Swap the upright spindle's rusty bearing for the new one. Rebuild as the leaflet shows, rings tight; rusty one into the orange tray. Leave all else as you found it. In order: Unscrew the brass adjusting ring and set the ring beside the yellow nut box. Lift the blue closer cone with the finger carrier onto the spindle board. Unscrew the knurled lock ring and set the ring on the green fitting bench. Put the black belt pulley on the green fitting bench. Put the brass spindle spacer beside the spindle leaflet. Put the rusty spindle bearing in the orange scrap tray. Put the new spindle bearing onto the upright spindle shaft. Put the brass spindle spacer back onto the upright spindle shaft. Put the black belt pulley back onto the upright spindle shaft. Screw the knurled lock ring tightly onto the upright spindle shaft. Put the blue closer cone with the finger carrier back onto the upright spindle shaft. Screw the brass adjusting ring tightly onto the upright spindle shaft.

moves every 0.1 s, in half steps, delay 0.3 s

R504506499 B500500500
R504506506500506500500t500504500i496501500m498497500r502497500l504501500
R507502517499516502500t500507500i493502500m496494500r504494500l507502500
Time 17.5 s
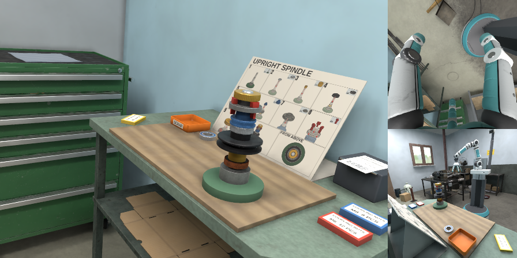C517 R447525223500600500424500565158t500410647i585472647m553573647r447573647l414472647e369414215

R509502543499526502500t500510500i491503500m494492500r506492500l509503500
R516504568500532500500t500510500i490503500m494492500r506492500l510503500
R519506586500536500500t500509500i490503500m494491500r506491500l510503500
R519506597500538500500t500506500i490504500m494491500r506491500l510504500
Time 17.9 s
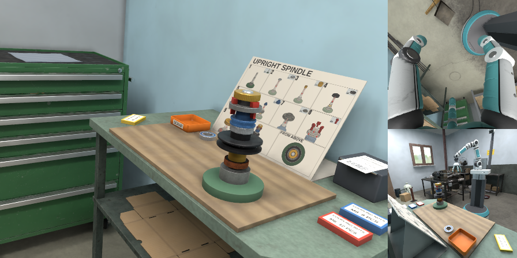C517 R447526225500600500430500571153t500416647i580474647m550568647r450568647l420474647e369414215

R520506601500538500500t500505500i490504500m494491500r506491500l510504500
R519506603502538501500t500505500i490504500m493491500r507491500l510504500
R519508603502538501500t500507500i490503500m493491500r507491500l510503500
R519508603500538500500t500508500i489503500m493491500r507491500l511503500
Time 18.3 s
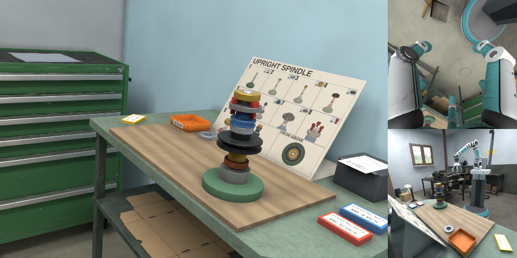C517 R450527245500600500452500588128t500426647i568478647m542558647r458558647l432478647e374415220

R519506598500538500500t500508500i489503500m493491500r507491500l511503500
R517506590502538501500t500508500i489503500m493491500r507491500l511503500
R515506570502534501500t500509500i489504500m493491500r507491500l511504500
R513504546502528501500t500509500i489504500m493490500r507490500l511504500
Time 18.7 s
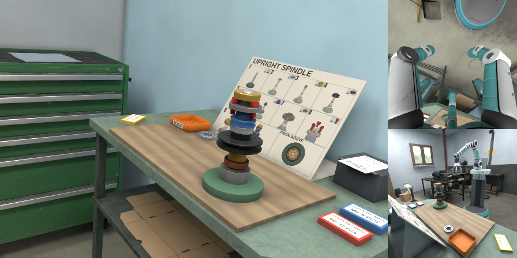C517 R452528267500600499479501598105t500435647i556482647m534547647r466547647l444482647e380419228

R509502526500544500500t500509500i495502500m497495500r503495500l505502500
R505504510500576500500t500509500i495502500m497495500r503495500l505502500
R505504504500598500500t500510500i496501500l504501500
R506502502500604500500t500504499i498500499m499499499r501499499l502500499
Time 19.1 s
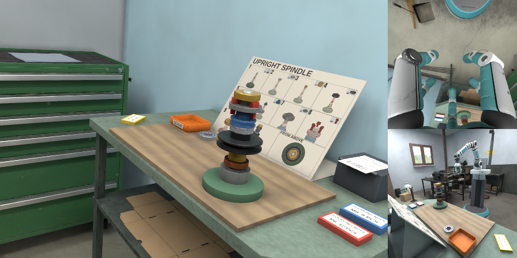C517 R454528280500600500506500600081t500445647i543486647m526537647r474537647l457486647e385422234

R506502502500604500500t500507498i489503497m493491497r507491497l511503497
R506502502500604500500t500502500i499500500m499499500r501499500l501500500
R505502504500604500500t500504500
R505502504500604500500t500504499i497501499m498497499r502497499l503501499
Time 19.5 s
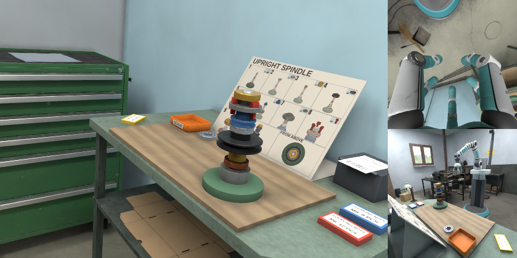C517 R454528281500600500571500570069t500454647i540487647m524533647r476533647l460487647e385422235

R505504504500604500500t500502500i502500500m501502500r499502500l498500500
R506504502500604500500
R506502502500604500500i503499501l497499501
R506502502500604500500
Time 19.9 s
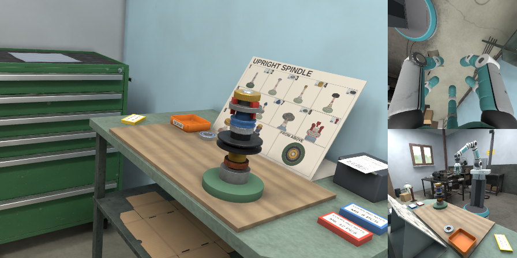C517 R454528281500600500600500498060t500460646i536488646m522530646r478530646l464488646e385422235

R505502504500604500500
R505502504500604500500
R505502504500604500500
R506502502500604500500
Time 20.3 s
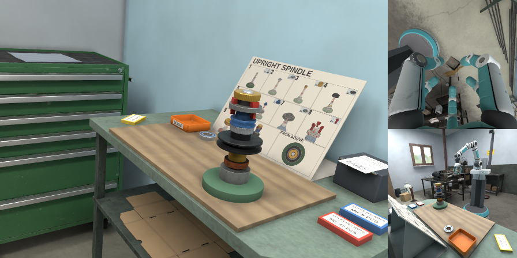C517 R454528281501600500569500427064t500459646i538488646m523532646r477532646l462488646e384422234

R506502502500576500500
R506502502500534500500
hold
hold
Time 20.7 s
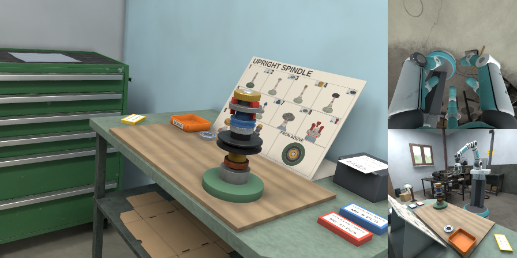C517 R454528281501600500499500400065t500459646i538487647m523533646r477533646l462487647e384422235

R505504504
R505504504499500502500
R507504504
R511504506
R510504507
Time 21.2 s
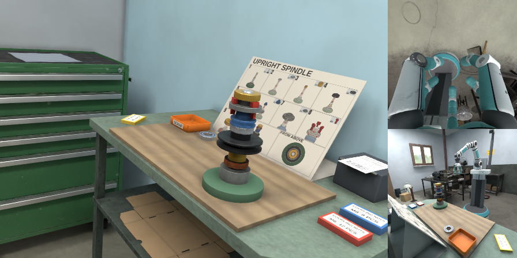C517 R454528281501600500491500400065t500459646i538487647m523533646r477533646l462487647e384422234

R507504504
hold
hold
hold
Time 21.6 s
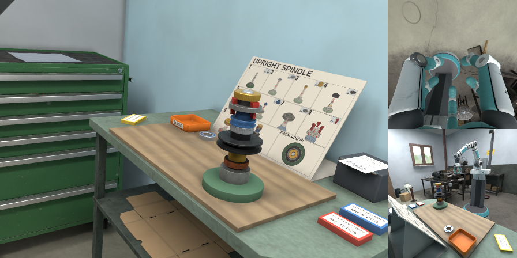C517 R455529281500600500491500400065t500459646i538487647m523533646r477533646l462487647e385423235

B502501500
B506503499
B511506498
B516510497
B521513495
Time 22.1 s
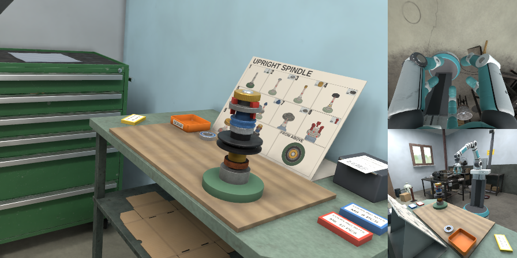C517 R455529281500600500491500400065t500459646i538487647m523533646r477533646l462487647e385423235

B525515494
B529517492
B532519491
B536522491
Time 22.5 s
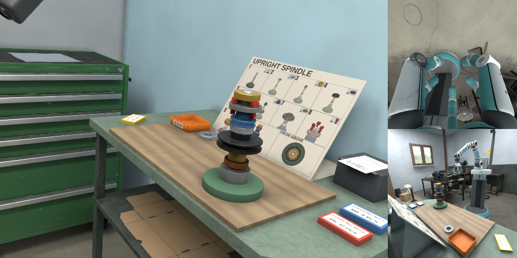C517 R457529289500600500491500400065t500459646i538487647m523533646r477533646l462487647e388423244

B541526492
B545528492
B549528491
B553528490
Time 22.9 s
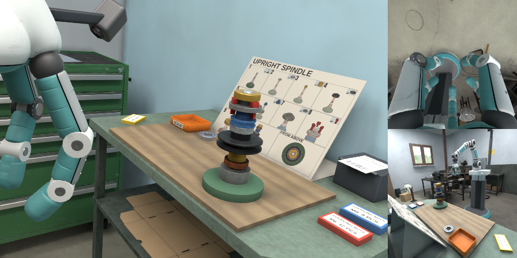C517 R465530302499600500488500401065t500459646i538487647m523533646r477533646l462487647e386420257

B555529490
B555531490
B555532490
B556532489
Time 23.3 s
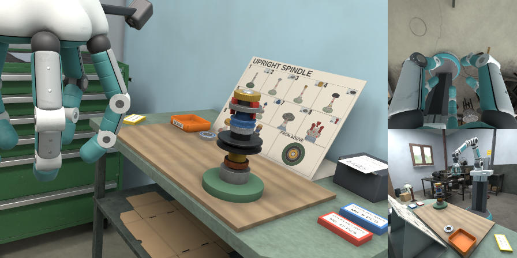C517 R470529324500600500485500401065t500459646i538487647m523533646r477533646l462487647e391420280

B556531489
B555531489
B554531490
B553530490
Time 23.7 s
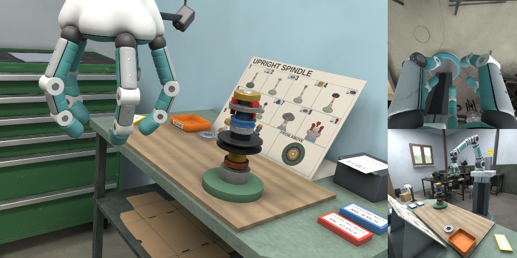C517 R479529347500600500482500402065t500459646i538487647m523533646r477533646l462487647e399420306

B551529490
B549528491
B546526491
B542524492
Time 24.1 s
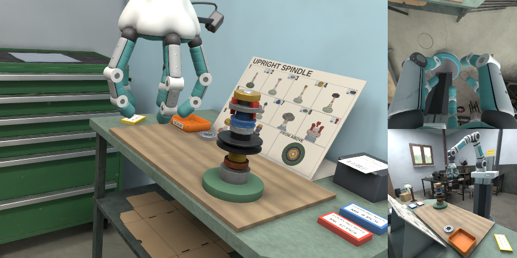C517 R490529370500600500479500402065t500459646i538487647m523533646r477533646l462487647e408420331

B538522493
B535520493
B531517494
B526515495
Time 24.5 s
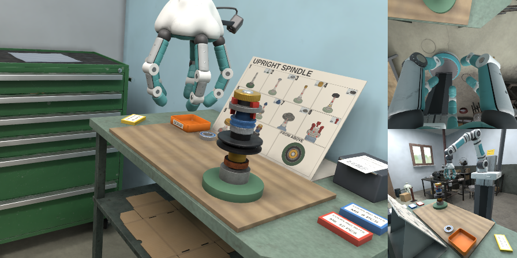C517 R499529389500600499476499403065t500459646i538487647m523533646r477533646l462487647e416420353

B521512496
B516509497
B510506498
B505503499
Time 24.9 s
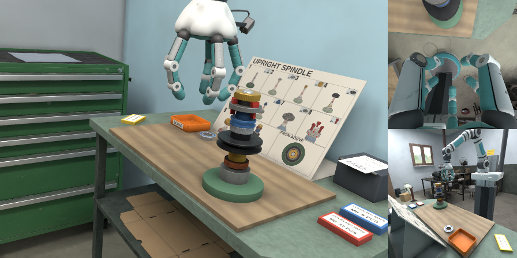C517 R505529402500600499474499403065t500459646i538487647m523533646r477533646l462487647e422420367

hold
B501501500
B502501499
B503502499
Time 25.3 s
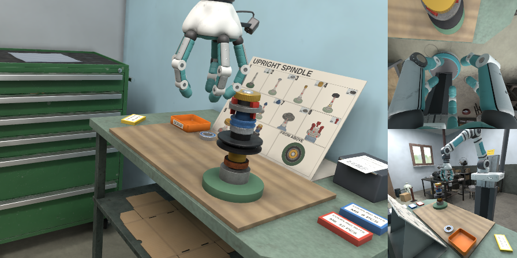C517 R507529406500600499474499404065t500459646i538487647m523533646r477533646l462487647e424420372

B504502500
B504503500
B505503499
B506503498
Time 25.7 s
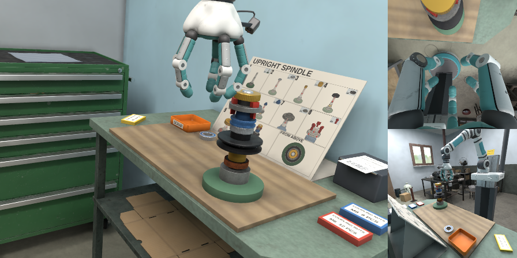C517 R508529407500600500474500404065t500459646i538487647m523533646r477533646l462487647e424420373

B507504499
B507504499
B507504498
B508505498
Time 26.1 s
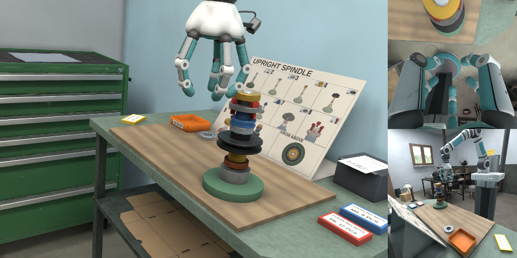C517 R509529409500600500473500404065t500459646i538487647m523533646r477533646l462487647e425420375

B508505499
B509505499
B509505498
B509505498
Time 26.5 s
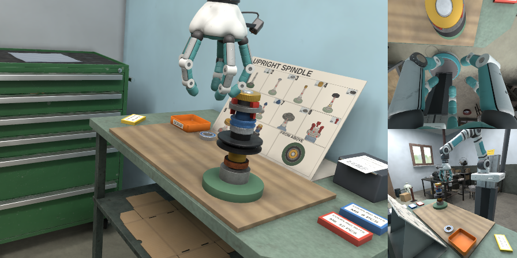C517 R511529412500600500473500404065t500459646i538487647m523533646r477533646l462487647e427420378

B509505498
B509505498
B509505498
B509505499
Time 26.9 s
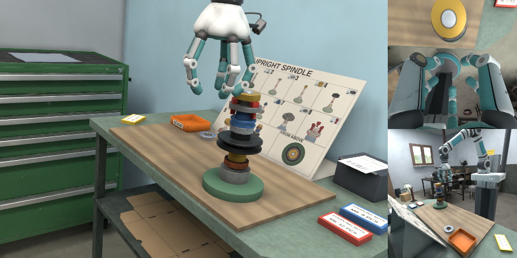C517 R513529415500600500472499404065t500459646i538487647m523533646r477533646l462487647e428420382

B508505499
B508505498
B508505498
B507504499
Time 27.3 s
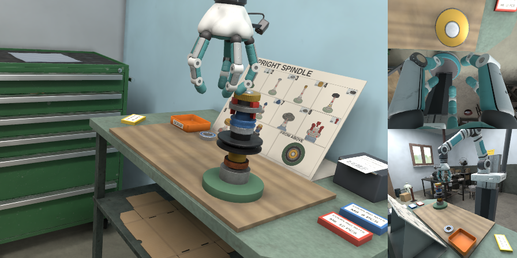C517 R515529419500600500472500404065t500459646i538487647m523533646r477533646l462487647e430420386

B506504499
B506503499
B505503499
B504502499
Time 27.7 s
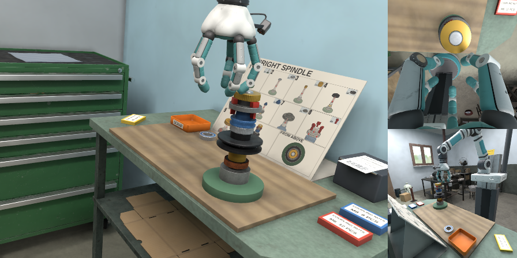C517 R516529422500600500472499404065t500459646i538487647m523533646r477533646l462487647e432420390

B503502499
B503502500
hold
hold
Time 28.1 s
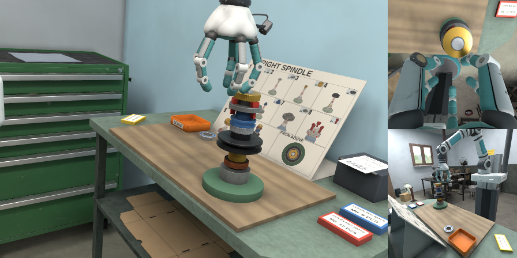C517 R517529424500600500471499404065t500459646i538487647m523533646r477533646l462487647e433420392

hold
hold
B501500499
hold
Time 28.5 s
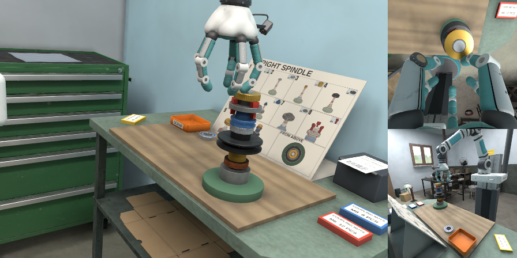C517 R518529425500600499471499404065t500459646i538487647m523533646r477533646l462487647e433420393

B502501500
hold
B502502499
B503502499
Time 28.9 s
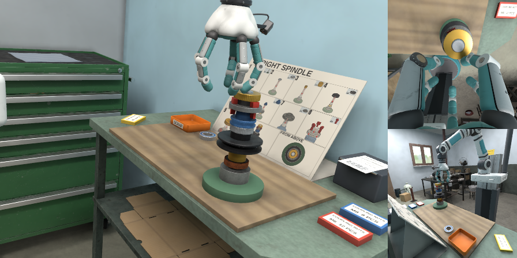C517 R518529425500600500471500404065t500459646i538487647m523533646r477533646l462487647e433420393

B503502499
B503501500
B503502500
B503502499
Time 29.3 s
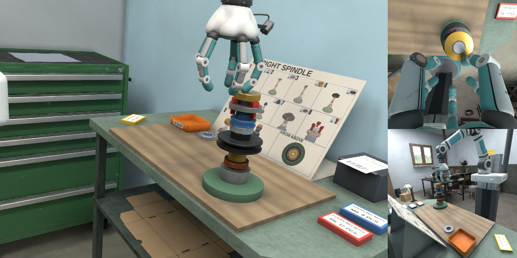C517 R518529426500600500471500404065t500459646i538487647m523533646r477533646l462487647e434420394

B504502499
B504502499
B504502499
B504502499
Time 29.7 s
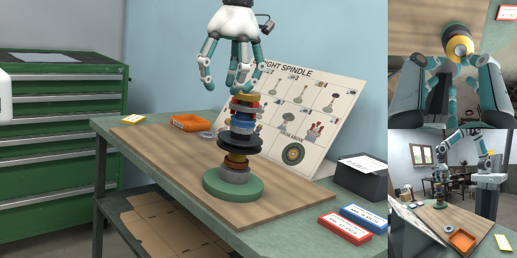C517 R519529427500600500471500404065t500459646i538487647m523533646r477533646l462487647e434420396

B504503500
B504503500
B505503499
Ri501497500 B505503499
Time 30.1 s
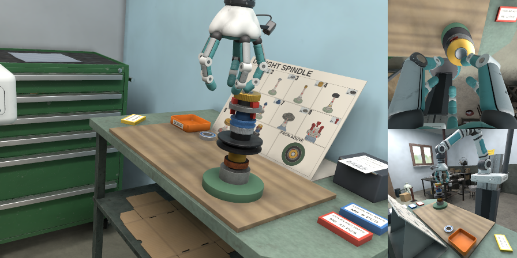C517 R520529428500600500470500404065t500459646i538488646m523533646r477533646l462487647e435420397

B505502499
B504502499
Ri501499501 B504503499
Ri502499501 B505503499
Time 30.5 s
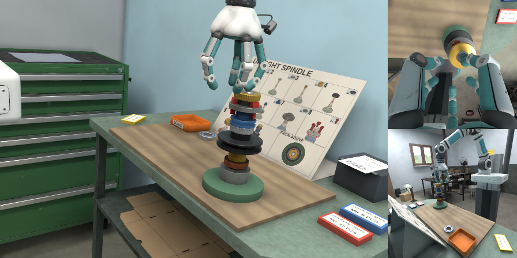C517 R521529430500600500470500405065t500459646i537489646m523533646r477533646l462487647e436420399

B505503499
B504502499
B504502499
B504502499
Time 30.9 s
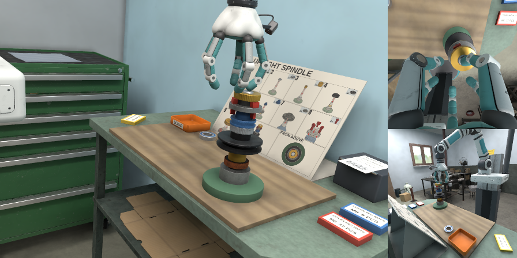C517 R522529432500600500470500405065t500459646i538487646m523533646r477533646l462487647e437420401

B504503499
Ri501498501 B504503500
B504502500
Ri501498501 B504502499
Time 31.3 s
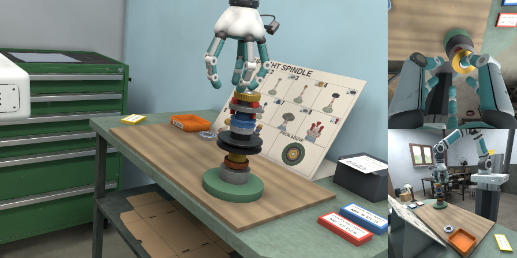C517 R523529434500600500470500405065t500459646i538488646m523533646r477533646l462487647e438420403

Ri500501500 B503502499
B503502499
Ri499501499
B502501500
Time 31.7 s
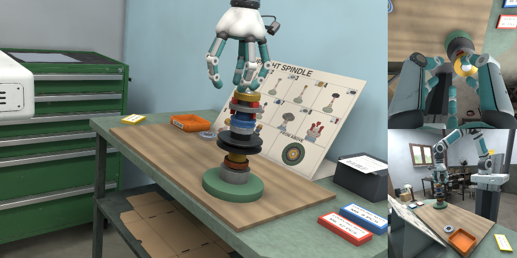C517 R524530435500600499470499405065t500459646i539486647m523533646r477533646l462487647e439420405

B502501500
B502501500
hold
B501501500
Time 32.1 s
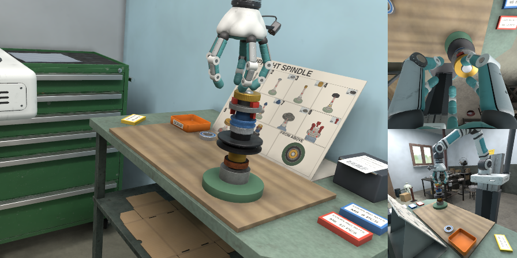C517 R524529436500600500469500405065t500459646i539487647m523533646r477533646l462487647e439420406

hold
hold
hold
hold
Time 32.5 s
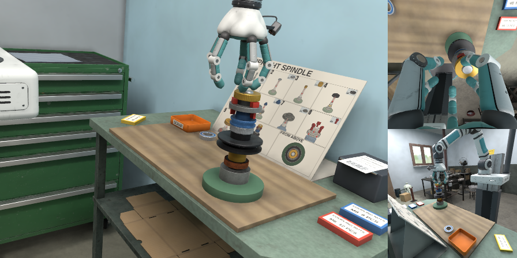C517 R525529437500600500469500405065t500459646i538487646m523533646r477533646l462487647e439420407

R507490492500510500500
R516486484500520500500
R527500475500528500500
R533518471500534500500
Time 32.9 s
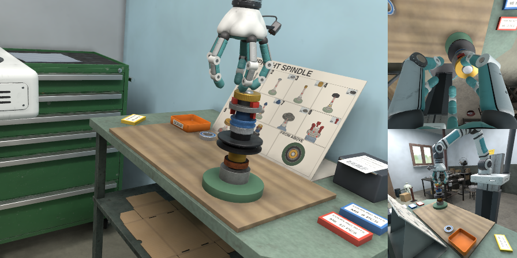C517 R525529437500600500468499405065t500459646i538487646m523533646r477533646l462487647e439420407

R524524478500532500500
R507524492500524500500
R499512497501514498500
R496502499
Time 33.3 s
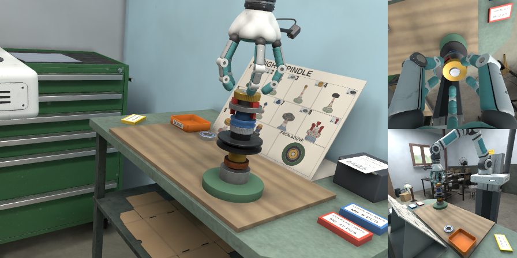C517 R531531432499600499448499415065t500459646i538487646m523533646r477533646l462487647e443421406

hold
Rt500501500i499500500m500499500r500499500l501501500
Rt500505500i496501500m498496500r502496500l505502500
Rt500508500
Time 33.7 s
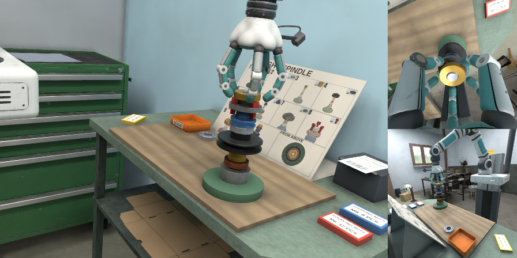C517 R531533432500600500440500420065t500459646i538487646m523533646r477533646l462487647e445422406

Rt500504500i496502500m498497500r502497500l505501500
Rt500504500i496502500m497497500r503497500l505501500
Rt500499500i496502500m497497500r503497500l504501500
Ri496501500m497497500r503497500l501500500
Rt500504499i495501499m497496499r503496499l506502498
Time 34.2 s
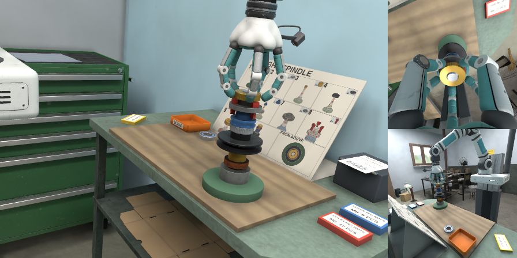C517 R531533432500600500441500420055t500465646i535488646m522529646r478529646l466489647e445422406

Rt500513495i484505493m490487493r509487493l517506492
Rt500520491i474509486m484478487r515479487l527509486
Rt500521490i471510484m483476485r517477485l529510484
Rt500520491i472509485l529509485
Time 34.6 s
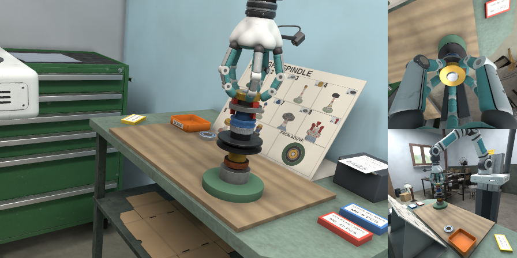C517 R531533432500600500441500419051t500466646i533489647m520527647r481527646l468489647e445422406

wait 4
R495494496
R493492496
R492490493
Ri473511486
Rm484478486r515479487
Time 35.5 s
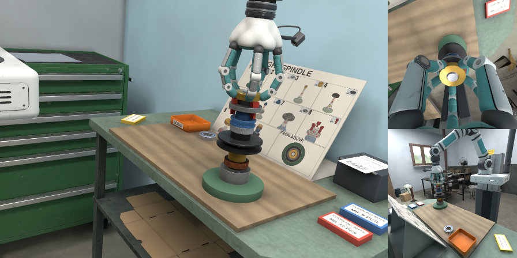C517 R531533432500600500441500420048t500468646i531489646m519526646r482525645l469490646e445422406

hold
hold
R493492496499488502500
R494492494499474502500
R494490494500460500500
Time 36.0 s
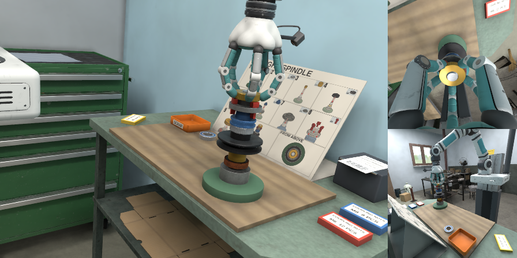C517 R531533431500600500441500420048t500467646i531489646m519526646r482525645l469490646e444422406

R494490494498448499500
R494492494497426501500
R494492494499406502500
R494490494499398502500
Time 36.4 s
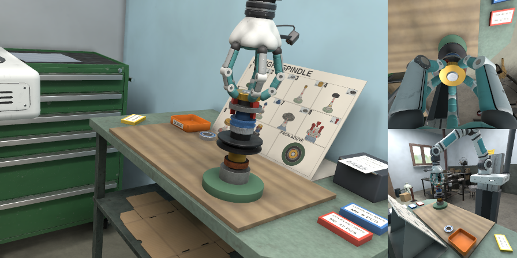C517 R531533431501600500461501408048t500467646i532489646m519526646r482525645l470490646e444422406

R493490496500398500500t500521490i472512484l528508485
R493492496498398499500
R493490496497396501500
R493490496499396502500
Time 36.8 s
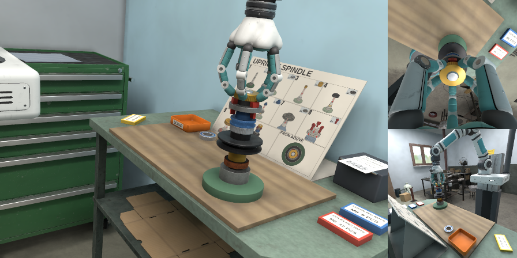C517 R531533431500600500529500404048t500467646i532489646m520526646r483525645l470490646e444422406

R493492496500398500500m482476485
R491490495500398500500
R493490496497396501500
R493492496497396501500m483476485r515476486l527506486
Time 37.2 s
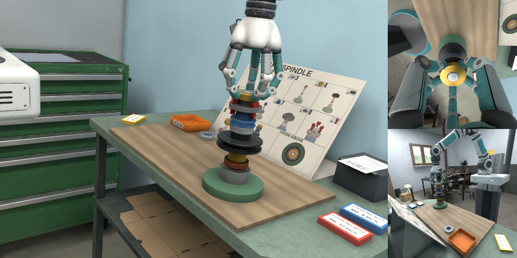C517 R531533431501600500587500451048t500468646i532490646m520527646r483526646l470490646e444422406

R493490496500396500500
R493490496499398502500
R493492496499398502500t500518491i472509485m484474484r516476485l528507485
R493492496499396502500
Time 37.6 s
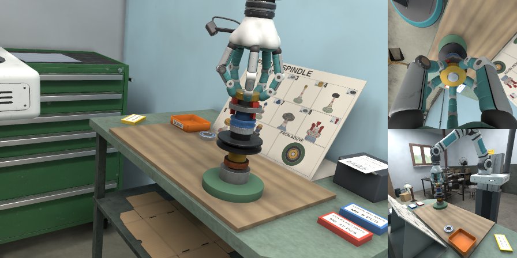C517 R531533431501600500596499527049t500469645i532491646m519528646r482527646l470491646e444422406

R491490495499396502500
R491490495499396502500
R491492495499398502500i474508486m486473484r518477485
R491490495500398500500
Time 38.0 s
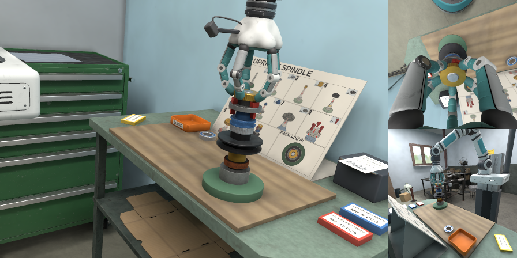C517 R531533431501600501550499587049t500469645i531492646m518528646r481527646l469491646e444422406

R491490495497396501500
R491492495497396501500m487473485r520477484
R491492495499396502500i474507486m486476486r518477485l529509484
R491490495499398502500
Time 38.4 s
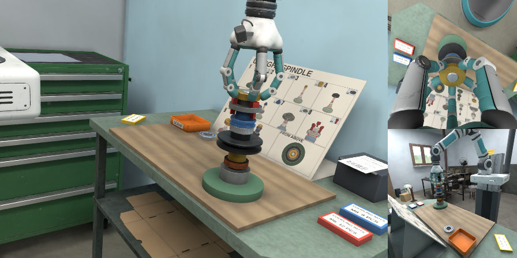C517 R531533431501600501475499597049t500469645i530492646m517528646r480526646l468490646e444422405

R491490495497398501500
R491490495497396501500
R491490495499402502500t500515493i480507490m490482490r514484490l523508489
R491490495500436500500t500506498i493503497m496494497r505495497l508503497
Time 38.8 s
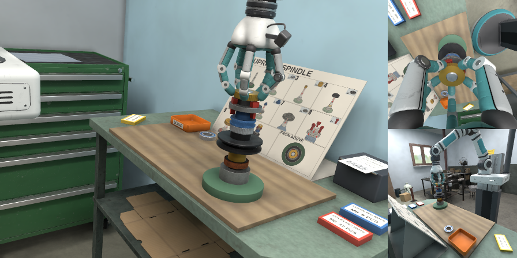C517 R531533431500600501414500552048t500468646i530491646m516527645r479525646l468490646e444422406

R491492495500474500500t500501500i500501500m500501500r500501500l500501500
R493492496499496502500t500501500i500501500r500501500l500501500
R495492496499510502500t500501499i500501500m501502500r500502500l500502500
R497496497497546501500i501501499r499502500l501501499
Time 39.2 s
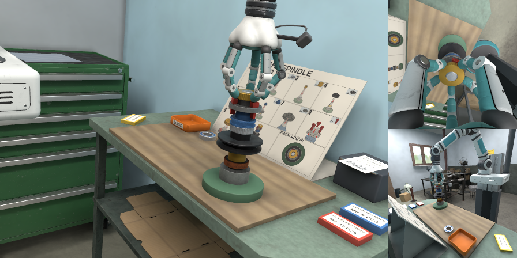C517 R531533431500600501400500497049t500466646i531489646m517527646r479524646l467488647e444422406

R497498497498584499500t500500498i503500499m502503500r498503500l499500499
R497498497500600500500t500497499i506499500m504505501r497505501l497499499
R497498497500602500500t500496500i506498501m505504501l498499499
R499498497500602500500t500496501m505503501r499504501
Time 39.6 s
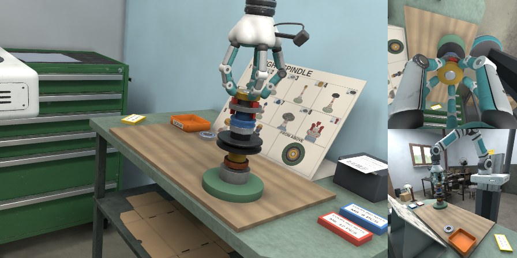C517 R530532431500600500402500520053t500463646i532490646m517528646r478527646l463489647e444422406

R500498500500602500500t500499500
R500498500500602500500t500500501r500502500
R498498499500602500500
R499498497500602500500
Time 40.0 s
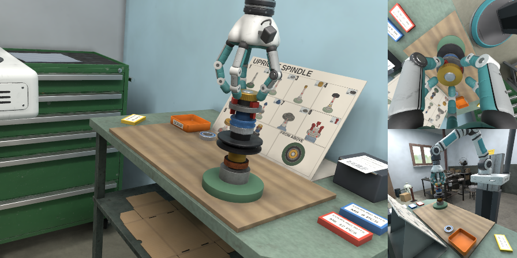C517 R530532431500600500444500583063t500459646i538488647m522532646r476531647l461488647e444422406

R499498497500602500500
R499498497500602500500
R498498499500602500500
R498498499500600500500
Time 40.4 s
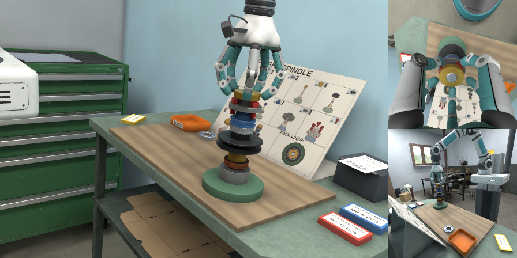C517 R530532431500600500519500598065t500460647i538488647m523533647r476533647l461488646e444422406

R499498497500600500500
R499498497501602498500
R499498497501602498500
R498498499500602500500
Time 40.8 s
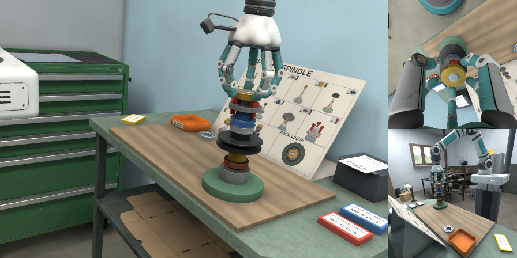C517 R530532431500600500582500557065t500460647i538488647m523533647r476533647l461488646e444422406

R498498499500602500500
R499498497500602500500
R499498497500602500500
R499498497500600500500
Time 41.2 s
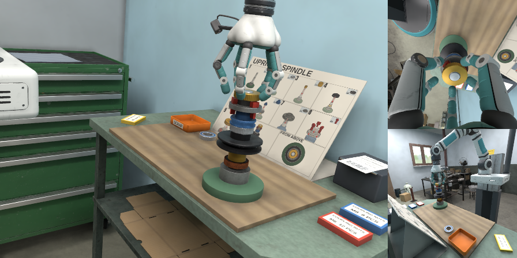C517 R530532431500600500599500483065t500460647i538488647m524533647r476533647l461488646e444422406

R498498499501600498500
R498498499501602498500
R499498497500602500500
R499498497500602500500t500502500i499500500m500499500r501499500l501500500
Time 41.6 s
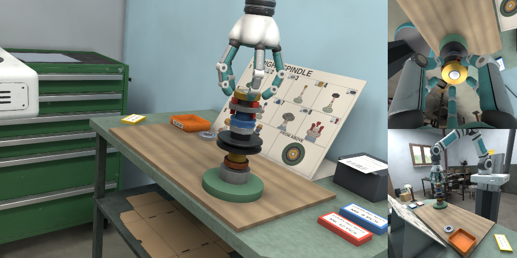C517 R530532431500600499559499419065t500460647i538488647m524533647r476533647l461488646e444422406

R499498497500598500500t500506500i495501500m497496500r503496500l504501500
R498498499500590500500
R498498499500560500500t500501499i495502500m497496500r503496500l504501500
R497500497500524500500i500501500m498497500r502497500l504501500
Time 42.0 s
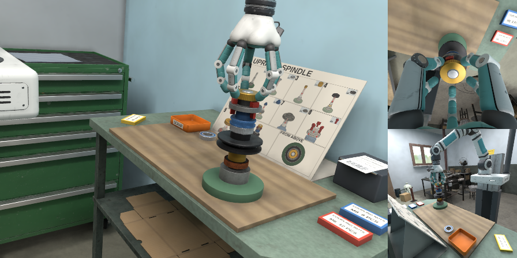C517 R530532431500600499485499401064t500461647i538488647m523533647r476532647l461488646e444422406

Rt500509497i491505497m495493497r505493497l508502498
R497498497t500518494i480508491m489484491r512484491l518506492
R497498497500496500500t500525490i469511484m484477485r517477485l526508486
R497498497500464500500m485479487r514481488
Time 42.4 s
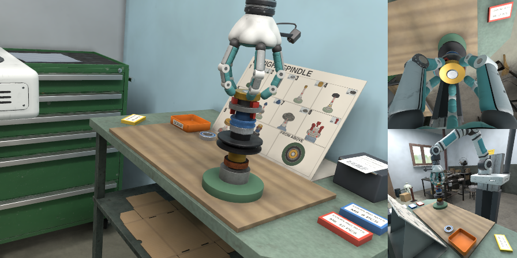C517 R530532431500600499451499413055t500462647i536487647m520528647r480528647l466489646e444422406

R497496497500420500500m486479488l524506488
R495496496500400500500i471508485m487479488
R495496496500396500500
R494496498500396500500
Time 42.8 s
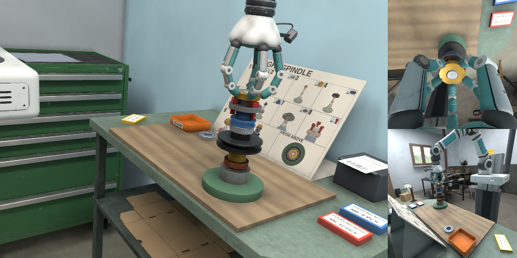C517 R531532431500600500468500405047t500465646i534490646m517525645r483523644l470491645e444422406

R494496498500398500500
R494496498499398502500
R492496499499396502500i470507485m486478487r512481489l522505489
R492496499500396500500t500521491i471507486m487478488l522504490
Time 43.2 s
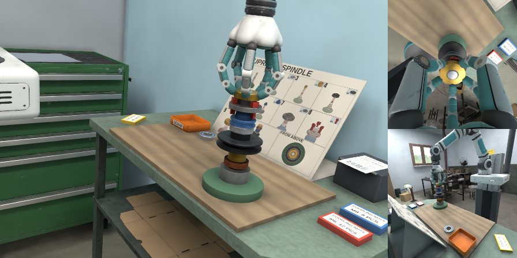C517 R531532431501600500543500410047t500466646i534490646m518526645r484524644l470492645e444421406

R490496499500398500500t500520491i472506486m488479488r512481489l521503490
R490496499499398502500t500518492i473506487m489480489r511483490l520502491
R490496497499396502500t500517493i474505488m489480490r510483491l519502492
R490496497499396502500t500516494i475505489m490481491r510484492l518501493
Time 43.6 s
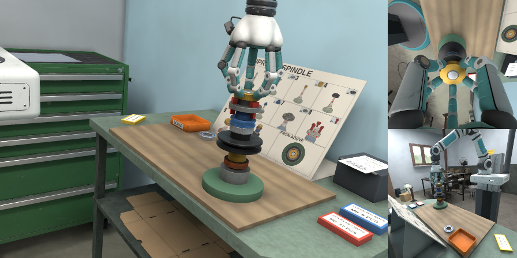C517 R531532431501600500594499465047t500467646i534490646m518527645r483525644l470492645e444421406

R489496496499398502500i475504489
R489496496499398502500t500515494i477504490m492481491r509485492l517501493
R489496496499396502500t500513494i480503491m494482492r509486493l515500493
R489498494499396502500t500510496i483502493m496485494r508489495l512500495
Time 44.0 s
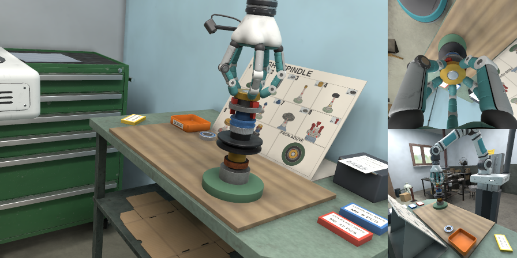C517 R532532431501600500592499540048t500467646i533491646m517528645r483526645l470492645e444421406

R489498494499396502500t500509496i485501494m497486495r507490495l511499496
R489496494497398501500m498486495
R491498495497398501500t500510496m497484494r509489495l513500495
R491498495497396501500t500512495i483503493m496482493r511487493l516501494
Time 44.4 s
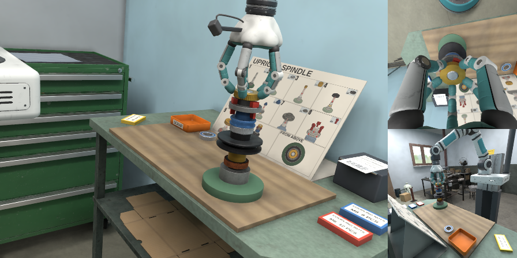C517 R531532431501600501538499593049t500468646i532491646m516529645r481526645l468492645e443421405

R492498493499396502500t500513495i482503493m496481493r513486493l518502493
R492498493499398502500m496481492r514486492l518502492
R492498493497396501500i483504493
R492498493497392501500t500513495i484504493m497482493r513488493l516502493
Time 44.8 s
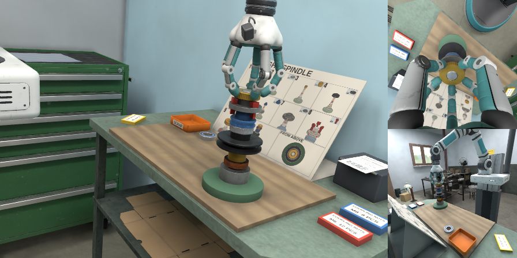C517 R531532432501600501463500593049t500467646i531490645m515528645r480525645l468492646e443421406

R494498492497392501500t500513495i485504494m498484494r512489494l515502494
R494498492500396500500t500511496i487504495m498487495r510491495l513502495
R494498492500426500500t500505498i494502498m499495498r504496498l506501498
R496498492499466502500t500501500i500501500m499501500r500501500l500501500
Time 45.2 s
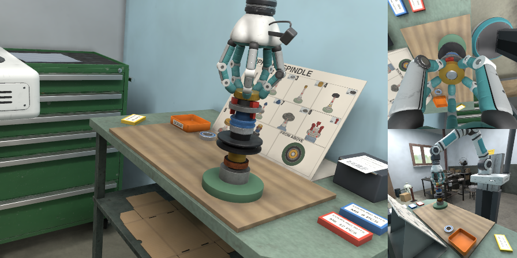C517 R531532432500600500408500539048t500466647i531488646m516526645r481524645l468491645e444422406

R496498494t500501500i500501500m500501500r500501500l500501500
R496498494500504500500t500501500i501500500m501501500r500502500l500501500
R497500495500538500500t500500499m501501500r500501500l500501499
R497500497500576500500t500499499i502500500m502503500r499502500l499500499
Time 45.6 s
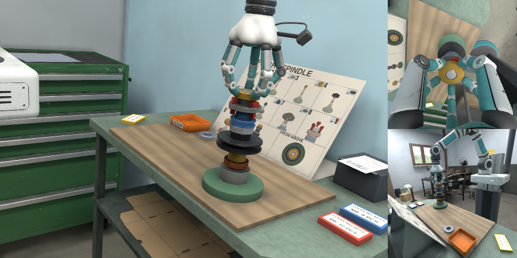C517 R531532431500600500400500496050t500464647i532488646m516527645r479524645l466489646e444422406

R497498497498596499500t500496499i504499500m504505501r497505500l497498499
R499498497500602500500i505499500m505504501r497506501l497497500
R501498498500602500500i504500500m505503501l498496500
R501498498500602500500m504502501l499498501
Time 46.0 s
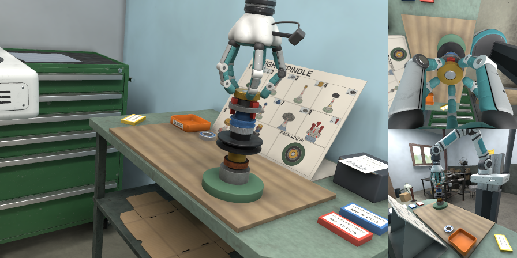C517 R530532431500600500406500535054t500462647i533488646m517528645r479527645l462491646e444421406

R498498499500602500500l501499501
R498498499500602500500t500501500i501500500
R499498497500602500500l502501500
R499498497500602500500
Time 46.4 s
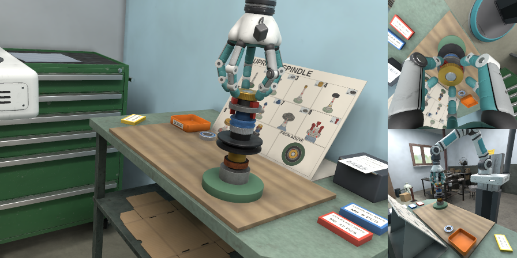C517 R530532431500600500458500591064t500459646i538488646m523532646r476532646l460487646e444421406

R499498497500602500500
R498498499500602500500
R498500499500602500500
R499500497500600500500
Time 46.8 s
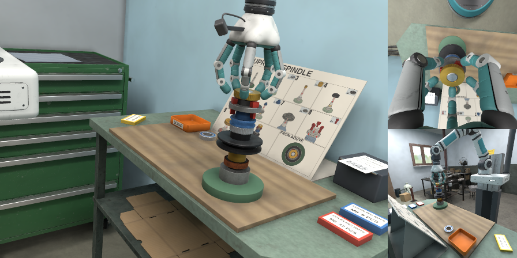C517 R530532431500600500534500594064t500460646i538487646m523532646r476532646l462488647e443421406

R499498497500600500500
R499498497501602498500
R498498499501602498500
R498498499500602500500
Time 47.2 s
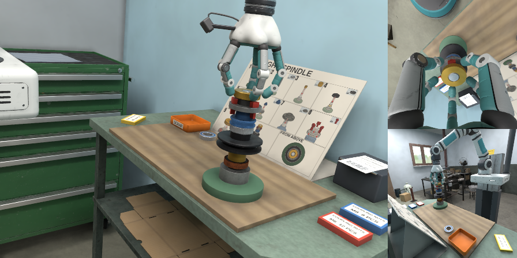C517 R530532431500600500590500544064t500460646i538487646m523532646r476532646l462488647e444422406

R498498499500602500500
R499498497500602500500
R499498497501600498500
R499498497501600498500
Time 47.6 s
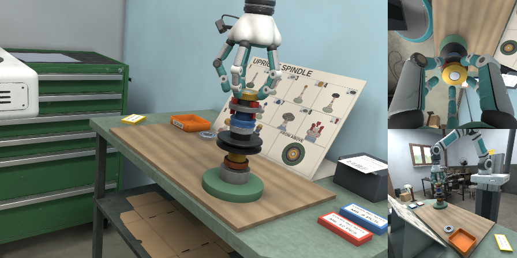C517 R530532431500600499595500468064t500460646i538487646m524533646r476532646l462488647e444421406

R498498499500602500500
R499498497502602501500
R499498497500602500500r500501500
R499498497500598500500t500503500i497501500m498497500r502498500l504501500
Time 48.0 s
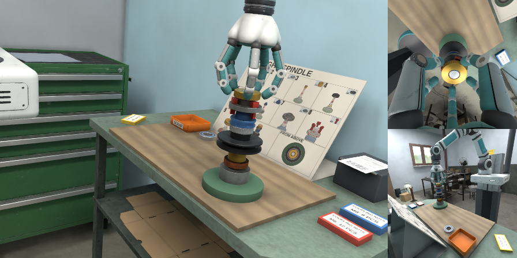C517 R530532431500600499545499411064t500460646i538487646m524533646r476532646l462488647e443421406

R498500499500594500500t500505500i496501500m497496500r503497500l505501500
R498500499500568500500l505501500
R498498499500530500500t500499500i501500500m497496500r502497500l504501500
Rt500501500i499501500m499499500r500499500l501501500
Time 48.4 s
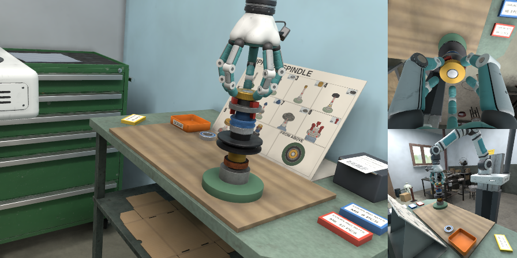C517 R530532431500600500471500404062t500461646i537488646m523532646r477532646l463488647e444422406

Rt500510497i487505496m493490496r507490496l512504496
Rt500519493i475508490m487481490r514481490l522508489
Rt500523490i471509485m484478486r517477486l527509485
R497498497500490500500i472508486r513482489
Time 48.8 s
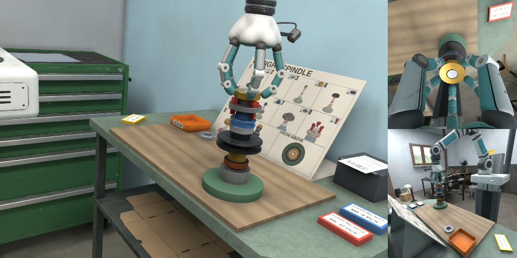C517 R530532431499600500451499413056t500462647i536488646m520528646r479529646l467489647e444422406

R497498497500450500500r512483490
R497496497500412500500
R497496497500398500500
R496496499500398500500
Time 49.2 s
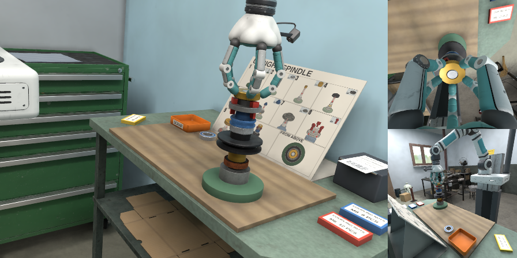C517 R531532431500600500458499409047t500465646i533490646m518525645r483524644l470490645e444422406

R494496498500398500500i472506486m486479487l525508487
R494496498502398501500
R494496498502396501500
R492496499500396500500
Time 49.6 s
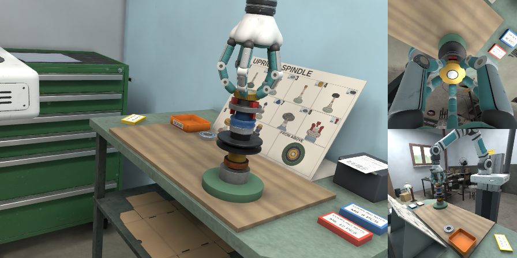C517 R531532431500600499531499405047t500466646i534491646m518526645r483524644l470491645e444422406

R492496499500398500500
R492498499499398502500i471505486m485477486r511481489l525506487
R490498499499398502500
R490496499499398502500
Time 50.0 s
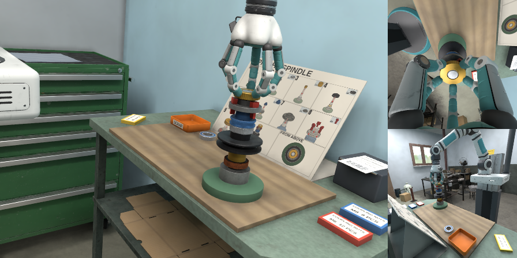C517 R531532431501600500588499453048t500467646i534491646m518526645r484525644l471492645e443421406

R490496497499398502500
R489498496499396504500
R489498496499396504500
R489498496499398504500
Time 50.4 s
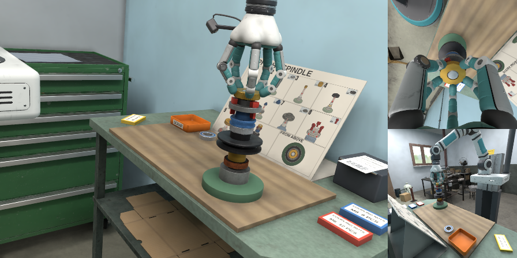C517 R532532431502600500596498528048t500467646i533492646m518527645r483525644l470492645e443421406

R489496494499398502500i472502486m488475486
R489498494499398502500
R489498494497398503500
R490496493497398503500
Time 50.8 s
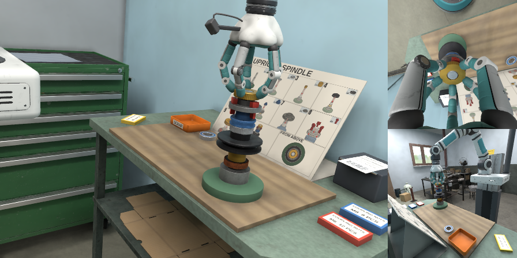C517 R532532431501600501550499587048t500467646i533493645m517527645r482526644l469492645e443421406

R490498493497398501500
R490498493497398501500
R490496491497396501500i473501486m490476487l527507485
R492496491497394501500
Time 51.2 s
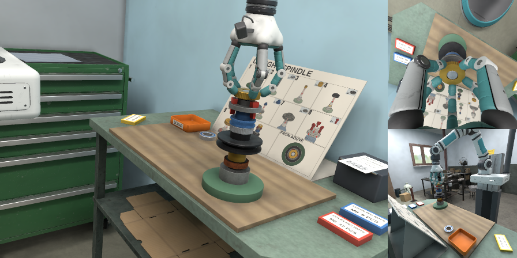C517 R531532432501600501476499597048t500467646i532492645m516527645r481525644l469491646e443421406

R492496491497394501500
R494496492497394501500
R494496492497402501500t500515494i481503492m493484493r511488493l520507491
R496496492498438499500t500505498i494501498m498495498r503497498l506502498
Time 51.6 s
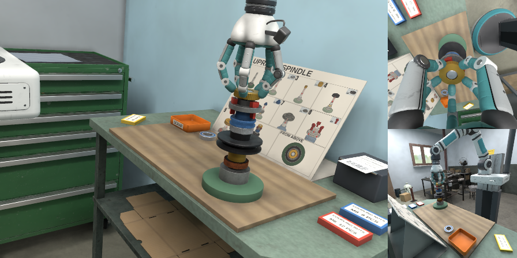C517 R531532432500600501414500551047t500466646i532491645m516526644r481524644l469490646e443421406

R496498492498476499500t500501500i500501500m500501500r499501500l500501500
Rt500500499m500501500l499500500
R498498493499512502500t500501500i500500499m501501500r500501501
R497498495499552502500t500501499i501500499m501501500r500501500l500501499
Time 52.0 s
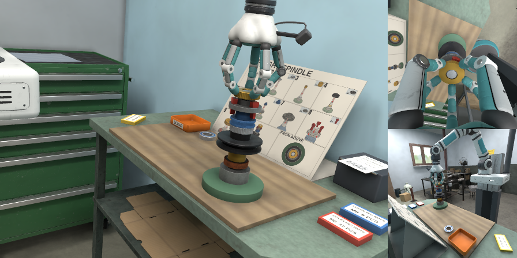C517 R530532432500600501400500497048t500464646i533490646m516526645r481524644l468489646e443421406

R499500496500586500500t500499499i503499500m502503500r498503500l499500499
R499500496498600499500
R499498497500602500500t500498500r498502500
R499498497500602500500t500499500
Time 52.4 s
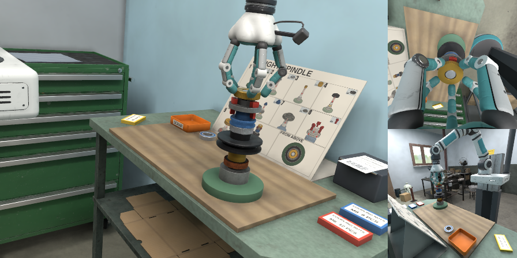C517 R530531431499600500402499522052t500462646i533490645m517527645r480526645l464489646e444421406

R499498497500602500500l502500500
R499498497500602500500t500501500r501499500l502500500
R499498497500602500500r501498499l503500500
R499498497500602500500r501497499l502500500
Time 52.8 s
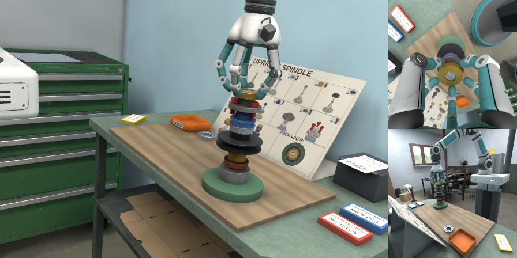C517 R530531431500600500446500584058t500461646i535490645m518529645r478530645l463489646e443421405

R499500497500602500500l501500500
R499500497500602500500r500495499
R499498497500602500500r500494499
R499498496500602500500r500493499
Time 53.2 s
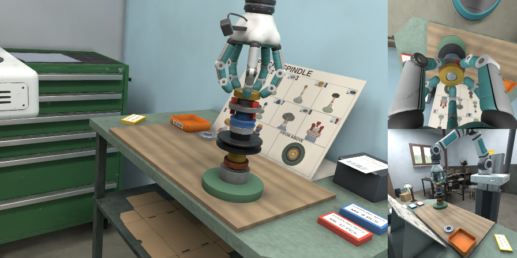C517 R530531431500600500521500598058t500462646i535490645m518529645r478531645l465489646e443421405

R497498495500602500500
R497500497500602500500r501493498
R497500497500602500500
R499500497500602500500
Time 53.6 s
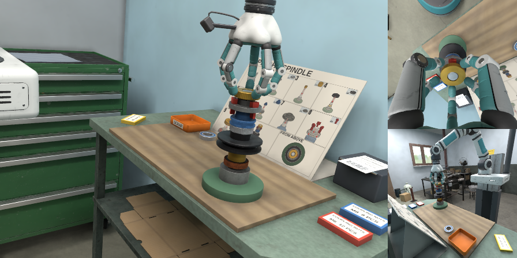C517 R531531431501600500583499555058t500462646i535490645m520531645r478529645l465489646e443421406

R499500497500602500500m496498499r502497499
R499500497502600501500r502499500
R497498497502600501500r502500500
R497498497500602500500m495497499r501501500
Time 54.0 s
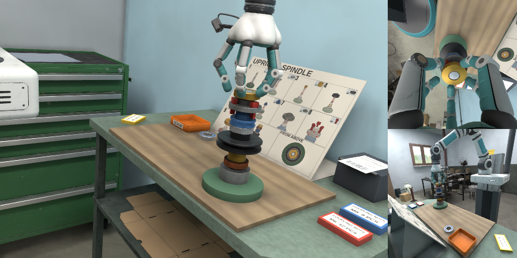C517 R530531431501600500598499481056t500462646i536490645m521531645r478524643l465489646e443421406

R496500499500602500500r500503501
R498500499500602500500r499503501
R499498497500602500500m497498499
R499498497500602500500t500500501i501500501m503500501r499504503l500500501
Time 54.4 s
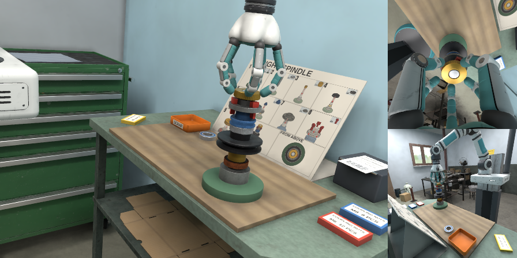C517 R530531431500600500557500418054t500462646i537489646m519530645r480524643l465489646e443421406

R497498497500598500500t500503501i502499501m504502502r501501503l503501501
R498500499500590500500m505502502
R498498499500556500500t500503499i495501499m499497500r503497499l505501499
R499498497500520500500t500511495i483505494m491486494r509488493l515505493
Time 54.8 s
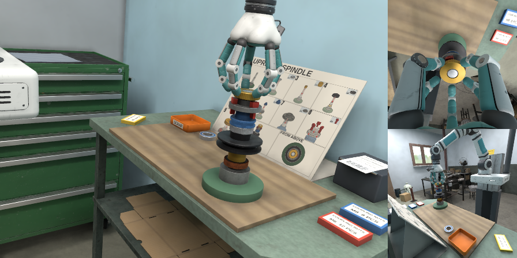C517 R530531431500600499483499401056t500461646i537489646m519529645r478528646l464488646e443421406

Rt500519491i473509488m484477487r515480487l524508487
Rt500520491i473509487m485479487r514481487l525508486
R499498497500494500500m486480489r512483490l523507488
R499496497500460500500i474507488
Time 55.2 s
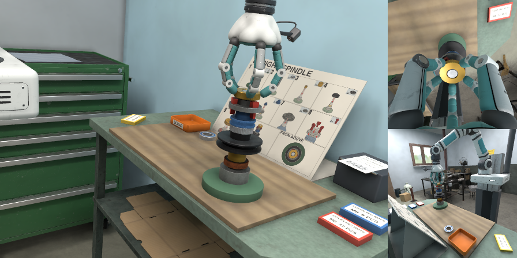C517 R530532431500600499451499413049t500464646i534489646m518526645r483524644l470490645e444422406

R497498497500418500500m487481489r511485492
R497498497503400499500i475506488m488481489r510486492
R496504499502398501500t500512495i481505492m491486492r509488493l517506492
R496504499499398502500t500510496i480506491m490485491r510487492l518507491
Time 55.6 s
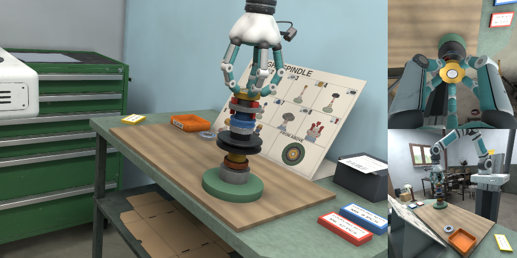C517 R530531431500600499470499404045t500465646i533490645m517524644r484521643l471490644e444422406

R494504500499398502500t500511495i478506490m489484490r510486491l519507490
R494504500500398500500t500512495i477506489m488483489r511485490l520507489
R492504499500398500500
R492504499499398502500
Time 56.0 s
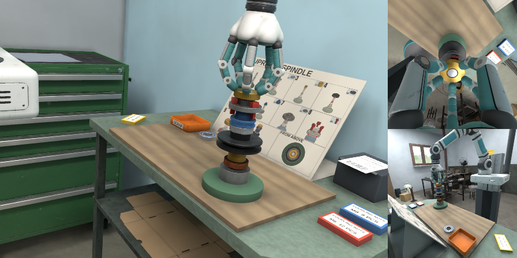C517 R531531431500600499545499411040t500471643i531491645m516523644r484522643l473491644e443421406

R492504499499398502500
R490504499499398502500
R490504499499398502500
R490504497499398504500
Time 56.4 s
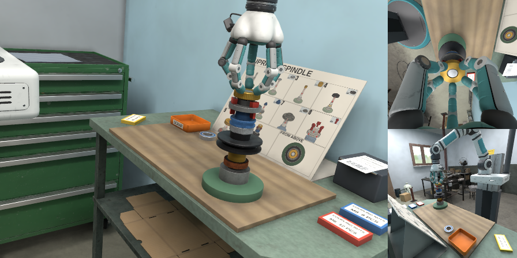C517 R531530431501600500595499468041t500471643i531492645m516524644r484522644l473492644e443421406

R489504496499398504500
R489504496499398502500t500509496i479504490m490482490r511485491l519505490
R489506496499400502500t500508496i480503491m490483490r511485491l518505491
R489506496497400503500t500507497i481502492m491484491r510486492l517504492
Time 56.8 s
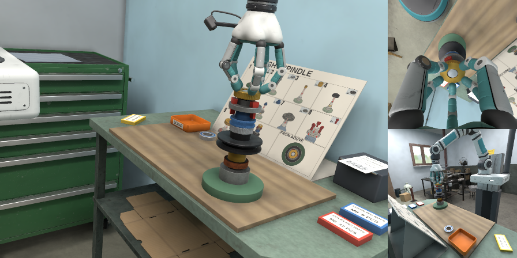C517 R532530431501600501590499543041t500472643i531493644m515525644r484523644l473492644e443421405

R489506494497398503500t500506497i482502492m492484492r510487492l516504492
R489506494499398504500i483502492
R490506493499398502500t500505497i484501493m494485493r509488493l515504492
R490506493497398501500m494486493r509489493l515504493
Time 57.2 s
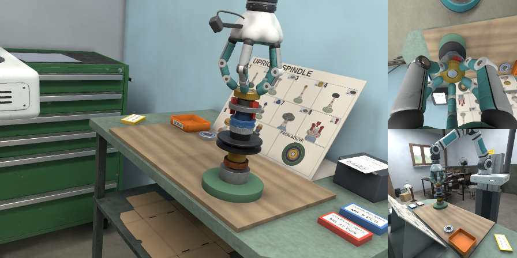C517 R531530432501600501536499593041t500472643i531494644m514525644r483523644l472492644e443421405

R490506493497398503500t500506497i483502493m493485493r510488493l516505492
R492506491497398503500t500510496i480503490m491482490r513485490l521507489
R492506491497396501500t500511495i479504489m491481489r514484489l522507488
R494506492497394501500i478504489
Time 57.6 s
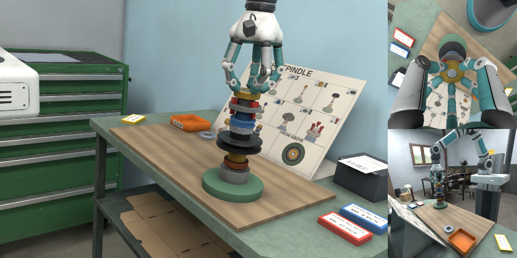C517 R531530432501600501460499592041t500471643i530493644m513525644r482522644l471491645e443421405

R494506492497394503500i479504489
R494506492497398501500m491482490r514485490
R496506492497432501500t500507497i484503493m494487494r510490494l516506493
R496506492497472501500t500498501i497499499m502498500r502501500l502502499
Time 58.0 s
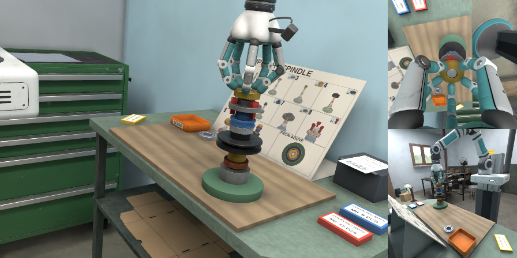C517 R531530432501600501407500536040t500471644i530493644m514524644r482521644l472490644e443421405

Rt500490503i507496502m509508503r495510503l492498502
R498506493499508502500t500488503i509495502m510510503r494512503l489498502
R498506493499544502500t500487503i511495502m511512503r493514503l488497502
R499506496499580502500t500487503i505498501m505505501r496506501l490498502
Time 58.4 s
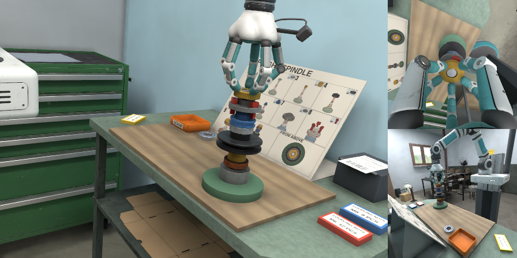C517 R530530432501600501400501496040t500470644i530492645m514523644r482521644l471490645e443421405

R501504498499598502500t500490502m501501500r499502500l497499500
R501498498499602502500t500499500r500499500l501500500
R496498499500602500500t500503500
R496498499500602500500t500505499
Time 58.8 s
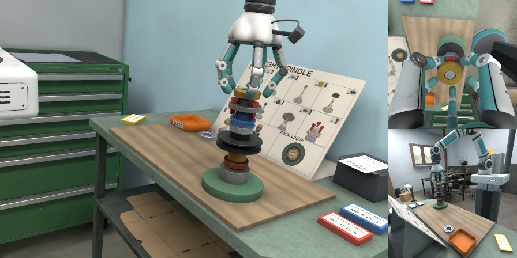C517 R530531431500600500407500536068t500457647i539487647m525533647r476534647l460487647e443421405

R498498499500602500500
R501498498500602500500
R499498497500602500500
R499498497500602500500
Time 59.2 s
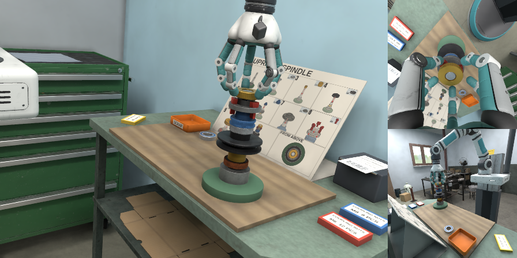C517 R530531431500600500460500591066t500459647i539487647m524533647r476533647l461487647e443421406

R498498499500600500500
R498500499500600500500
R499500497500602500500
R499498497500602500500
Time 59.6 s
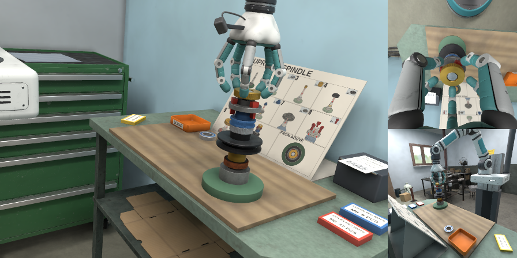C517 R530531431500600500535500593065t500459646i539487647m524533647r476533647l461487647e443421406

R499498497500602500500
R498498499500602500500
R498498499500602500500
R499498497501602498500
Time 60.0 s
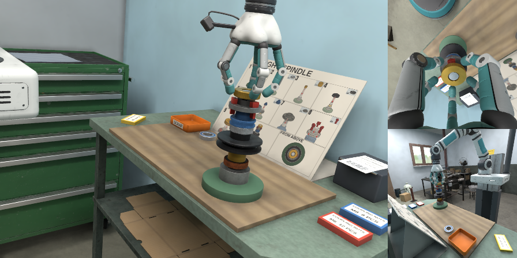C517 R530531431500600500591500542065t500459646i539487647m524533647r476533647l461487647e443421406

R499498497501600498500
R499498497500600500500
R498498499500602500500
R498500499500602500500
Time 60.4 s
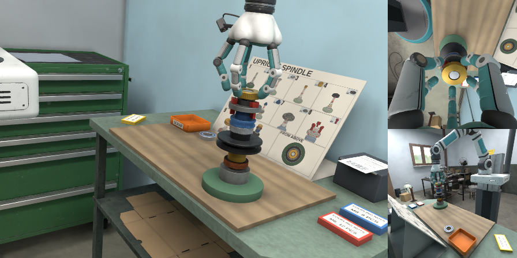C517 R530531431501600500594499466065t500459646i539487647m524533647r476533647l461487647e443421406

R499498497500602500500
R499498497500602500500
R499498497500602500500i499501500
R498500499500598500500t500503500i496502500m497497500r502497500l504502500
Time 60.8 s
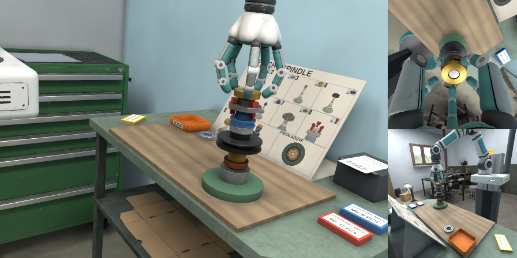C517 R530531431500600499543499410065t500459646i539487647m524533647r476533647l461487647e443421406

R498498499501592498500t500507500i495502500m497496500r503496500l507503500
R498498499501564498500t500504500i495502500m497496500r503496500l505502500
R497498497500526500500t500499500i495501500m497496500r503496500l505501500
Rt500498500i500500499m497496500r503496500l504501500
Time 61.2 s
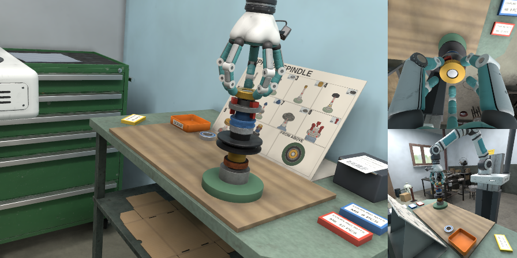C517 R530531431500600500469499405062t500461646i537488647m523532647r477532647l463488647e444422406

Rt500502499i497501498m499498499r501499499l502501499
Rt500512497i485505494m493490495r507490495l513504495
Rt500520493i474509489m487482489r513482489l523508488
R499498497500488500500t500523490i469510485m484478486r516478486l529509484
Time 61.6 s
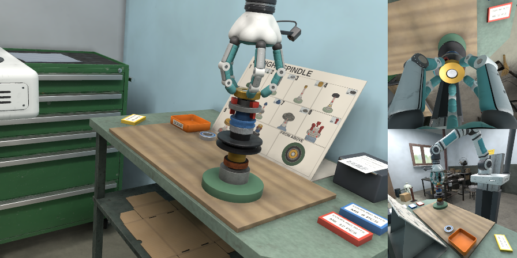C517 R530531431500600500451500413054t500461647i536488647m519527647r480527647l468489647e443421406

R497498497500448500500r513481489l528508485
R497498497500412500500i470508485m486479487r513482489
R496498499500398500500t500521491l527507486
R496498499500394500500i470507486
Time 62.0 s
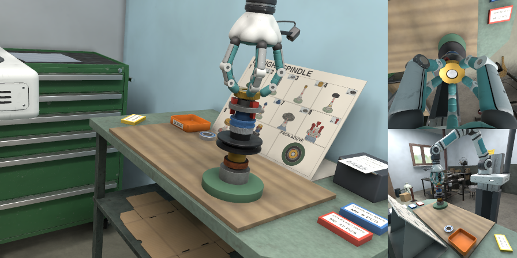C517 R531531431500600500459500409046t500465646i533490646m517525645r483522644l470491646e443421406

R494498498500394500500
R494500500502394501500t500520491i470506485m487479488r511484490
R494506500501396503500t500511495i477506489m490484491r510486491l520505490
R494506500499396502500t500511495i476506489m489483490r510485491l521505490
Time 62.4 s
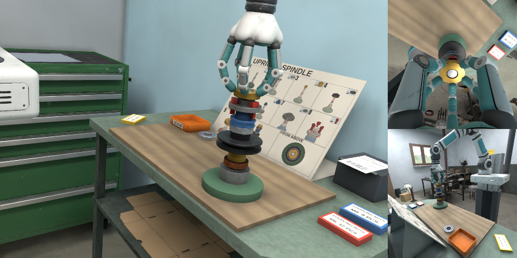C517 R531531431501600499533499406043t500466646i533491646m516524644r485522643l471492645e443421406

R492506499499394502500t500512494i475506487m488482489r511484490l522505488
R490506499499394502500t500513494i474506487m488481488r511483489l523506488
R490506499497396501500i473506486m487480487r512482488l524506487
R490506499497396501500
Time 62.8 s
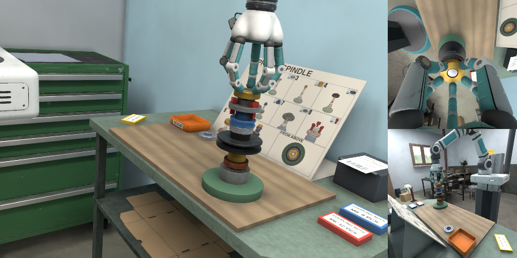C517 R531530431501600500590499457040t500472644i531492645m516524644r485522644l472493645e443421405

R490506497499394504500
R489506496499394504500
R489506496497396501500
R489506496497396501500
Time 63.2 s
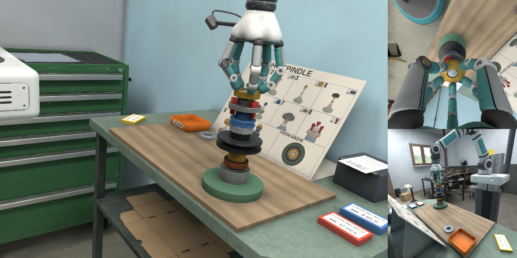C517 R532530431502600501594498534040t500473644i531494645m515525645r484523644l472493645e443421405

R489506494497394503500
R489506494497394503500
R490506493497394501500
R490506493497396501500
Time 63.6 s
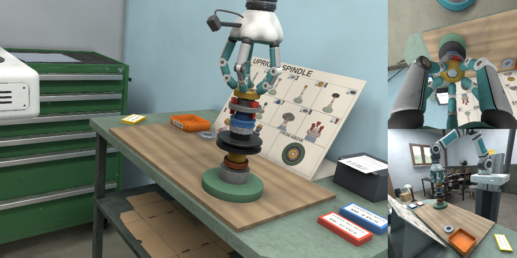C517 R531530432502600501543498590040t500473644i531494645m514526644r483523644l472493645e443421405

R490506493497396503500
R492506493497394503500
R492506491497394501500
R492506491497396501500
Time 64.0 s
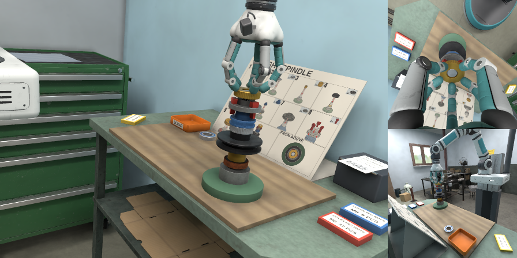C517 R531530432501600501466499594040t500472644i530494645m513526644r483522644l471492645e443421405

R494506492497400501500
R494504492497422501500
R494502492497448501500
R496500492499462502500
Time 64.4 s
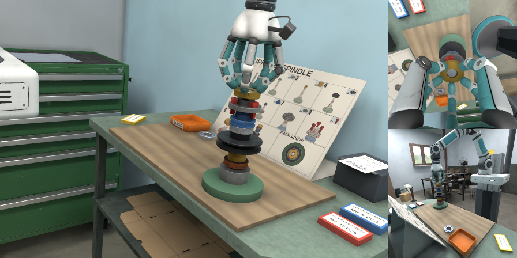C517 R531530432501600501409500543040t500472644i530494645m513525644r482521644l471491645e443421405

R496500492499470502500
R496498492497480501500
R496498492497488501500
hold
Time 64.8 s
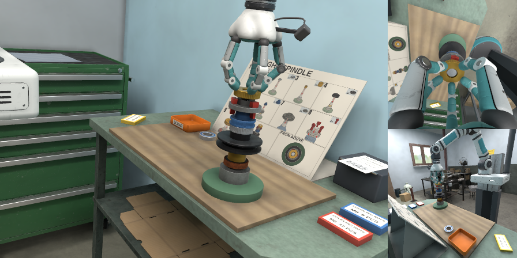C517 R530530432500600501400500505040t500471644i530493645m513524644r483521644l471491645e443421405

hold
R498496493499496502500t500514493m490480488
Rt500508496i482503491m494486493r509490493l517505491
Rt500497500i496499498m503499499r501502499l502500498
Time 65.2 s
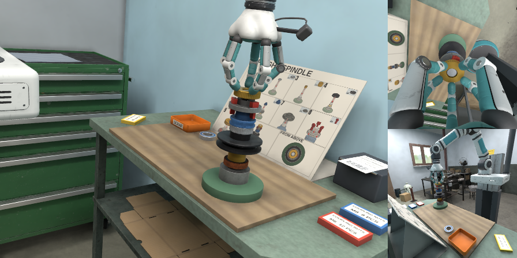C517 R530530432500600501400500498040t500471644i530493645m513524644r483521644l471491645e443421405

R498498493497510501500t500489502i507495501m510508502r494511502l491497501
R498498493497548501500t500488502i509495501m511510503r493513503l489497501
R499500496500584500500t500488503i510496502r493511503l490496502
R501502498500600500500t500495501i505498501m504504501r497505501l493497501
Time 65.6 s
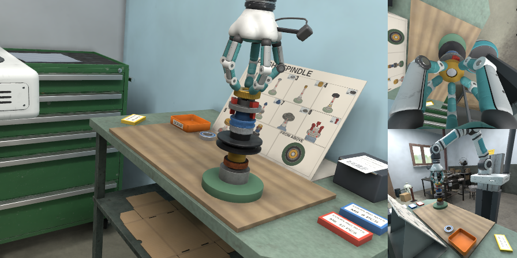C517 R530530431500600501400500497040t500470644i530492645m514523644r483521644l470490645e443421405

R500500500500604500500t500499500m501501500l498499500
R498500499500604500500t500502500l501500500
R498498499500604500500
R499498497500602500500t500501500
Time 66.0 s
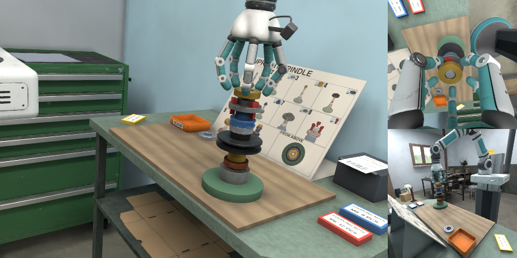C517 R530530431500600500418500557066t500458647i538487647m524533647r476533647l460487647e443421405

R499500497500602500500
R498500499500604500500
R498500499500604500500
R499500497500604500500
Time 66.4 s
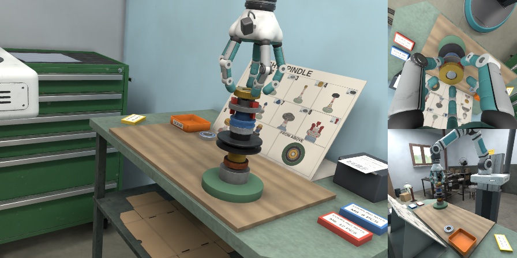C517 R530530431500600500482500598065t500460647i539487647m524533647r476533646l461487647e443421405

R499500497500604500500
R498500499500604500500
R498498499500604500500
R499498497500602500500
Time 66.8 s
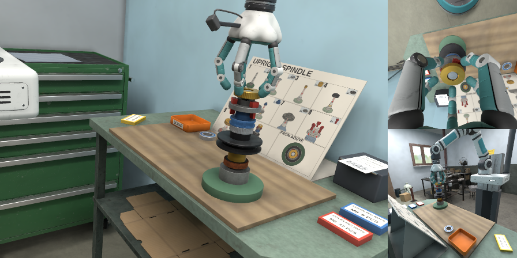C517 R530530431500600500558500581065t500460647i539487647m524533647r476533646l461487647e443421405

R499500497500602500500
R499500497501604498500
R498500499501604498500
R498498499500604500500
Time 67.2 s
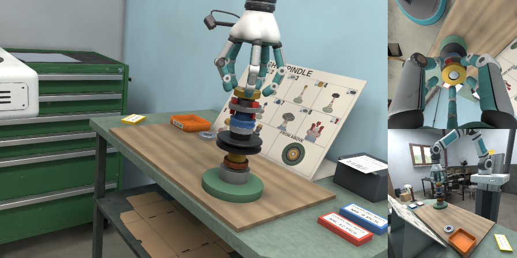C517 R530530431500600500599500516065t500460647i539487647m524533647r476533646l461487647e443421406

R499500497500604500500
R499500497500604500500
R499500497500604500500
R498498499501602498500
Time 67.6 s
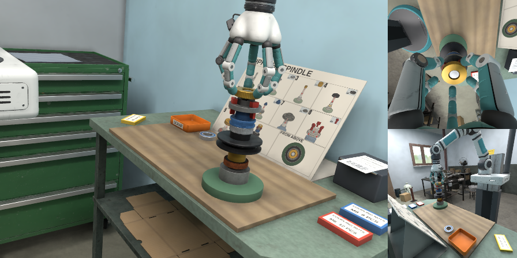C517 R530531431500600499581500441065t500460647i539487647m524533647r476533646l461487647e443421406

R498498499501602498500
R499498497500604500500
R499500497500604500500
R498500499500604500500t500501500i499500500l501500500
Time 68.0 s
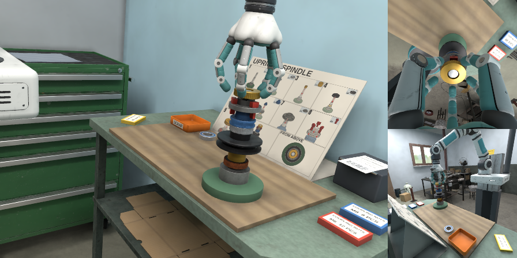C517 R530531431500600499515499401065t500460647i539487647m524533647r476533646l461487647e443421406

R498500499500600500500t500504500i496501500m497497500r502497500l504502500
R499498497500594500500t500505500i495502500m497496500r503496500l505502500
R499498497500564500500t500505500m497496500l505502500
R497498497501526498500t500500499i495502500m497496500r503496500l505502500
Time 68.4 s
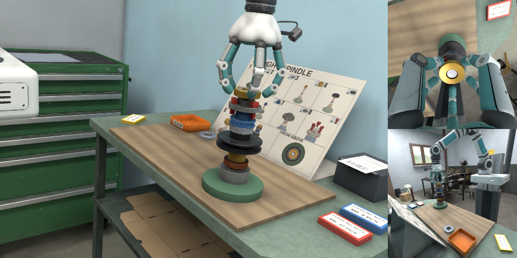C517 R530531431499600499440499420065t500460647i538487647m524533647r476533646l462487647e444422406

Rt500499500i495502500m497496500r503496500l505502500
Ri500501500r503496500l501500500
Rt500508498i492503497m496494498r504494498l509503497
R499500497500492500500t500517494i480507491m490486492r510486492l520506491
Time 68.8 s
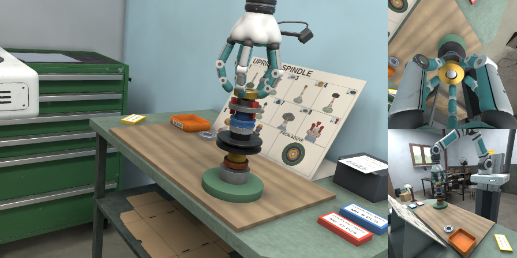C517 R530531431500600500414500448056t500462647i534489647m520528647r480528646l466489647e443421406

R498500499500480500500t500524490i470509485m484478486r515479486l530510484
R499498497500464500500i471508485m485479486l530509484
R497496497500452500500
R496496499499432502500
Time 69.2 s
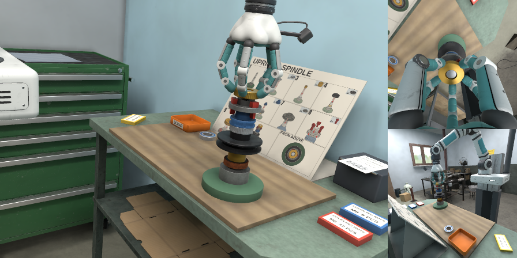C517 R530531431500600500417500445047t500464646i532491646m517524645r483524645l468490647e443421406

R496496499499410502500
R496496499500400500500
R494496500500398500500
R494496500500396500500
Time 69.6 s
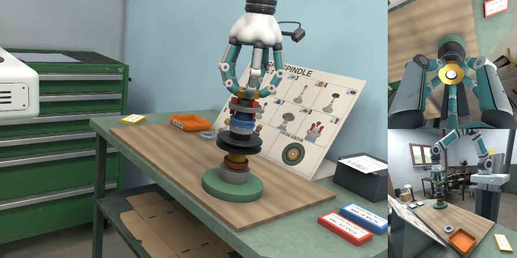C517 R531531431500600500448500415046t500465646i532491646m517524645r483524645l468491646e443421406

R494496500499396502500i471506485l528507485
R492496499499396502500
R492496499500396500500
R490496499500396500500
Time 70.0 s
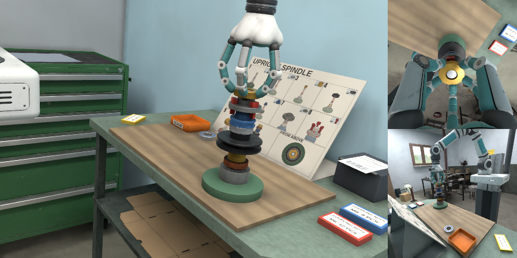C517 R531531431501600500522500403047t500465646i532491646m517524645r484524645l469491646e443421405

R490496499497398501500
R490496499497398501500i470505485m484478486r512478487l528505486
R490496497499396502500
R489496496499396502500
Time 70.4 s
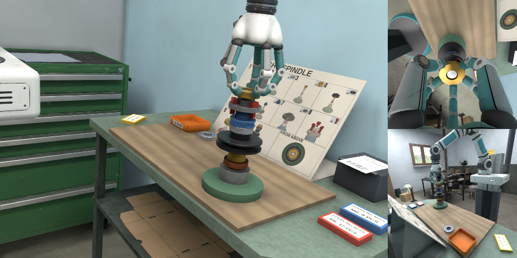C517 R531531431501600500584499446047t500466646i533492646m518525645r485525645l469492646e443421405

R489496496499396502500
R489496494497396501500
R489496494498396499500
R491496495500396500500
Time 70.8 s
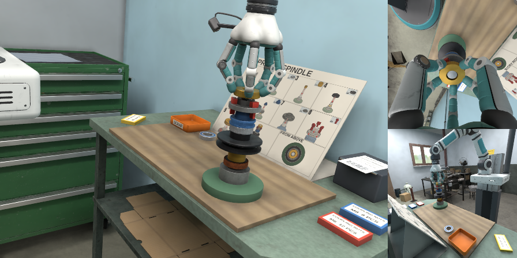C517 R531531431501600501598499521047t500467646i532492646m517526645r484526645l469493646e443421406

R492498493499398502500
R494498494497398501500m485477485r513477486l530504485
R494498494497396501500
R494498494497396501500
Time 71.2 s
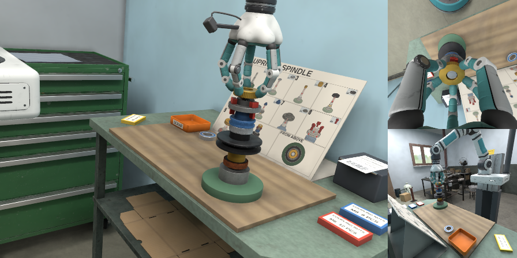C517 R531531432501600501555499584047t500467646i532493646m517526645r483526645l468493646e443421405

R494498492499398502500
R494496492499398502500
R496498492500396500500
R496498492498396499500
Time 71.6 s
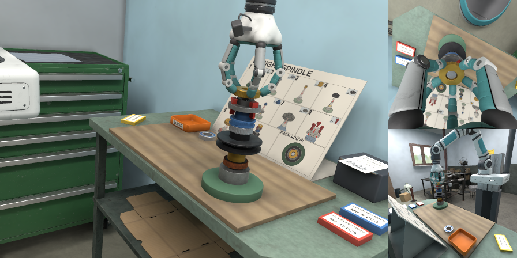C517 R531531432500600501480500598047t500466646i531493646m516525645r483525645l468492646e443421406

R496496492498398499500i471503486m487478487l530505485
R497496495500398500500
R499496496500398500500t500519492i475505488m488480489r513481489l527505487
R499496496500426500500t500509497i488502495m494491496r506491496l513503495
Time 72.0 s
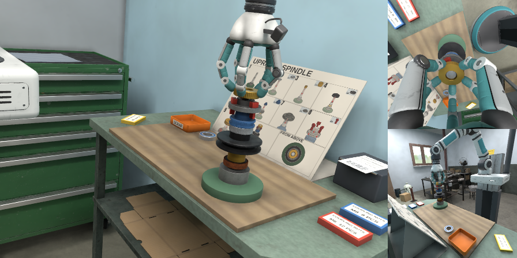C517 R530531431500600500417500556047t500466646i531492646m516525644r482524645l468491646e443421406

R499496496500464500500t500501500i500501500m500501500r500500501l500501500
R499496497500490500500t500500499r499501500l499500500
R499498497498504499500t500500499i501500500m500501500
R499498497498536499500t500500499r500500499
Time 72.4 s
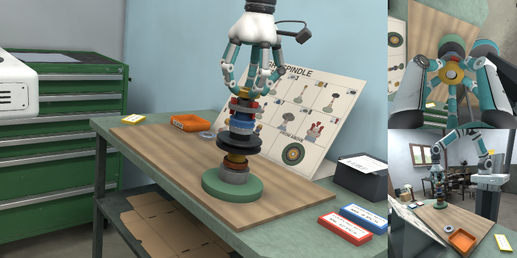C517 R530531431500600500400500498047t500464647i532491646m516525645r482524645l467491647e443421405

R499498497500576500500t500499500i501499500m501501500r500501500l499500500
R499498497500600500500t500496500i503499500m503503500r498503500l497499500
R499498497500604500500l497498499
R499498497500604500500t500498500r498503499
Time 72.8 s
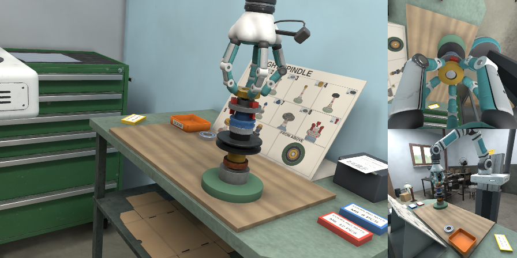C517 R530531431500600500401500515051t500463646i533492646m517526645r481526645l465490647e443421406

R498498499500606500500i499498500m503501501r499502501l501498499
R498498499500602500500t500504500i495499500m500498501r498502501l504500500
R498498499500594500500t500507500
R499498497500564500500t500504501i495501500m498497501l504501501
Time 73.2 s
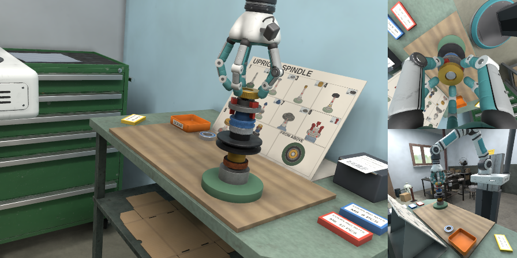C517 R530531431500600500442500581059t500459646i536491646m519529645r479530645l462489646e443421406

R499498497500526500500t500504500m498497500l499499500
Rt500502500i499500500m500499500l501500500
Rt500506498i492503497m495493497r505493498l509503497
Rt500512495i482506492m489484492r512484493l520506492
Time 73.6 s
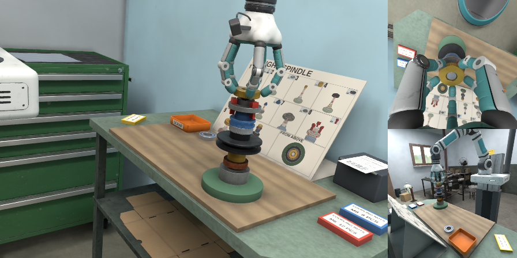C517 R530531431500600500495500600056t500465647i531490646m520528647r477531646l465489647e443421406

Rt500519491i473509485m483476485r517476487l529509486
Rt500519491m483476484r516478487l529509485
R499498497m483477485
Rt500518492r516479488
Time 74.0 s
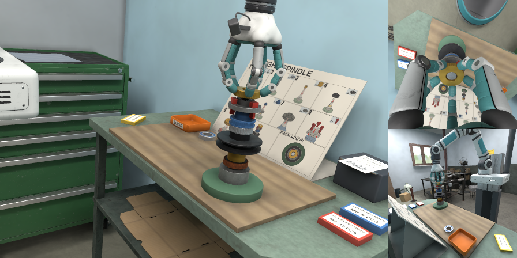C517 R530531431500600500496500600050t500468646i528491646m519526646r479528645l466489646e443421406

hold
Rl529508486
hold
R499498497500490500500
R499498497500458500500
R499498497500430500500
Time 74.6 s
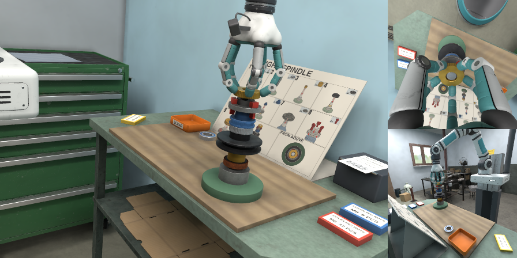C517 R530531431500600500496500600049t500469645i527491645m518525646r479528645l467490646e443421406

R501498498500418500500i475505487m486476486r520481488l528512486
R500498500500414500500t500518491i475499487m492473486r525484488l525517486
R498496499502412501500i472492487m496469486r529489488l520524487
R496496499502410501500t500518491i470485487m501466486r532494489l514530488
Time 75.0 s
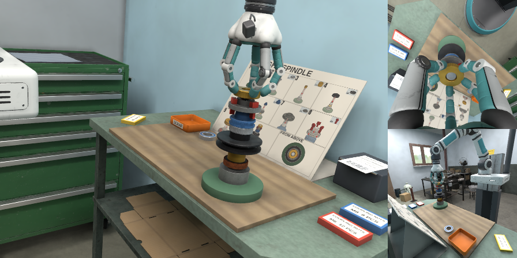C517 R530531431500600500461500592050t500469645i529499645m512529645r473523645l470483645e443421406

R498496499501410498500i472479488m504466486r532493488l511537488
R496502499500416500500i475492489m497474488r520487489l516523489
R498506499500432500500
R498506499500446500500t500514493i476497488m493477488r517484489l520521488
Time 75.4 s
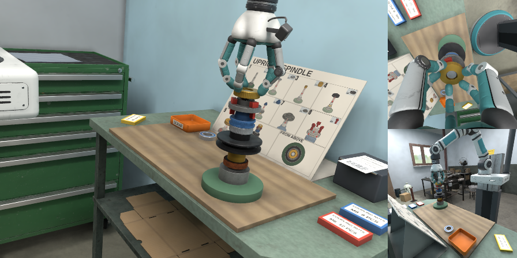C517 R530530431500600500415499552041t500473644i528504644m509527644r481522644l475479644e444421406

R496504501499456502500
R495502503497464503500
R493500502497474501500
R493500502499482502500
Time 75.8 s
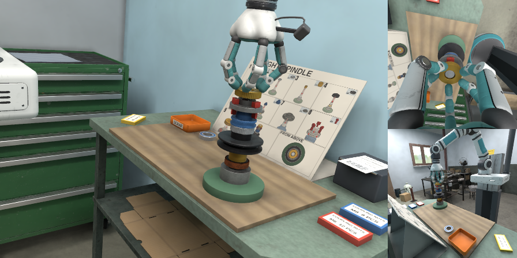C517 R531530430501600501401501514043t500472644i525505643m507525643r473520644l474476644e443421405

hold
hold
R491500501500490500500t500513494i479493490m494480489r521488490l517524489
R491500501500488500500t500506498i488491496m499487495r517494495l510521494
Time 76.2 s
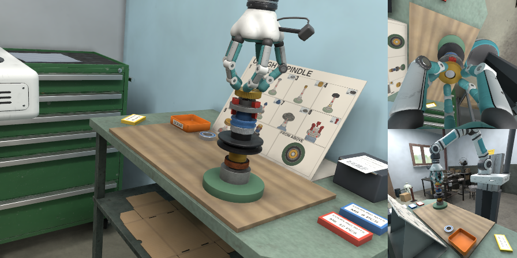C517 R531530430500600500400500501043t500472644i525507642m507526643r472518643l477474644e443421405

R493500502499492502500t500494502i503486502m509500501r509505501l496515500
R493500502499504502500t500488503i513483504m515508503r504513503l486512502
R493500502499542502500t500486503i516482504m515511503r502515503l484512503
R494502500501582503500t500487502i513489502m511508502r499512502l486507502
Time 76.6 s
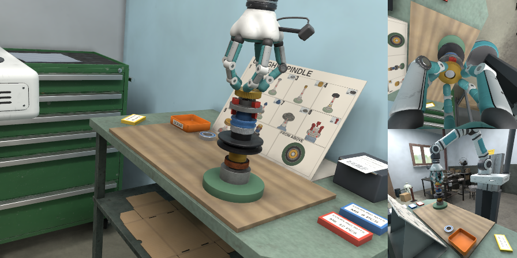C517 R531530430501600500400501499043t500472644i525508642m507525643r471517643l477473644e443421405

R498502499502600501500t500495501i505494501r500506501l490506501
R499502497500602500500t500501500i500498500m502500500r500502500l497502500
R499500497500602500500l501501500
R498500499500602500500i499501500l503499500
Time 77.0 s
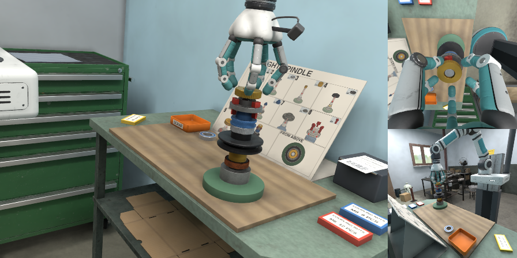C517 R530530431500600500408499540066t500457647i539488646m523533646r476532646l461486646e443421405

R498500499500604500500
R499500497500604500500
R499498497500604500500
R499498497500604500500
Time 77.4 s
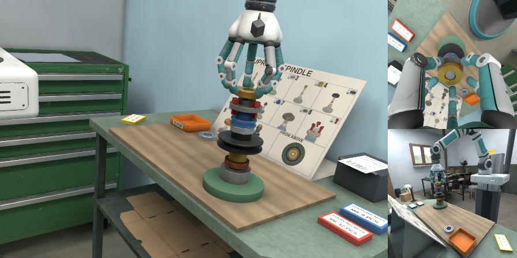C517 R530530431500600500463500593065t500459647i539487646m524533646r476533646l461488646e443421405

R498500499500602500500
R498500499500602500500
R499500497500604500500
R499500497500604500500
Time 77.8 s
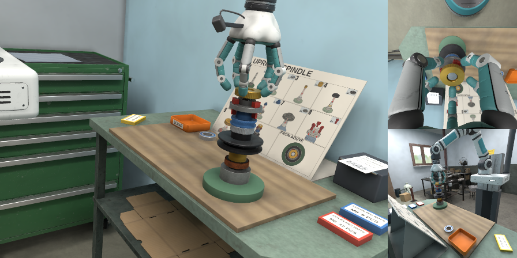C517 R530530431500600500541500591066t500460647i538488646m524533646r476533646l462488646e443421405

R499500497500604500500
R498500499500604500500
R498500499501604498500
R499498497501604498500
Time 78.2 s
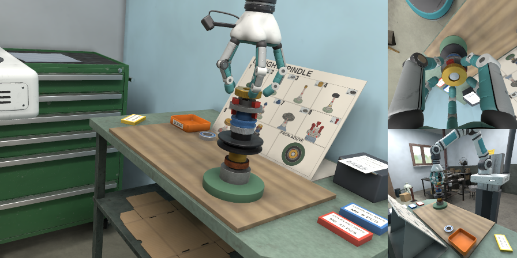C517 R530531431500600500594500535066t500460647i538488646m524533646r476533646l462488646e443421406

R499498497502602501500
R499500497502602501500
R499500497500604500500
R498500499500604500500
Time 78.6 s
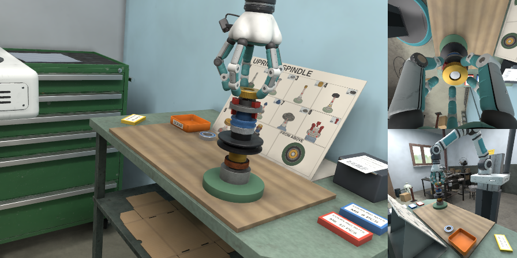C517 R530531431500600500591499458066t500460647i538488646m524533646r476533646l462488646e443421406

R498500499500604500500
R499500497500604500500
R499500497500604500500
R499500497500604500500
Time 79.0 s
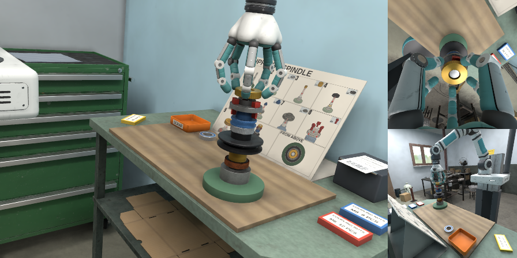C517 R530531431500600500534500406066t500460647i539487646m524533646r476533646l462488646e444421406

R498498499500602500500t500501500
R498498499500600500500t500505500i497501500m498497500r502497500l504501500
R498498499498594499500t500505500i493502500m496495500r504494500
R497500497498564499500t500500499i496501500m494492500r506492500l505501500
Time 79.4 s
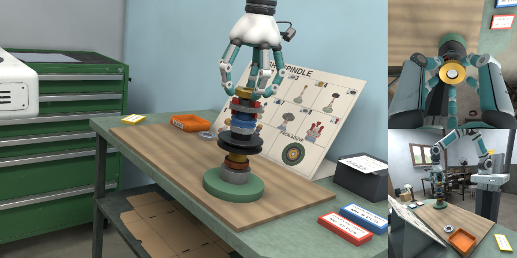C517 R530532431499600500456500410066t500460647i539488646m524533646r476533646l462488646e444422406

R497500497500526500500t500500499i496501500m498497500r503496500l504501500
Ri501500500m498497500r503496500l504501500
Ri499500500r501499500
Rt500510497i487504495m493490495r507490495l512504495
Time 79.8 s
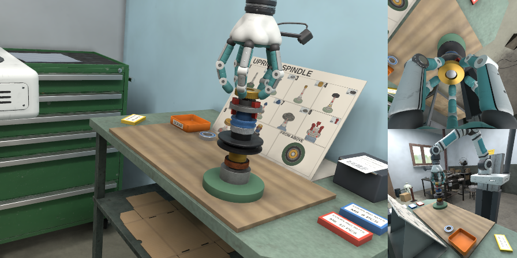C517 R530532431500600499415499448056t500461647i535489647m520528646r480527647l466489646e444422406

R499498497500492500500t500518493i476508489m487481489r513482489l522507489
R499498497500480500500t500522491i471510485m484478486r516478485l528509485
R497496497500464500500i472508486m486480488r515480487
R497496497500452500500i472505487m489480489
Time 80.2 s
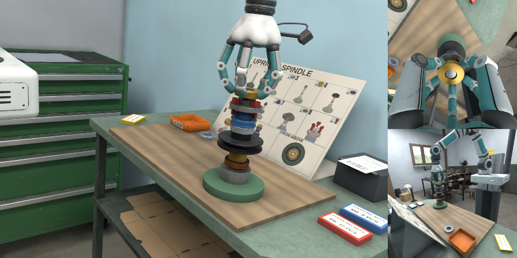C517 R530532431499600500415499448048t500462646i534489646m517524645r483523645l468490646e444422406

R496496499500430500500i473502487m492479489r519483487l527513485
R496496499500408500500i473497488m495477489r522485487l526517485
R496494499500396500500i469491487m498475489r523489488l521522486
R499494497500392500500t500521491i466484486m503472489r526494489l517526487
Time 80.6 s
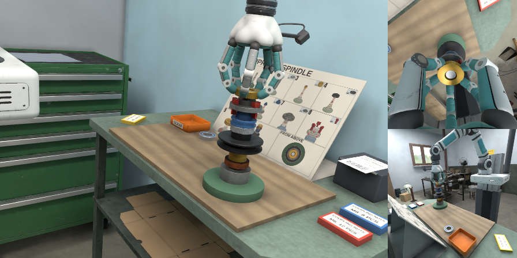C517 R531532431500600500433500426046t500462646i533498645m510526644r479518644l470484645e444422406

R503494499501392498500i463479485m507471489r526500491l514522489
R507494504501390498500m512475492r519501494l512509493
R504492508500390500500t500526489m513480495r511504498l512494496
R496492507499392502500t500522491m514487498r504489494l507492499
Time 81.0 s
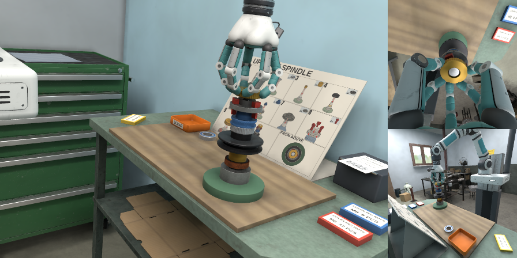C517 R529532430500600499500499400038t500461646i537510643m502523642r486513641l478499640e443421406

R491492503500392500500t500524490m513486497r500493497l505501498
R486494504500392500500t500524489m511489498r501490495l502509496
R483494501500392500500t500522491i467486489m494489492r500496498l502500499
R485494500500392500500t500519493i468487489m489490492r502493497l506498498
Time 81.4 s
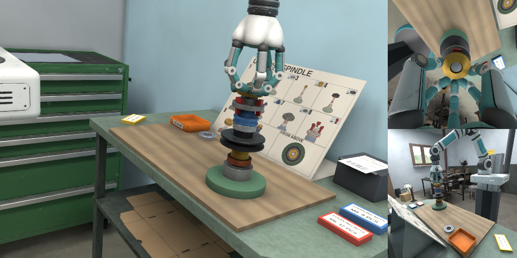C517 R532532430500600500571500430029t500461646i537512643m508516641r496511637l489497637e444422406

R487496500500394500500t500510497i475487492m491495495r500495498
R491496508500394500500t500487509i512487508m513519512r487518512l482494510
R495498509500394500500i516492508m514520511
R499500504500424500500i517492508r490517509
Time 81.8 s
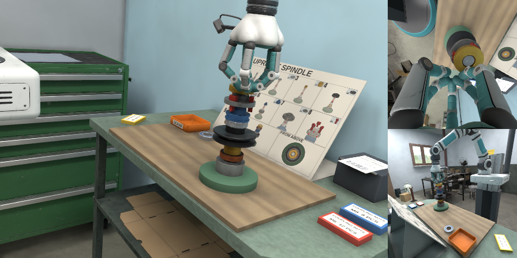C517 R531532430500600500600500501005t500484638i517504639m504505635r494506635l489495637e444421405

R499500502500514500500i518492507m513513506
Ri513493504m515513506
Ri509497502m516514507
Ri509500502m516514507l499500500
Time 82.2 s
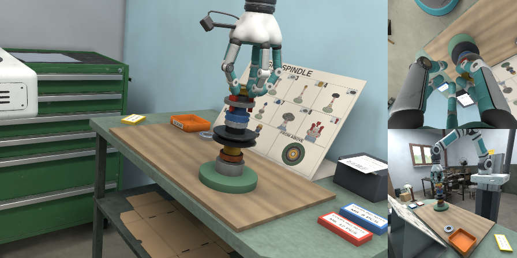C517 R530531430500600500583500556035t500470647i525493645m507516641r483523646l473491646e443421405

Ri508501502m517515507
Rm518516507
Ri507502502m519516507
Ri507503502m520516507
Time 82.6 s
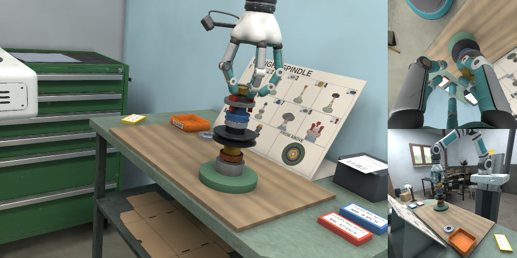C517 R530531429500600500590500543040t500469647i529487646m511520643r482525647l471490647e443421405

Ri506504502m521516507
Rm522515506
Ri504505501m521513505
Ri504505500
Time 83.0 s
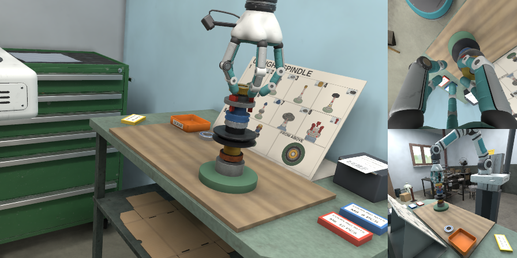C517 R531530429501600500590499543044t500469647i532487648m513525645r482525647l471490647e443421405

Ri505506501m518506502
Ri507505501m516502501
R495504509i508505502m514499501
Ri510505502m512495500
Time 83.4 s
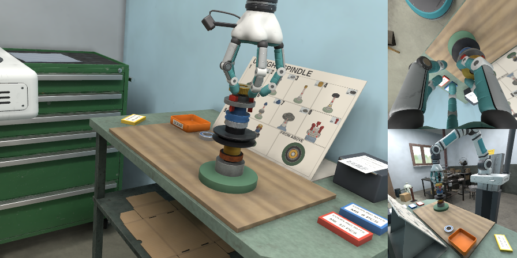C517 R531530429501600500590499543052t500469647i528489647m520535649r482525647l471490647e443421405

Ri511505502m511493500
R494496506i512505502m510490499
R494488506t500499500i514505502m510489498r499501500l499500500
R494474513t500495500i517503502m511490498r497504500l495499500
R493460527502500501500t500492500i520502501m513492497r495506500l492497500
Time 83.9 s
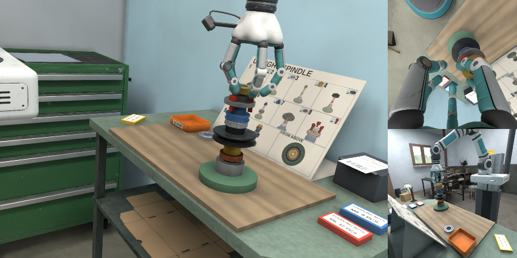C517 R531531429501600500590499543054t500469647i526490646m523536650r482525647l471490647e443421405

R491468548502514501500t500490500i523502500m516496497r494508500l490497500
R494488559500530500500t500491500i507495499m501505498r494507500l491497500
R497500549500536500500i497495499m494506500r496505500
R499500529502540501500i493496500m492505501
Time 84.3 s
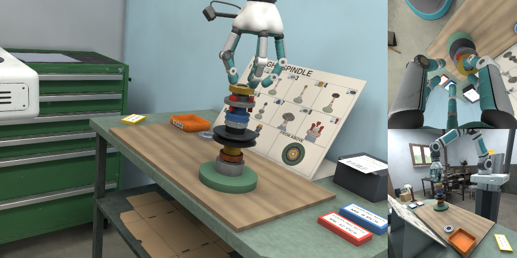C517 R530525433500600500591500541061t500463647i543492648m533528647r479529647l465489647e441420405

R499498510502562501500m494503500
R497498501500586500500
R498498499501596498500
R498498499501600498500
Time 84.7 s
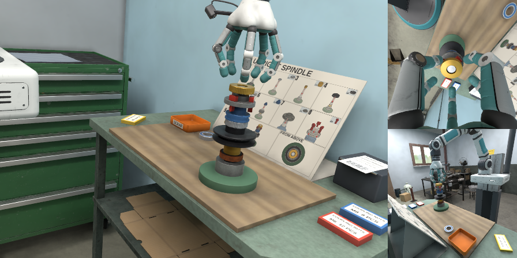C517 R530525442500600500599500511072t500456647i544487647m529535647r474535647l458487647e442421409

R499498497500600500500
R499498497500600500500
R499498497500600500500
R499498497501600498500
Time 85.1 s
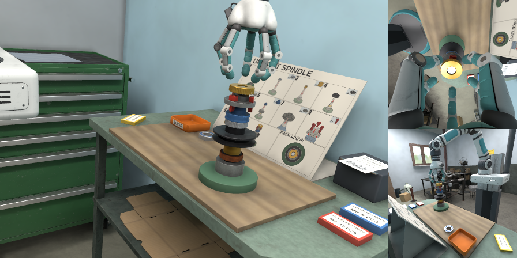C517 R530525442500600500581500442072t500456647i543486647m526536646r474535647l458487647e442421409

R499498497501600498500
R499498497500600500500
R499498497500600500500
R498500499500600500500
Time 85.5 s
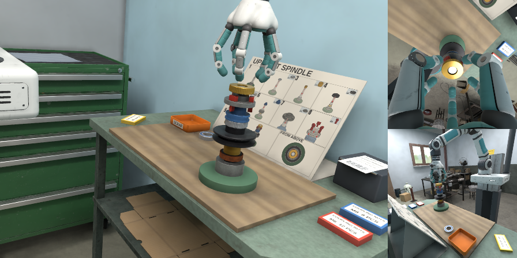C517 R530525442500600499518499402072t500456647i543486647m526536646r474535647l458487647e442421409

R498498499501600498500
R499498497501594498500
R499498497500560500500
R499500497500522500500
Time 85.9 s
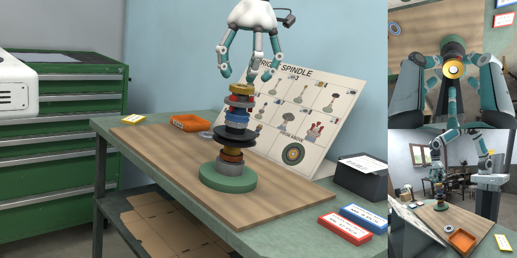C517 R530525442500600499445499417072t500456647i543486647m526536646r474535647l458487647e442421409

R498500499500504500500
hold
hold
hold
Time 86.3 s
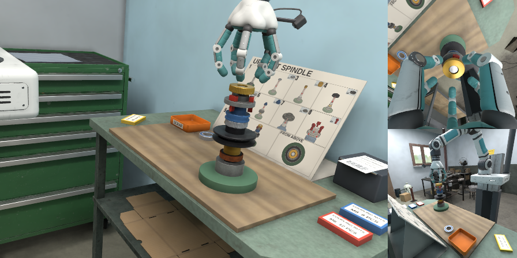C517 R530525442500600500418500442072t500456647i543486647m526536646r474535647l458487647e442421409

R499506496t500504500i496501500m498498500r502497500l503501500
R497514495t500504499i494502499m497497499r503496499l505501499
R497524495502500501500t500511497i485505495m491488496r509488496l515505496
R497530495t500501500i499500500m499499501r501499500l501500500
R497526495m501501501
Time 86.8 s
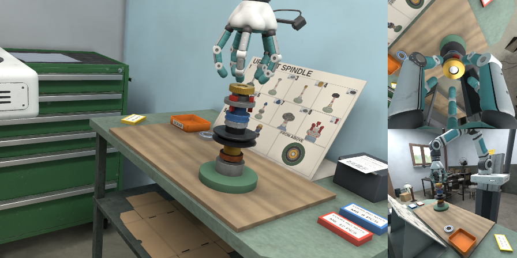C517 R530526442500600499418500442069t500458647i541487647m525535646r475534647l459487647e443422409

R497516497i506498502l494498502
R499506497
hold
Rt500502500i498501500m499499500r501499500l502501500
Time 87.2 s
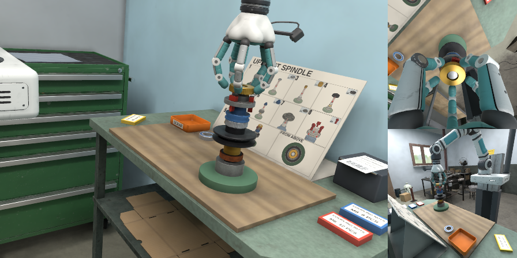C517 R529532441500600500418500442062t500461646i537488646m523532646r477531646l463488646e444423409

Rt500505500i495502500m497496500r503496500l505502500
Rt500505500
Rt500505500i495501500m498496500r503496500l505502500
Rt500505500i495501500m498496500r503496500l505502500
Rm497496500
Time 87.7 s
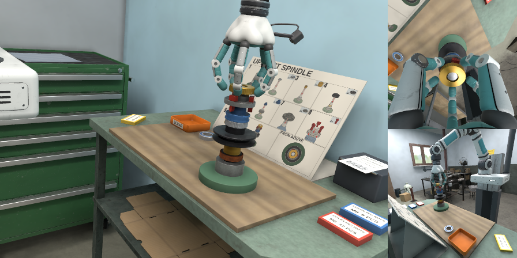C517 R529532441500600500418500442061t500462647i537488647m523532646r477531647l463488647e445423409

Rt500504498i493502497m496495498r504495497l507502497
Rt500512494i482506492m490486493r510486492l518505492
Rt500520490i473509485m484478486r516477486l528508485
Rt500521490i471510484m483477485r517477485l529509484
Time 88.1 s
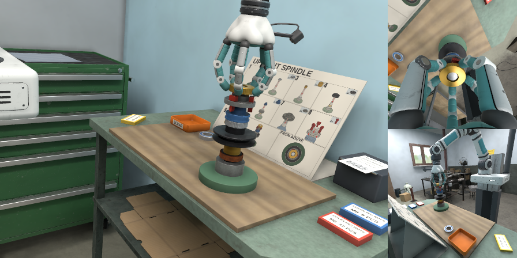C517 R530532441500600500418500442052t500466647i533489647m520528647r480527647l467490647e445423409

Ri472509485
Rm484477486l528508485
Rr516477486
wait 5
R496494499
hold
hold
R497494497500488500500
R497494497500474500500
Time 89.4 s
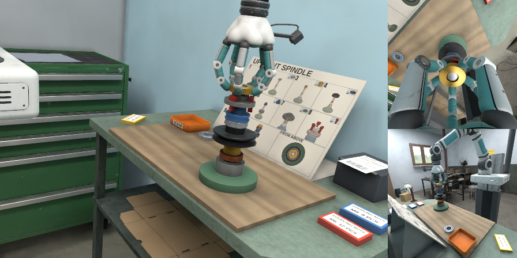C517 R529533441500600500418500442048t500468646i531489646m519526646r482525645l469490646e445423409

R496494499500460500500
R496494499500448500500
R498494499500430500500
R498492499500416500500
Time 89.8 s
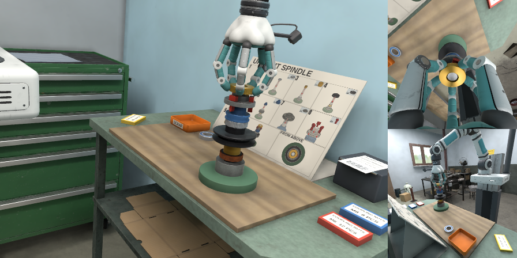C517 R529533441500600500427500432048t500468646i531489646m519526646r481525645l469490646e445423409

R496492499500420500500i473510485m485477486l528507485
R496492499500436500500
R496492499500462500500
hold
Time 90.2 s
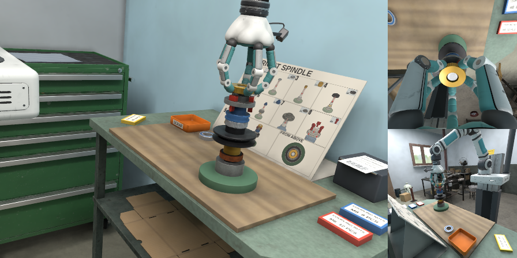C517 R529533441500600500473500404048t500468646i531490646m519526646r481525645l469490646e445423409

hold
hold
R498492499500486500500
R498490499500470500500
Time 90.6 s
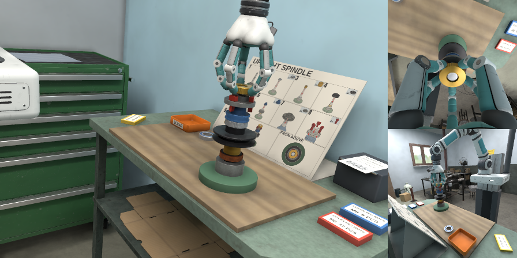C517 R529533441500600500496500400048t500468646i531490646m519526646r481525645l469490646e444423409

R496490499500464500500
R496488499500466500500
R498492499500472500500m486476486
R498494499500480500500
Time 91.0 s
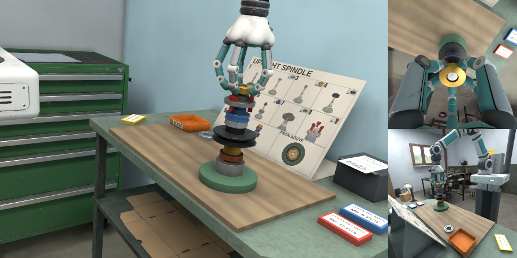C517 R529532441500600500511500401048t500468646i531490646m519526645r481525645l469490646e445423409

R498496499500490500500
hold
hold
R499494497
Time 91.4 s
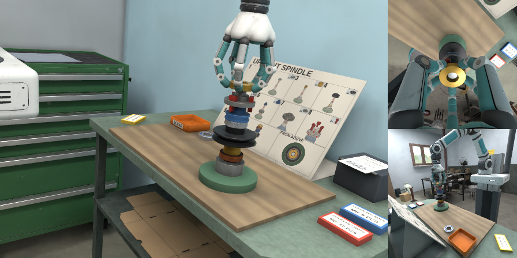C517 R529531441500600500530500405048t500468646i531490646m519526645r481525645l469490646e444422409

R499490497r515478487
R499484497
R498480499
R498480499
R499482497
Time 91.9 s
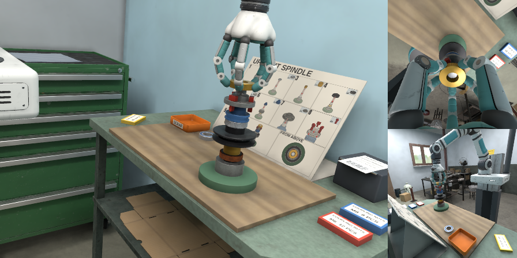C517 R529530441500600500530500405048t500468646i531490646m519526645r481525645l469490646e444422409

R499486497
R499488497
hold
hold
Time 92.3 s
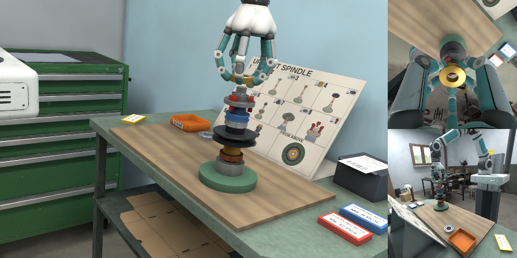C517 R529527441500600500530500405048t500468646i531490646m519526645r481525645l469490646e443422409

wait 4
R499498497
hold
hold
hold
R494488504500502500500
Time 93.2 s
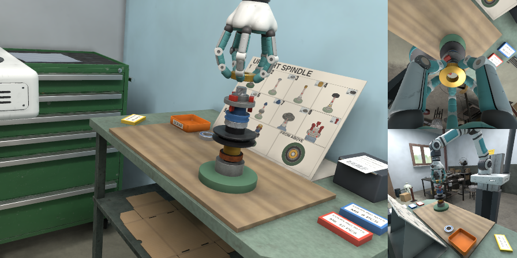C517 R529526441500600500530500405048t500468646i531490646m519526645r481525645l469490646e442421409

R487482513500504500500
R471494531500508500500
R454512550500510500500
R443522566500510500500
R439524573502512501500
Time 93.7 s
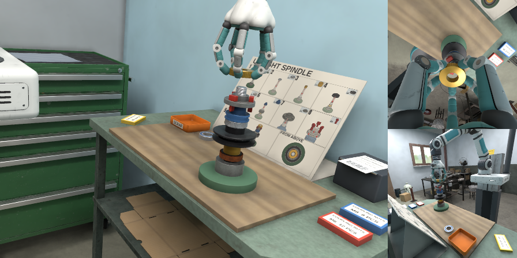C517 R528524444500600500528500404048t500468646i531490646m519526645r481525645l469490646e441421409

R436526574502512501500
R436526574501510498500
R436526574500510500500m487475486l529506485
R436526574502510501500
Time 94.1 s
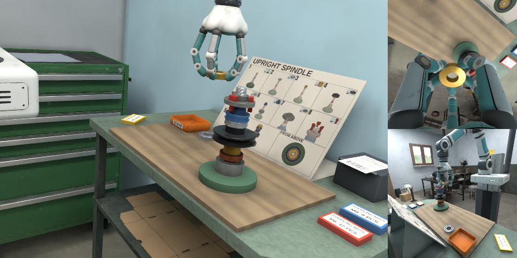C517 R515529459499600500519500402048t500468646i531490646m519526645r481525645l469490646e437420413

R436526574502510501500
R437524572502510501500
R437526572502512501500
R437526572502512501500
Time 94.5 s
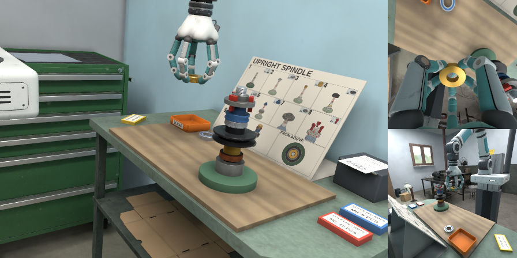C517 R501536476500600500511500401048t500468646i531490646m519526645r481525645l469490646e434420419

R436524574500510500500
R437526572500510500500
R439528573502510501500
R439530571502510501500
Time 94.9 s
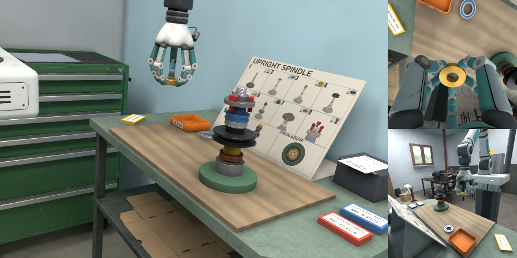C517 R487542492500600500503500400048t500468646i531490646m519526645r481525645l469490646e432422426

R443542566502510501500
R450558557502510501500
R464576541502512501500
R477588526502512501500
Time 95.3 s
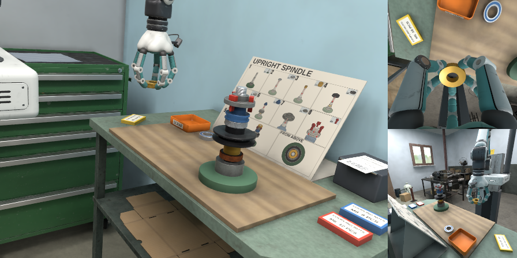C517 R473550509500600499495499400048t500468646i531489646m519526645r482525645l469490646e430427437

R487594513502510501500
R496592501502510501500
R499576496500508500500
R501556496501506498500
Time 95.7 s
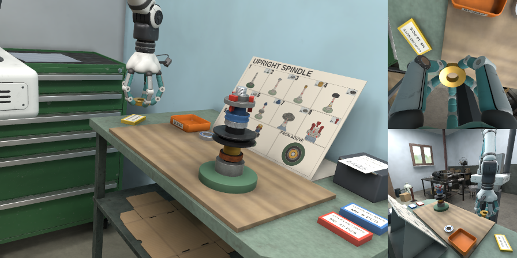C517 R466568518500600500486500401048t500468646i531489646m519526645r482525645l469490646e431436449

R501534498503504499500
R499518497
R499508496
R499500496
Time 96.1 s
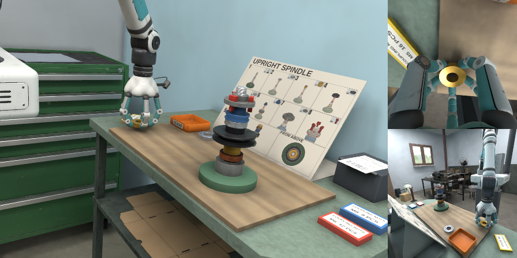C517 R465584518500600500481500402048t500468646i531489646m519526645r482525645l469490646e435445457

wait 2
R499502496t500511496i485506494m493487494r507488495l515504494
Rt500499500i499500500m500499500r500499500l501500500
Ri501500500m501500500r500501500l499500500
Rm501500500
Rt500500499m501500500r500501500
Rt500499500i501500500m501501500r499501500l499499500
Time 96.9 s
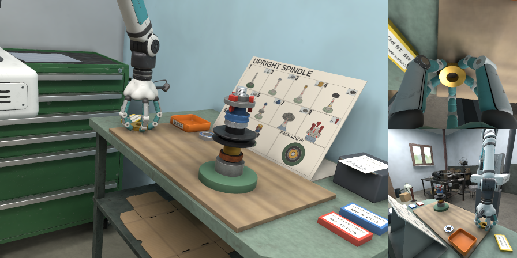C517 R465586518500600501480501402051t500466646i532489646m520527646r481526646l468489646e435446457

Rt500495500i505499500m503504500r497504500l495498500
Rt500493500i507498500m505507500r495507500l492497500
Rt500492501i508498501m505508501r494508501l491497501
Rt500493501i508498501m505507501r494508501l492497501
Ri507498501m504506501r495506501l494498501
Rt500497500m503505501r496505501
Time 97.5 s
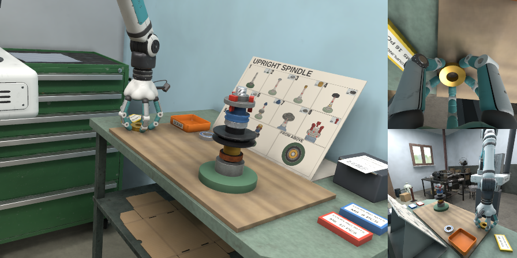C517 R465586518500600500480500402058t500462646i535488645m522529645r479529645l465488646e435447458

R499502496t500501499i499500500m500500501r500500501l502501499
Rt500511497i486505497m491488497r509488497l515505496
Rt500520494i474508491m485479491r516479491l526509491
Rt500521493i472509488m482475488r518476488l528509489
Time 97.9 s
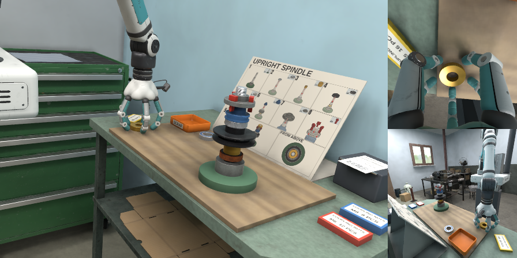C517 R465586518500600500480500402071t500456646i542487646m526535646r475535646l457486646e435446457

R499492497t500493503i508497503m505507503r494508503l492497503
R499480497t500490504i510497504m507509504r493510504l490496504
R499458497t500488504i512496504m509512504r491512504l488496504
R499434496t500491501i510497501m507509501r493509501l490497501
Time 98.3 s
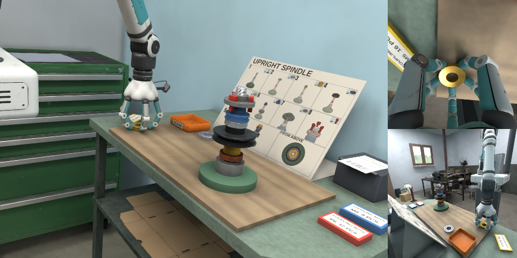C517 R465586518500600500480500402049t500467644i532490644m519526643r482526643l468490643e436447458

R501414496500502500500t500492500i508497500m505507500r495507500l492498500
R504402493500508500500t500496499i505498499r497504499l495499499
R512402483500514500500i502499499
R522406469499516502500
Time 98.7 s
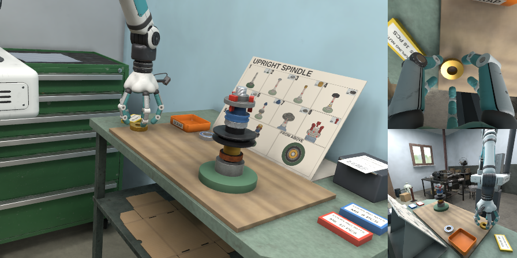C517 R465578518500600500480500402074t500455648i543486648m526536647r474536647l457486648e434442454

R536416455499518502500
R546432441498518499500
R554448431498520499500
R557460426500520500500
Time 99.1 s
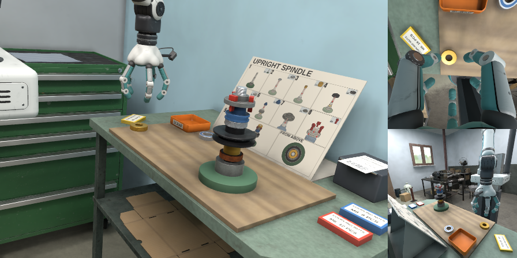C517 R468557515500600501472501404083t500451647i547485647m529540647r471540646l453485647e430431443

R561466423500518500500
R561468421498518499500
R561468421498520499500
R562468423500520500500
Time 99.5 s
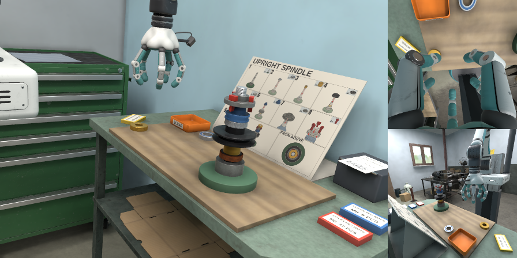C517 R480545501500600501458501409083t500451647i547485646m529540647r471540646l453485647e431424432

R561468423500518500500
R561468421498518499500
R561468421498520499500
R561466423500520500500
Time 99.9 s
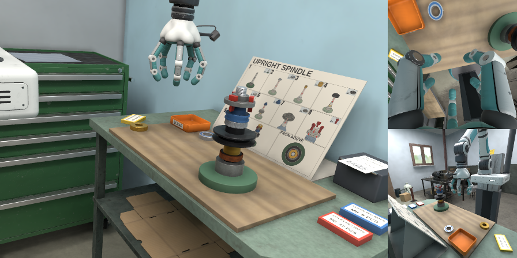C517 R494538484500600501445500417083t500451647i547485646m529540647r471540646l453485647e433421423

R562466423500518500500
R563468422498518499500
R561470421498518499500
R561468423499520497500
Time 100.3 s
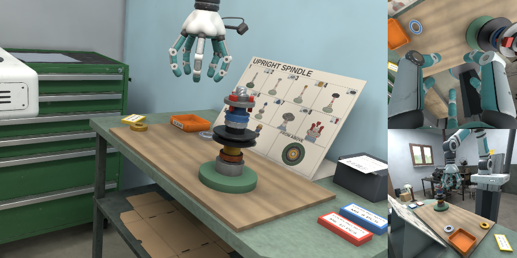C517 R507531467499600501433500426083t500451647i547485646m529540647r471540646l453485647e434419416

R557476428499518497500
R547490437500514500500
R533506456500508500500
R515516480
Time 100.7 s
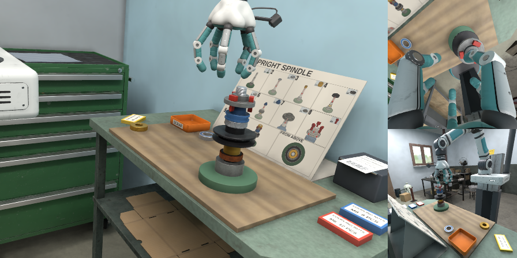C517 R522524451500600500423500436083t500451647i547485646m529540647r471540646l453485647e438420410

R501518496
hold
R498500499
hold
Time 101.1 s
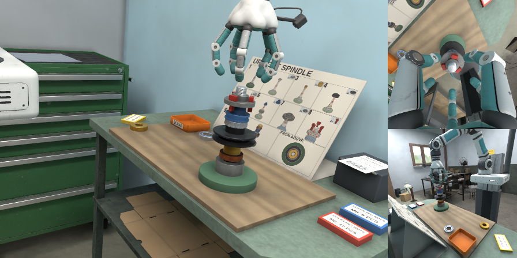C517 R530525441500600501419500442083t500451647i547485646m529540647r471540646l453485647e442421408

R499498497500502500500
hold
R498500499
hold
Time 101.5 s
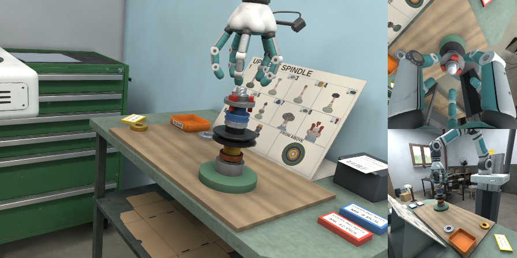C517 R529526441500600500419500442083t500451647i547485646m529540647r471540646l453485647e442421409

hold
hold
R499510497
R499524497
R499546497
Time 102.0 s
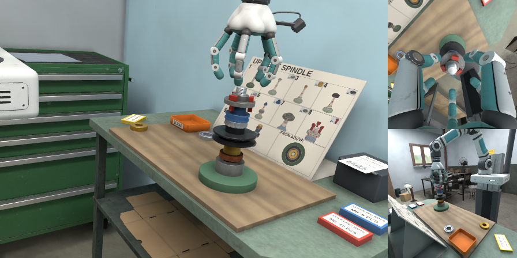C517 R529527441500600500418500442083t500451647i547485646m529540647r471540646l453485647e443421409

R498564499
R498572499
R498564499
R497546497
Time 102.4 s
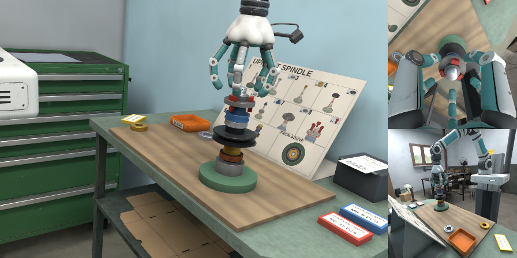C517 R529534441500600500418500442083t500451647i547485646m529540647r471540646l453485647e445423409

R497528497
hold
hold
R500498500t500502500i499501500m499498500r501499500l502500500
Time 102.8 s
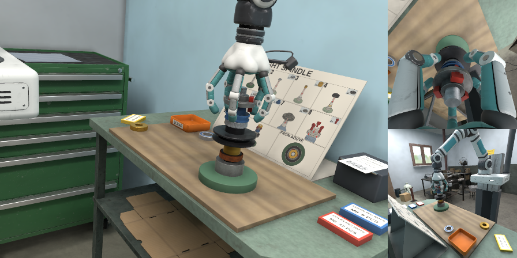C517 R529547441500600500418500442083t500451647i547485646m529540647r471540646l453485647e450426412

Rt500506500i495502500m497495500r503496500l505501500
Rt500509500i492503500m495493500r505493500l508502500
Rt500511500i490503500m493491500r506491500l510503500
Rt500511500i489504500m493490500r507491500l511504500
Rt500506500i490503500m496495500r506491500l510503500
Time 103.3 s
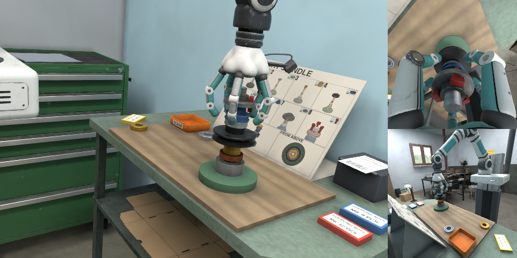C517 R529548442500600500418500442080t500453647i546485647m528539647r471539646l454485647e451427412

Rt500505500i495501500m497495500r503496500l505502500
Ri496501500m498497500r503497500l504501500
Rt500509496i489504495m492489495r506492496l511504495
Rt500517492i477508489m485480488r513482490l523507489
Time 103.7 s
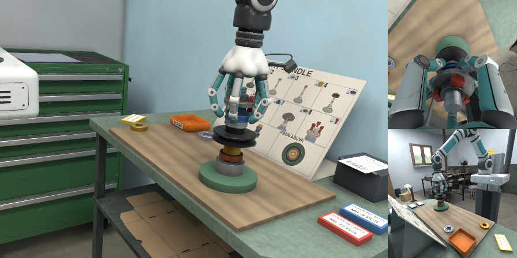C517 R529548442500600500418500442055t500465647i534489647m521529647r479529646l466489647e451427412

Rt500520490i474509486m483477485r515479487l525508486
Rt500519491i475508487m484477486l524507487
Rt500521490i472509485m483475484r517477486l528508485
Rt500522489i471510484m482474483r517476485l529508484
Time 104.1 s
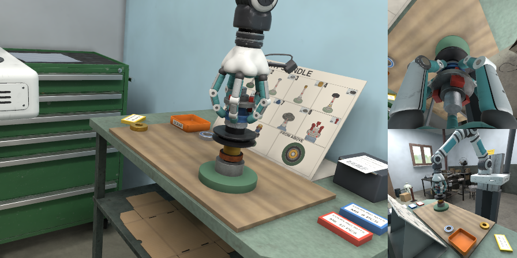C517 R529548441500600500418500442049t500468646i531490646m519527646r481526646l469490646e451427412

Rm482473483
hold
hold
R498494499
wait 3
R499490497
R499484497
R498480499
R498478499
R499474497
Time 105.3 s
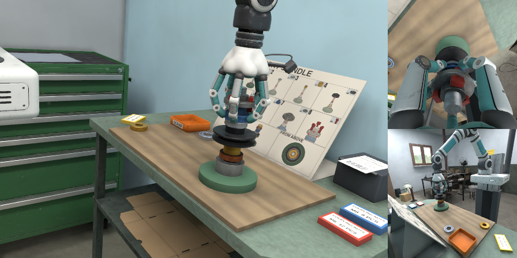C517 R529548442500600500418500442048t500468646i531490646m519527646r481526645l469491645e451427412

R499476497
R498482499
R498488499
R498490499
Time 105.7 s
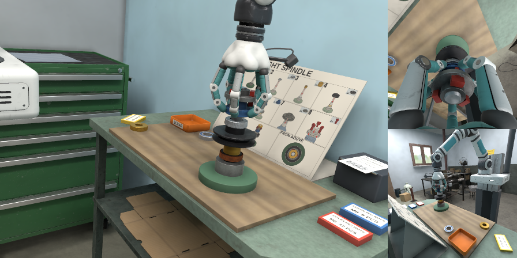C517 R529544441500600500418500442048t500468646i531490646m519527646r481526645l469491645e449426411

Ri471511484l529507484
hold
R499494497
hold
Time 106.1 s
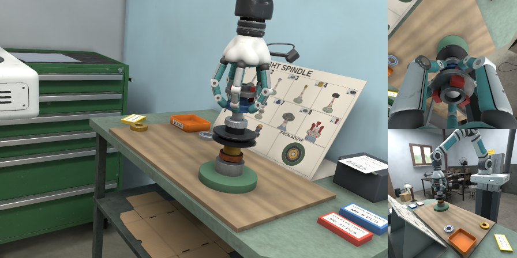C517 R529542442500600500418500442048t500468646i531490646m519527646r481526645l469491645e449425411

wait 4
R499496497m483472483
hold
hold
hold
R496482499500496500500
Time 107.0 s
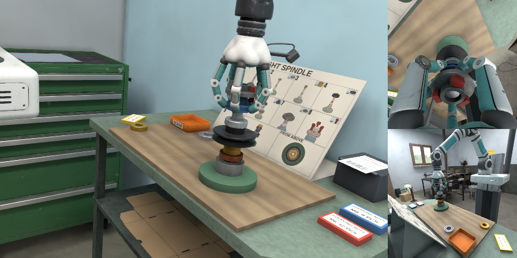C517 R529543441500600500418500442048t500468646i531490646m519527646r481526645l469490645e449425411

R496468499500494500500
R499444497500494500500
R496424501500492500500
R482422515500490500500
R466436533500490500500
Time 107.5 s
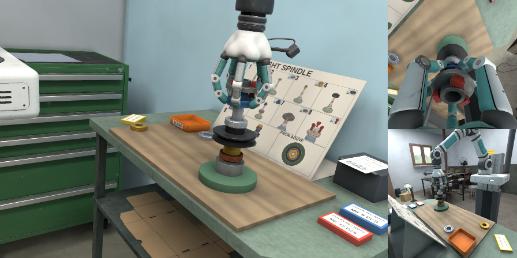C517 R529539441500600500420500440048t500468646i531490646m519527646r481526645l469490645e447424411

R449470555500492500500
R436502568500492500500l529506485
R432520573500490500500
R432526568500490500500
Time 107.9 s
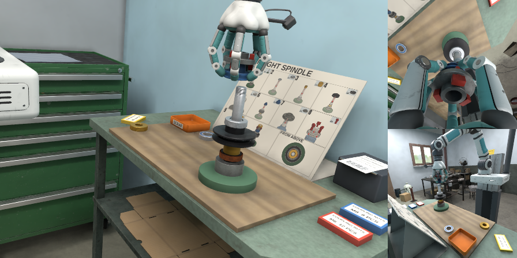C517 R524525446500600500424500435048t500468646i531490646m520527646r481526645l470491645e440420409

R436534563502490501500
R441544559502492501500
R450560551502492501500
R459574543502490501500
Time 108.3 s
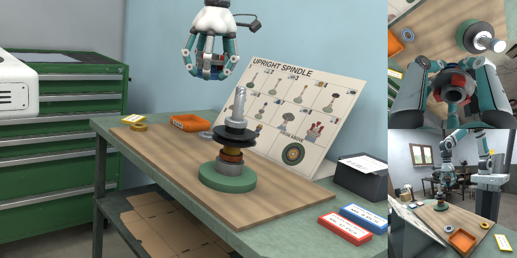C517 R510531462500600499429500429048t500468646i531490646m519527646r481525645l470490645e435419413

R469584530500490500500
R479590519500492500500
R487594506502492501500
R496594499502490501500
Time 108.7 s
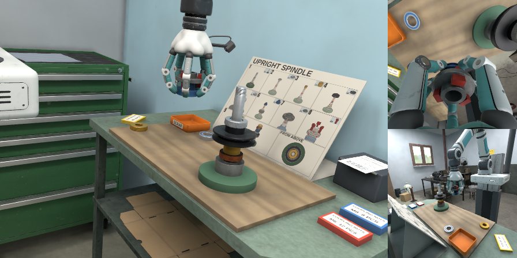C517 R499546474500600500435500424048t500468646i531490646m519527646r481525645l470490646e436421420

R499592496502490501500
R499588496500492500500
R499572497501494498500
R499552497501494498500m484472482l529506485
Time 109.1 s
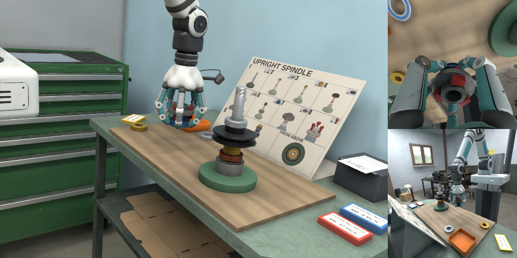C517 R497569476499600500440499420048t500468646i531490646m519527646r481525645l470490646e444429429

R499530496
R499516496
R501504498
hold
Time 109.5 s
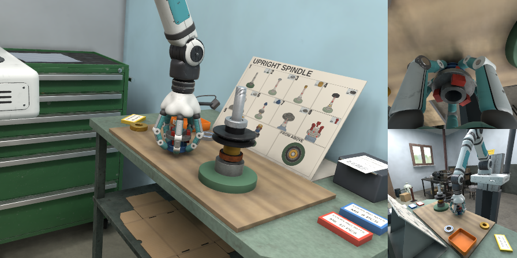C517 R497585476500600499444499417048t500468646i531490646m519527646r481525645l470490646e452438436

hold
R501502498t500512495i484506493m491485493r509488494l516503494
Rt500499500i499500500m500499500r500499500l501500500
Ri501500500m501500500r500501500l499500500
Rm501500500
Rt500500499i501500500m501500500r500500499
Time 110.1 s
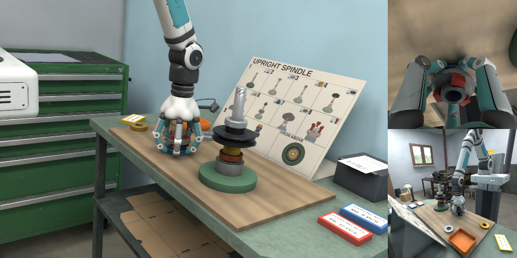C517 R497586476500600500444500417048t500468646i531490646m519527646r481526645l469490646e453440437

Rt500499500m501501500l499499500
Rt500495500i505498500m504504500r498503500l496498500
Rt500490500i510497500m507508500r494508500l490496500
Rt500484501i515495501m510512501r492511501l485494501
Rt500481500i519494500m511515500r491513501l481493500
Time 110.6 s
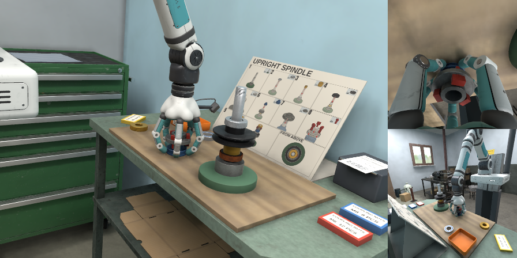C517 R497586476500600500444500417053t500466646i533489646m520529646r480528645l467490646e453440437

Rt500484500i517495500m510514500r492511501l483494500
R497502495t500495500i513496500m508511500r493509501l487495500
Rt500503500m503504500r495508500
Rt500506500i503499500m497497500l498499500
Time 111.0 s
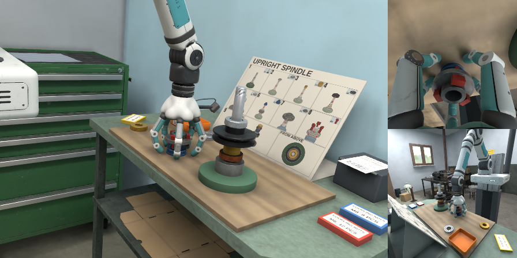C517 R497586476500600500444500417083t500448646i548484646m530540646r472538646l453484646e453440437

Ri500500501m495494501r497505501l505502501
Ri498501501m495494501l507503501
Ri496502501m496495501r499501501l508504501
Ri495502500m497496500r500499501l507504501
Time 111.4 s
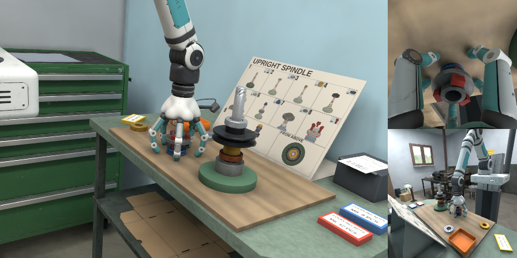C517 R497586476500600500444500417093t500448646i556482646m533546646r468545646l444481646e453440437

Ri494502500m497496500r501498501l506503501
Ri494502499r502497500l505502500
R499494496i496501500m500499500r502496500l505502500
R499482496i499500500m499499500r499499500
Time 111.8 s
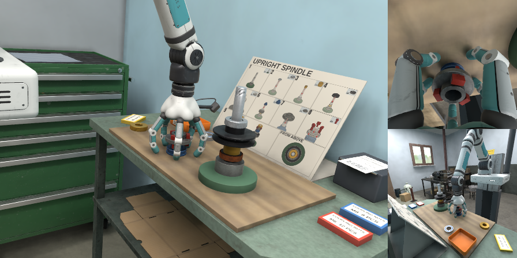C517 R497586476500600500444500417089t500449646i553483647m529541647r467546647l450484647e453440437

R499454497t500503501i497501501m498496500r501498500l503501500
R497426497t500507501i494502500m497496500r503496500l505501500
R497404495500502500500t500510501i491503500m497496500r505493500l506502500
R499396496500506500500t500505500i494502500m497496500r507491500l506502500
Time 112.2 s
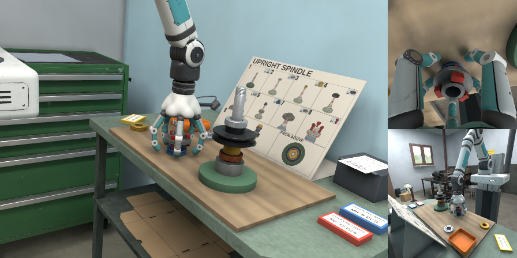C517 R497583476500600500444500417086t500449646i549484647m528539647r468543647l455485647e452439436

R504392495500510500500t500505500i495502500m497496500r507491500l505502500
R507392492499514502500t500504500i495502500r504495500
R514396482499516502500t500502499i498501499m499498499r502498499l503501499
R524400470500514500500t500501500i498501500m499499500r501499500l501500500
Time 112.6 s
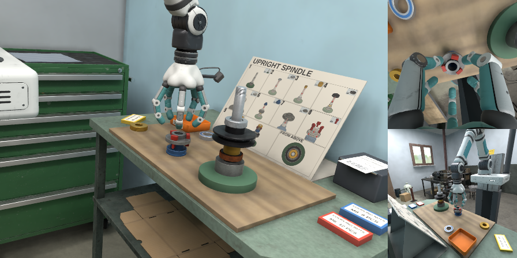C517 R497562475500600500441500419070t500458647i541487647m525534647r473536647l461487647e444429429

R537410455500514500500t500501500i499500500r501498500
R549422444500516500500
R558438437500516500500i499500500
R562450430499514502500
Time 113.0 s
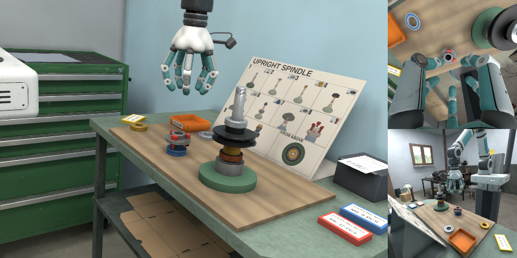C517 R502539471500600500433501426063t500461647i538488646m523531647r477532647l463488647e435421419

R566460425499514502500
R569468421500514500500
R564480426499512497500
R556492436499510497500
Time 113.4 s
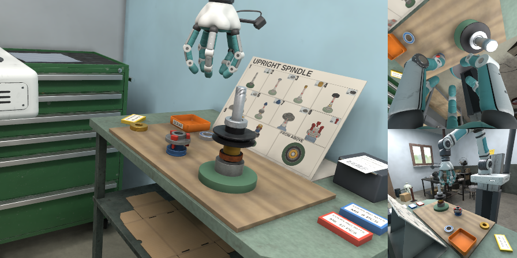C517 R515526457499600501425500434061t500462647i537488647m523531647r477531647l463488647e435419412

R537506457500506500500
R514520482
R499518496
R496508501498500499500
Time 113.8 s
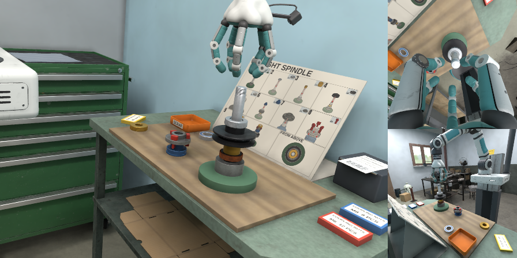C517 R528523442500600501419500441061t500462647i537488647m523531647r477531647l463488647e440420409

hold
hold
hold
hold
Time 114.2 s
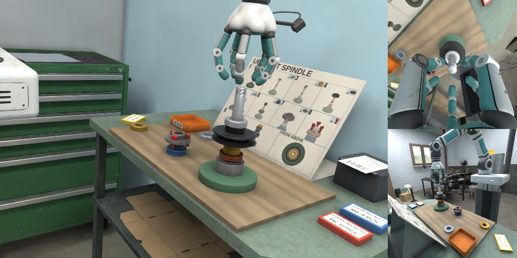C517 R529526441500600500419500442061t500462647i537488647m523531647r477531647l463488647e442421409

hold
R499508497
R499520497
R499538497
R499554497
R499566497
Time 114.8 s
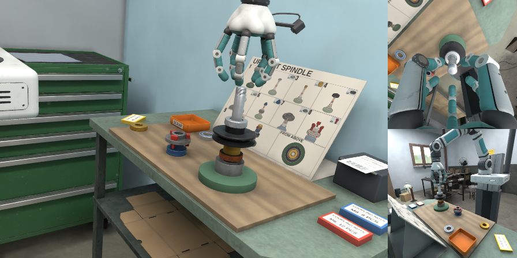C517 R529528441500600500419500442061t500462647i537488647m523531647r477531647l463488647e443422409

R498568499
R498562499
R499554497
R499538497
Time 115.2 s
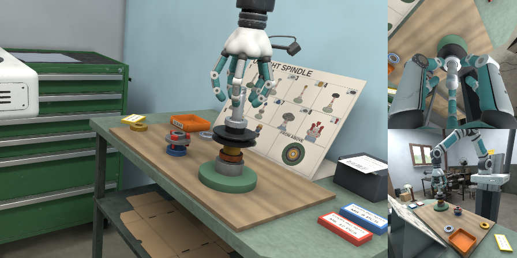C517 R529541441499600500419499442061t500462647i537488647m523531647r477531647l463488647e447424410

R499522497
R498508499
hold
hold
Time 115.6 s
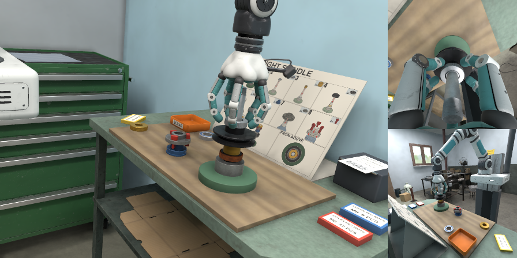C517 R529551441500600500419500442061t500462647i537488647m523531647r477531647l463488647e452428412

R499498497t500502500i498500500m499498500r502498500l503501500
Rt500506500i495501500m497496500r504495500l506502500
Rm497496500
Rt500506500i495502500m497496500r504495500l506502500
Rt500505500i495502500m497496500r503496500l505502500
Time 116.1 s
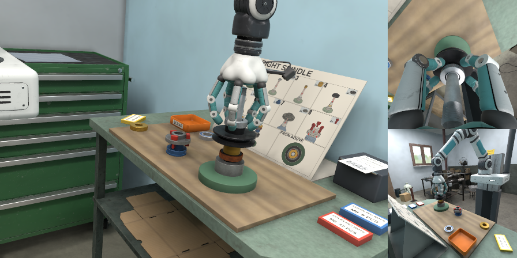C517 R529552441500600500419500442059t500463647i536488647m522530647r478530647l464488647e453428413

Rt500501500i495502500m497496500l501501500
Rt500508497i490503496m493491496r507490495l511504495
Rt500516492i481506490m487482489r513481488l522507488
Rt500520490i477508487m485479486r516478485l526508485
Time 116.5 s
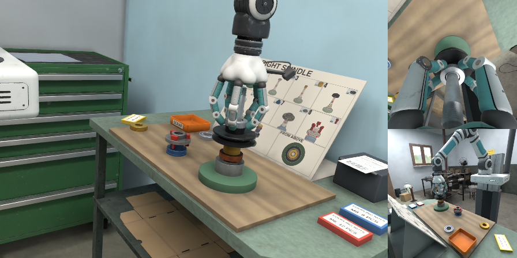C517 R529552441500600500419500442048t500468647i531490647m519526647r482526648l469490648e453428413

Ri476508487r516478486l526508486
Rt500521490i475509486m484477485r517477484l528508485
Ri474509486r517476484
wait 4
R499494497
hold
hold
R499494497500488500500l529507485
R499494497500474500500
R499494497500462500500
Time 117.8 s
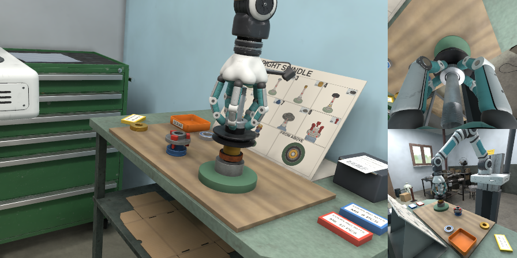C517 R529552441500600500419500442044t500470646i529490646m518525646r483524646l471491646e453428412

R499494497500448500500t500521489i474507486m487475485r520477484l529510484
R496494499500424500500
R496494499500406500500
R499494497500398500500
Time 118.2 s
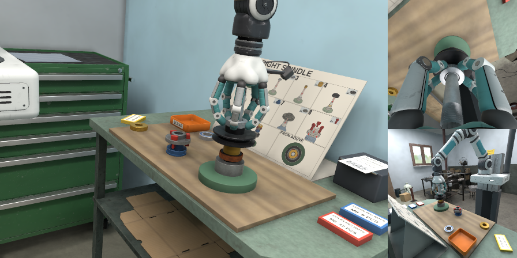C517 R529552441500600500430500429044t500469646i529492646m515526646r480523646l471489646e453428412

R499494497500396500500
R499494497500398500500
R498494499500398500500
R498494499500398500500
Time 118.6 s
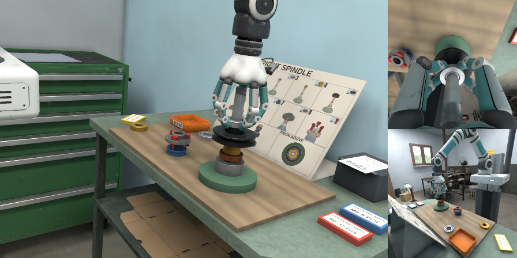C517 R529552441500600500488500401044t500469646i529490646m517525646r482524646l471491646e453428412

R499494497500398500500
R497494497500398500500
R497494497502398501500
R499494497502398501500
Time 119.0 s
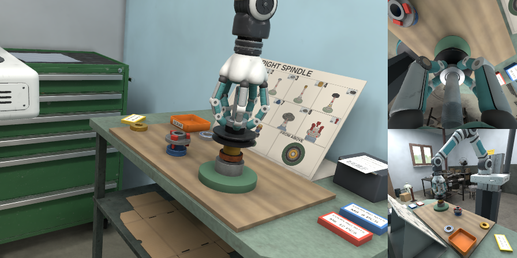C517 R529552441500600500561500421044t500470646i529490646m517525646r483524646l471491646e453428413

R496494499500398500500
R496494499500398500500
R496494499500398500500
R497494497500398500500
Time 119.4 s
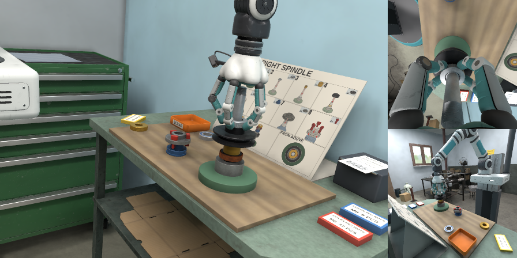C517 R529552441500600500599500486044t500470646i529490646m518525646r483524646l471491646e453428412

R497494497500398500500
R497494497500398500500
R497494497500398500500m486475485r517476483l529507484
R497494497500398500500
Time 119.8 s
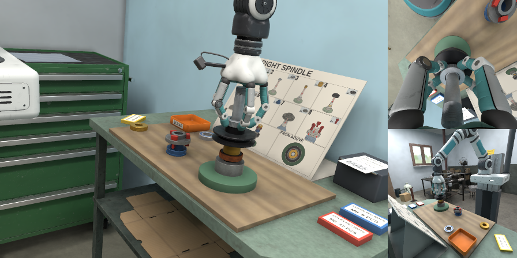C517 R529552441500600500580500560044t500470646i529490646m518525646r483524646l471491646e452428412

R497494497500398500500
R497494497500398500500
R497494497500398500500
R497494497500398500500
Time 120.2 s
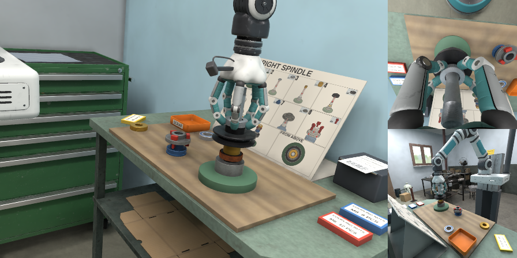C517 R529552441501600500515500599044t500470646i529490646m518525646r483524646l471491646e452428412

R497494497500398500500
R497494497500400500500
R497494497500400500500
R499494497500398500500
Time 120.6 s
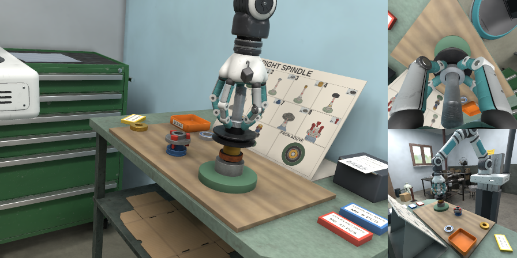C517 R529552441500600500441500581044t500470646i529490646m518525646r483524646l471491646e452428412

R499494497500404500500t500516493i480507490m489481490r513481489l523505489
R499494497500438500500t500506498i493502497m496493497r505493497l508502497
R499494497500474500500t500499500i500500501m500501500r500501500l499500500
R499494497500496500500i501500500
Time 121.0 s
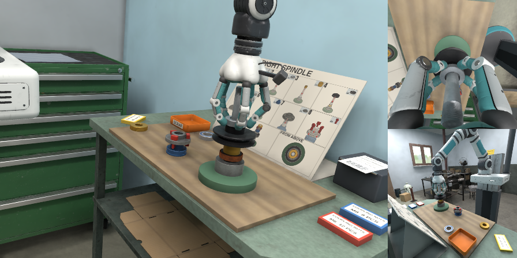C517 R529552441500600500401500517044t500469646i529490646m518525646r483524646l471491646e453428412

R499496497500512500500m501500500r500501500
R499498497500548500500t500500499i500500499m501500499r500500499l500500499
R499498497500584500500t500497499i502499499m502502499r498501499l498499499
R499498497500600500500t500494500i506499500m503505500r495505500l495497500
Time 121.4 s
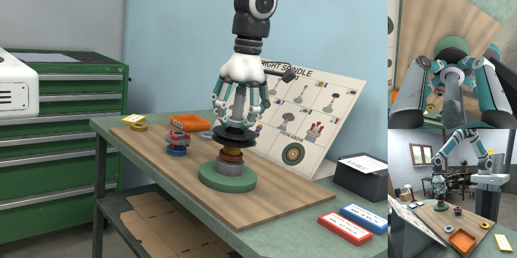C517 R529552441500600500401500488048t500467647i531489647m518526647r481525647l469490647e452428412

R499498497500602500500t500494500i506499500r495506499l495497500
R499498497500604500500t500497501i504500501r497504500
R498498499500604500500l499499500
R498500499500602500500
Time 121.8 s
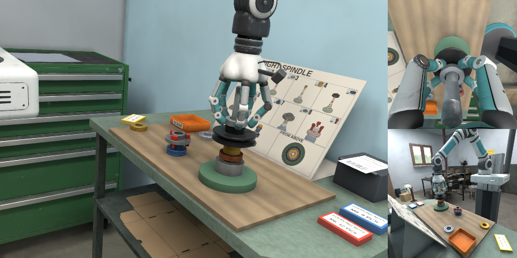C517 R529551441500600500409500541053t500465646i533488646m520528646r480528646l467490646e452428412

R498500499500602500500r501500500
R499498497500602500500
R499498497500602500500
R499498497500604500500
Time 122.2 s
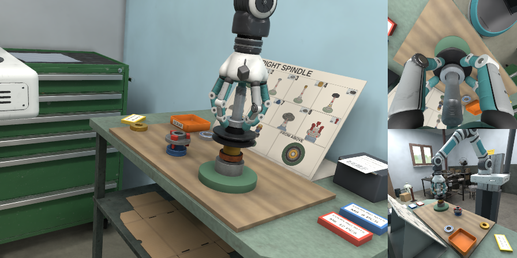C517 R529551441500600500465500594061t500461647i537488647m522531646r477532646l463488646e452428412

R498498499500604500500
R498498499500602500500
R499498497500602500500
R499498497500602500500
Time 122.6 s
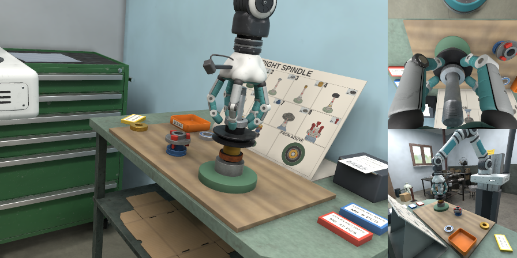C517 R529551441500600500541500591061t500462647i537488647m522531646r477532646l464488646e452428412

R499498497500602500500
R498498499500604500500
R498498499500604500500
R499498497500602500500
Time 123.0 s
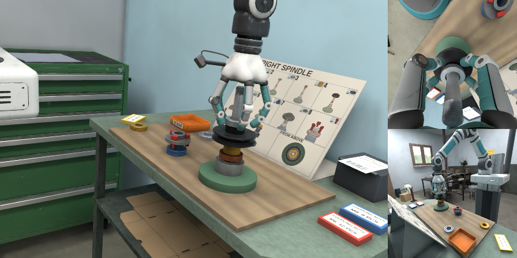C517 R529551441500600499594500535061t500462647i537488647m522531646r477532646l464488646e452428412

R499498497501602498500
R499498497501602498500
R498498499500602500500
R498498499500604500500
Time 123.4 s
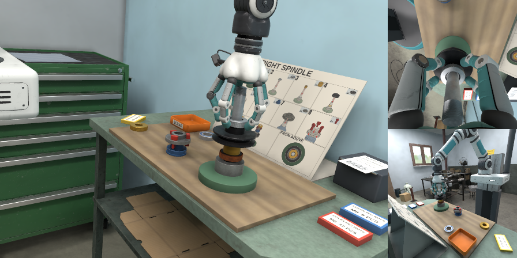C517 R529551441499600499591500459061t500462647i537488647m522531646r477532646l464488646e453428413

R499498497500604500500
R499498497500602500500
R499498497501602498500
R498498499501602498500t500501500i499500500
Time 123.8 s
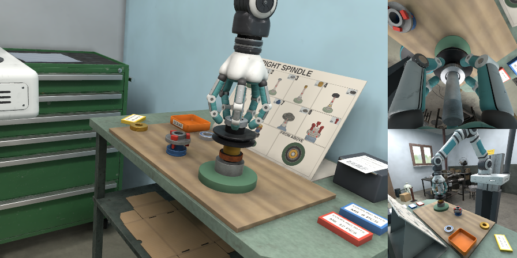C517 R529551441500600500535500406061t500462647i537488647m522531646r477532646l464488646e452428412

R498498499500600500500t500505500i495501500m498497500r502497500l503502500
R499500497500594500500t500506500m498496500r502496500l504502500
R499500497500564500500t500505500i495502500m498496500l504502500
R499498497500526500500t500503500m498496500r502496500l504501500
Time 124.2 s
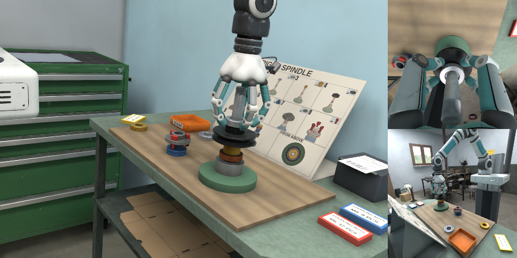C517 R529551441500600500459500409061t500462647i537488647m522531646r477532646l464488646e452428412

Rt500503499i498501499m499499500r501499500l501500500
Rt500508497i490503496m494493497r505493497l509503497
R498498499500498500500t500515493i481506491m489486492r511486492l518506492
R498498499500468500500t500518492i478507489m487483490r513483490l521507490
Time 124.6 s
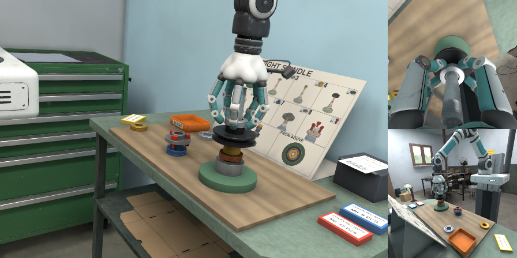C517 R529551441500600500421500438052t500466647i531490647m520527646r480528646l468490646e452428412

R499496497500428500500i480506490r511485491
R497496497500404500500i479506490m488483490r512484491l520506490
R497496497500398500500t500517492i478506489m488482489r513483490l521506489
R497496497502398501500
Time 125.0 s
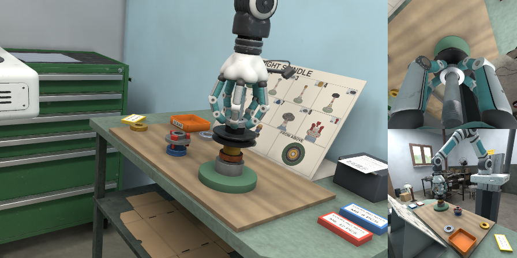C517 R529552441500600500428500431046t500469646i529491645m518525645r482525645l471491646e453428412

R497496497502398501500
R497496497500398500500t500518491m487482489l522506489
R496496499500398500500i477507488m486482489r513483490
R497496497500398500500
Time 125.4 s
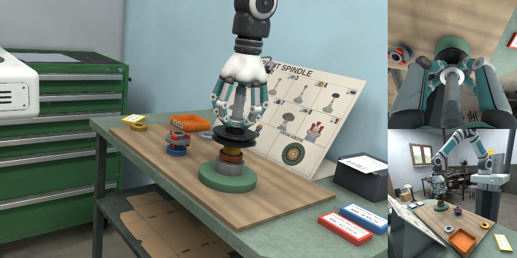C517 R529552441500600500494500400045t500469646i529491645m518524645r482525645l471491645e453428412

R497496497500398500500t500519491i476507487m485481488r513481489l523506488
R497496497500398500500
R497496497500398500500i475507487m485480488r514481489l524506488
R497496497500398500500
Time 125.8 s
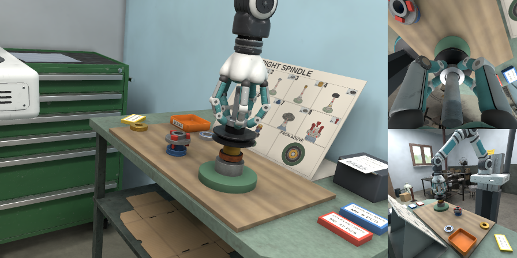C517 R529552441500600500566500425045t500469646i529491645m518524645r482525645l471491645e452428412

R497496497500398500500
R497496497500398500500i476506487
R499496497500398500500
R499496497500398500500i476506488m486481488r514482489l523506488
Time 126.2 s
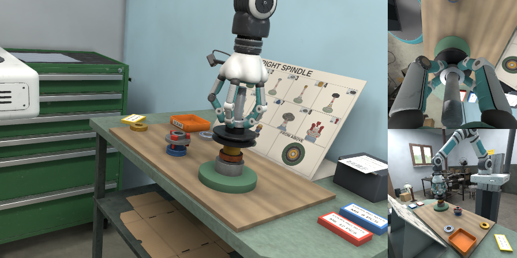C517 R529552441500600500600500492045t500469646i529491645m518524645r482525645l471491645e452428412

R499496497500398500500
R499496497500398500500
R499496497498398499500
R499496497498398499500
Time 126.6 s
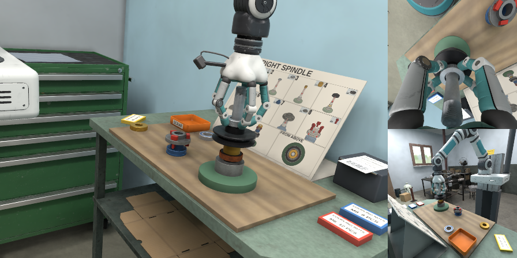C517 R529552441500600500576500564045t500469646i528491645m518524645r482525645l471491645e452428412

R499496497500398500500
R499496497500398500500
R499496497500398500500
R499496497500398500500
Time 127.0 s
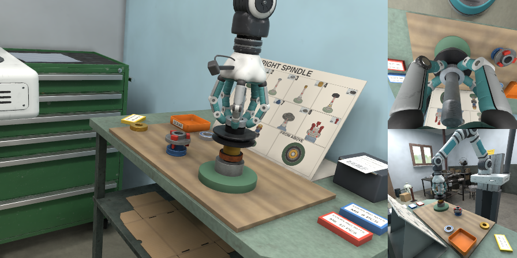C517 R529551441500600500509500600045t500469646i528491645m518524645r482525645l471491645e452428412

R499496497500398500500
R499496497500398500500
R499496497500398500500
R499496497500398500500
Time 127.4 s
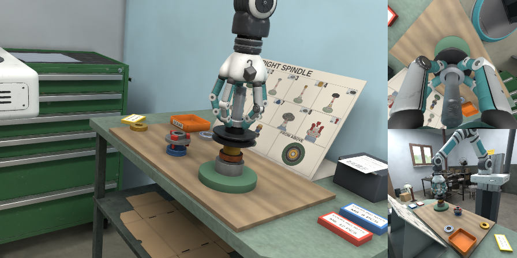C517 R529551441500600500437500577045t500469646i528491645m518524645r482525645l471491645e452428412

R499496497500414500500t500511496i485504494m492488494r509489494l515503494
R498496499500450500500t500502499i497501499m498498499r502498499l503501499
Rt500499500i501500500m500501500r500501500l499500500
hold
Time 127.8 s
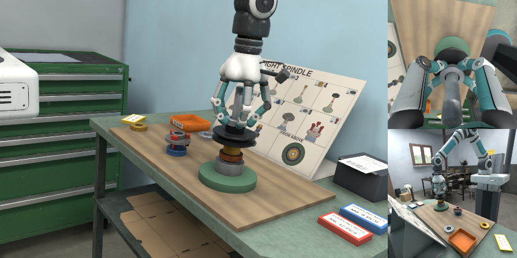C517 R529551441500600500401500511045t500469646i528491645m518524645r482525645l471491645e452428412

R499496497500520500500t500500499m500500499r500501500
R499498497501560498500t500500499i500500499m500500499l499500500
R498498499501592498500t500496500i503499500m502503500r498503500l497498500
R498498499500602500500t500496500i504499499r497503499
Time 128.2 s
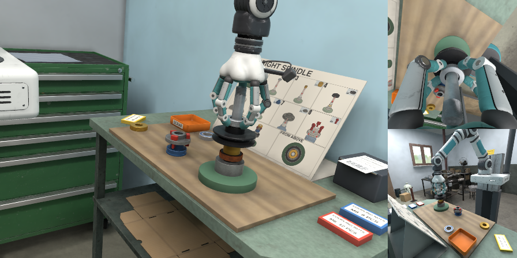C517 R529551441500600500401500488049t500467646i530491646m519526646r481526645l469490646e452428412

R499498497500602500500t500497500r498502499
R499498497500602500500t500498500i503499500r499501500
R499498497500604500500t500499501m501502501r499501502l498499501
R498500499500604500500t500499501i502499502m501502501
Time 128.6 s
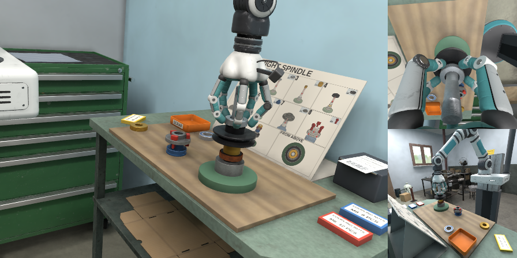C517 R529551441500600500411500546054t500464646i532490645m520528645r480529645l466489646e452428412

R498500499500602500500m501502501r499501501
R498498499500602500500t500499500i501499501
R499498497500602500500
R499498497500602500500
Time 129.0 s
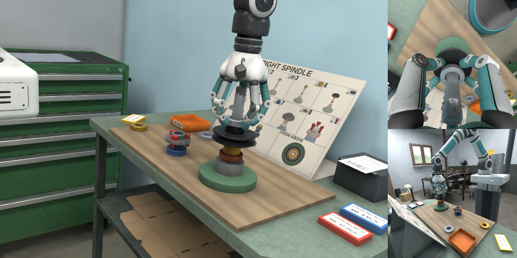C517 R529551441500600500471500596059t500462646i535489646m521530646r478530646l465488646e452428412

R499498497500604500500
R499498497501604498500
R499498497501602498500
R498498499500602500500
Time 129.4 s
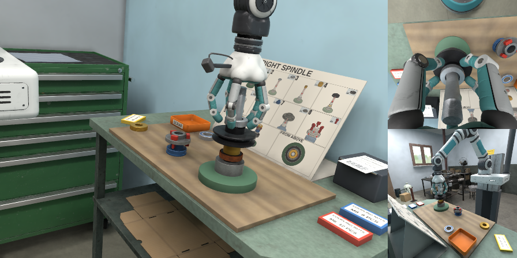C517 R529551441500600499546501589060t500462647i536488647m522531646r478531646l464488647e452428412

R498498499500602500500l499500500
R499498497500602500500
R499498497502604501500
R499498497500604500500
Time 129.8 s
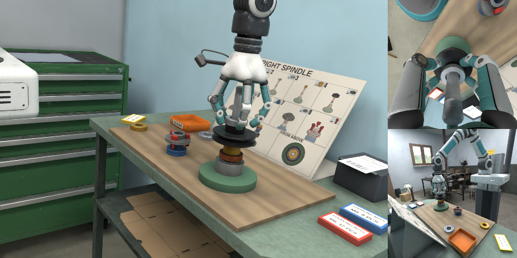C517 R529551441500600499596500530060t500461647i536488647m522531646r478531646l464488647e452428412

R499498497500602500500
R500498500501602498500
R500498500501602498500
R498498499500602500500
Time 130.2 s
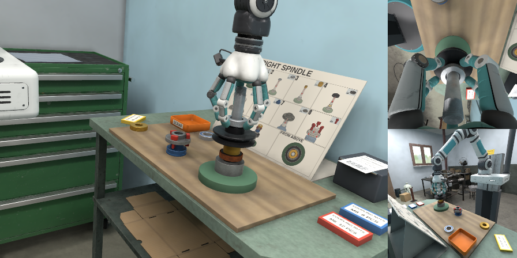C517 R529551441499600500588500453060t500461647i536488647m522531646r478531646l463488647e452428412

R499498497500604500500
R499500497500604500500
R499500497500602500500
R498498499500602500500t500502500i498501500m499499500r500499500l502501500
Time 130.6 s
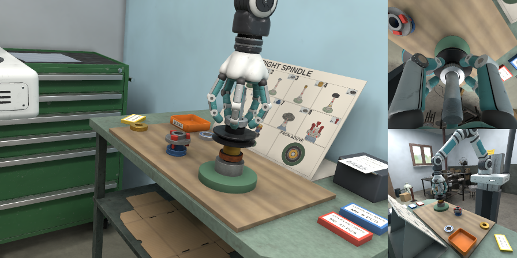C517 R529551441500600500530500405060t500461647i536488647m522531646r478531646l463488647e452428412

R498498499500598500500t500505500i495502500m497496500r502497500l505502500
R499498497500586500500
R499498497500552500500t500505500i495501500m498496500r503497500l505501500
R499498497501518498500i497501500m499498500r503497500
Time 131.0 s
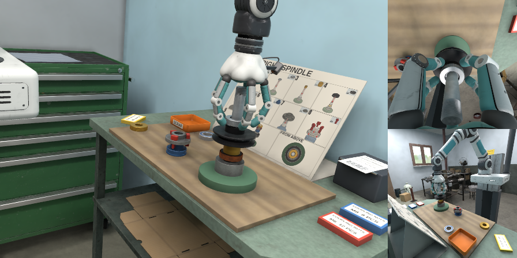C517 R529551441500600500453500412060t500462647i536488647m522531646r478531646l463488647e452428412

Rt500505498i493502497m496494498r504495498l508502497
Rt500512495i482506492m489486493r510486493l518506492
Rt500519491i474509486m484478486r515479487l526509486
Ri475508487m486480488r514481489l524508487
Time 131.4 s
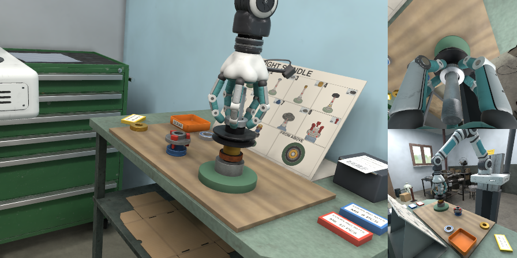C517 R529551441500600500421500438050t500467647i531490647m519526646r480527646l469490647e452428412

R498496499500476500500t500517493i477507488m487481489r513482490l524508488
R498496499500436500500t500516493m487482489r512482490l523508488
R498496499500408500500
R499496497500400500500t500515493i478506489l522508489
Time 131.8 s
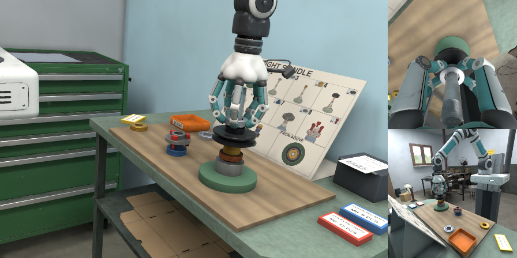C517 R529551441500600500421500438045t500469646i529491646m517524645r482525645l471490646e452428412

R497496497500398500500i478505489m488483490r511483491l521508489
R497496497500398500500
R496496499500398500500
R496496499500398500500
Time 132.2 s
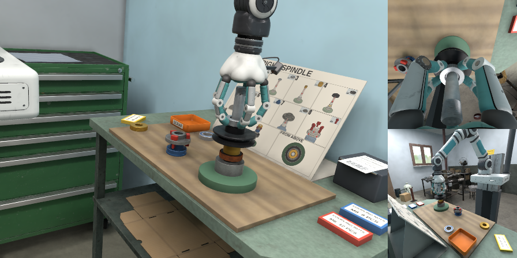C517 R529551441500600500471500404045t500469646i529491646m517524645r482525645l471490646e452428412

R497496497500398500500
R497496497500398500500
R497496497500398500500
R497496497500398500500
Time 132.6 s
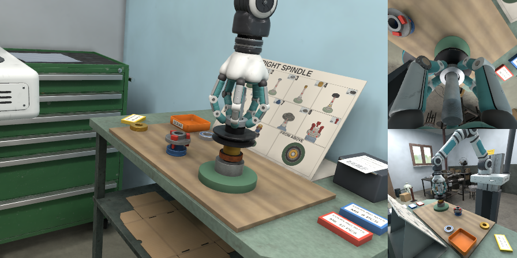C517 R529551441500600500547500412045t500469646i529491646m517524645r482525645l471490646e452428412

R497496497498398499500
R497496497498398499500
R497496497500398500500
R497496497500398500500i478504489m488482489
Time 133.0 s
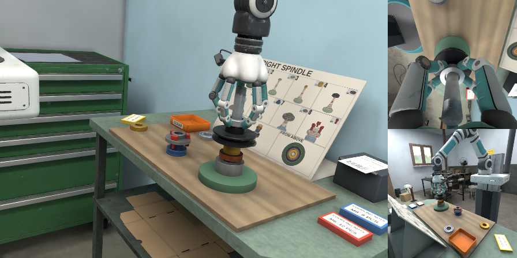C517 R529551441500600500595500470045t500469646i529491646m517524645r482525645l471490646e452428412

R499496497500398500500
R499496497500398500500
R499496497500398500500
R499496497500398500500
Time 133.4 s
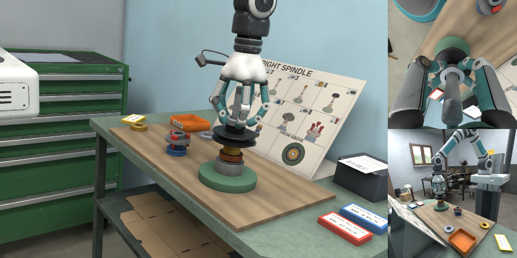C517 R529551441500600500589500545045t500470646i529491646m517524645r482525645l471491646e452428412

R499496497500398500500
R499496497500398500500
R499496497500398500500
R499496497500400500500
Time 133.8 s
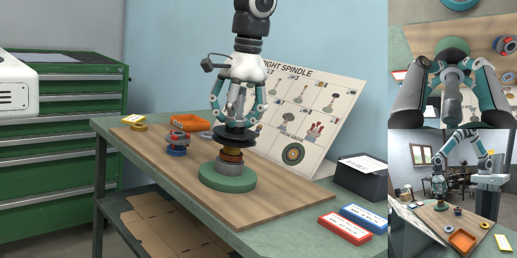C517 R529551441500600500531500595045t500469646i529491646m517524645r482525645l471491646e452428412

R499496497500400500500
R499496497500398500500i477504489m488481489r511482490l522508489
R499496497500398500500
R499496497500398500500
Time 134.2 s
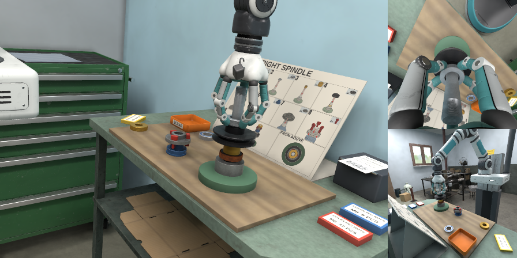C517 R529551441500600500456500590045t500469646i529491646m517524645r482525645l471491646e452428412

R499496497500398500500
R499496497502406501500t500511495i483503493m492486493r508487494l516506493
R499496497502442501500t500503499i495501499m497496499r502496499l505502499
R499496497500478500500t500499500i501500500m500501500r500501500l499500500
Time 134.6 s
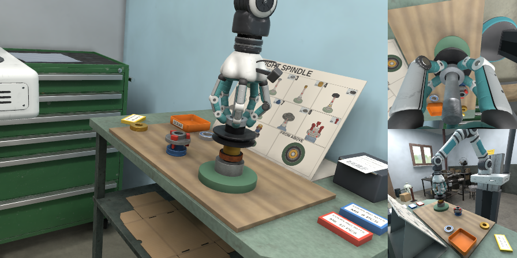C517 R529551441500600500406500533045t500469646i529491646m517524645r482525645l471491646e452428412

R498496499500498500500
R498498499500514500500m501500499r500501499l500500499
R499498497500552500500t500500499i500500499m501500499l500500499
R499498497500586500500t500497500i503499500m502502500r498502500l497499500
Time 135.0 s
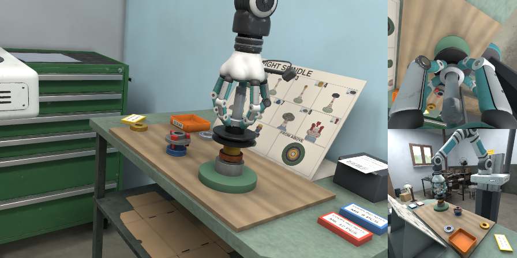C517 R529551441500600500401500488047t500468646i530491646m518525646r481526646l469490647e452428412

R498498499500600500500t500496500i504499500m502503500r497503500l496499500
R498498499500602500500t500497500i503499500m501503500r498502500
R499498497500604500500t500498500i503499500m501503500r499501500
R499498497500604500500m501502500r499501500l498499500
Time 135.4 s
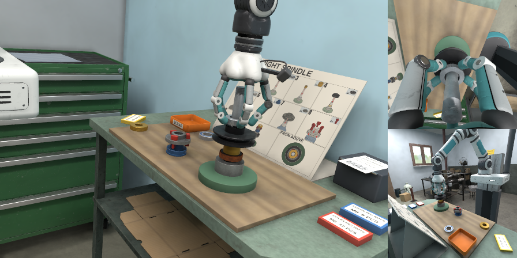C517 R529551441500600500403500524051t500466646i531490646m520526646r481528645l468490646e452428412

R499498497500602500500t500499501m502502501r499501501
R498498499500602500500t500499501i501499501
R498500499500604500500r499501501
R498500499500604500500t500499500i501499500
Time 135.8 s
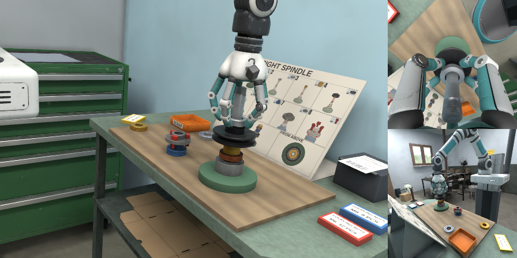C517 R529551441500600500449500586057t500463646i535489646m521530646r479530645l465489646e452428412

R499498497500602500500
R499498497500602500500l500500501
R499498497500602500500
R498498499500602500500
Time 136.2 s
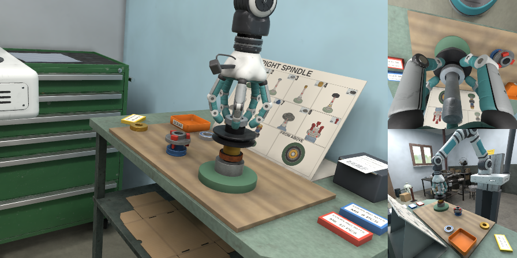C517 R529551441500600500525500597060t500462647i536488647m523531647r478531646l464488646e452428412

R498498499500604500500
R499498497500604500500
R499498497500602500500
R499498497500602500500
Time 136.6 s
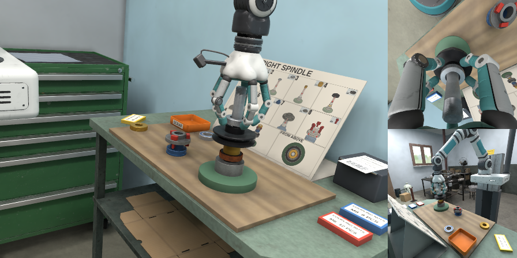C517 R529551441500600500586500551061t500461647i536488646m523531647r478531646l463488647e452428412

R499498497500602500500
R501498498500602500500
R500498500501604498500
R498498499501604498500
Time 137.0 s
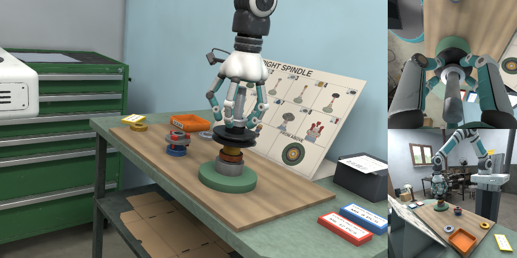C517 R529551441500600499597500475061t500461647i536488646m523531647r478531646l463488647e452428412

R497498497500602500500
R499498497500602500500
R501500498500602500500
R498500499500602500500
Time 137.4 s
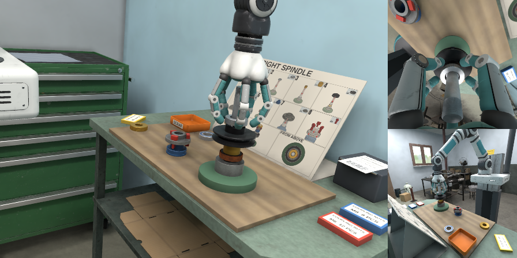C517 R529551441500600500551500414061t500461647i536488646m523531647r478531646l463488647e452428412

R498498499500602500500t500501500m499499500r500499500l502501499
R498498499501600498500t500504500i496501500m497496500r502496500l505502499
R499498497501592498500t500505500r503496500l505502500
R499498497500560500500t500505500i496502500m497496500r503496500l504501500
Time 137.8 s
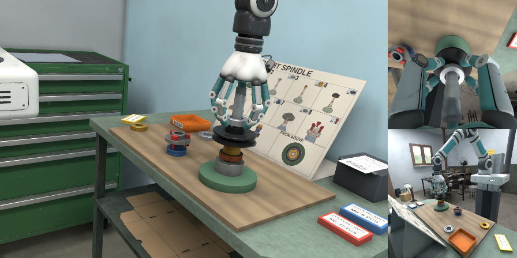C517 R529551441499600500475500403061t500461647i536488646m523531647r478531646l463488647e452428412

Rt500504500i496502500r503497500l503501500
R499498497500504500500t500504499i495502499m496495498r503496498l506502498
Rt500511495i485505494m490487493r509487493l516505493
R499498497500496500500t500518492i476508488m485479487r515480488l525508487
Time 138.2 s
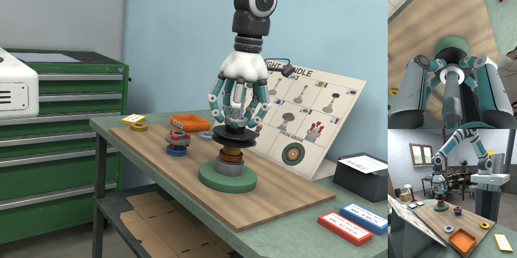C517 R529551441500600500422500437052t500466647i533489646m520527647r480528646l468490647e452428412

R499498497500464500500t500517492l525508487
R498496499500424500500t500518491i476508487m485478486r515479487l527509486
R498496499500404500500m485479487l526509487
R499496497500400500500t500517492r514480488l525509487
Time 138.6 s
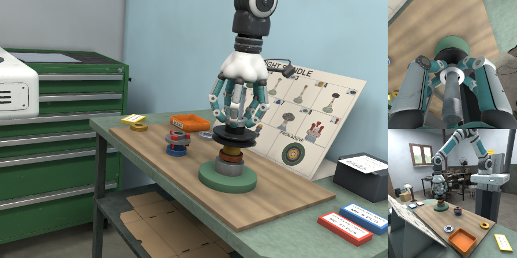C517 R529551441500600500422500438045t500469646i529490645m517524645r482525645l470490646e452428412

R499496497500398500500
R499496497500398500500
R499496497500398500500
R497496497500398500500
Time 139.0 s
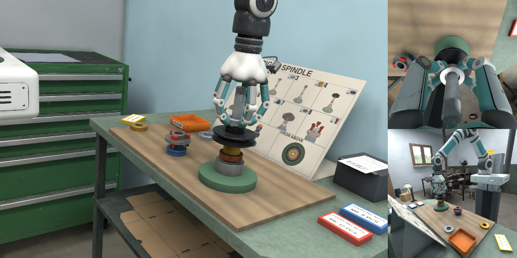C517 R529551441500600500476500403044t500470645i529490645m517524645r482524645l471490646e452428412

R497496497500398500500
R499496497500398500500
R499496497500398500500
R497496497500398500500
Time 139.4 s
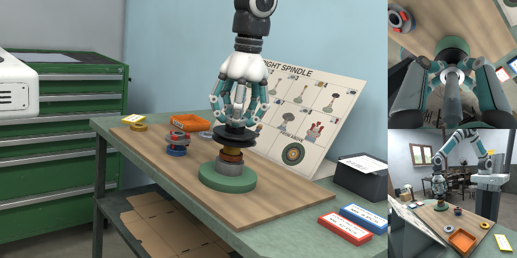C517 R529551441500600500552500414044t500470645i529490645m517524645r483524645l471490646e452428412

R497496497500398500500m486478487l525510487
R499496497499398502500
R499496497499398502500
R497496497500398500500
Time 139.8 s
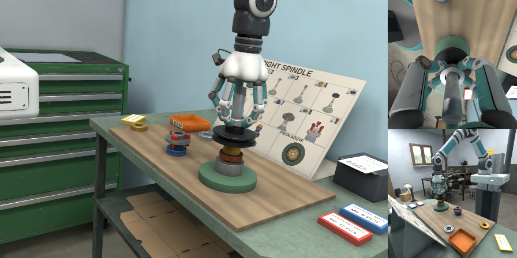C517 R529551441500600500597500475044t500470645i529491645m517525645r483525645l471490646e452428412

R497496497500398500500
R499496497500398500500r512479488l524509487
R499496497500398500500
R497496497500398500500
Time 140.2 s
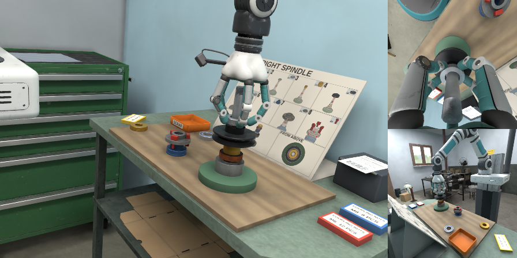C517 R529551441500600500586500550044t500470645i529490645m518524645r483525645l471491646e452428412

R499496497500398500500
R499496497500398500500
R499496497500398500500
R499496497500398500500
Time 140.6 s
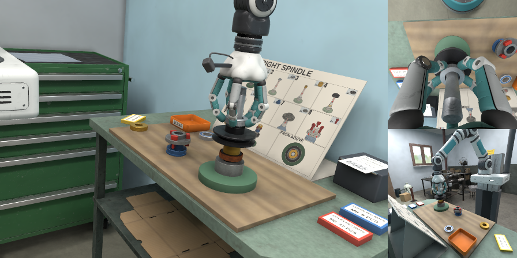C517 R529551441500600500526500597044t500470645i529490645m518524645r482525645l471491646e452428412

R499496497500398500500
R499496497500398500500
R499496497500398500500
R499496497500398500500
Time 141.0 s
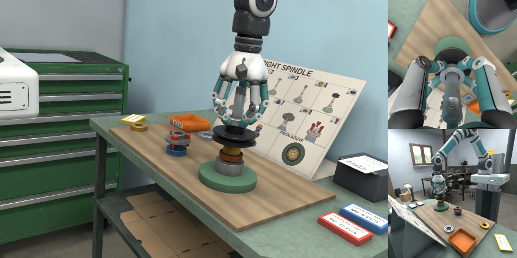C517 R529551441500600500451500587044t500470645i529490645m518524645r482525645l471491646e452428412

R499496497500398500500
R499496497500418500500t500509496i487505494m492487494r507488495l514506494
R499496497500454500500t500501500i499501500m499499500r501499500l502501500
Rt500499500i501500500m500501500r500501500l499500500
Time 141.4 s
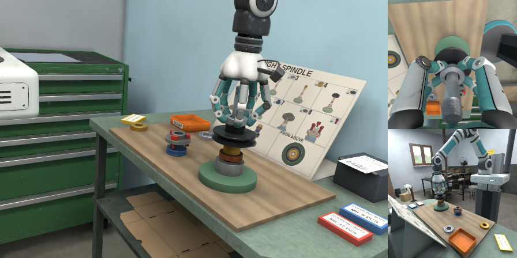C517 R529551441500600500404500527044t500470645i529490645m518524645r482524645l471490646e452428412

R499496497501500498500
R499498497501524498500t500500499i500500499m501500499r500500499l500500499
R498498499500564500500t500499499i501500499r500500499l500500499
R498498499500594500500t500496500i503499500m502503500r498502500l497499500
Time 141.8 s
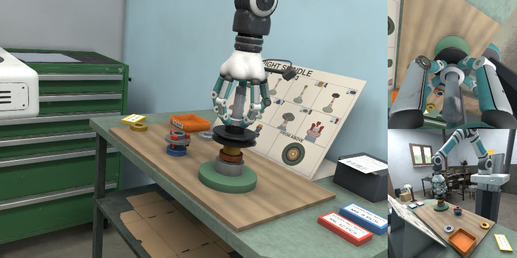C517 R529550441500600500401500488047t500468646i531490646m518526646r481526646l469490646e452428412

R499498497500602500500m502503500r497502500
R499498497500602500500r498502500
R498498499500604500500i502499500m502502500l498499500
R498498499500604500500t500498501i502499501r499502501
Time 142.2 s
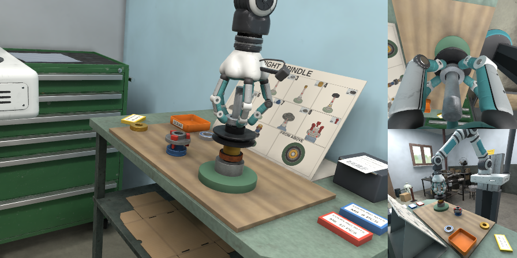C517 R529550441500600500405500530051t500466645i532490645m520527646r481527645l468490646e452428412

R499498497500602500500i502499501m501502501l498499501
R499498497500602500500r499502501
R498498499500602500500t500499500i501500500
R498498499500602500500i501500500
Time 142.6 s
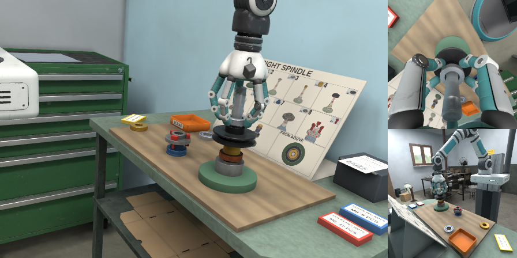C517 R529550441500600500454500589057t500464646i534489646m522530646r479529646l465489646e452428412

R499500497500604500500
R499500497500604500500
R499498497501602498500m501500500
R499498497501602498500
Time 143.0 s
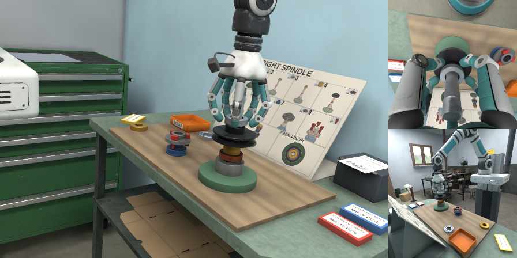C517 R529550441500600499530501595060t500462646i536488646m522531647r478531646l463488647e452428412

R498498499500602500500
R498498499502604501500
R501498498500604500500
R499498497500602500500
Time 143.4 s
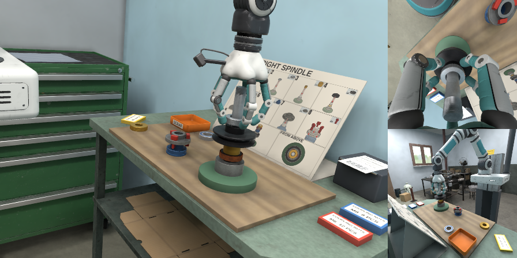C517 R529550441500600499589500546060t500462646i536488646m523531647r478531646l463488647e452428412

R498498499500602500500
R499498497500602500500
R499498497500602500500
R499498497501604498500
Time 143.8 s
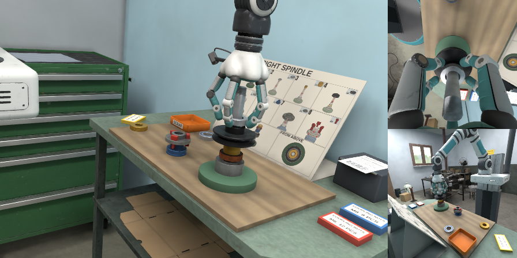C517 R529550441500600500595500470060t500462646i536488646m523531647r478531646l463488647e452428412

R498498499501604498500
R498498499500602500500
R499498497500602500500
R499498497500602500500
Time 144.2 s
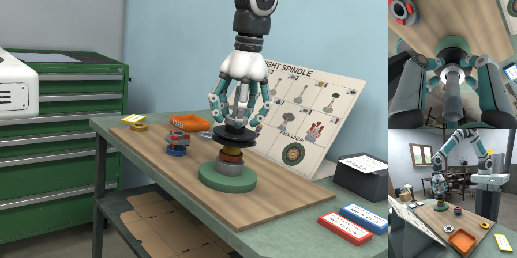C517 R529550441500600500546500411060t500462646i536488646m523531647r478531646l463488647e452428412

R499498497500602500500t500502500i498500500m498499500r501498500l503501500
R498498499500598500500t500504500i496501500m497496500r502496500l506502500
R498498499500584500500t500504500m497496500
R498498499500548500500t500504500i496502500m497496500r503496500l506502499
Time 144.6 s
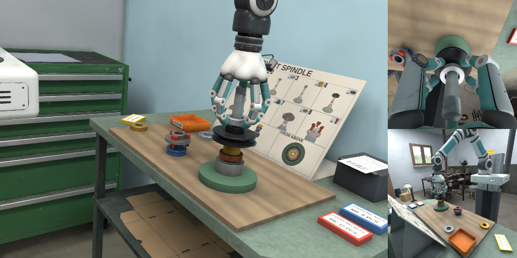C517 R529550441500600500470500405060t500462646i536488646m523531647r478531646l463488647e452428412

R501498498501516498500t500504500i496502500m497496500r503496500l505502499
Rt500504500i496502500m497496500l501500500
R499498497t500501500i499500500m499499500r501499500l502500500
Rt500508497i488504495m492489495r508490495l514504494
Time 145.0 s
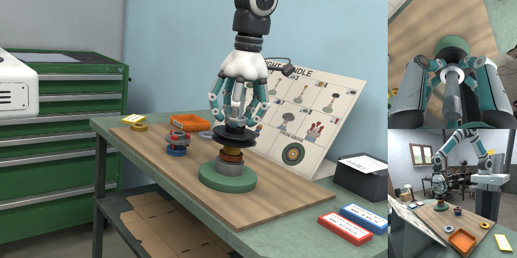C517 R529550441499600500422500438052t500466646i533489646m520527647r480527646l469490647e452428412

Rt500516492i478507488m486480488r514481488l525507487
R499500497t500521489i472509484m483476483r517476484l531509482
R499500497t500520490i473509485m483477484l529508484
Rm484477485
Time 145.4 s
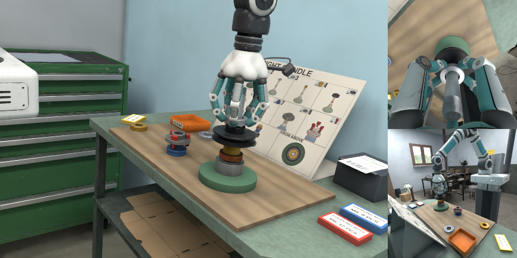C517 R529550441500600500421500438046t500469646i530490646m518525647r482525646l470491647e452427412

Rt500519491r516478486
Ri474509486
hold
R499498497500472500500
R499498497500432500500
R499498497500406500500
R499498497500400500500
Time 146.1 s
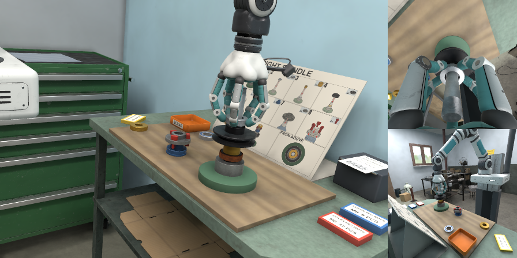C517 R529550441500600500421501438044t500469646i529490645m517525646r482524645l471492646e452428412

R499498497500398500500
R499498497500398500500
R498498499500398500500
R498498499500398500500
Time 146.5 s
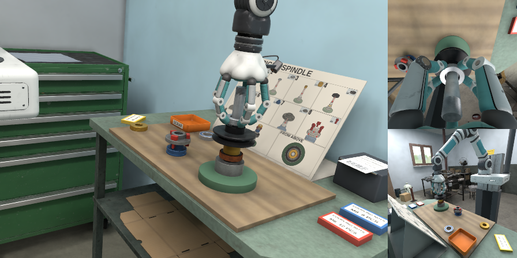C517 R529550441500600501473500404044t500469646i529491645m517525646r482524645l471491646e452428412

R497498497500398500500
R497498497500398500500m486476485
R496498499500398500500
R496498499500398500500
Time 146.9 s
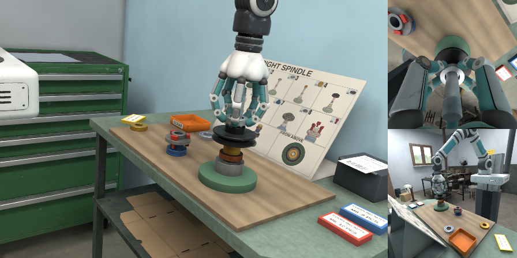C517 R529550441500600500548500412044t500469646i529491645m517525646r482524645l471491646e452428412

R497498497500398500500
R497498497500398500500
R496498499500400500500
R496498499500400500500
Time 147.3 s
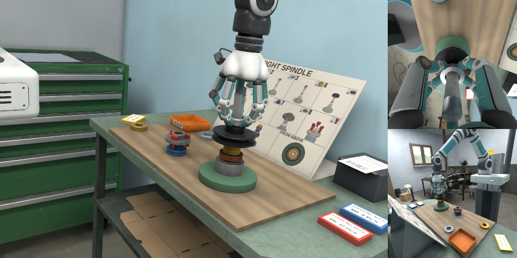C517 R529550441500600500596500471044t500470646i529491645m517525646r483524645l471492646e452428412

R499498497500398500500
R497498497500398500500
R497498497500398500500
R497498497500398500500m485476485r515477486l529506484
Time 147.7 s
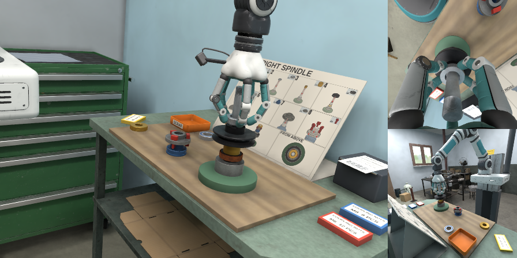C517 R529550441500600500589500546044t500470646i529490645m518525646r483524645l471492646e452428412

R497498497500398500500
R499498497500398500500
R499496497500400500500
R499496497500400500500
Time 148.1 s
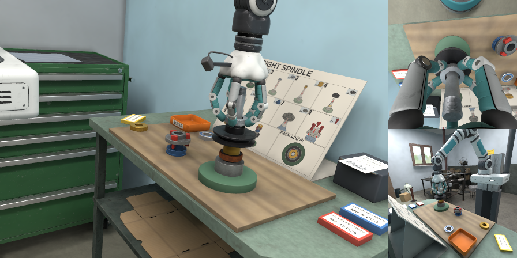C517 R529550441500600500530500595044t500470646i529490645m518524646r483524646l471492646e452428412

R499498497500398500500
R499498497500398500500
R499496497500398500500
R499496497500398500500
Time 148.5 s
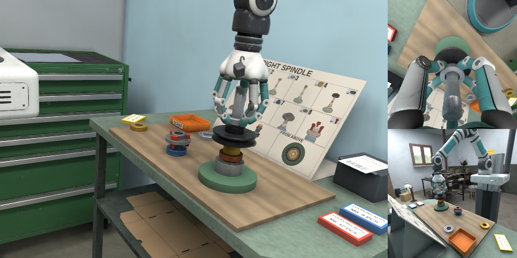C517 R529550441500600500455500589044t500469646i529490645m517524646r482524645l471492646e452428412

R499496497500416500500
R499496497500442500500
R499494497500460500500
R499494497501470498500
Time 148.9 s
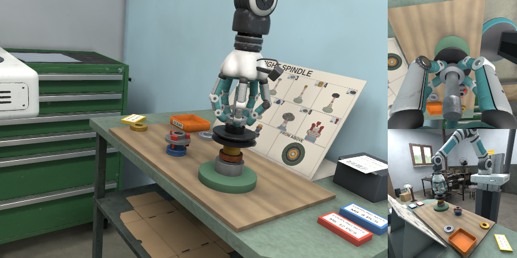C517 R529550441500600500405500532044t500469646i529490645m517524646r482524645l471491646e452428412

R499494497501478498500
R499494497500486500500
hold
hold
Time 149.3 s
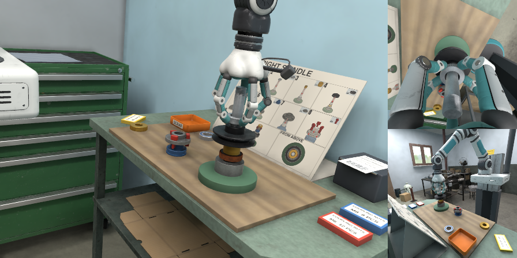C517 R529550441500600500400500497044t500469646i529490645m517524646r482524645l471491646e451427412

hold
R499494497
R499488497
R498484499
R498482499
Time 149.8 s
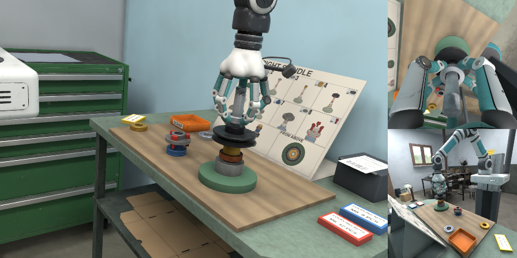C517 R529549441500600500400500490044t500469646i529490645m517524646r482524645l471491646e451427412

R498480499
R499482497
R501488498
R501490498
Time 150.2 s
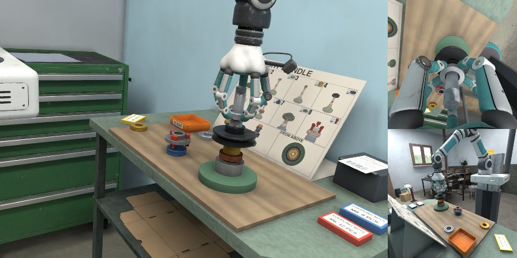C517 R529547441500600500400500491044t500469646i529490645m517524646r482524645l471491646e450426412

hold
hold
hold
R498486499502508501500
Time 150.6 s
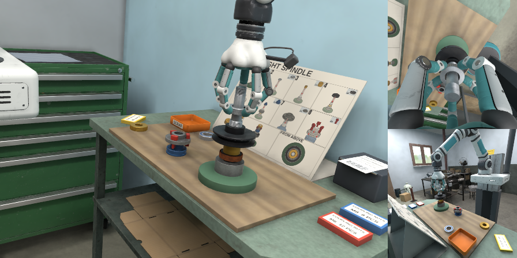C517 R529544441500600500400500491044t500469646i529490645m517524646r482524645l471491646e449426411

R498470499502518501500
R499446497500526500500
R496428499500530500500
R484422512500532500500t500520490i475510486m486476485r514477486l530505484
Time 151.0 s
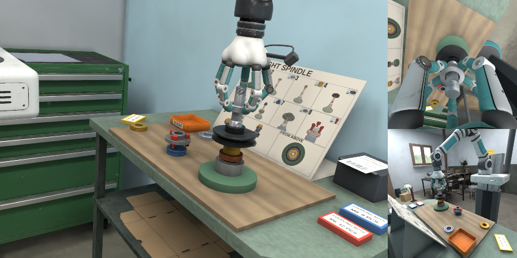C517 R529542441500600501400500495044t500469646i529490645m517524646r482524645l471491646e449425411

R468434528500534500500
R447472546500534500500
R433508558499532502500
R427524565499532502500
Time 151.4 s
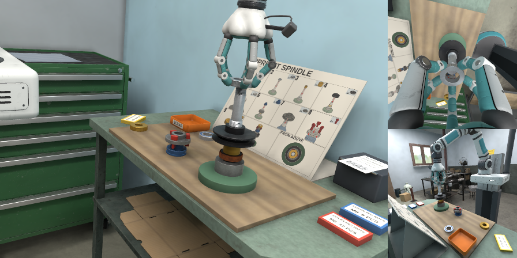C517 R527527443500600500402500518044t500469646i529490645m517524646r482523645l471491646e442421409

R426526567500534500500
R427526565500534500500
R427526565502534501500
R427524565502534501500
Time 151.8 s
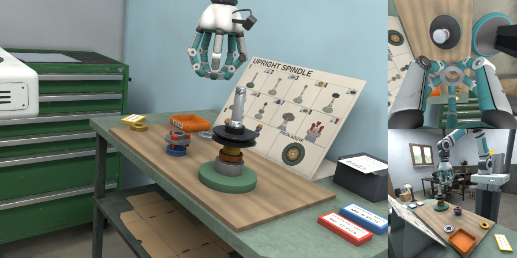C517 R513529457500600500409500543044t500469646i529491645m517524646r482523645l471491646e435419411

R427524563500532500500
R429526563500532500500
R429532563502534501500
R433542558502534501500
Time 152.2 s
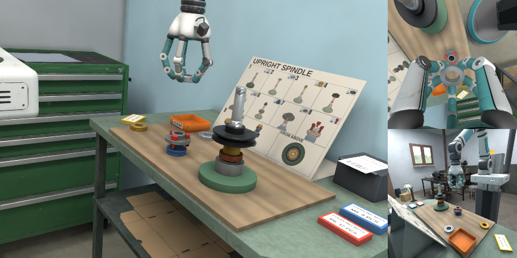C517 R496535471501600500423501564044t500469646i529491645m517524646r482523645l471491646e430418415

R439552552502534501500
R448566544502534501500r515478486l529507484
R457580537502534501500
R469590524502534501500
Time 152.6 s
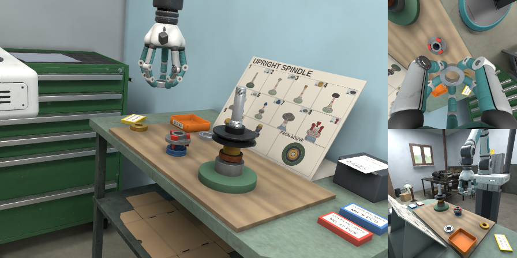C517 R481544485501600499442501582044t500469646i529491645m517524646r482523645l471491646e428419422

R481594513502532501500
R490594505502532501500
R496590499500532500500
R499576497500528500500
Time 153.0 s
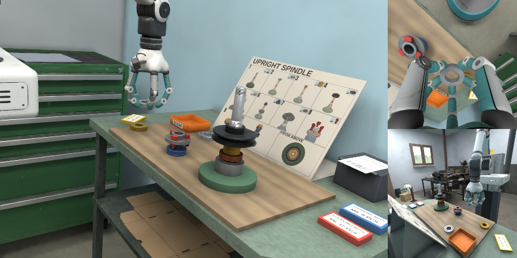C517 R472563493501600500465501594044t500469646i529491645m517524646r482523645l471491646e431425434

R501556498502522501500
R501534498
R499520496i474509486m487475485
R499508496
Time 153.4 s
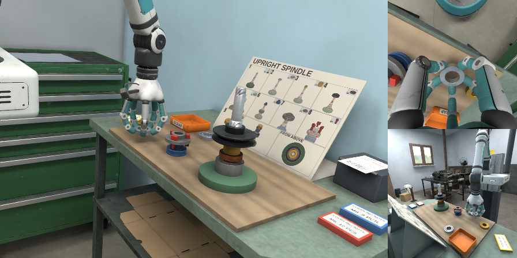C517 R472582494500600499487501599044t500469646i529491645m517524646r482523645l471491646e438435444

hold
R501500498500500500500
hold
R499502497t500515493i480507491m490481490r511483491l523505490
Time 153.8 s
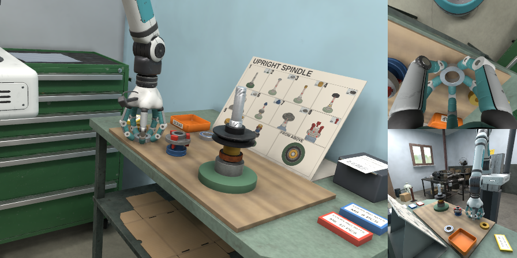C517 R472586494500600500490500599044t500469646i529490645m518524646r483523645l471491646e440438447

Rt500505498i493503497m496493497r504494497l508502497
R499502496500500500500t500499500i500501500m500501500r499500500l500500501
Ri501500500r500501500l499500500
Rm500501500r499500500
R499502497t500499500r499500500l499500500
Rt500497500i502499500m502502500r498502500l497499500
Rt500494500i506498500m505506500r495506500l493497500
Rt500492500i508498500m506508500r495508500l492497500
Rt500492501i509498501m506508501r495508501l492496501
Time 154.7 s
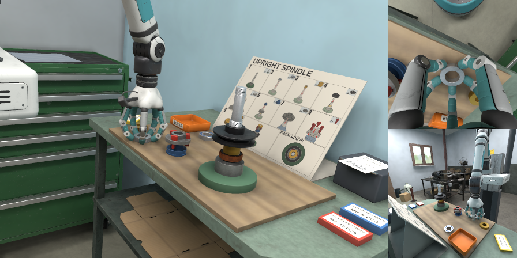C517 R472586494500600500490500600048t500467646i531489646m519526646r481525646l469491646e440438447

Rt500494501i507499501m504506501r496507501l493497501
Rt500497501i504499501m502503501r498504501l496498501
R499502496t500504499i494502499m496495499r504495499l507502499
Rt500513496i482506494m489485494r511484494l519506494
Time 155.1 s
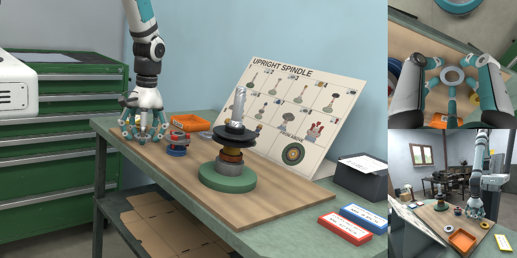C517 R472586494500600500490500600064t500460646i538488646m524532646r477532646l463488646e440438447

Rt500521492i472509488m483476488r518475488l529510488
R499498496t500518494i476508490m485480490
R499484497t500492503i509497503m506509504r493509504l490497503
R499468497t500493504i508498504m506508505r494509505l491498504
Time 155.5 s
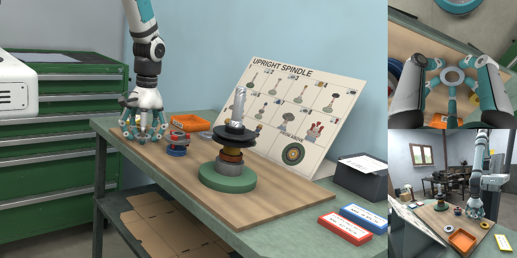C517 R472586494500600500490500600048t500466644i531490644m519525643r482525643l470490644e440438447

R501442498t500492504i508498504m506509505r493510505l491497504
R501420496t500498501i503499501m502503501r498503501l497499501
R502404494t500501500i499500500m499499500l501500500
R505396491t500502499m498498499r502498499l502501499
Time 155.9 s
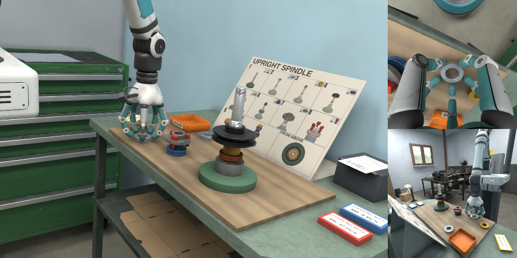C517 R472582494500600500490500600059t500462647i536488646m522530647r478530647l464489647e439437445

R516396484m499498499
R528402473
R539410462l501500500
R549420451
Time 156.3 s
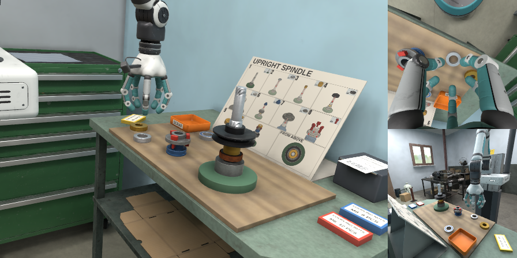C517 R473561493500600500490500600060t500462647i536488647m522531647r478531647l464488647e432426435

R559436441
R567448435
R573458431
R573466429
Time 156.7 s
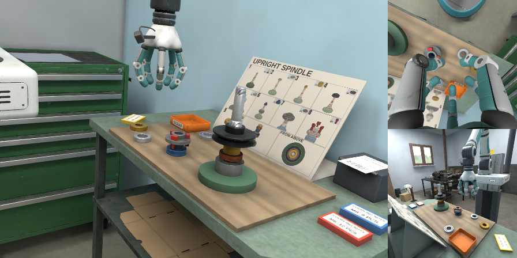C517 R482542484500600500490500600059t500463647i536488647m522530647r478531647l465489647e428420423

R573468429
R573468429
R574468427
R574468427
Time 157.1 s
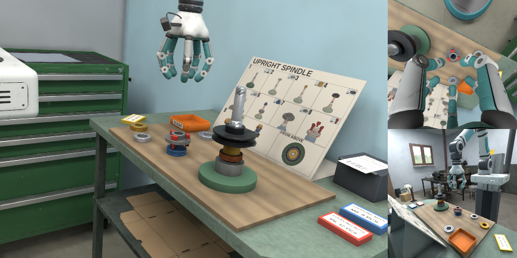C517 R498533469500600500490500600058t500463647i536488647m522530647r478531647l465489647e430418416

R573468429
R571470430
R564480437
R555494446
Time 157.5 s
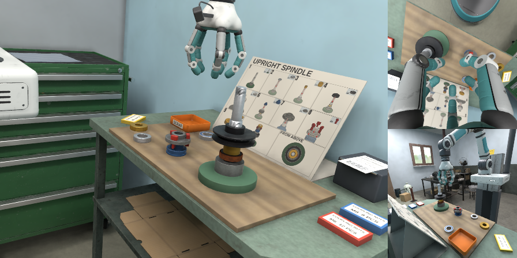C517 R515526454500600500490500600058t500463647i536488647m522530647r478531647l465489647e434418411

R531512468
R510520489
R498514499
R496504501
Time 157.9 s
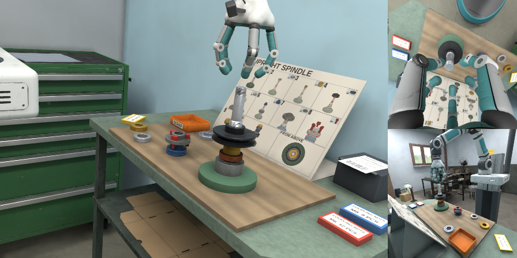C517 R529524441500600500490500600058t500463647i536488647m522530647r478531647l465489647e441420408

hold
hold
hold
R499500497
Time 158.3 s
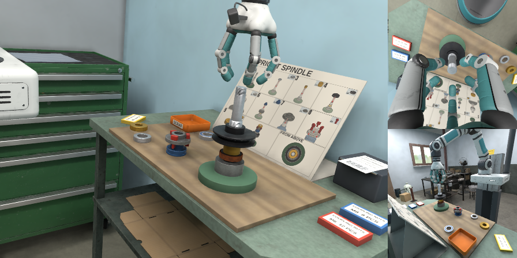C517 R529526441500600500490500600058t500463647i536488647m522530647r478531647l465489647e442421409

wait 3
R498508499
R498522499
R501544498
R501560498
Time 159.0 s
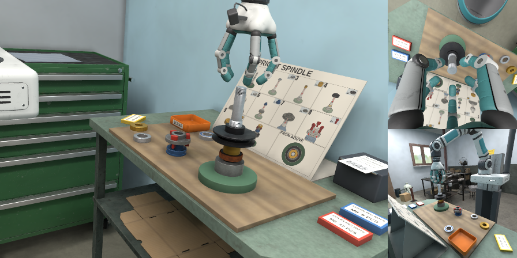C517 R529527441500600500490500600058t500463647i536488647m522530647r478531647l465489647e442421409

R499572497
R499574497
R499568497
R499558497
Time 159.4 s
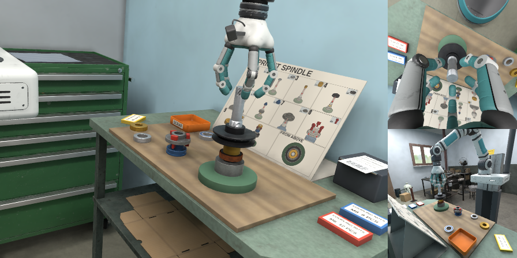C517 R529536441500600500490500600058t500463647i536488647m522530647r478531647l465489647e446424410

R499542497
R498524499
R498510499
hold
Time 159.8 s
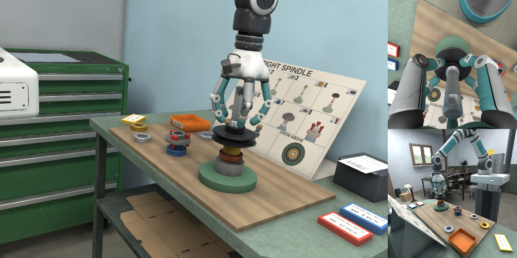C517 R529551441500600500490500600058t500463647i536488647m522530647r478531647l465489647e452428412

hold
Rt500502500i498501500m499499500r501498500l502501500
Rt500506500i494502500m497496500r503495500l505502500
Rt500509500i491503500m495493500r505492500l508503500
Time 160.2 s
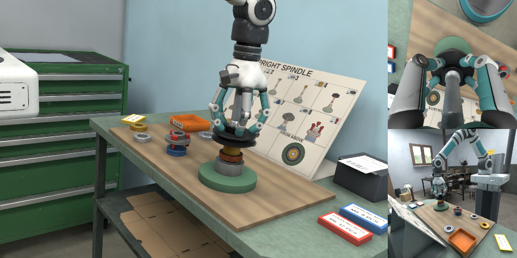C517 R529555441500600500490500600058t500463647i536488647m522530647r478531647l465489647e454429413

Rt500505500i494502500m497496500r503495500l505502500
Rt500505500i494502500m497496500r504495500l505502500
Rt500501499i498501499m499499499r502498499l502500499
Rt500510496i486505494m492489495r508489494l513504494
Rt500518491i475508486m485480487r515479486l524507487
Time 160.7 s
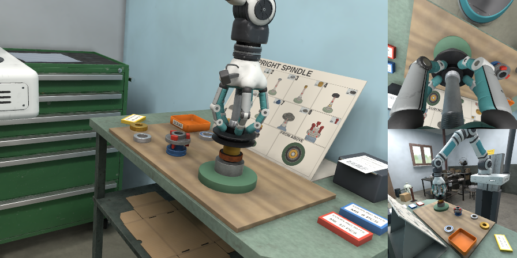C517 R529555441500600500490500600045t500470647i529490647m518525647r482524647l471491647e454429413

Rt500523488i469510480m481474481r519474480l531510481
Rm482475482r518475481
R499496497i470510481l529509482
Rm483475483r518475482
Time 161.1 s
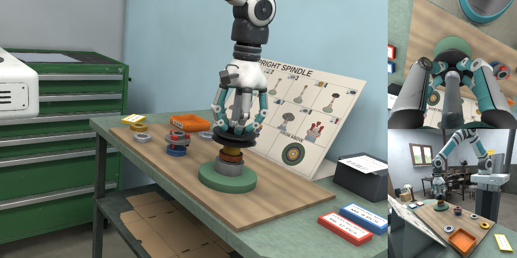C517 R529555441500600500490500600039t500473646i526491646m516523646r484522646l474492646e454429413

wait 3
R499494497
R499492497
hold
hold
R498488499l529507482
R498484499
R499480497
R499476497
R501476498
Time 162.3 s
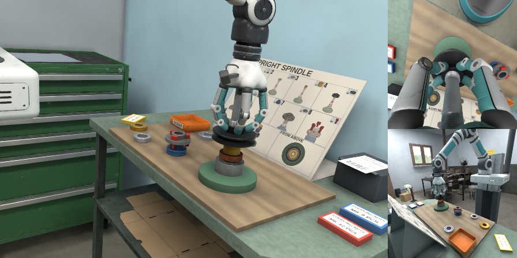C517 R529555441500600500490500600038t500473646i526491646m516523645r484522646l474492646e454429413

R501476498
R499482497
R499486497i471511481m484474482
R499488497
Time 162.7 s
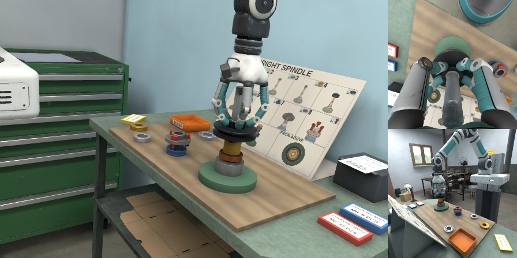C517 R529551441500600500490500600038t500473646i526491646m516523645r484522646l474492646e452428412

hold
R498484499
hold
hold
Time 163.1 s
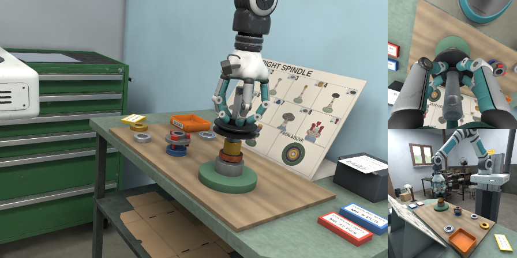C517 R529550441500600500490500600038t500473646i526491646m516522645r484522646l474492646e452427412

hold
hold
hold
R498494499
R498496499
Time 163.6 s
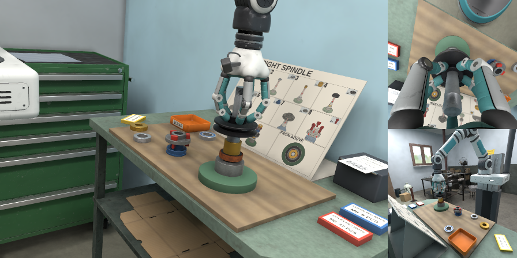C517 R529549441500600500490500600038t500473646i526491646m516522645r484522646l474492646e451427412

hold
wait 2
R499478497
R499460497
R498432499
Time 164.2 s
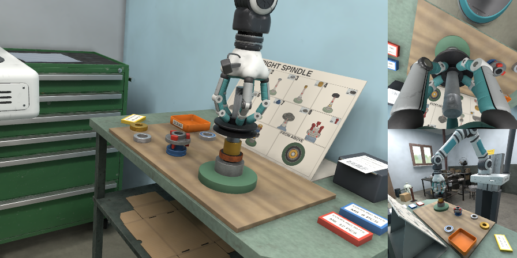C517 R529550441500600500490500600038t500473646i526491646m516522645r484522646l474492646e451427412

R498410499
R498392499
R503392499
R530412497
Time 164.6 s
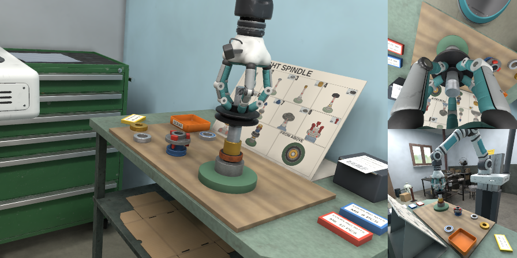C517 R529540441500600500490500600038t500473646i526491646m516522645r484522646l474492646e448425411

R562442497
R588480495
R601510494
R602528495
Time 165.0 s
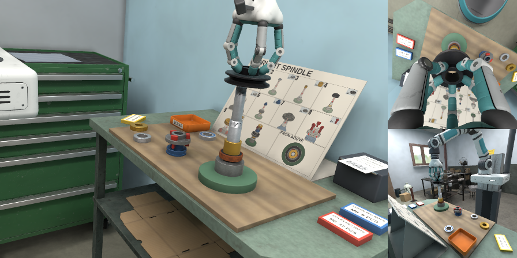C517 R534520441500600500490500599038t500473646i526491646m516522645r484522646l474492646e443421408

R599538494
R586552494t500522488m485474483r517475483l530507483
R573566496
R556582497
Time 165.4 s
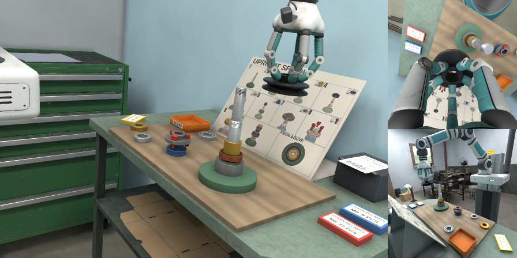C517 R556524441499600500490500600038t500473646i526491646m516522645r484522646l474492646e459433412

R539592498
R520598498
R506600500
R500602500
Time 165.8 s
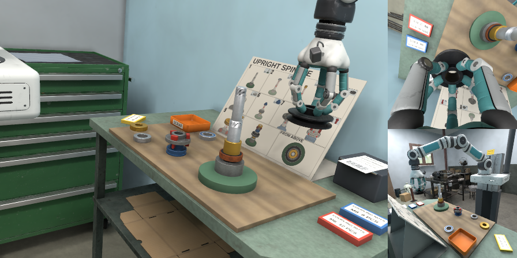C517 R571542440499600500490500600038t500473646i526491646m516522645r484522646l474492646e475451414

R497598501
R497582501
R496560501
R496536499
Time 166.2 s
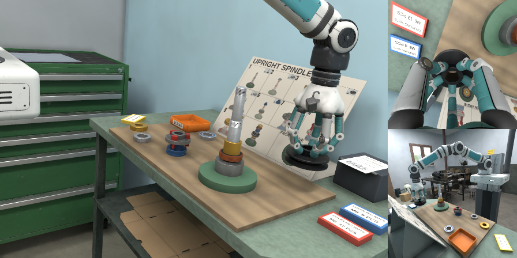C517 R573566440500600500490500600038t500473646i526491646m516522645r484522646l474492646e482463415

R496516499
R498502499
hold
hold
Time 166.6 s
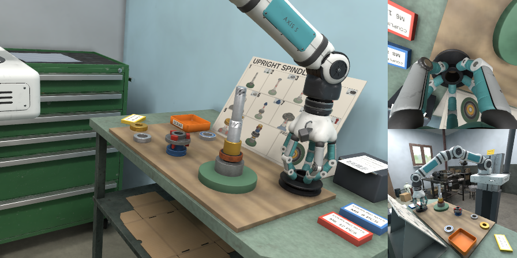C517 R573580440500600500490500600038t500473646i526491646m516522645r484522646l474492646e485471416

R498500499t500511495i484506493m492486493r509487493l516503493
Rt500501500i499500500m500499500r500499500l501500500
Rt500499500i501500500m500501500r499500500l499500500
Rr500501500
Rt500500499i500500499m500500499r500500499l500500499
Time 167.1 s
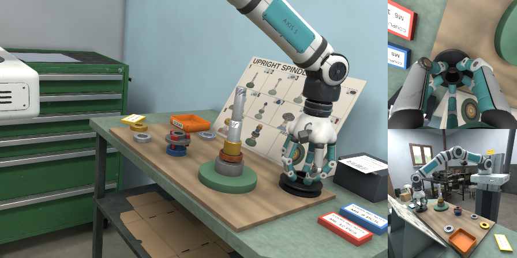C517 R573580440500600500490500600039t500472646i526491646m516523646r484522646l474492646e485472416

Rt500499499i500500499r500500499l500500499
Rt500495500i505499500m503503500r497504500l496498500
Rt500491500i509497500m506507500r494508500l491496500
Rt500492501m506507501
Rt500496501m503504501l495498501
Ri502500501
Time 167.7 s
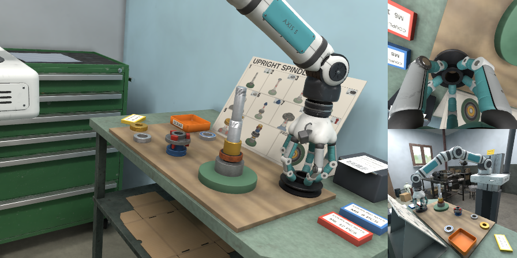C517 R573580440500600500490500600045t500469646i529490646m518525646r482524646l471491646e485472416

Rr500500501
hold
hold
hold
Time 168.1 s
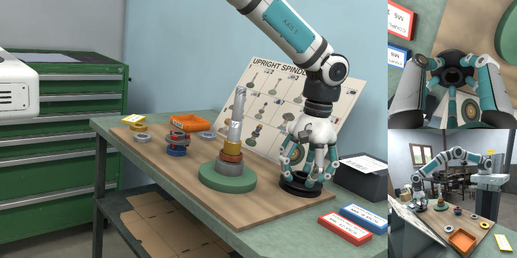C517 R573580440500600500490500600060t500462647i537488647m523531647r477531647l464488647e485472416

R498486499i499501500
R498470499t500499500i501500500m501501500r499501500l499500500
R498442499t500495500i504499500m503504500r497504500l496499500
R498418499t500492500i508497500m505507500r495507500l493498500
R496400499t500490500i510497500m506509500r494508500l490497500
R494394498t500491500i509497500m505508500r495508500l491497500
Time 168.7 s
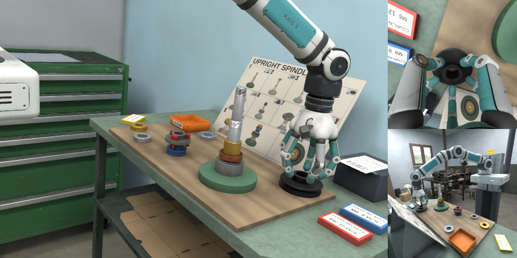C517 R573576440500600500490500600061t500461647i537488647m523531647r477531647l463488647e484470416

R488392498
R478396497
R464404495m501501500
R451414490
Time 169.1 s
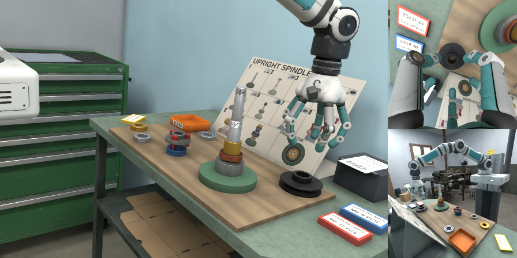C517 R573555440501600500490500600083t500450647i547485647m529540647r471540647l453485647e480460415

R439424489
R428436488
R420448487
R416458486
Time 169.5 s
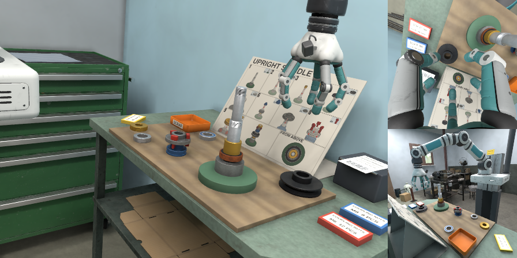C517 R564535439501600500490500600086t500449647i548484647m530541647r470542647l452484647e471445413

R414466485
R414472485
R418482486
R430496488
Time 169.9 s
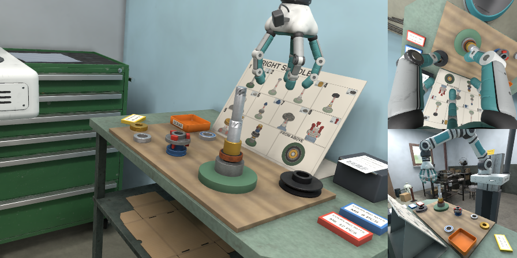C517 R547524436501600500490500600086t500449647i548484647m530541647r470542647l452484647e455429409

R458512493
R487520496
R499516497
hold
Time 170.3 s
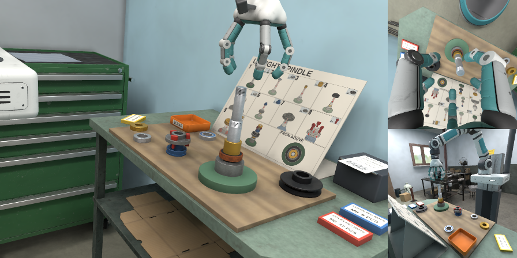C517 R530522433501600500490500600086t500449647i548484647m530541647r470542647l452484647e441420406

hold
hold
hold
R500500500
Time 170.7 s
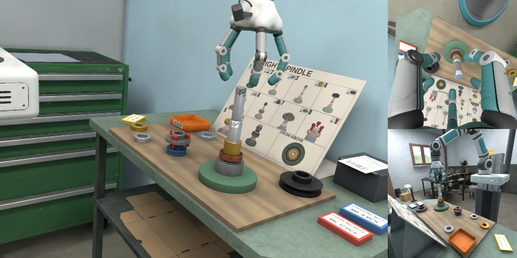C517 R530525433500600500490500600086t500449647i548484647m530541647r470542647l452484647e441420406

hold
hold
hold
R499512496506500500500
R499530496513500500500
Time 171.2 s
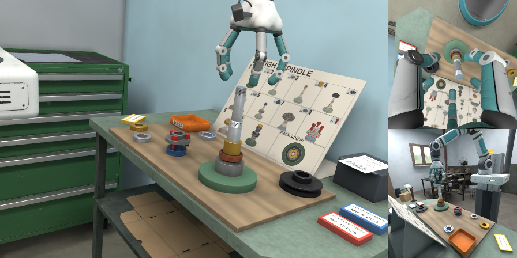C517 R530525433500600500490500600086t500449647i548484647m530541647r470542647l452484647e441420406

R500554494522500503500
R498576493532500504500
R500588494537500503500
R500590494537500501500
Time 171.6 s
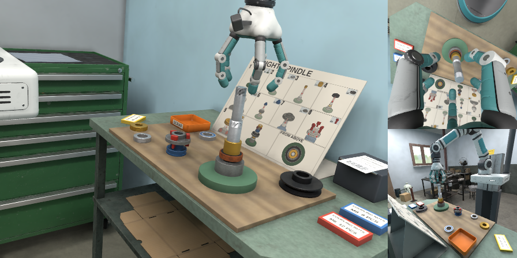C517 R530529433500600507490493599086t500449647i548484647m530541647r470542647l452484647e442421405

R499592496533502502500
R497592497527502502500
R496586499516500501500
R496574499
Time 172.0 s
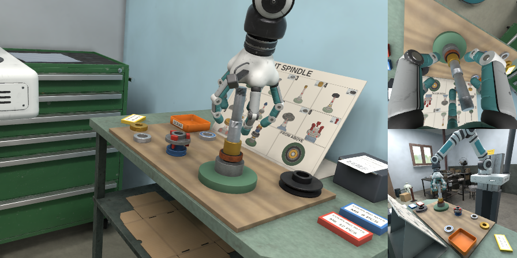C517 R530549433497594533491467594086t500449647i548484647m530541647r470542647l452484647e452426402

R498552499501500498500
R498530499
R498512499
R498502499
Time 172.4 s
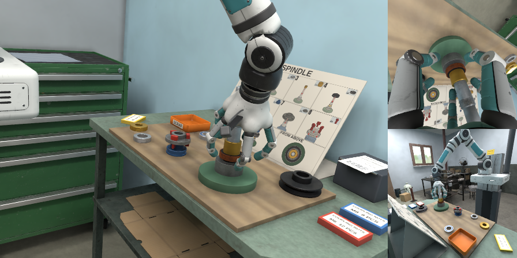C517 R530567433495591542491458590086t500449647i548484647m530541647r470542647l452484647e463434400

hold
Rt500502500i498500500m499499500r501498500l502501500
Rt500506500i495502500m497496500r503495500l505502500
Rt500509500i491503500m495493500r505492500l509503500
Rt500506500i495502500m494492500r503495500l505501500
Rt500506500i494502500m497496500r503495500l506502500
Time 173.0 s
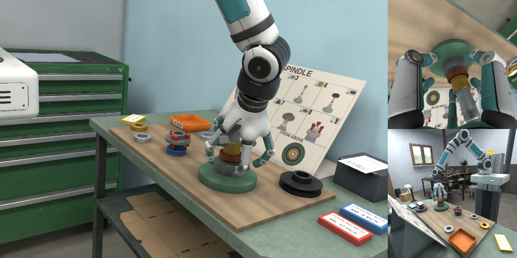C517 R530570433496591542491458590086t500449647i548484647m530541647r470542647l452484647e466437400

Rt500502499i498501499r502498499l502500499
Rt500504499i494502498m496496498r505494498l506502498
Rt500506498i490503497m493491497r508491497l510503497
Rt500507498i489503497m492490496r509490496l511504497
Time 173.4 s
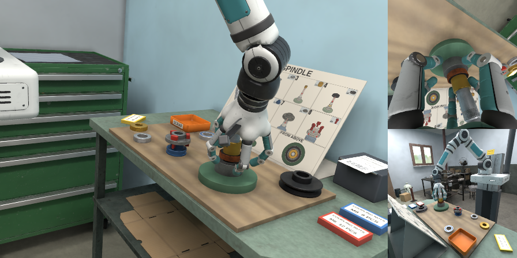C517 R530570433496591542491458590071t500457647i541487647m526535647r473536647l459487647e465437400

hold
Rt500497501i505498502m497500500r502501500l495498502
R497498495t500495502m497501501r502503501
Rm496501501
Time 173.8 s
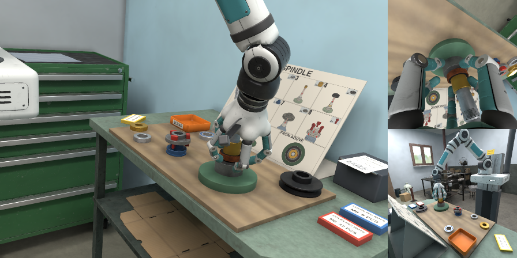C517 R530570433496591542491458590062t500464645i532490644m526532646r475531646l468489644e465437400

Rr504502501
Rm495498500
Rr505500500
R498496499m495498499
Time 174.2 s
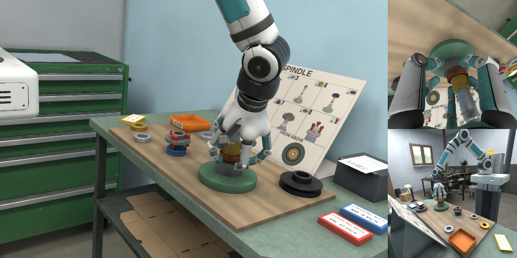C517 R530570433496591542491458590066t500461646i536488646m526534647r474532647l464488646e465436400

R498492499m494497499r506499499
R498486499
R498480499r507499499
R498480499m493498498
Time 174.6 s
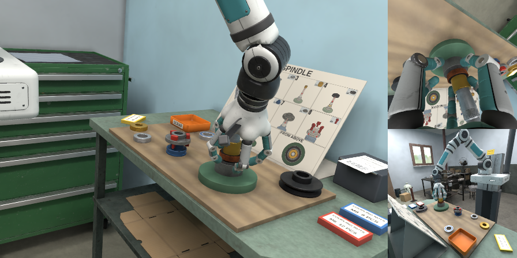C517 R530570433496591542491458590066t500461646i537488646m525533648r474533647l463488646e465436400

R498482499r508498498
R498488499
R500490500r509498498
Rm492499498r509498498
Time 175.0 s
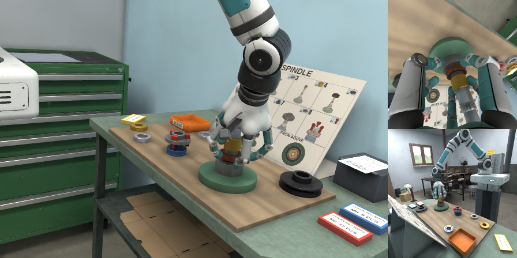C517 R530567433496591542491458590065t500461646i537488646m525532647r474533648l463488646e464435400

Rr509498498
Rr510498498
hold
Rm491500498r510497497
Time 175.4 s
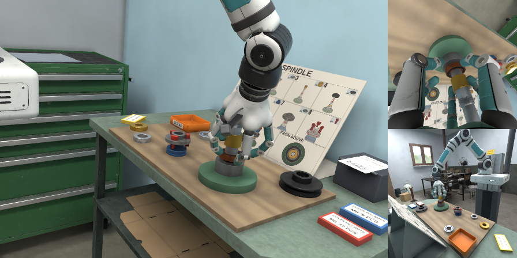C517 R530565433496591542491458590065t500461646i537488646m525531647r475533647l463488646e463434400

Rm490500498
R499494497r511497497
R499484497
R497472497m489499498
R496454499496500499500m488499498
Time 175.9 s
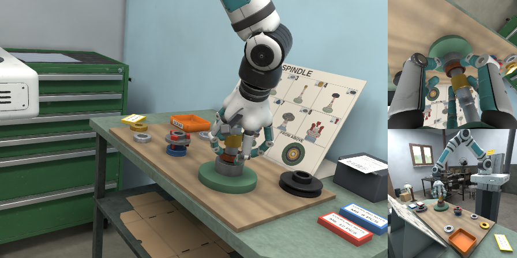C517 R530565433496591542491458590064t500461646i537488646m525532647r475532647l463488646e463434400

R498438499490500499500r511498498
R497430501477500499500m488498498r512498498
R497430501469500498500
R499432504465500497500m487497497
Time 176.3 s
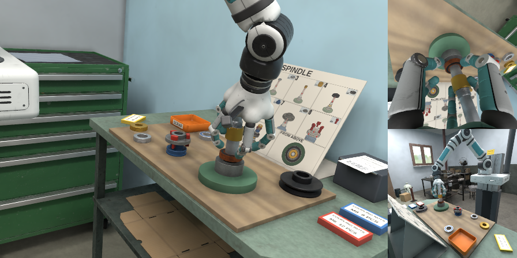C517 R530559433497591541491459591065t500461646i537488646m525533647r475532647l463488646e459431400

R499432504465500497500r513497497
R499430504467500498500
R499426504472500497500m487497497
R501418504482498498500m486496497
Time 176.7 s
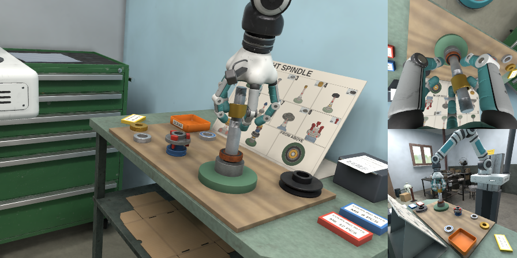C517 R530545433498598520491479597065t500461646i537488646m525533647r475532647l463488646e450424403

R503418509r514497496
R516446535500494500500
R530482562502490501500
R540508578502488501500m485496496
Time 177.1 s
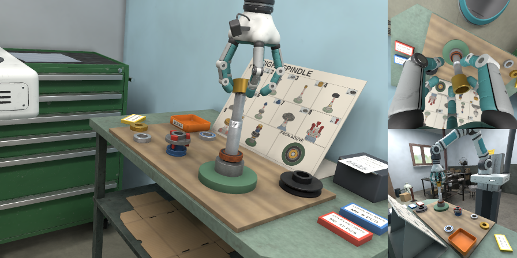C517 R530529434500600500490500600065t500461646i537488646m525533647r475532647l463488646e442421406

R541520581500488500500r515498496
R536528577500488500500r515498497
R533534574502488501500
R531544567503488499500m484496496
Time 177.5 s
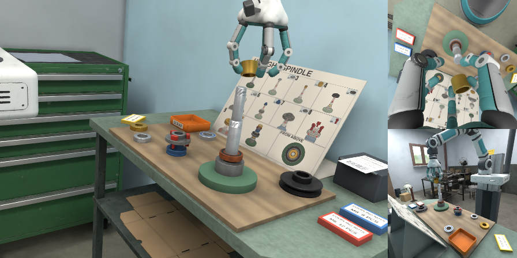C517 R536523446500600500484500599064t500461646i537488646m525533647r476532647l463488646e447424411

R529558560503490499500r516497496
R523570547501492498500
R518576535501494498500
R510582522m484496495r517497496
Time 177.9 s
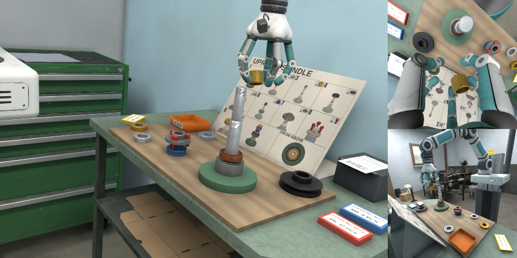C517 R544531463500600499475501597064t500461646i537488646m525532647r475532647l463488646e458435420

R505586512503498499500m483496495
R501588504
R500588500
R499588497r518497495
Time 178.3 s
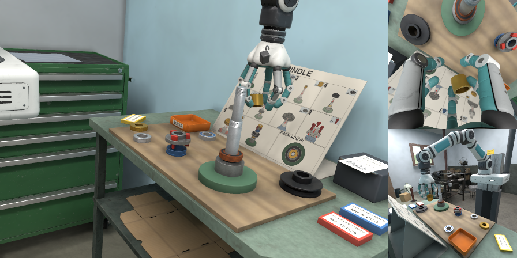C517 R548548471500600499470501596064t500461646i537488646m524532647r475532647l463488646e465446427

R499584497
R499574497m483497496r518496495
R499558497r519496495
R499538497m482497496
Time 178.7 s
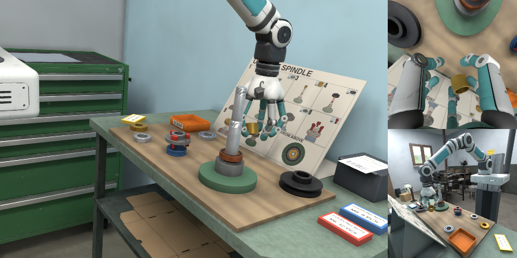C517 R549569472500600500470500595064t500461646i537488646m524532646r475532647l463488646e471455430

R499522497
R499508497
Rr520497495
R498502499
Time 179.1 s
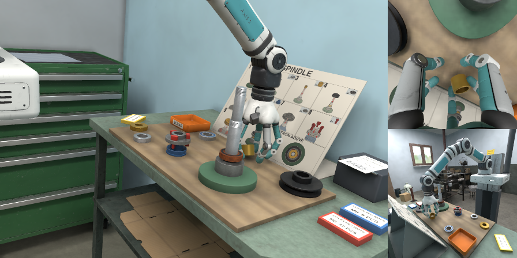C517 R549582472500600500470500595064t500461646i537488646m524532647r475532647l463488646e474462432

hold
Rm481498495
hold
Rt500498500i502499500m482500495r520498495l497500500
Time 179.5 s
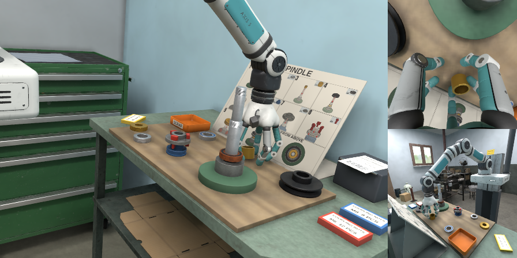C517 R549583472500600500470500595064t500461646i537488646m524531647r475532647l463488646e475463432

Rt500494500i506498500m484504496r518501495l494498500
Rt500491500i509497500m487508497r515505496l491497500
Rt500490500i511497500m490512498r512510497l490497500
Rt500489500i511497500m492514498r508512498l489497500
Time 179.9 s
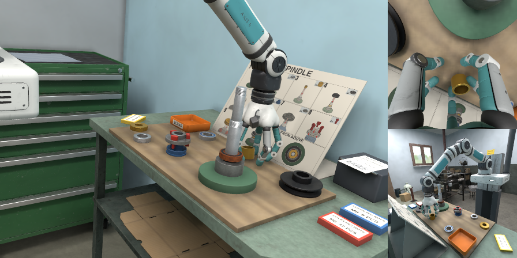C517 R549584472500600500470500595064t500459647i538487646m524531646r475532647l462488646e475463432

Rt500490500i510497500m495513498r505513498l490497500
Rm495511498r505511498
Rm498506499r502507499
Rm499503500r501503499
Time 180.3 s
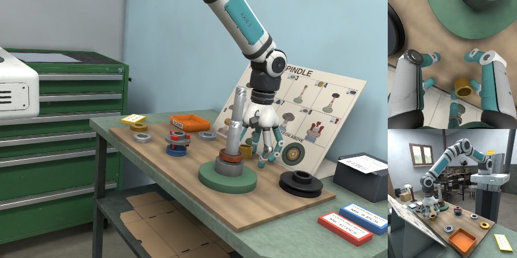C517 R549584472500600500470500595088t500447647i550484646m526546646r476544646l451484646e475463432

Rm499500500r500501500
Rm500498500r499499500
Rm501497501r498498501
Rm501496501r498497501
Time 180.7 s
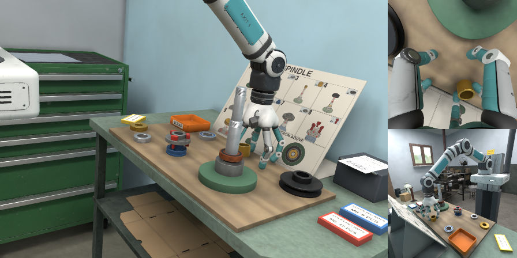C517 R549584472500600500470500595102t500442647i554482646m527554645r475553645l446483646e475463432

Rm503496501r495496501
Rm505496501r494496501
R499496497m505497500
R499486497m504498500r497498500
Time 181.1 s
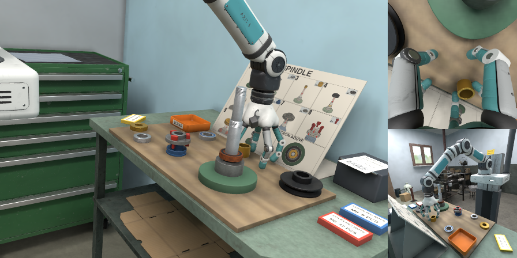C517 R549584472500600500470500595100t500442647i555482646m528551646r472551646l445482646e475463432

R499470497t500498500i502499500m503500500r498500500l498499500
R498442499t500495500i505498500m504503500r496503500l495498500
R498418499t500494500i506498500m504504500r496504500l494498500
R499402497500502500500
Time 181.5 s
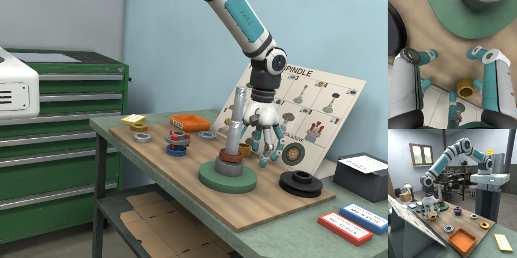C517 R549582472500600500470500595100t500442647i555482646m534547646r466548646l445482646e474462432

R499394497499504502500
R498392493499506502500
R495394488500508500500m500501500
R490400474500510500500
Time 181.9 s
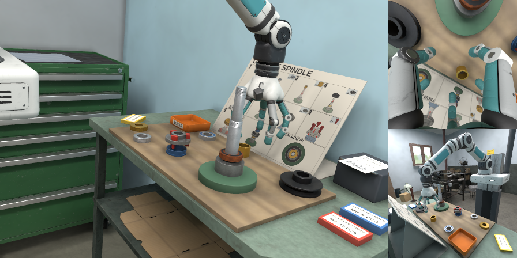C517 R549563472501600500471500596110t500436647i560480646m537551646r463551646l440481646e470453430

R481406460500510500500
R475418446500508500500
R471428432499508502500
R466440422499508502500
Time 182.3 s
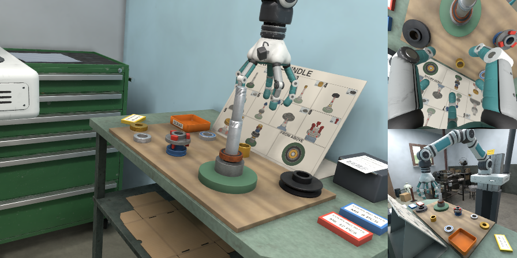C517 R547541468501600500477500597111t500436647i560480646m537551646r462551646l440480646e463442425

R462452416500508500500
R459462411500510500500
R458470409499510502500
R459484413499506502500
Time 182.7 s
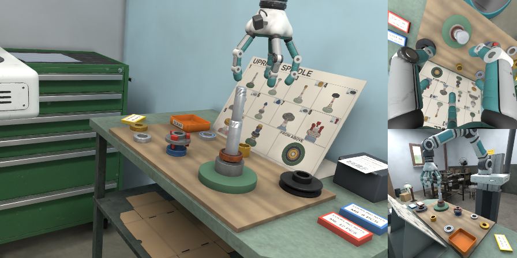C517 R541526453501600500483500599111t500436647i560480646m537552646r462551646l440480646e454430416

R463498425497504501500
R479512455
R492520485500502500500
R499518497
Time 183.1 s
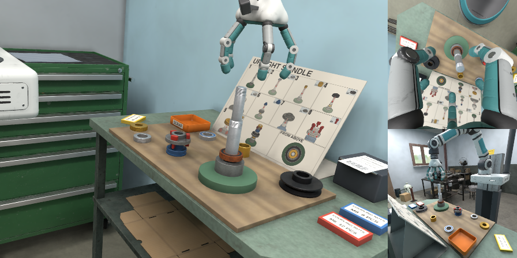C517 R532521434500600501489499599111t500436647i560480646m537552646r462551646l440480646e442421407

hold
hold
hold
hold
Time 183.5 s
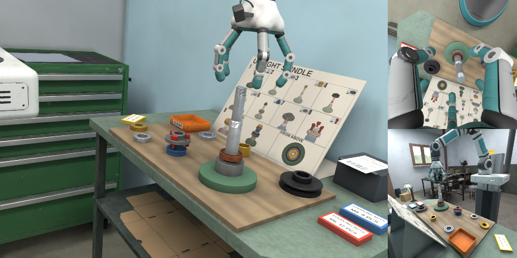C517 R530525431500600500491500600111t500436647i560480646m537552646r462551646l440480646e441420405

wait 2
R499510497504500501500
R499526496508500501500
R497548495515500500500
R497570495523500501500
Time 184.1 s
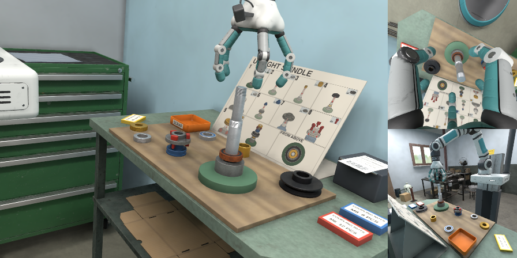C517 R530525431500600500491500600111t500436647i560480646m537552646r462551646l440480646e441420405

R499586496528500503500
R499592496531500502500
R499594496529500501500
R497592495525500502500
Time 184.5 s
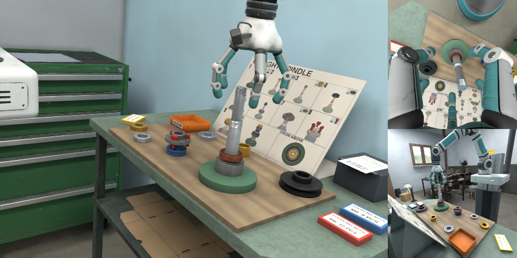C517 R530535430499599511491489599111t500436647i560480646m537552646r462551646l440480646e445422404

R497586497515500500500
R496578499
R498568499
R498560499
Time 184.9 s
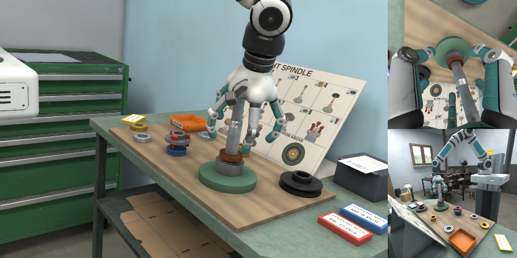C517 R530556430497595532491468594111t500436647i560480646m537552646r462551646l440480646e457429401

R498542499
R498524499
hold
R498500499
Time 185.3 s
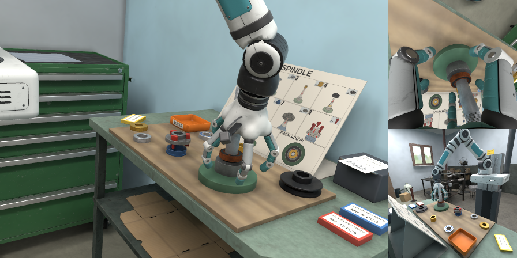C517 R530572430497594534491466594111t500436647i560480646m537552646r462551646l440480646e466437401

Rt500502500i498501500m499498500r501498500l502501500
Rt500505500i495502500m497495500r504496500l505502500
Rt500509500i491503500m495493500r506493500l509503500
Rt500510500i495502500m497496500r503496500l505501500
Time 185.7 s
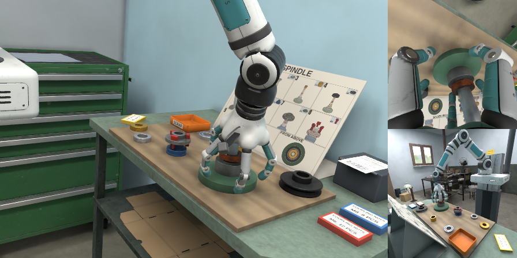C517 R530576430497594534491466594111t500436647i560480646m537552646r462551646l440480646e467438402

Rt500504500i495502500m497496500r500499500l505501500
Ri499500500m499499500r501499500l501500500
Rt500502500i495502500m496495500r504495500l505502500
Rt500506499i490503499m494491499r507491499l510503499
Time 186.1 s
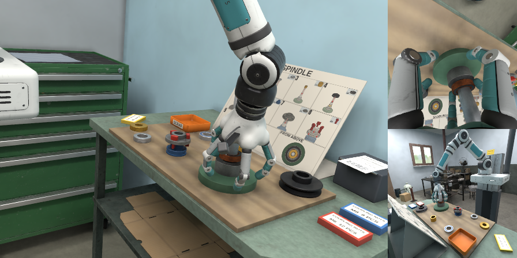C517 R530576430497594534491466594097t500446647i554483646m534546646r466546646l446483646e467438402

Rt500508498i487504498m492489498r509489498l513504498
Rt500506499
Rt500497501i505498501m498501501r502501501l495499501
Rr503502501
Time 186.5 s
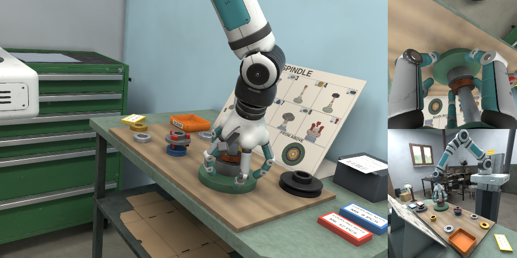C517 R530576431497594534491466594090t500449646i547485646m533543646r467543646l453485646e467438402

Rm497502501
Rm496501500r504501500
hold
Rm495500500r505500500
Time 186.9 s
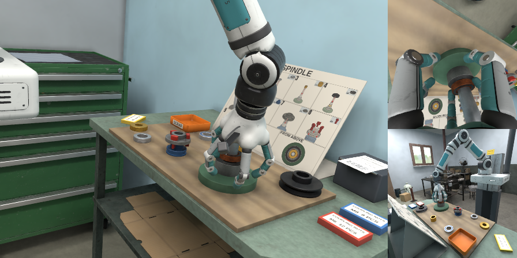C517 R530576430497594534491466594090t500448647i548484646m533543647r467542647l452485646e467438402

R498496499
R498490499
R498484499m494499499r506500499
R498480499r506499499
R498482499m493499499r507499499
R498484499m493499499
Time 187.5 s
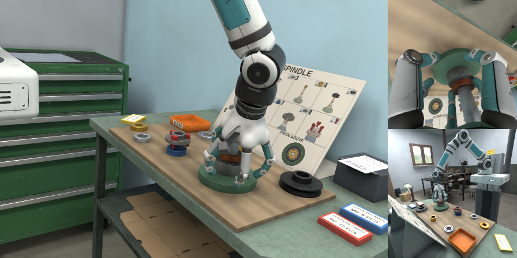C517 R530575430497594534491466594091t500448647i550484647m533543647r467543647l451484647e467438401

R498488499
R498492499r508499499
R498494499m492499499
hold
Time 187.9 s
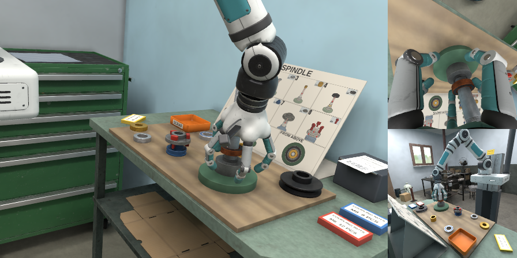C517 R530572430497594534491466594091t500448647i550484647m532543647r467543647l451484647e465436401

Rr508498499
Rm491499499r509498499
hold
hold
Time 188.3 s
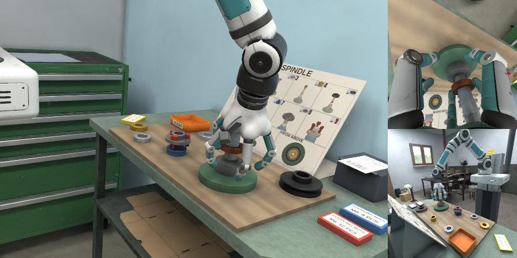C517 R530571430497594534491466594090t500448647i550484647m532543647r468543647l451484647e465436401

R498484499r510498499
R498470499m490498499
R498456499
R498442499500502500500r511498499
R496432499494508500500m489498499
R492424499484512499500
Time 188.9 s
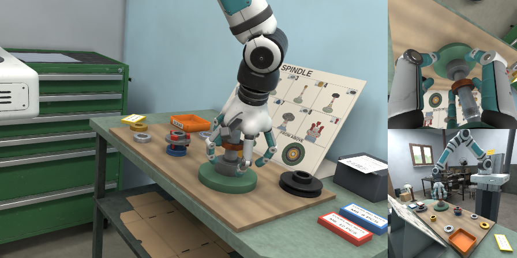C517 R530568430497594534491466594090t500448647i550484647m532543647r468543647l451484647e463434401

R491418501473512500500
R493416502468512500500m488498498r511498498
R495414503466512502500r512498498
R494412504468516502500
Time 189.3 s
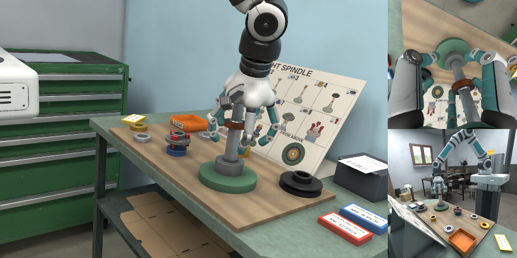C517 R530554430499596528496472596090t500448647i550484647m532543647r468543647l450484647e454427401

R489410507480522502500r512497499
R484418516493528502500m488498499
R476454543497532501500m487498499r513497499
R466494573500534500500r513497498
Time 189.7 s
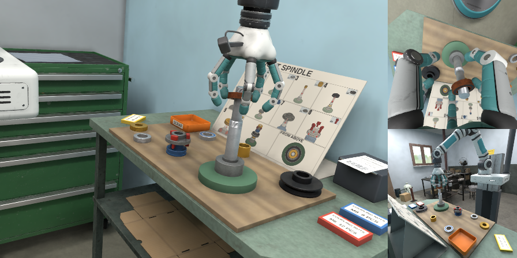C517 R529535430500600503506497600090t500448647i550484647m532542646r468543646l450484647e443421405

R463516589500534500500
R463522589502532501500r513497498
R463524589502532501500m486498498r514498498
R464524587502534501500
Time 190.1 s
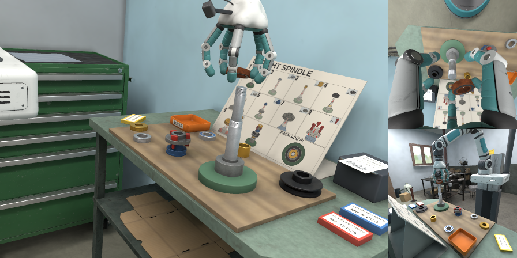C517 R523525440500600499530501596090t500448647i550484647m532543647r468543647l450484647e437419407

R465524590502532501500
R467524590503532499500m485497498
R467524590503534499500
R467524590502534501500
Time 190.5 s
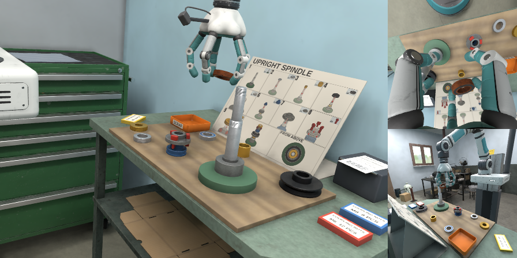C517 R515531460500600499553501585090t500448647i550484647m532543647r468542647l450484647e438421414

R467524590502532501500r515498498
R468524593502532501500m484497498
R468522593502532501500m484497497
R471522591501532498500
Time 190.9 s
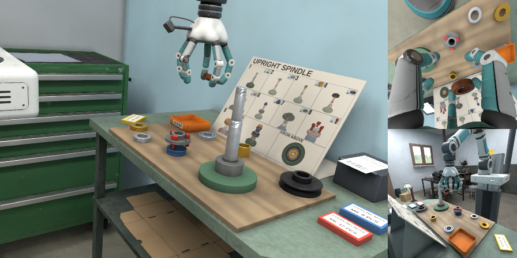C517 R508537481500600499572501569090t500448647i550484647m532543647r468542647l450484647e439424424

R471522591501534498500
R471524591502534501500m483498498
R473524592502532501500r516498498
R473526592503532499500
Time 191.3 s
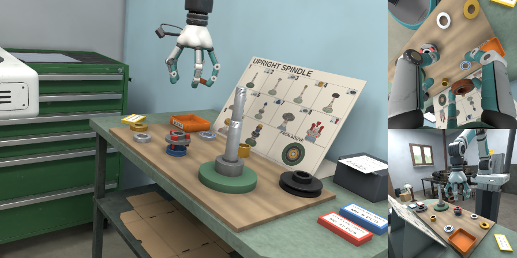C517 R501542502500600499587501549089t500448647i550484647m532542646r468542647l450484647e441431436

R474534588503532499500
R478544581503532499500m483497497
R482560568503532499500r517497497
R487572553502532501500m482497497
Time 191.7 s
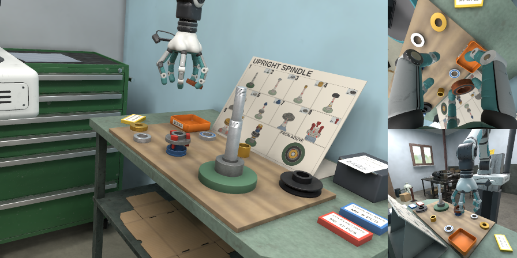C517 R494549523500600499597500525090t500448647i550484647m532543647r468543647l450484647e442441449

R493578534502528501500
R499574516503520499500m482497497
R499554504503510499500r518497497
R498530499
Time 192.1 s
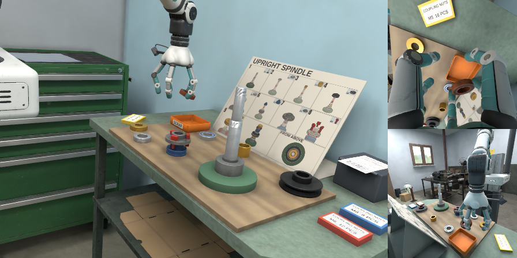C517 R490562539499600499600501501090t500448647i550484647m532543647r468543647l450484647e443456460

R499512497
hold
R501498496m481497497
Rr519497497
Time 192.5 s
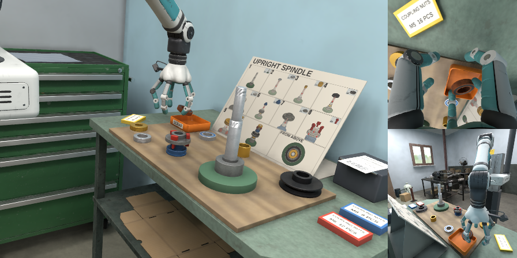C517 R490575542500600499600500491090t500448647i550484647m532543647r468543647l450484647e445464464

hold
Rm481496497
hold
hold
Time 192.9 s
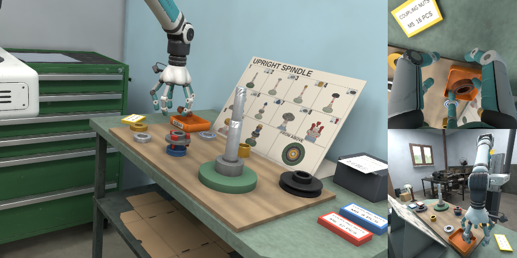C517 R490576542500600500600500491090t500448647i550484647m532543647r468543647l450484647e445464464

Rm480496497r520497497
hold
R499496496
Rr520496496
hold
Rr521496496
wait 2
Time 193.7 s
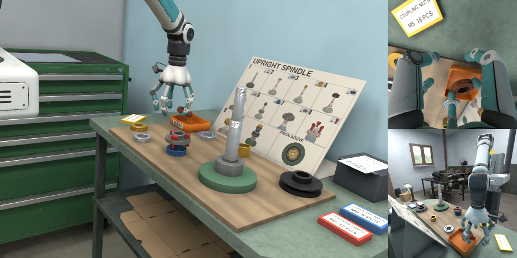C517 R490576542500600500600500491089t500448647i550484647m531542647r468543647l450484647e445464464

R504504493m479496496
R507512490
R507526492r521497496
R501536496
R499532497r522497496
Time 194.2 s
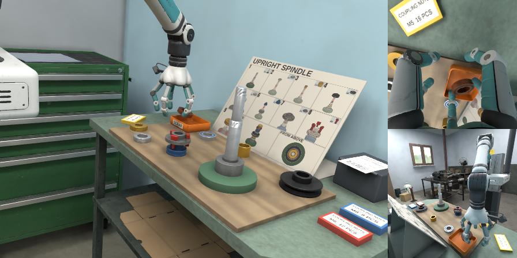C517 R491577541500600500600500491089t500448647i550484647m532542647r468542647l450484647e445464464

R499518497
R499506496m478496496
hold
hold
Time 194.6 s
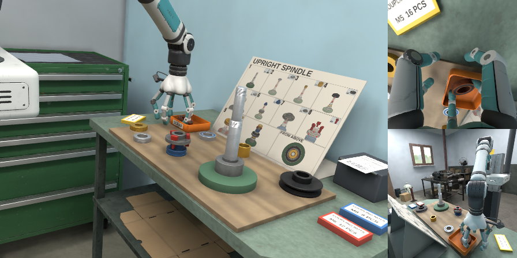C517 R491584541500600500600500491089t500448647i550484647m532542647r468542647l450484647e446468465

hold
Rt500497500i504499500m480500496r520500496l496499500
Rt500493500i507498500m482503497r518503497l493497500
Rt500490500i510497500m485507498r515507498l490497500
Rt500489500i511497500m488510499r512509499l489496500
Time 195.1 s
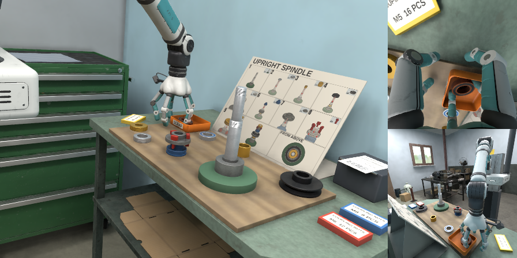C517 R491584541500600500600500491089t500448647i550484647m532542647r468542647l450484647e446469465

Rt500489500i511496500m492513499r509512499l489496500
Rt500491500i509497500m494512499r507511499l491497500
Rm493510499r507510499
Rm496505500r506506500
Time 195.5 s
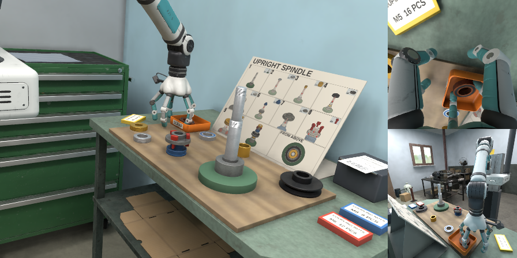C517 R491584541500600500600500491105t500438647i559481647m532550647r468551646l441481647e446469465

Rm498501500r504502500
Rm499498500r503499500
Rm499497500r502497500
Rm500497500r501496500
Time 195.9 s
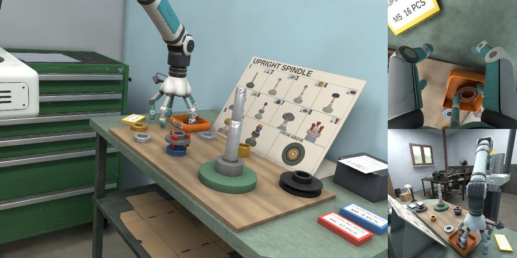C517 R491585541500600500600500491127t500429647i567478647m533564646r468564646l433478647e446469465

Rr499496501
Rm501497501r498497501
Rm502497501r498497501
Rm504497500r493496500
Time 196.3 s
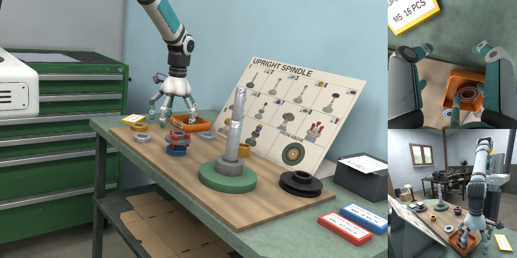C517 R491584541500600500600500491126t500429647i567478647m535562646r468563646l433478647e446469465

R499492497m505498500r493497500
R499478497m505499500
R501456498
R501430496
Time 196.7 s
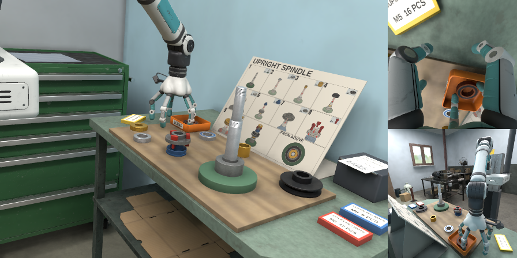C517 R491584541500600500600500491124t500429647i567478647m537559647r464559647l433478647e446469465

R509428484500496500500t500504500i497501500m499497500r501497500l503501500
R520446462500486500500t500505500i496501500m498497500r502496500l504501500
R530468447500476500500t500505500
R534482440500468500500i496501500m498497500r502497500l504501500
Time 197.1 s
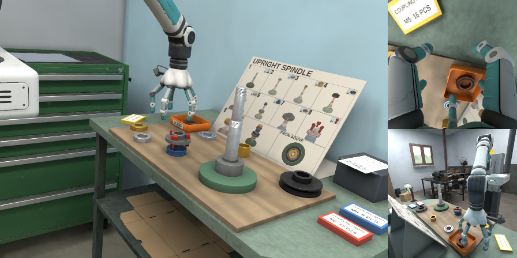C517 R491575541500600500600500491125t500429647i567478647m542557647r459557647l433478647e445463463

R536492434500464500500m498497500
R537494430500462500500t500501500i497501500m498497500r501498500
R538492428498462499500t500499500i497501500r502498500l503501500
R539494424498462499500t500504500i492503500m495494500r505493500l508503500
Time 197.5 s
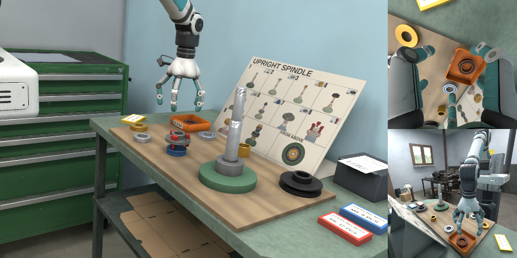C517 R497567531500600500600500508117t500434647i564479647m540555647r461554647l437479647e447455457

R534512433500466500500t500501500i500501500m499500500r500499500l501500500
R525540449500472500500t500503500i497501500m497497500r502497500l503501500
R516552469500482500500t500499500i504499500m502502500r498503500l497499500
R506542487500492500500l497499500
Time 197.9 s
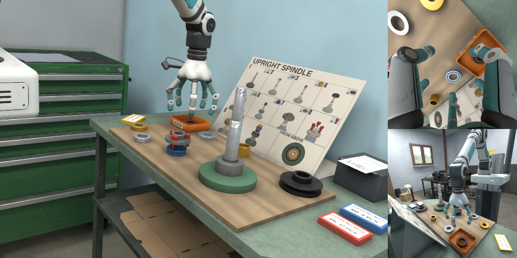C517 R506567516500600500593500537111t500435647i559481647m537551647r463551647l441481647e450449450

R502524492500490500500t500499500i503499500
R504506489500478500500
R507500485500470500500
R509498486500466500500
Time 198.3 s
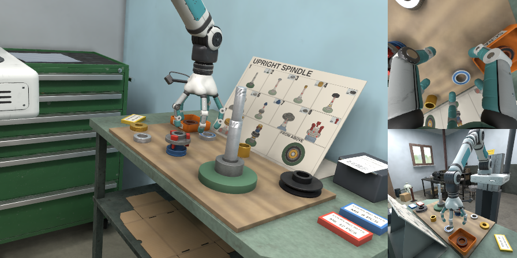C517 R510576508500600500587500550110t500436647i560481647m537551647r463550647l441481647e455452449

R508498488500466500500
R510498489500466500500
R510498489500466500500
R510498489500466500500
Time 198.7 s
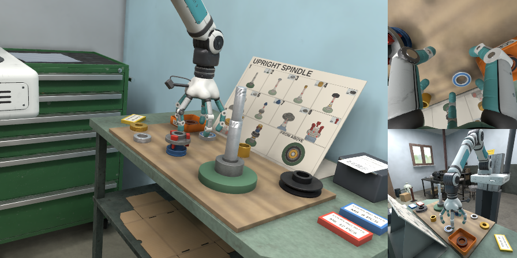C517 R512577506500600500574500567111t500436647i561481647m537551647r463551647l439480647e456452448

R511496491501466498500
R511498491501468498500
R511498491500468500500
R513498492500466500500
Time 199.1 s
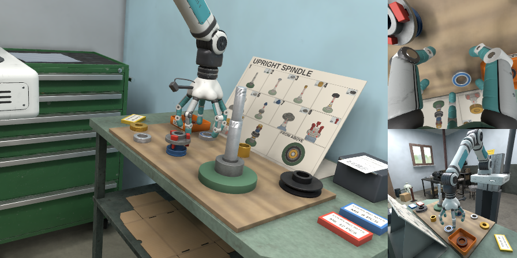C517 R514577504500600500554501584111t500436647i561480647m537551647r463551647l439480647e457452447

R513498494500466500500
R513498494500466500500
R510498495500474500500
hold
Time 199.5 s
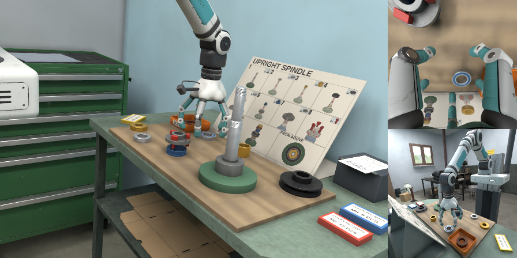C517 R517577503500600500531500595111t500436647i561480647m537551647r463551647l439480647e458453446

R501498498500498500500
hold
hold
R499498496
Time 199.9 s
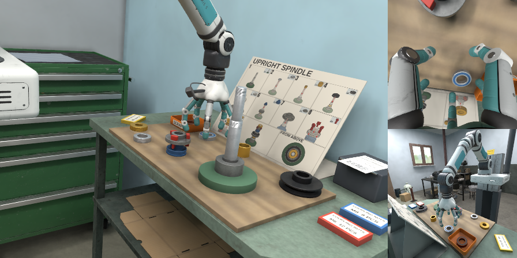C517 R519577503500600500513500599111t500436647i561481647m537551647r463551647l439480647e459454446

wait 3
R499504496
R499514491
R501526492
R501532496
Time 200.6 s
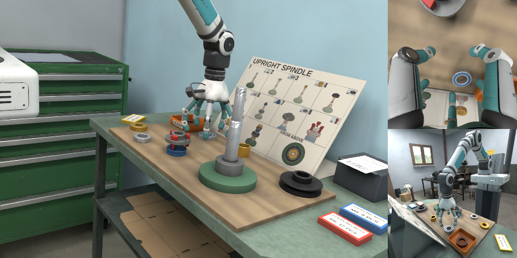C517 R519577503500600500513500599111t500436647i561481647m537551647r463551647l439480647e459454446

R499528497
R499518497
hold
hold
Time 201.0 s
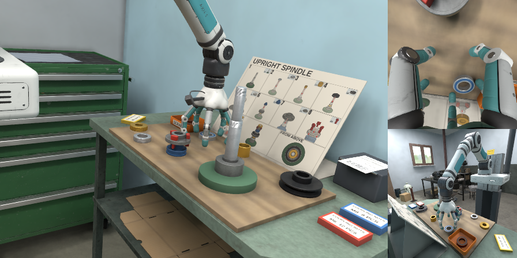C517 R519584502500600499513501599111t500436647i561480647m537551647r463551647l439480647e460457447

Rt500502500i499500500m499499500r501499500l501501500
Rt500505500i495501500m497497500r503496500l505502500
Rt500509500i492502500m495494500r505494500l508503500
Rt500510500i490503500m494492500r506492500l510503500
Rt500502500i496502500m497496500r503496500l504501500
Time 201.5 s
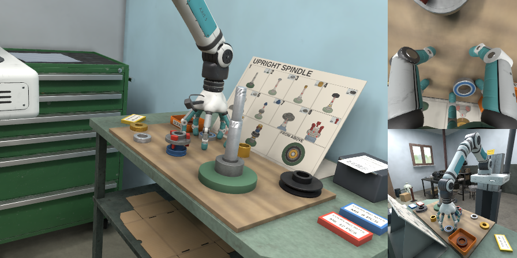C517 R519585502500600499513501599110t500437647i561480647m537551647r463551647l439480647e461458448

Rt500504499i492503499m495493499r505493499l508502499
Rt500506499i490503498m492490498r508490498l510503498
hold
Rt500509499i489503498m490490498r510490498l511504498
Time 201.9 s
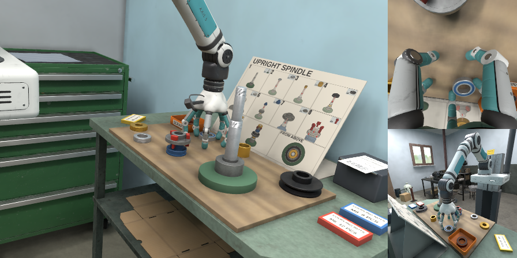C517 R519585502500600499513500599096t500445647i552483647m534545647r467545647l448483647e461458448

Rt500498500i505498501m498504500r502504500l495498501
Rt500496501r501506501
Rm499507501r501507501
Rm497505501r503505501l496499501
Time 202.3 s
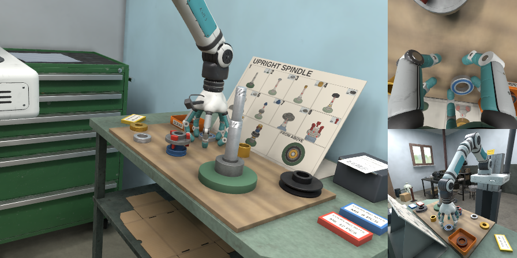C517 R519585502500600499513501599080t500453646i541486645m532537646r468536646l459487645e461458448

Rm496503500r504503500
Rr504502500
Rm495500500r505500500
Rm495499500r505499499
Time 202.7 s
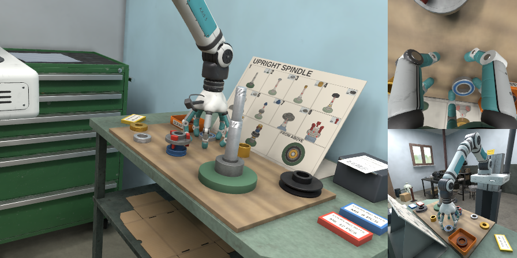C517 R519585502500600499513501599092t500448647i549484646m533544647r467544647l451484646e461458448

Rm494498500
R499494497r506498499
R499488497m494497499r506498499
R499482497m493497499r506497499
R499480497m493496499
R501482498r507497499
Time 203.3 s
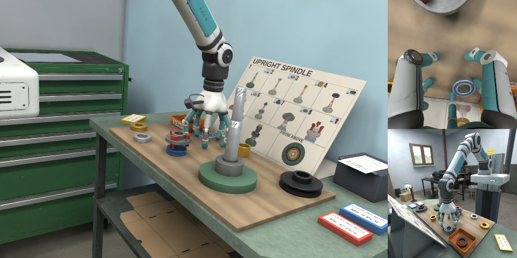C517 R519585502500600499513501599093t500448647i549484646m533545647r467545647l450484647e461458448

R501486496m493497499r507497499
R499488496m492497499r508497500
R499490497
Rr508497500
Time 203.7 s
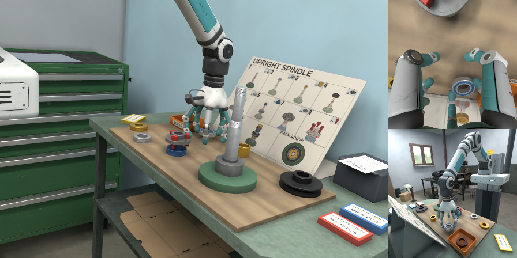C517 R519582502500600499513501599091t500448647i549484646m532543647r467544646l450484647e460456447

Rm491497499r509497499
hold
hold
R499484496r509497499
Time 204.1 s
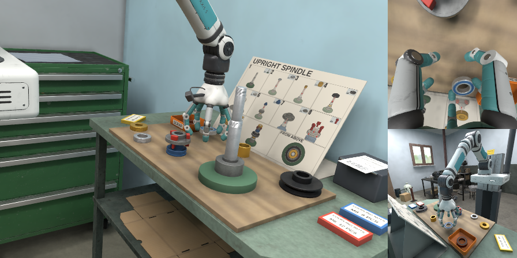C517 R519580502500600499513501599090t500448647i549484646m532543647r468543647l450484647e460455447

R499466497m490497499r510497499
R501440498
R501420496
R501408490502498501500r510497498
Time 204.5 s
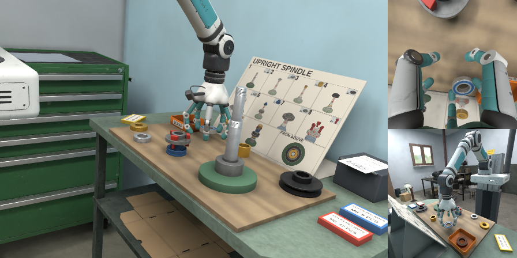C517 R519578502500600499513501599090t500448647i549484646m532542647r468542647l450484647e459455446

R501406484500496500500m489498498r511497498
R505408472500496500500
R507412460502494501500
R509420446502492501500
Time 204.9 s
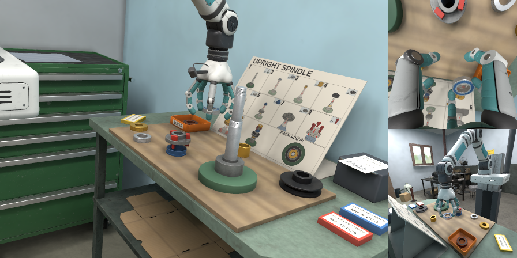C517 R519561501500600500512500599089t500448647i549484646m532542647r468542647l450484647e456446442

R509430433500492500500m488498499r512498499
R510440423500494500500
R512450416502494501500
R512462409502494501500m487498499
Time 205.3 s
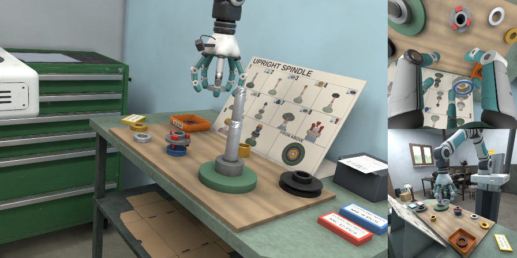C517 R521543491501600501507499600089t500448647i549484646m532542646r468542646l450484647e451436434

R514470406500492500500r512498498
R514472406500492500500r513498498
R513472408500494500500m486498498
R513472408500494500500
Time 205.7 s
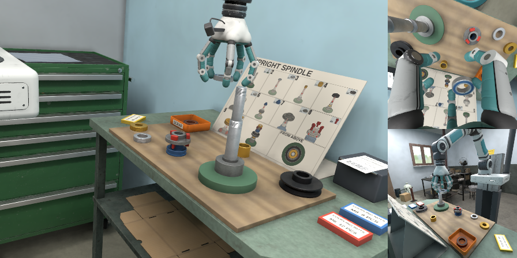C517 R524533473500600502502498600089t500448647i549484646m532542647r468542647l450484647e446428423

R511472407500494500500
R511472407502492501500r514499498
R511474407502492501500
R511482413m485498498
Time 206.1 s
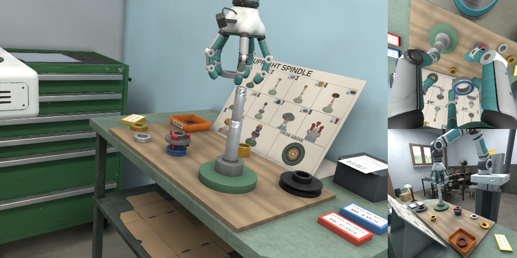C517 R527528453500600502496498600089t500448647i549484646m532542647r468542647l450484647e443423413

R509496425500496500500
R506512456
R501522484r515498498
R498516499
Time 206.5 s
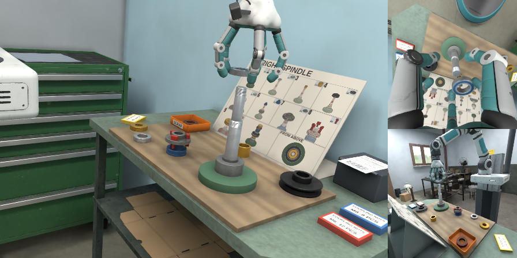C517 R530523433500600504492496600089t500448647i549484646m532542647r468542647l450484647e440420405

Rm484497498
hold
Rr516498498
R499498497m484497497
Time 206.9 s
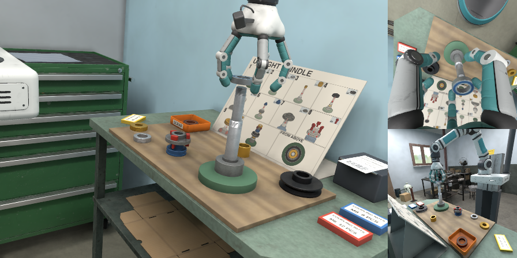C517 R530527430500600503490497599089t500448647i549484646m532542647r468542647l450484647e442420404

hold
hold
Rr517498498
Rm483498498
hold
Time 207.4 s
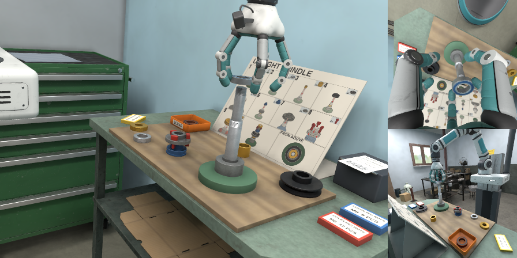C517 R530527430500600503490497599089t500448647i549484646m532542647r468543647l450484647e441420404

Rm483498497r518497497
Rm483498497
R498498499
hold
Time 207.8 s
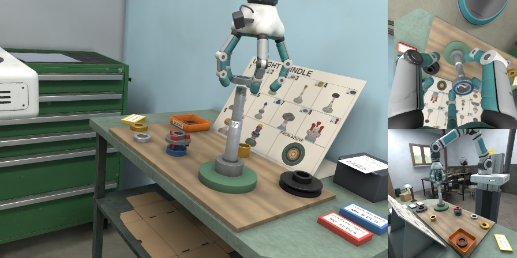C517 R530527430500600503491497599090t500448647i549484646m532542647r468543647l450484647e441420404

Rm482498497
R498498499r518496497
Rr519496497
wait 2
R498508499
R498520499502500501500m481498497r519496496
R498532499
R499540497r520496496
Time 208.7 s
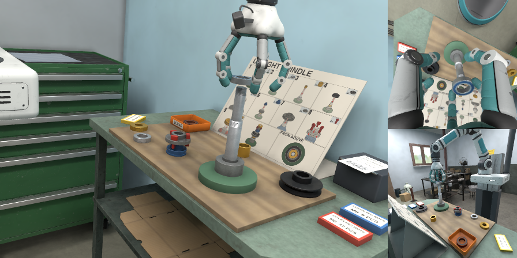C517 R530527430500600503491497599090t500448647i549484646m532542647r468543647l450484647e442420404

R499554497
R499564497
R499558497r520496497
R498546499m480498497
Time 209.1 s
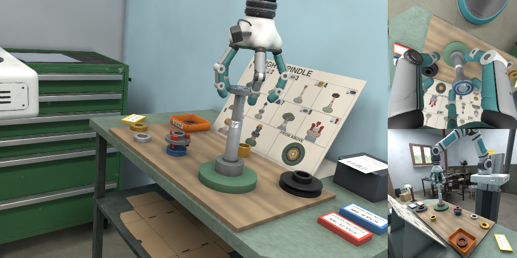C517 R530534430499600504491496599089t500448647i549484646m532542647r468542646l450484647e444422405

R498534499503500499500
R499530497
R499526496508500501500
R497524497518500502500r521496497
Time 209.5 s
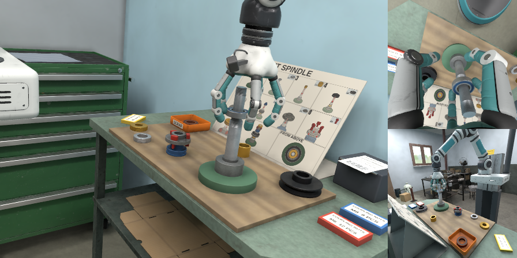C517 R530547430499600504491496599089t500448647i549484646m532542647r468543646l450484647e450425406

R497520495527500502500m479497497
R497518495533500502500
R497518495537500501500m479497496r521496496
R499520496535500503500
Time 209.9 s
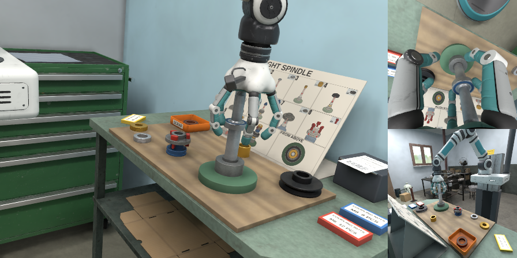C517 R530554430499599511491489599089t500448647i549484646m532543647r468542647l450484647e454427405

R499528497522500503500
R498540499
R498544499498500499500m478496496r522495496
R498544499496500499500
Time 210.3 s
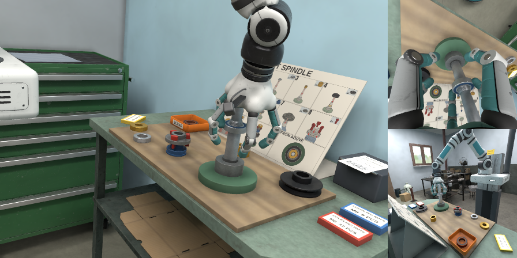C517 R530558430497593536491464593090t500448647i549484646m532543647r469543647l450484647e458430400

R496544499496500499500
R496540499496500499500r522496496
R498532499
R499520497m477495496
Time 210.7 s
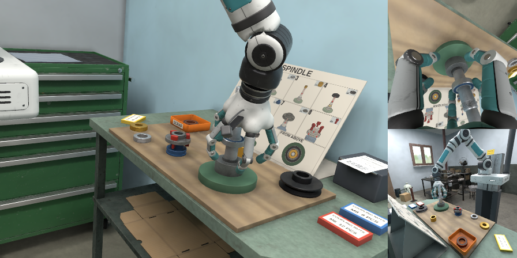C517 R530567430496593538491462592090t500448647i549484646m532543646r469542647l450484647e464435400

R499508497
hold
hold
R499500497t500496500i504499501m479497497r520498497l497499500
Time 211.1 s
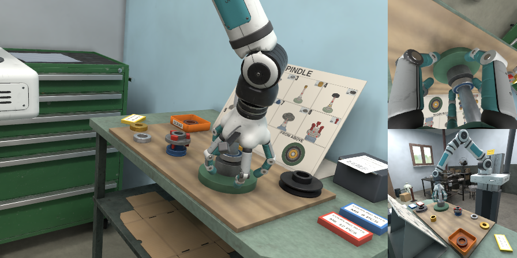C517 R530575430497593536491464593090t500448647i549484646m532543646r469542647l450484647e467438401

R497500495t500493500i507498500m481501497r518502497l493498500
R497502495t500490500i510497500m484505498r515506498l490497500
R500502494t500489500i511497500m487508499r513510499l489497500
R500500494t500489500i511497500m491511500r509512499l489496500
R497500495t500491500i509497500m493512500r507513500l491497500
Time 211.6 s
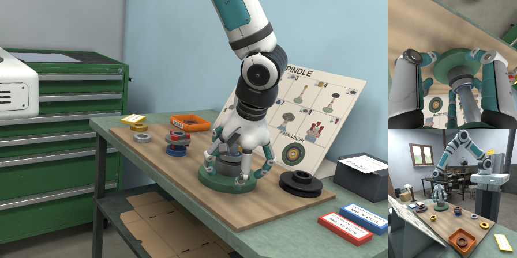C517 R530575430497593536491464593093t500445647i552483647m532544647r468544647l448483647e467438400

R499500497m494511500r505512500
R498500499m494511499r505511499
R498498499m497507499r504509499
R498498499m499504499r503506499
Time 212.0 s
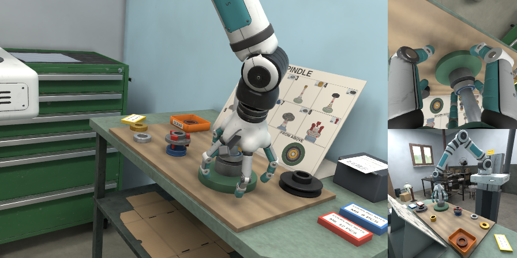C517 R531576428497593536491464593113t500432647i564479647m532554647r468554647l435479647e468439400

R498498499m500502499r502504499
R499498497m501501499r501501499
Rm502500500r500500499
R498498499m502499500r499498500
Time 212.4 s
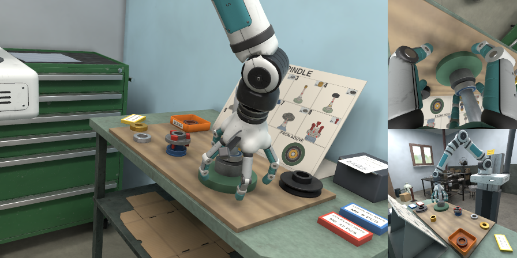C517 R531576427497593536491464593126t500429647i567478647m533562647r467564647l433478647e468439399

Rm502498500r498497500
Rm505496500r495496500
R498496499m506496500r493495501
R498486499r494496501
R498470499m502498500
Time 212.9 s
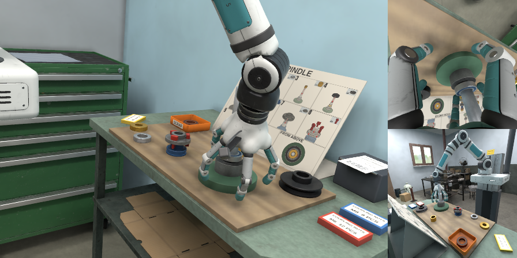C517 R531576427497593536491464593127t500429647i567478647m536562646r466563646l433478647e468439399

R498444499r499498500
R498422499498500499500
R498412499490500499500
R498408499482498498500
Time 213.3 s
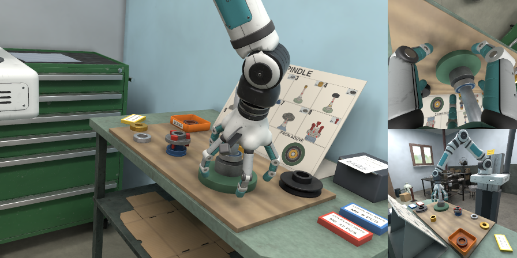C517 R531573427497593536491464593126t500429647i567478647m541558646r459559647l433478647e466437399

R500408500473498498500
R499412502467498498500
R499414504465498499500
R499412504465498497500
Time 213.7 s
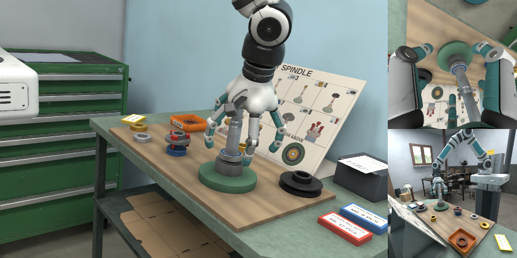C517 R531555427498596529490471595125t500429647i567478647m542557646r459557647l433478647e455428400

R501408503478496497500
R505412510492494499500t500501500i499501500m499498500r501499500l501500500
R514444536497494501500t500505500i495502500m497495500r503496500l504501500
R522480568500494500500t500508500i492503500m495493500r505493500l507502500
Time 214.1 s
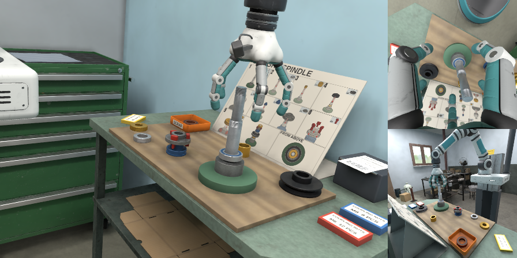C517 R531536427500600504489496599125t500429647i567478647m542557646r459557647l433478647e445422404

R527504584500494500500t500511500i490503500m494491500r506491500l510503500
R529514587502494501500i489503500m493491500r507490500l510504500
R527520584502494501500t500506500i489503500m493491500r507490500l511504500
R526524582t500504500i495502500m497496500r503496500l504502500
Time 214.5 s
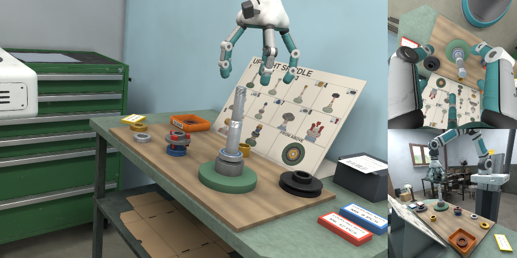C517 R534523435500600500484501599117t500434647i563480647m539554646r461554647l436479647e444422407

R525532579501496498500t500505500i495502500m497496500r503496500l505501500
R524540575501494498500r501498500l504501500
R521552566502494501500t500505500
R518564556502494501500t500503499i495501499m497496499r503496499l505502499
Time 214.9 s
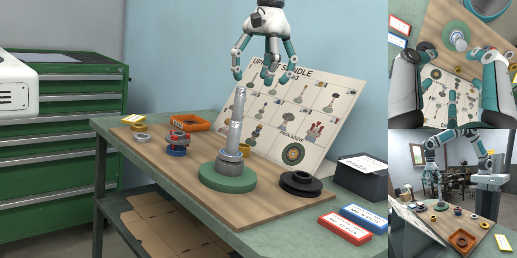C517 R540528455500600499481500598094t500442647i552483647m532544646r469544647l447483647e453429416

R516574543501494498500t500501500i499500500m500499500r500499500l501500500
R510582533501494498500t500501500
R507586519503494499500
R504588508503494499500i501500500
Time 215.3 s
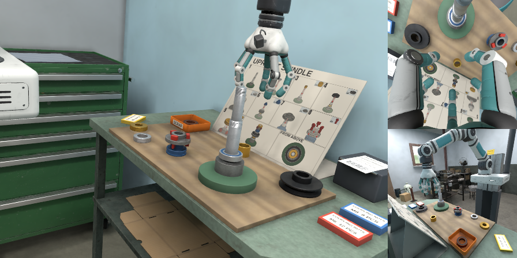C517 R545539470499600499476500597087t500448647i549484646m530541646r470541646l451484647e461440425

R502586501m500501500r500501500
R500580500500496500500
R499558497
R499536497
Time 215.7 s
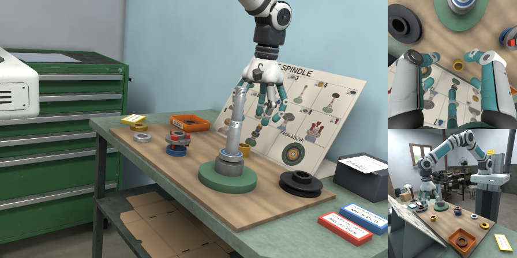C517 R547559475500600500472500596086t500449647i548484647m530541646r470541647l451484647e468450430

R499514497
R499504497
hold
hold
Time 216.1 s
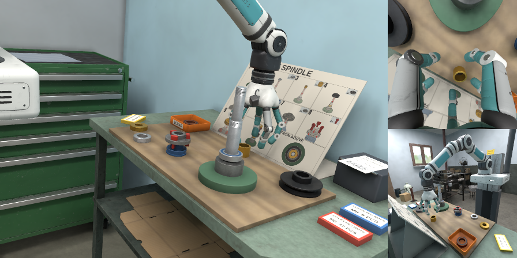C517 R547572476500600500470500595087t500449647i549484647m530542646r470541647l451484647e471457432

hold
R498508499
R498518499
R499532497
R501540498
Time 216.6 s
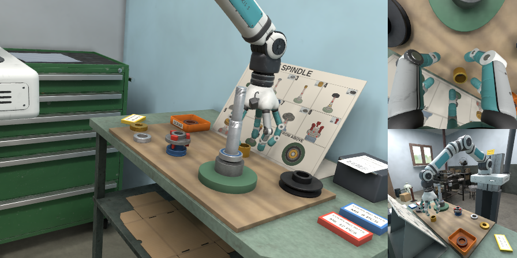C517 R547573476500600500470500595087t500449647i549484647m530542646r470542647l451484647e471457432

R501536498
R498522499
R499510497
hold
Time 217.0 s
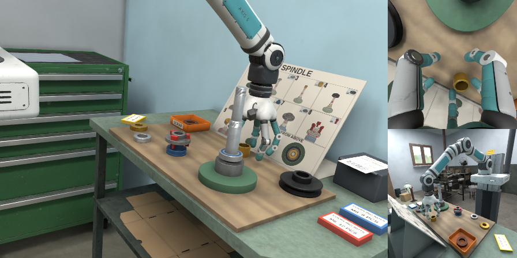C517 R547581476500600499470500595087t500449647i549484647m530542646r470542647l451484647e473461434

R499498497
Rt500502500i498500500m499499500r501499500l502501500
Rt500505500i495502500m497496500r503496500l505502500
Rt500509500i492503500m495493500r505493500l508503500
Rt500505500i490503500m494491500r506491500l505502500
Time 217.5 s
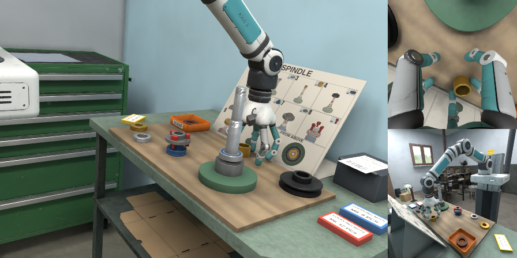C517 R547584476500600500470500595087t500449647i549484647m530542646r470542647l451484647e474463434

Rt500505500i495501500m497496500r503496500l505502500
Rt500502500i499500500m499500500r501500500
Rt500504499i497501499m497497499r503497499l506502499
Rt500506498i492503497m494493497r506493497l509503497
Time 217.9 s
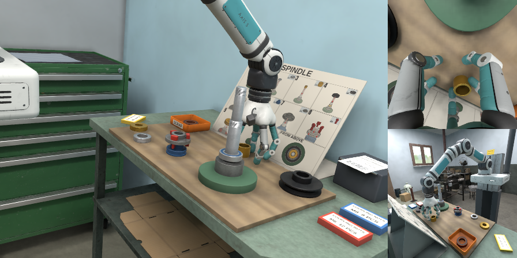C517 R547584476500600500470500595072t500456647i540487647m526535647r474535647l458486647e474463434

Rt500508497i489504496m492490496r508490496l511503496
Rt500506498
Rt500506499i493502499m491493498r509493497l507502498
Rt500496502i507498503m499504502r502504502l493498503
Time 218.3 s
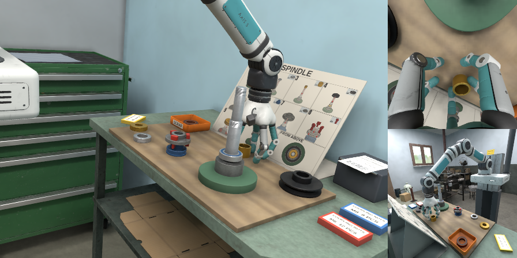C517 R547584476500600500470500595064t500461645i535488645m526531646r474532646l465489645e474463434

Rm499506503
Rt500494502r502506502
Ri504499501m497505501r503504501
Rm496504501r504503501
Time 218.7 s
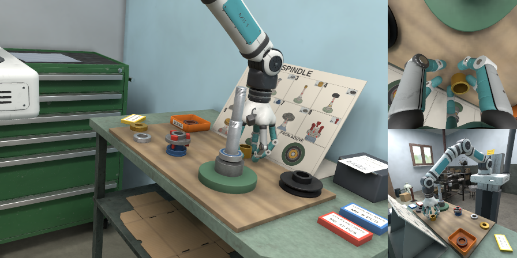C517 R547584476500600500470500595059t500465645i532490645m526528646r474529646l468490645e474463434

Rm495503500
Rr505501499
Rm494500499
R498498499r506499498
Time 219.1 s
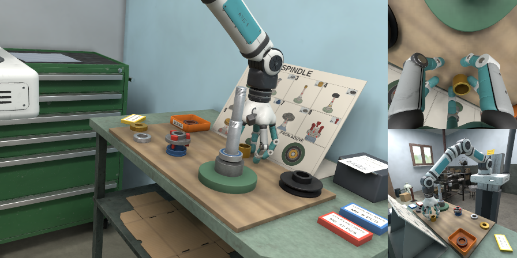C517 R548583476500600500470500595067t500461646i537488646m526534648r474534648l463488646e474463434

R499494497m494498498
R499488497m494498498r507498498
R499482497m493497498
R498480499r507497498
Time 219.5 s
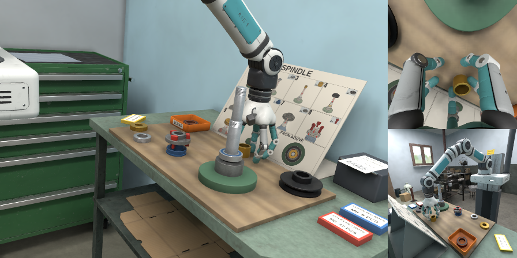C517 R547583476500600500470500595067t500461646i537488646m525535648r474534647l463488646e474463434

R500482500r508497499
R501484498m492497498
R499488497r508497499
R499492497m491496498r508497498
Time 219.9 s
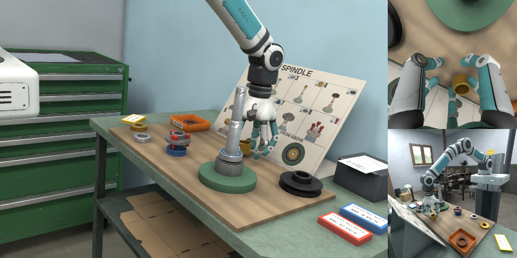C517 R547580476500600500470500595066t500461646i537488646m525534647r475534647l463488646e473461434

Rr509497498
R501494498m491496498
R499496497m490497498
Rr510497497
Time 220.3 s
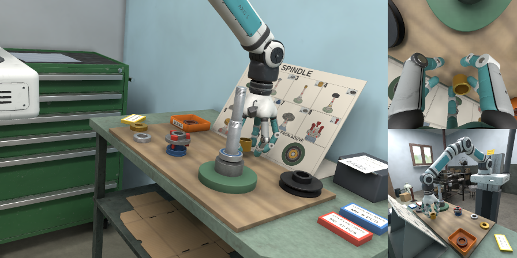C517 R547579476500600500470500595065t500461646i537488646m525533647r475533647l463488646e473460433

hold
hold
Rm489498497r511497498
R499494497r511498498
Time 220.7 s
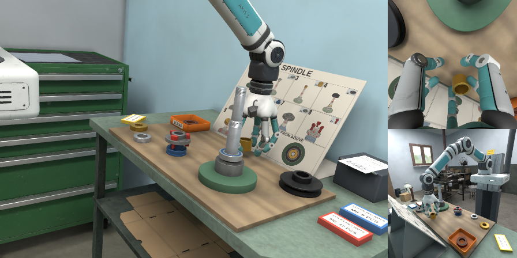C517 R547578476500600499470500595064t500461646i537488646m525532647r475532647l463488646e473460433

R499484497m488498497
R498468499
R498444499r512498497
R499426497
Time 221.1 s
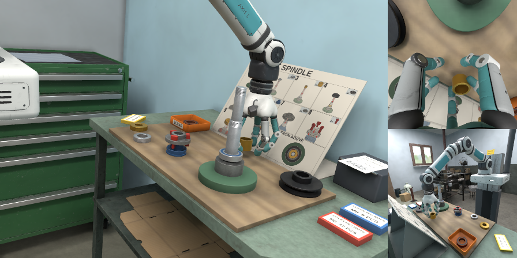C517 R547578476500600499470500595064t500461646i537488646m525532646r475532647l463488646e473460433

R499414497500502500500m487498497
R497410497500506500500r513498497
R496410494502506501500
R494412487502506501500
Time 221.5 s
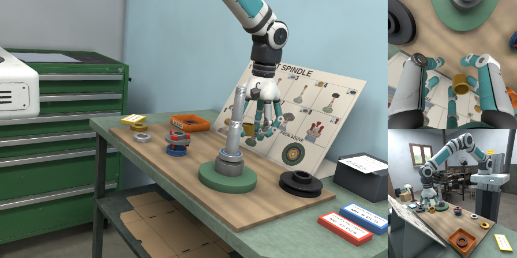C517 R547565476500600500470500595064t500461646i537488646m525532646r475532647l463488646e470454432

R491414476500508500500r514498497
R486416466500508500500m486499497
R481424454502508501500
R476432444502508501500
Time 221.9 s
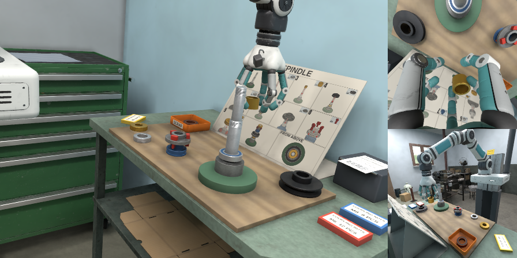C517 R546546474500600500475500597064t500461646i537488646m525532646r475532647l463488646e464445428

R473444435502508501500m485499497r515497497
R471454428501506503500
R470462423501506503500
R469470419502508501500r516497497
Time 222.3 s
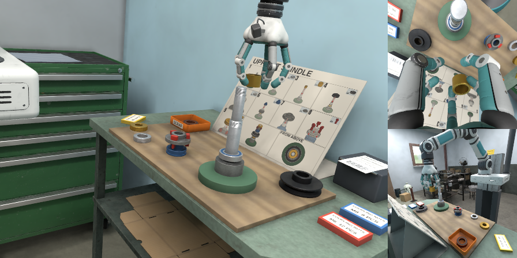C517 R542530464501600501481499598064t500461646i537488646m525532646r475532647l463488646e457434421

R466476418502508501500m484498497
R467480420502506501500
R470492429502506501500m484498497r517497496
R478506445
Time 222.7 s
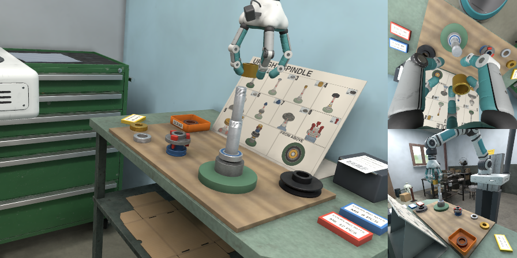C517 R536523446500600503487497599064t500461646i537488646m524532647r475532647l463488646e448425412

R488518471499502502500
R497520491m483497496
R499512497r517497495
hold
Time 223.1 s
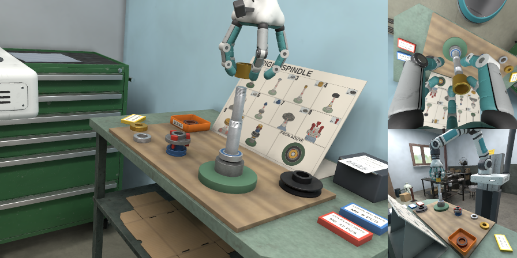C517 R530523433500600504490496599064t500461646i537488646m525533647r476532647l463488646e440420405

R496496499501500498500m482497496
Rr518498495
Rm482497495
hold
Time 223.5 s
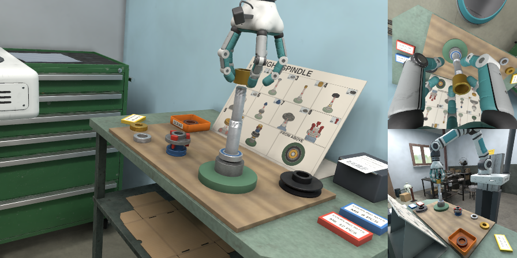C517 R530525433499600504490496599064t500461646i537488646m525533647r476531647l463488646e441420405

Rm481496495
R499498497
hold
Rr519498495
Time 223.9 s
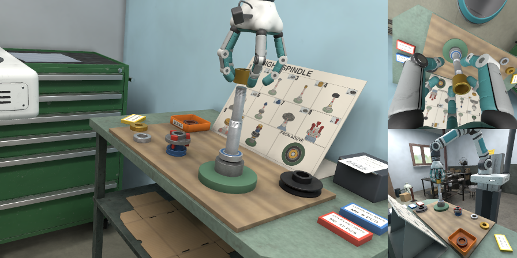C517 R530525433500600504490496599064t500461646i537488646m525532647r476532647l463488646e441420405

R498502499m480496494
R500510500
R500520500502500501500
R499532497
R499546497r520498494
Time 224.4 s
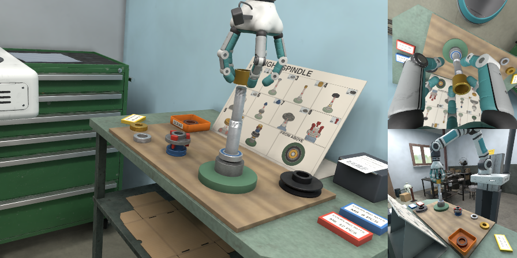C517 R530526433500600504490496599064t500461646i537488646m524532647r476532647l463488646e441420405

R499560497m480497494
R498564499
R498556499
R498542499m479497494r521497494
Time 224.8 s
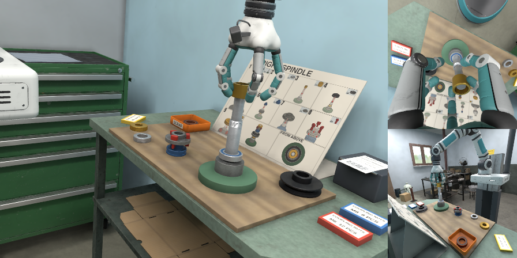C517 R530535433500600504490496599064t500461646i537488646m524532647r475532647l463488646e444422406

R499532497
R499530497
R499528497r522497494
R499526497506500500500
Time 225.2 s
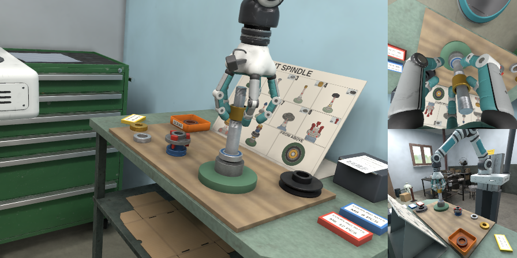C517 R530547433499600504490496599064t500461646i537488646m524532646r475533646l463488646e450425407

R499522496520500502500
R500516494533500502500m479498495r523497495
R500514494537500501500r523496495
R497512495539500502500m478498495
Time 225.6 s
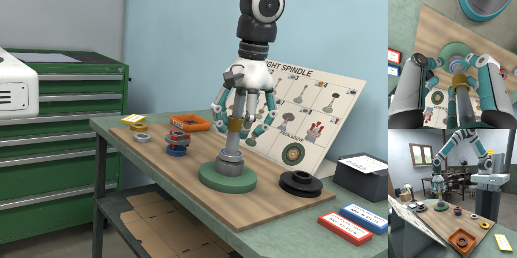C517 R530553433499600508490492599064t500461646i537488646m524531646r475533646l463488646e453427408

R497514497539502504500
R499518497533502502500
R499528497518500502500r524496493
R499536497
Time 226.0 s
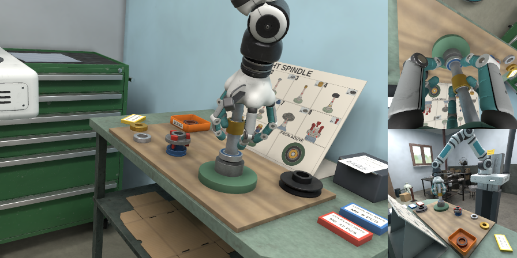C517 R530557433497593535491464593064t500461646i537488646m524532647r476533647l463488646e457429402

R498542499498500499500m477497494
R498540499494500498500r523495493
R498530499
R498518499m476497493
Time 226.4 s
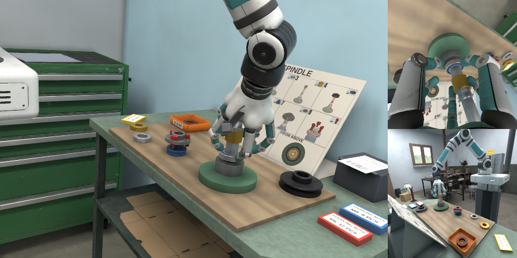C517 R530564433496589546492454588065t500461646i537488646m525532647r476533647l463488646e462433399

R498506499r524495492
hold
hold
Rm475497493
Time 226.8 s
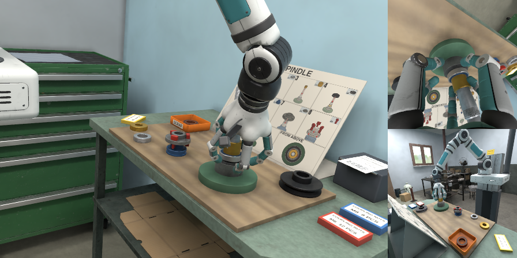C517 R530570433496590544491456589064t500461646i537488646m524532647r476533647l463488646e466437399

Rt500499500i501499500m476498493l499500500
R499500497t500495500i504498500m478501493r521499493l495498500
Rt500492500i508497500m480504494r519503494l492497500
R499500496t500490500i510497500m483508495r516507495l490497500
R500500494t500489500i511497500m486511496r513510496l489497500
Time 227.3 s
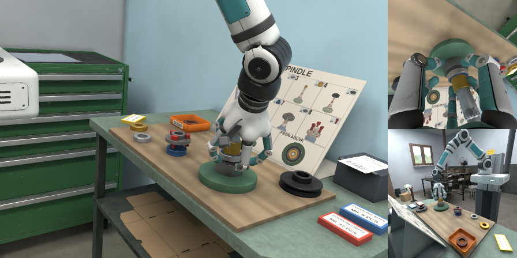C517 R530570433496590544491456589064t500460646i538488646m525533647r476532647l463488646e466437399

R499500496t500489500i511497500m490514497r509514497l489496500
R499500497i508497500m491512498r507513498l492497500
R499498497m491511498r507512499
R499498497m492510499r506512499
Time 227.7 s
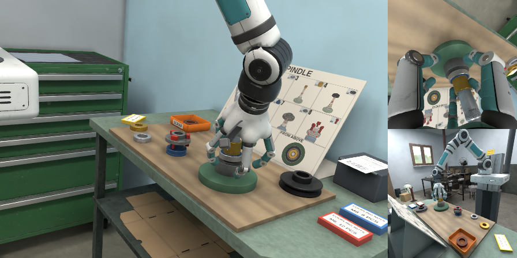C517 R530570432496590543491456590079t500450646i547485646m525540645r476538645l453485647e466437399

R498498499m493508499r503508500
R498498499m494505500r502506500
Rm496503500r501504501
R498498499m497501500r501502501
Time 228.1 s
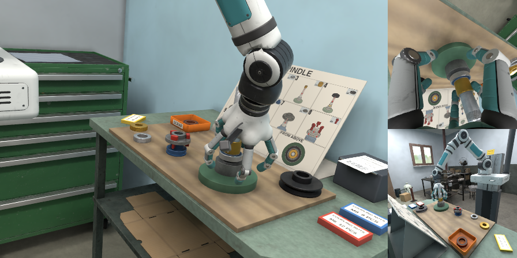C517 R531571430496590543491456590096t500442646i554482646m525550645r475548645l445482647e466437398

Rm499499500r499500501
Rm500497501r498498501
Rm501496501r498497501
Rm502496501r495495500
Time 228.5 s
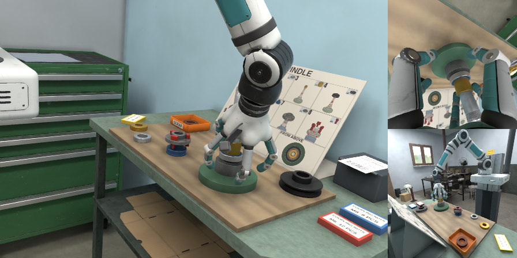C517 R530571430496590544491456590103t500442646i555482646m524555645r474554646l445482647e466437398

Rm503496500r494495500
R498488499m507495500r495496500
R498476499m507496500r497498500
R498452499
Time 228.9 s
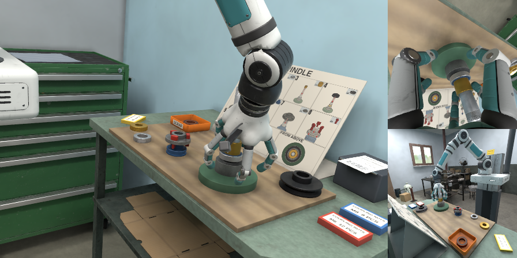C517 R530571430496590544491456590100t500442646i555482646m526552646r471551647l445482647e466437398

R498428499498500499500
R498418499485500500500m501500500
R498422499471500499500
R497426501465500497500
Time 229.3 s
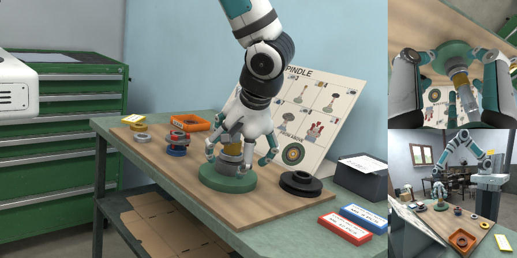C517 R531566430496590544491456589099t500442646i555482646m533547647r466547647l445482647e463434398

R497428503463500497500
R499426504463498499500
R499426504463498499500
R501420503473500498500
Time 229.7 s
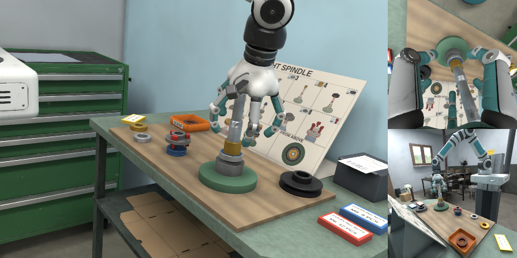C517 R530549430498596527491473596100t500442646i555482646m534547647r466547647l445482647e452426401

R504412501486500498500t500501500i499501500m500499500r500499500l501500500
R522434503t500504500i496502500m498496500r502497500l504501500
R549470510t500508500i493503500m496494500r504494500l507503500
R569500514t500510500i490503500m494492500r506492500l510504500
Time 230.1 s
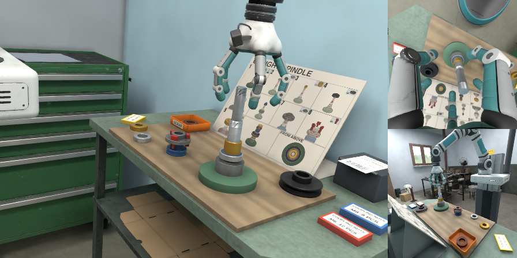C517 R531532430500600502490498600100t500442646i555482646m534547647r466547647l445482647e444422405

R573514515t500511500i489503500m493491500r507490500l511504500
R571520514t500511500i489503500m493490500r507490500l511504500
R568522516t500510500i490503500m493491500r507490500l510503500
R568528516t500505499i494502499m496495499r504495499l507502499
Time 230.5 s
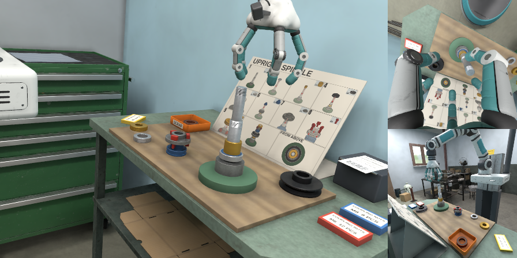C517 R540524432500600499490501600087t500449647i549484646m530542647r469542647l451484647e449424407

R567536515t500501500i500500501m499500500r501500500l501500500
R561546513t500502500i499501500m499499500r501499500l502500500
R553556511t500505499i493502498m496494498r504494498l507502498
R545566510t500499500i499500500m501500500r499500500l500500501
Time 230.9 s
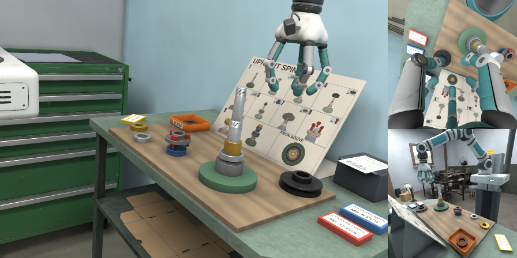C517 R556529436500600500490500600062t500461646i537488646m523532646r477532647l463488647e463436410

R537574508t500501500i498500500m499499500r501499500l502501500
R525582506t500499501i501500501m501501501r499501501l498500501
R514586502l499500500
R506586502
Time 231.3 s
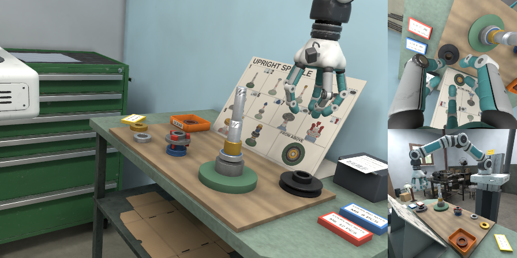C517 R569542439499600500490500600055t500464646i534489645m521529645r479529645l467489646e475450413

R500584500
R498568499
R498544499
R498520499
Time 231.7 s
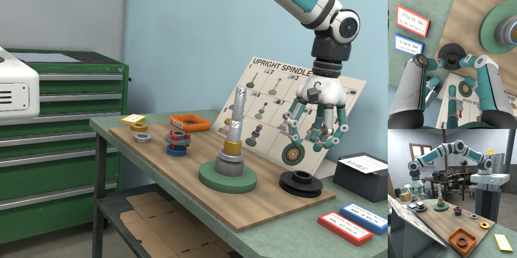C517 R573561440500600500490500600058t500463647i535489646m522530646r478530646l465489647e481462415

R496506499
hold
hold
hold
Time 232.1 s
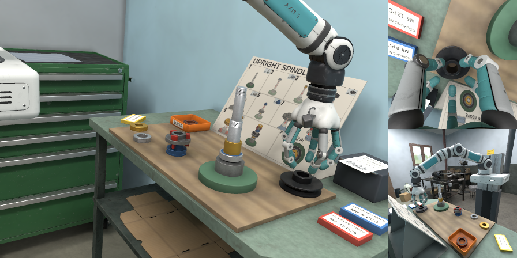C517 R573572440500600500490500600058t500463647i535489646m522530646r478530646l465489647e483467416

R499506497
R499514497
R499524497
R498528499
R498524499
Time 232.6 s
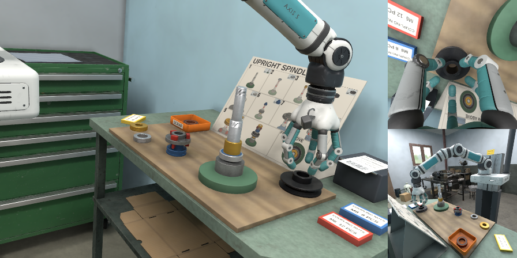C517 R573573440500600500490500600058t500463647i535489646m522530646r478530646l465489647e483468416

R498516499
R498506499
hold
hold
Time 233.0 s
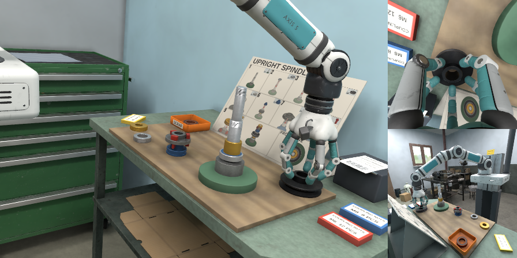C517 R573579440500600500490500600058t500463647i535489646m522530646r478530646l465489647e485471416

Rt500504500i497501500m498498500r502498500l503501500
Rt500507500i494502500m496495500r504495500l507502500
Rt500510500i491503500m494492500r506492500l510503500
Rt500505500i496501500m497496500r503496500l505501500
Rt500505500i495501500m497496500r503496500l505501500
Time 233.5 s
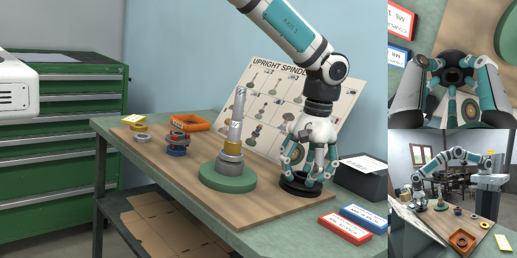C517 R573580440500600500490500600055t500465647i534489646m521529646r479529646l466489647e485472416

Rt500504498i495502498m497495498r503495498l506502498
Rt500513494i483506492m489485492r511485492l518506491
Rt500520489i474509484m483476484r517477484l528509483
Rt500522488i472509483m482475482r518475482l530510481
Rt500522488i472509483m482474481r518475482l530510481
hold
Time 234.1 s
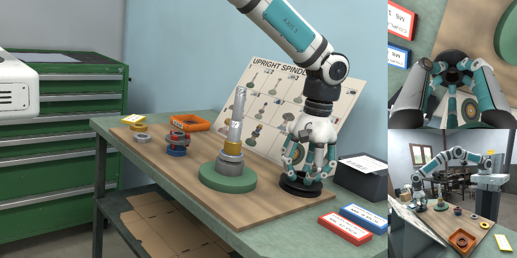C517 R573580440500600500490500600041t500473646i526491646m517524646r483523646l473491647e485472416

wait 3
R498494499
hold
hold
R498490499
R498486499
R498478499
R498472499
R498472499i473510483l530508481
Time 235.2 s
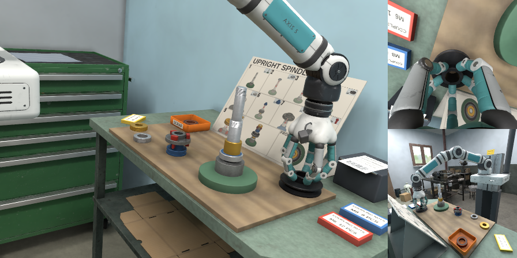C517 R573580440500600500490500600039t500474646i525491645m516523646r484523646l473492646e485471416

R498472499
R498476499
R498482499
hold
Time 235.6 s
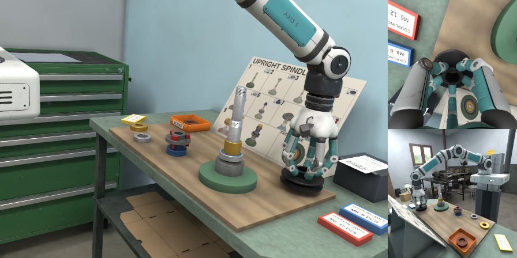C517 R573576440500600500490500600039t500474646i525491645m516523646r484522646l473492646e484469416

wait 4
R496492501
hold
hold
R498492499
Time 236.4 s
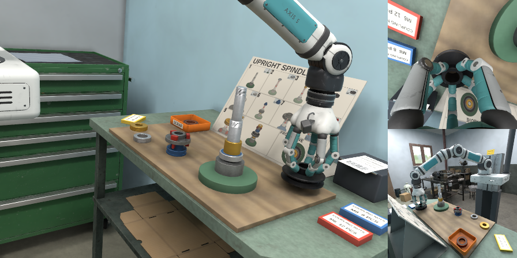C517 R573575440500600500490500600039t500474646i525491645m516523646r484522646l473492646e484468416

hold
R498490499
R498480499
R498466499
R496442499
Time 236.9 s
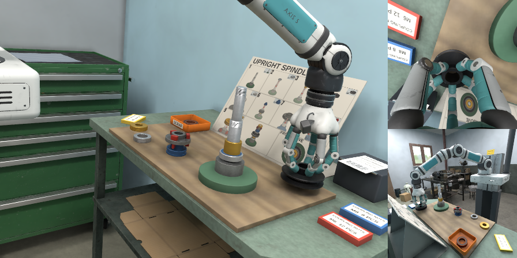C517 R573575440500600500490500600039t500474646i525491645m516523646r484522646l473492646e484468416

R496422499
R498402499
R496394499
R492392499
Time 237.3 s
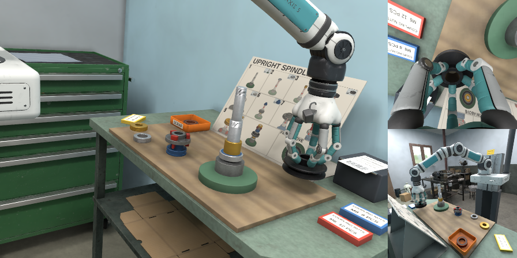C517 R573567440500600500490500600039t500473646i525491645m516523646r484522646l473492646e482465415

R483394501i473511484m483474481r517474482l530509482
R468398502
R453402502
R437414501
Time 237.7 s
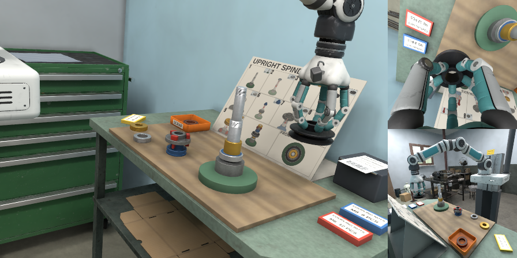C517 R572546440500600500490500600039t500473646i525491645m516523646r484522646l473492646e478455414

R426426501
R415440502
R407452502
R403462502
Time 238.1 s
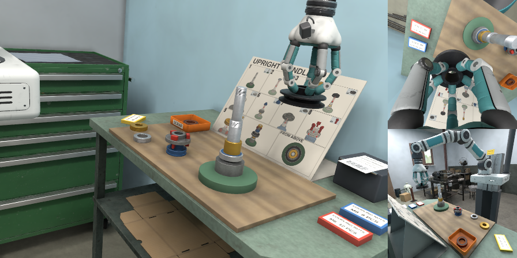C517 R561527440501600500490500600039t500473646i525492646m516523646r484522646l473492646e467441413

R403470500
R416484500
R432498501
R462510500
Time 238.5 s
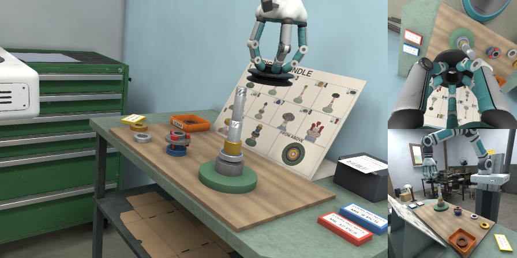C517 R541518441501600500490500600039t500473646i525492646m516523646r484522646l473492646e450426410

R488514498
R501508498
hold
hold
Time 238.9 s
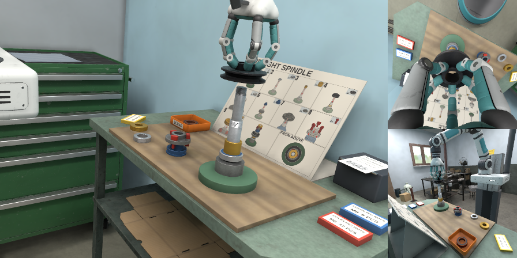C517 R529520441501600500490500600039t500473646i525492646m516523646r484522646l473492646e440420408

hold
hold
hold
R498494499
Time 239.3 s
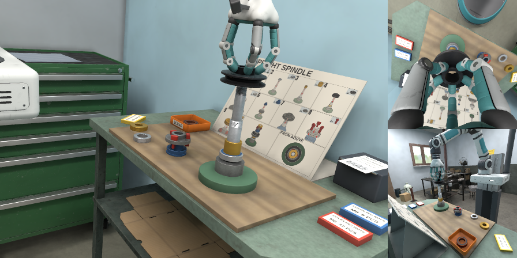C517 R529521441500600500490500600039t500473646i525492646m516523646r484522646l473492646e440420408

hold
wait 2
R499500497
R499508497
R499516497
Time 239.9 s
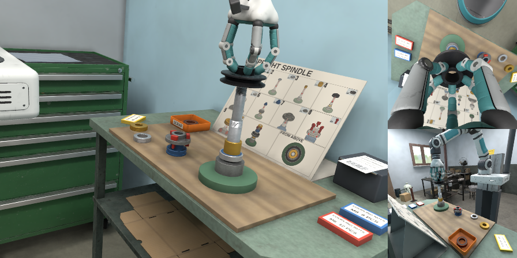C517 R529522441500600500490500600039t500473646i525492646m516523646r484522646l473492646e441420408

R499522497
R499536497
R499548497
R497552497
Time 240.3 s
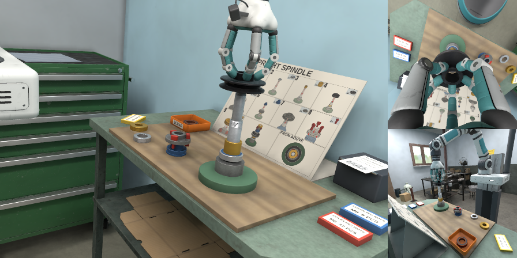C517 R529526441500600500490500600039t500473646i525492646m516523646r484522646l473492646e442421408

R496548499
R498534499
R498524499
R499522497
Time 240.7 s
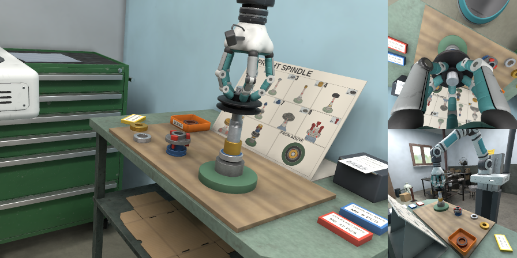C517 R529538441500600500490500600039t500473646i525492646m516523646r484522646l473492646e446423410

R497528497
R499536497i473510484m484473481
R498538499
R498528499
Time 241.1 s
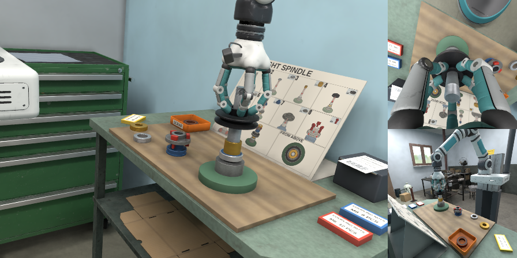C517 R529546441500600500490500600039t500473646i525492646m516523646r484522646l473492646e449426411

R498514499
R499502497
hold
hold
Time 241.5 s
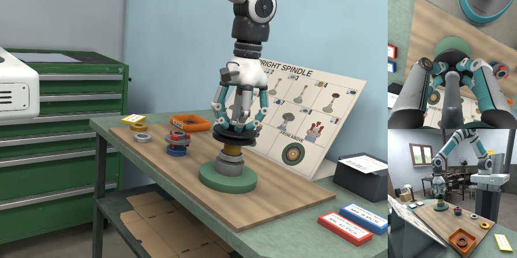C517 R529554441500600500490500600039t500473646i525491646m516522646r484522646l474492646e453429413

hold
R498498499t500511495i486506493m491485492r509486493l516504493
Rt500500501i499500500m500499500r500499500l501500500
Rt500499500i501500500m500501500r500501500l499500500
hold
Rt500500499i500500499m500500499r500500499l500500499
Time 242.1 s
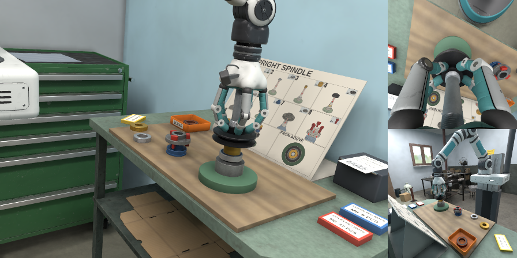C517 R530555441500600500490500600039t500473646i526491646m517523646r484522646l473491646e454429413

Rt500499499i500500499m501500499r500500499l500500499
Rt500495500i504499500m503503500r497503500l496499500
Rt500491500i509498500m505507500r495507500l492497500
Rt500493500m504506500
Rt500496500i505499500m502503500r497504500l496499500
Ri502499501
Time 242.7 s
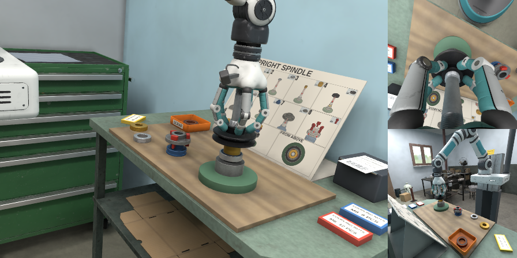C517 R529555441500600500490500600045t500470646i528490646m518525646r482525646l470491646e454429413

Ri500500501
hold
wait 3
R499498497
hold
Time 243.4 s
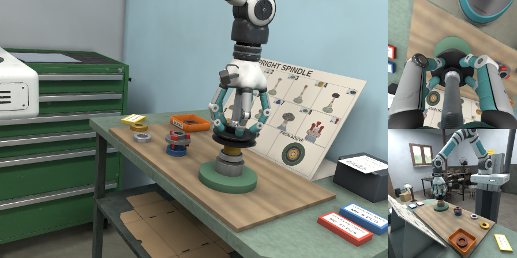C517 R529555441500600500490500600059t500463646i536488647m522530646r478531646l464489646e454429413

hold
R499486497500492500500t500499501i501500500m501501501l499499501
R499468497500482500500
R499440497500472500500t500499500
R501416498500466500500
R501400498500464500500
R495398503500464500500
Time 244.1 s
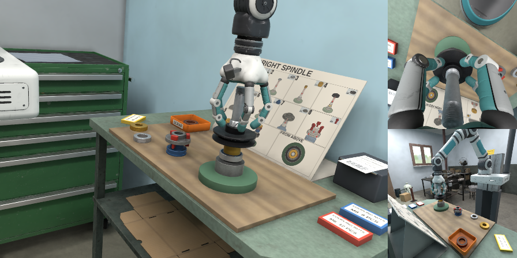C517 R529550441500600500481500598061t500462647i536488647m523531647r478531646l463488647e453428412

R474420521500464500500
R453452542500464500500
R435490559500464500500
R425518568499464502500
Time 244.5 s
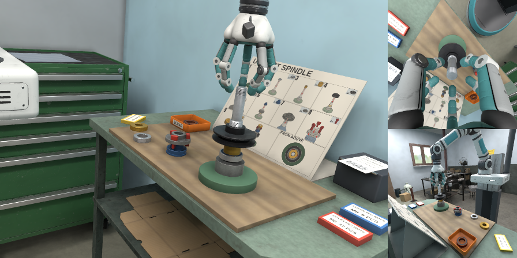C517 R529529442501600500455500589061t500461646i536488647m523531647r478531646l463488647e444422409

R423528570501464503500
R422528567502464501500
R422528567502464501500
R421528569500464500500
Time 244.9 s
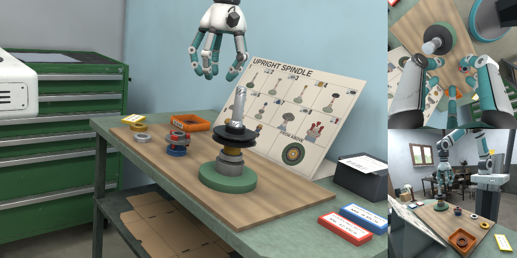C517 R514529455500600499432501573061t500461646i536488647m523531647r478531646l463488647e436419411

R423528570500464500500
R424528568502464501500
R424536566502464501500
R429546563502464501500
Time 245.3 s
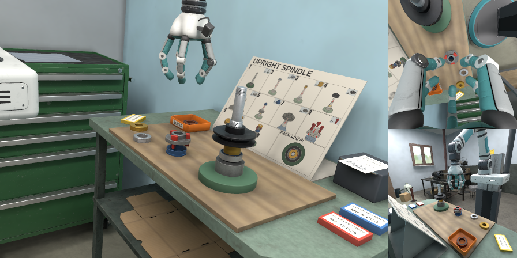C517 R497535471501600499414501551061t500461646i536488647m523531647r478531646l463488647e431418415

R438560556501464503500
R445574546501464503500
R458588533502464501500
R472596522502466501500
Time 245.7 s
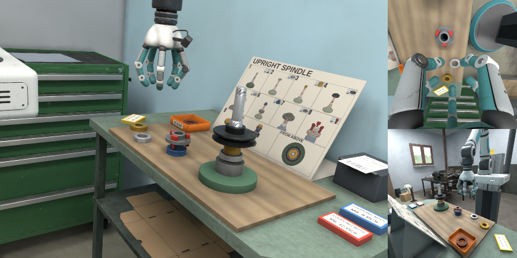C517 R480545486501600500403501525061t500461646i536488647m523531647r478531646l463488647e428420423

R486596512502470501500
R493586502503476499500
R497562497503488499500
R499536496
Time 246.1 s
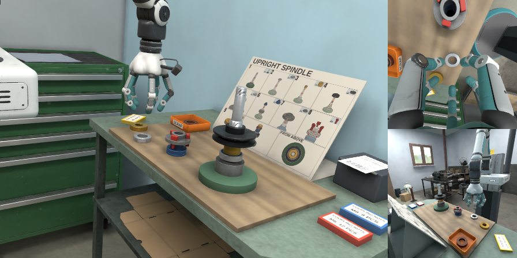C517 R472565493500600499400500499061t500461646i536488647m523531647r478531646l463488647e432426435

R501516496
R501504498500500500500
hold
hold
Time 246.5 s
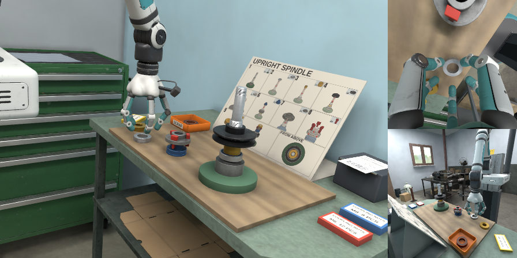C517 R472578494500600500400500490061t500461646i536488647m523531647r478531646l463488647e437433442

hold
hold
hold
R501498496
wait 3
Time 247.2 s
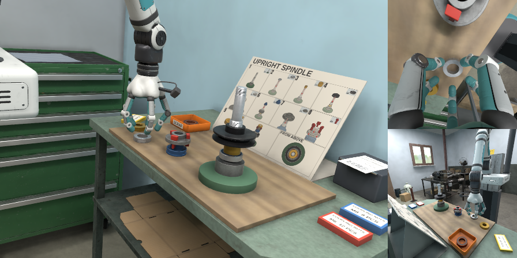C517 R472578494500600500400500490061t500461646i536488647m523531647r478531646l463488647e437434443

R499504497
R499514496
R499524496
R499528496
R499524496
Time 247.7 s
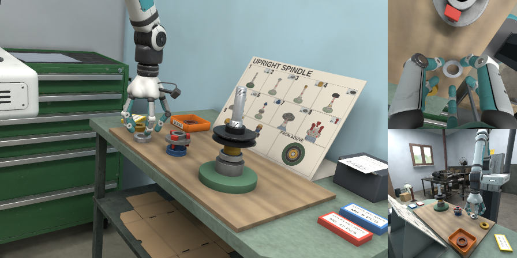C517 R472579493500600500400500490061t500461646i536488647m523531647r478531646l463488647e437434443

R501516498
hold
R499500497
Rt500501500i498500500m498498500l503501500
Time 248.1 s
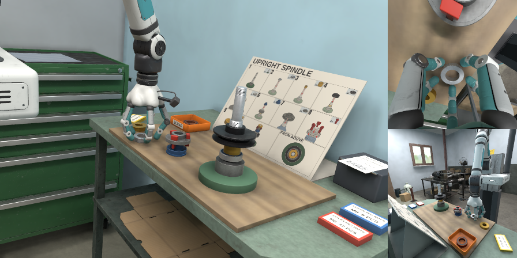C517 R472585493500600500400500490061t500461646i536488647m523531647r478531646l463488647e439437446

Rt500505500i495501500m496495500r502497501l506502500
Rr504494501
Rt500505500i495502499m497495499r503497500l506502499
Rt500505501i495502500m497496500r503496500l505502500
Rt500505500m499499500r503496500l501501500
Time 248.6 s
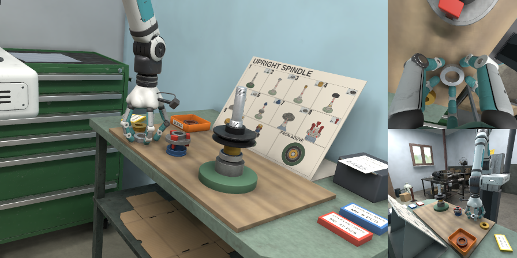C517 R472585493500600500400500490058t500463646i535489647m521530647r478530646l465489647e440438446

Rt500502499i495501499m496495498r504495498l506502498
Rt500508495i487504494m491488493r509488493l515505493
Rt500513493i480507490m486481489r513482489l523507489
Rt500514493i479508489m486481489r513482489l523508488
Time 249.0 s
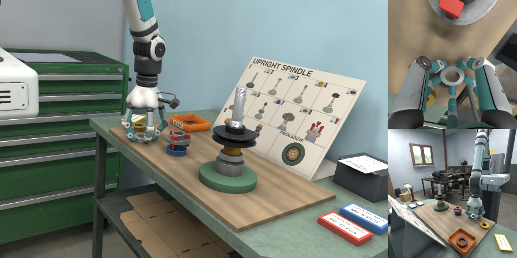C517 R472585493500600500400500490049t500469647i530490647m520526647r481526647l469490648e440438446

hold
Rm487482490l522507489
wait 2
R501494498
R501490498
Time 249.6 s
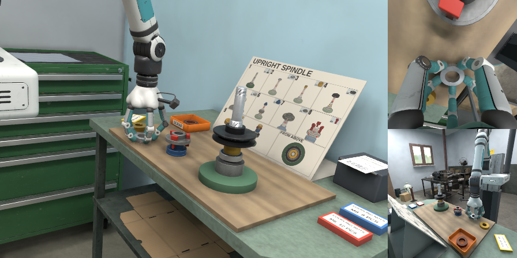C517 R472586493500600500400500490045t500470645i529490646m518525646r482525646l470490646e440438446

R499484496
R499480496
R499480497
R501484498
R501488498
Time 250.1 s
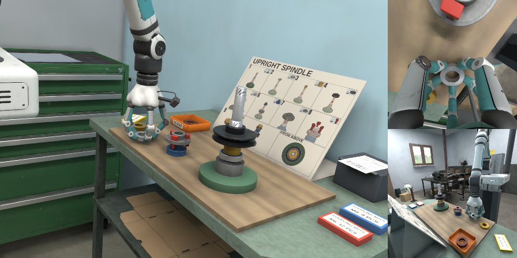C517 R472584493500600500400500490045t500470645i529490646m518525646r482525646l470490646e439437446

R499490497
hold
R499496497
hold
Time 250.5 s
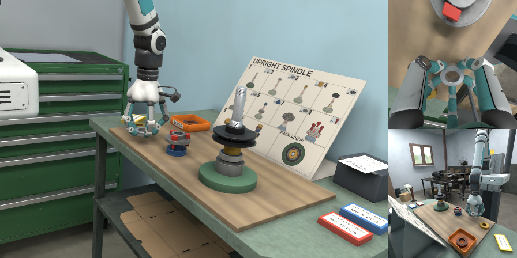C517 R472581493500600500400500490045t500470645i529490646m518525646r482525646l470490646e438435444

hold
R501486496
R501470496
R499446497
R499426497
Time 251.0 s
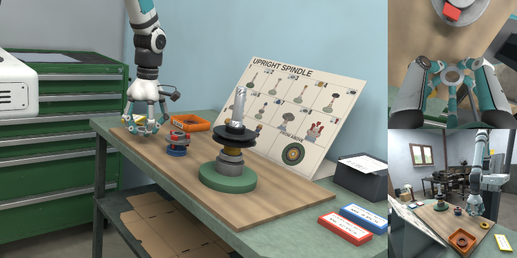C517 R472580493500600500400500490045t500470645i529490646m518525646r482525646l470490646e438435444

R505408491t500513495i480509489r512482490l522506490
R513402485
R524402476
R533408469
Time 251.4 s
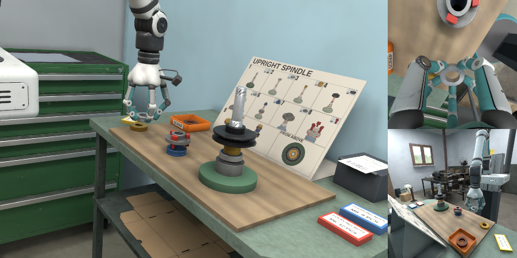C517 R472567493500600500400500490045t500470645i529490646m518525646r482525646l470490646e434429438

R546420456
R554432448
R561446440
R567458435
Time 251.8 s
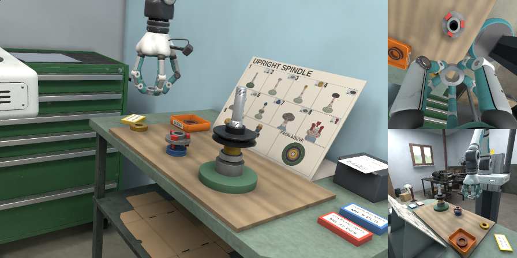C517 R478547488500600500400500490045t500469646i529490646m518525646r482524646l470490646e429421426

R570466432i480508489m489481490l523506489
R572468433
R571468430
R571468430
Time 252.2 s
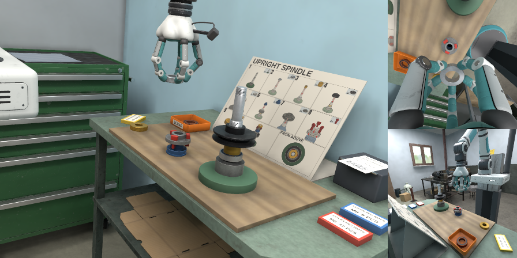C517 R492536475500600500400500490045t500469646i529490646m518525646r482524646l470490646e429418418

R571470430
R572470433
R572470433
R568474432
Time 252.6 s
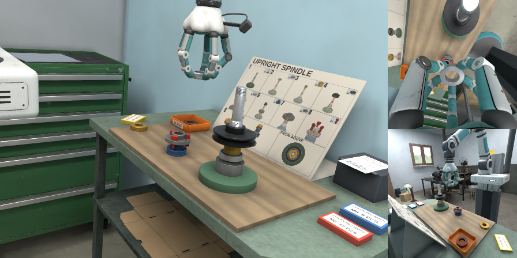C517 R509529460500600501400500490045t500469646i529490646m518525646r482524646l471490646e432418413

R561484440
R549498453
R526512473
R507520490
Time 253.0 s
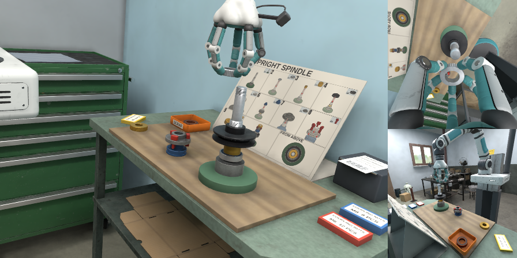C517 R524524446500600500400500490045t500469646i529490646m518524646r482524646l471490646e438419409

R498514499
hold
hold
hold
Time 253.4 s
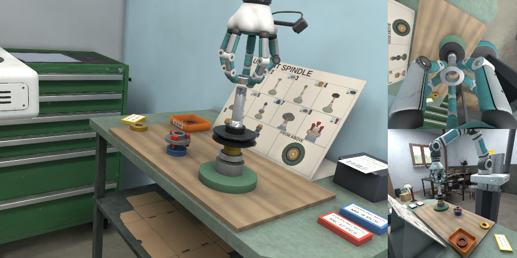C517 R530527441500600500400500490045t500469646i529490646m518524646r482524646l471489646e443422408

hold
hold
Ri479508489m489481490r513483490l522507489
hold
R499498497
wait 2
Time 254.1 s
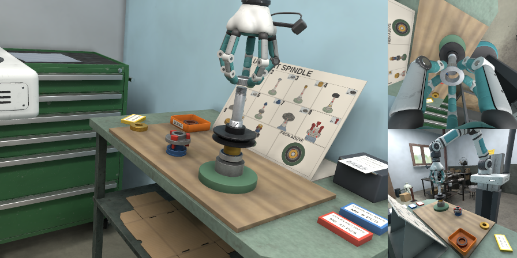C517 R530527441500600500400500490045t500469646i529490646m518524646r482524646l471490646e443422409

hold
R498498499
hold
R496498499
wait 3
R499504497
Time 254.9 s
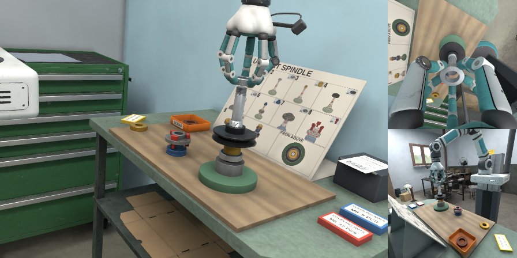C517 R530528441500600500400500490045t500469646i529490646m519524646r482524646l470490646e443422409

R498514499
R498520499
R499526497
R499540497
R499552497
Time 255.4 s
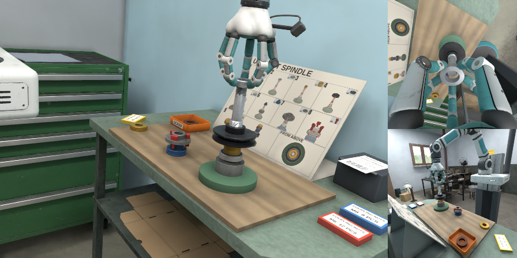C517 R529529441500600500400500490045t500469646i529490646m519524646r482524646l470490646e443422409

R498556499i479510488r511482490l522506489
R499554497
R499540497
R499528497
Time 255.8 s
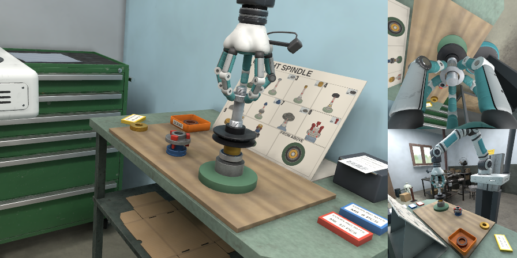C517 R529538441500600500400500490045t500469646i529490646m519524646r482524646l470490646e447424410

R498520499
R498514499
R498506499
hold
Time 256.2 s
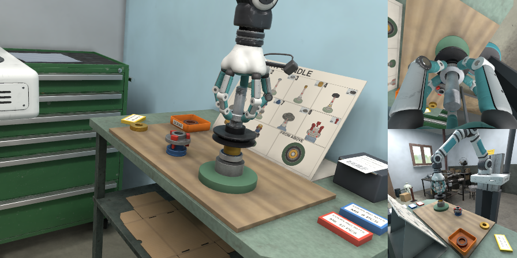C517 R529548441500600500400500490045t500469646i529490646m518524646r482524646l470490646e451427412

hold
R499502497500544500500
R499502497500588500500
R499502497500602500500
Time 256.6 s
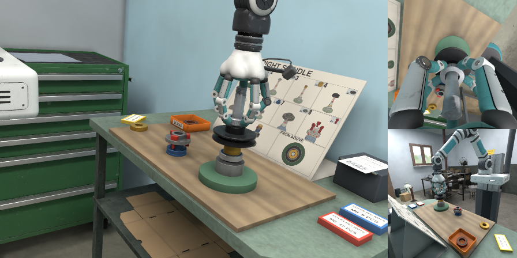C517 R529550441500600500400500490045t500469646i529490646m518524646r482524646l471490646e452428412

R499502497500604500500
R499502497500604500500
R499502497500604500500
R499502497500604500500
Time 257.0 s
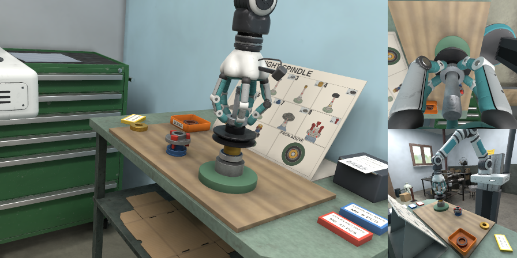C517 R529550441501600500409500540045t500469646i529490646m518525646r482524646l471490646e452428412

R499502497500602500500
R499502497502602501500
R499502497502604501500
R499502497500604500500
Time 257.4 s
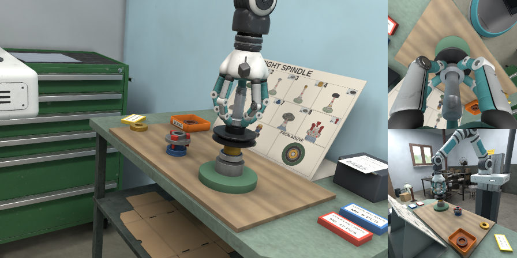C517 R529550441501600500464501593045t500469646i529490646m518524646r482524646l471490646e452428412

R499502497500604500500
R499502497500604500500
R499502497500604500500
R499502497500604500500
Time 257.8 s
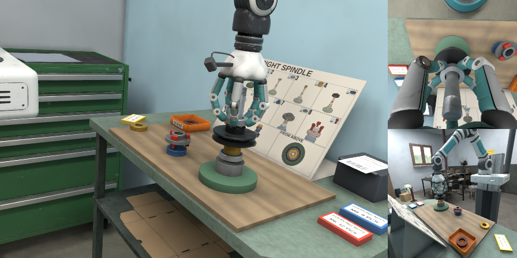C517 R529550441500600500539500592045t500469646i529490646m518524646r482524646l471490646e452428412

R499502497500604500500
R497502497500604500500
R497502497500602500500
R499502497500602500500
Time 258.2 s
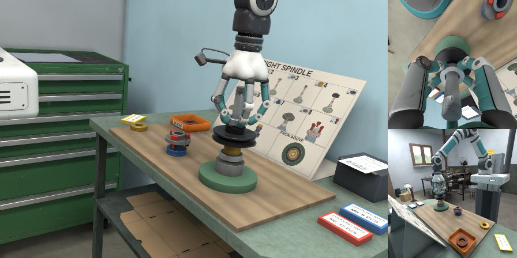C517 R530550441500600500593500537045t500469646i529490646m518524646r482524646l471490646e452428412

R499502497500604500500
R497502497500604500500
R497502497500604500500
R499502497500604500500
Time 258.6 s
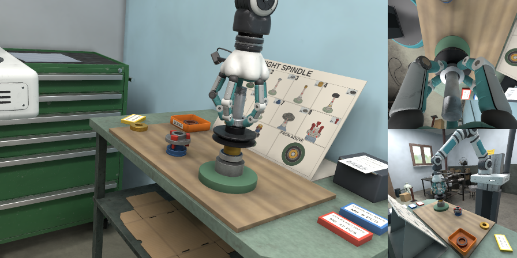C517 R530550441500600500592500462045t500469646i529490645m518524646r482524646l471490646e452428412

R499502497500604500500
R497502497500604500500
R499502497500604500500
R498502499500602500500t500512495i481508490m491483492r511484491l520505491
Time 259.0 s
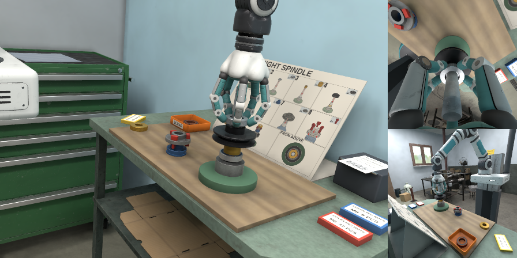C517 R530550441500600500539500408045t500469646i529490645m518524646r482524646l471490646e452428412

R498502499500574500500t500505498i491504497m496492497r505493497l510502497
R499502497500536500500t500499500i500500501m500499500r500499500l500500501
Ri501500500m500501500r499500500l499500500
R499504497500498500500t500499500r499500500
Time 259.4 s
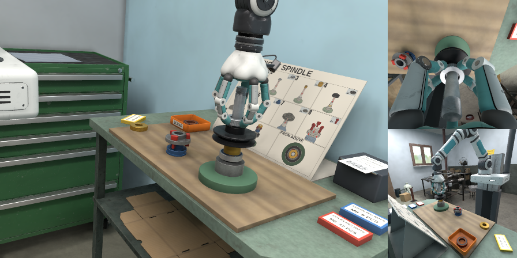C517 R529550441500600500463500407045t500469646i529490645m519524646r482524646l471490646e452428412

R498504499500464500500i501500499m500501500r499500500l500500499
R496500499500424500500t500498500i502500500m501501500r499501500l499499500
R497498497500402500500t500495500i505498500m504504500r497505500l495498500
R499498497500398500500t500494500i506498500r497506500
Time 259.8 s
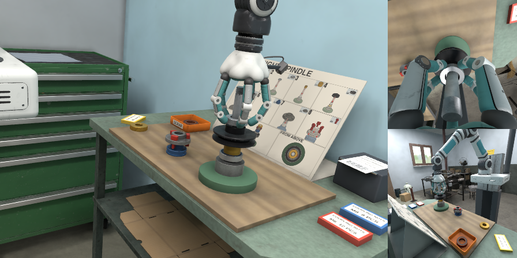C517 R530551441500600500450500414049t500468646i530489646m519526646r481526646l468489647e452428412

R499498497500396500500t500496500m502503500r498504500l496499500
R499498497500396500500i502500501m501502500
R499498497500398500500m500501500
R498498499500398500500
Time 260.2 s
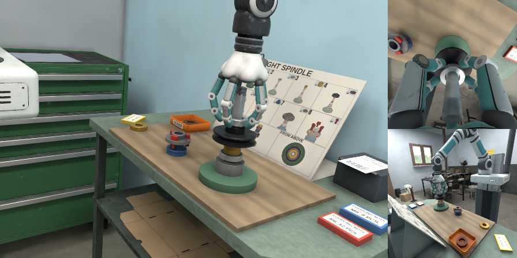C517 R529551441500600500514500401057t500463646i534488646m522529646r478529646l465488647e452428412

R498498499500396500500
R499498497500396500500
R499498497500396500500
R498498499500398500500
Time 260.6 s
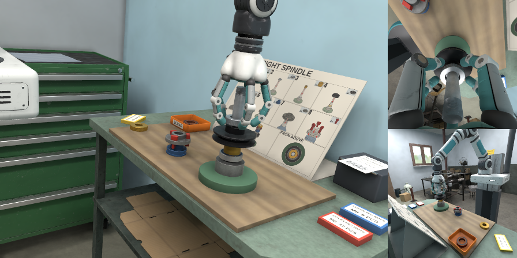C517 R529551441500600500580500440061t500462646i537488647m523531647r477531647l464488647e452428412

R498498499500398500500
R499498497500396500500
R499498497500396500500
R499498497500396500500
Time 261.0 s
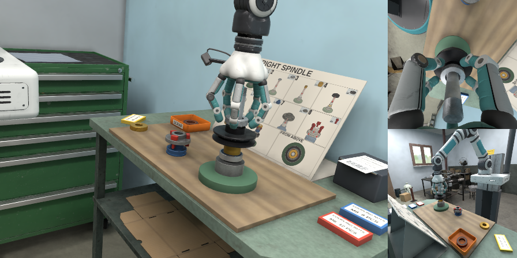C517 R529551441500600500599500515061t500462646i537488647m523531647r477531647l464488647e452428412

R500498500500396500500
R500498500500398500500
R499498497500398500500
R499498497500396500500
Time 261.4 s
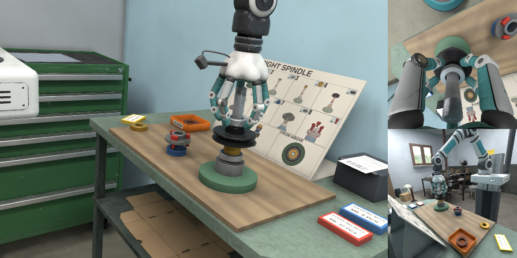C517 R529551441500600500558500581061t500462646i537488647m523531647r477531647l464488647e452428412

R499498497500396500500
R498500499500398500500
R498500499500398500500
R498498499500396500500
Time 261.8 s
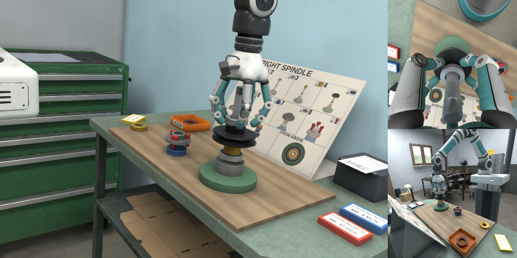C517 R529551441500600500484500599061t500462646i537488647m523531647r477531647l464488647e452428412

R499498497500396500500
R499498497500400500500t500502501i496501500m498497500r502497500l503502500
R499498497500404500500t500504501i495502500m497496500r503496500l505502500
R499498497500428500500i495502500
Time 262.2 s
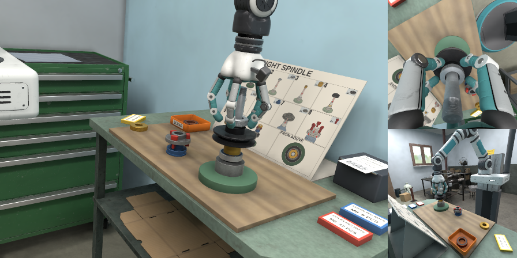C517 R529551441500600500418500558061t500462646i536488647m523531647r477531647l464488647e452428412

R498498499501468498500t500503500i499500500m499499500r501499500l502500500
Rt500505498i493502498m496494498r504494498l507502498
R499498497502500501500t500502500i498500500m499499500r501499500l501501500
Rt500503499i496501499m498497499r502497499l504501499
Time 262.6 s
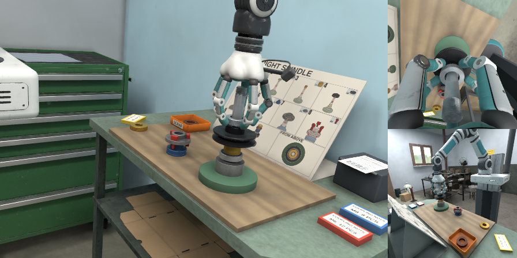C517 R529551441500600500400500494054t500465647i532490647m520528647r480528647l467489647e452428412

R499498497500500500500t500509497i488504495m493491496r506491496l512504495
R499498497500524500500t500515493i480506490m488483491r512484491l520506490
R498498499500564500500t500516493i479507489m487482490r513483490l522507489
R498498499500592500500t500514494i480507491m488483491r512484491l521506491
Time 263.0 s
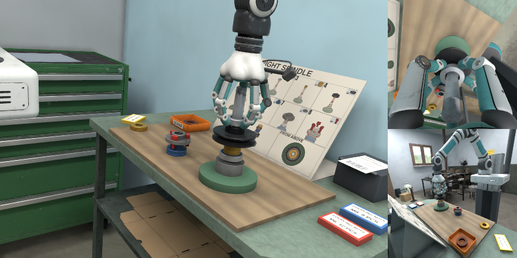C517 R529551441500600501400500490049t500467647i530490647m519527646r481526646l469490647e452428412

R499496497500602500500t500514494i480507490m487483490l521505490
R499496497500602500500
R499498497500602500500
R499498497500602500500
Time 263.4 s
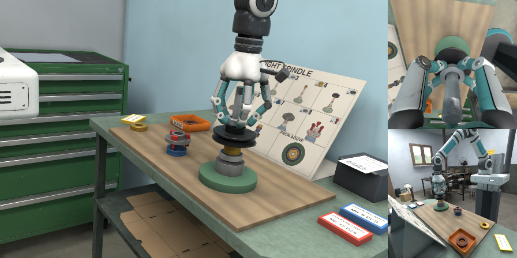C517 R529551441500600500405500531045t500469646i529490646m519525646r482525645l471491646e452428412

R499496497500602500500
R499496497500602500500
R499498497500602500500
R499498497500602500500
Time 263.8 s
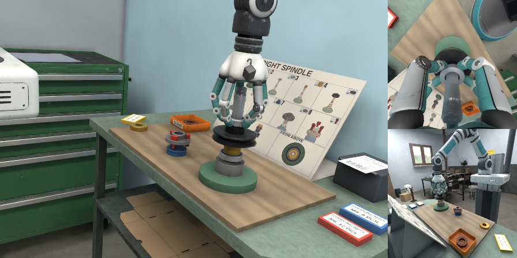C517 R529551441500600500455500589045t500469646i529491646m518525646r482525645l471491646e452428412

R499496497500602500500
R499496497500604500500
R499498497500604500500
R499498497500602500500
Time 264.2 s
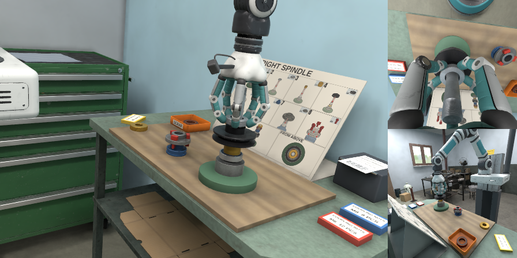C517 R529551441500600500530500595045t500469646i529491646m518525646r482525645l471491646e452428412

R499496497500602500500
R499496497500602500500
R499498497500602500500i480508490m486484490r512483491l521504490
R499498497500602500500
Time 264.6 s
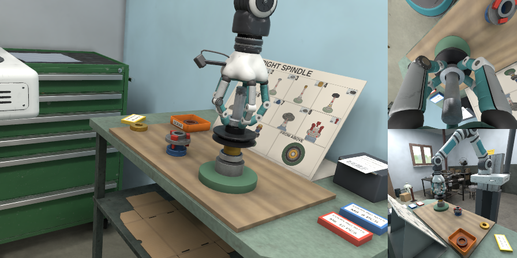C517 R529551441500600500589500546045t500469646i529491646m519525646r482525645l471491646e452428412

R499496497500602500500
R499496497500602500500
R499498497500602500500
R497498497500602500500
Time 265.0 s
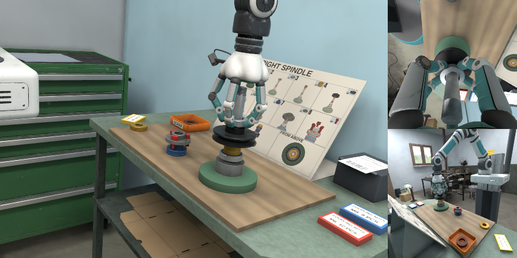C517 R529551441500600500595500470045t500469646i529491646m518525646r482524645l471491646e452428412

R497496497501602498500
R499496497500602500500
R499498497500602500500
R499498497500602500500
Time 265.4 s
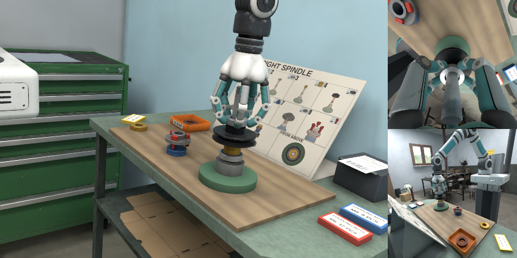C517 R530551441499600500547500412045t500469646i529491646m518525646r482524645l471490646e453428412

R498496499500590500500t500509496i487505494m491489494r508489494l514503494
R498496499500554500500t500502499i497501499m498497499r502497499l504501499
R498496499500520500500t500499500i501500500m500501500r500501500l499500500
R498498499500502500500
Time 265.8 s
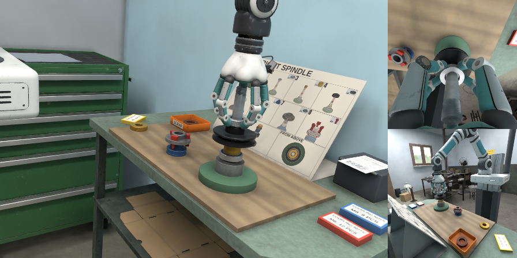C517 R530551441500600500472500404045t500469646i529491646m518525645r482524645l471490646e453428412

R499498497500482500500t500499500m500501500r499500500
R499498497501444498500i501500500r499500500l500499500
R499498497501412498500t500497500i503499500m502502500r498503500l497499500
R498498499500398500500t500496500i504498500l496499500
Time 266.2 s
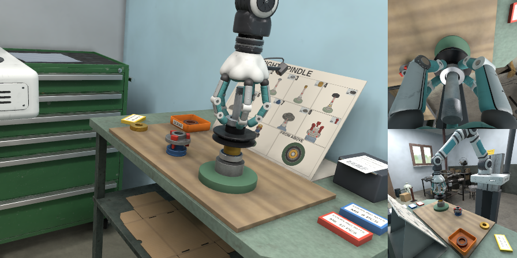C517 R529551441499600500449500414049t500467646i531490646m519527646r481526646l469490646e453428412

R498498499500396500500t500497500m502502500l496499500
R499500497500396500500i503499500m502502500r499502500
R499498497500396500500t500499500i502499500r499502500
R499498497500398500500m501502500l499500500
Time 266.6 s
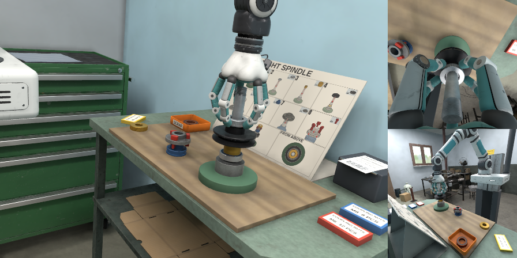C517 R529551441500600500505500400054t500465646i533490646m520528646r479528646l467489646e452428412

R498498499500398500500
R498498499500396500500t500499500
R499498497500396500500i501500500m501501500r500501500
R499498497500398500500
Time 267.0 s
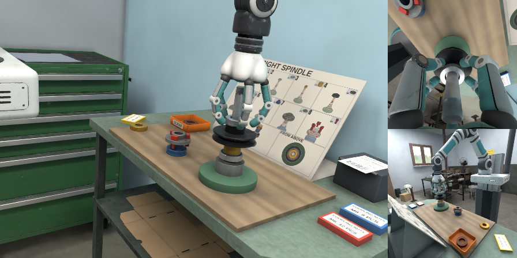C517 R529551441500600500574500433058t500463646i536488646m522530646r478530646l464488646e452428412

R499498497500398500500
R498498499500396500500
R498498499500396500500
R498500499500398500500
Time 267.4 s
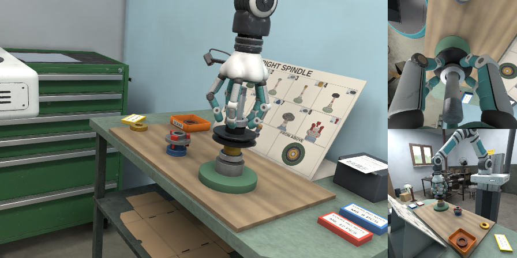C517 R529551441500600500600500506060t500462646i536488646m522531646r478531646l464488646e452428412

R499500497500398500500
R499498497500396500500
R499498497500396500500
R499498497500396500500
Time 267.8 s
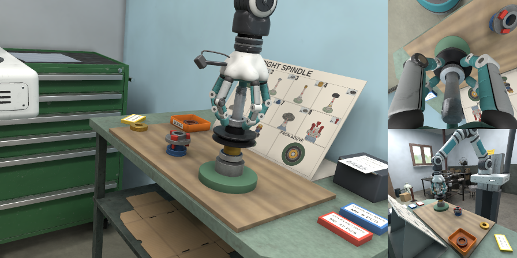C517 R529551441500600500566500575061t500462646i537488646m523531646r478531646l464488646e452428412

R498498499500398500500
R498498499500398500500
R499498497500396500500
R499498497500396500500
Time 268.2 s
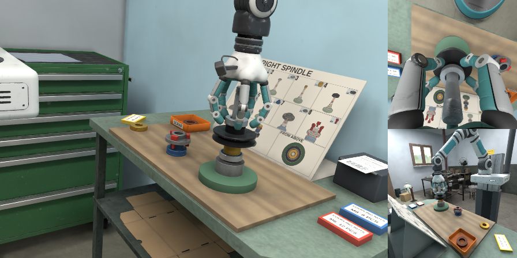C517 R529551441500600500493500600061t500462646i537488646m523531646r478531646l464488646e452428412

R499498497500398500500
R498498499500398500500t500501500i499500500m500499500r500499500l501500500
R498498499501402498500t500504500i496501500m498497500r502497500l504501500
R499498497501412498500
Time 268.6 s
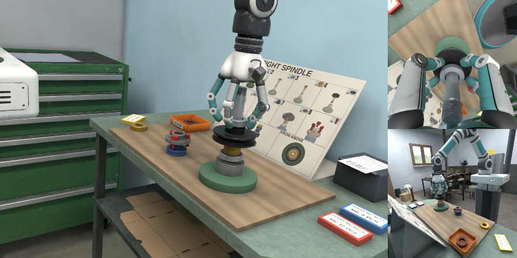C517 R529551441500600500424500565061t500462646i537488646m523532646r478531646l464488646e452428412

R499498497500448500500t500504500i496501500m498497500r502497500l504501500
R499498497500482500500t500504500i496501500m498497500r502497500l504501500
Rm498497500
Rt500503499i495502498m497496498r503496498l505502498
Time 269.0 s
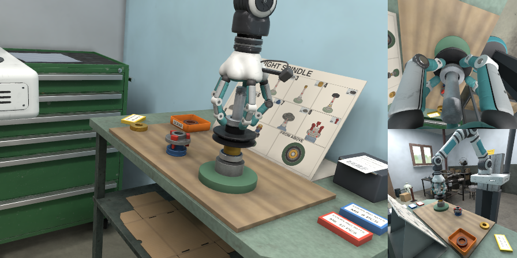C517 R529551441501600500400501498056t500465646i534489646m522530646r479529646l466489646e452428412

R498500499500508500500t500509496i488504495m492490495r508489495l513504494
R498500499500544500500t500515494i481506491m488484491r512483491l521507490
R499498497502582501500t500514494i481506491
R499498497502600501500
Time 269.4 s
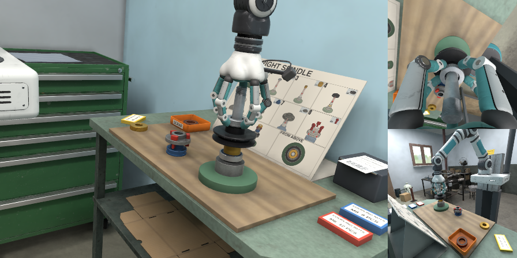C517 R529551441500600500401500490049t500467646i530490646m519526646r481527646l469490646e452428412

R498498499500602500500m488486492l520505491
R498498499500602500500
R499498497500602500500l520504491
R499498497500602500500
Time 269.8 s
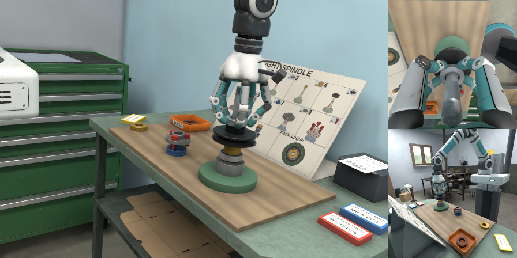C517 R529551441500600500409500541046t500469645i528490645m519524645r482525645l471491645e452428412

R499498497500602500500
R499498497500602500500
R499498497500602500500
R499498497500602500500
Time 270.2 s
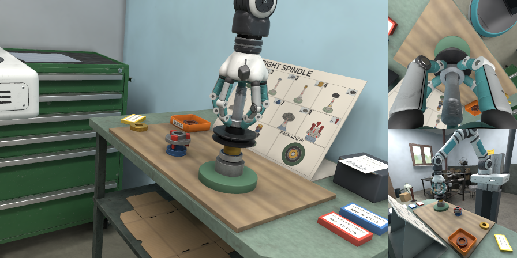C517 R529551441500600500464500593046t500469645i528490645m519524645r482525645l471491645e452428412

R499498497500602500500
R499498497500602500500
R499498497500602500500
R499498497500602500500
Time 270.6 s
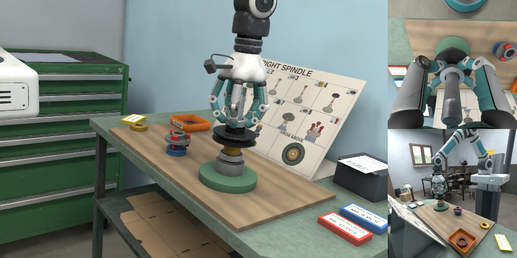C517 R529551441500600500540500592046t500469645i528490645m519524645r482525645l471491645e452428412

R499498497500602500500
R499498497500604500500
R499498497501604498500i483507492m487487492r510484492l520503491
R499498497501602498500
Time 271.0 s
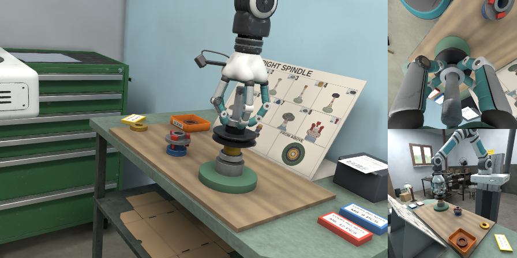C517 R529551441500600499593501538046t500469645i528490645m519524645r482525645l471491645e453428412

R499498497500602500500
R499498497500602500500
R497498497500602500500
R497498497500602500500
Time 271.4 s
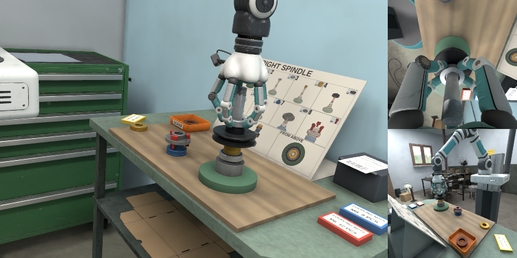C517 R529551441500600500592500461046t500469645i529491645m518525645r482525645l471490645e452428412

R497498497500602500500
R497498497500602500500
R497498497500602500500
R499498497500600500500t500512495i484505493m489487493r510486493l518504492
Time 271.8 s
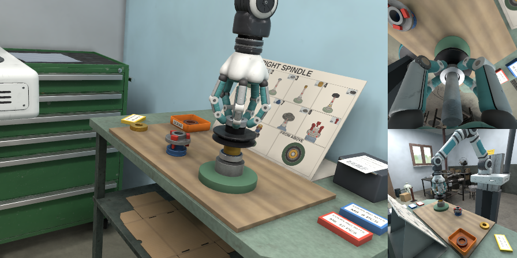C517 R530551441500600500538500408046t500469645i529491645m518525645r482525645l471490645e453428412

R498498499500574500500t500506498i493502497m495494497r504493497l508502497
R496498499500534500500t500499500i500501500m500500501r501500500l501500500
Ri501500500m500501500r500501500l500499500
R498498499500496500500m500501500r499501500l499500500
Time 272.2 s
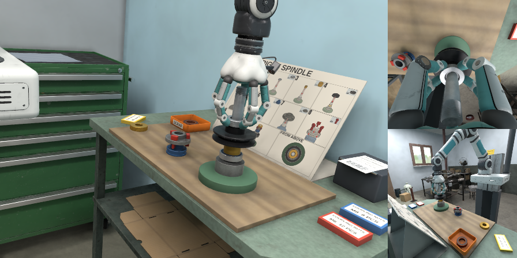C517 R530551441500600500463500407046t500469646i529491645m518525645r482525645l471490645e453428412

R499498497500464500500t500500499i501500500l499500500
R499498497500424500500t500499500i501500500m500502500r499501500l498499500
R498498499500402500500t500497500i502499500m502502500r498502500l497499500
R498498499500398500500i502499499r499502500l498499499
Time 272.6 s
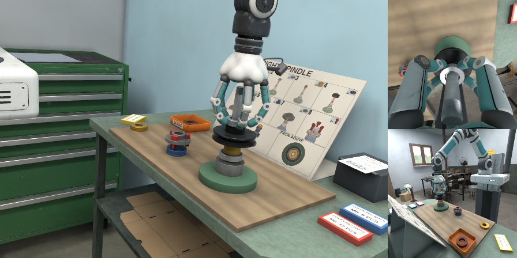C517 R529551441500600500450500413049t500467646i531490646m519526646r481526646l469490646e452428412

R499498497500398500500m501501500
R499498497500396500500t500499500i502499500m501502500r499502500l498500500
R499498497500396500500t500499500i502499501
R498498499500398500500t500498501m501502501r499502501l498500502
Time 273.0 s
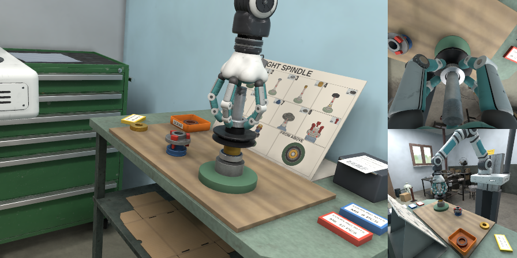C517 R529551441500600500515500401054t500464646i533490645m520528646r479528646l467489646e452428412

R500498500500398500500i502499501m501502501l498499501
R501498498500396500500r499501501
R499500497500396500500m501501500
R499500497500396500500
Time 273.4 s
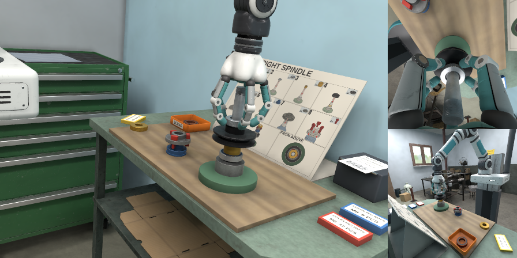C517 R529551441500600500580500441057t500463646i535489646m521530646r478530646l465489646e452428412

R498498499500396500500
R498498499500398500500
R499498497500398500500
R499498497500396500500
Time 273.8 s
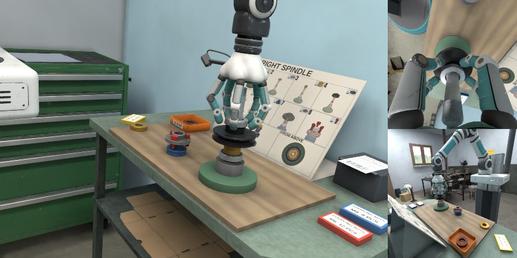C517 R529551441500600500599500516060t500462647i536489646m522531646r477531647l464488647e452428412

R499498497500396500500
R498498499500398500500
R498498499500398500500
R498498499500396500500
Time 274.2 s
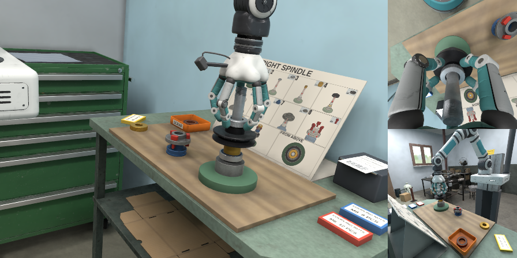C517 R529551441500600500558500581060t500462647i536488646m523531646r477531647l464488647e452428412

R499498497500396500500
R499498497500398500500
R499498497500398500500
R499498497500396500500
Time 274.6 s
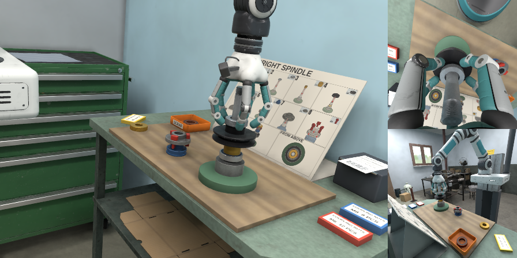C517 R529551441500600500483500599061t500462647i536488646m523531646r477531647l464488647e452428412

R498500499500396500500
R498500499500400500500t500504500i498501500m499498500r502497500l503501500
R499498497500404500500t500505500i496501500m498497500r503496500l505502500
R499498497500428500500t500505500m498497500r503496500
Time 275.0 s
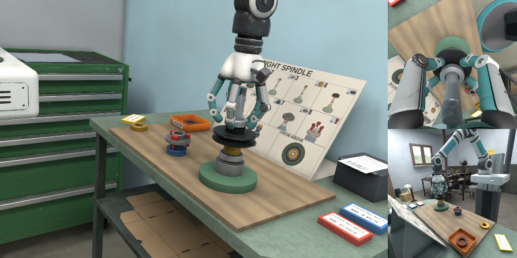C517 R529551441500600500418500558061t500462647i536488646m523531646r477531647l464488647e452428412

R499498497501468498500t500504500i496501500m498497500r503497500l504502500
Rm498497500
R498498499500500500500t500506498i494502498m496494498r505493497l507502497
Rt500512495i486505494m491488494r510486493l515505493
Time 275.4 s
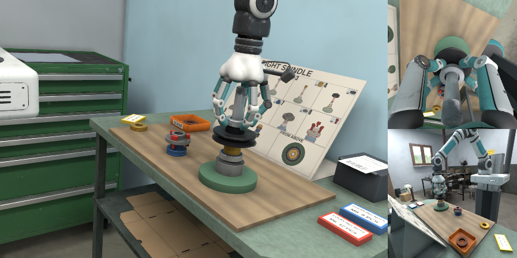C517 R529551441500600500400500494053t500466647i533489646m521529646r480527647l467489647e453428412

Rt500515493i482506492m489485492r512483490l519506491
R499496497500524500500t500512494i485505493m492489494r510486492l515505493
R499496497500564500500t500513495i484505493m491488494r511485492l516505493
R499496497500592500500t500514494i482505492m489486493r512483491l518506492
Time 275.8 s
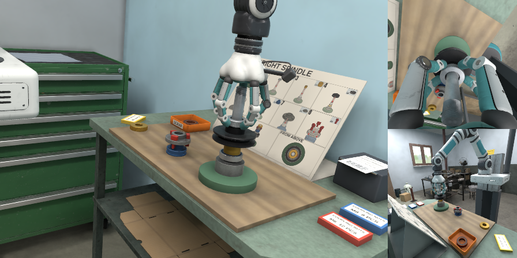C517 R529551441500600500400500490047t500468647i530490646m518525645r481525646l470490646e452428412

R499496497500602500500t500515493i482505491m489486492r513483490l519506491
R499496497501602498500
R499496497501602498500
R499496497500602500500
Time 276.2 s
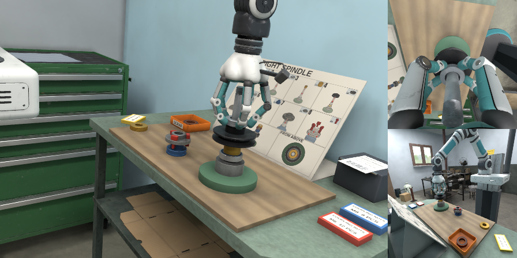C517 R529552441500600500405500532046t500469646i529491645m518525645r482525646l471491645e453428412

R499496497500602500500
R499496497500602500500
R499496497500602500500
R499496497500602500500
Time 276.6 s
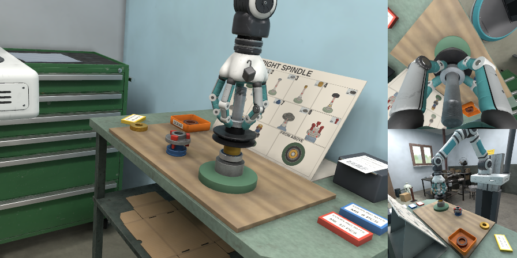C517 R529552441500600500455500589046t500469646i529491645m518525645r482525646l471491645e452428412

R498496499500602500500
R498496499500602500500m488486492r512482490l519504492
R498496499500602500500
R499496497500602500500
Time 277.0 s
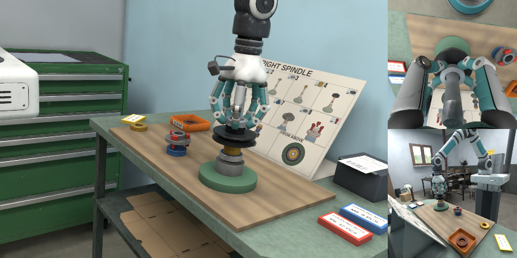C517 R530552441500600500530500595046t500469646i529491645m519524645r482525646l471491645e453428412

R499496497500602500500
R499496497500604500500
R499496497500604500500
R498496499500602500500
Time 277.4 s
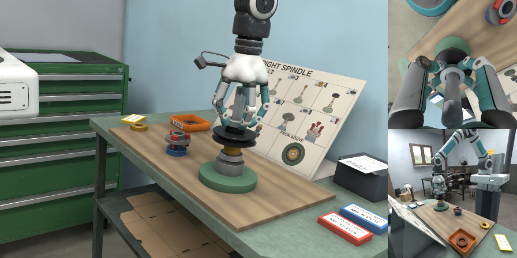C517 R529552441500600500589500546045t500469646i529491645m518525645r482525646l471491646e453428412

R498496499500602500500
R499496497500602500500
R499496497500602500500
R499496497500602500500
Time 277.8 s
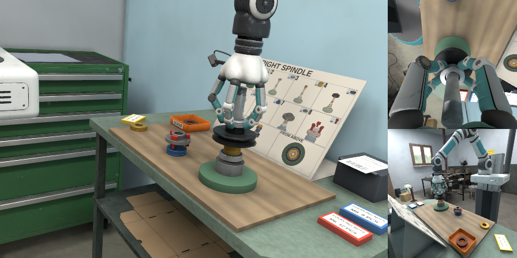C517 R529552441500600500595500470045t500469646i529491645m518525645r482525646l471491646e453428412

R499496497500602500500
R499496497500602500500
R499496497500602500500
R499496497500602500500
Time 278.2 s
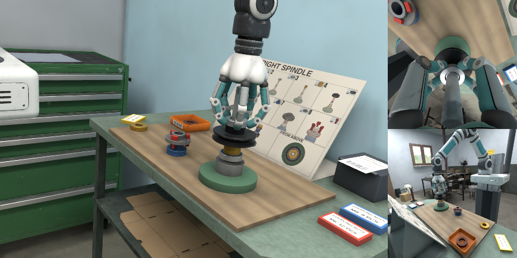C517 R529552441500600500547500412045t500469646i529491645m518525645r482525646l471491646e453428412

R499496497500590500500t500510496i488503495m492491495r509488494l513504495
R499496497500554500500t500502499i497501499m498498499r502497499l503501499
R499496497500520500500t500499500i501500500m500501500r500501500l499500500
R499496497501502498500m500501500
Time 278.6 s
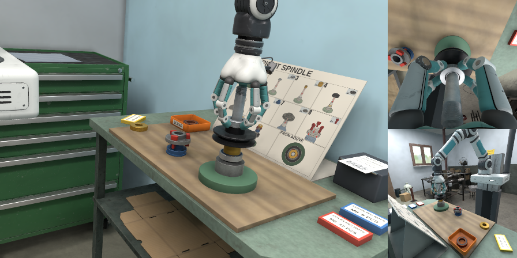C517 R529552441499600500472500404045t500469646i529491645m518525645r482525646l471491646e453428412

R498498499501482498500t500500499m500501500r500500499
R498498499500444500500t500499500i501500500m501501500r500500499l500500499
R499498497500412500500t500497500i503498500m503502500r498503500l497499500
R499498497500398500500t500496500i503498500m503503500l496499500
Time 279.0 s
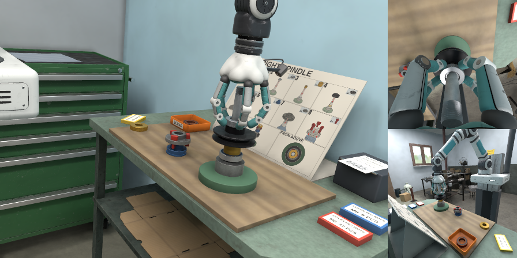C517 R529552441500600500449500414049t500467646i531490646m519526645r480526646l469490646e453428412

R499498497500396500500t500497500i502499500m502502500l497499500
R498500499500396500500t500498500i502499500r499502500l497499500
R498500499500396500500m501501500r499502500
R498498499500398500500t500499501i502499501m501502501
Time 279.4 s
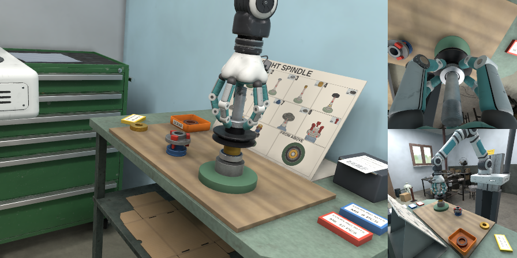C517 R529551441500600500505500400054t500465646i533489646m521528646r479528646l467489646e453428412

R499498497500398500500
R499498497500396500500
R499498497500396500500t500499500l499500500
R498498499500398500500
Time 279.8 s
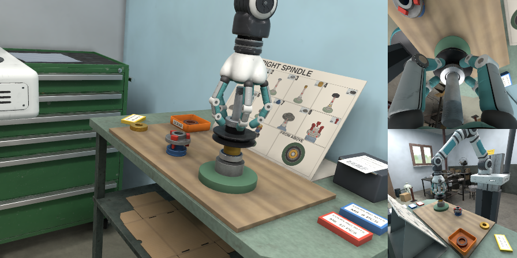C517 R529552441500600500574500433059t500463646i535489646m522530646r478530646l464488646e453428412

R498498499500398500500
R499498497500396500500
R499498497500396500500
R499498497500396500500
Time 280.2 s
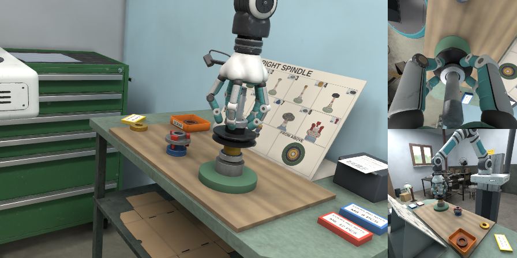C517 R529552441500600500600500505060t500462647i536488647m523531646r478531646l464488646e453428412

R498498499500398500500
R498498499500398500500
R498498499500396500500
R499498497500396500500
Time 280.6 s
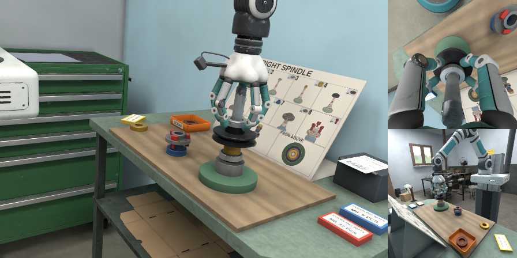C517 R529552441500600500566500575060t500461647i536488647m523531646r478531646l463488646e452428412

R499500497500398500500
R499500497500398500500
R499498497500396500500
R499498497500396500500
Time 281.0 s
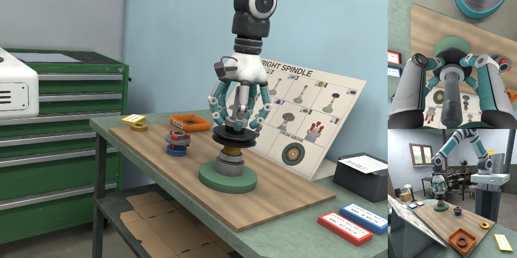C517 R529551441500600500493500600060t500461647i536488647m523531646r478531646l463488646e452428412

R500498500500398500500
R500498500500398500500t500502500i498501500m499499500r500499500l501500500
R498498499500402500500t500505500i495502500m497496500r502497500l504501500
R499498497500412500500t500505500l507502500
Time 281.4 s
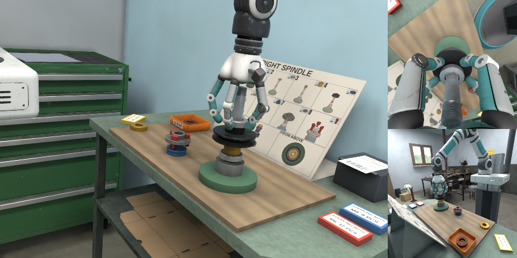C517 R529552441500600500424500565060t500461647i536488647m523531646r478531646l463488646e453428412

R499498497502446501500t500505500i495501500m497496500r503497500l504501500
Rt500505500i495501500m497496500r503497500l504501500
Rt500504500i496501500m497496500r502497500l504501500
Rt500501500i500500499r502497500
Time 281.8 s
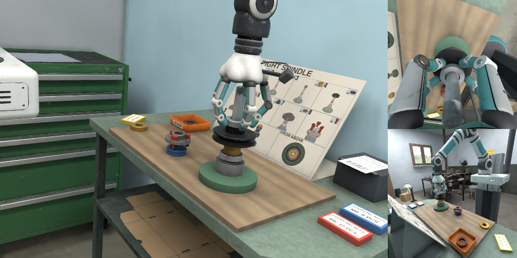C517 R529552441500600500400500498054t500465647i533489647m521528647r479529646l466489646e453428412

R498498499501508498500t500505498i494502498m497496498r503496498l504502498
R498498499501542498500t500511496i485505494m492489494r508489495l512504495
R499498497500580500500t500517492i477507489m486482489r512482490l520506490
R499498497500598500500t500517492i477507489m486482489r512482490l521506490
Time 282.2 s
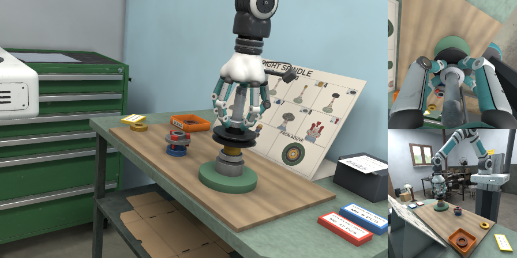C517 R529552441500600500400500490048t500468647i531490647m519526647r481527647l469490647e453428412

R498498499500600500500r512482490
R498498499500600500500
R498498499500602500500
R498498499500602500500
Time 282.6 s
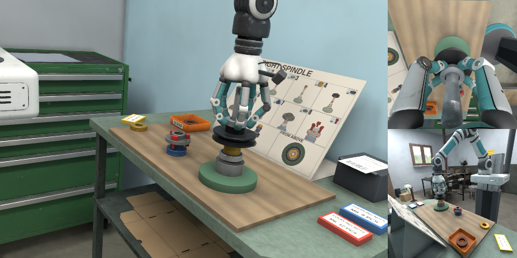C517 R529552441500600500408500540045t500470646i529491646m518525646r482526646l471491646e452428412

R498498499500600500500
R499498497500600500500
R499498497500600500500
R499498497500600500500
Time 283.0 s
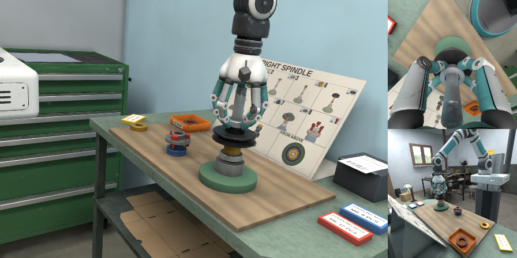C517 R529552441500600500462500593045t500470646i529491646m518524646r482526646l471490646e452428412

R499498497500600500500
R499498497500602500500
R499498497500602500500
R499498497500600500500
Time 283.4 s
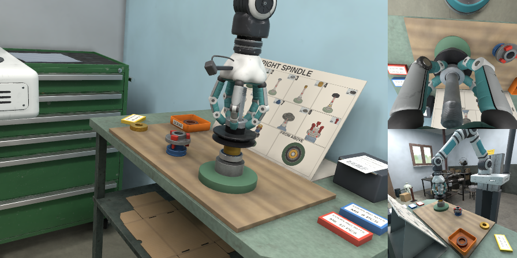C517 R529552441500600500537500593045t500470646i529491646m518525646r482526646l471490646e453428412

R499498497500600500500
R499498497500600500500
R499498497500600500500
R499498497500602500500
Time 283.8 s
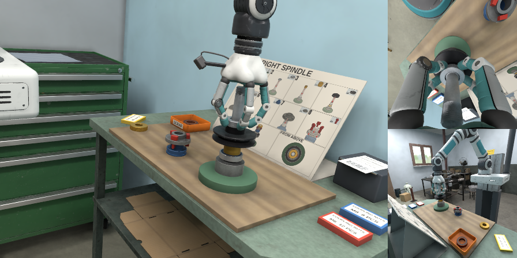C517 R529552441500600499591500541045t500470646i529491646m518525646r482526646l471490646e453428413

R499498497500598500500
R499498497500584500500
R499498497500572500500r509481490
R499498497501560498500
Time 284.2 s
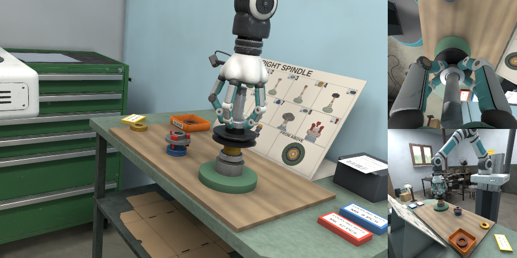C517 R529552441500600500594500466045t500470646i529491646m518524646r483526646l471491646e453428413

R499498497501550498500i479510490m482485490r506479491l520501491
R499496497500540500500i482514490m480488490r504477491l522496491
R499496497500532500500i483518490m477490490r503476491l523492491
R499496497500520500500i485520490m475492490r502476490l524489490
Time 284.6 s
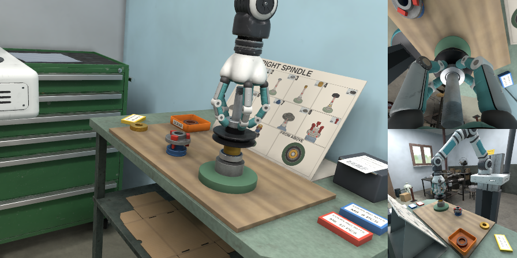C517 R529552441500600500563500422045t500470646i527486646m522521646r487528645l470496645e453428412

Ri486522490m473494490r501476490l525487490
Ri486523490m472495490r500475490l525486490
Ri487524490m471496490
Rt500512495i487516493m479495493r504482493l521492493
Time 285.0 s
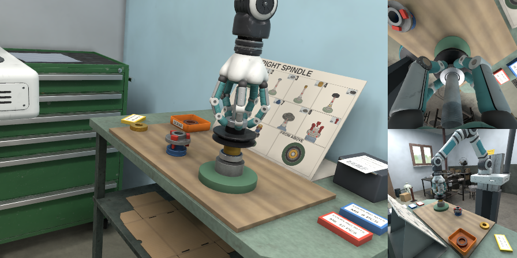C517 R530552441500600500545500411044t500470646i525484646m524518645r487528645l469498645e453428412

Rt500504498i496505498m494498498r501494498l507498498
Rt500499500i500499500m501500500r501500500l500501500
Ri500499500r500501500
Rt500499500m500501500l499499500
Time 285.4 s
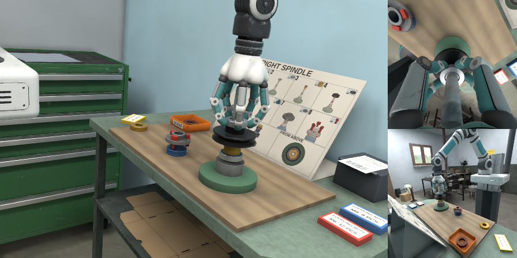C517 R530552441500600500546500411045t500470646i526486646m524518645r486527645l469497646e453428412

Ri500500499m499501500r499500500
Rt500498500i502500500m500503500r498502500l497498500
Rt500494500i508501500m502509500r494504500l494495500
Rt500493500i510501500m500512500r493503500l495493500
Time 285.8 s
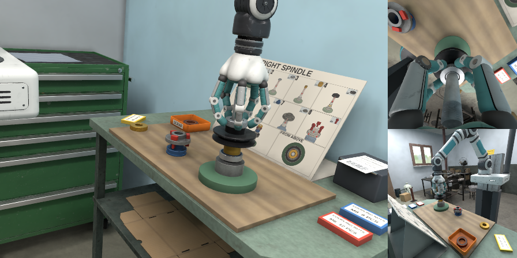C517 R529552441500600500544500410049t500468647i527483646m526519646r486529646l467498646e453428412

Rt500496500i508503500m498509501r494501501l498493501
Ri504503500m497505501
hold
Ri500502500m498501500r499500500l500499500
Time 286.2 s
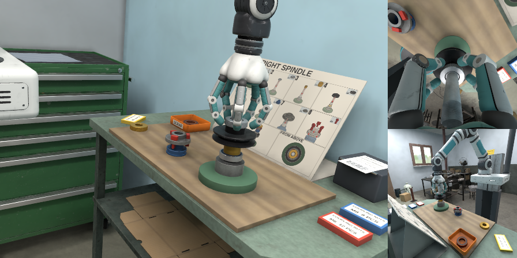C517 R529552441500600500543500410060t500462647i535484646m526528646r480532646l463492646e453428412

Rl500499500
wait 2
R499486497500490500500t500496500i503499500m502503500r497502500l497498500
R499468497500480500500t500493500i507498500m504506500r495505500l493497500
R498440499500470500500t500490500i510497500m506508500r494508500l490497500
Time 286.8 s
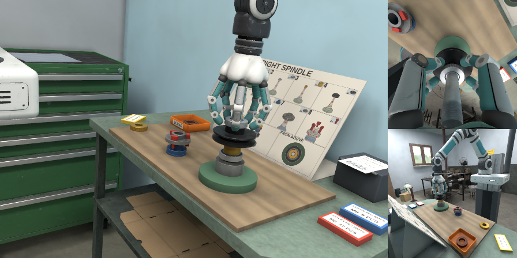C517 R530552441500600500543500410062t500461647i537488646m523531647r478532647l463488647e453428412

R498416499500464500500
R496400499500462500500
R492402504500462500500
R469434530500462500500
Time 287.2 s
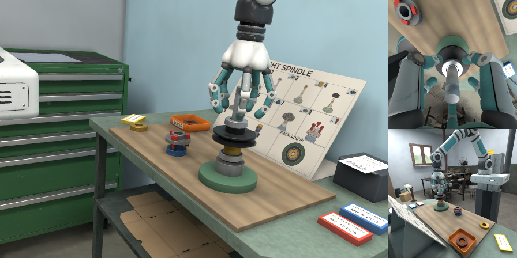C517 R530542441500600500558500419077t500453647i544486646m527537647r473537647l456486647e450426411

R445476560499464502500
R430506574499464502500
R427520575500462500500
R429532572502462501500
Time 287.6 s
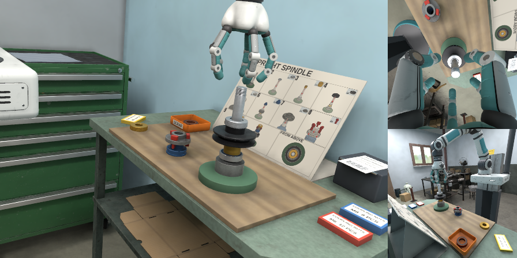C517 R525526446500600500579500439083t500451647i547485646m529540647r471540647l453485647e441421409

R434542569502462501500
R440558563502462501500
R447572554500462500500
R460586540500464500500
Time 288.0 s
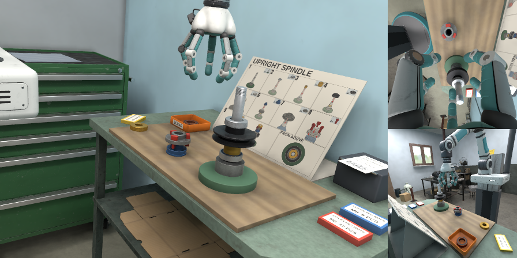C517 R509531463500600500593500464083t500451647i547485646m529540647r471540647l453485647e435419413

R472594527502464501500
R485594514502468501500
R492586504502476501500
R496562499502488501500
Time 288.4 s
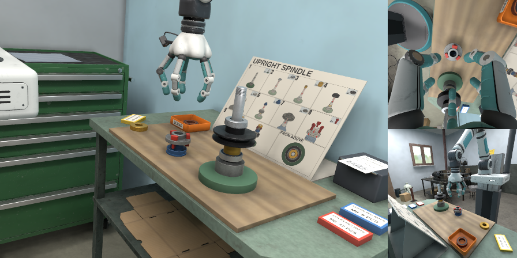C517 R499549474500600499600500493083t500451647i547485646m529540647r471540647l453485647e437422421

R499536497
R499516497
hold
hold
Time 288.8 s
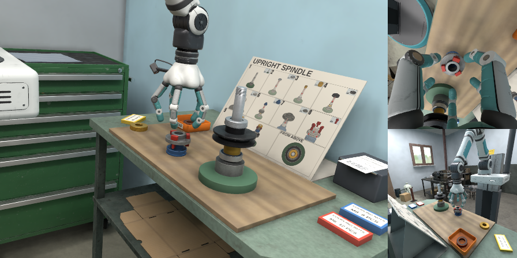C517 R497566476500600499600501508083t500451647i547485646m529540647r471540647l453485647e444429429

R501498496
hold
hold
hold
R499510497
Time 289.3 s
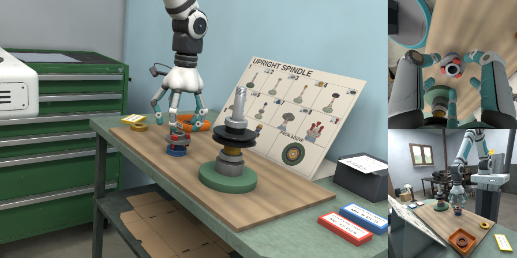C517 R497567476500600500600500507083t500451647i547485646m529540647r471540647l453485647e445430430

R499522497
R501540498
R501554496
R499560496
R501554496
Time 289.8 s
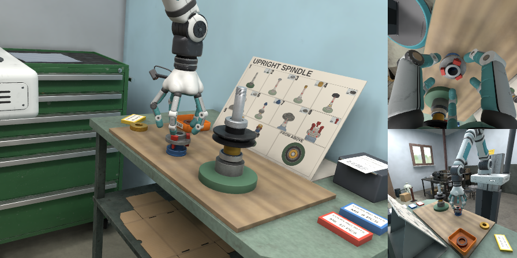C517 R497570475500600500600500507083t500451647i547485646m529540647r471540647l453485647e446431431

R501540496
R499524496
R499510497
hold
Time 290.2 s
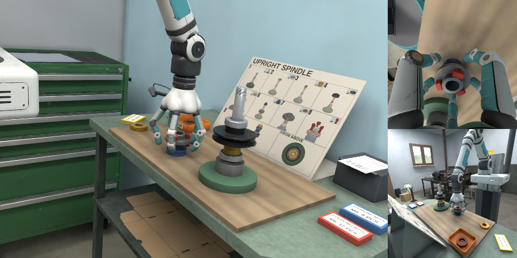C517 R498582475500600500600501507083t500451647i547485646m529540647r471540647l453485647e452438435

hold
Rt500502500i499500500m499499500r501499500l502500500
Rt500505500i495501500m497496500r503496500l505501500
Rt500508500i492503500m495493500r505493500l508503500
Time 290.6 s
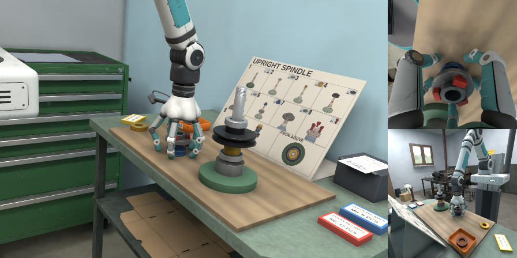C517 R498586475500600500600500507083t500451647i547485646m529540646r471540647l453485647e453440437

Rt500510500i490503500m493491500r506491500l511503500
Rt500511500i489504500m493490500r507490500l512504500
Rt500505500i495502500m497496500r503496500l504501500
Rt500507498i491503498m494492497r506492497l510503497
Rt500515494i480506492m488483491r513483491l520507491
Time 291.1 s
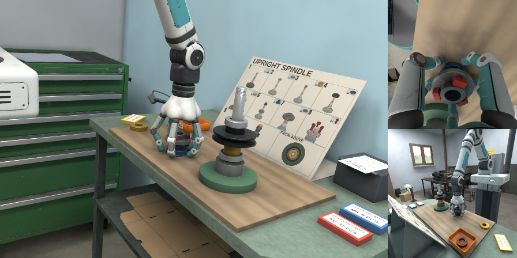C517 R498586475500600500600500507065t500460647i539487646m524533647r476533647l461487647e453440437

Rt500523490i470510485m481475485r519474485l530510484
Rt500523489i471509484m481474484r517476485l528509485
hold
Ri472509485
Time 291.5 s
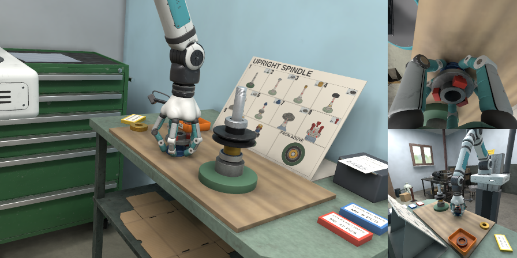C517 R497586475500600500600500507050t500466646i532490645m520527645r481526645l470490645e453440437

Rt500522490m482476485r517478486
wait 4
R501494496
hold
hold
R501494498
hold
hold
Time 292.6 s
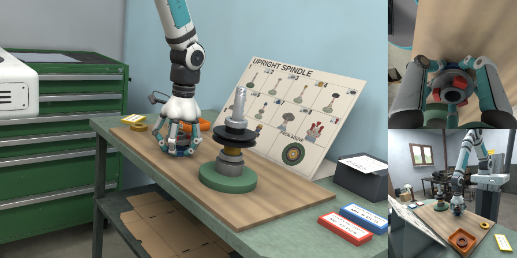C517 R498586475500600500600500507049t500467646i532490645m519527645r481525645l470490645e453440437

R499490497
R499486497
R499480497
R499478497i471508485m482475485r518478486l527508486
R501474498
R501476498
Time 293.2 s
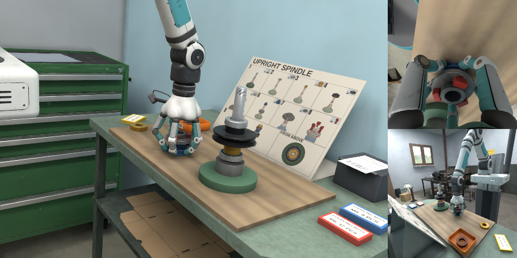C517 R498585475500600500600500507049t500467646i532490645m519527645r481525645l470490645e453439436

R501482498
R499488497
hold
hold
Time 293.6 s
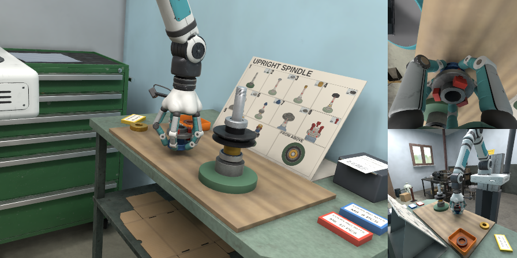C517 R498581475500600500600500507049t500467646i531490645m519527645r481525645l470490645e451437435

hold
hold
hold
R499496496i471507485m482475484r519478485
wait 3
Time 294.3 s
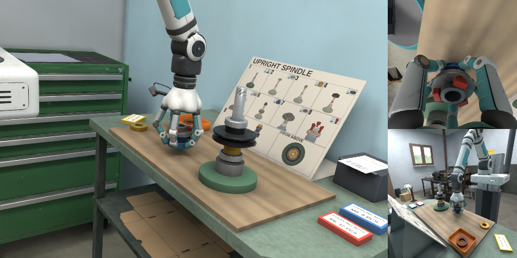C517 R498580475500600500600500507049t500467646i531490645m519527645r481525645l470490645e451437435

R499482497500490500500
R499466497500478500500
R499442497500470500500
R499422497500466500500i471508485l527507485
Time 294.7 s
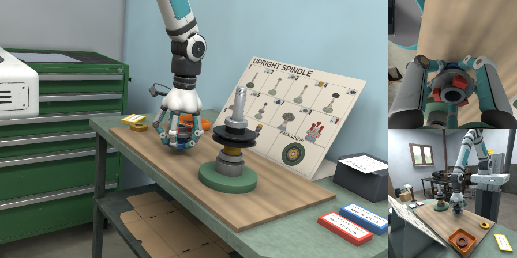C517 R498580475500600500600500508049t500467646i531490645m520526645r482526645l470491645e451437435

R501404498500462500500
R503396497500462500500
R507394492500462500500
R514396483500462500500
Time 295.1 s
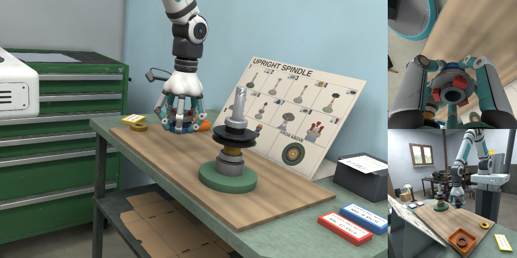C517 R498567475500600499595500532049t500467646i531490645m520526645r482526645l471491645e446431431

R524400472500462500500
R534408460500462500500
R544420449500464500500l527506485
R552432441500464500500
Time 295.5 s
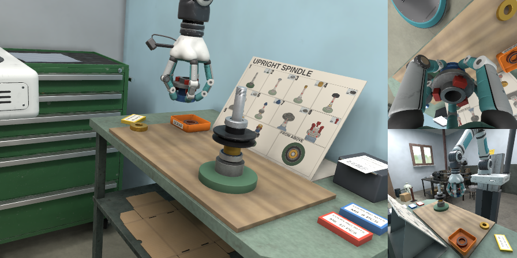C517 R500545473500600500581500558049t500467646i531490645m520526645r482525645l471491645e437422422

R557448432499462502500
R563458428500462500500
R564466424500462500500
R564472426500462500500
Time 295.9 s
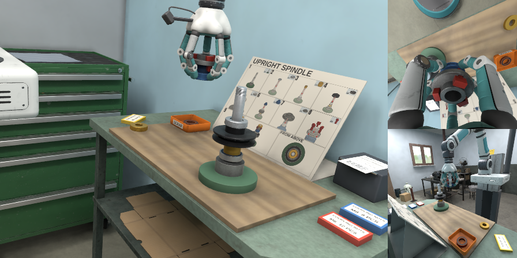C517 R510529462500600500562500579049t500467646i532490645m520526645r482525645l471490645e434419414

R557484434500468500500
R544498447499476497500
R522512469499488497500
R505516491
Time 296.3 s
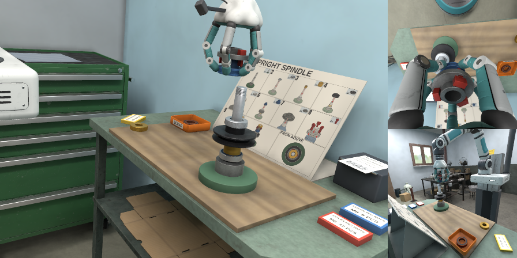C517 R525524446500600500537500593049t500467646i532490645m520526645r482525645l471490645e438420409

R498510499i471509484
hold
R498494499500500500500
R498494499
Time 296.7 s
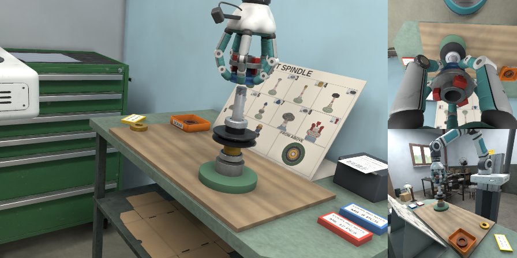C517 R529527441500600500529500596049t500467646i532490645m520526645r482525645l471490645e442421408

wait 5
R496494499
hold
hold
Rl527505485
hold
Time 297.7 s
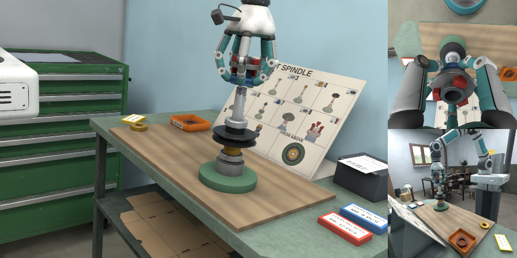C517 R529527441500600500529500596049t500467646i532490645m520526645r482525645l471490645e443421409

R498496499
R500500500
R500506500
R501510498
R499510497
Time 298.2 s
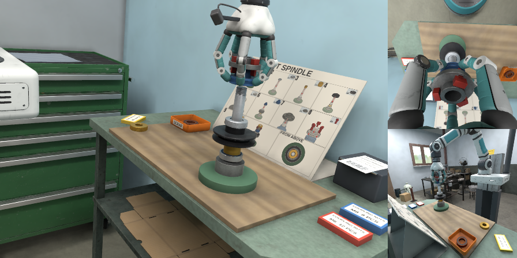C517 R529528441500600500529500596049t500467646i532490645m520527645r482525645l471490645e443421409

R499504497
hold
hold
R498502499r519479485l527506486
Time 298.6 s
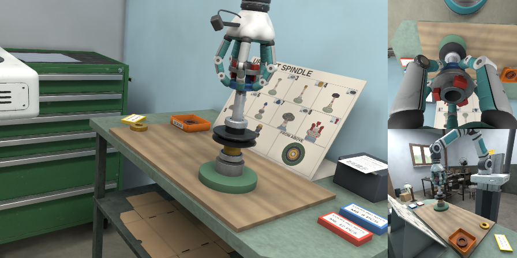C517 R530531441500600500529500596049t500467646i532490645m520527645r482525645l471490645e444422409

R498514499
R499524497
R499528497
R499524497
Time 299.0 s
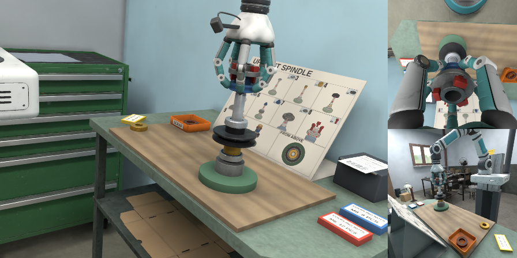C517 R530532441500600500529500596049t500467646i532490645m520527645r482525645l471490645e444422409

R498514499
R498502499
hold
hold
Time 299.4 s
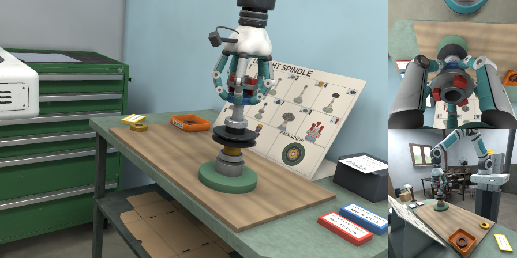C517 R530539441500600500529500596049t500467646i532490645m520527645r482525645l471490645e447424410

R499504497
R499514497
R499524497
R498530499
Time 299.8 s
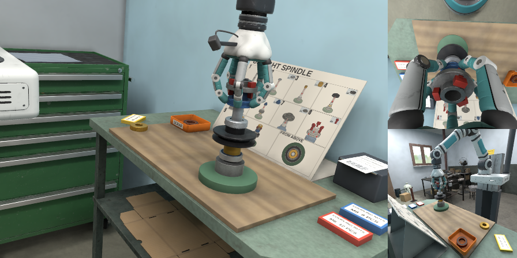C517 R530540441500600500529500596049t500467646i532490645m520527645r482525645l471490645e447424410

R496524499
R498512499
R499502497
hold
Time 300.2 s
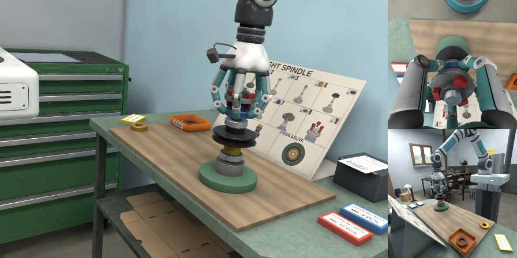C517 R530547441500600500529500596049t500467646i532490645m520527645r482525645l471490645e450426411

Ri470508484l526507487
hold
R498500499t501517493i477506489m486480489r514484490l520505491
Rt500506498i492502497m495493497r505494497l507502497
Rt500499500i500501500m500500501r500500501l500499500
R499500497i501500500m500501500r500501500
Rm500501500l500500499
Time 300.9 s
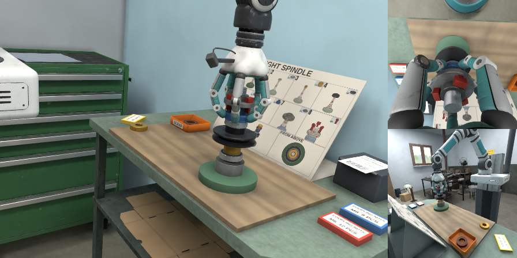C517 R530548441500600500529500596049t500467646i532490645m520527646r482525645l470490645e451427412

Rt500500499i501500500r500501500l500500499
Rt500498500i502499500m501502500r499502500l498499500
Rt500492500i507498500m504506500r495507500l491497501
Rt500488500i510496500m507510499r492511500l487496501
Rt500487501i512496501m507510500r491511501l486496501
Rt500492501i508497501r494508501
hold
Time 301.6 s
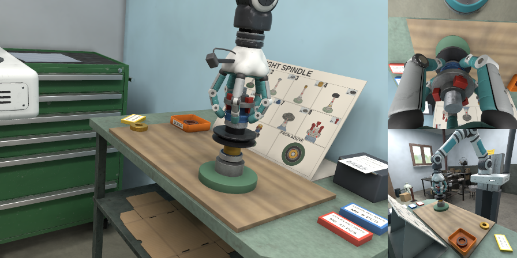C517 R530548441500600500529500596058t500462646i536489646m522530646r479529646l467489645e451427412

hold
hold
R498484499500490500500
R498468499500478500500
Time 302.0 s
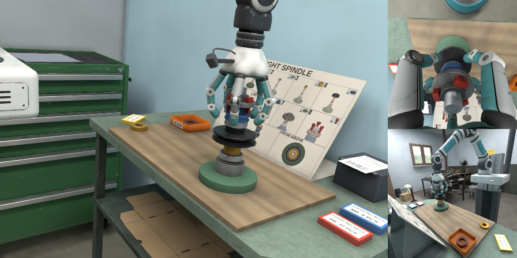C517 R530548441500600500529500596083t500450647i547485647m529540646r471540647l453485646e451427412

R499442497500470500500
R498418499500466500500t500502500i498501500m499499501r501499500l501500501
R492406506500462500500t500506500i495502500m497497501r503496500l504502501
R481412519500462500500m497496500l504502500
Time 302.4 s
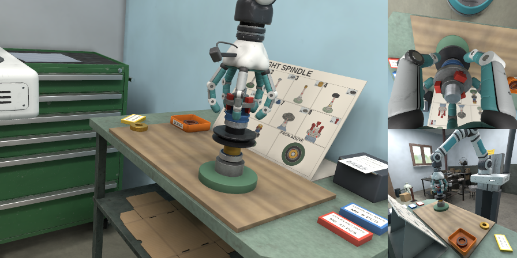C517 R530544441500600500518500598083t500450647i547485647m529540646r471540647l453485646e450426411

R461456544500462500500t500506500i495502500m497496500r503496500l505502500
R443504568500462500500t500505500i495501500m497495500r503496500l505502500
R434528580500462500500t500501500i498500500m499499500r501499500l501500500
R430530580499462502500t500506498i492502498m496494498r505494498l508502498
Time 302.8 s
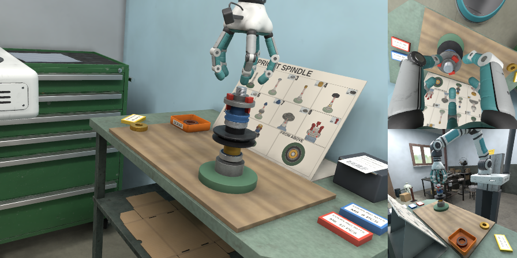C517 R527525444501600500490500599075t500455647i543486647m527537647r473537647l456486647e441421409

R431528579501462503500t500501500i498501500m499499500r501499500l502500500
R433528577502462501500t500504499i495502499m497496499r503496499l505501499
R433530577502464501500t500499501i502499501m501501501r499500501l499500501
R433530577502464501500
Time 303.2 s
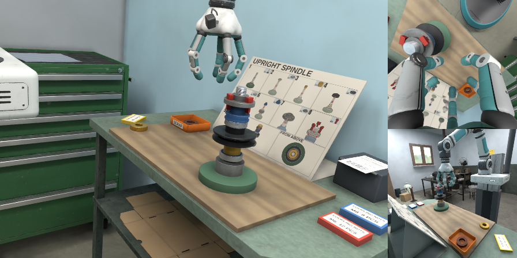C517 R512531462500600499461501592064t500460646i537488646m524533646r476533646l461487646e436420414

R433528577500462500500r499501501
R433528577500462500500t500499500i501500500
R433528577502462501500
R436528576502462501500
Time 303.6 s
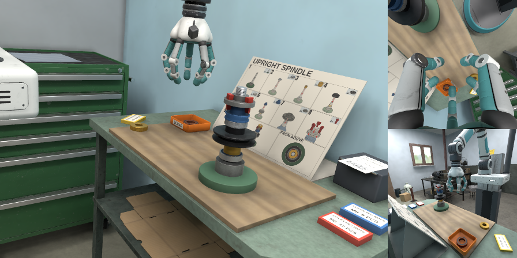C517 R497538480500600499437501577064t500460647i538487647m524533647r476532646l462488647e434421420

R436530576502462501500
R436530576502462501500
R437538572502462501500
R443552568502464501500
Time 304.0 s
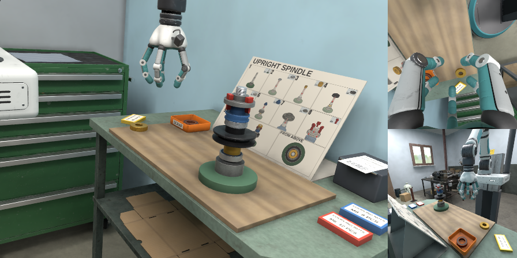C517 R483544498501600499417501555065t500459647i538488647m524533647r476533647l462488647e432423429

R453572554502464501500
R467586538502464501500
R481590519502468501500
R492582506502476501500
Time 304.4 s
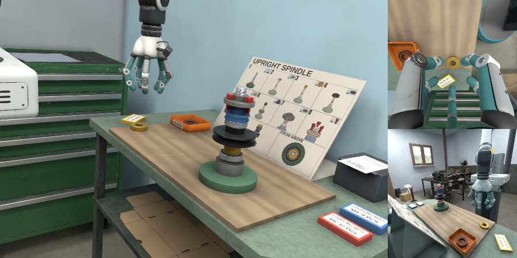C517 R469555514501600500404501529065t500459647i538488647m524533647r476533647l462488647e430429441

R496560499502488501500
R499536497
R499514496
R499504496500500500500
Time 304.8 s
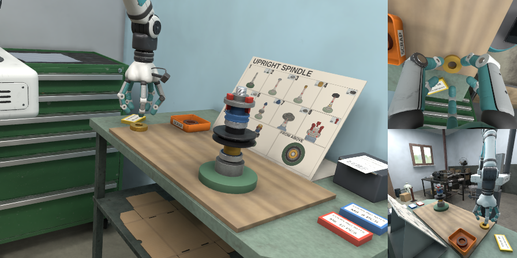C517 R465574518500600500400500508065t500459647i538488647m524533647r476533647l462488647e433439452

hold
hold
hold
hold
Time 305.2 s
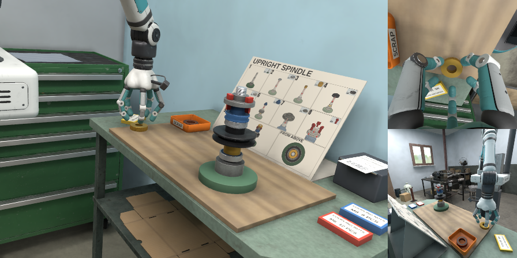C517 R465578518500600500400500507065t500459647i538488647m524533647r476533647l462488647e434442454

hold
R501498496
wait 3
R501504498
R501512498
R501524498
R500530500
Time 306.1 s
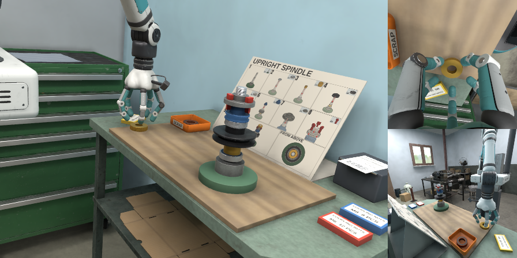C517 R466578518500600500400500508065t500459647i538488647m524533647r476533647l462488647e434442454

R501526498
R499516497
hold
hold
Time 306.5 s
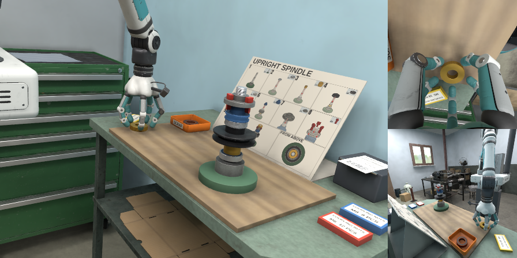C517 R466584518500600500400500508065t500459647i538488647m524533647r476533647l462488647e435445456

hold
R501498498t500504500i496501500m498497500r502497500l504501500
Rt500505500i495502500m497496500r503496500l505502500
Rt500505500m497496500r503496500l505502500
Rt500505500i495502500m497496500r503496500l505502500
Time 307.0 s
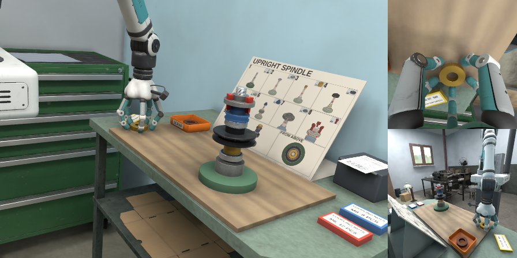C517 R466586518500600500400500508065t500460647i538488647m524533647r476533647l462488647e435446457

Rt500505500i495501500m497496500r503496500l505501500
Rt500501499i498500499m499498499r502498499l502500499
Rt500506497i491503496m494491496r506491496l510503496
Rt500512495i483506492m488484492r511484492l518506492
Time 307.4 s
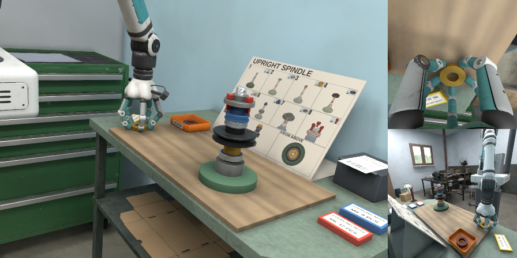C517 R466586518500600500400500508054t500466647i533490647m521529647r479528647l467490647e435446457

Rt500516494i479507490m486481490r514482490l522507490
Rt500515494m486483490l521507490
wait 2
R499492497
R499488497
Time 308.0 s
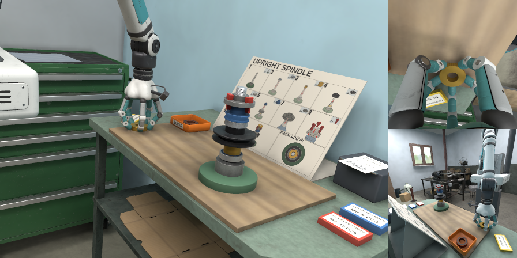C517 R466586518500600500400500508049t500468646i530490646m520527646r480526646l469490646e436446457

R499484497
R501480496
R501478496
R499482497
R499486497
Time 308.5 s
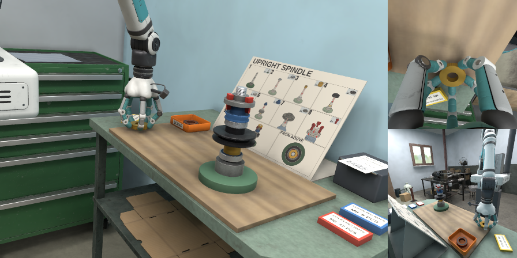C517 R466584518500600500400500508049t500468646i530490646m520527646r480526646l469490646e435445457

R501490498
R501492498
hold
hold
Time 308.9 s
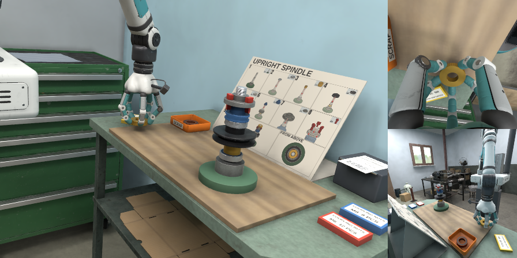C517 R466581518500600500400500508049t500468646i530490646m520527646r480526646l469490646e434444455

hold
R499484497
R499468497500498500500
R501442498500496500500
R502418494500496500500
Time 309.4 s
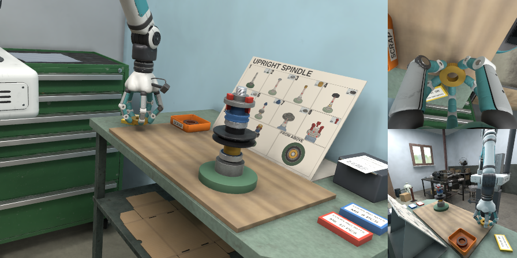C517 R466580518500600500400500508049t500468646i530490646m520527646r480526646l469490646e434443455

R509402486500496500500
R519400474500496500500
R533410456500496500500
R546424441500496500500
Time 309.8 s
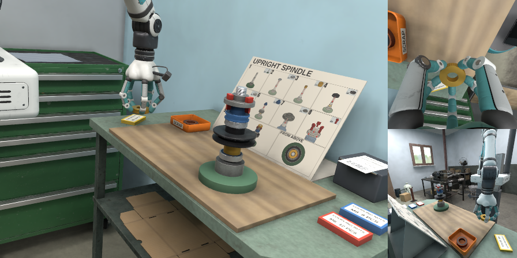C517 R466569518500600500400500505049t500468646i530490646m520527646r480526646l469490646e432437450

R556442430500496500500m486484491l522506490
R561456423500496500500
R562464419500496500500
R562466419
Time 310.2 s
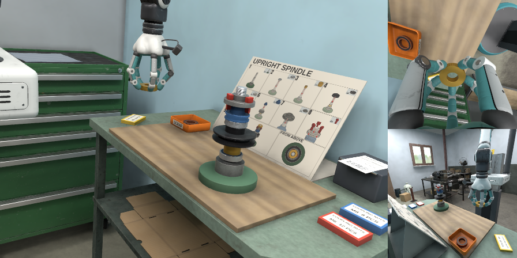C517 R473550509500600500400500502049t500468646i530490646m520527646r480526646l469490646e430427438

R562468417498496499500
R564466418
R564466418500496500500
R564466420500496500500
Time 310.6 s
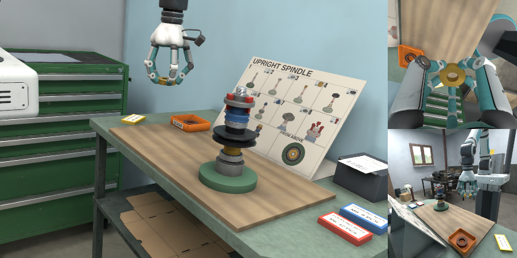C517 R487541493500600501400500500049t500468646i530490646m520527646r480526646l469490646e432422427

R564468420498496499500
R564466420498496499500
R564466418501496498500
R562466417501496498500
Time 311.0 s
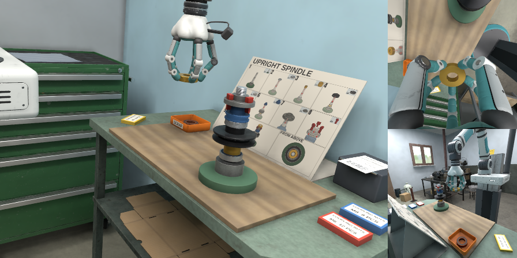C517 R501535475500600501400500496049t500468646i530490646m520527646r480526646l469490646e434420419

R562466419
R561468421498496499500
R557480428
R547494439500498500500
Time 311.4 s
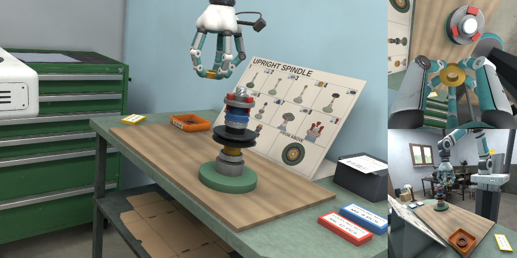C517 R516528457500600501400500493049t500468646i530490646m520527646r480526646l469490646e436419412

R526510464
R506520487
R498514499
hold
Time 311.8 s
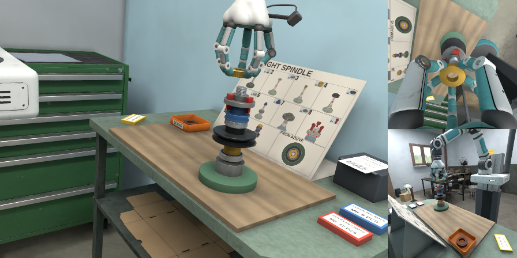C517 R528524442500600501400500491049t500468646i530490646m520527646r480526646l469490646e441421408

hold
hold
R499498497
hold
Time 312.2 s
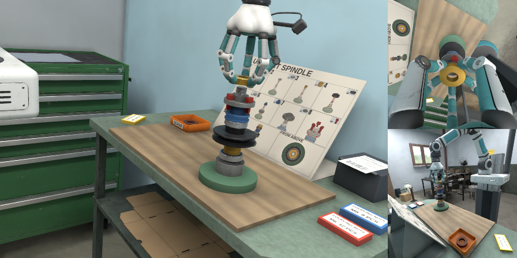C517 R530527441500600500400500491049t500468646i530490646m520527646r480526646l469490646e443422408

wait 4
R496498499
hold
hold
hold
R498502499
R500510500
R500514500
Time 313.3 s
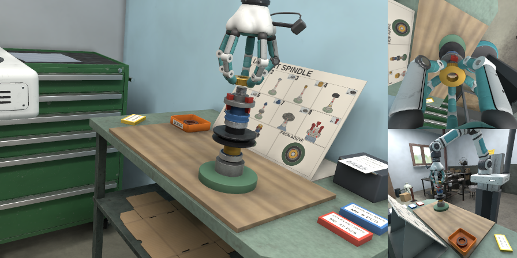C517 R529527441500600500400500491049t500468646i530490646m520527646r480526646l469490646e443421408

R498514499
R499512497
R499510497
R499506497i481506492m486484491r515483490
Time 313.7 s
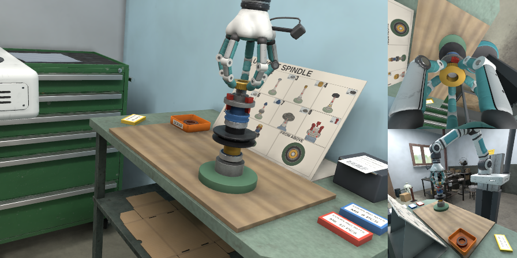C517 R530530441500600500400500491049t500468646i530490646m520527646r480526646l469490646e444422409

hold
hold
R498500499500542500500
R498500499500586500500
R498500499500602500500
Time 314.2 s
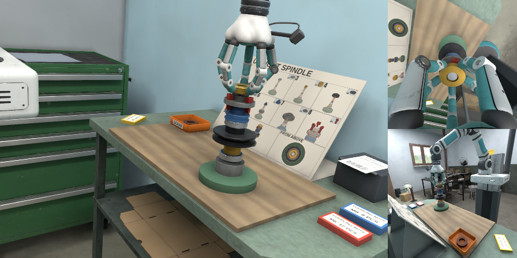C517 R530532441500600500400500491049t500468646i530490646m520527646r480526646l469490646e445423409

R498500499500602500500
R498500499500602500500
R498500499500604500500
R498500499500604500500
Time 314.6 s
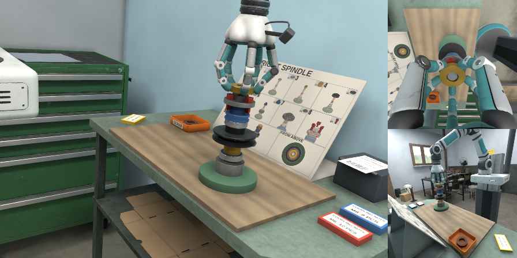C517 R530532441500600500409500541049t500468646i530490646m520527646r481526646l469490646e445423409

R498500499500602500500
R498500499500602500500
R498500499500602500500
R498500499500602500500i481507491m484485491r514483490
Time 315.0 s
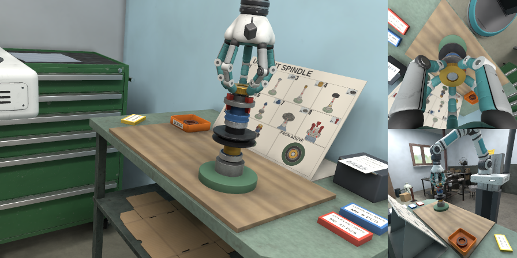C517 R530532441500600500465500594049t500468646i530490646m520527646r481526646l469490646e444423409

R499500497500602500500
R501500498501602498500
R501500498501602498500
R501500498500602500500
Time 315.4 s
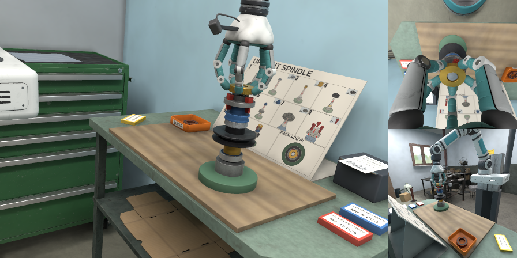C517 R529532441500600499541501591049t500468646i530490646m520527646r481526646l469490646e445423410

R501500498500602500500
R501500498500602500500
R501500498501602498500
R501500498501604498500
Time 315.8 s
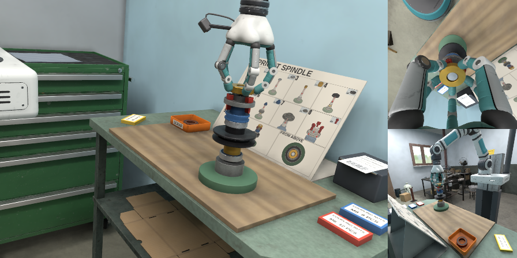C517 R529532441500600499593500537049t500468646i530490646m520527646r481526646l469490646e445423410

R499500497500604500500
R499500497500602500500
R499500497500602500500
R499500497500602500500
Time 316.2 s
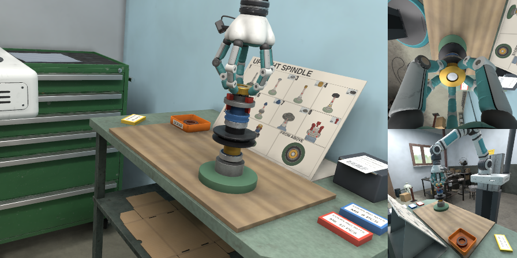C517 R529532441500600500592500460049t500468646i530490646m520527646r480526646l469490646e445423410

R499500496500602500500
R499500497500602500500
R499500497500602500500
R499500497500602500500
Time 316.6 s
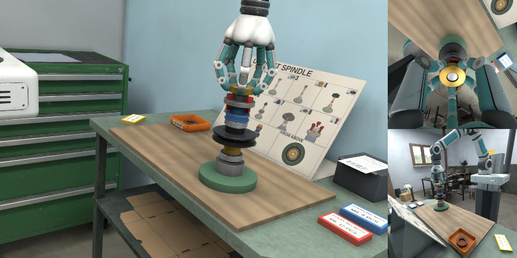C517 R529532441499600500537500407049t500468646i530490646m520527646r480526646l469490646e445423409

R499500497500602500500
R499500497500602500500t500514494i482506492m486485492r513484491l521506490
R499502497500578500500t500507498i491503497m493493497r507492497l510503496
R499502497500538500500t500499500i499500500m499500500r500500501l500500501
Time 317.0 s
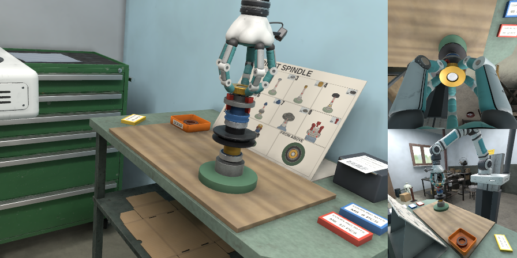C517 R530532441500600500461500408049t500468646i530490646m520527646r480526646l469490646e445423409

Ri501500500m500501500r500501500l499500500
R499502497500498500500m500501500
R499502497500468500500t500500499i501500499r500500499l500500499
R499500497500426500500t500499500i501500500m501501500r499501500l499499500
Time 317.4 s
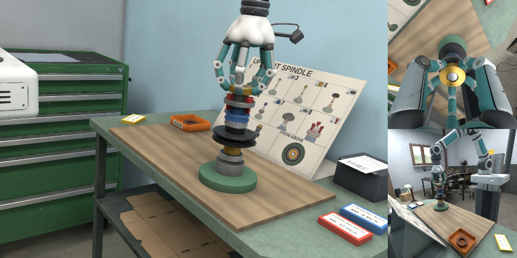C517 R530532441500600501418500442051t500467646i531490646m520527646r480527647l468490646e445423409

R498498499500402500500t500495500i505498500m503504500r497504500l495498500
R498498499500396500500t500493501i506498501r497505500l494498500
R499498497500396500500t500495501r498504500
R499498497500398500500t500498500l498499500
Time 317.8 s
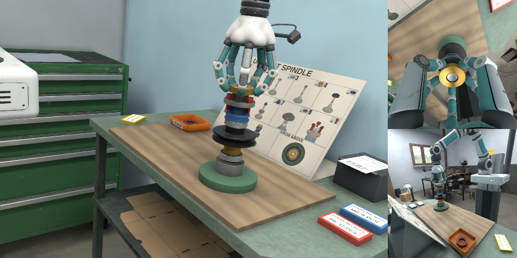C517 R530533441500600500436500423054t500465646i533490646m520529646r478528646l467489646e445423409

R499498497500398500500
R498498499500396500500
R498498499502396501500
R499498497502396501500
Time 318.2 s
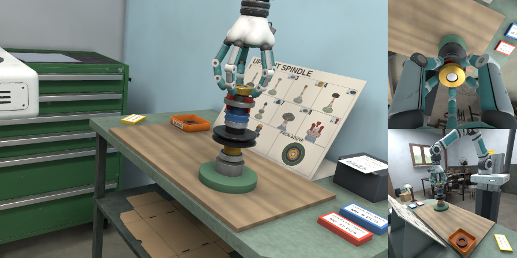C517 R530533441500600500510500400065t500460647i538488647m523532646r476533647l461487646e445423409

R499498497500396500500
R499498497500398500500
R499498497500398500500
R499498497500396500500
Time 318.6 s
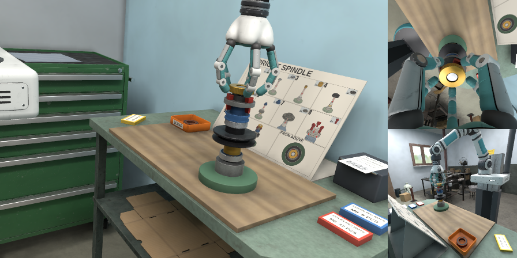C517 R530533441499600500578500437065t500460646i538488647m523532646r476533647l461487646e445423409

R498498499500396500500
R498498499500396500500
R499498497500398500500
R499498497500398500500
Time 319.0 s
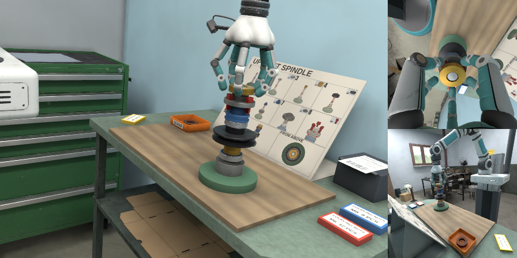C517 R530533441500600500599500511065t500460646i538488647m523532646r476533647l461487646e445423409

R499498497500396500500
R498500499500396500500
R498500499500396500500
R499498497500396500500
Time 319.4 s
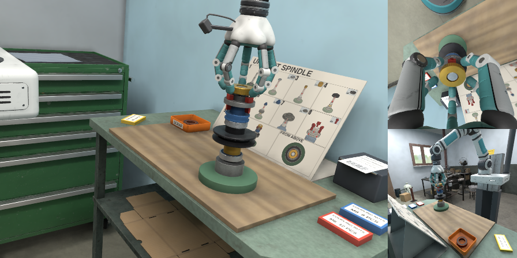C517 R530532441500600499562500578065t500460646i538488647m523532646r476533647l461487646e445423409

R499498497500398500500
R499498497500398500500
R498498499500396500500
R499498497500396500500
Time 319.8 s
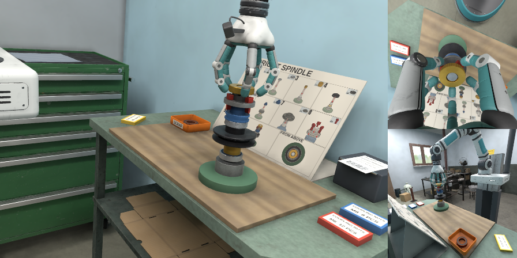C517 R529533441500600500487500599065t500460646i538488647m523532646r476533647l461487646e445423409

R499498497500398500500
R499498497500400500500t500502500i497501500m499498500r502498500l502501500
R498498499502402501500t500504500i495501500m497496500r503496500l504502500
R498498499502420501500l504502500
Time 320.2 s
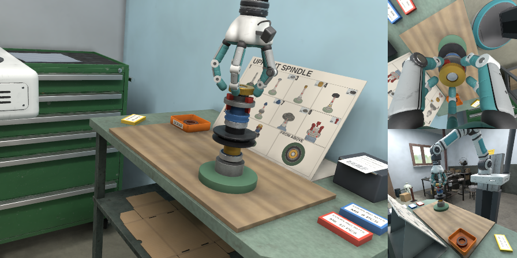C517 R529533441500600500421500561065t500460646i538488647m523532646r476533647l461487646e445423409

R499498497500460500500t500504500i496501500m497496500r503496500l504502500
Rt500501500m499499500r501498500l502500500
Rt500506498i491503497m495493497r505493497l508503497
R499498497500500500500t500511496i484506493m490486493r510487493l516505493
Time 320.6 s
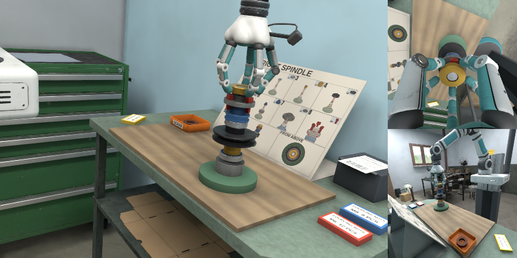C517 R529533441500600500400500495058t500463646i534489647m521530646r478530647l464489646e445423409

Rt500515494i478508489m486481490r513482490l522507490
Ri479507490
Rm488483491
hold
R501496498
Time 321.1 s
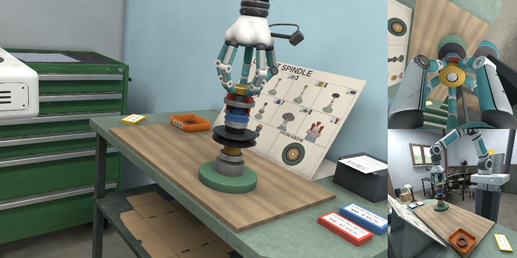C517 R529533441500600500400500490049t500467645i531490646m518526645r481526645l468490645e445423409

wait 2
R501496498501544498500
R501496498501586498500
R501496498500602500500
R501496498500604500500
R501496498500604500500
R501496498500602500500
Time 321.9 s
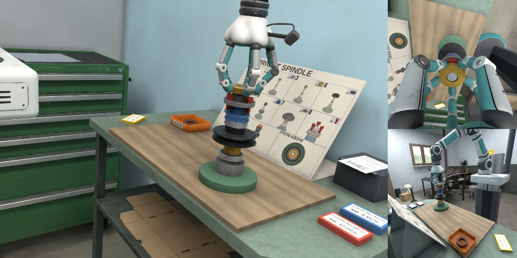C517 R529533441500600500402500522049t500467645i531490646m519526645r481526645l468490645e445423409

R501496498500602500500
R501496498501604498500
R501496498501604498500
R501496498500604500500
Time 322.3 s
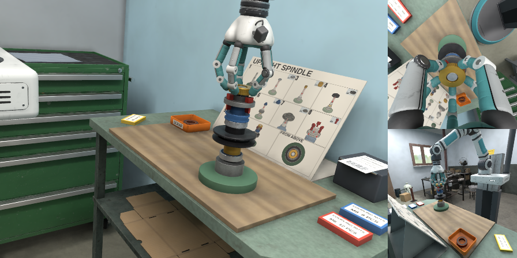C517 R529533441500600500446500584049t500468645i531489646m519526645r481526645l468490645e445423409

R501496498500604500500i480509491m488483491l521505491
R499496497500604500500
R499496497500602500500
R499496497500602500500
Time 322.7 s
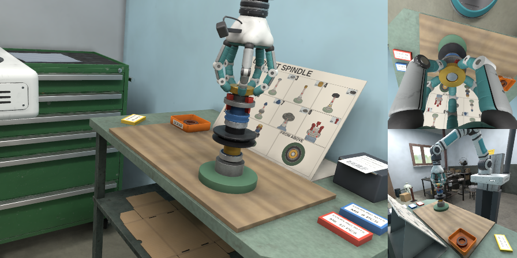C517 R529533441500600500521500598049t500467645i531489646m519526645r481526645l468490645e445423409

R499496497500602500500
R499496497500602500500
R499496497500602500500
R499496497500602500500
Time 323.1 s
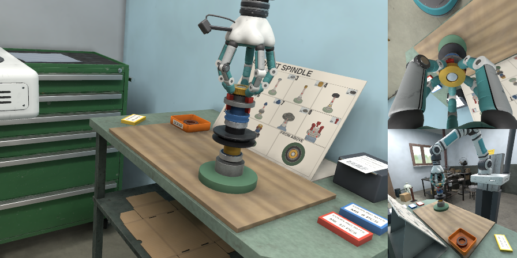C517 R530533441500600500584500554049t500467645i531490646m519526645r481526645l468490645e445423410

R499496497500604500500
R499496497500604500500
R499496497500602500500
R499496497500602500500
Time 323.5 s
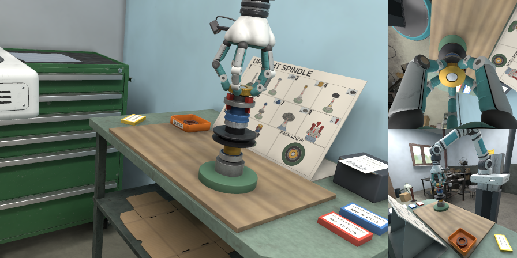C517 R530533441500600500598500480049t500467645i531490646m519526645r481526645l468490645e445423409

R499496497500602500500
R499496497500602500500
R499496497500602500500
R498496499500602500500
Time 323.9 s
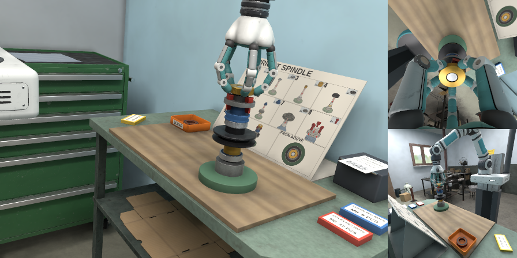C517 R530533441500600500555500416049t500467645i531490646m519526645r481526645l468490645e445423409

R498496499500602500500
R499496497500602500500
R501496498500602500500i481508491m489483492r510484493l520506492
R501496498500578500500t500506498i491504497m495492497r505492497l510503497
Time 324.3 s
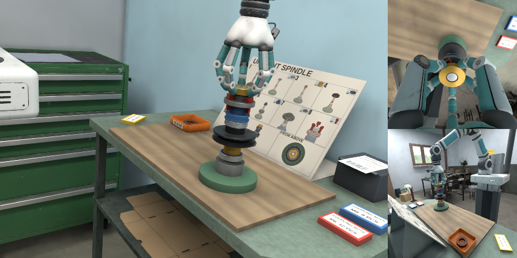C517 R530533441500600500480500402049t500467645i531490646m519526645r481526645l468490645e445423409

R500496500500538500500t500499500i500500501m500499500r501500500l501500500
Ri501500500m501500500r500500499l500499500
R499496497500498500500t500499500r500500499l500499500
R499498497500468500500t500499500i501500499m500500499r500500499l500499499
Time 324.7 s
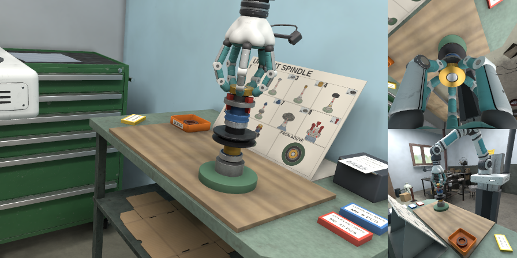C517 R530533441500600500421500438049t500467645i531490646m519527646r481526646l468490646e445423409

R499498497500426500500t500498499i501499499m500500499r499500499l499499499
R499498497500402500500t500496500i503498500m502502499r498502500l497499499
R499498497500398500500t500497500i503499500r499502500
R498498499500398500500t500499500l498500500
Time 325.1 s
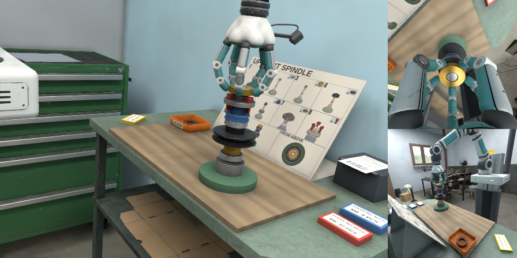C517 R530533441500600500424500434053t500466646i532490646m520528646r479528645l466489646e445423409

R498498499500396500500t500499501i503499501m502502501r499502501l498500501
R499500497500396500500t500498501m502502501r499502501
R499500497502396501500i503499500m502502501
R499498497500398500500i502500500r499502501
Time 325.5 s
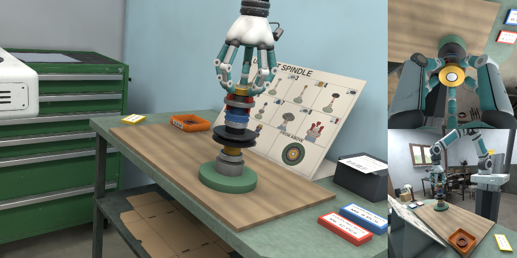C517 R530533441500600500490500400058t500462645i535488646m521530645r478530645l464488645e445423409

R499498497500398500500t500499500l499500500
R498498499500396500500
R498498499500396500500
R499498497500396500500
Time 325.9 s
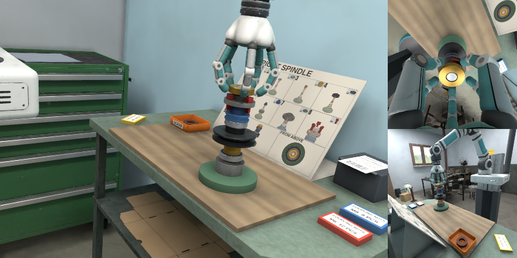C517 R530533441500600500564500423063t500461646i538487646m523532646r477532646l462488646e445423409

R499498497500398500500
R499498497500398500500
R498498499500396500500
R498498499500396500500
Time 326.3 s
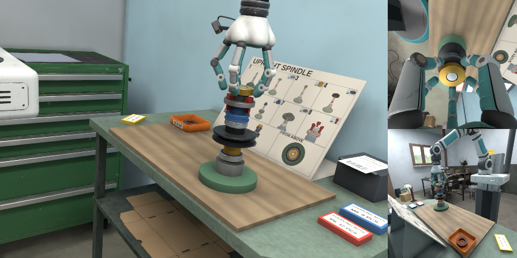C517 R530533441500600500600500492064t500460646i538488646m524532646r477532647l462488646e445423409

R499498497500398500500
R499498497500398500500
R499498497500396500500
R499498497500396500500
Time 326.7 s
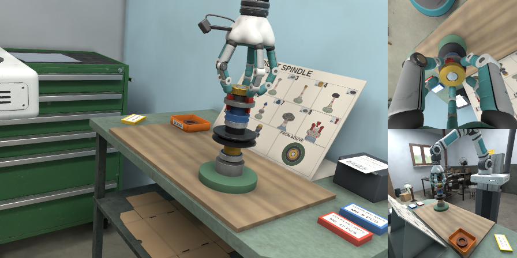C517 R530533441500600500576500565064t500460646i538488646m524532646r477532647l462488646e445423409

R499500497500396500500
R498500499500398500500
R498498499500398500500
R499498497500396500500
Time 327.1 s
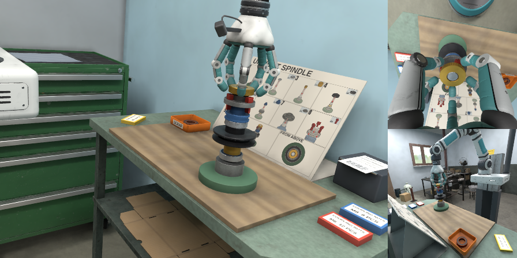C517 R530533441500600500507500600064t500460646i538488646m524532646r477532647l462488646e445423409

R499498497501396498500
R499498497501398498500
R498498499500400500500t500502500i498501500m499499500r502497499l502500500
R498498499500402500500t500504500i496501500m497497500r503495499l504501500
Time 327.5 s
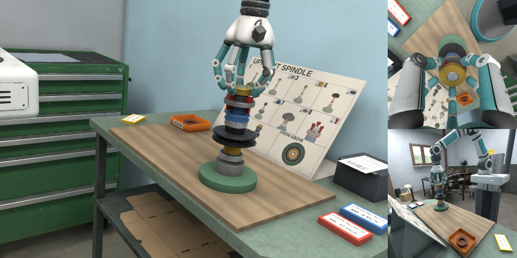C517 R530533441500600500434500575064t500460646i538488646m524532646r477532647l462488646e445423409

R499498497500420500500i496501500r503496500
R499498497500460500500t500504500i496501500m498497500r502497500l504501500
R499498497500490500500t500499500i499500500m500499500r501500500l501500500
Rt500504499i493502498m496494498r504494498l507502498
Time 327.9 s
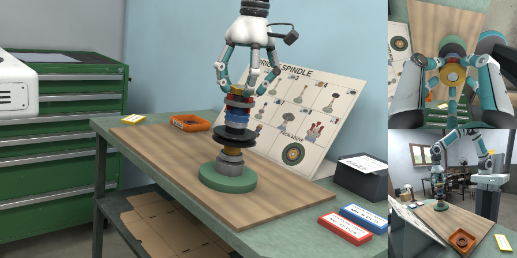C517 R530533441500600500400500509060t500462646i537488646m523531646r478530646l463488646e445423409

Rt500510496i486505494m491488494r509487494l514505494
Rt500516494i479507491m487482491r513481490l521507491
R499498497500502500500i480507491
R499496497500534500500
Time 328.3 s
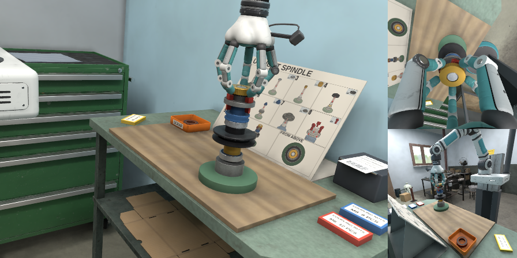C517 R530533441500600500400500490054t500464646i533489646m521528646r480528646l467489646e445423409

R499496497500576500500
R499496497501598498500
R499496497501602498500
R501498498500602500500
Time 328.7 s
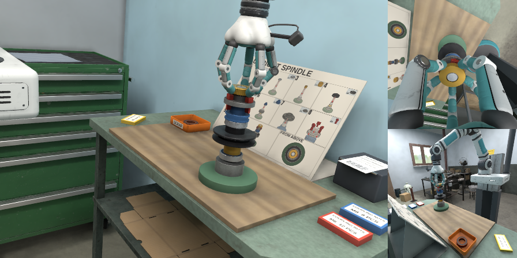C517 R530533441500600500400500501049t500468645i531489645m519526645r481526646l469489645e445423409

R501498498500602500500
R501496498500602500500
R501496498500604500500
R501498498500604500500
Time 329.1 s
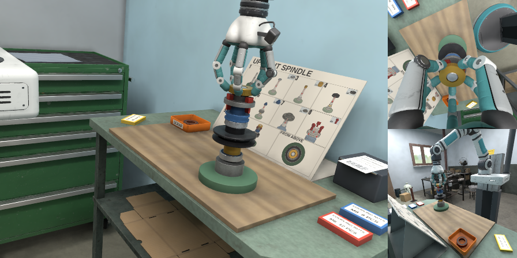C517 R529533441500600500428500570049t500468645i531489645m519526645r481527646l469489645e445423409

R499498497500602500500
R499496497500602500500
R501496498500602500500i482508492l518507492
R501498498500602500500
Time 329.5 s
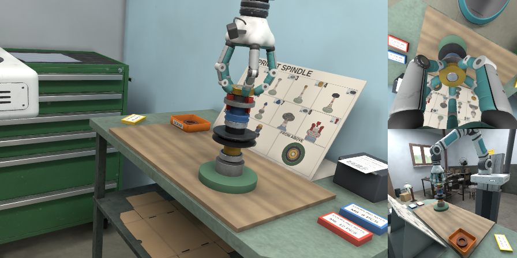C517 R529533441500600500499500600049t500468645i531489645m519526645r481527646l469490645e445423409

R499498497500602500500
R499496497500602500500
R501498498500602500500
R501498498498602499500t500512495i481509491
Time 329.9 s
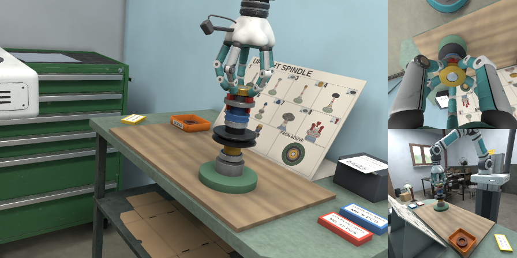C517 R529533441500600500569500572049t500468645i531489645m519526645r481526646l469489645e445423410

R499496497498602499500
R499498497500602500500
R499498497501602498500
R499498497500604500500
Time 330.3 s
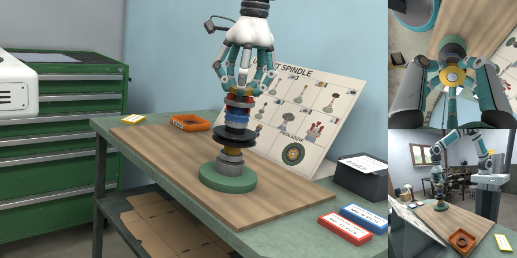C517 R529533441500600500600500503049t500468645i531489645m519526645r481526646l469489645e445423410

R499498497500604500500
R499498497500602500500
R499498497500602500500
R499498497500602500500
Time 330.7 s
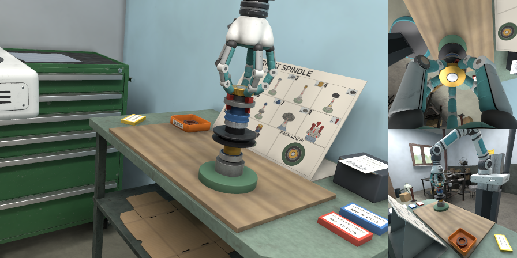C517 R529533441500600500573500431049t500468645i531489645m519526645r481526646l469489645e445423409

R499498497500602500500
R499498497500602500500
R499498497500602500500
R499498497500602500500
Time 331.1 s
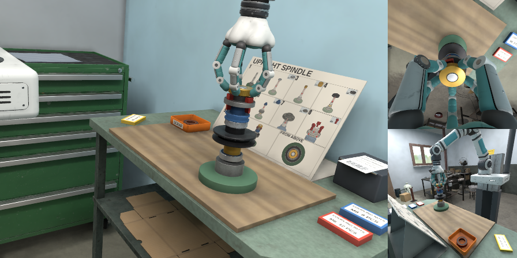C517 R530533441500600500503500400049t500468645i531489645m519526645r481526646l469489645e445423409

R499496497500584500500t500507498i490505496m493491496r507490496l510504496
R499496497500546500500t500501500i499501500m499499500r501499500l501500500
Rt500499500i501500500m500501500r500501500l499500500
R499498497500500500500
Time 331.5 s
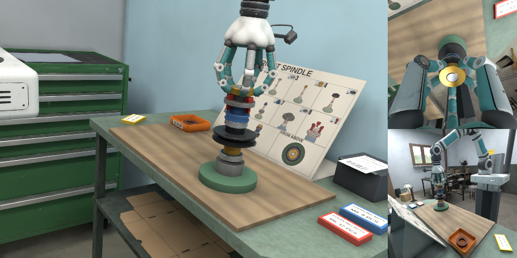C517 R530533441500600500432500427049t500468645i531489645m519526645r481526646l469489645e445423409

R499498497500476500500t500499499m500500499r500500499
R499498497500436500500i501500500m501500500r500500499l500500499
R498498499500408500500t500497500i503499500m503502500r498502500l497500500
R498498499500398500500t500497500r498503500
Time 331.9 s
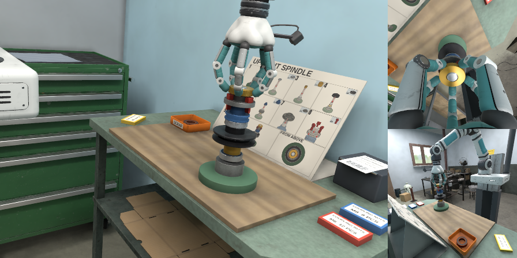C517 R530533441500600500419500442053t500466646i533489646m520528646r480528646l467489646e445423409

R499500497500396500500t500497500r499502500
R499500497500396500500i502499500m501502500r499502500
R499498497500396500500t500498501i502499501r499502501l498499501
R499498497500396500500i502500501m501502501
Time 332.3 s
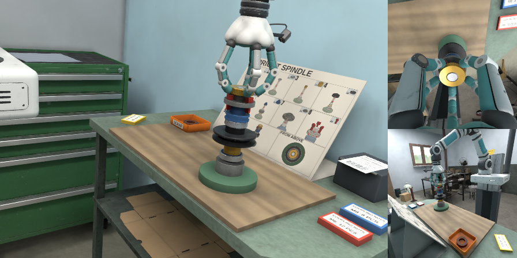C517 R530533441500600500467500406057t500463645i535488646m522529646r478529646l465488646e445423409

R498498499500398500500m501502501r499501501l498499501
R498498499500398500500t500499501i501500500r499501500
R499498497500396500500i501500500
R499498497500396500500l499500500
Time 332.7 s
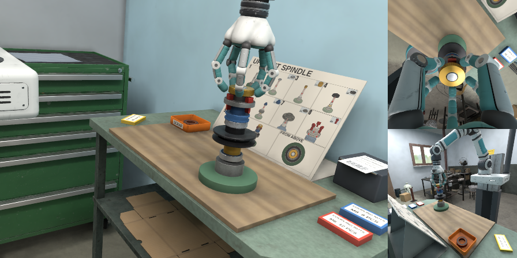C517 R530533441500600500545500411062t500461646i537487647m523531646r477532646l463488646e445423409

R501498498499396502500
R501498498499396502500
R498498499500398500500
R496498499502398501500
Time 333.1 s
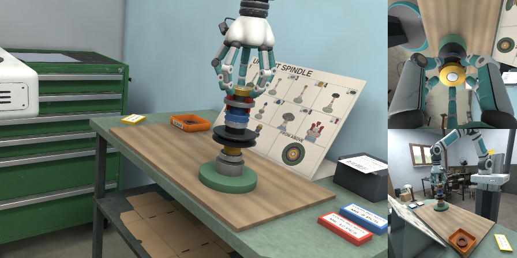C517 R529533441500600500595500469064t500460647i538488647m523532647r476533647l462487647e445423409

R499498497500396500500
R499500497500396500500
R498500499500398500500
R499498497500398500500
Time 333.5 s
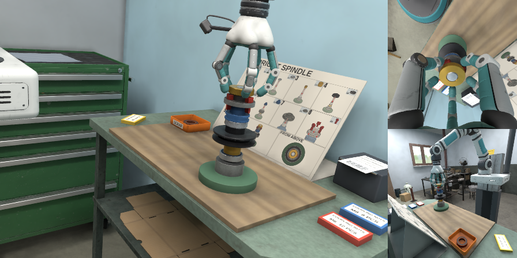C517 R529533441500600500589500545064t500460647i538488647m524532647r476533646l462487647e445423410

R499498497500396500500
R499498497500396500500
R498498499500398500500
R498498499500398500500
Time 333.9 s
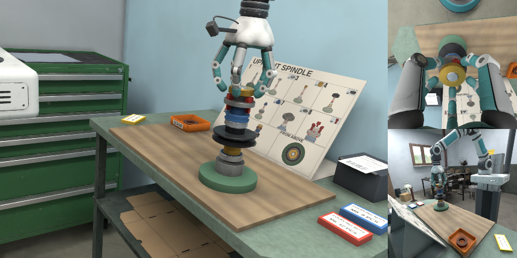C517 R530533441500600500531500595064t500460647i538488647m524532647r476533646l462487647e445423410

R499498497500396500500
R499498497500396500500
R499498497500396500500
R499498497500398500500t500503500i498501500m499499500r501498500l502501500
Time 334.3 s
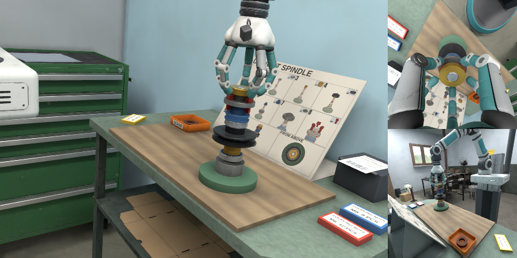C517 R530533441500600500454500589064t500460647i538488647m524532647r476533646l462487647e445423410

R499498497502404501500t500506500i495502500m497496500r503496500l505502500
R498498499502416501500
R498498499500450500500t500504500i495501500m497496500r503496500l505502500
Rt500503499i496501499m498497499r502497499l504501499
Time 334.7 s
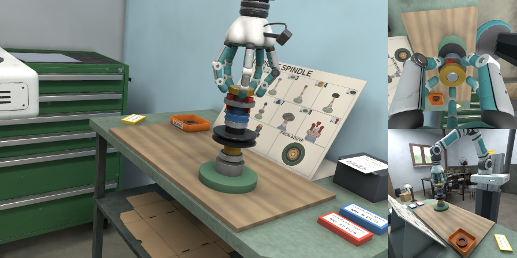C517 R530533441500600500405500530064t500460647i538488647m523532647r476533646l462488647e445423410

Rt500509497i489503496m493491496r507491496l511503496
Rt500514494i482506492m489485492r511485492l518506492
R499498497t500514494i481506492m489485492r512484492l518506492
Rt500513495i483505493m490486493r510486493l516505493
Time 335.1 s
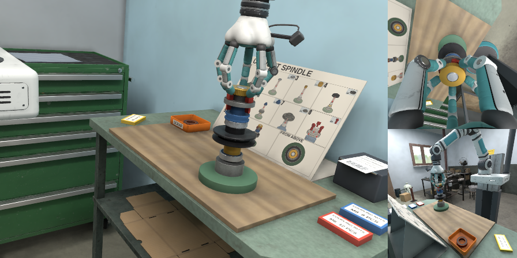C517 R530533441500600500400500490054t500466647i533490647m520528646r479529647l467490647e445423410

R499498497501526498500t500512496m490487494
R499498497501568498500t500512495
R499498497500596500500
R499498497500602500500t500511495i485504493m491488494r510487494l514505494
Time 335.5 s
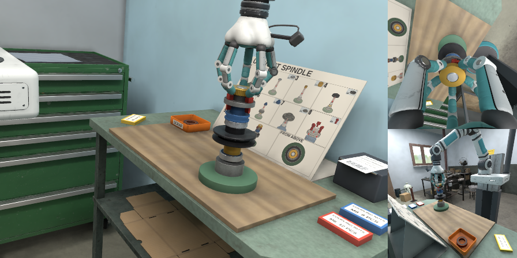C517 R530533441500600500400500493050t500468646i531490646m519527645r480527646l469490646e445423409

R499498497500602500500t500510496i486504494m492489495r509488495l513504495
R499498497500602500500i485504494m491488495
R499498497500602500500t500512496i484505494m490487494r510487494l515505494
R499498497500602500500
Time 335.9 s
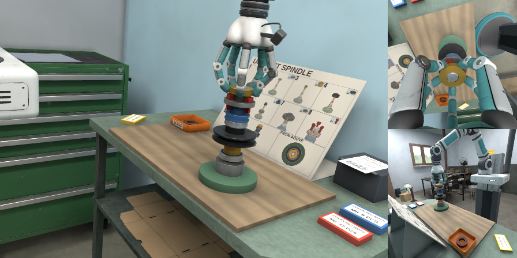C517 R530533441500600500419500559050t500468646i531490646m519527645r480527646l469490646e445423409

R499498497500604500500
R498498499500604500500t500510496i486504495m492489495r508489495l513503495
R498498499500602500500t500508497i489503496m493491496r506491496l510502496
R498498499500602500500t500507497i490503496m494493497r505492497l508502497
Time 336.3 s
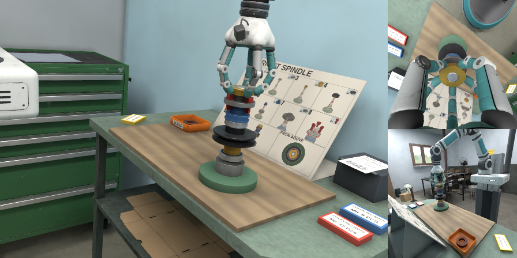C517 R530533441500600500485500599050t500468646i531490646m520527646r480527646l469491646e445423409

R501498498500602500500t500506498i492502497m495494498r505493498l507502498
R501498498500602500500
R499498497500602500500t500508497i489503496m494493497r506492497l509503497
R499498497500602500500t500508497i490503496
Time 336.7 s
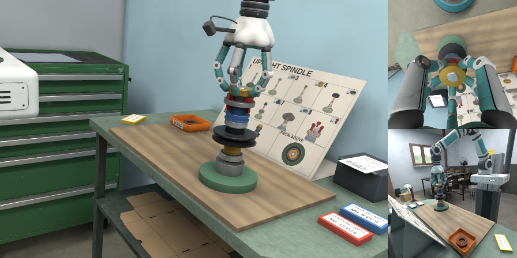C517 R529533441500600500559500581050t500467646i532490646m520527646r480527646l469490646e445423410

R499498497500602500500t500506497i492503497m495495497r505494497l507502497
R499498497500602500500t500506498m495495498r504494498l506502498
R501498498500602500500l507502498
R501498498500602500500t500509497i489504496m493492497r506491496l510503496
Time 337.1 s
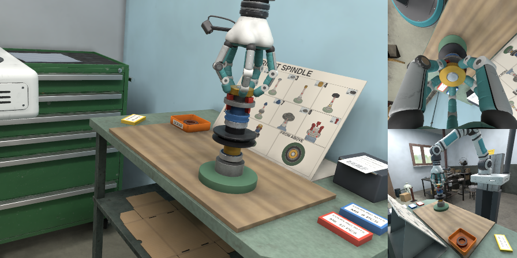C517 R529533441500600500599500516051t500467646i532490646m520527646r480527646l469490646e445423410

R499498497500602500500t500510496i487504495m492491496r507490495l512504495
R499498497500604500500i488504495m493492496l511504495
R499498497500604500500t500508497i489504496m494493497r506492497l510503497
R499498497500602500500i490504496l509503497
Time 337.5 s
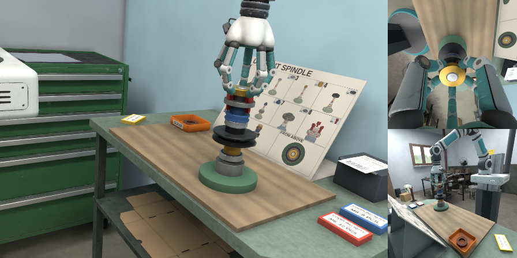C517 R530533441500600500582500442050t500467646i532490646m519526646r480527646l469490646e445423410

R501498498500602500500t500509497i489504496m493492496r507492496l510504496
R501498498500602500500i489503496
R499498497500602500500t500508497i490503496m494493497r507492496l510503496
R499498497500602500500l509503496
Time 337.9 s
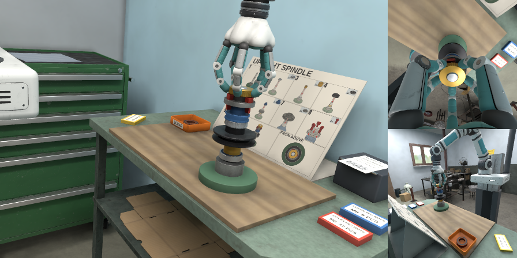C517 R529533441499600500517500401050t500467646i532490646m519526646r480527646l469490646e445423409

R499498497500602500500t500507497i491503497m495494497r506493497l509503497
R499498497500590500500t500505498i494502498m496496498r504495498l506502498
R499498497500554500500t500501500i499500500m499499500r501499500l501500500
R499498497500520500500t500499500i501500500m501500500r499500500l499500500
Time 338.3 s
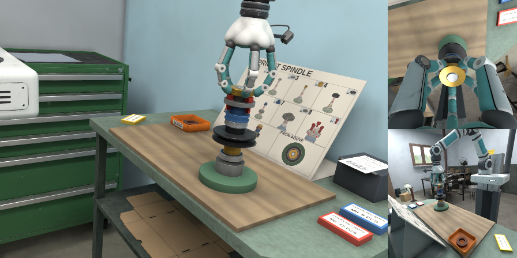C517 R530533441499600500443500418050t500467646i531490646m519527646r480527646l469490646e445423409

R499498497500502500500
R499498497500482500500t500499500i501500500m500501500r500501500l499500500
R499500497500444500500t500499500m500501500r500501500
R499500497501412498500t500496500i503498500m502503500r498503500l497499500
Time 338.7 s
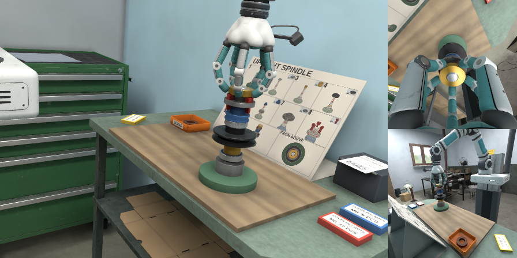C517 R530533441500600500418500442053t500466647i533490646m520528646r479528646l467490647e445423409

R499498497501398498500t500495500i505498500m503504500r497504500l495498500
R498496499500396500500r498503500l495498500
R498498499500396500500l497499500
R499500497500396500500t500499500
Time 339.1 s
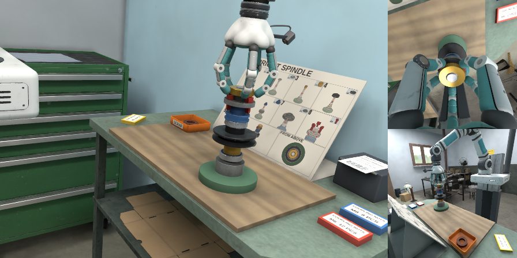C517 R530534441500600500455500411058t500463647i535489646m521529646r478530646l465489647e445423409

R499498497500398500500m501501500
R501498498500398500500
R498498499500396500500
R498498499500396500500
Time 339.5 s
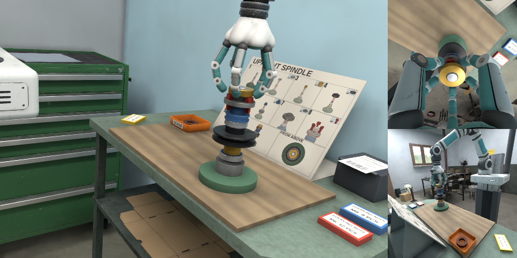C517 R530533441500600500532500405064t500460647i538488646m523532646r477532647l462488647e445423409

R499498497500398500500
R499498497500398500500
R499498497500396500500
R499498497500396500500
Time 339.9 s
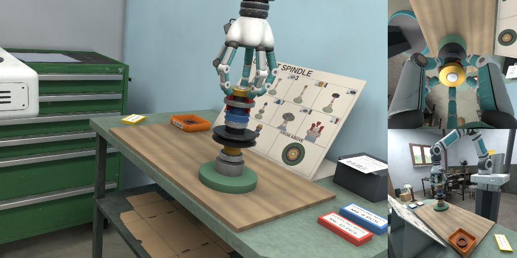C517 R530533441500600500590500456064t500460647i538488646m524533646r477532647l462488647e445423410

R499498497500396500500
R498498499500398500500
R498498499500398500500
R498498499500396500500
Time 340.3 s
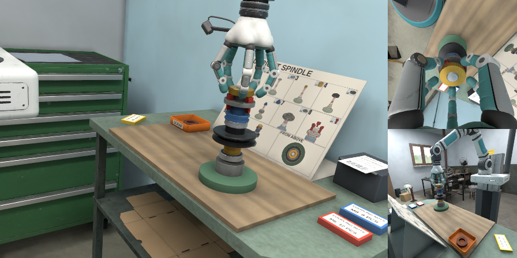C517 R530533441500600500595500533064t500460647i538488646m524533646r477532647l462488647e445423409

R499498497500396500500
R499500497500398500500
R501500498500398500500
R499498497500396500500
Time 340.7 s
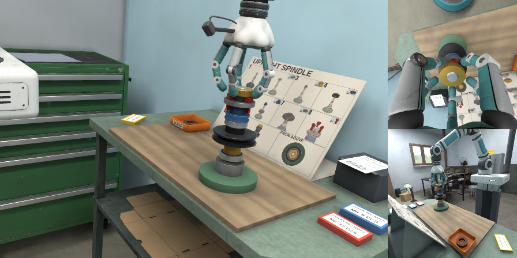C517 R529533441500600500543500590064t500460647i538488646m524533646r477532647l462488647e445423409

R499498497500396500500
R498498499500396500500
R498498499500398500500
R499498497500398500500
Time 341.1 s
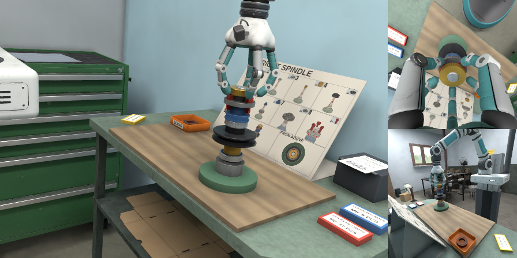C517 R530533441500600500466500594064t500460647i538488646m524533646r477532647l462488647e445423409

R499498497500396500500t500501500i499500500m499499500r501499500l501500500
R499498497500400500500t500505500i495501500m497496500r503496500l505502500
R498498499501410498500m495494500
R498500499501444498500t500505500m497496500r503496500l505502500
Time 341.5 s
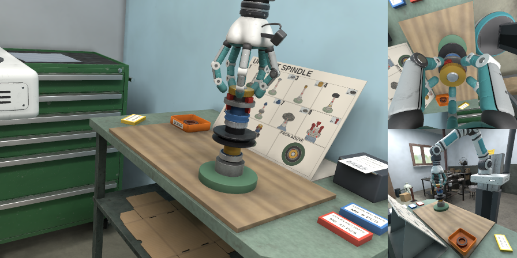C517 R530533441500600500410500543064t500460647i538488646m524533646r477532647l462488647e445423410

R499498497500480500500t500505500i495502500m497496500r503496500l505501500
R499498497t500504500m500499500r503496500l504501500
Rt500504499i494502498m496494498r504494498l507502498
Rt500510496i486504494m491487494r510487493l514505494
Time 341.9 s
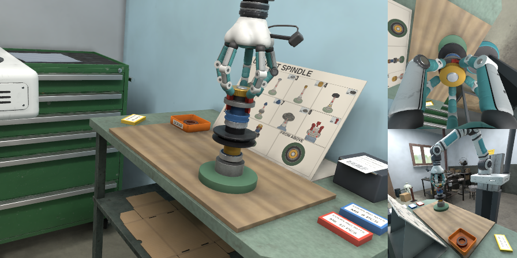C517 R530533441500600500400500490054t500465647i534489646m520528646r479528647l467489647e445423410

Rt500516492i478507489m486480489r514480488l522507489
Ri479507490m487482490r514481489
R499500497t500515493r514482490l520507490
Ri480506491
hold
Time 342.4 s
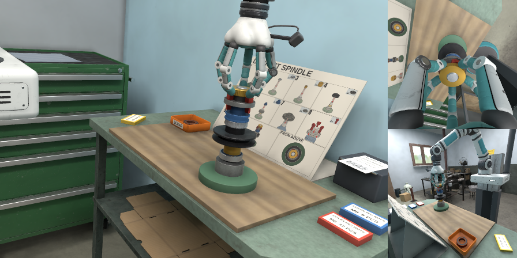C517 R530534441500600500400500490049t500468646i531490646m519526646r480526646l470490646e445423410

hold
R499498497500540500500
R499498497500580500500
R499500497500594500500
R499500497501594498500
R499498497501594498500
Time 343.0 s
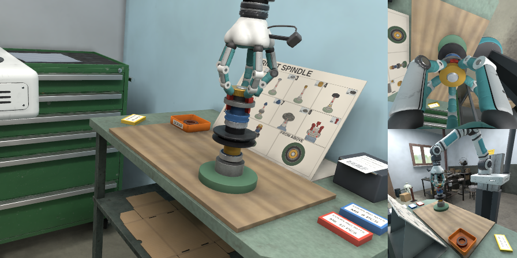C517 R530534441500600500401500511049t500468646i531490646m519526646r480527646l470490646e445423410

R499498497500594500500
R499500497500594500500
R499500497500596500500m486483490l519506491
R499498497500596500500
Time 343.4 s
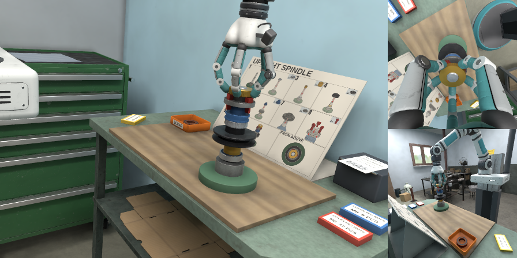C517 R530534441500600500433500574049t500468646i531490646m520526646r481527646l470491646e445423410

R499498497500594500500
R499500497501594498500
R499500497501592498500
R498498499500582500500
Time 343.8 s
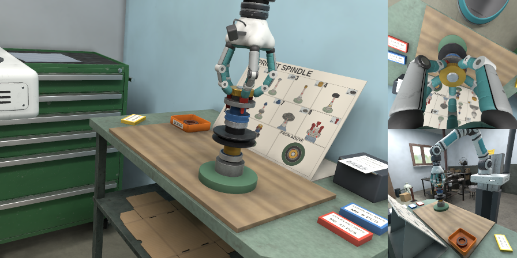C517 R530534441500600500498500600049t500468646i531490646m520526646r481527646l470491646e445423410

R498498499500570500500
R499498497500556500500
R499498497500548500500i480507491m485484490
R498498499500538500500
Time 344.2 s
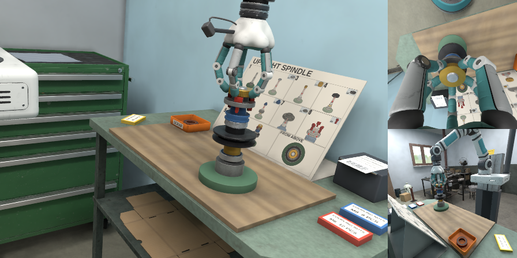C517 R530534441500600500560500580049t500468646i531490646m519526646r481527646l470490646e445423410

R498498499500528500500
R499498497500516500500
hold
hold
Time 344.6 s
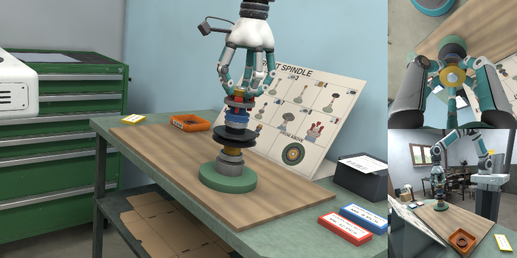C517 R529534441500600500583500556049t500468646i531490646m519526646r480527646l470490646e445423409

R499498497500544500500t500517492i477507488m483481488r517480487l523507489
R498498499500588500500t500519491i474508486m482478486r518477485l526508487
R500498500498600499500i473509486m481478485r518477485
R500498500500602500500l527506486
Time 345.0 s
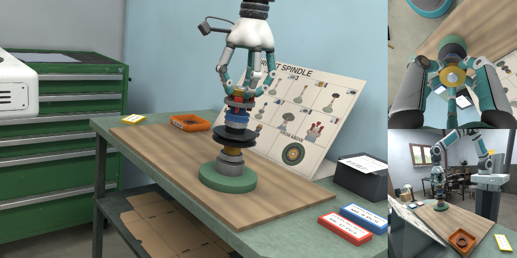C517 R529534441500600500588500548049t500468646i531490646m519526646r480527646l470490646e445423409

R498498499500604500500t500520491i474511486l528499487
R498498499500606500500i474513486m478481486r515477486l529491487
R498498499500606500500m475484486l529486488
R500498500500606500500i474513486m468489486l529484488
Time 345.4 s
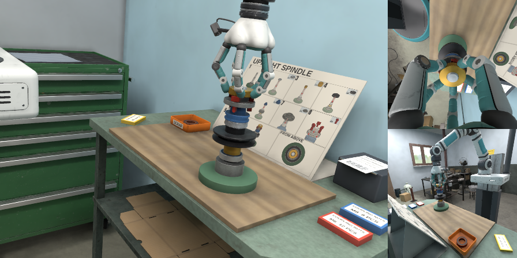C517 R530534441500600500597500475049t500467646i531488646m521524645r482526646l468502645e445423410

R500498500498608499500t500521490i475515486m462495486l530480488
R496498499498608499500i478517487m467494487l533478486
R496498499500598500500
R496500499500584500500i480518487r510473486l535480485
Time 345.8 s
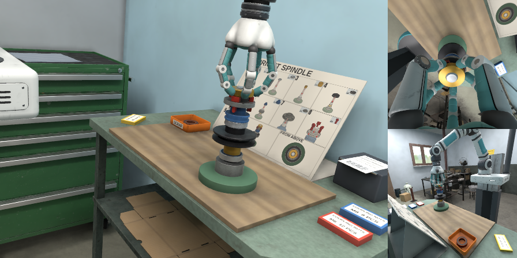C517 R530534441499600500552501415048t500466646i529486645m523519645r482527646l467501645e446423410

R496498501500570500500r503471487
R496498501500558500500i480518487r502471487
R496498501500548500500
R495498503501540498500i481517487m475490487r500470487
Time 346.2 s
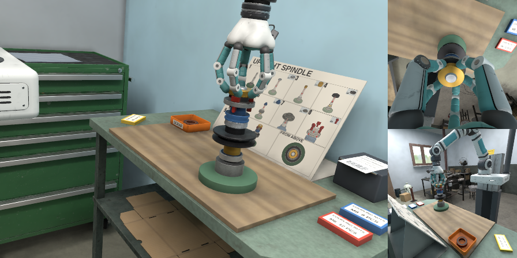C517 R530534441499600500489500401047t500466646i528488645m518523645r489529645l466501645e446423410

R495498503500530500500i482518487r498469487l536478484
R495498503500520500500t500523489i483519489m474492488r496468488
Rt500522490i482521488m484488490r493468488
R499498504t500523489i482522487m489485491r492468487
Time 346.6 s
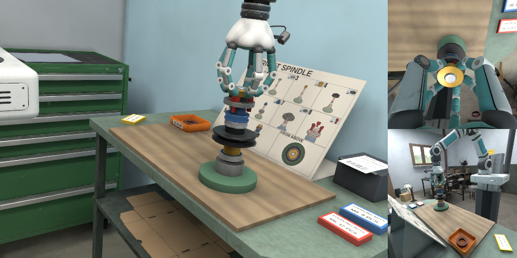C517 R530534440500600500462500408046t500466646i528489645m517524645r492529644l465504645e445423409

Ri482523487m491484492
Rt500512495i489512494m495492496r498483495l522493493
Rt500501500i499500500m499500500r501500500l500500501
Rt500499500i500499500m499501500r500501500l499500500
Rm499501500r498500500
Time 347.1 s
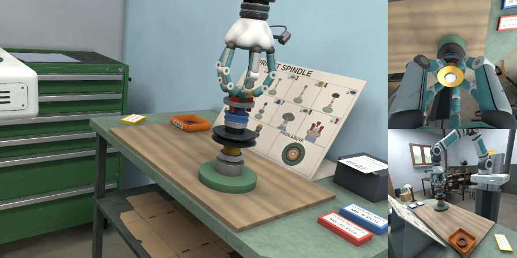C517 R530534440500600500459500409046t500466646i529488645m509528644r492529644l466504644e445423409

Rt500499500i501501500r498499500l500497500
Rt500499500i501501500m500500499r497499500l500498500
Rt500495500i505499500m502503499r494501500l496496500
Ri507499501m508505501r491505501l495491501
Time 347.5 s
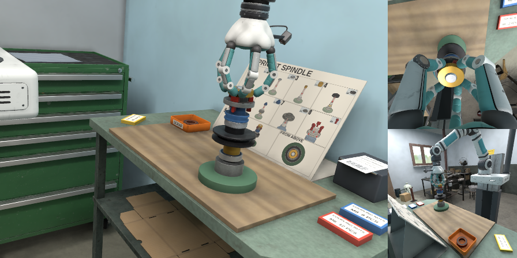C517 R530534441500600500456500410051t500464647i530487645m510530645r493532644l463506645e445423409

Ri507500501m510506502r485502502l497488502
Rm511502502r485500502l499490502
Rm507499501r492498501l501492501
Ri502500500l501495500
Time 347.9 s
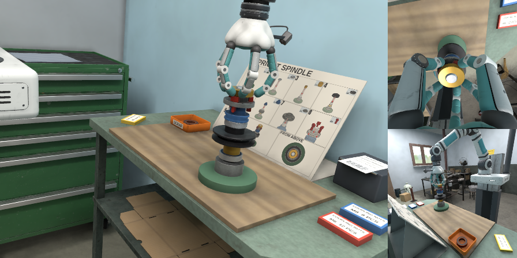C517 R530534441500600500455500411058t500460647i534487645m513533644r488534645l461501645e445423410

Rl501496500
hold
hold
R499488497t500496500i504499500m503503500r498502500l496498500
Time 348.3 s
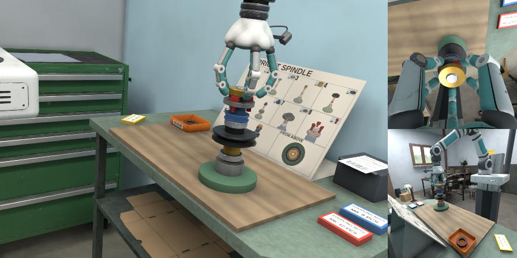C517 R530534441500600500455500411067t500459646i538487646m523534646r475534647l461490647e445423410

R499474497500498500500t500492500i507498500m505506500r496505500l493498500
R497450497500490500500t500490500i510497500m506508500r494508500l490497500
R492432498500480500500t500489500i511497500m507509500r493509500l489496500
R476424490500472500500t500489500i511496500m507509500r493510500l489496500
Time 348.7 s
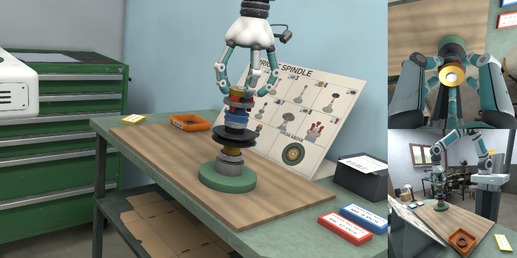C517 R530532441500600500455500410069t500457647i541487646m525535646r475535647l460487647e445423409

R455428483500466500500t500489500i511496500m507510500r493510500l489496500
R431446474500462500500t500491500i509497500l491497500
R417466469500462500500t500495500m503505500
R419478470499462502500r498502500
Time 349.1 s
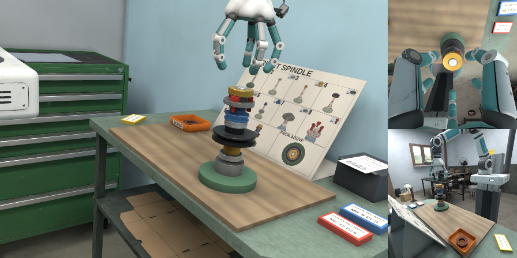C517 R526518440500600500471500404095t500444647i553483646m533545646r467545647l447483647e439419407

R431482474499462502500
R452488480499468502500
R471492486499476502500
R485496493
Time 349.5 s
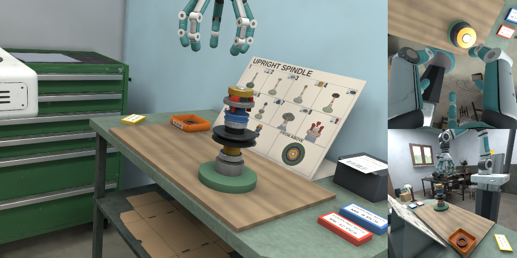C517 R509511434500600500501500400109t500437647i560481646m536551646r463550647l440480647e422413401

hold
R501500498500500500500
hold
hold
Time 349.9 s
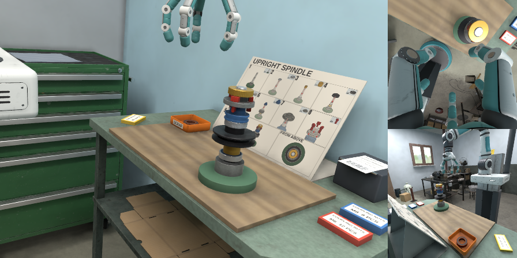C517 R504509431500600500515500401109t500437647i560481646m537551646r463551647l440480647e414412398

hold
hold
hold
hold
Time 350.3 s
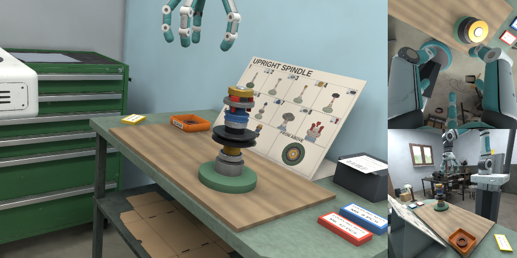C517 R504510431500600500515500401109t500437647i560481646m537551646r463551647l440480647e414412398

hold
hold
hold
hold
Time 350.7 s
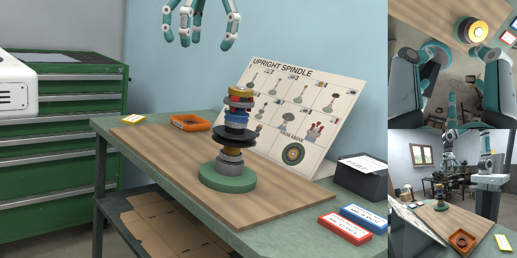C517 R504510431500600500515500401109t500437647i560481646m537551646r463551647l440480647e414412398

done
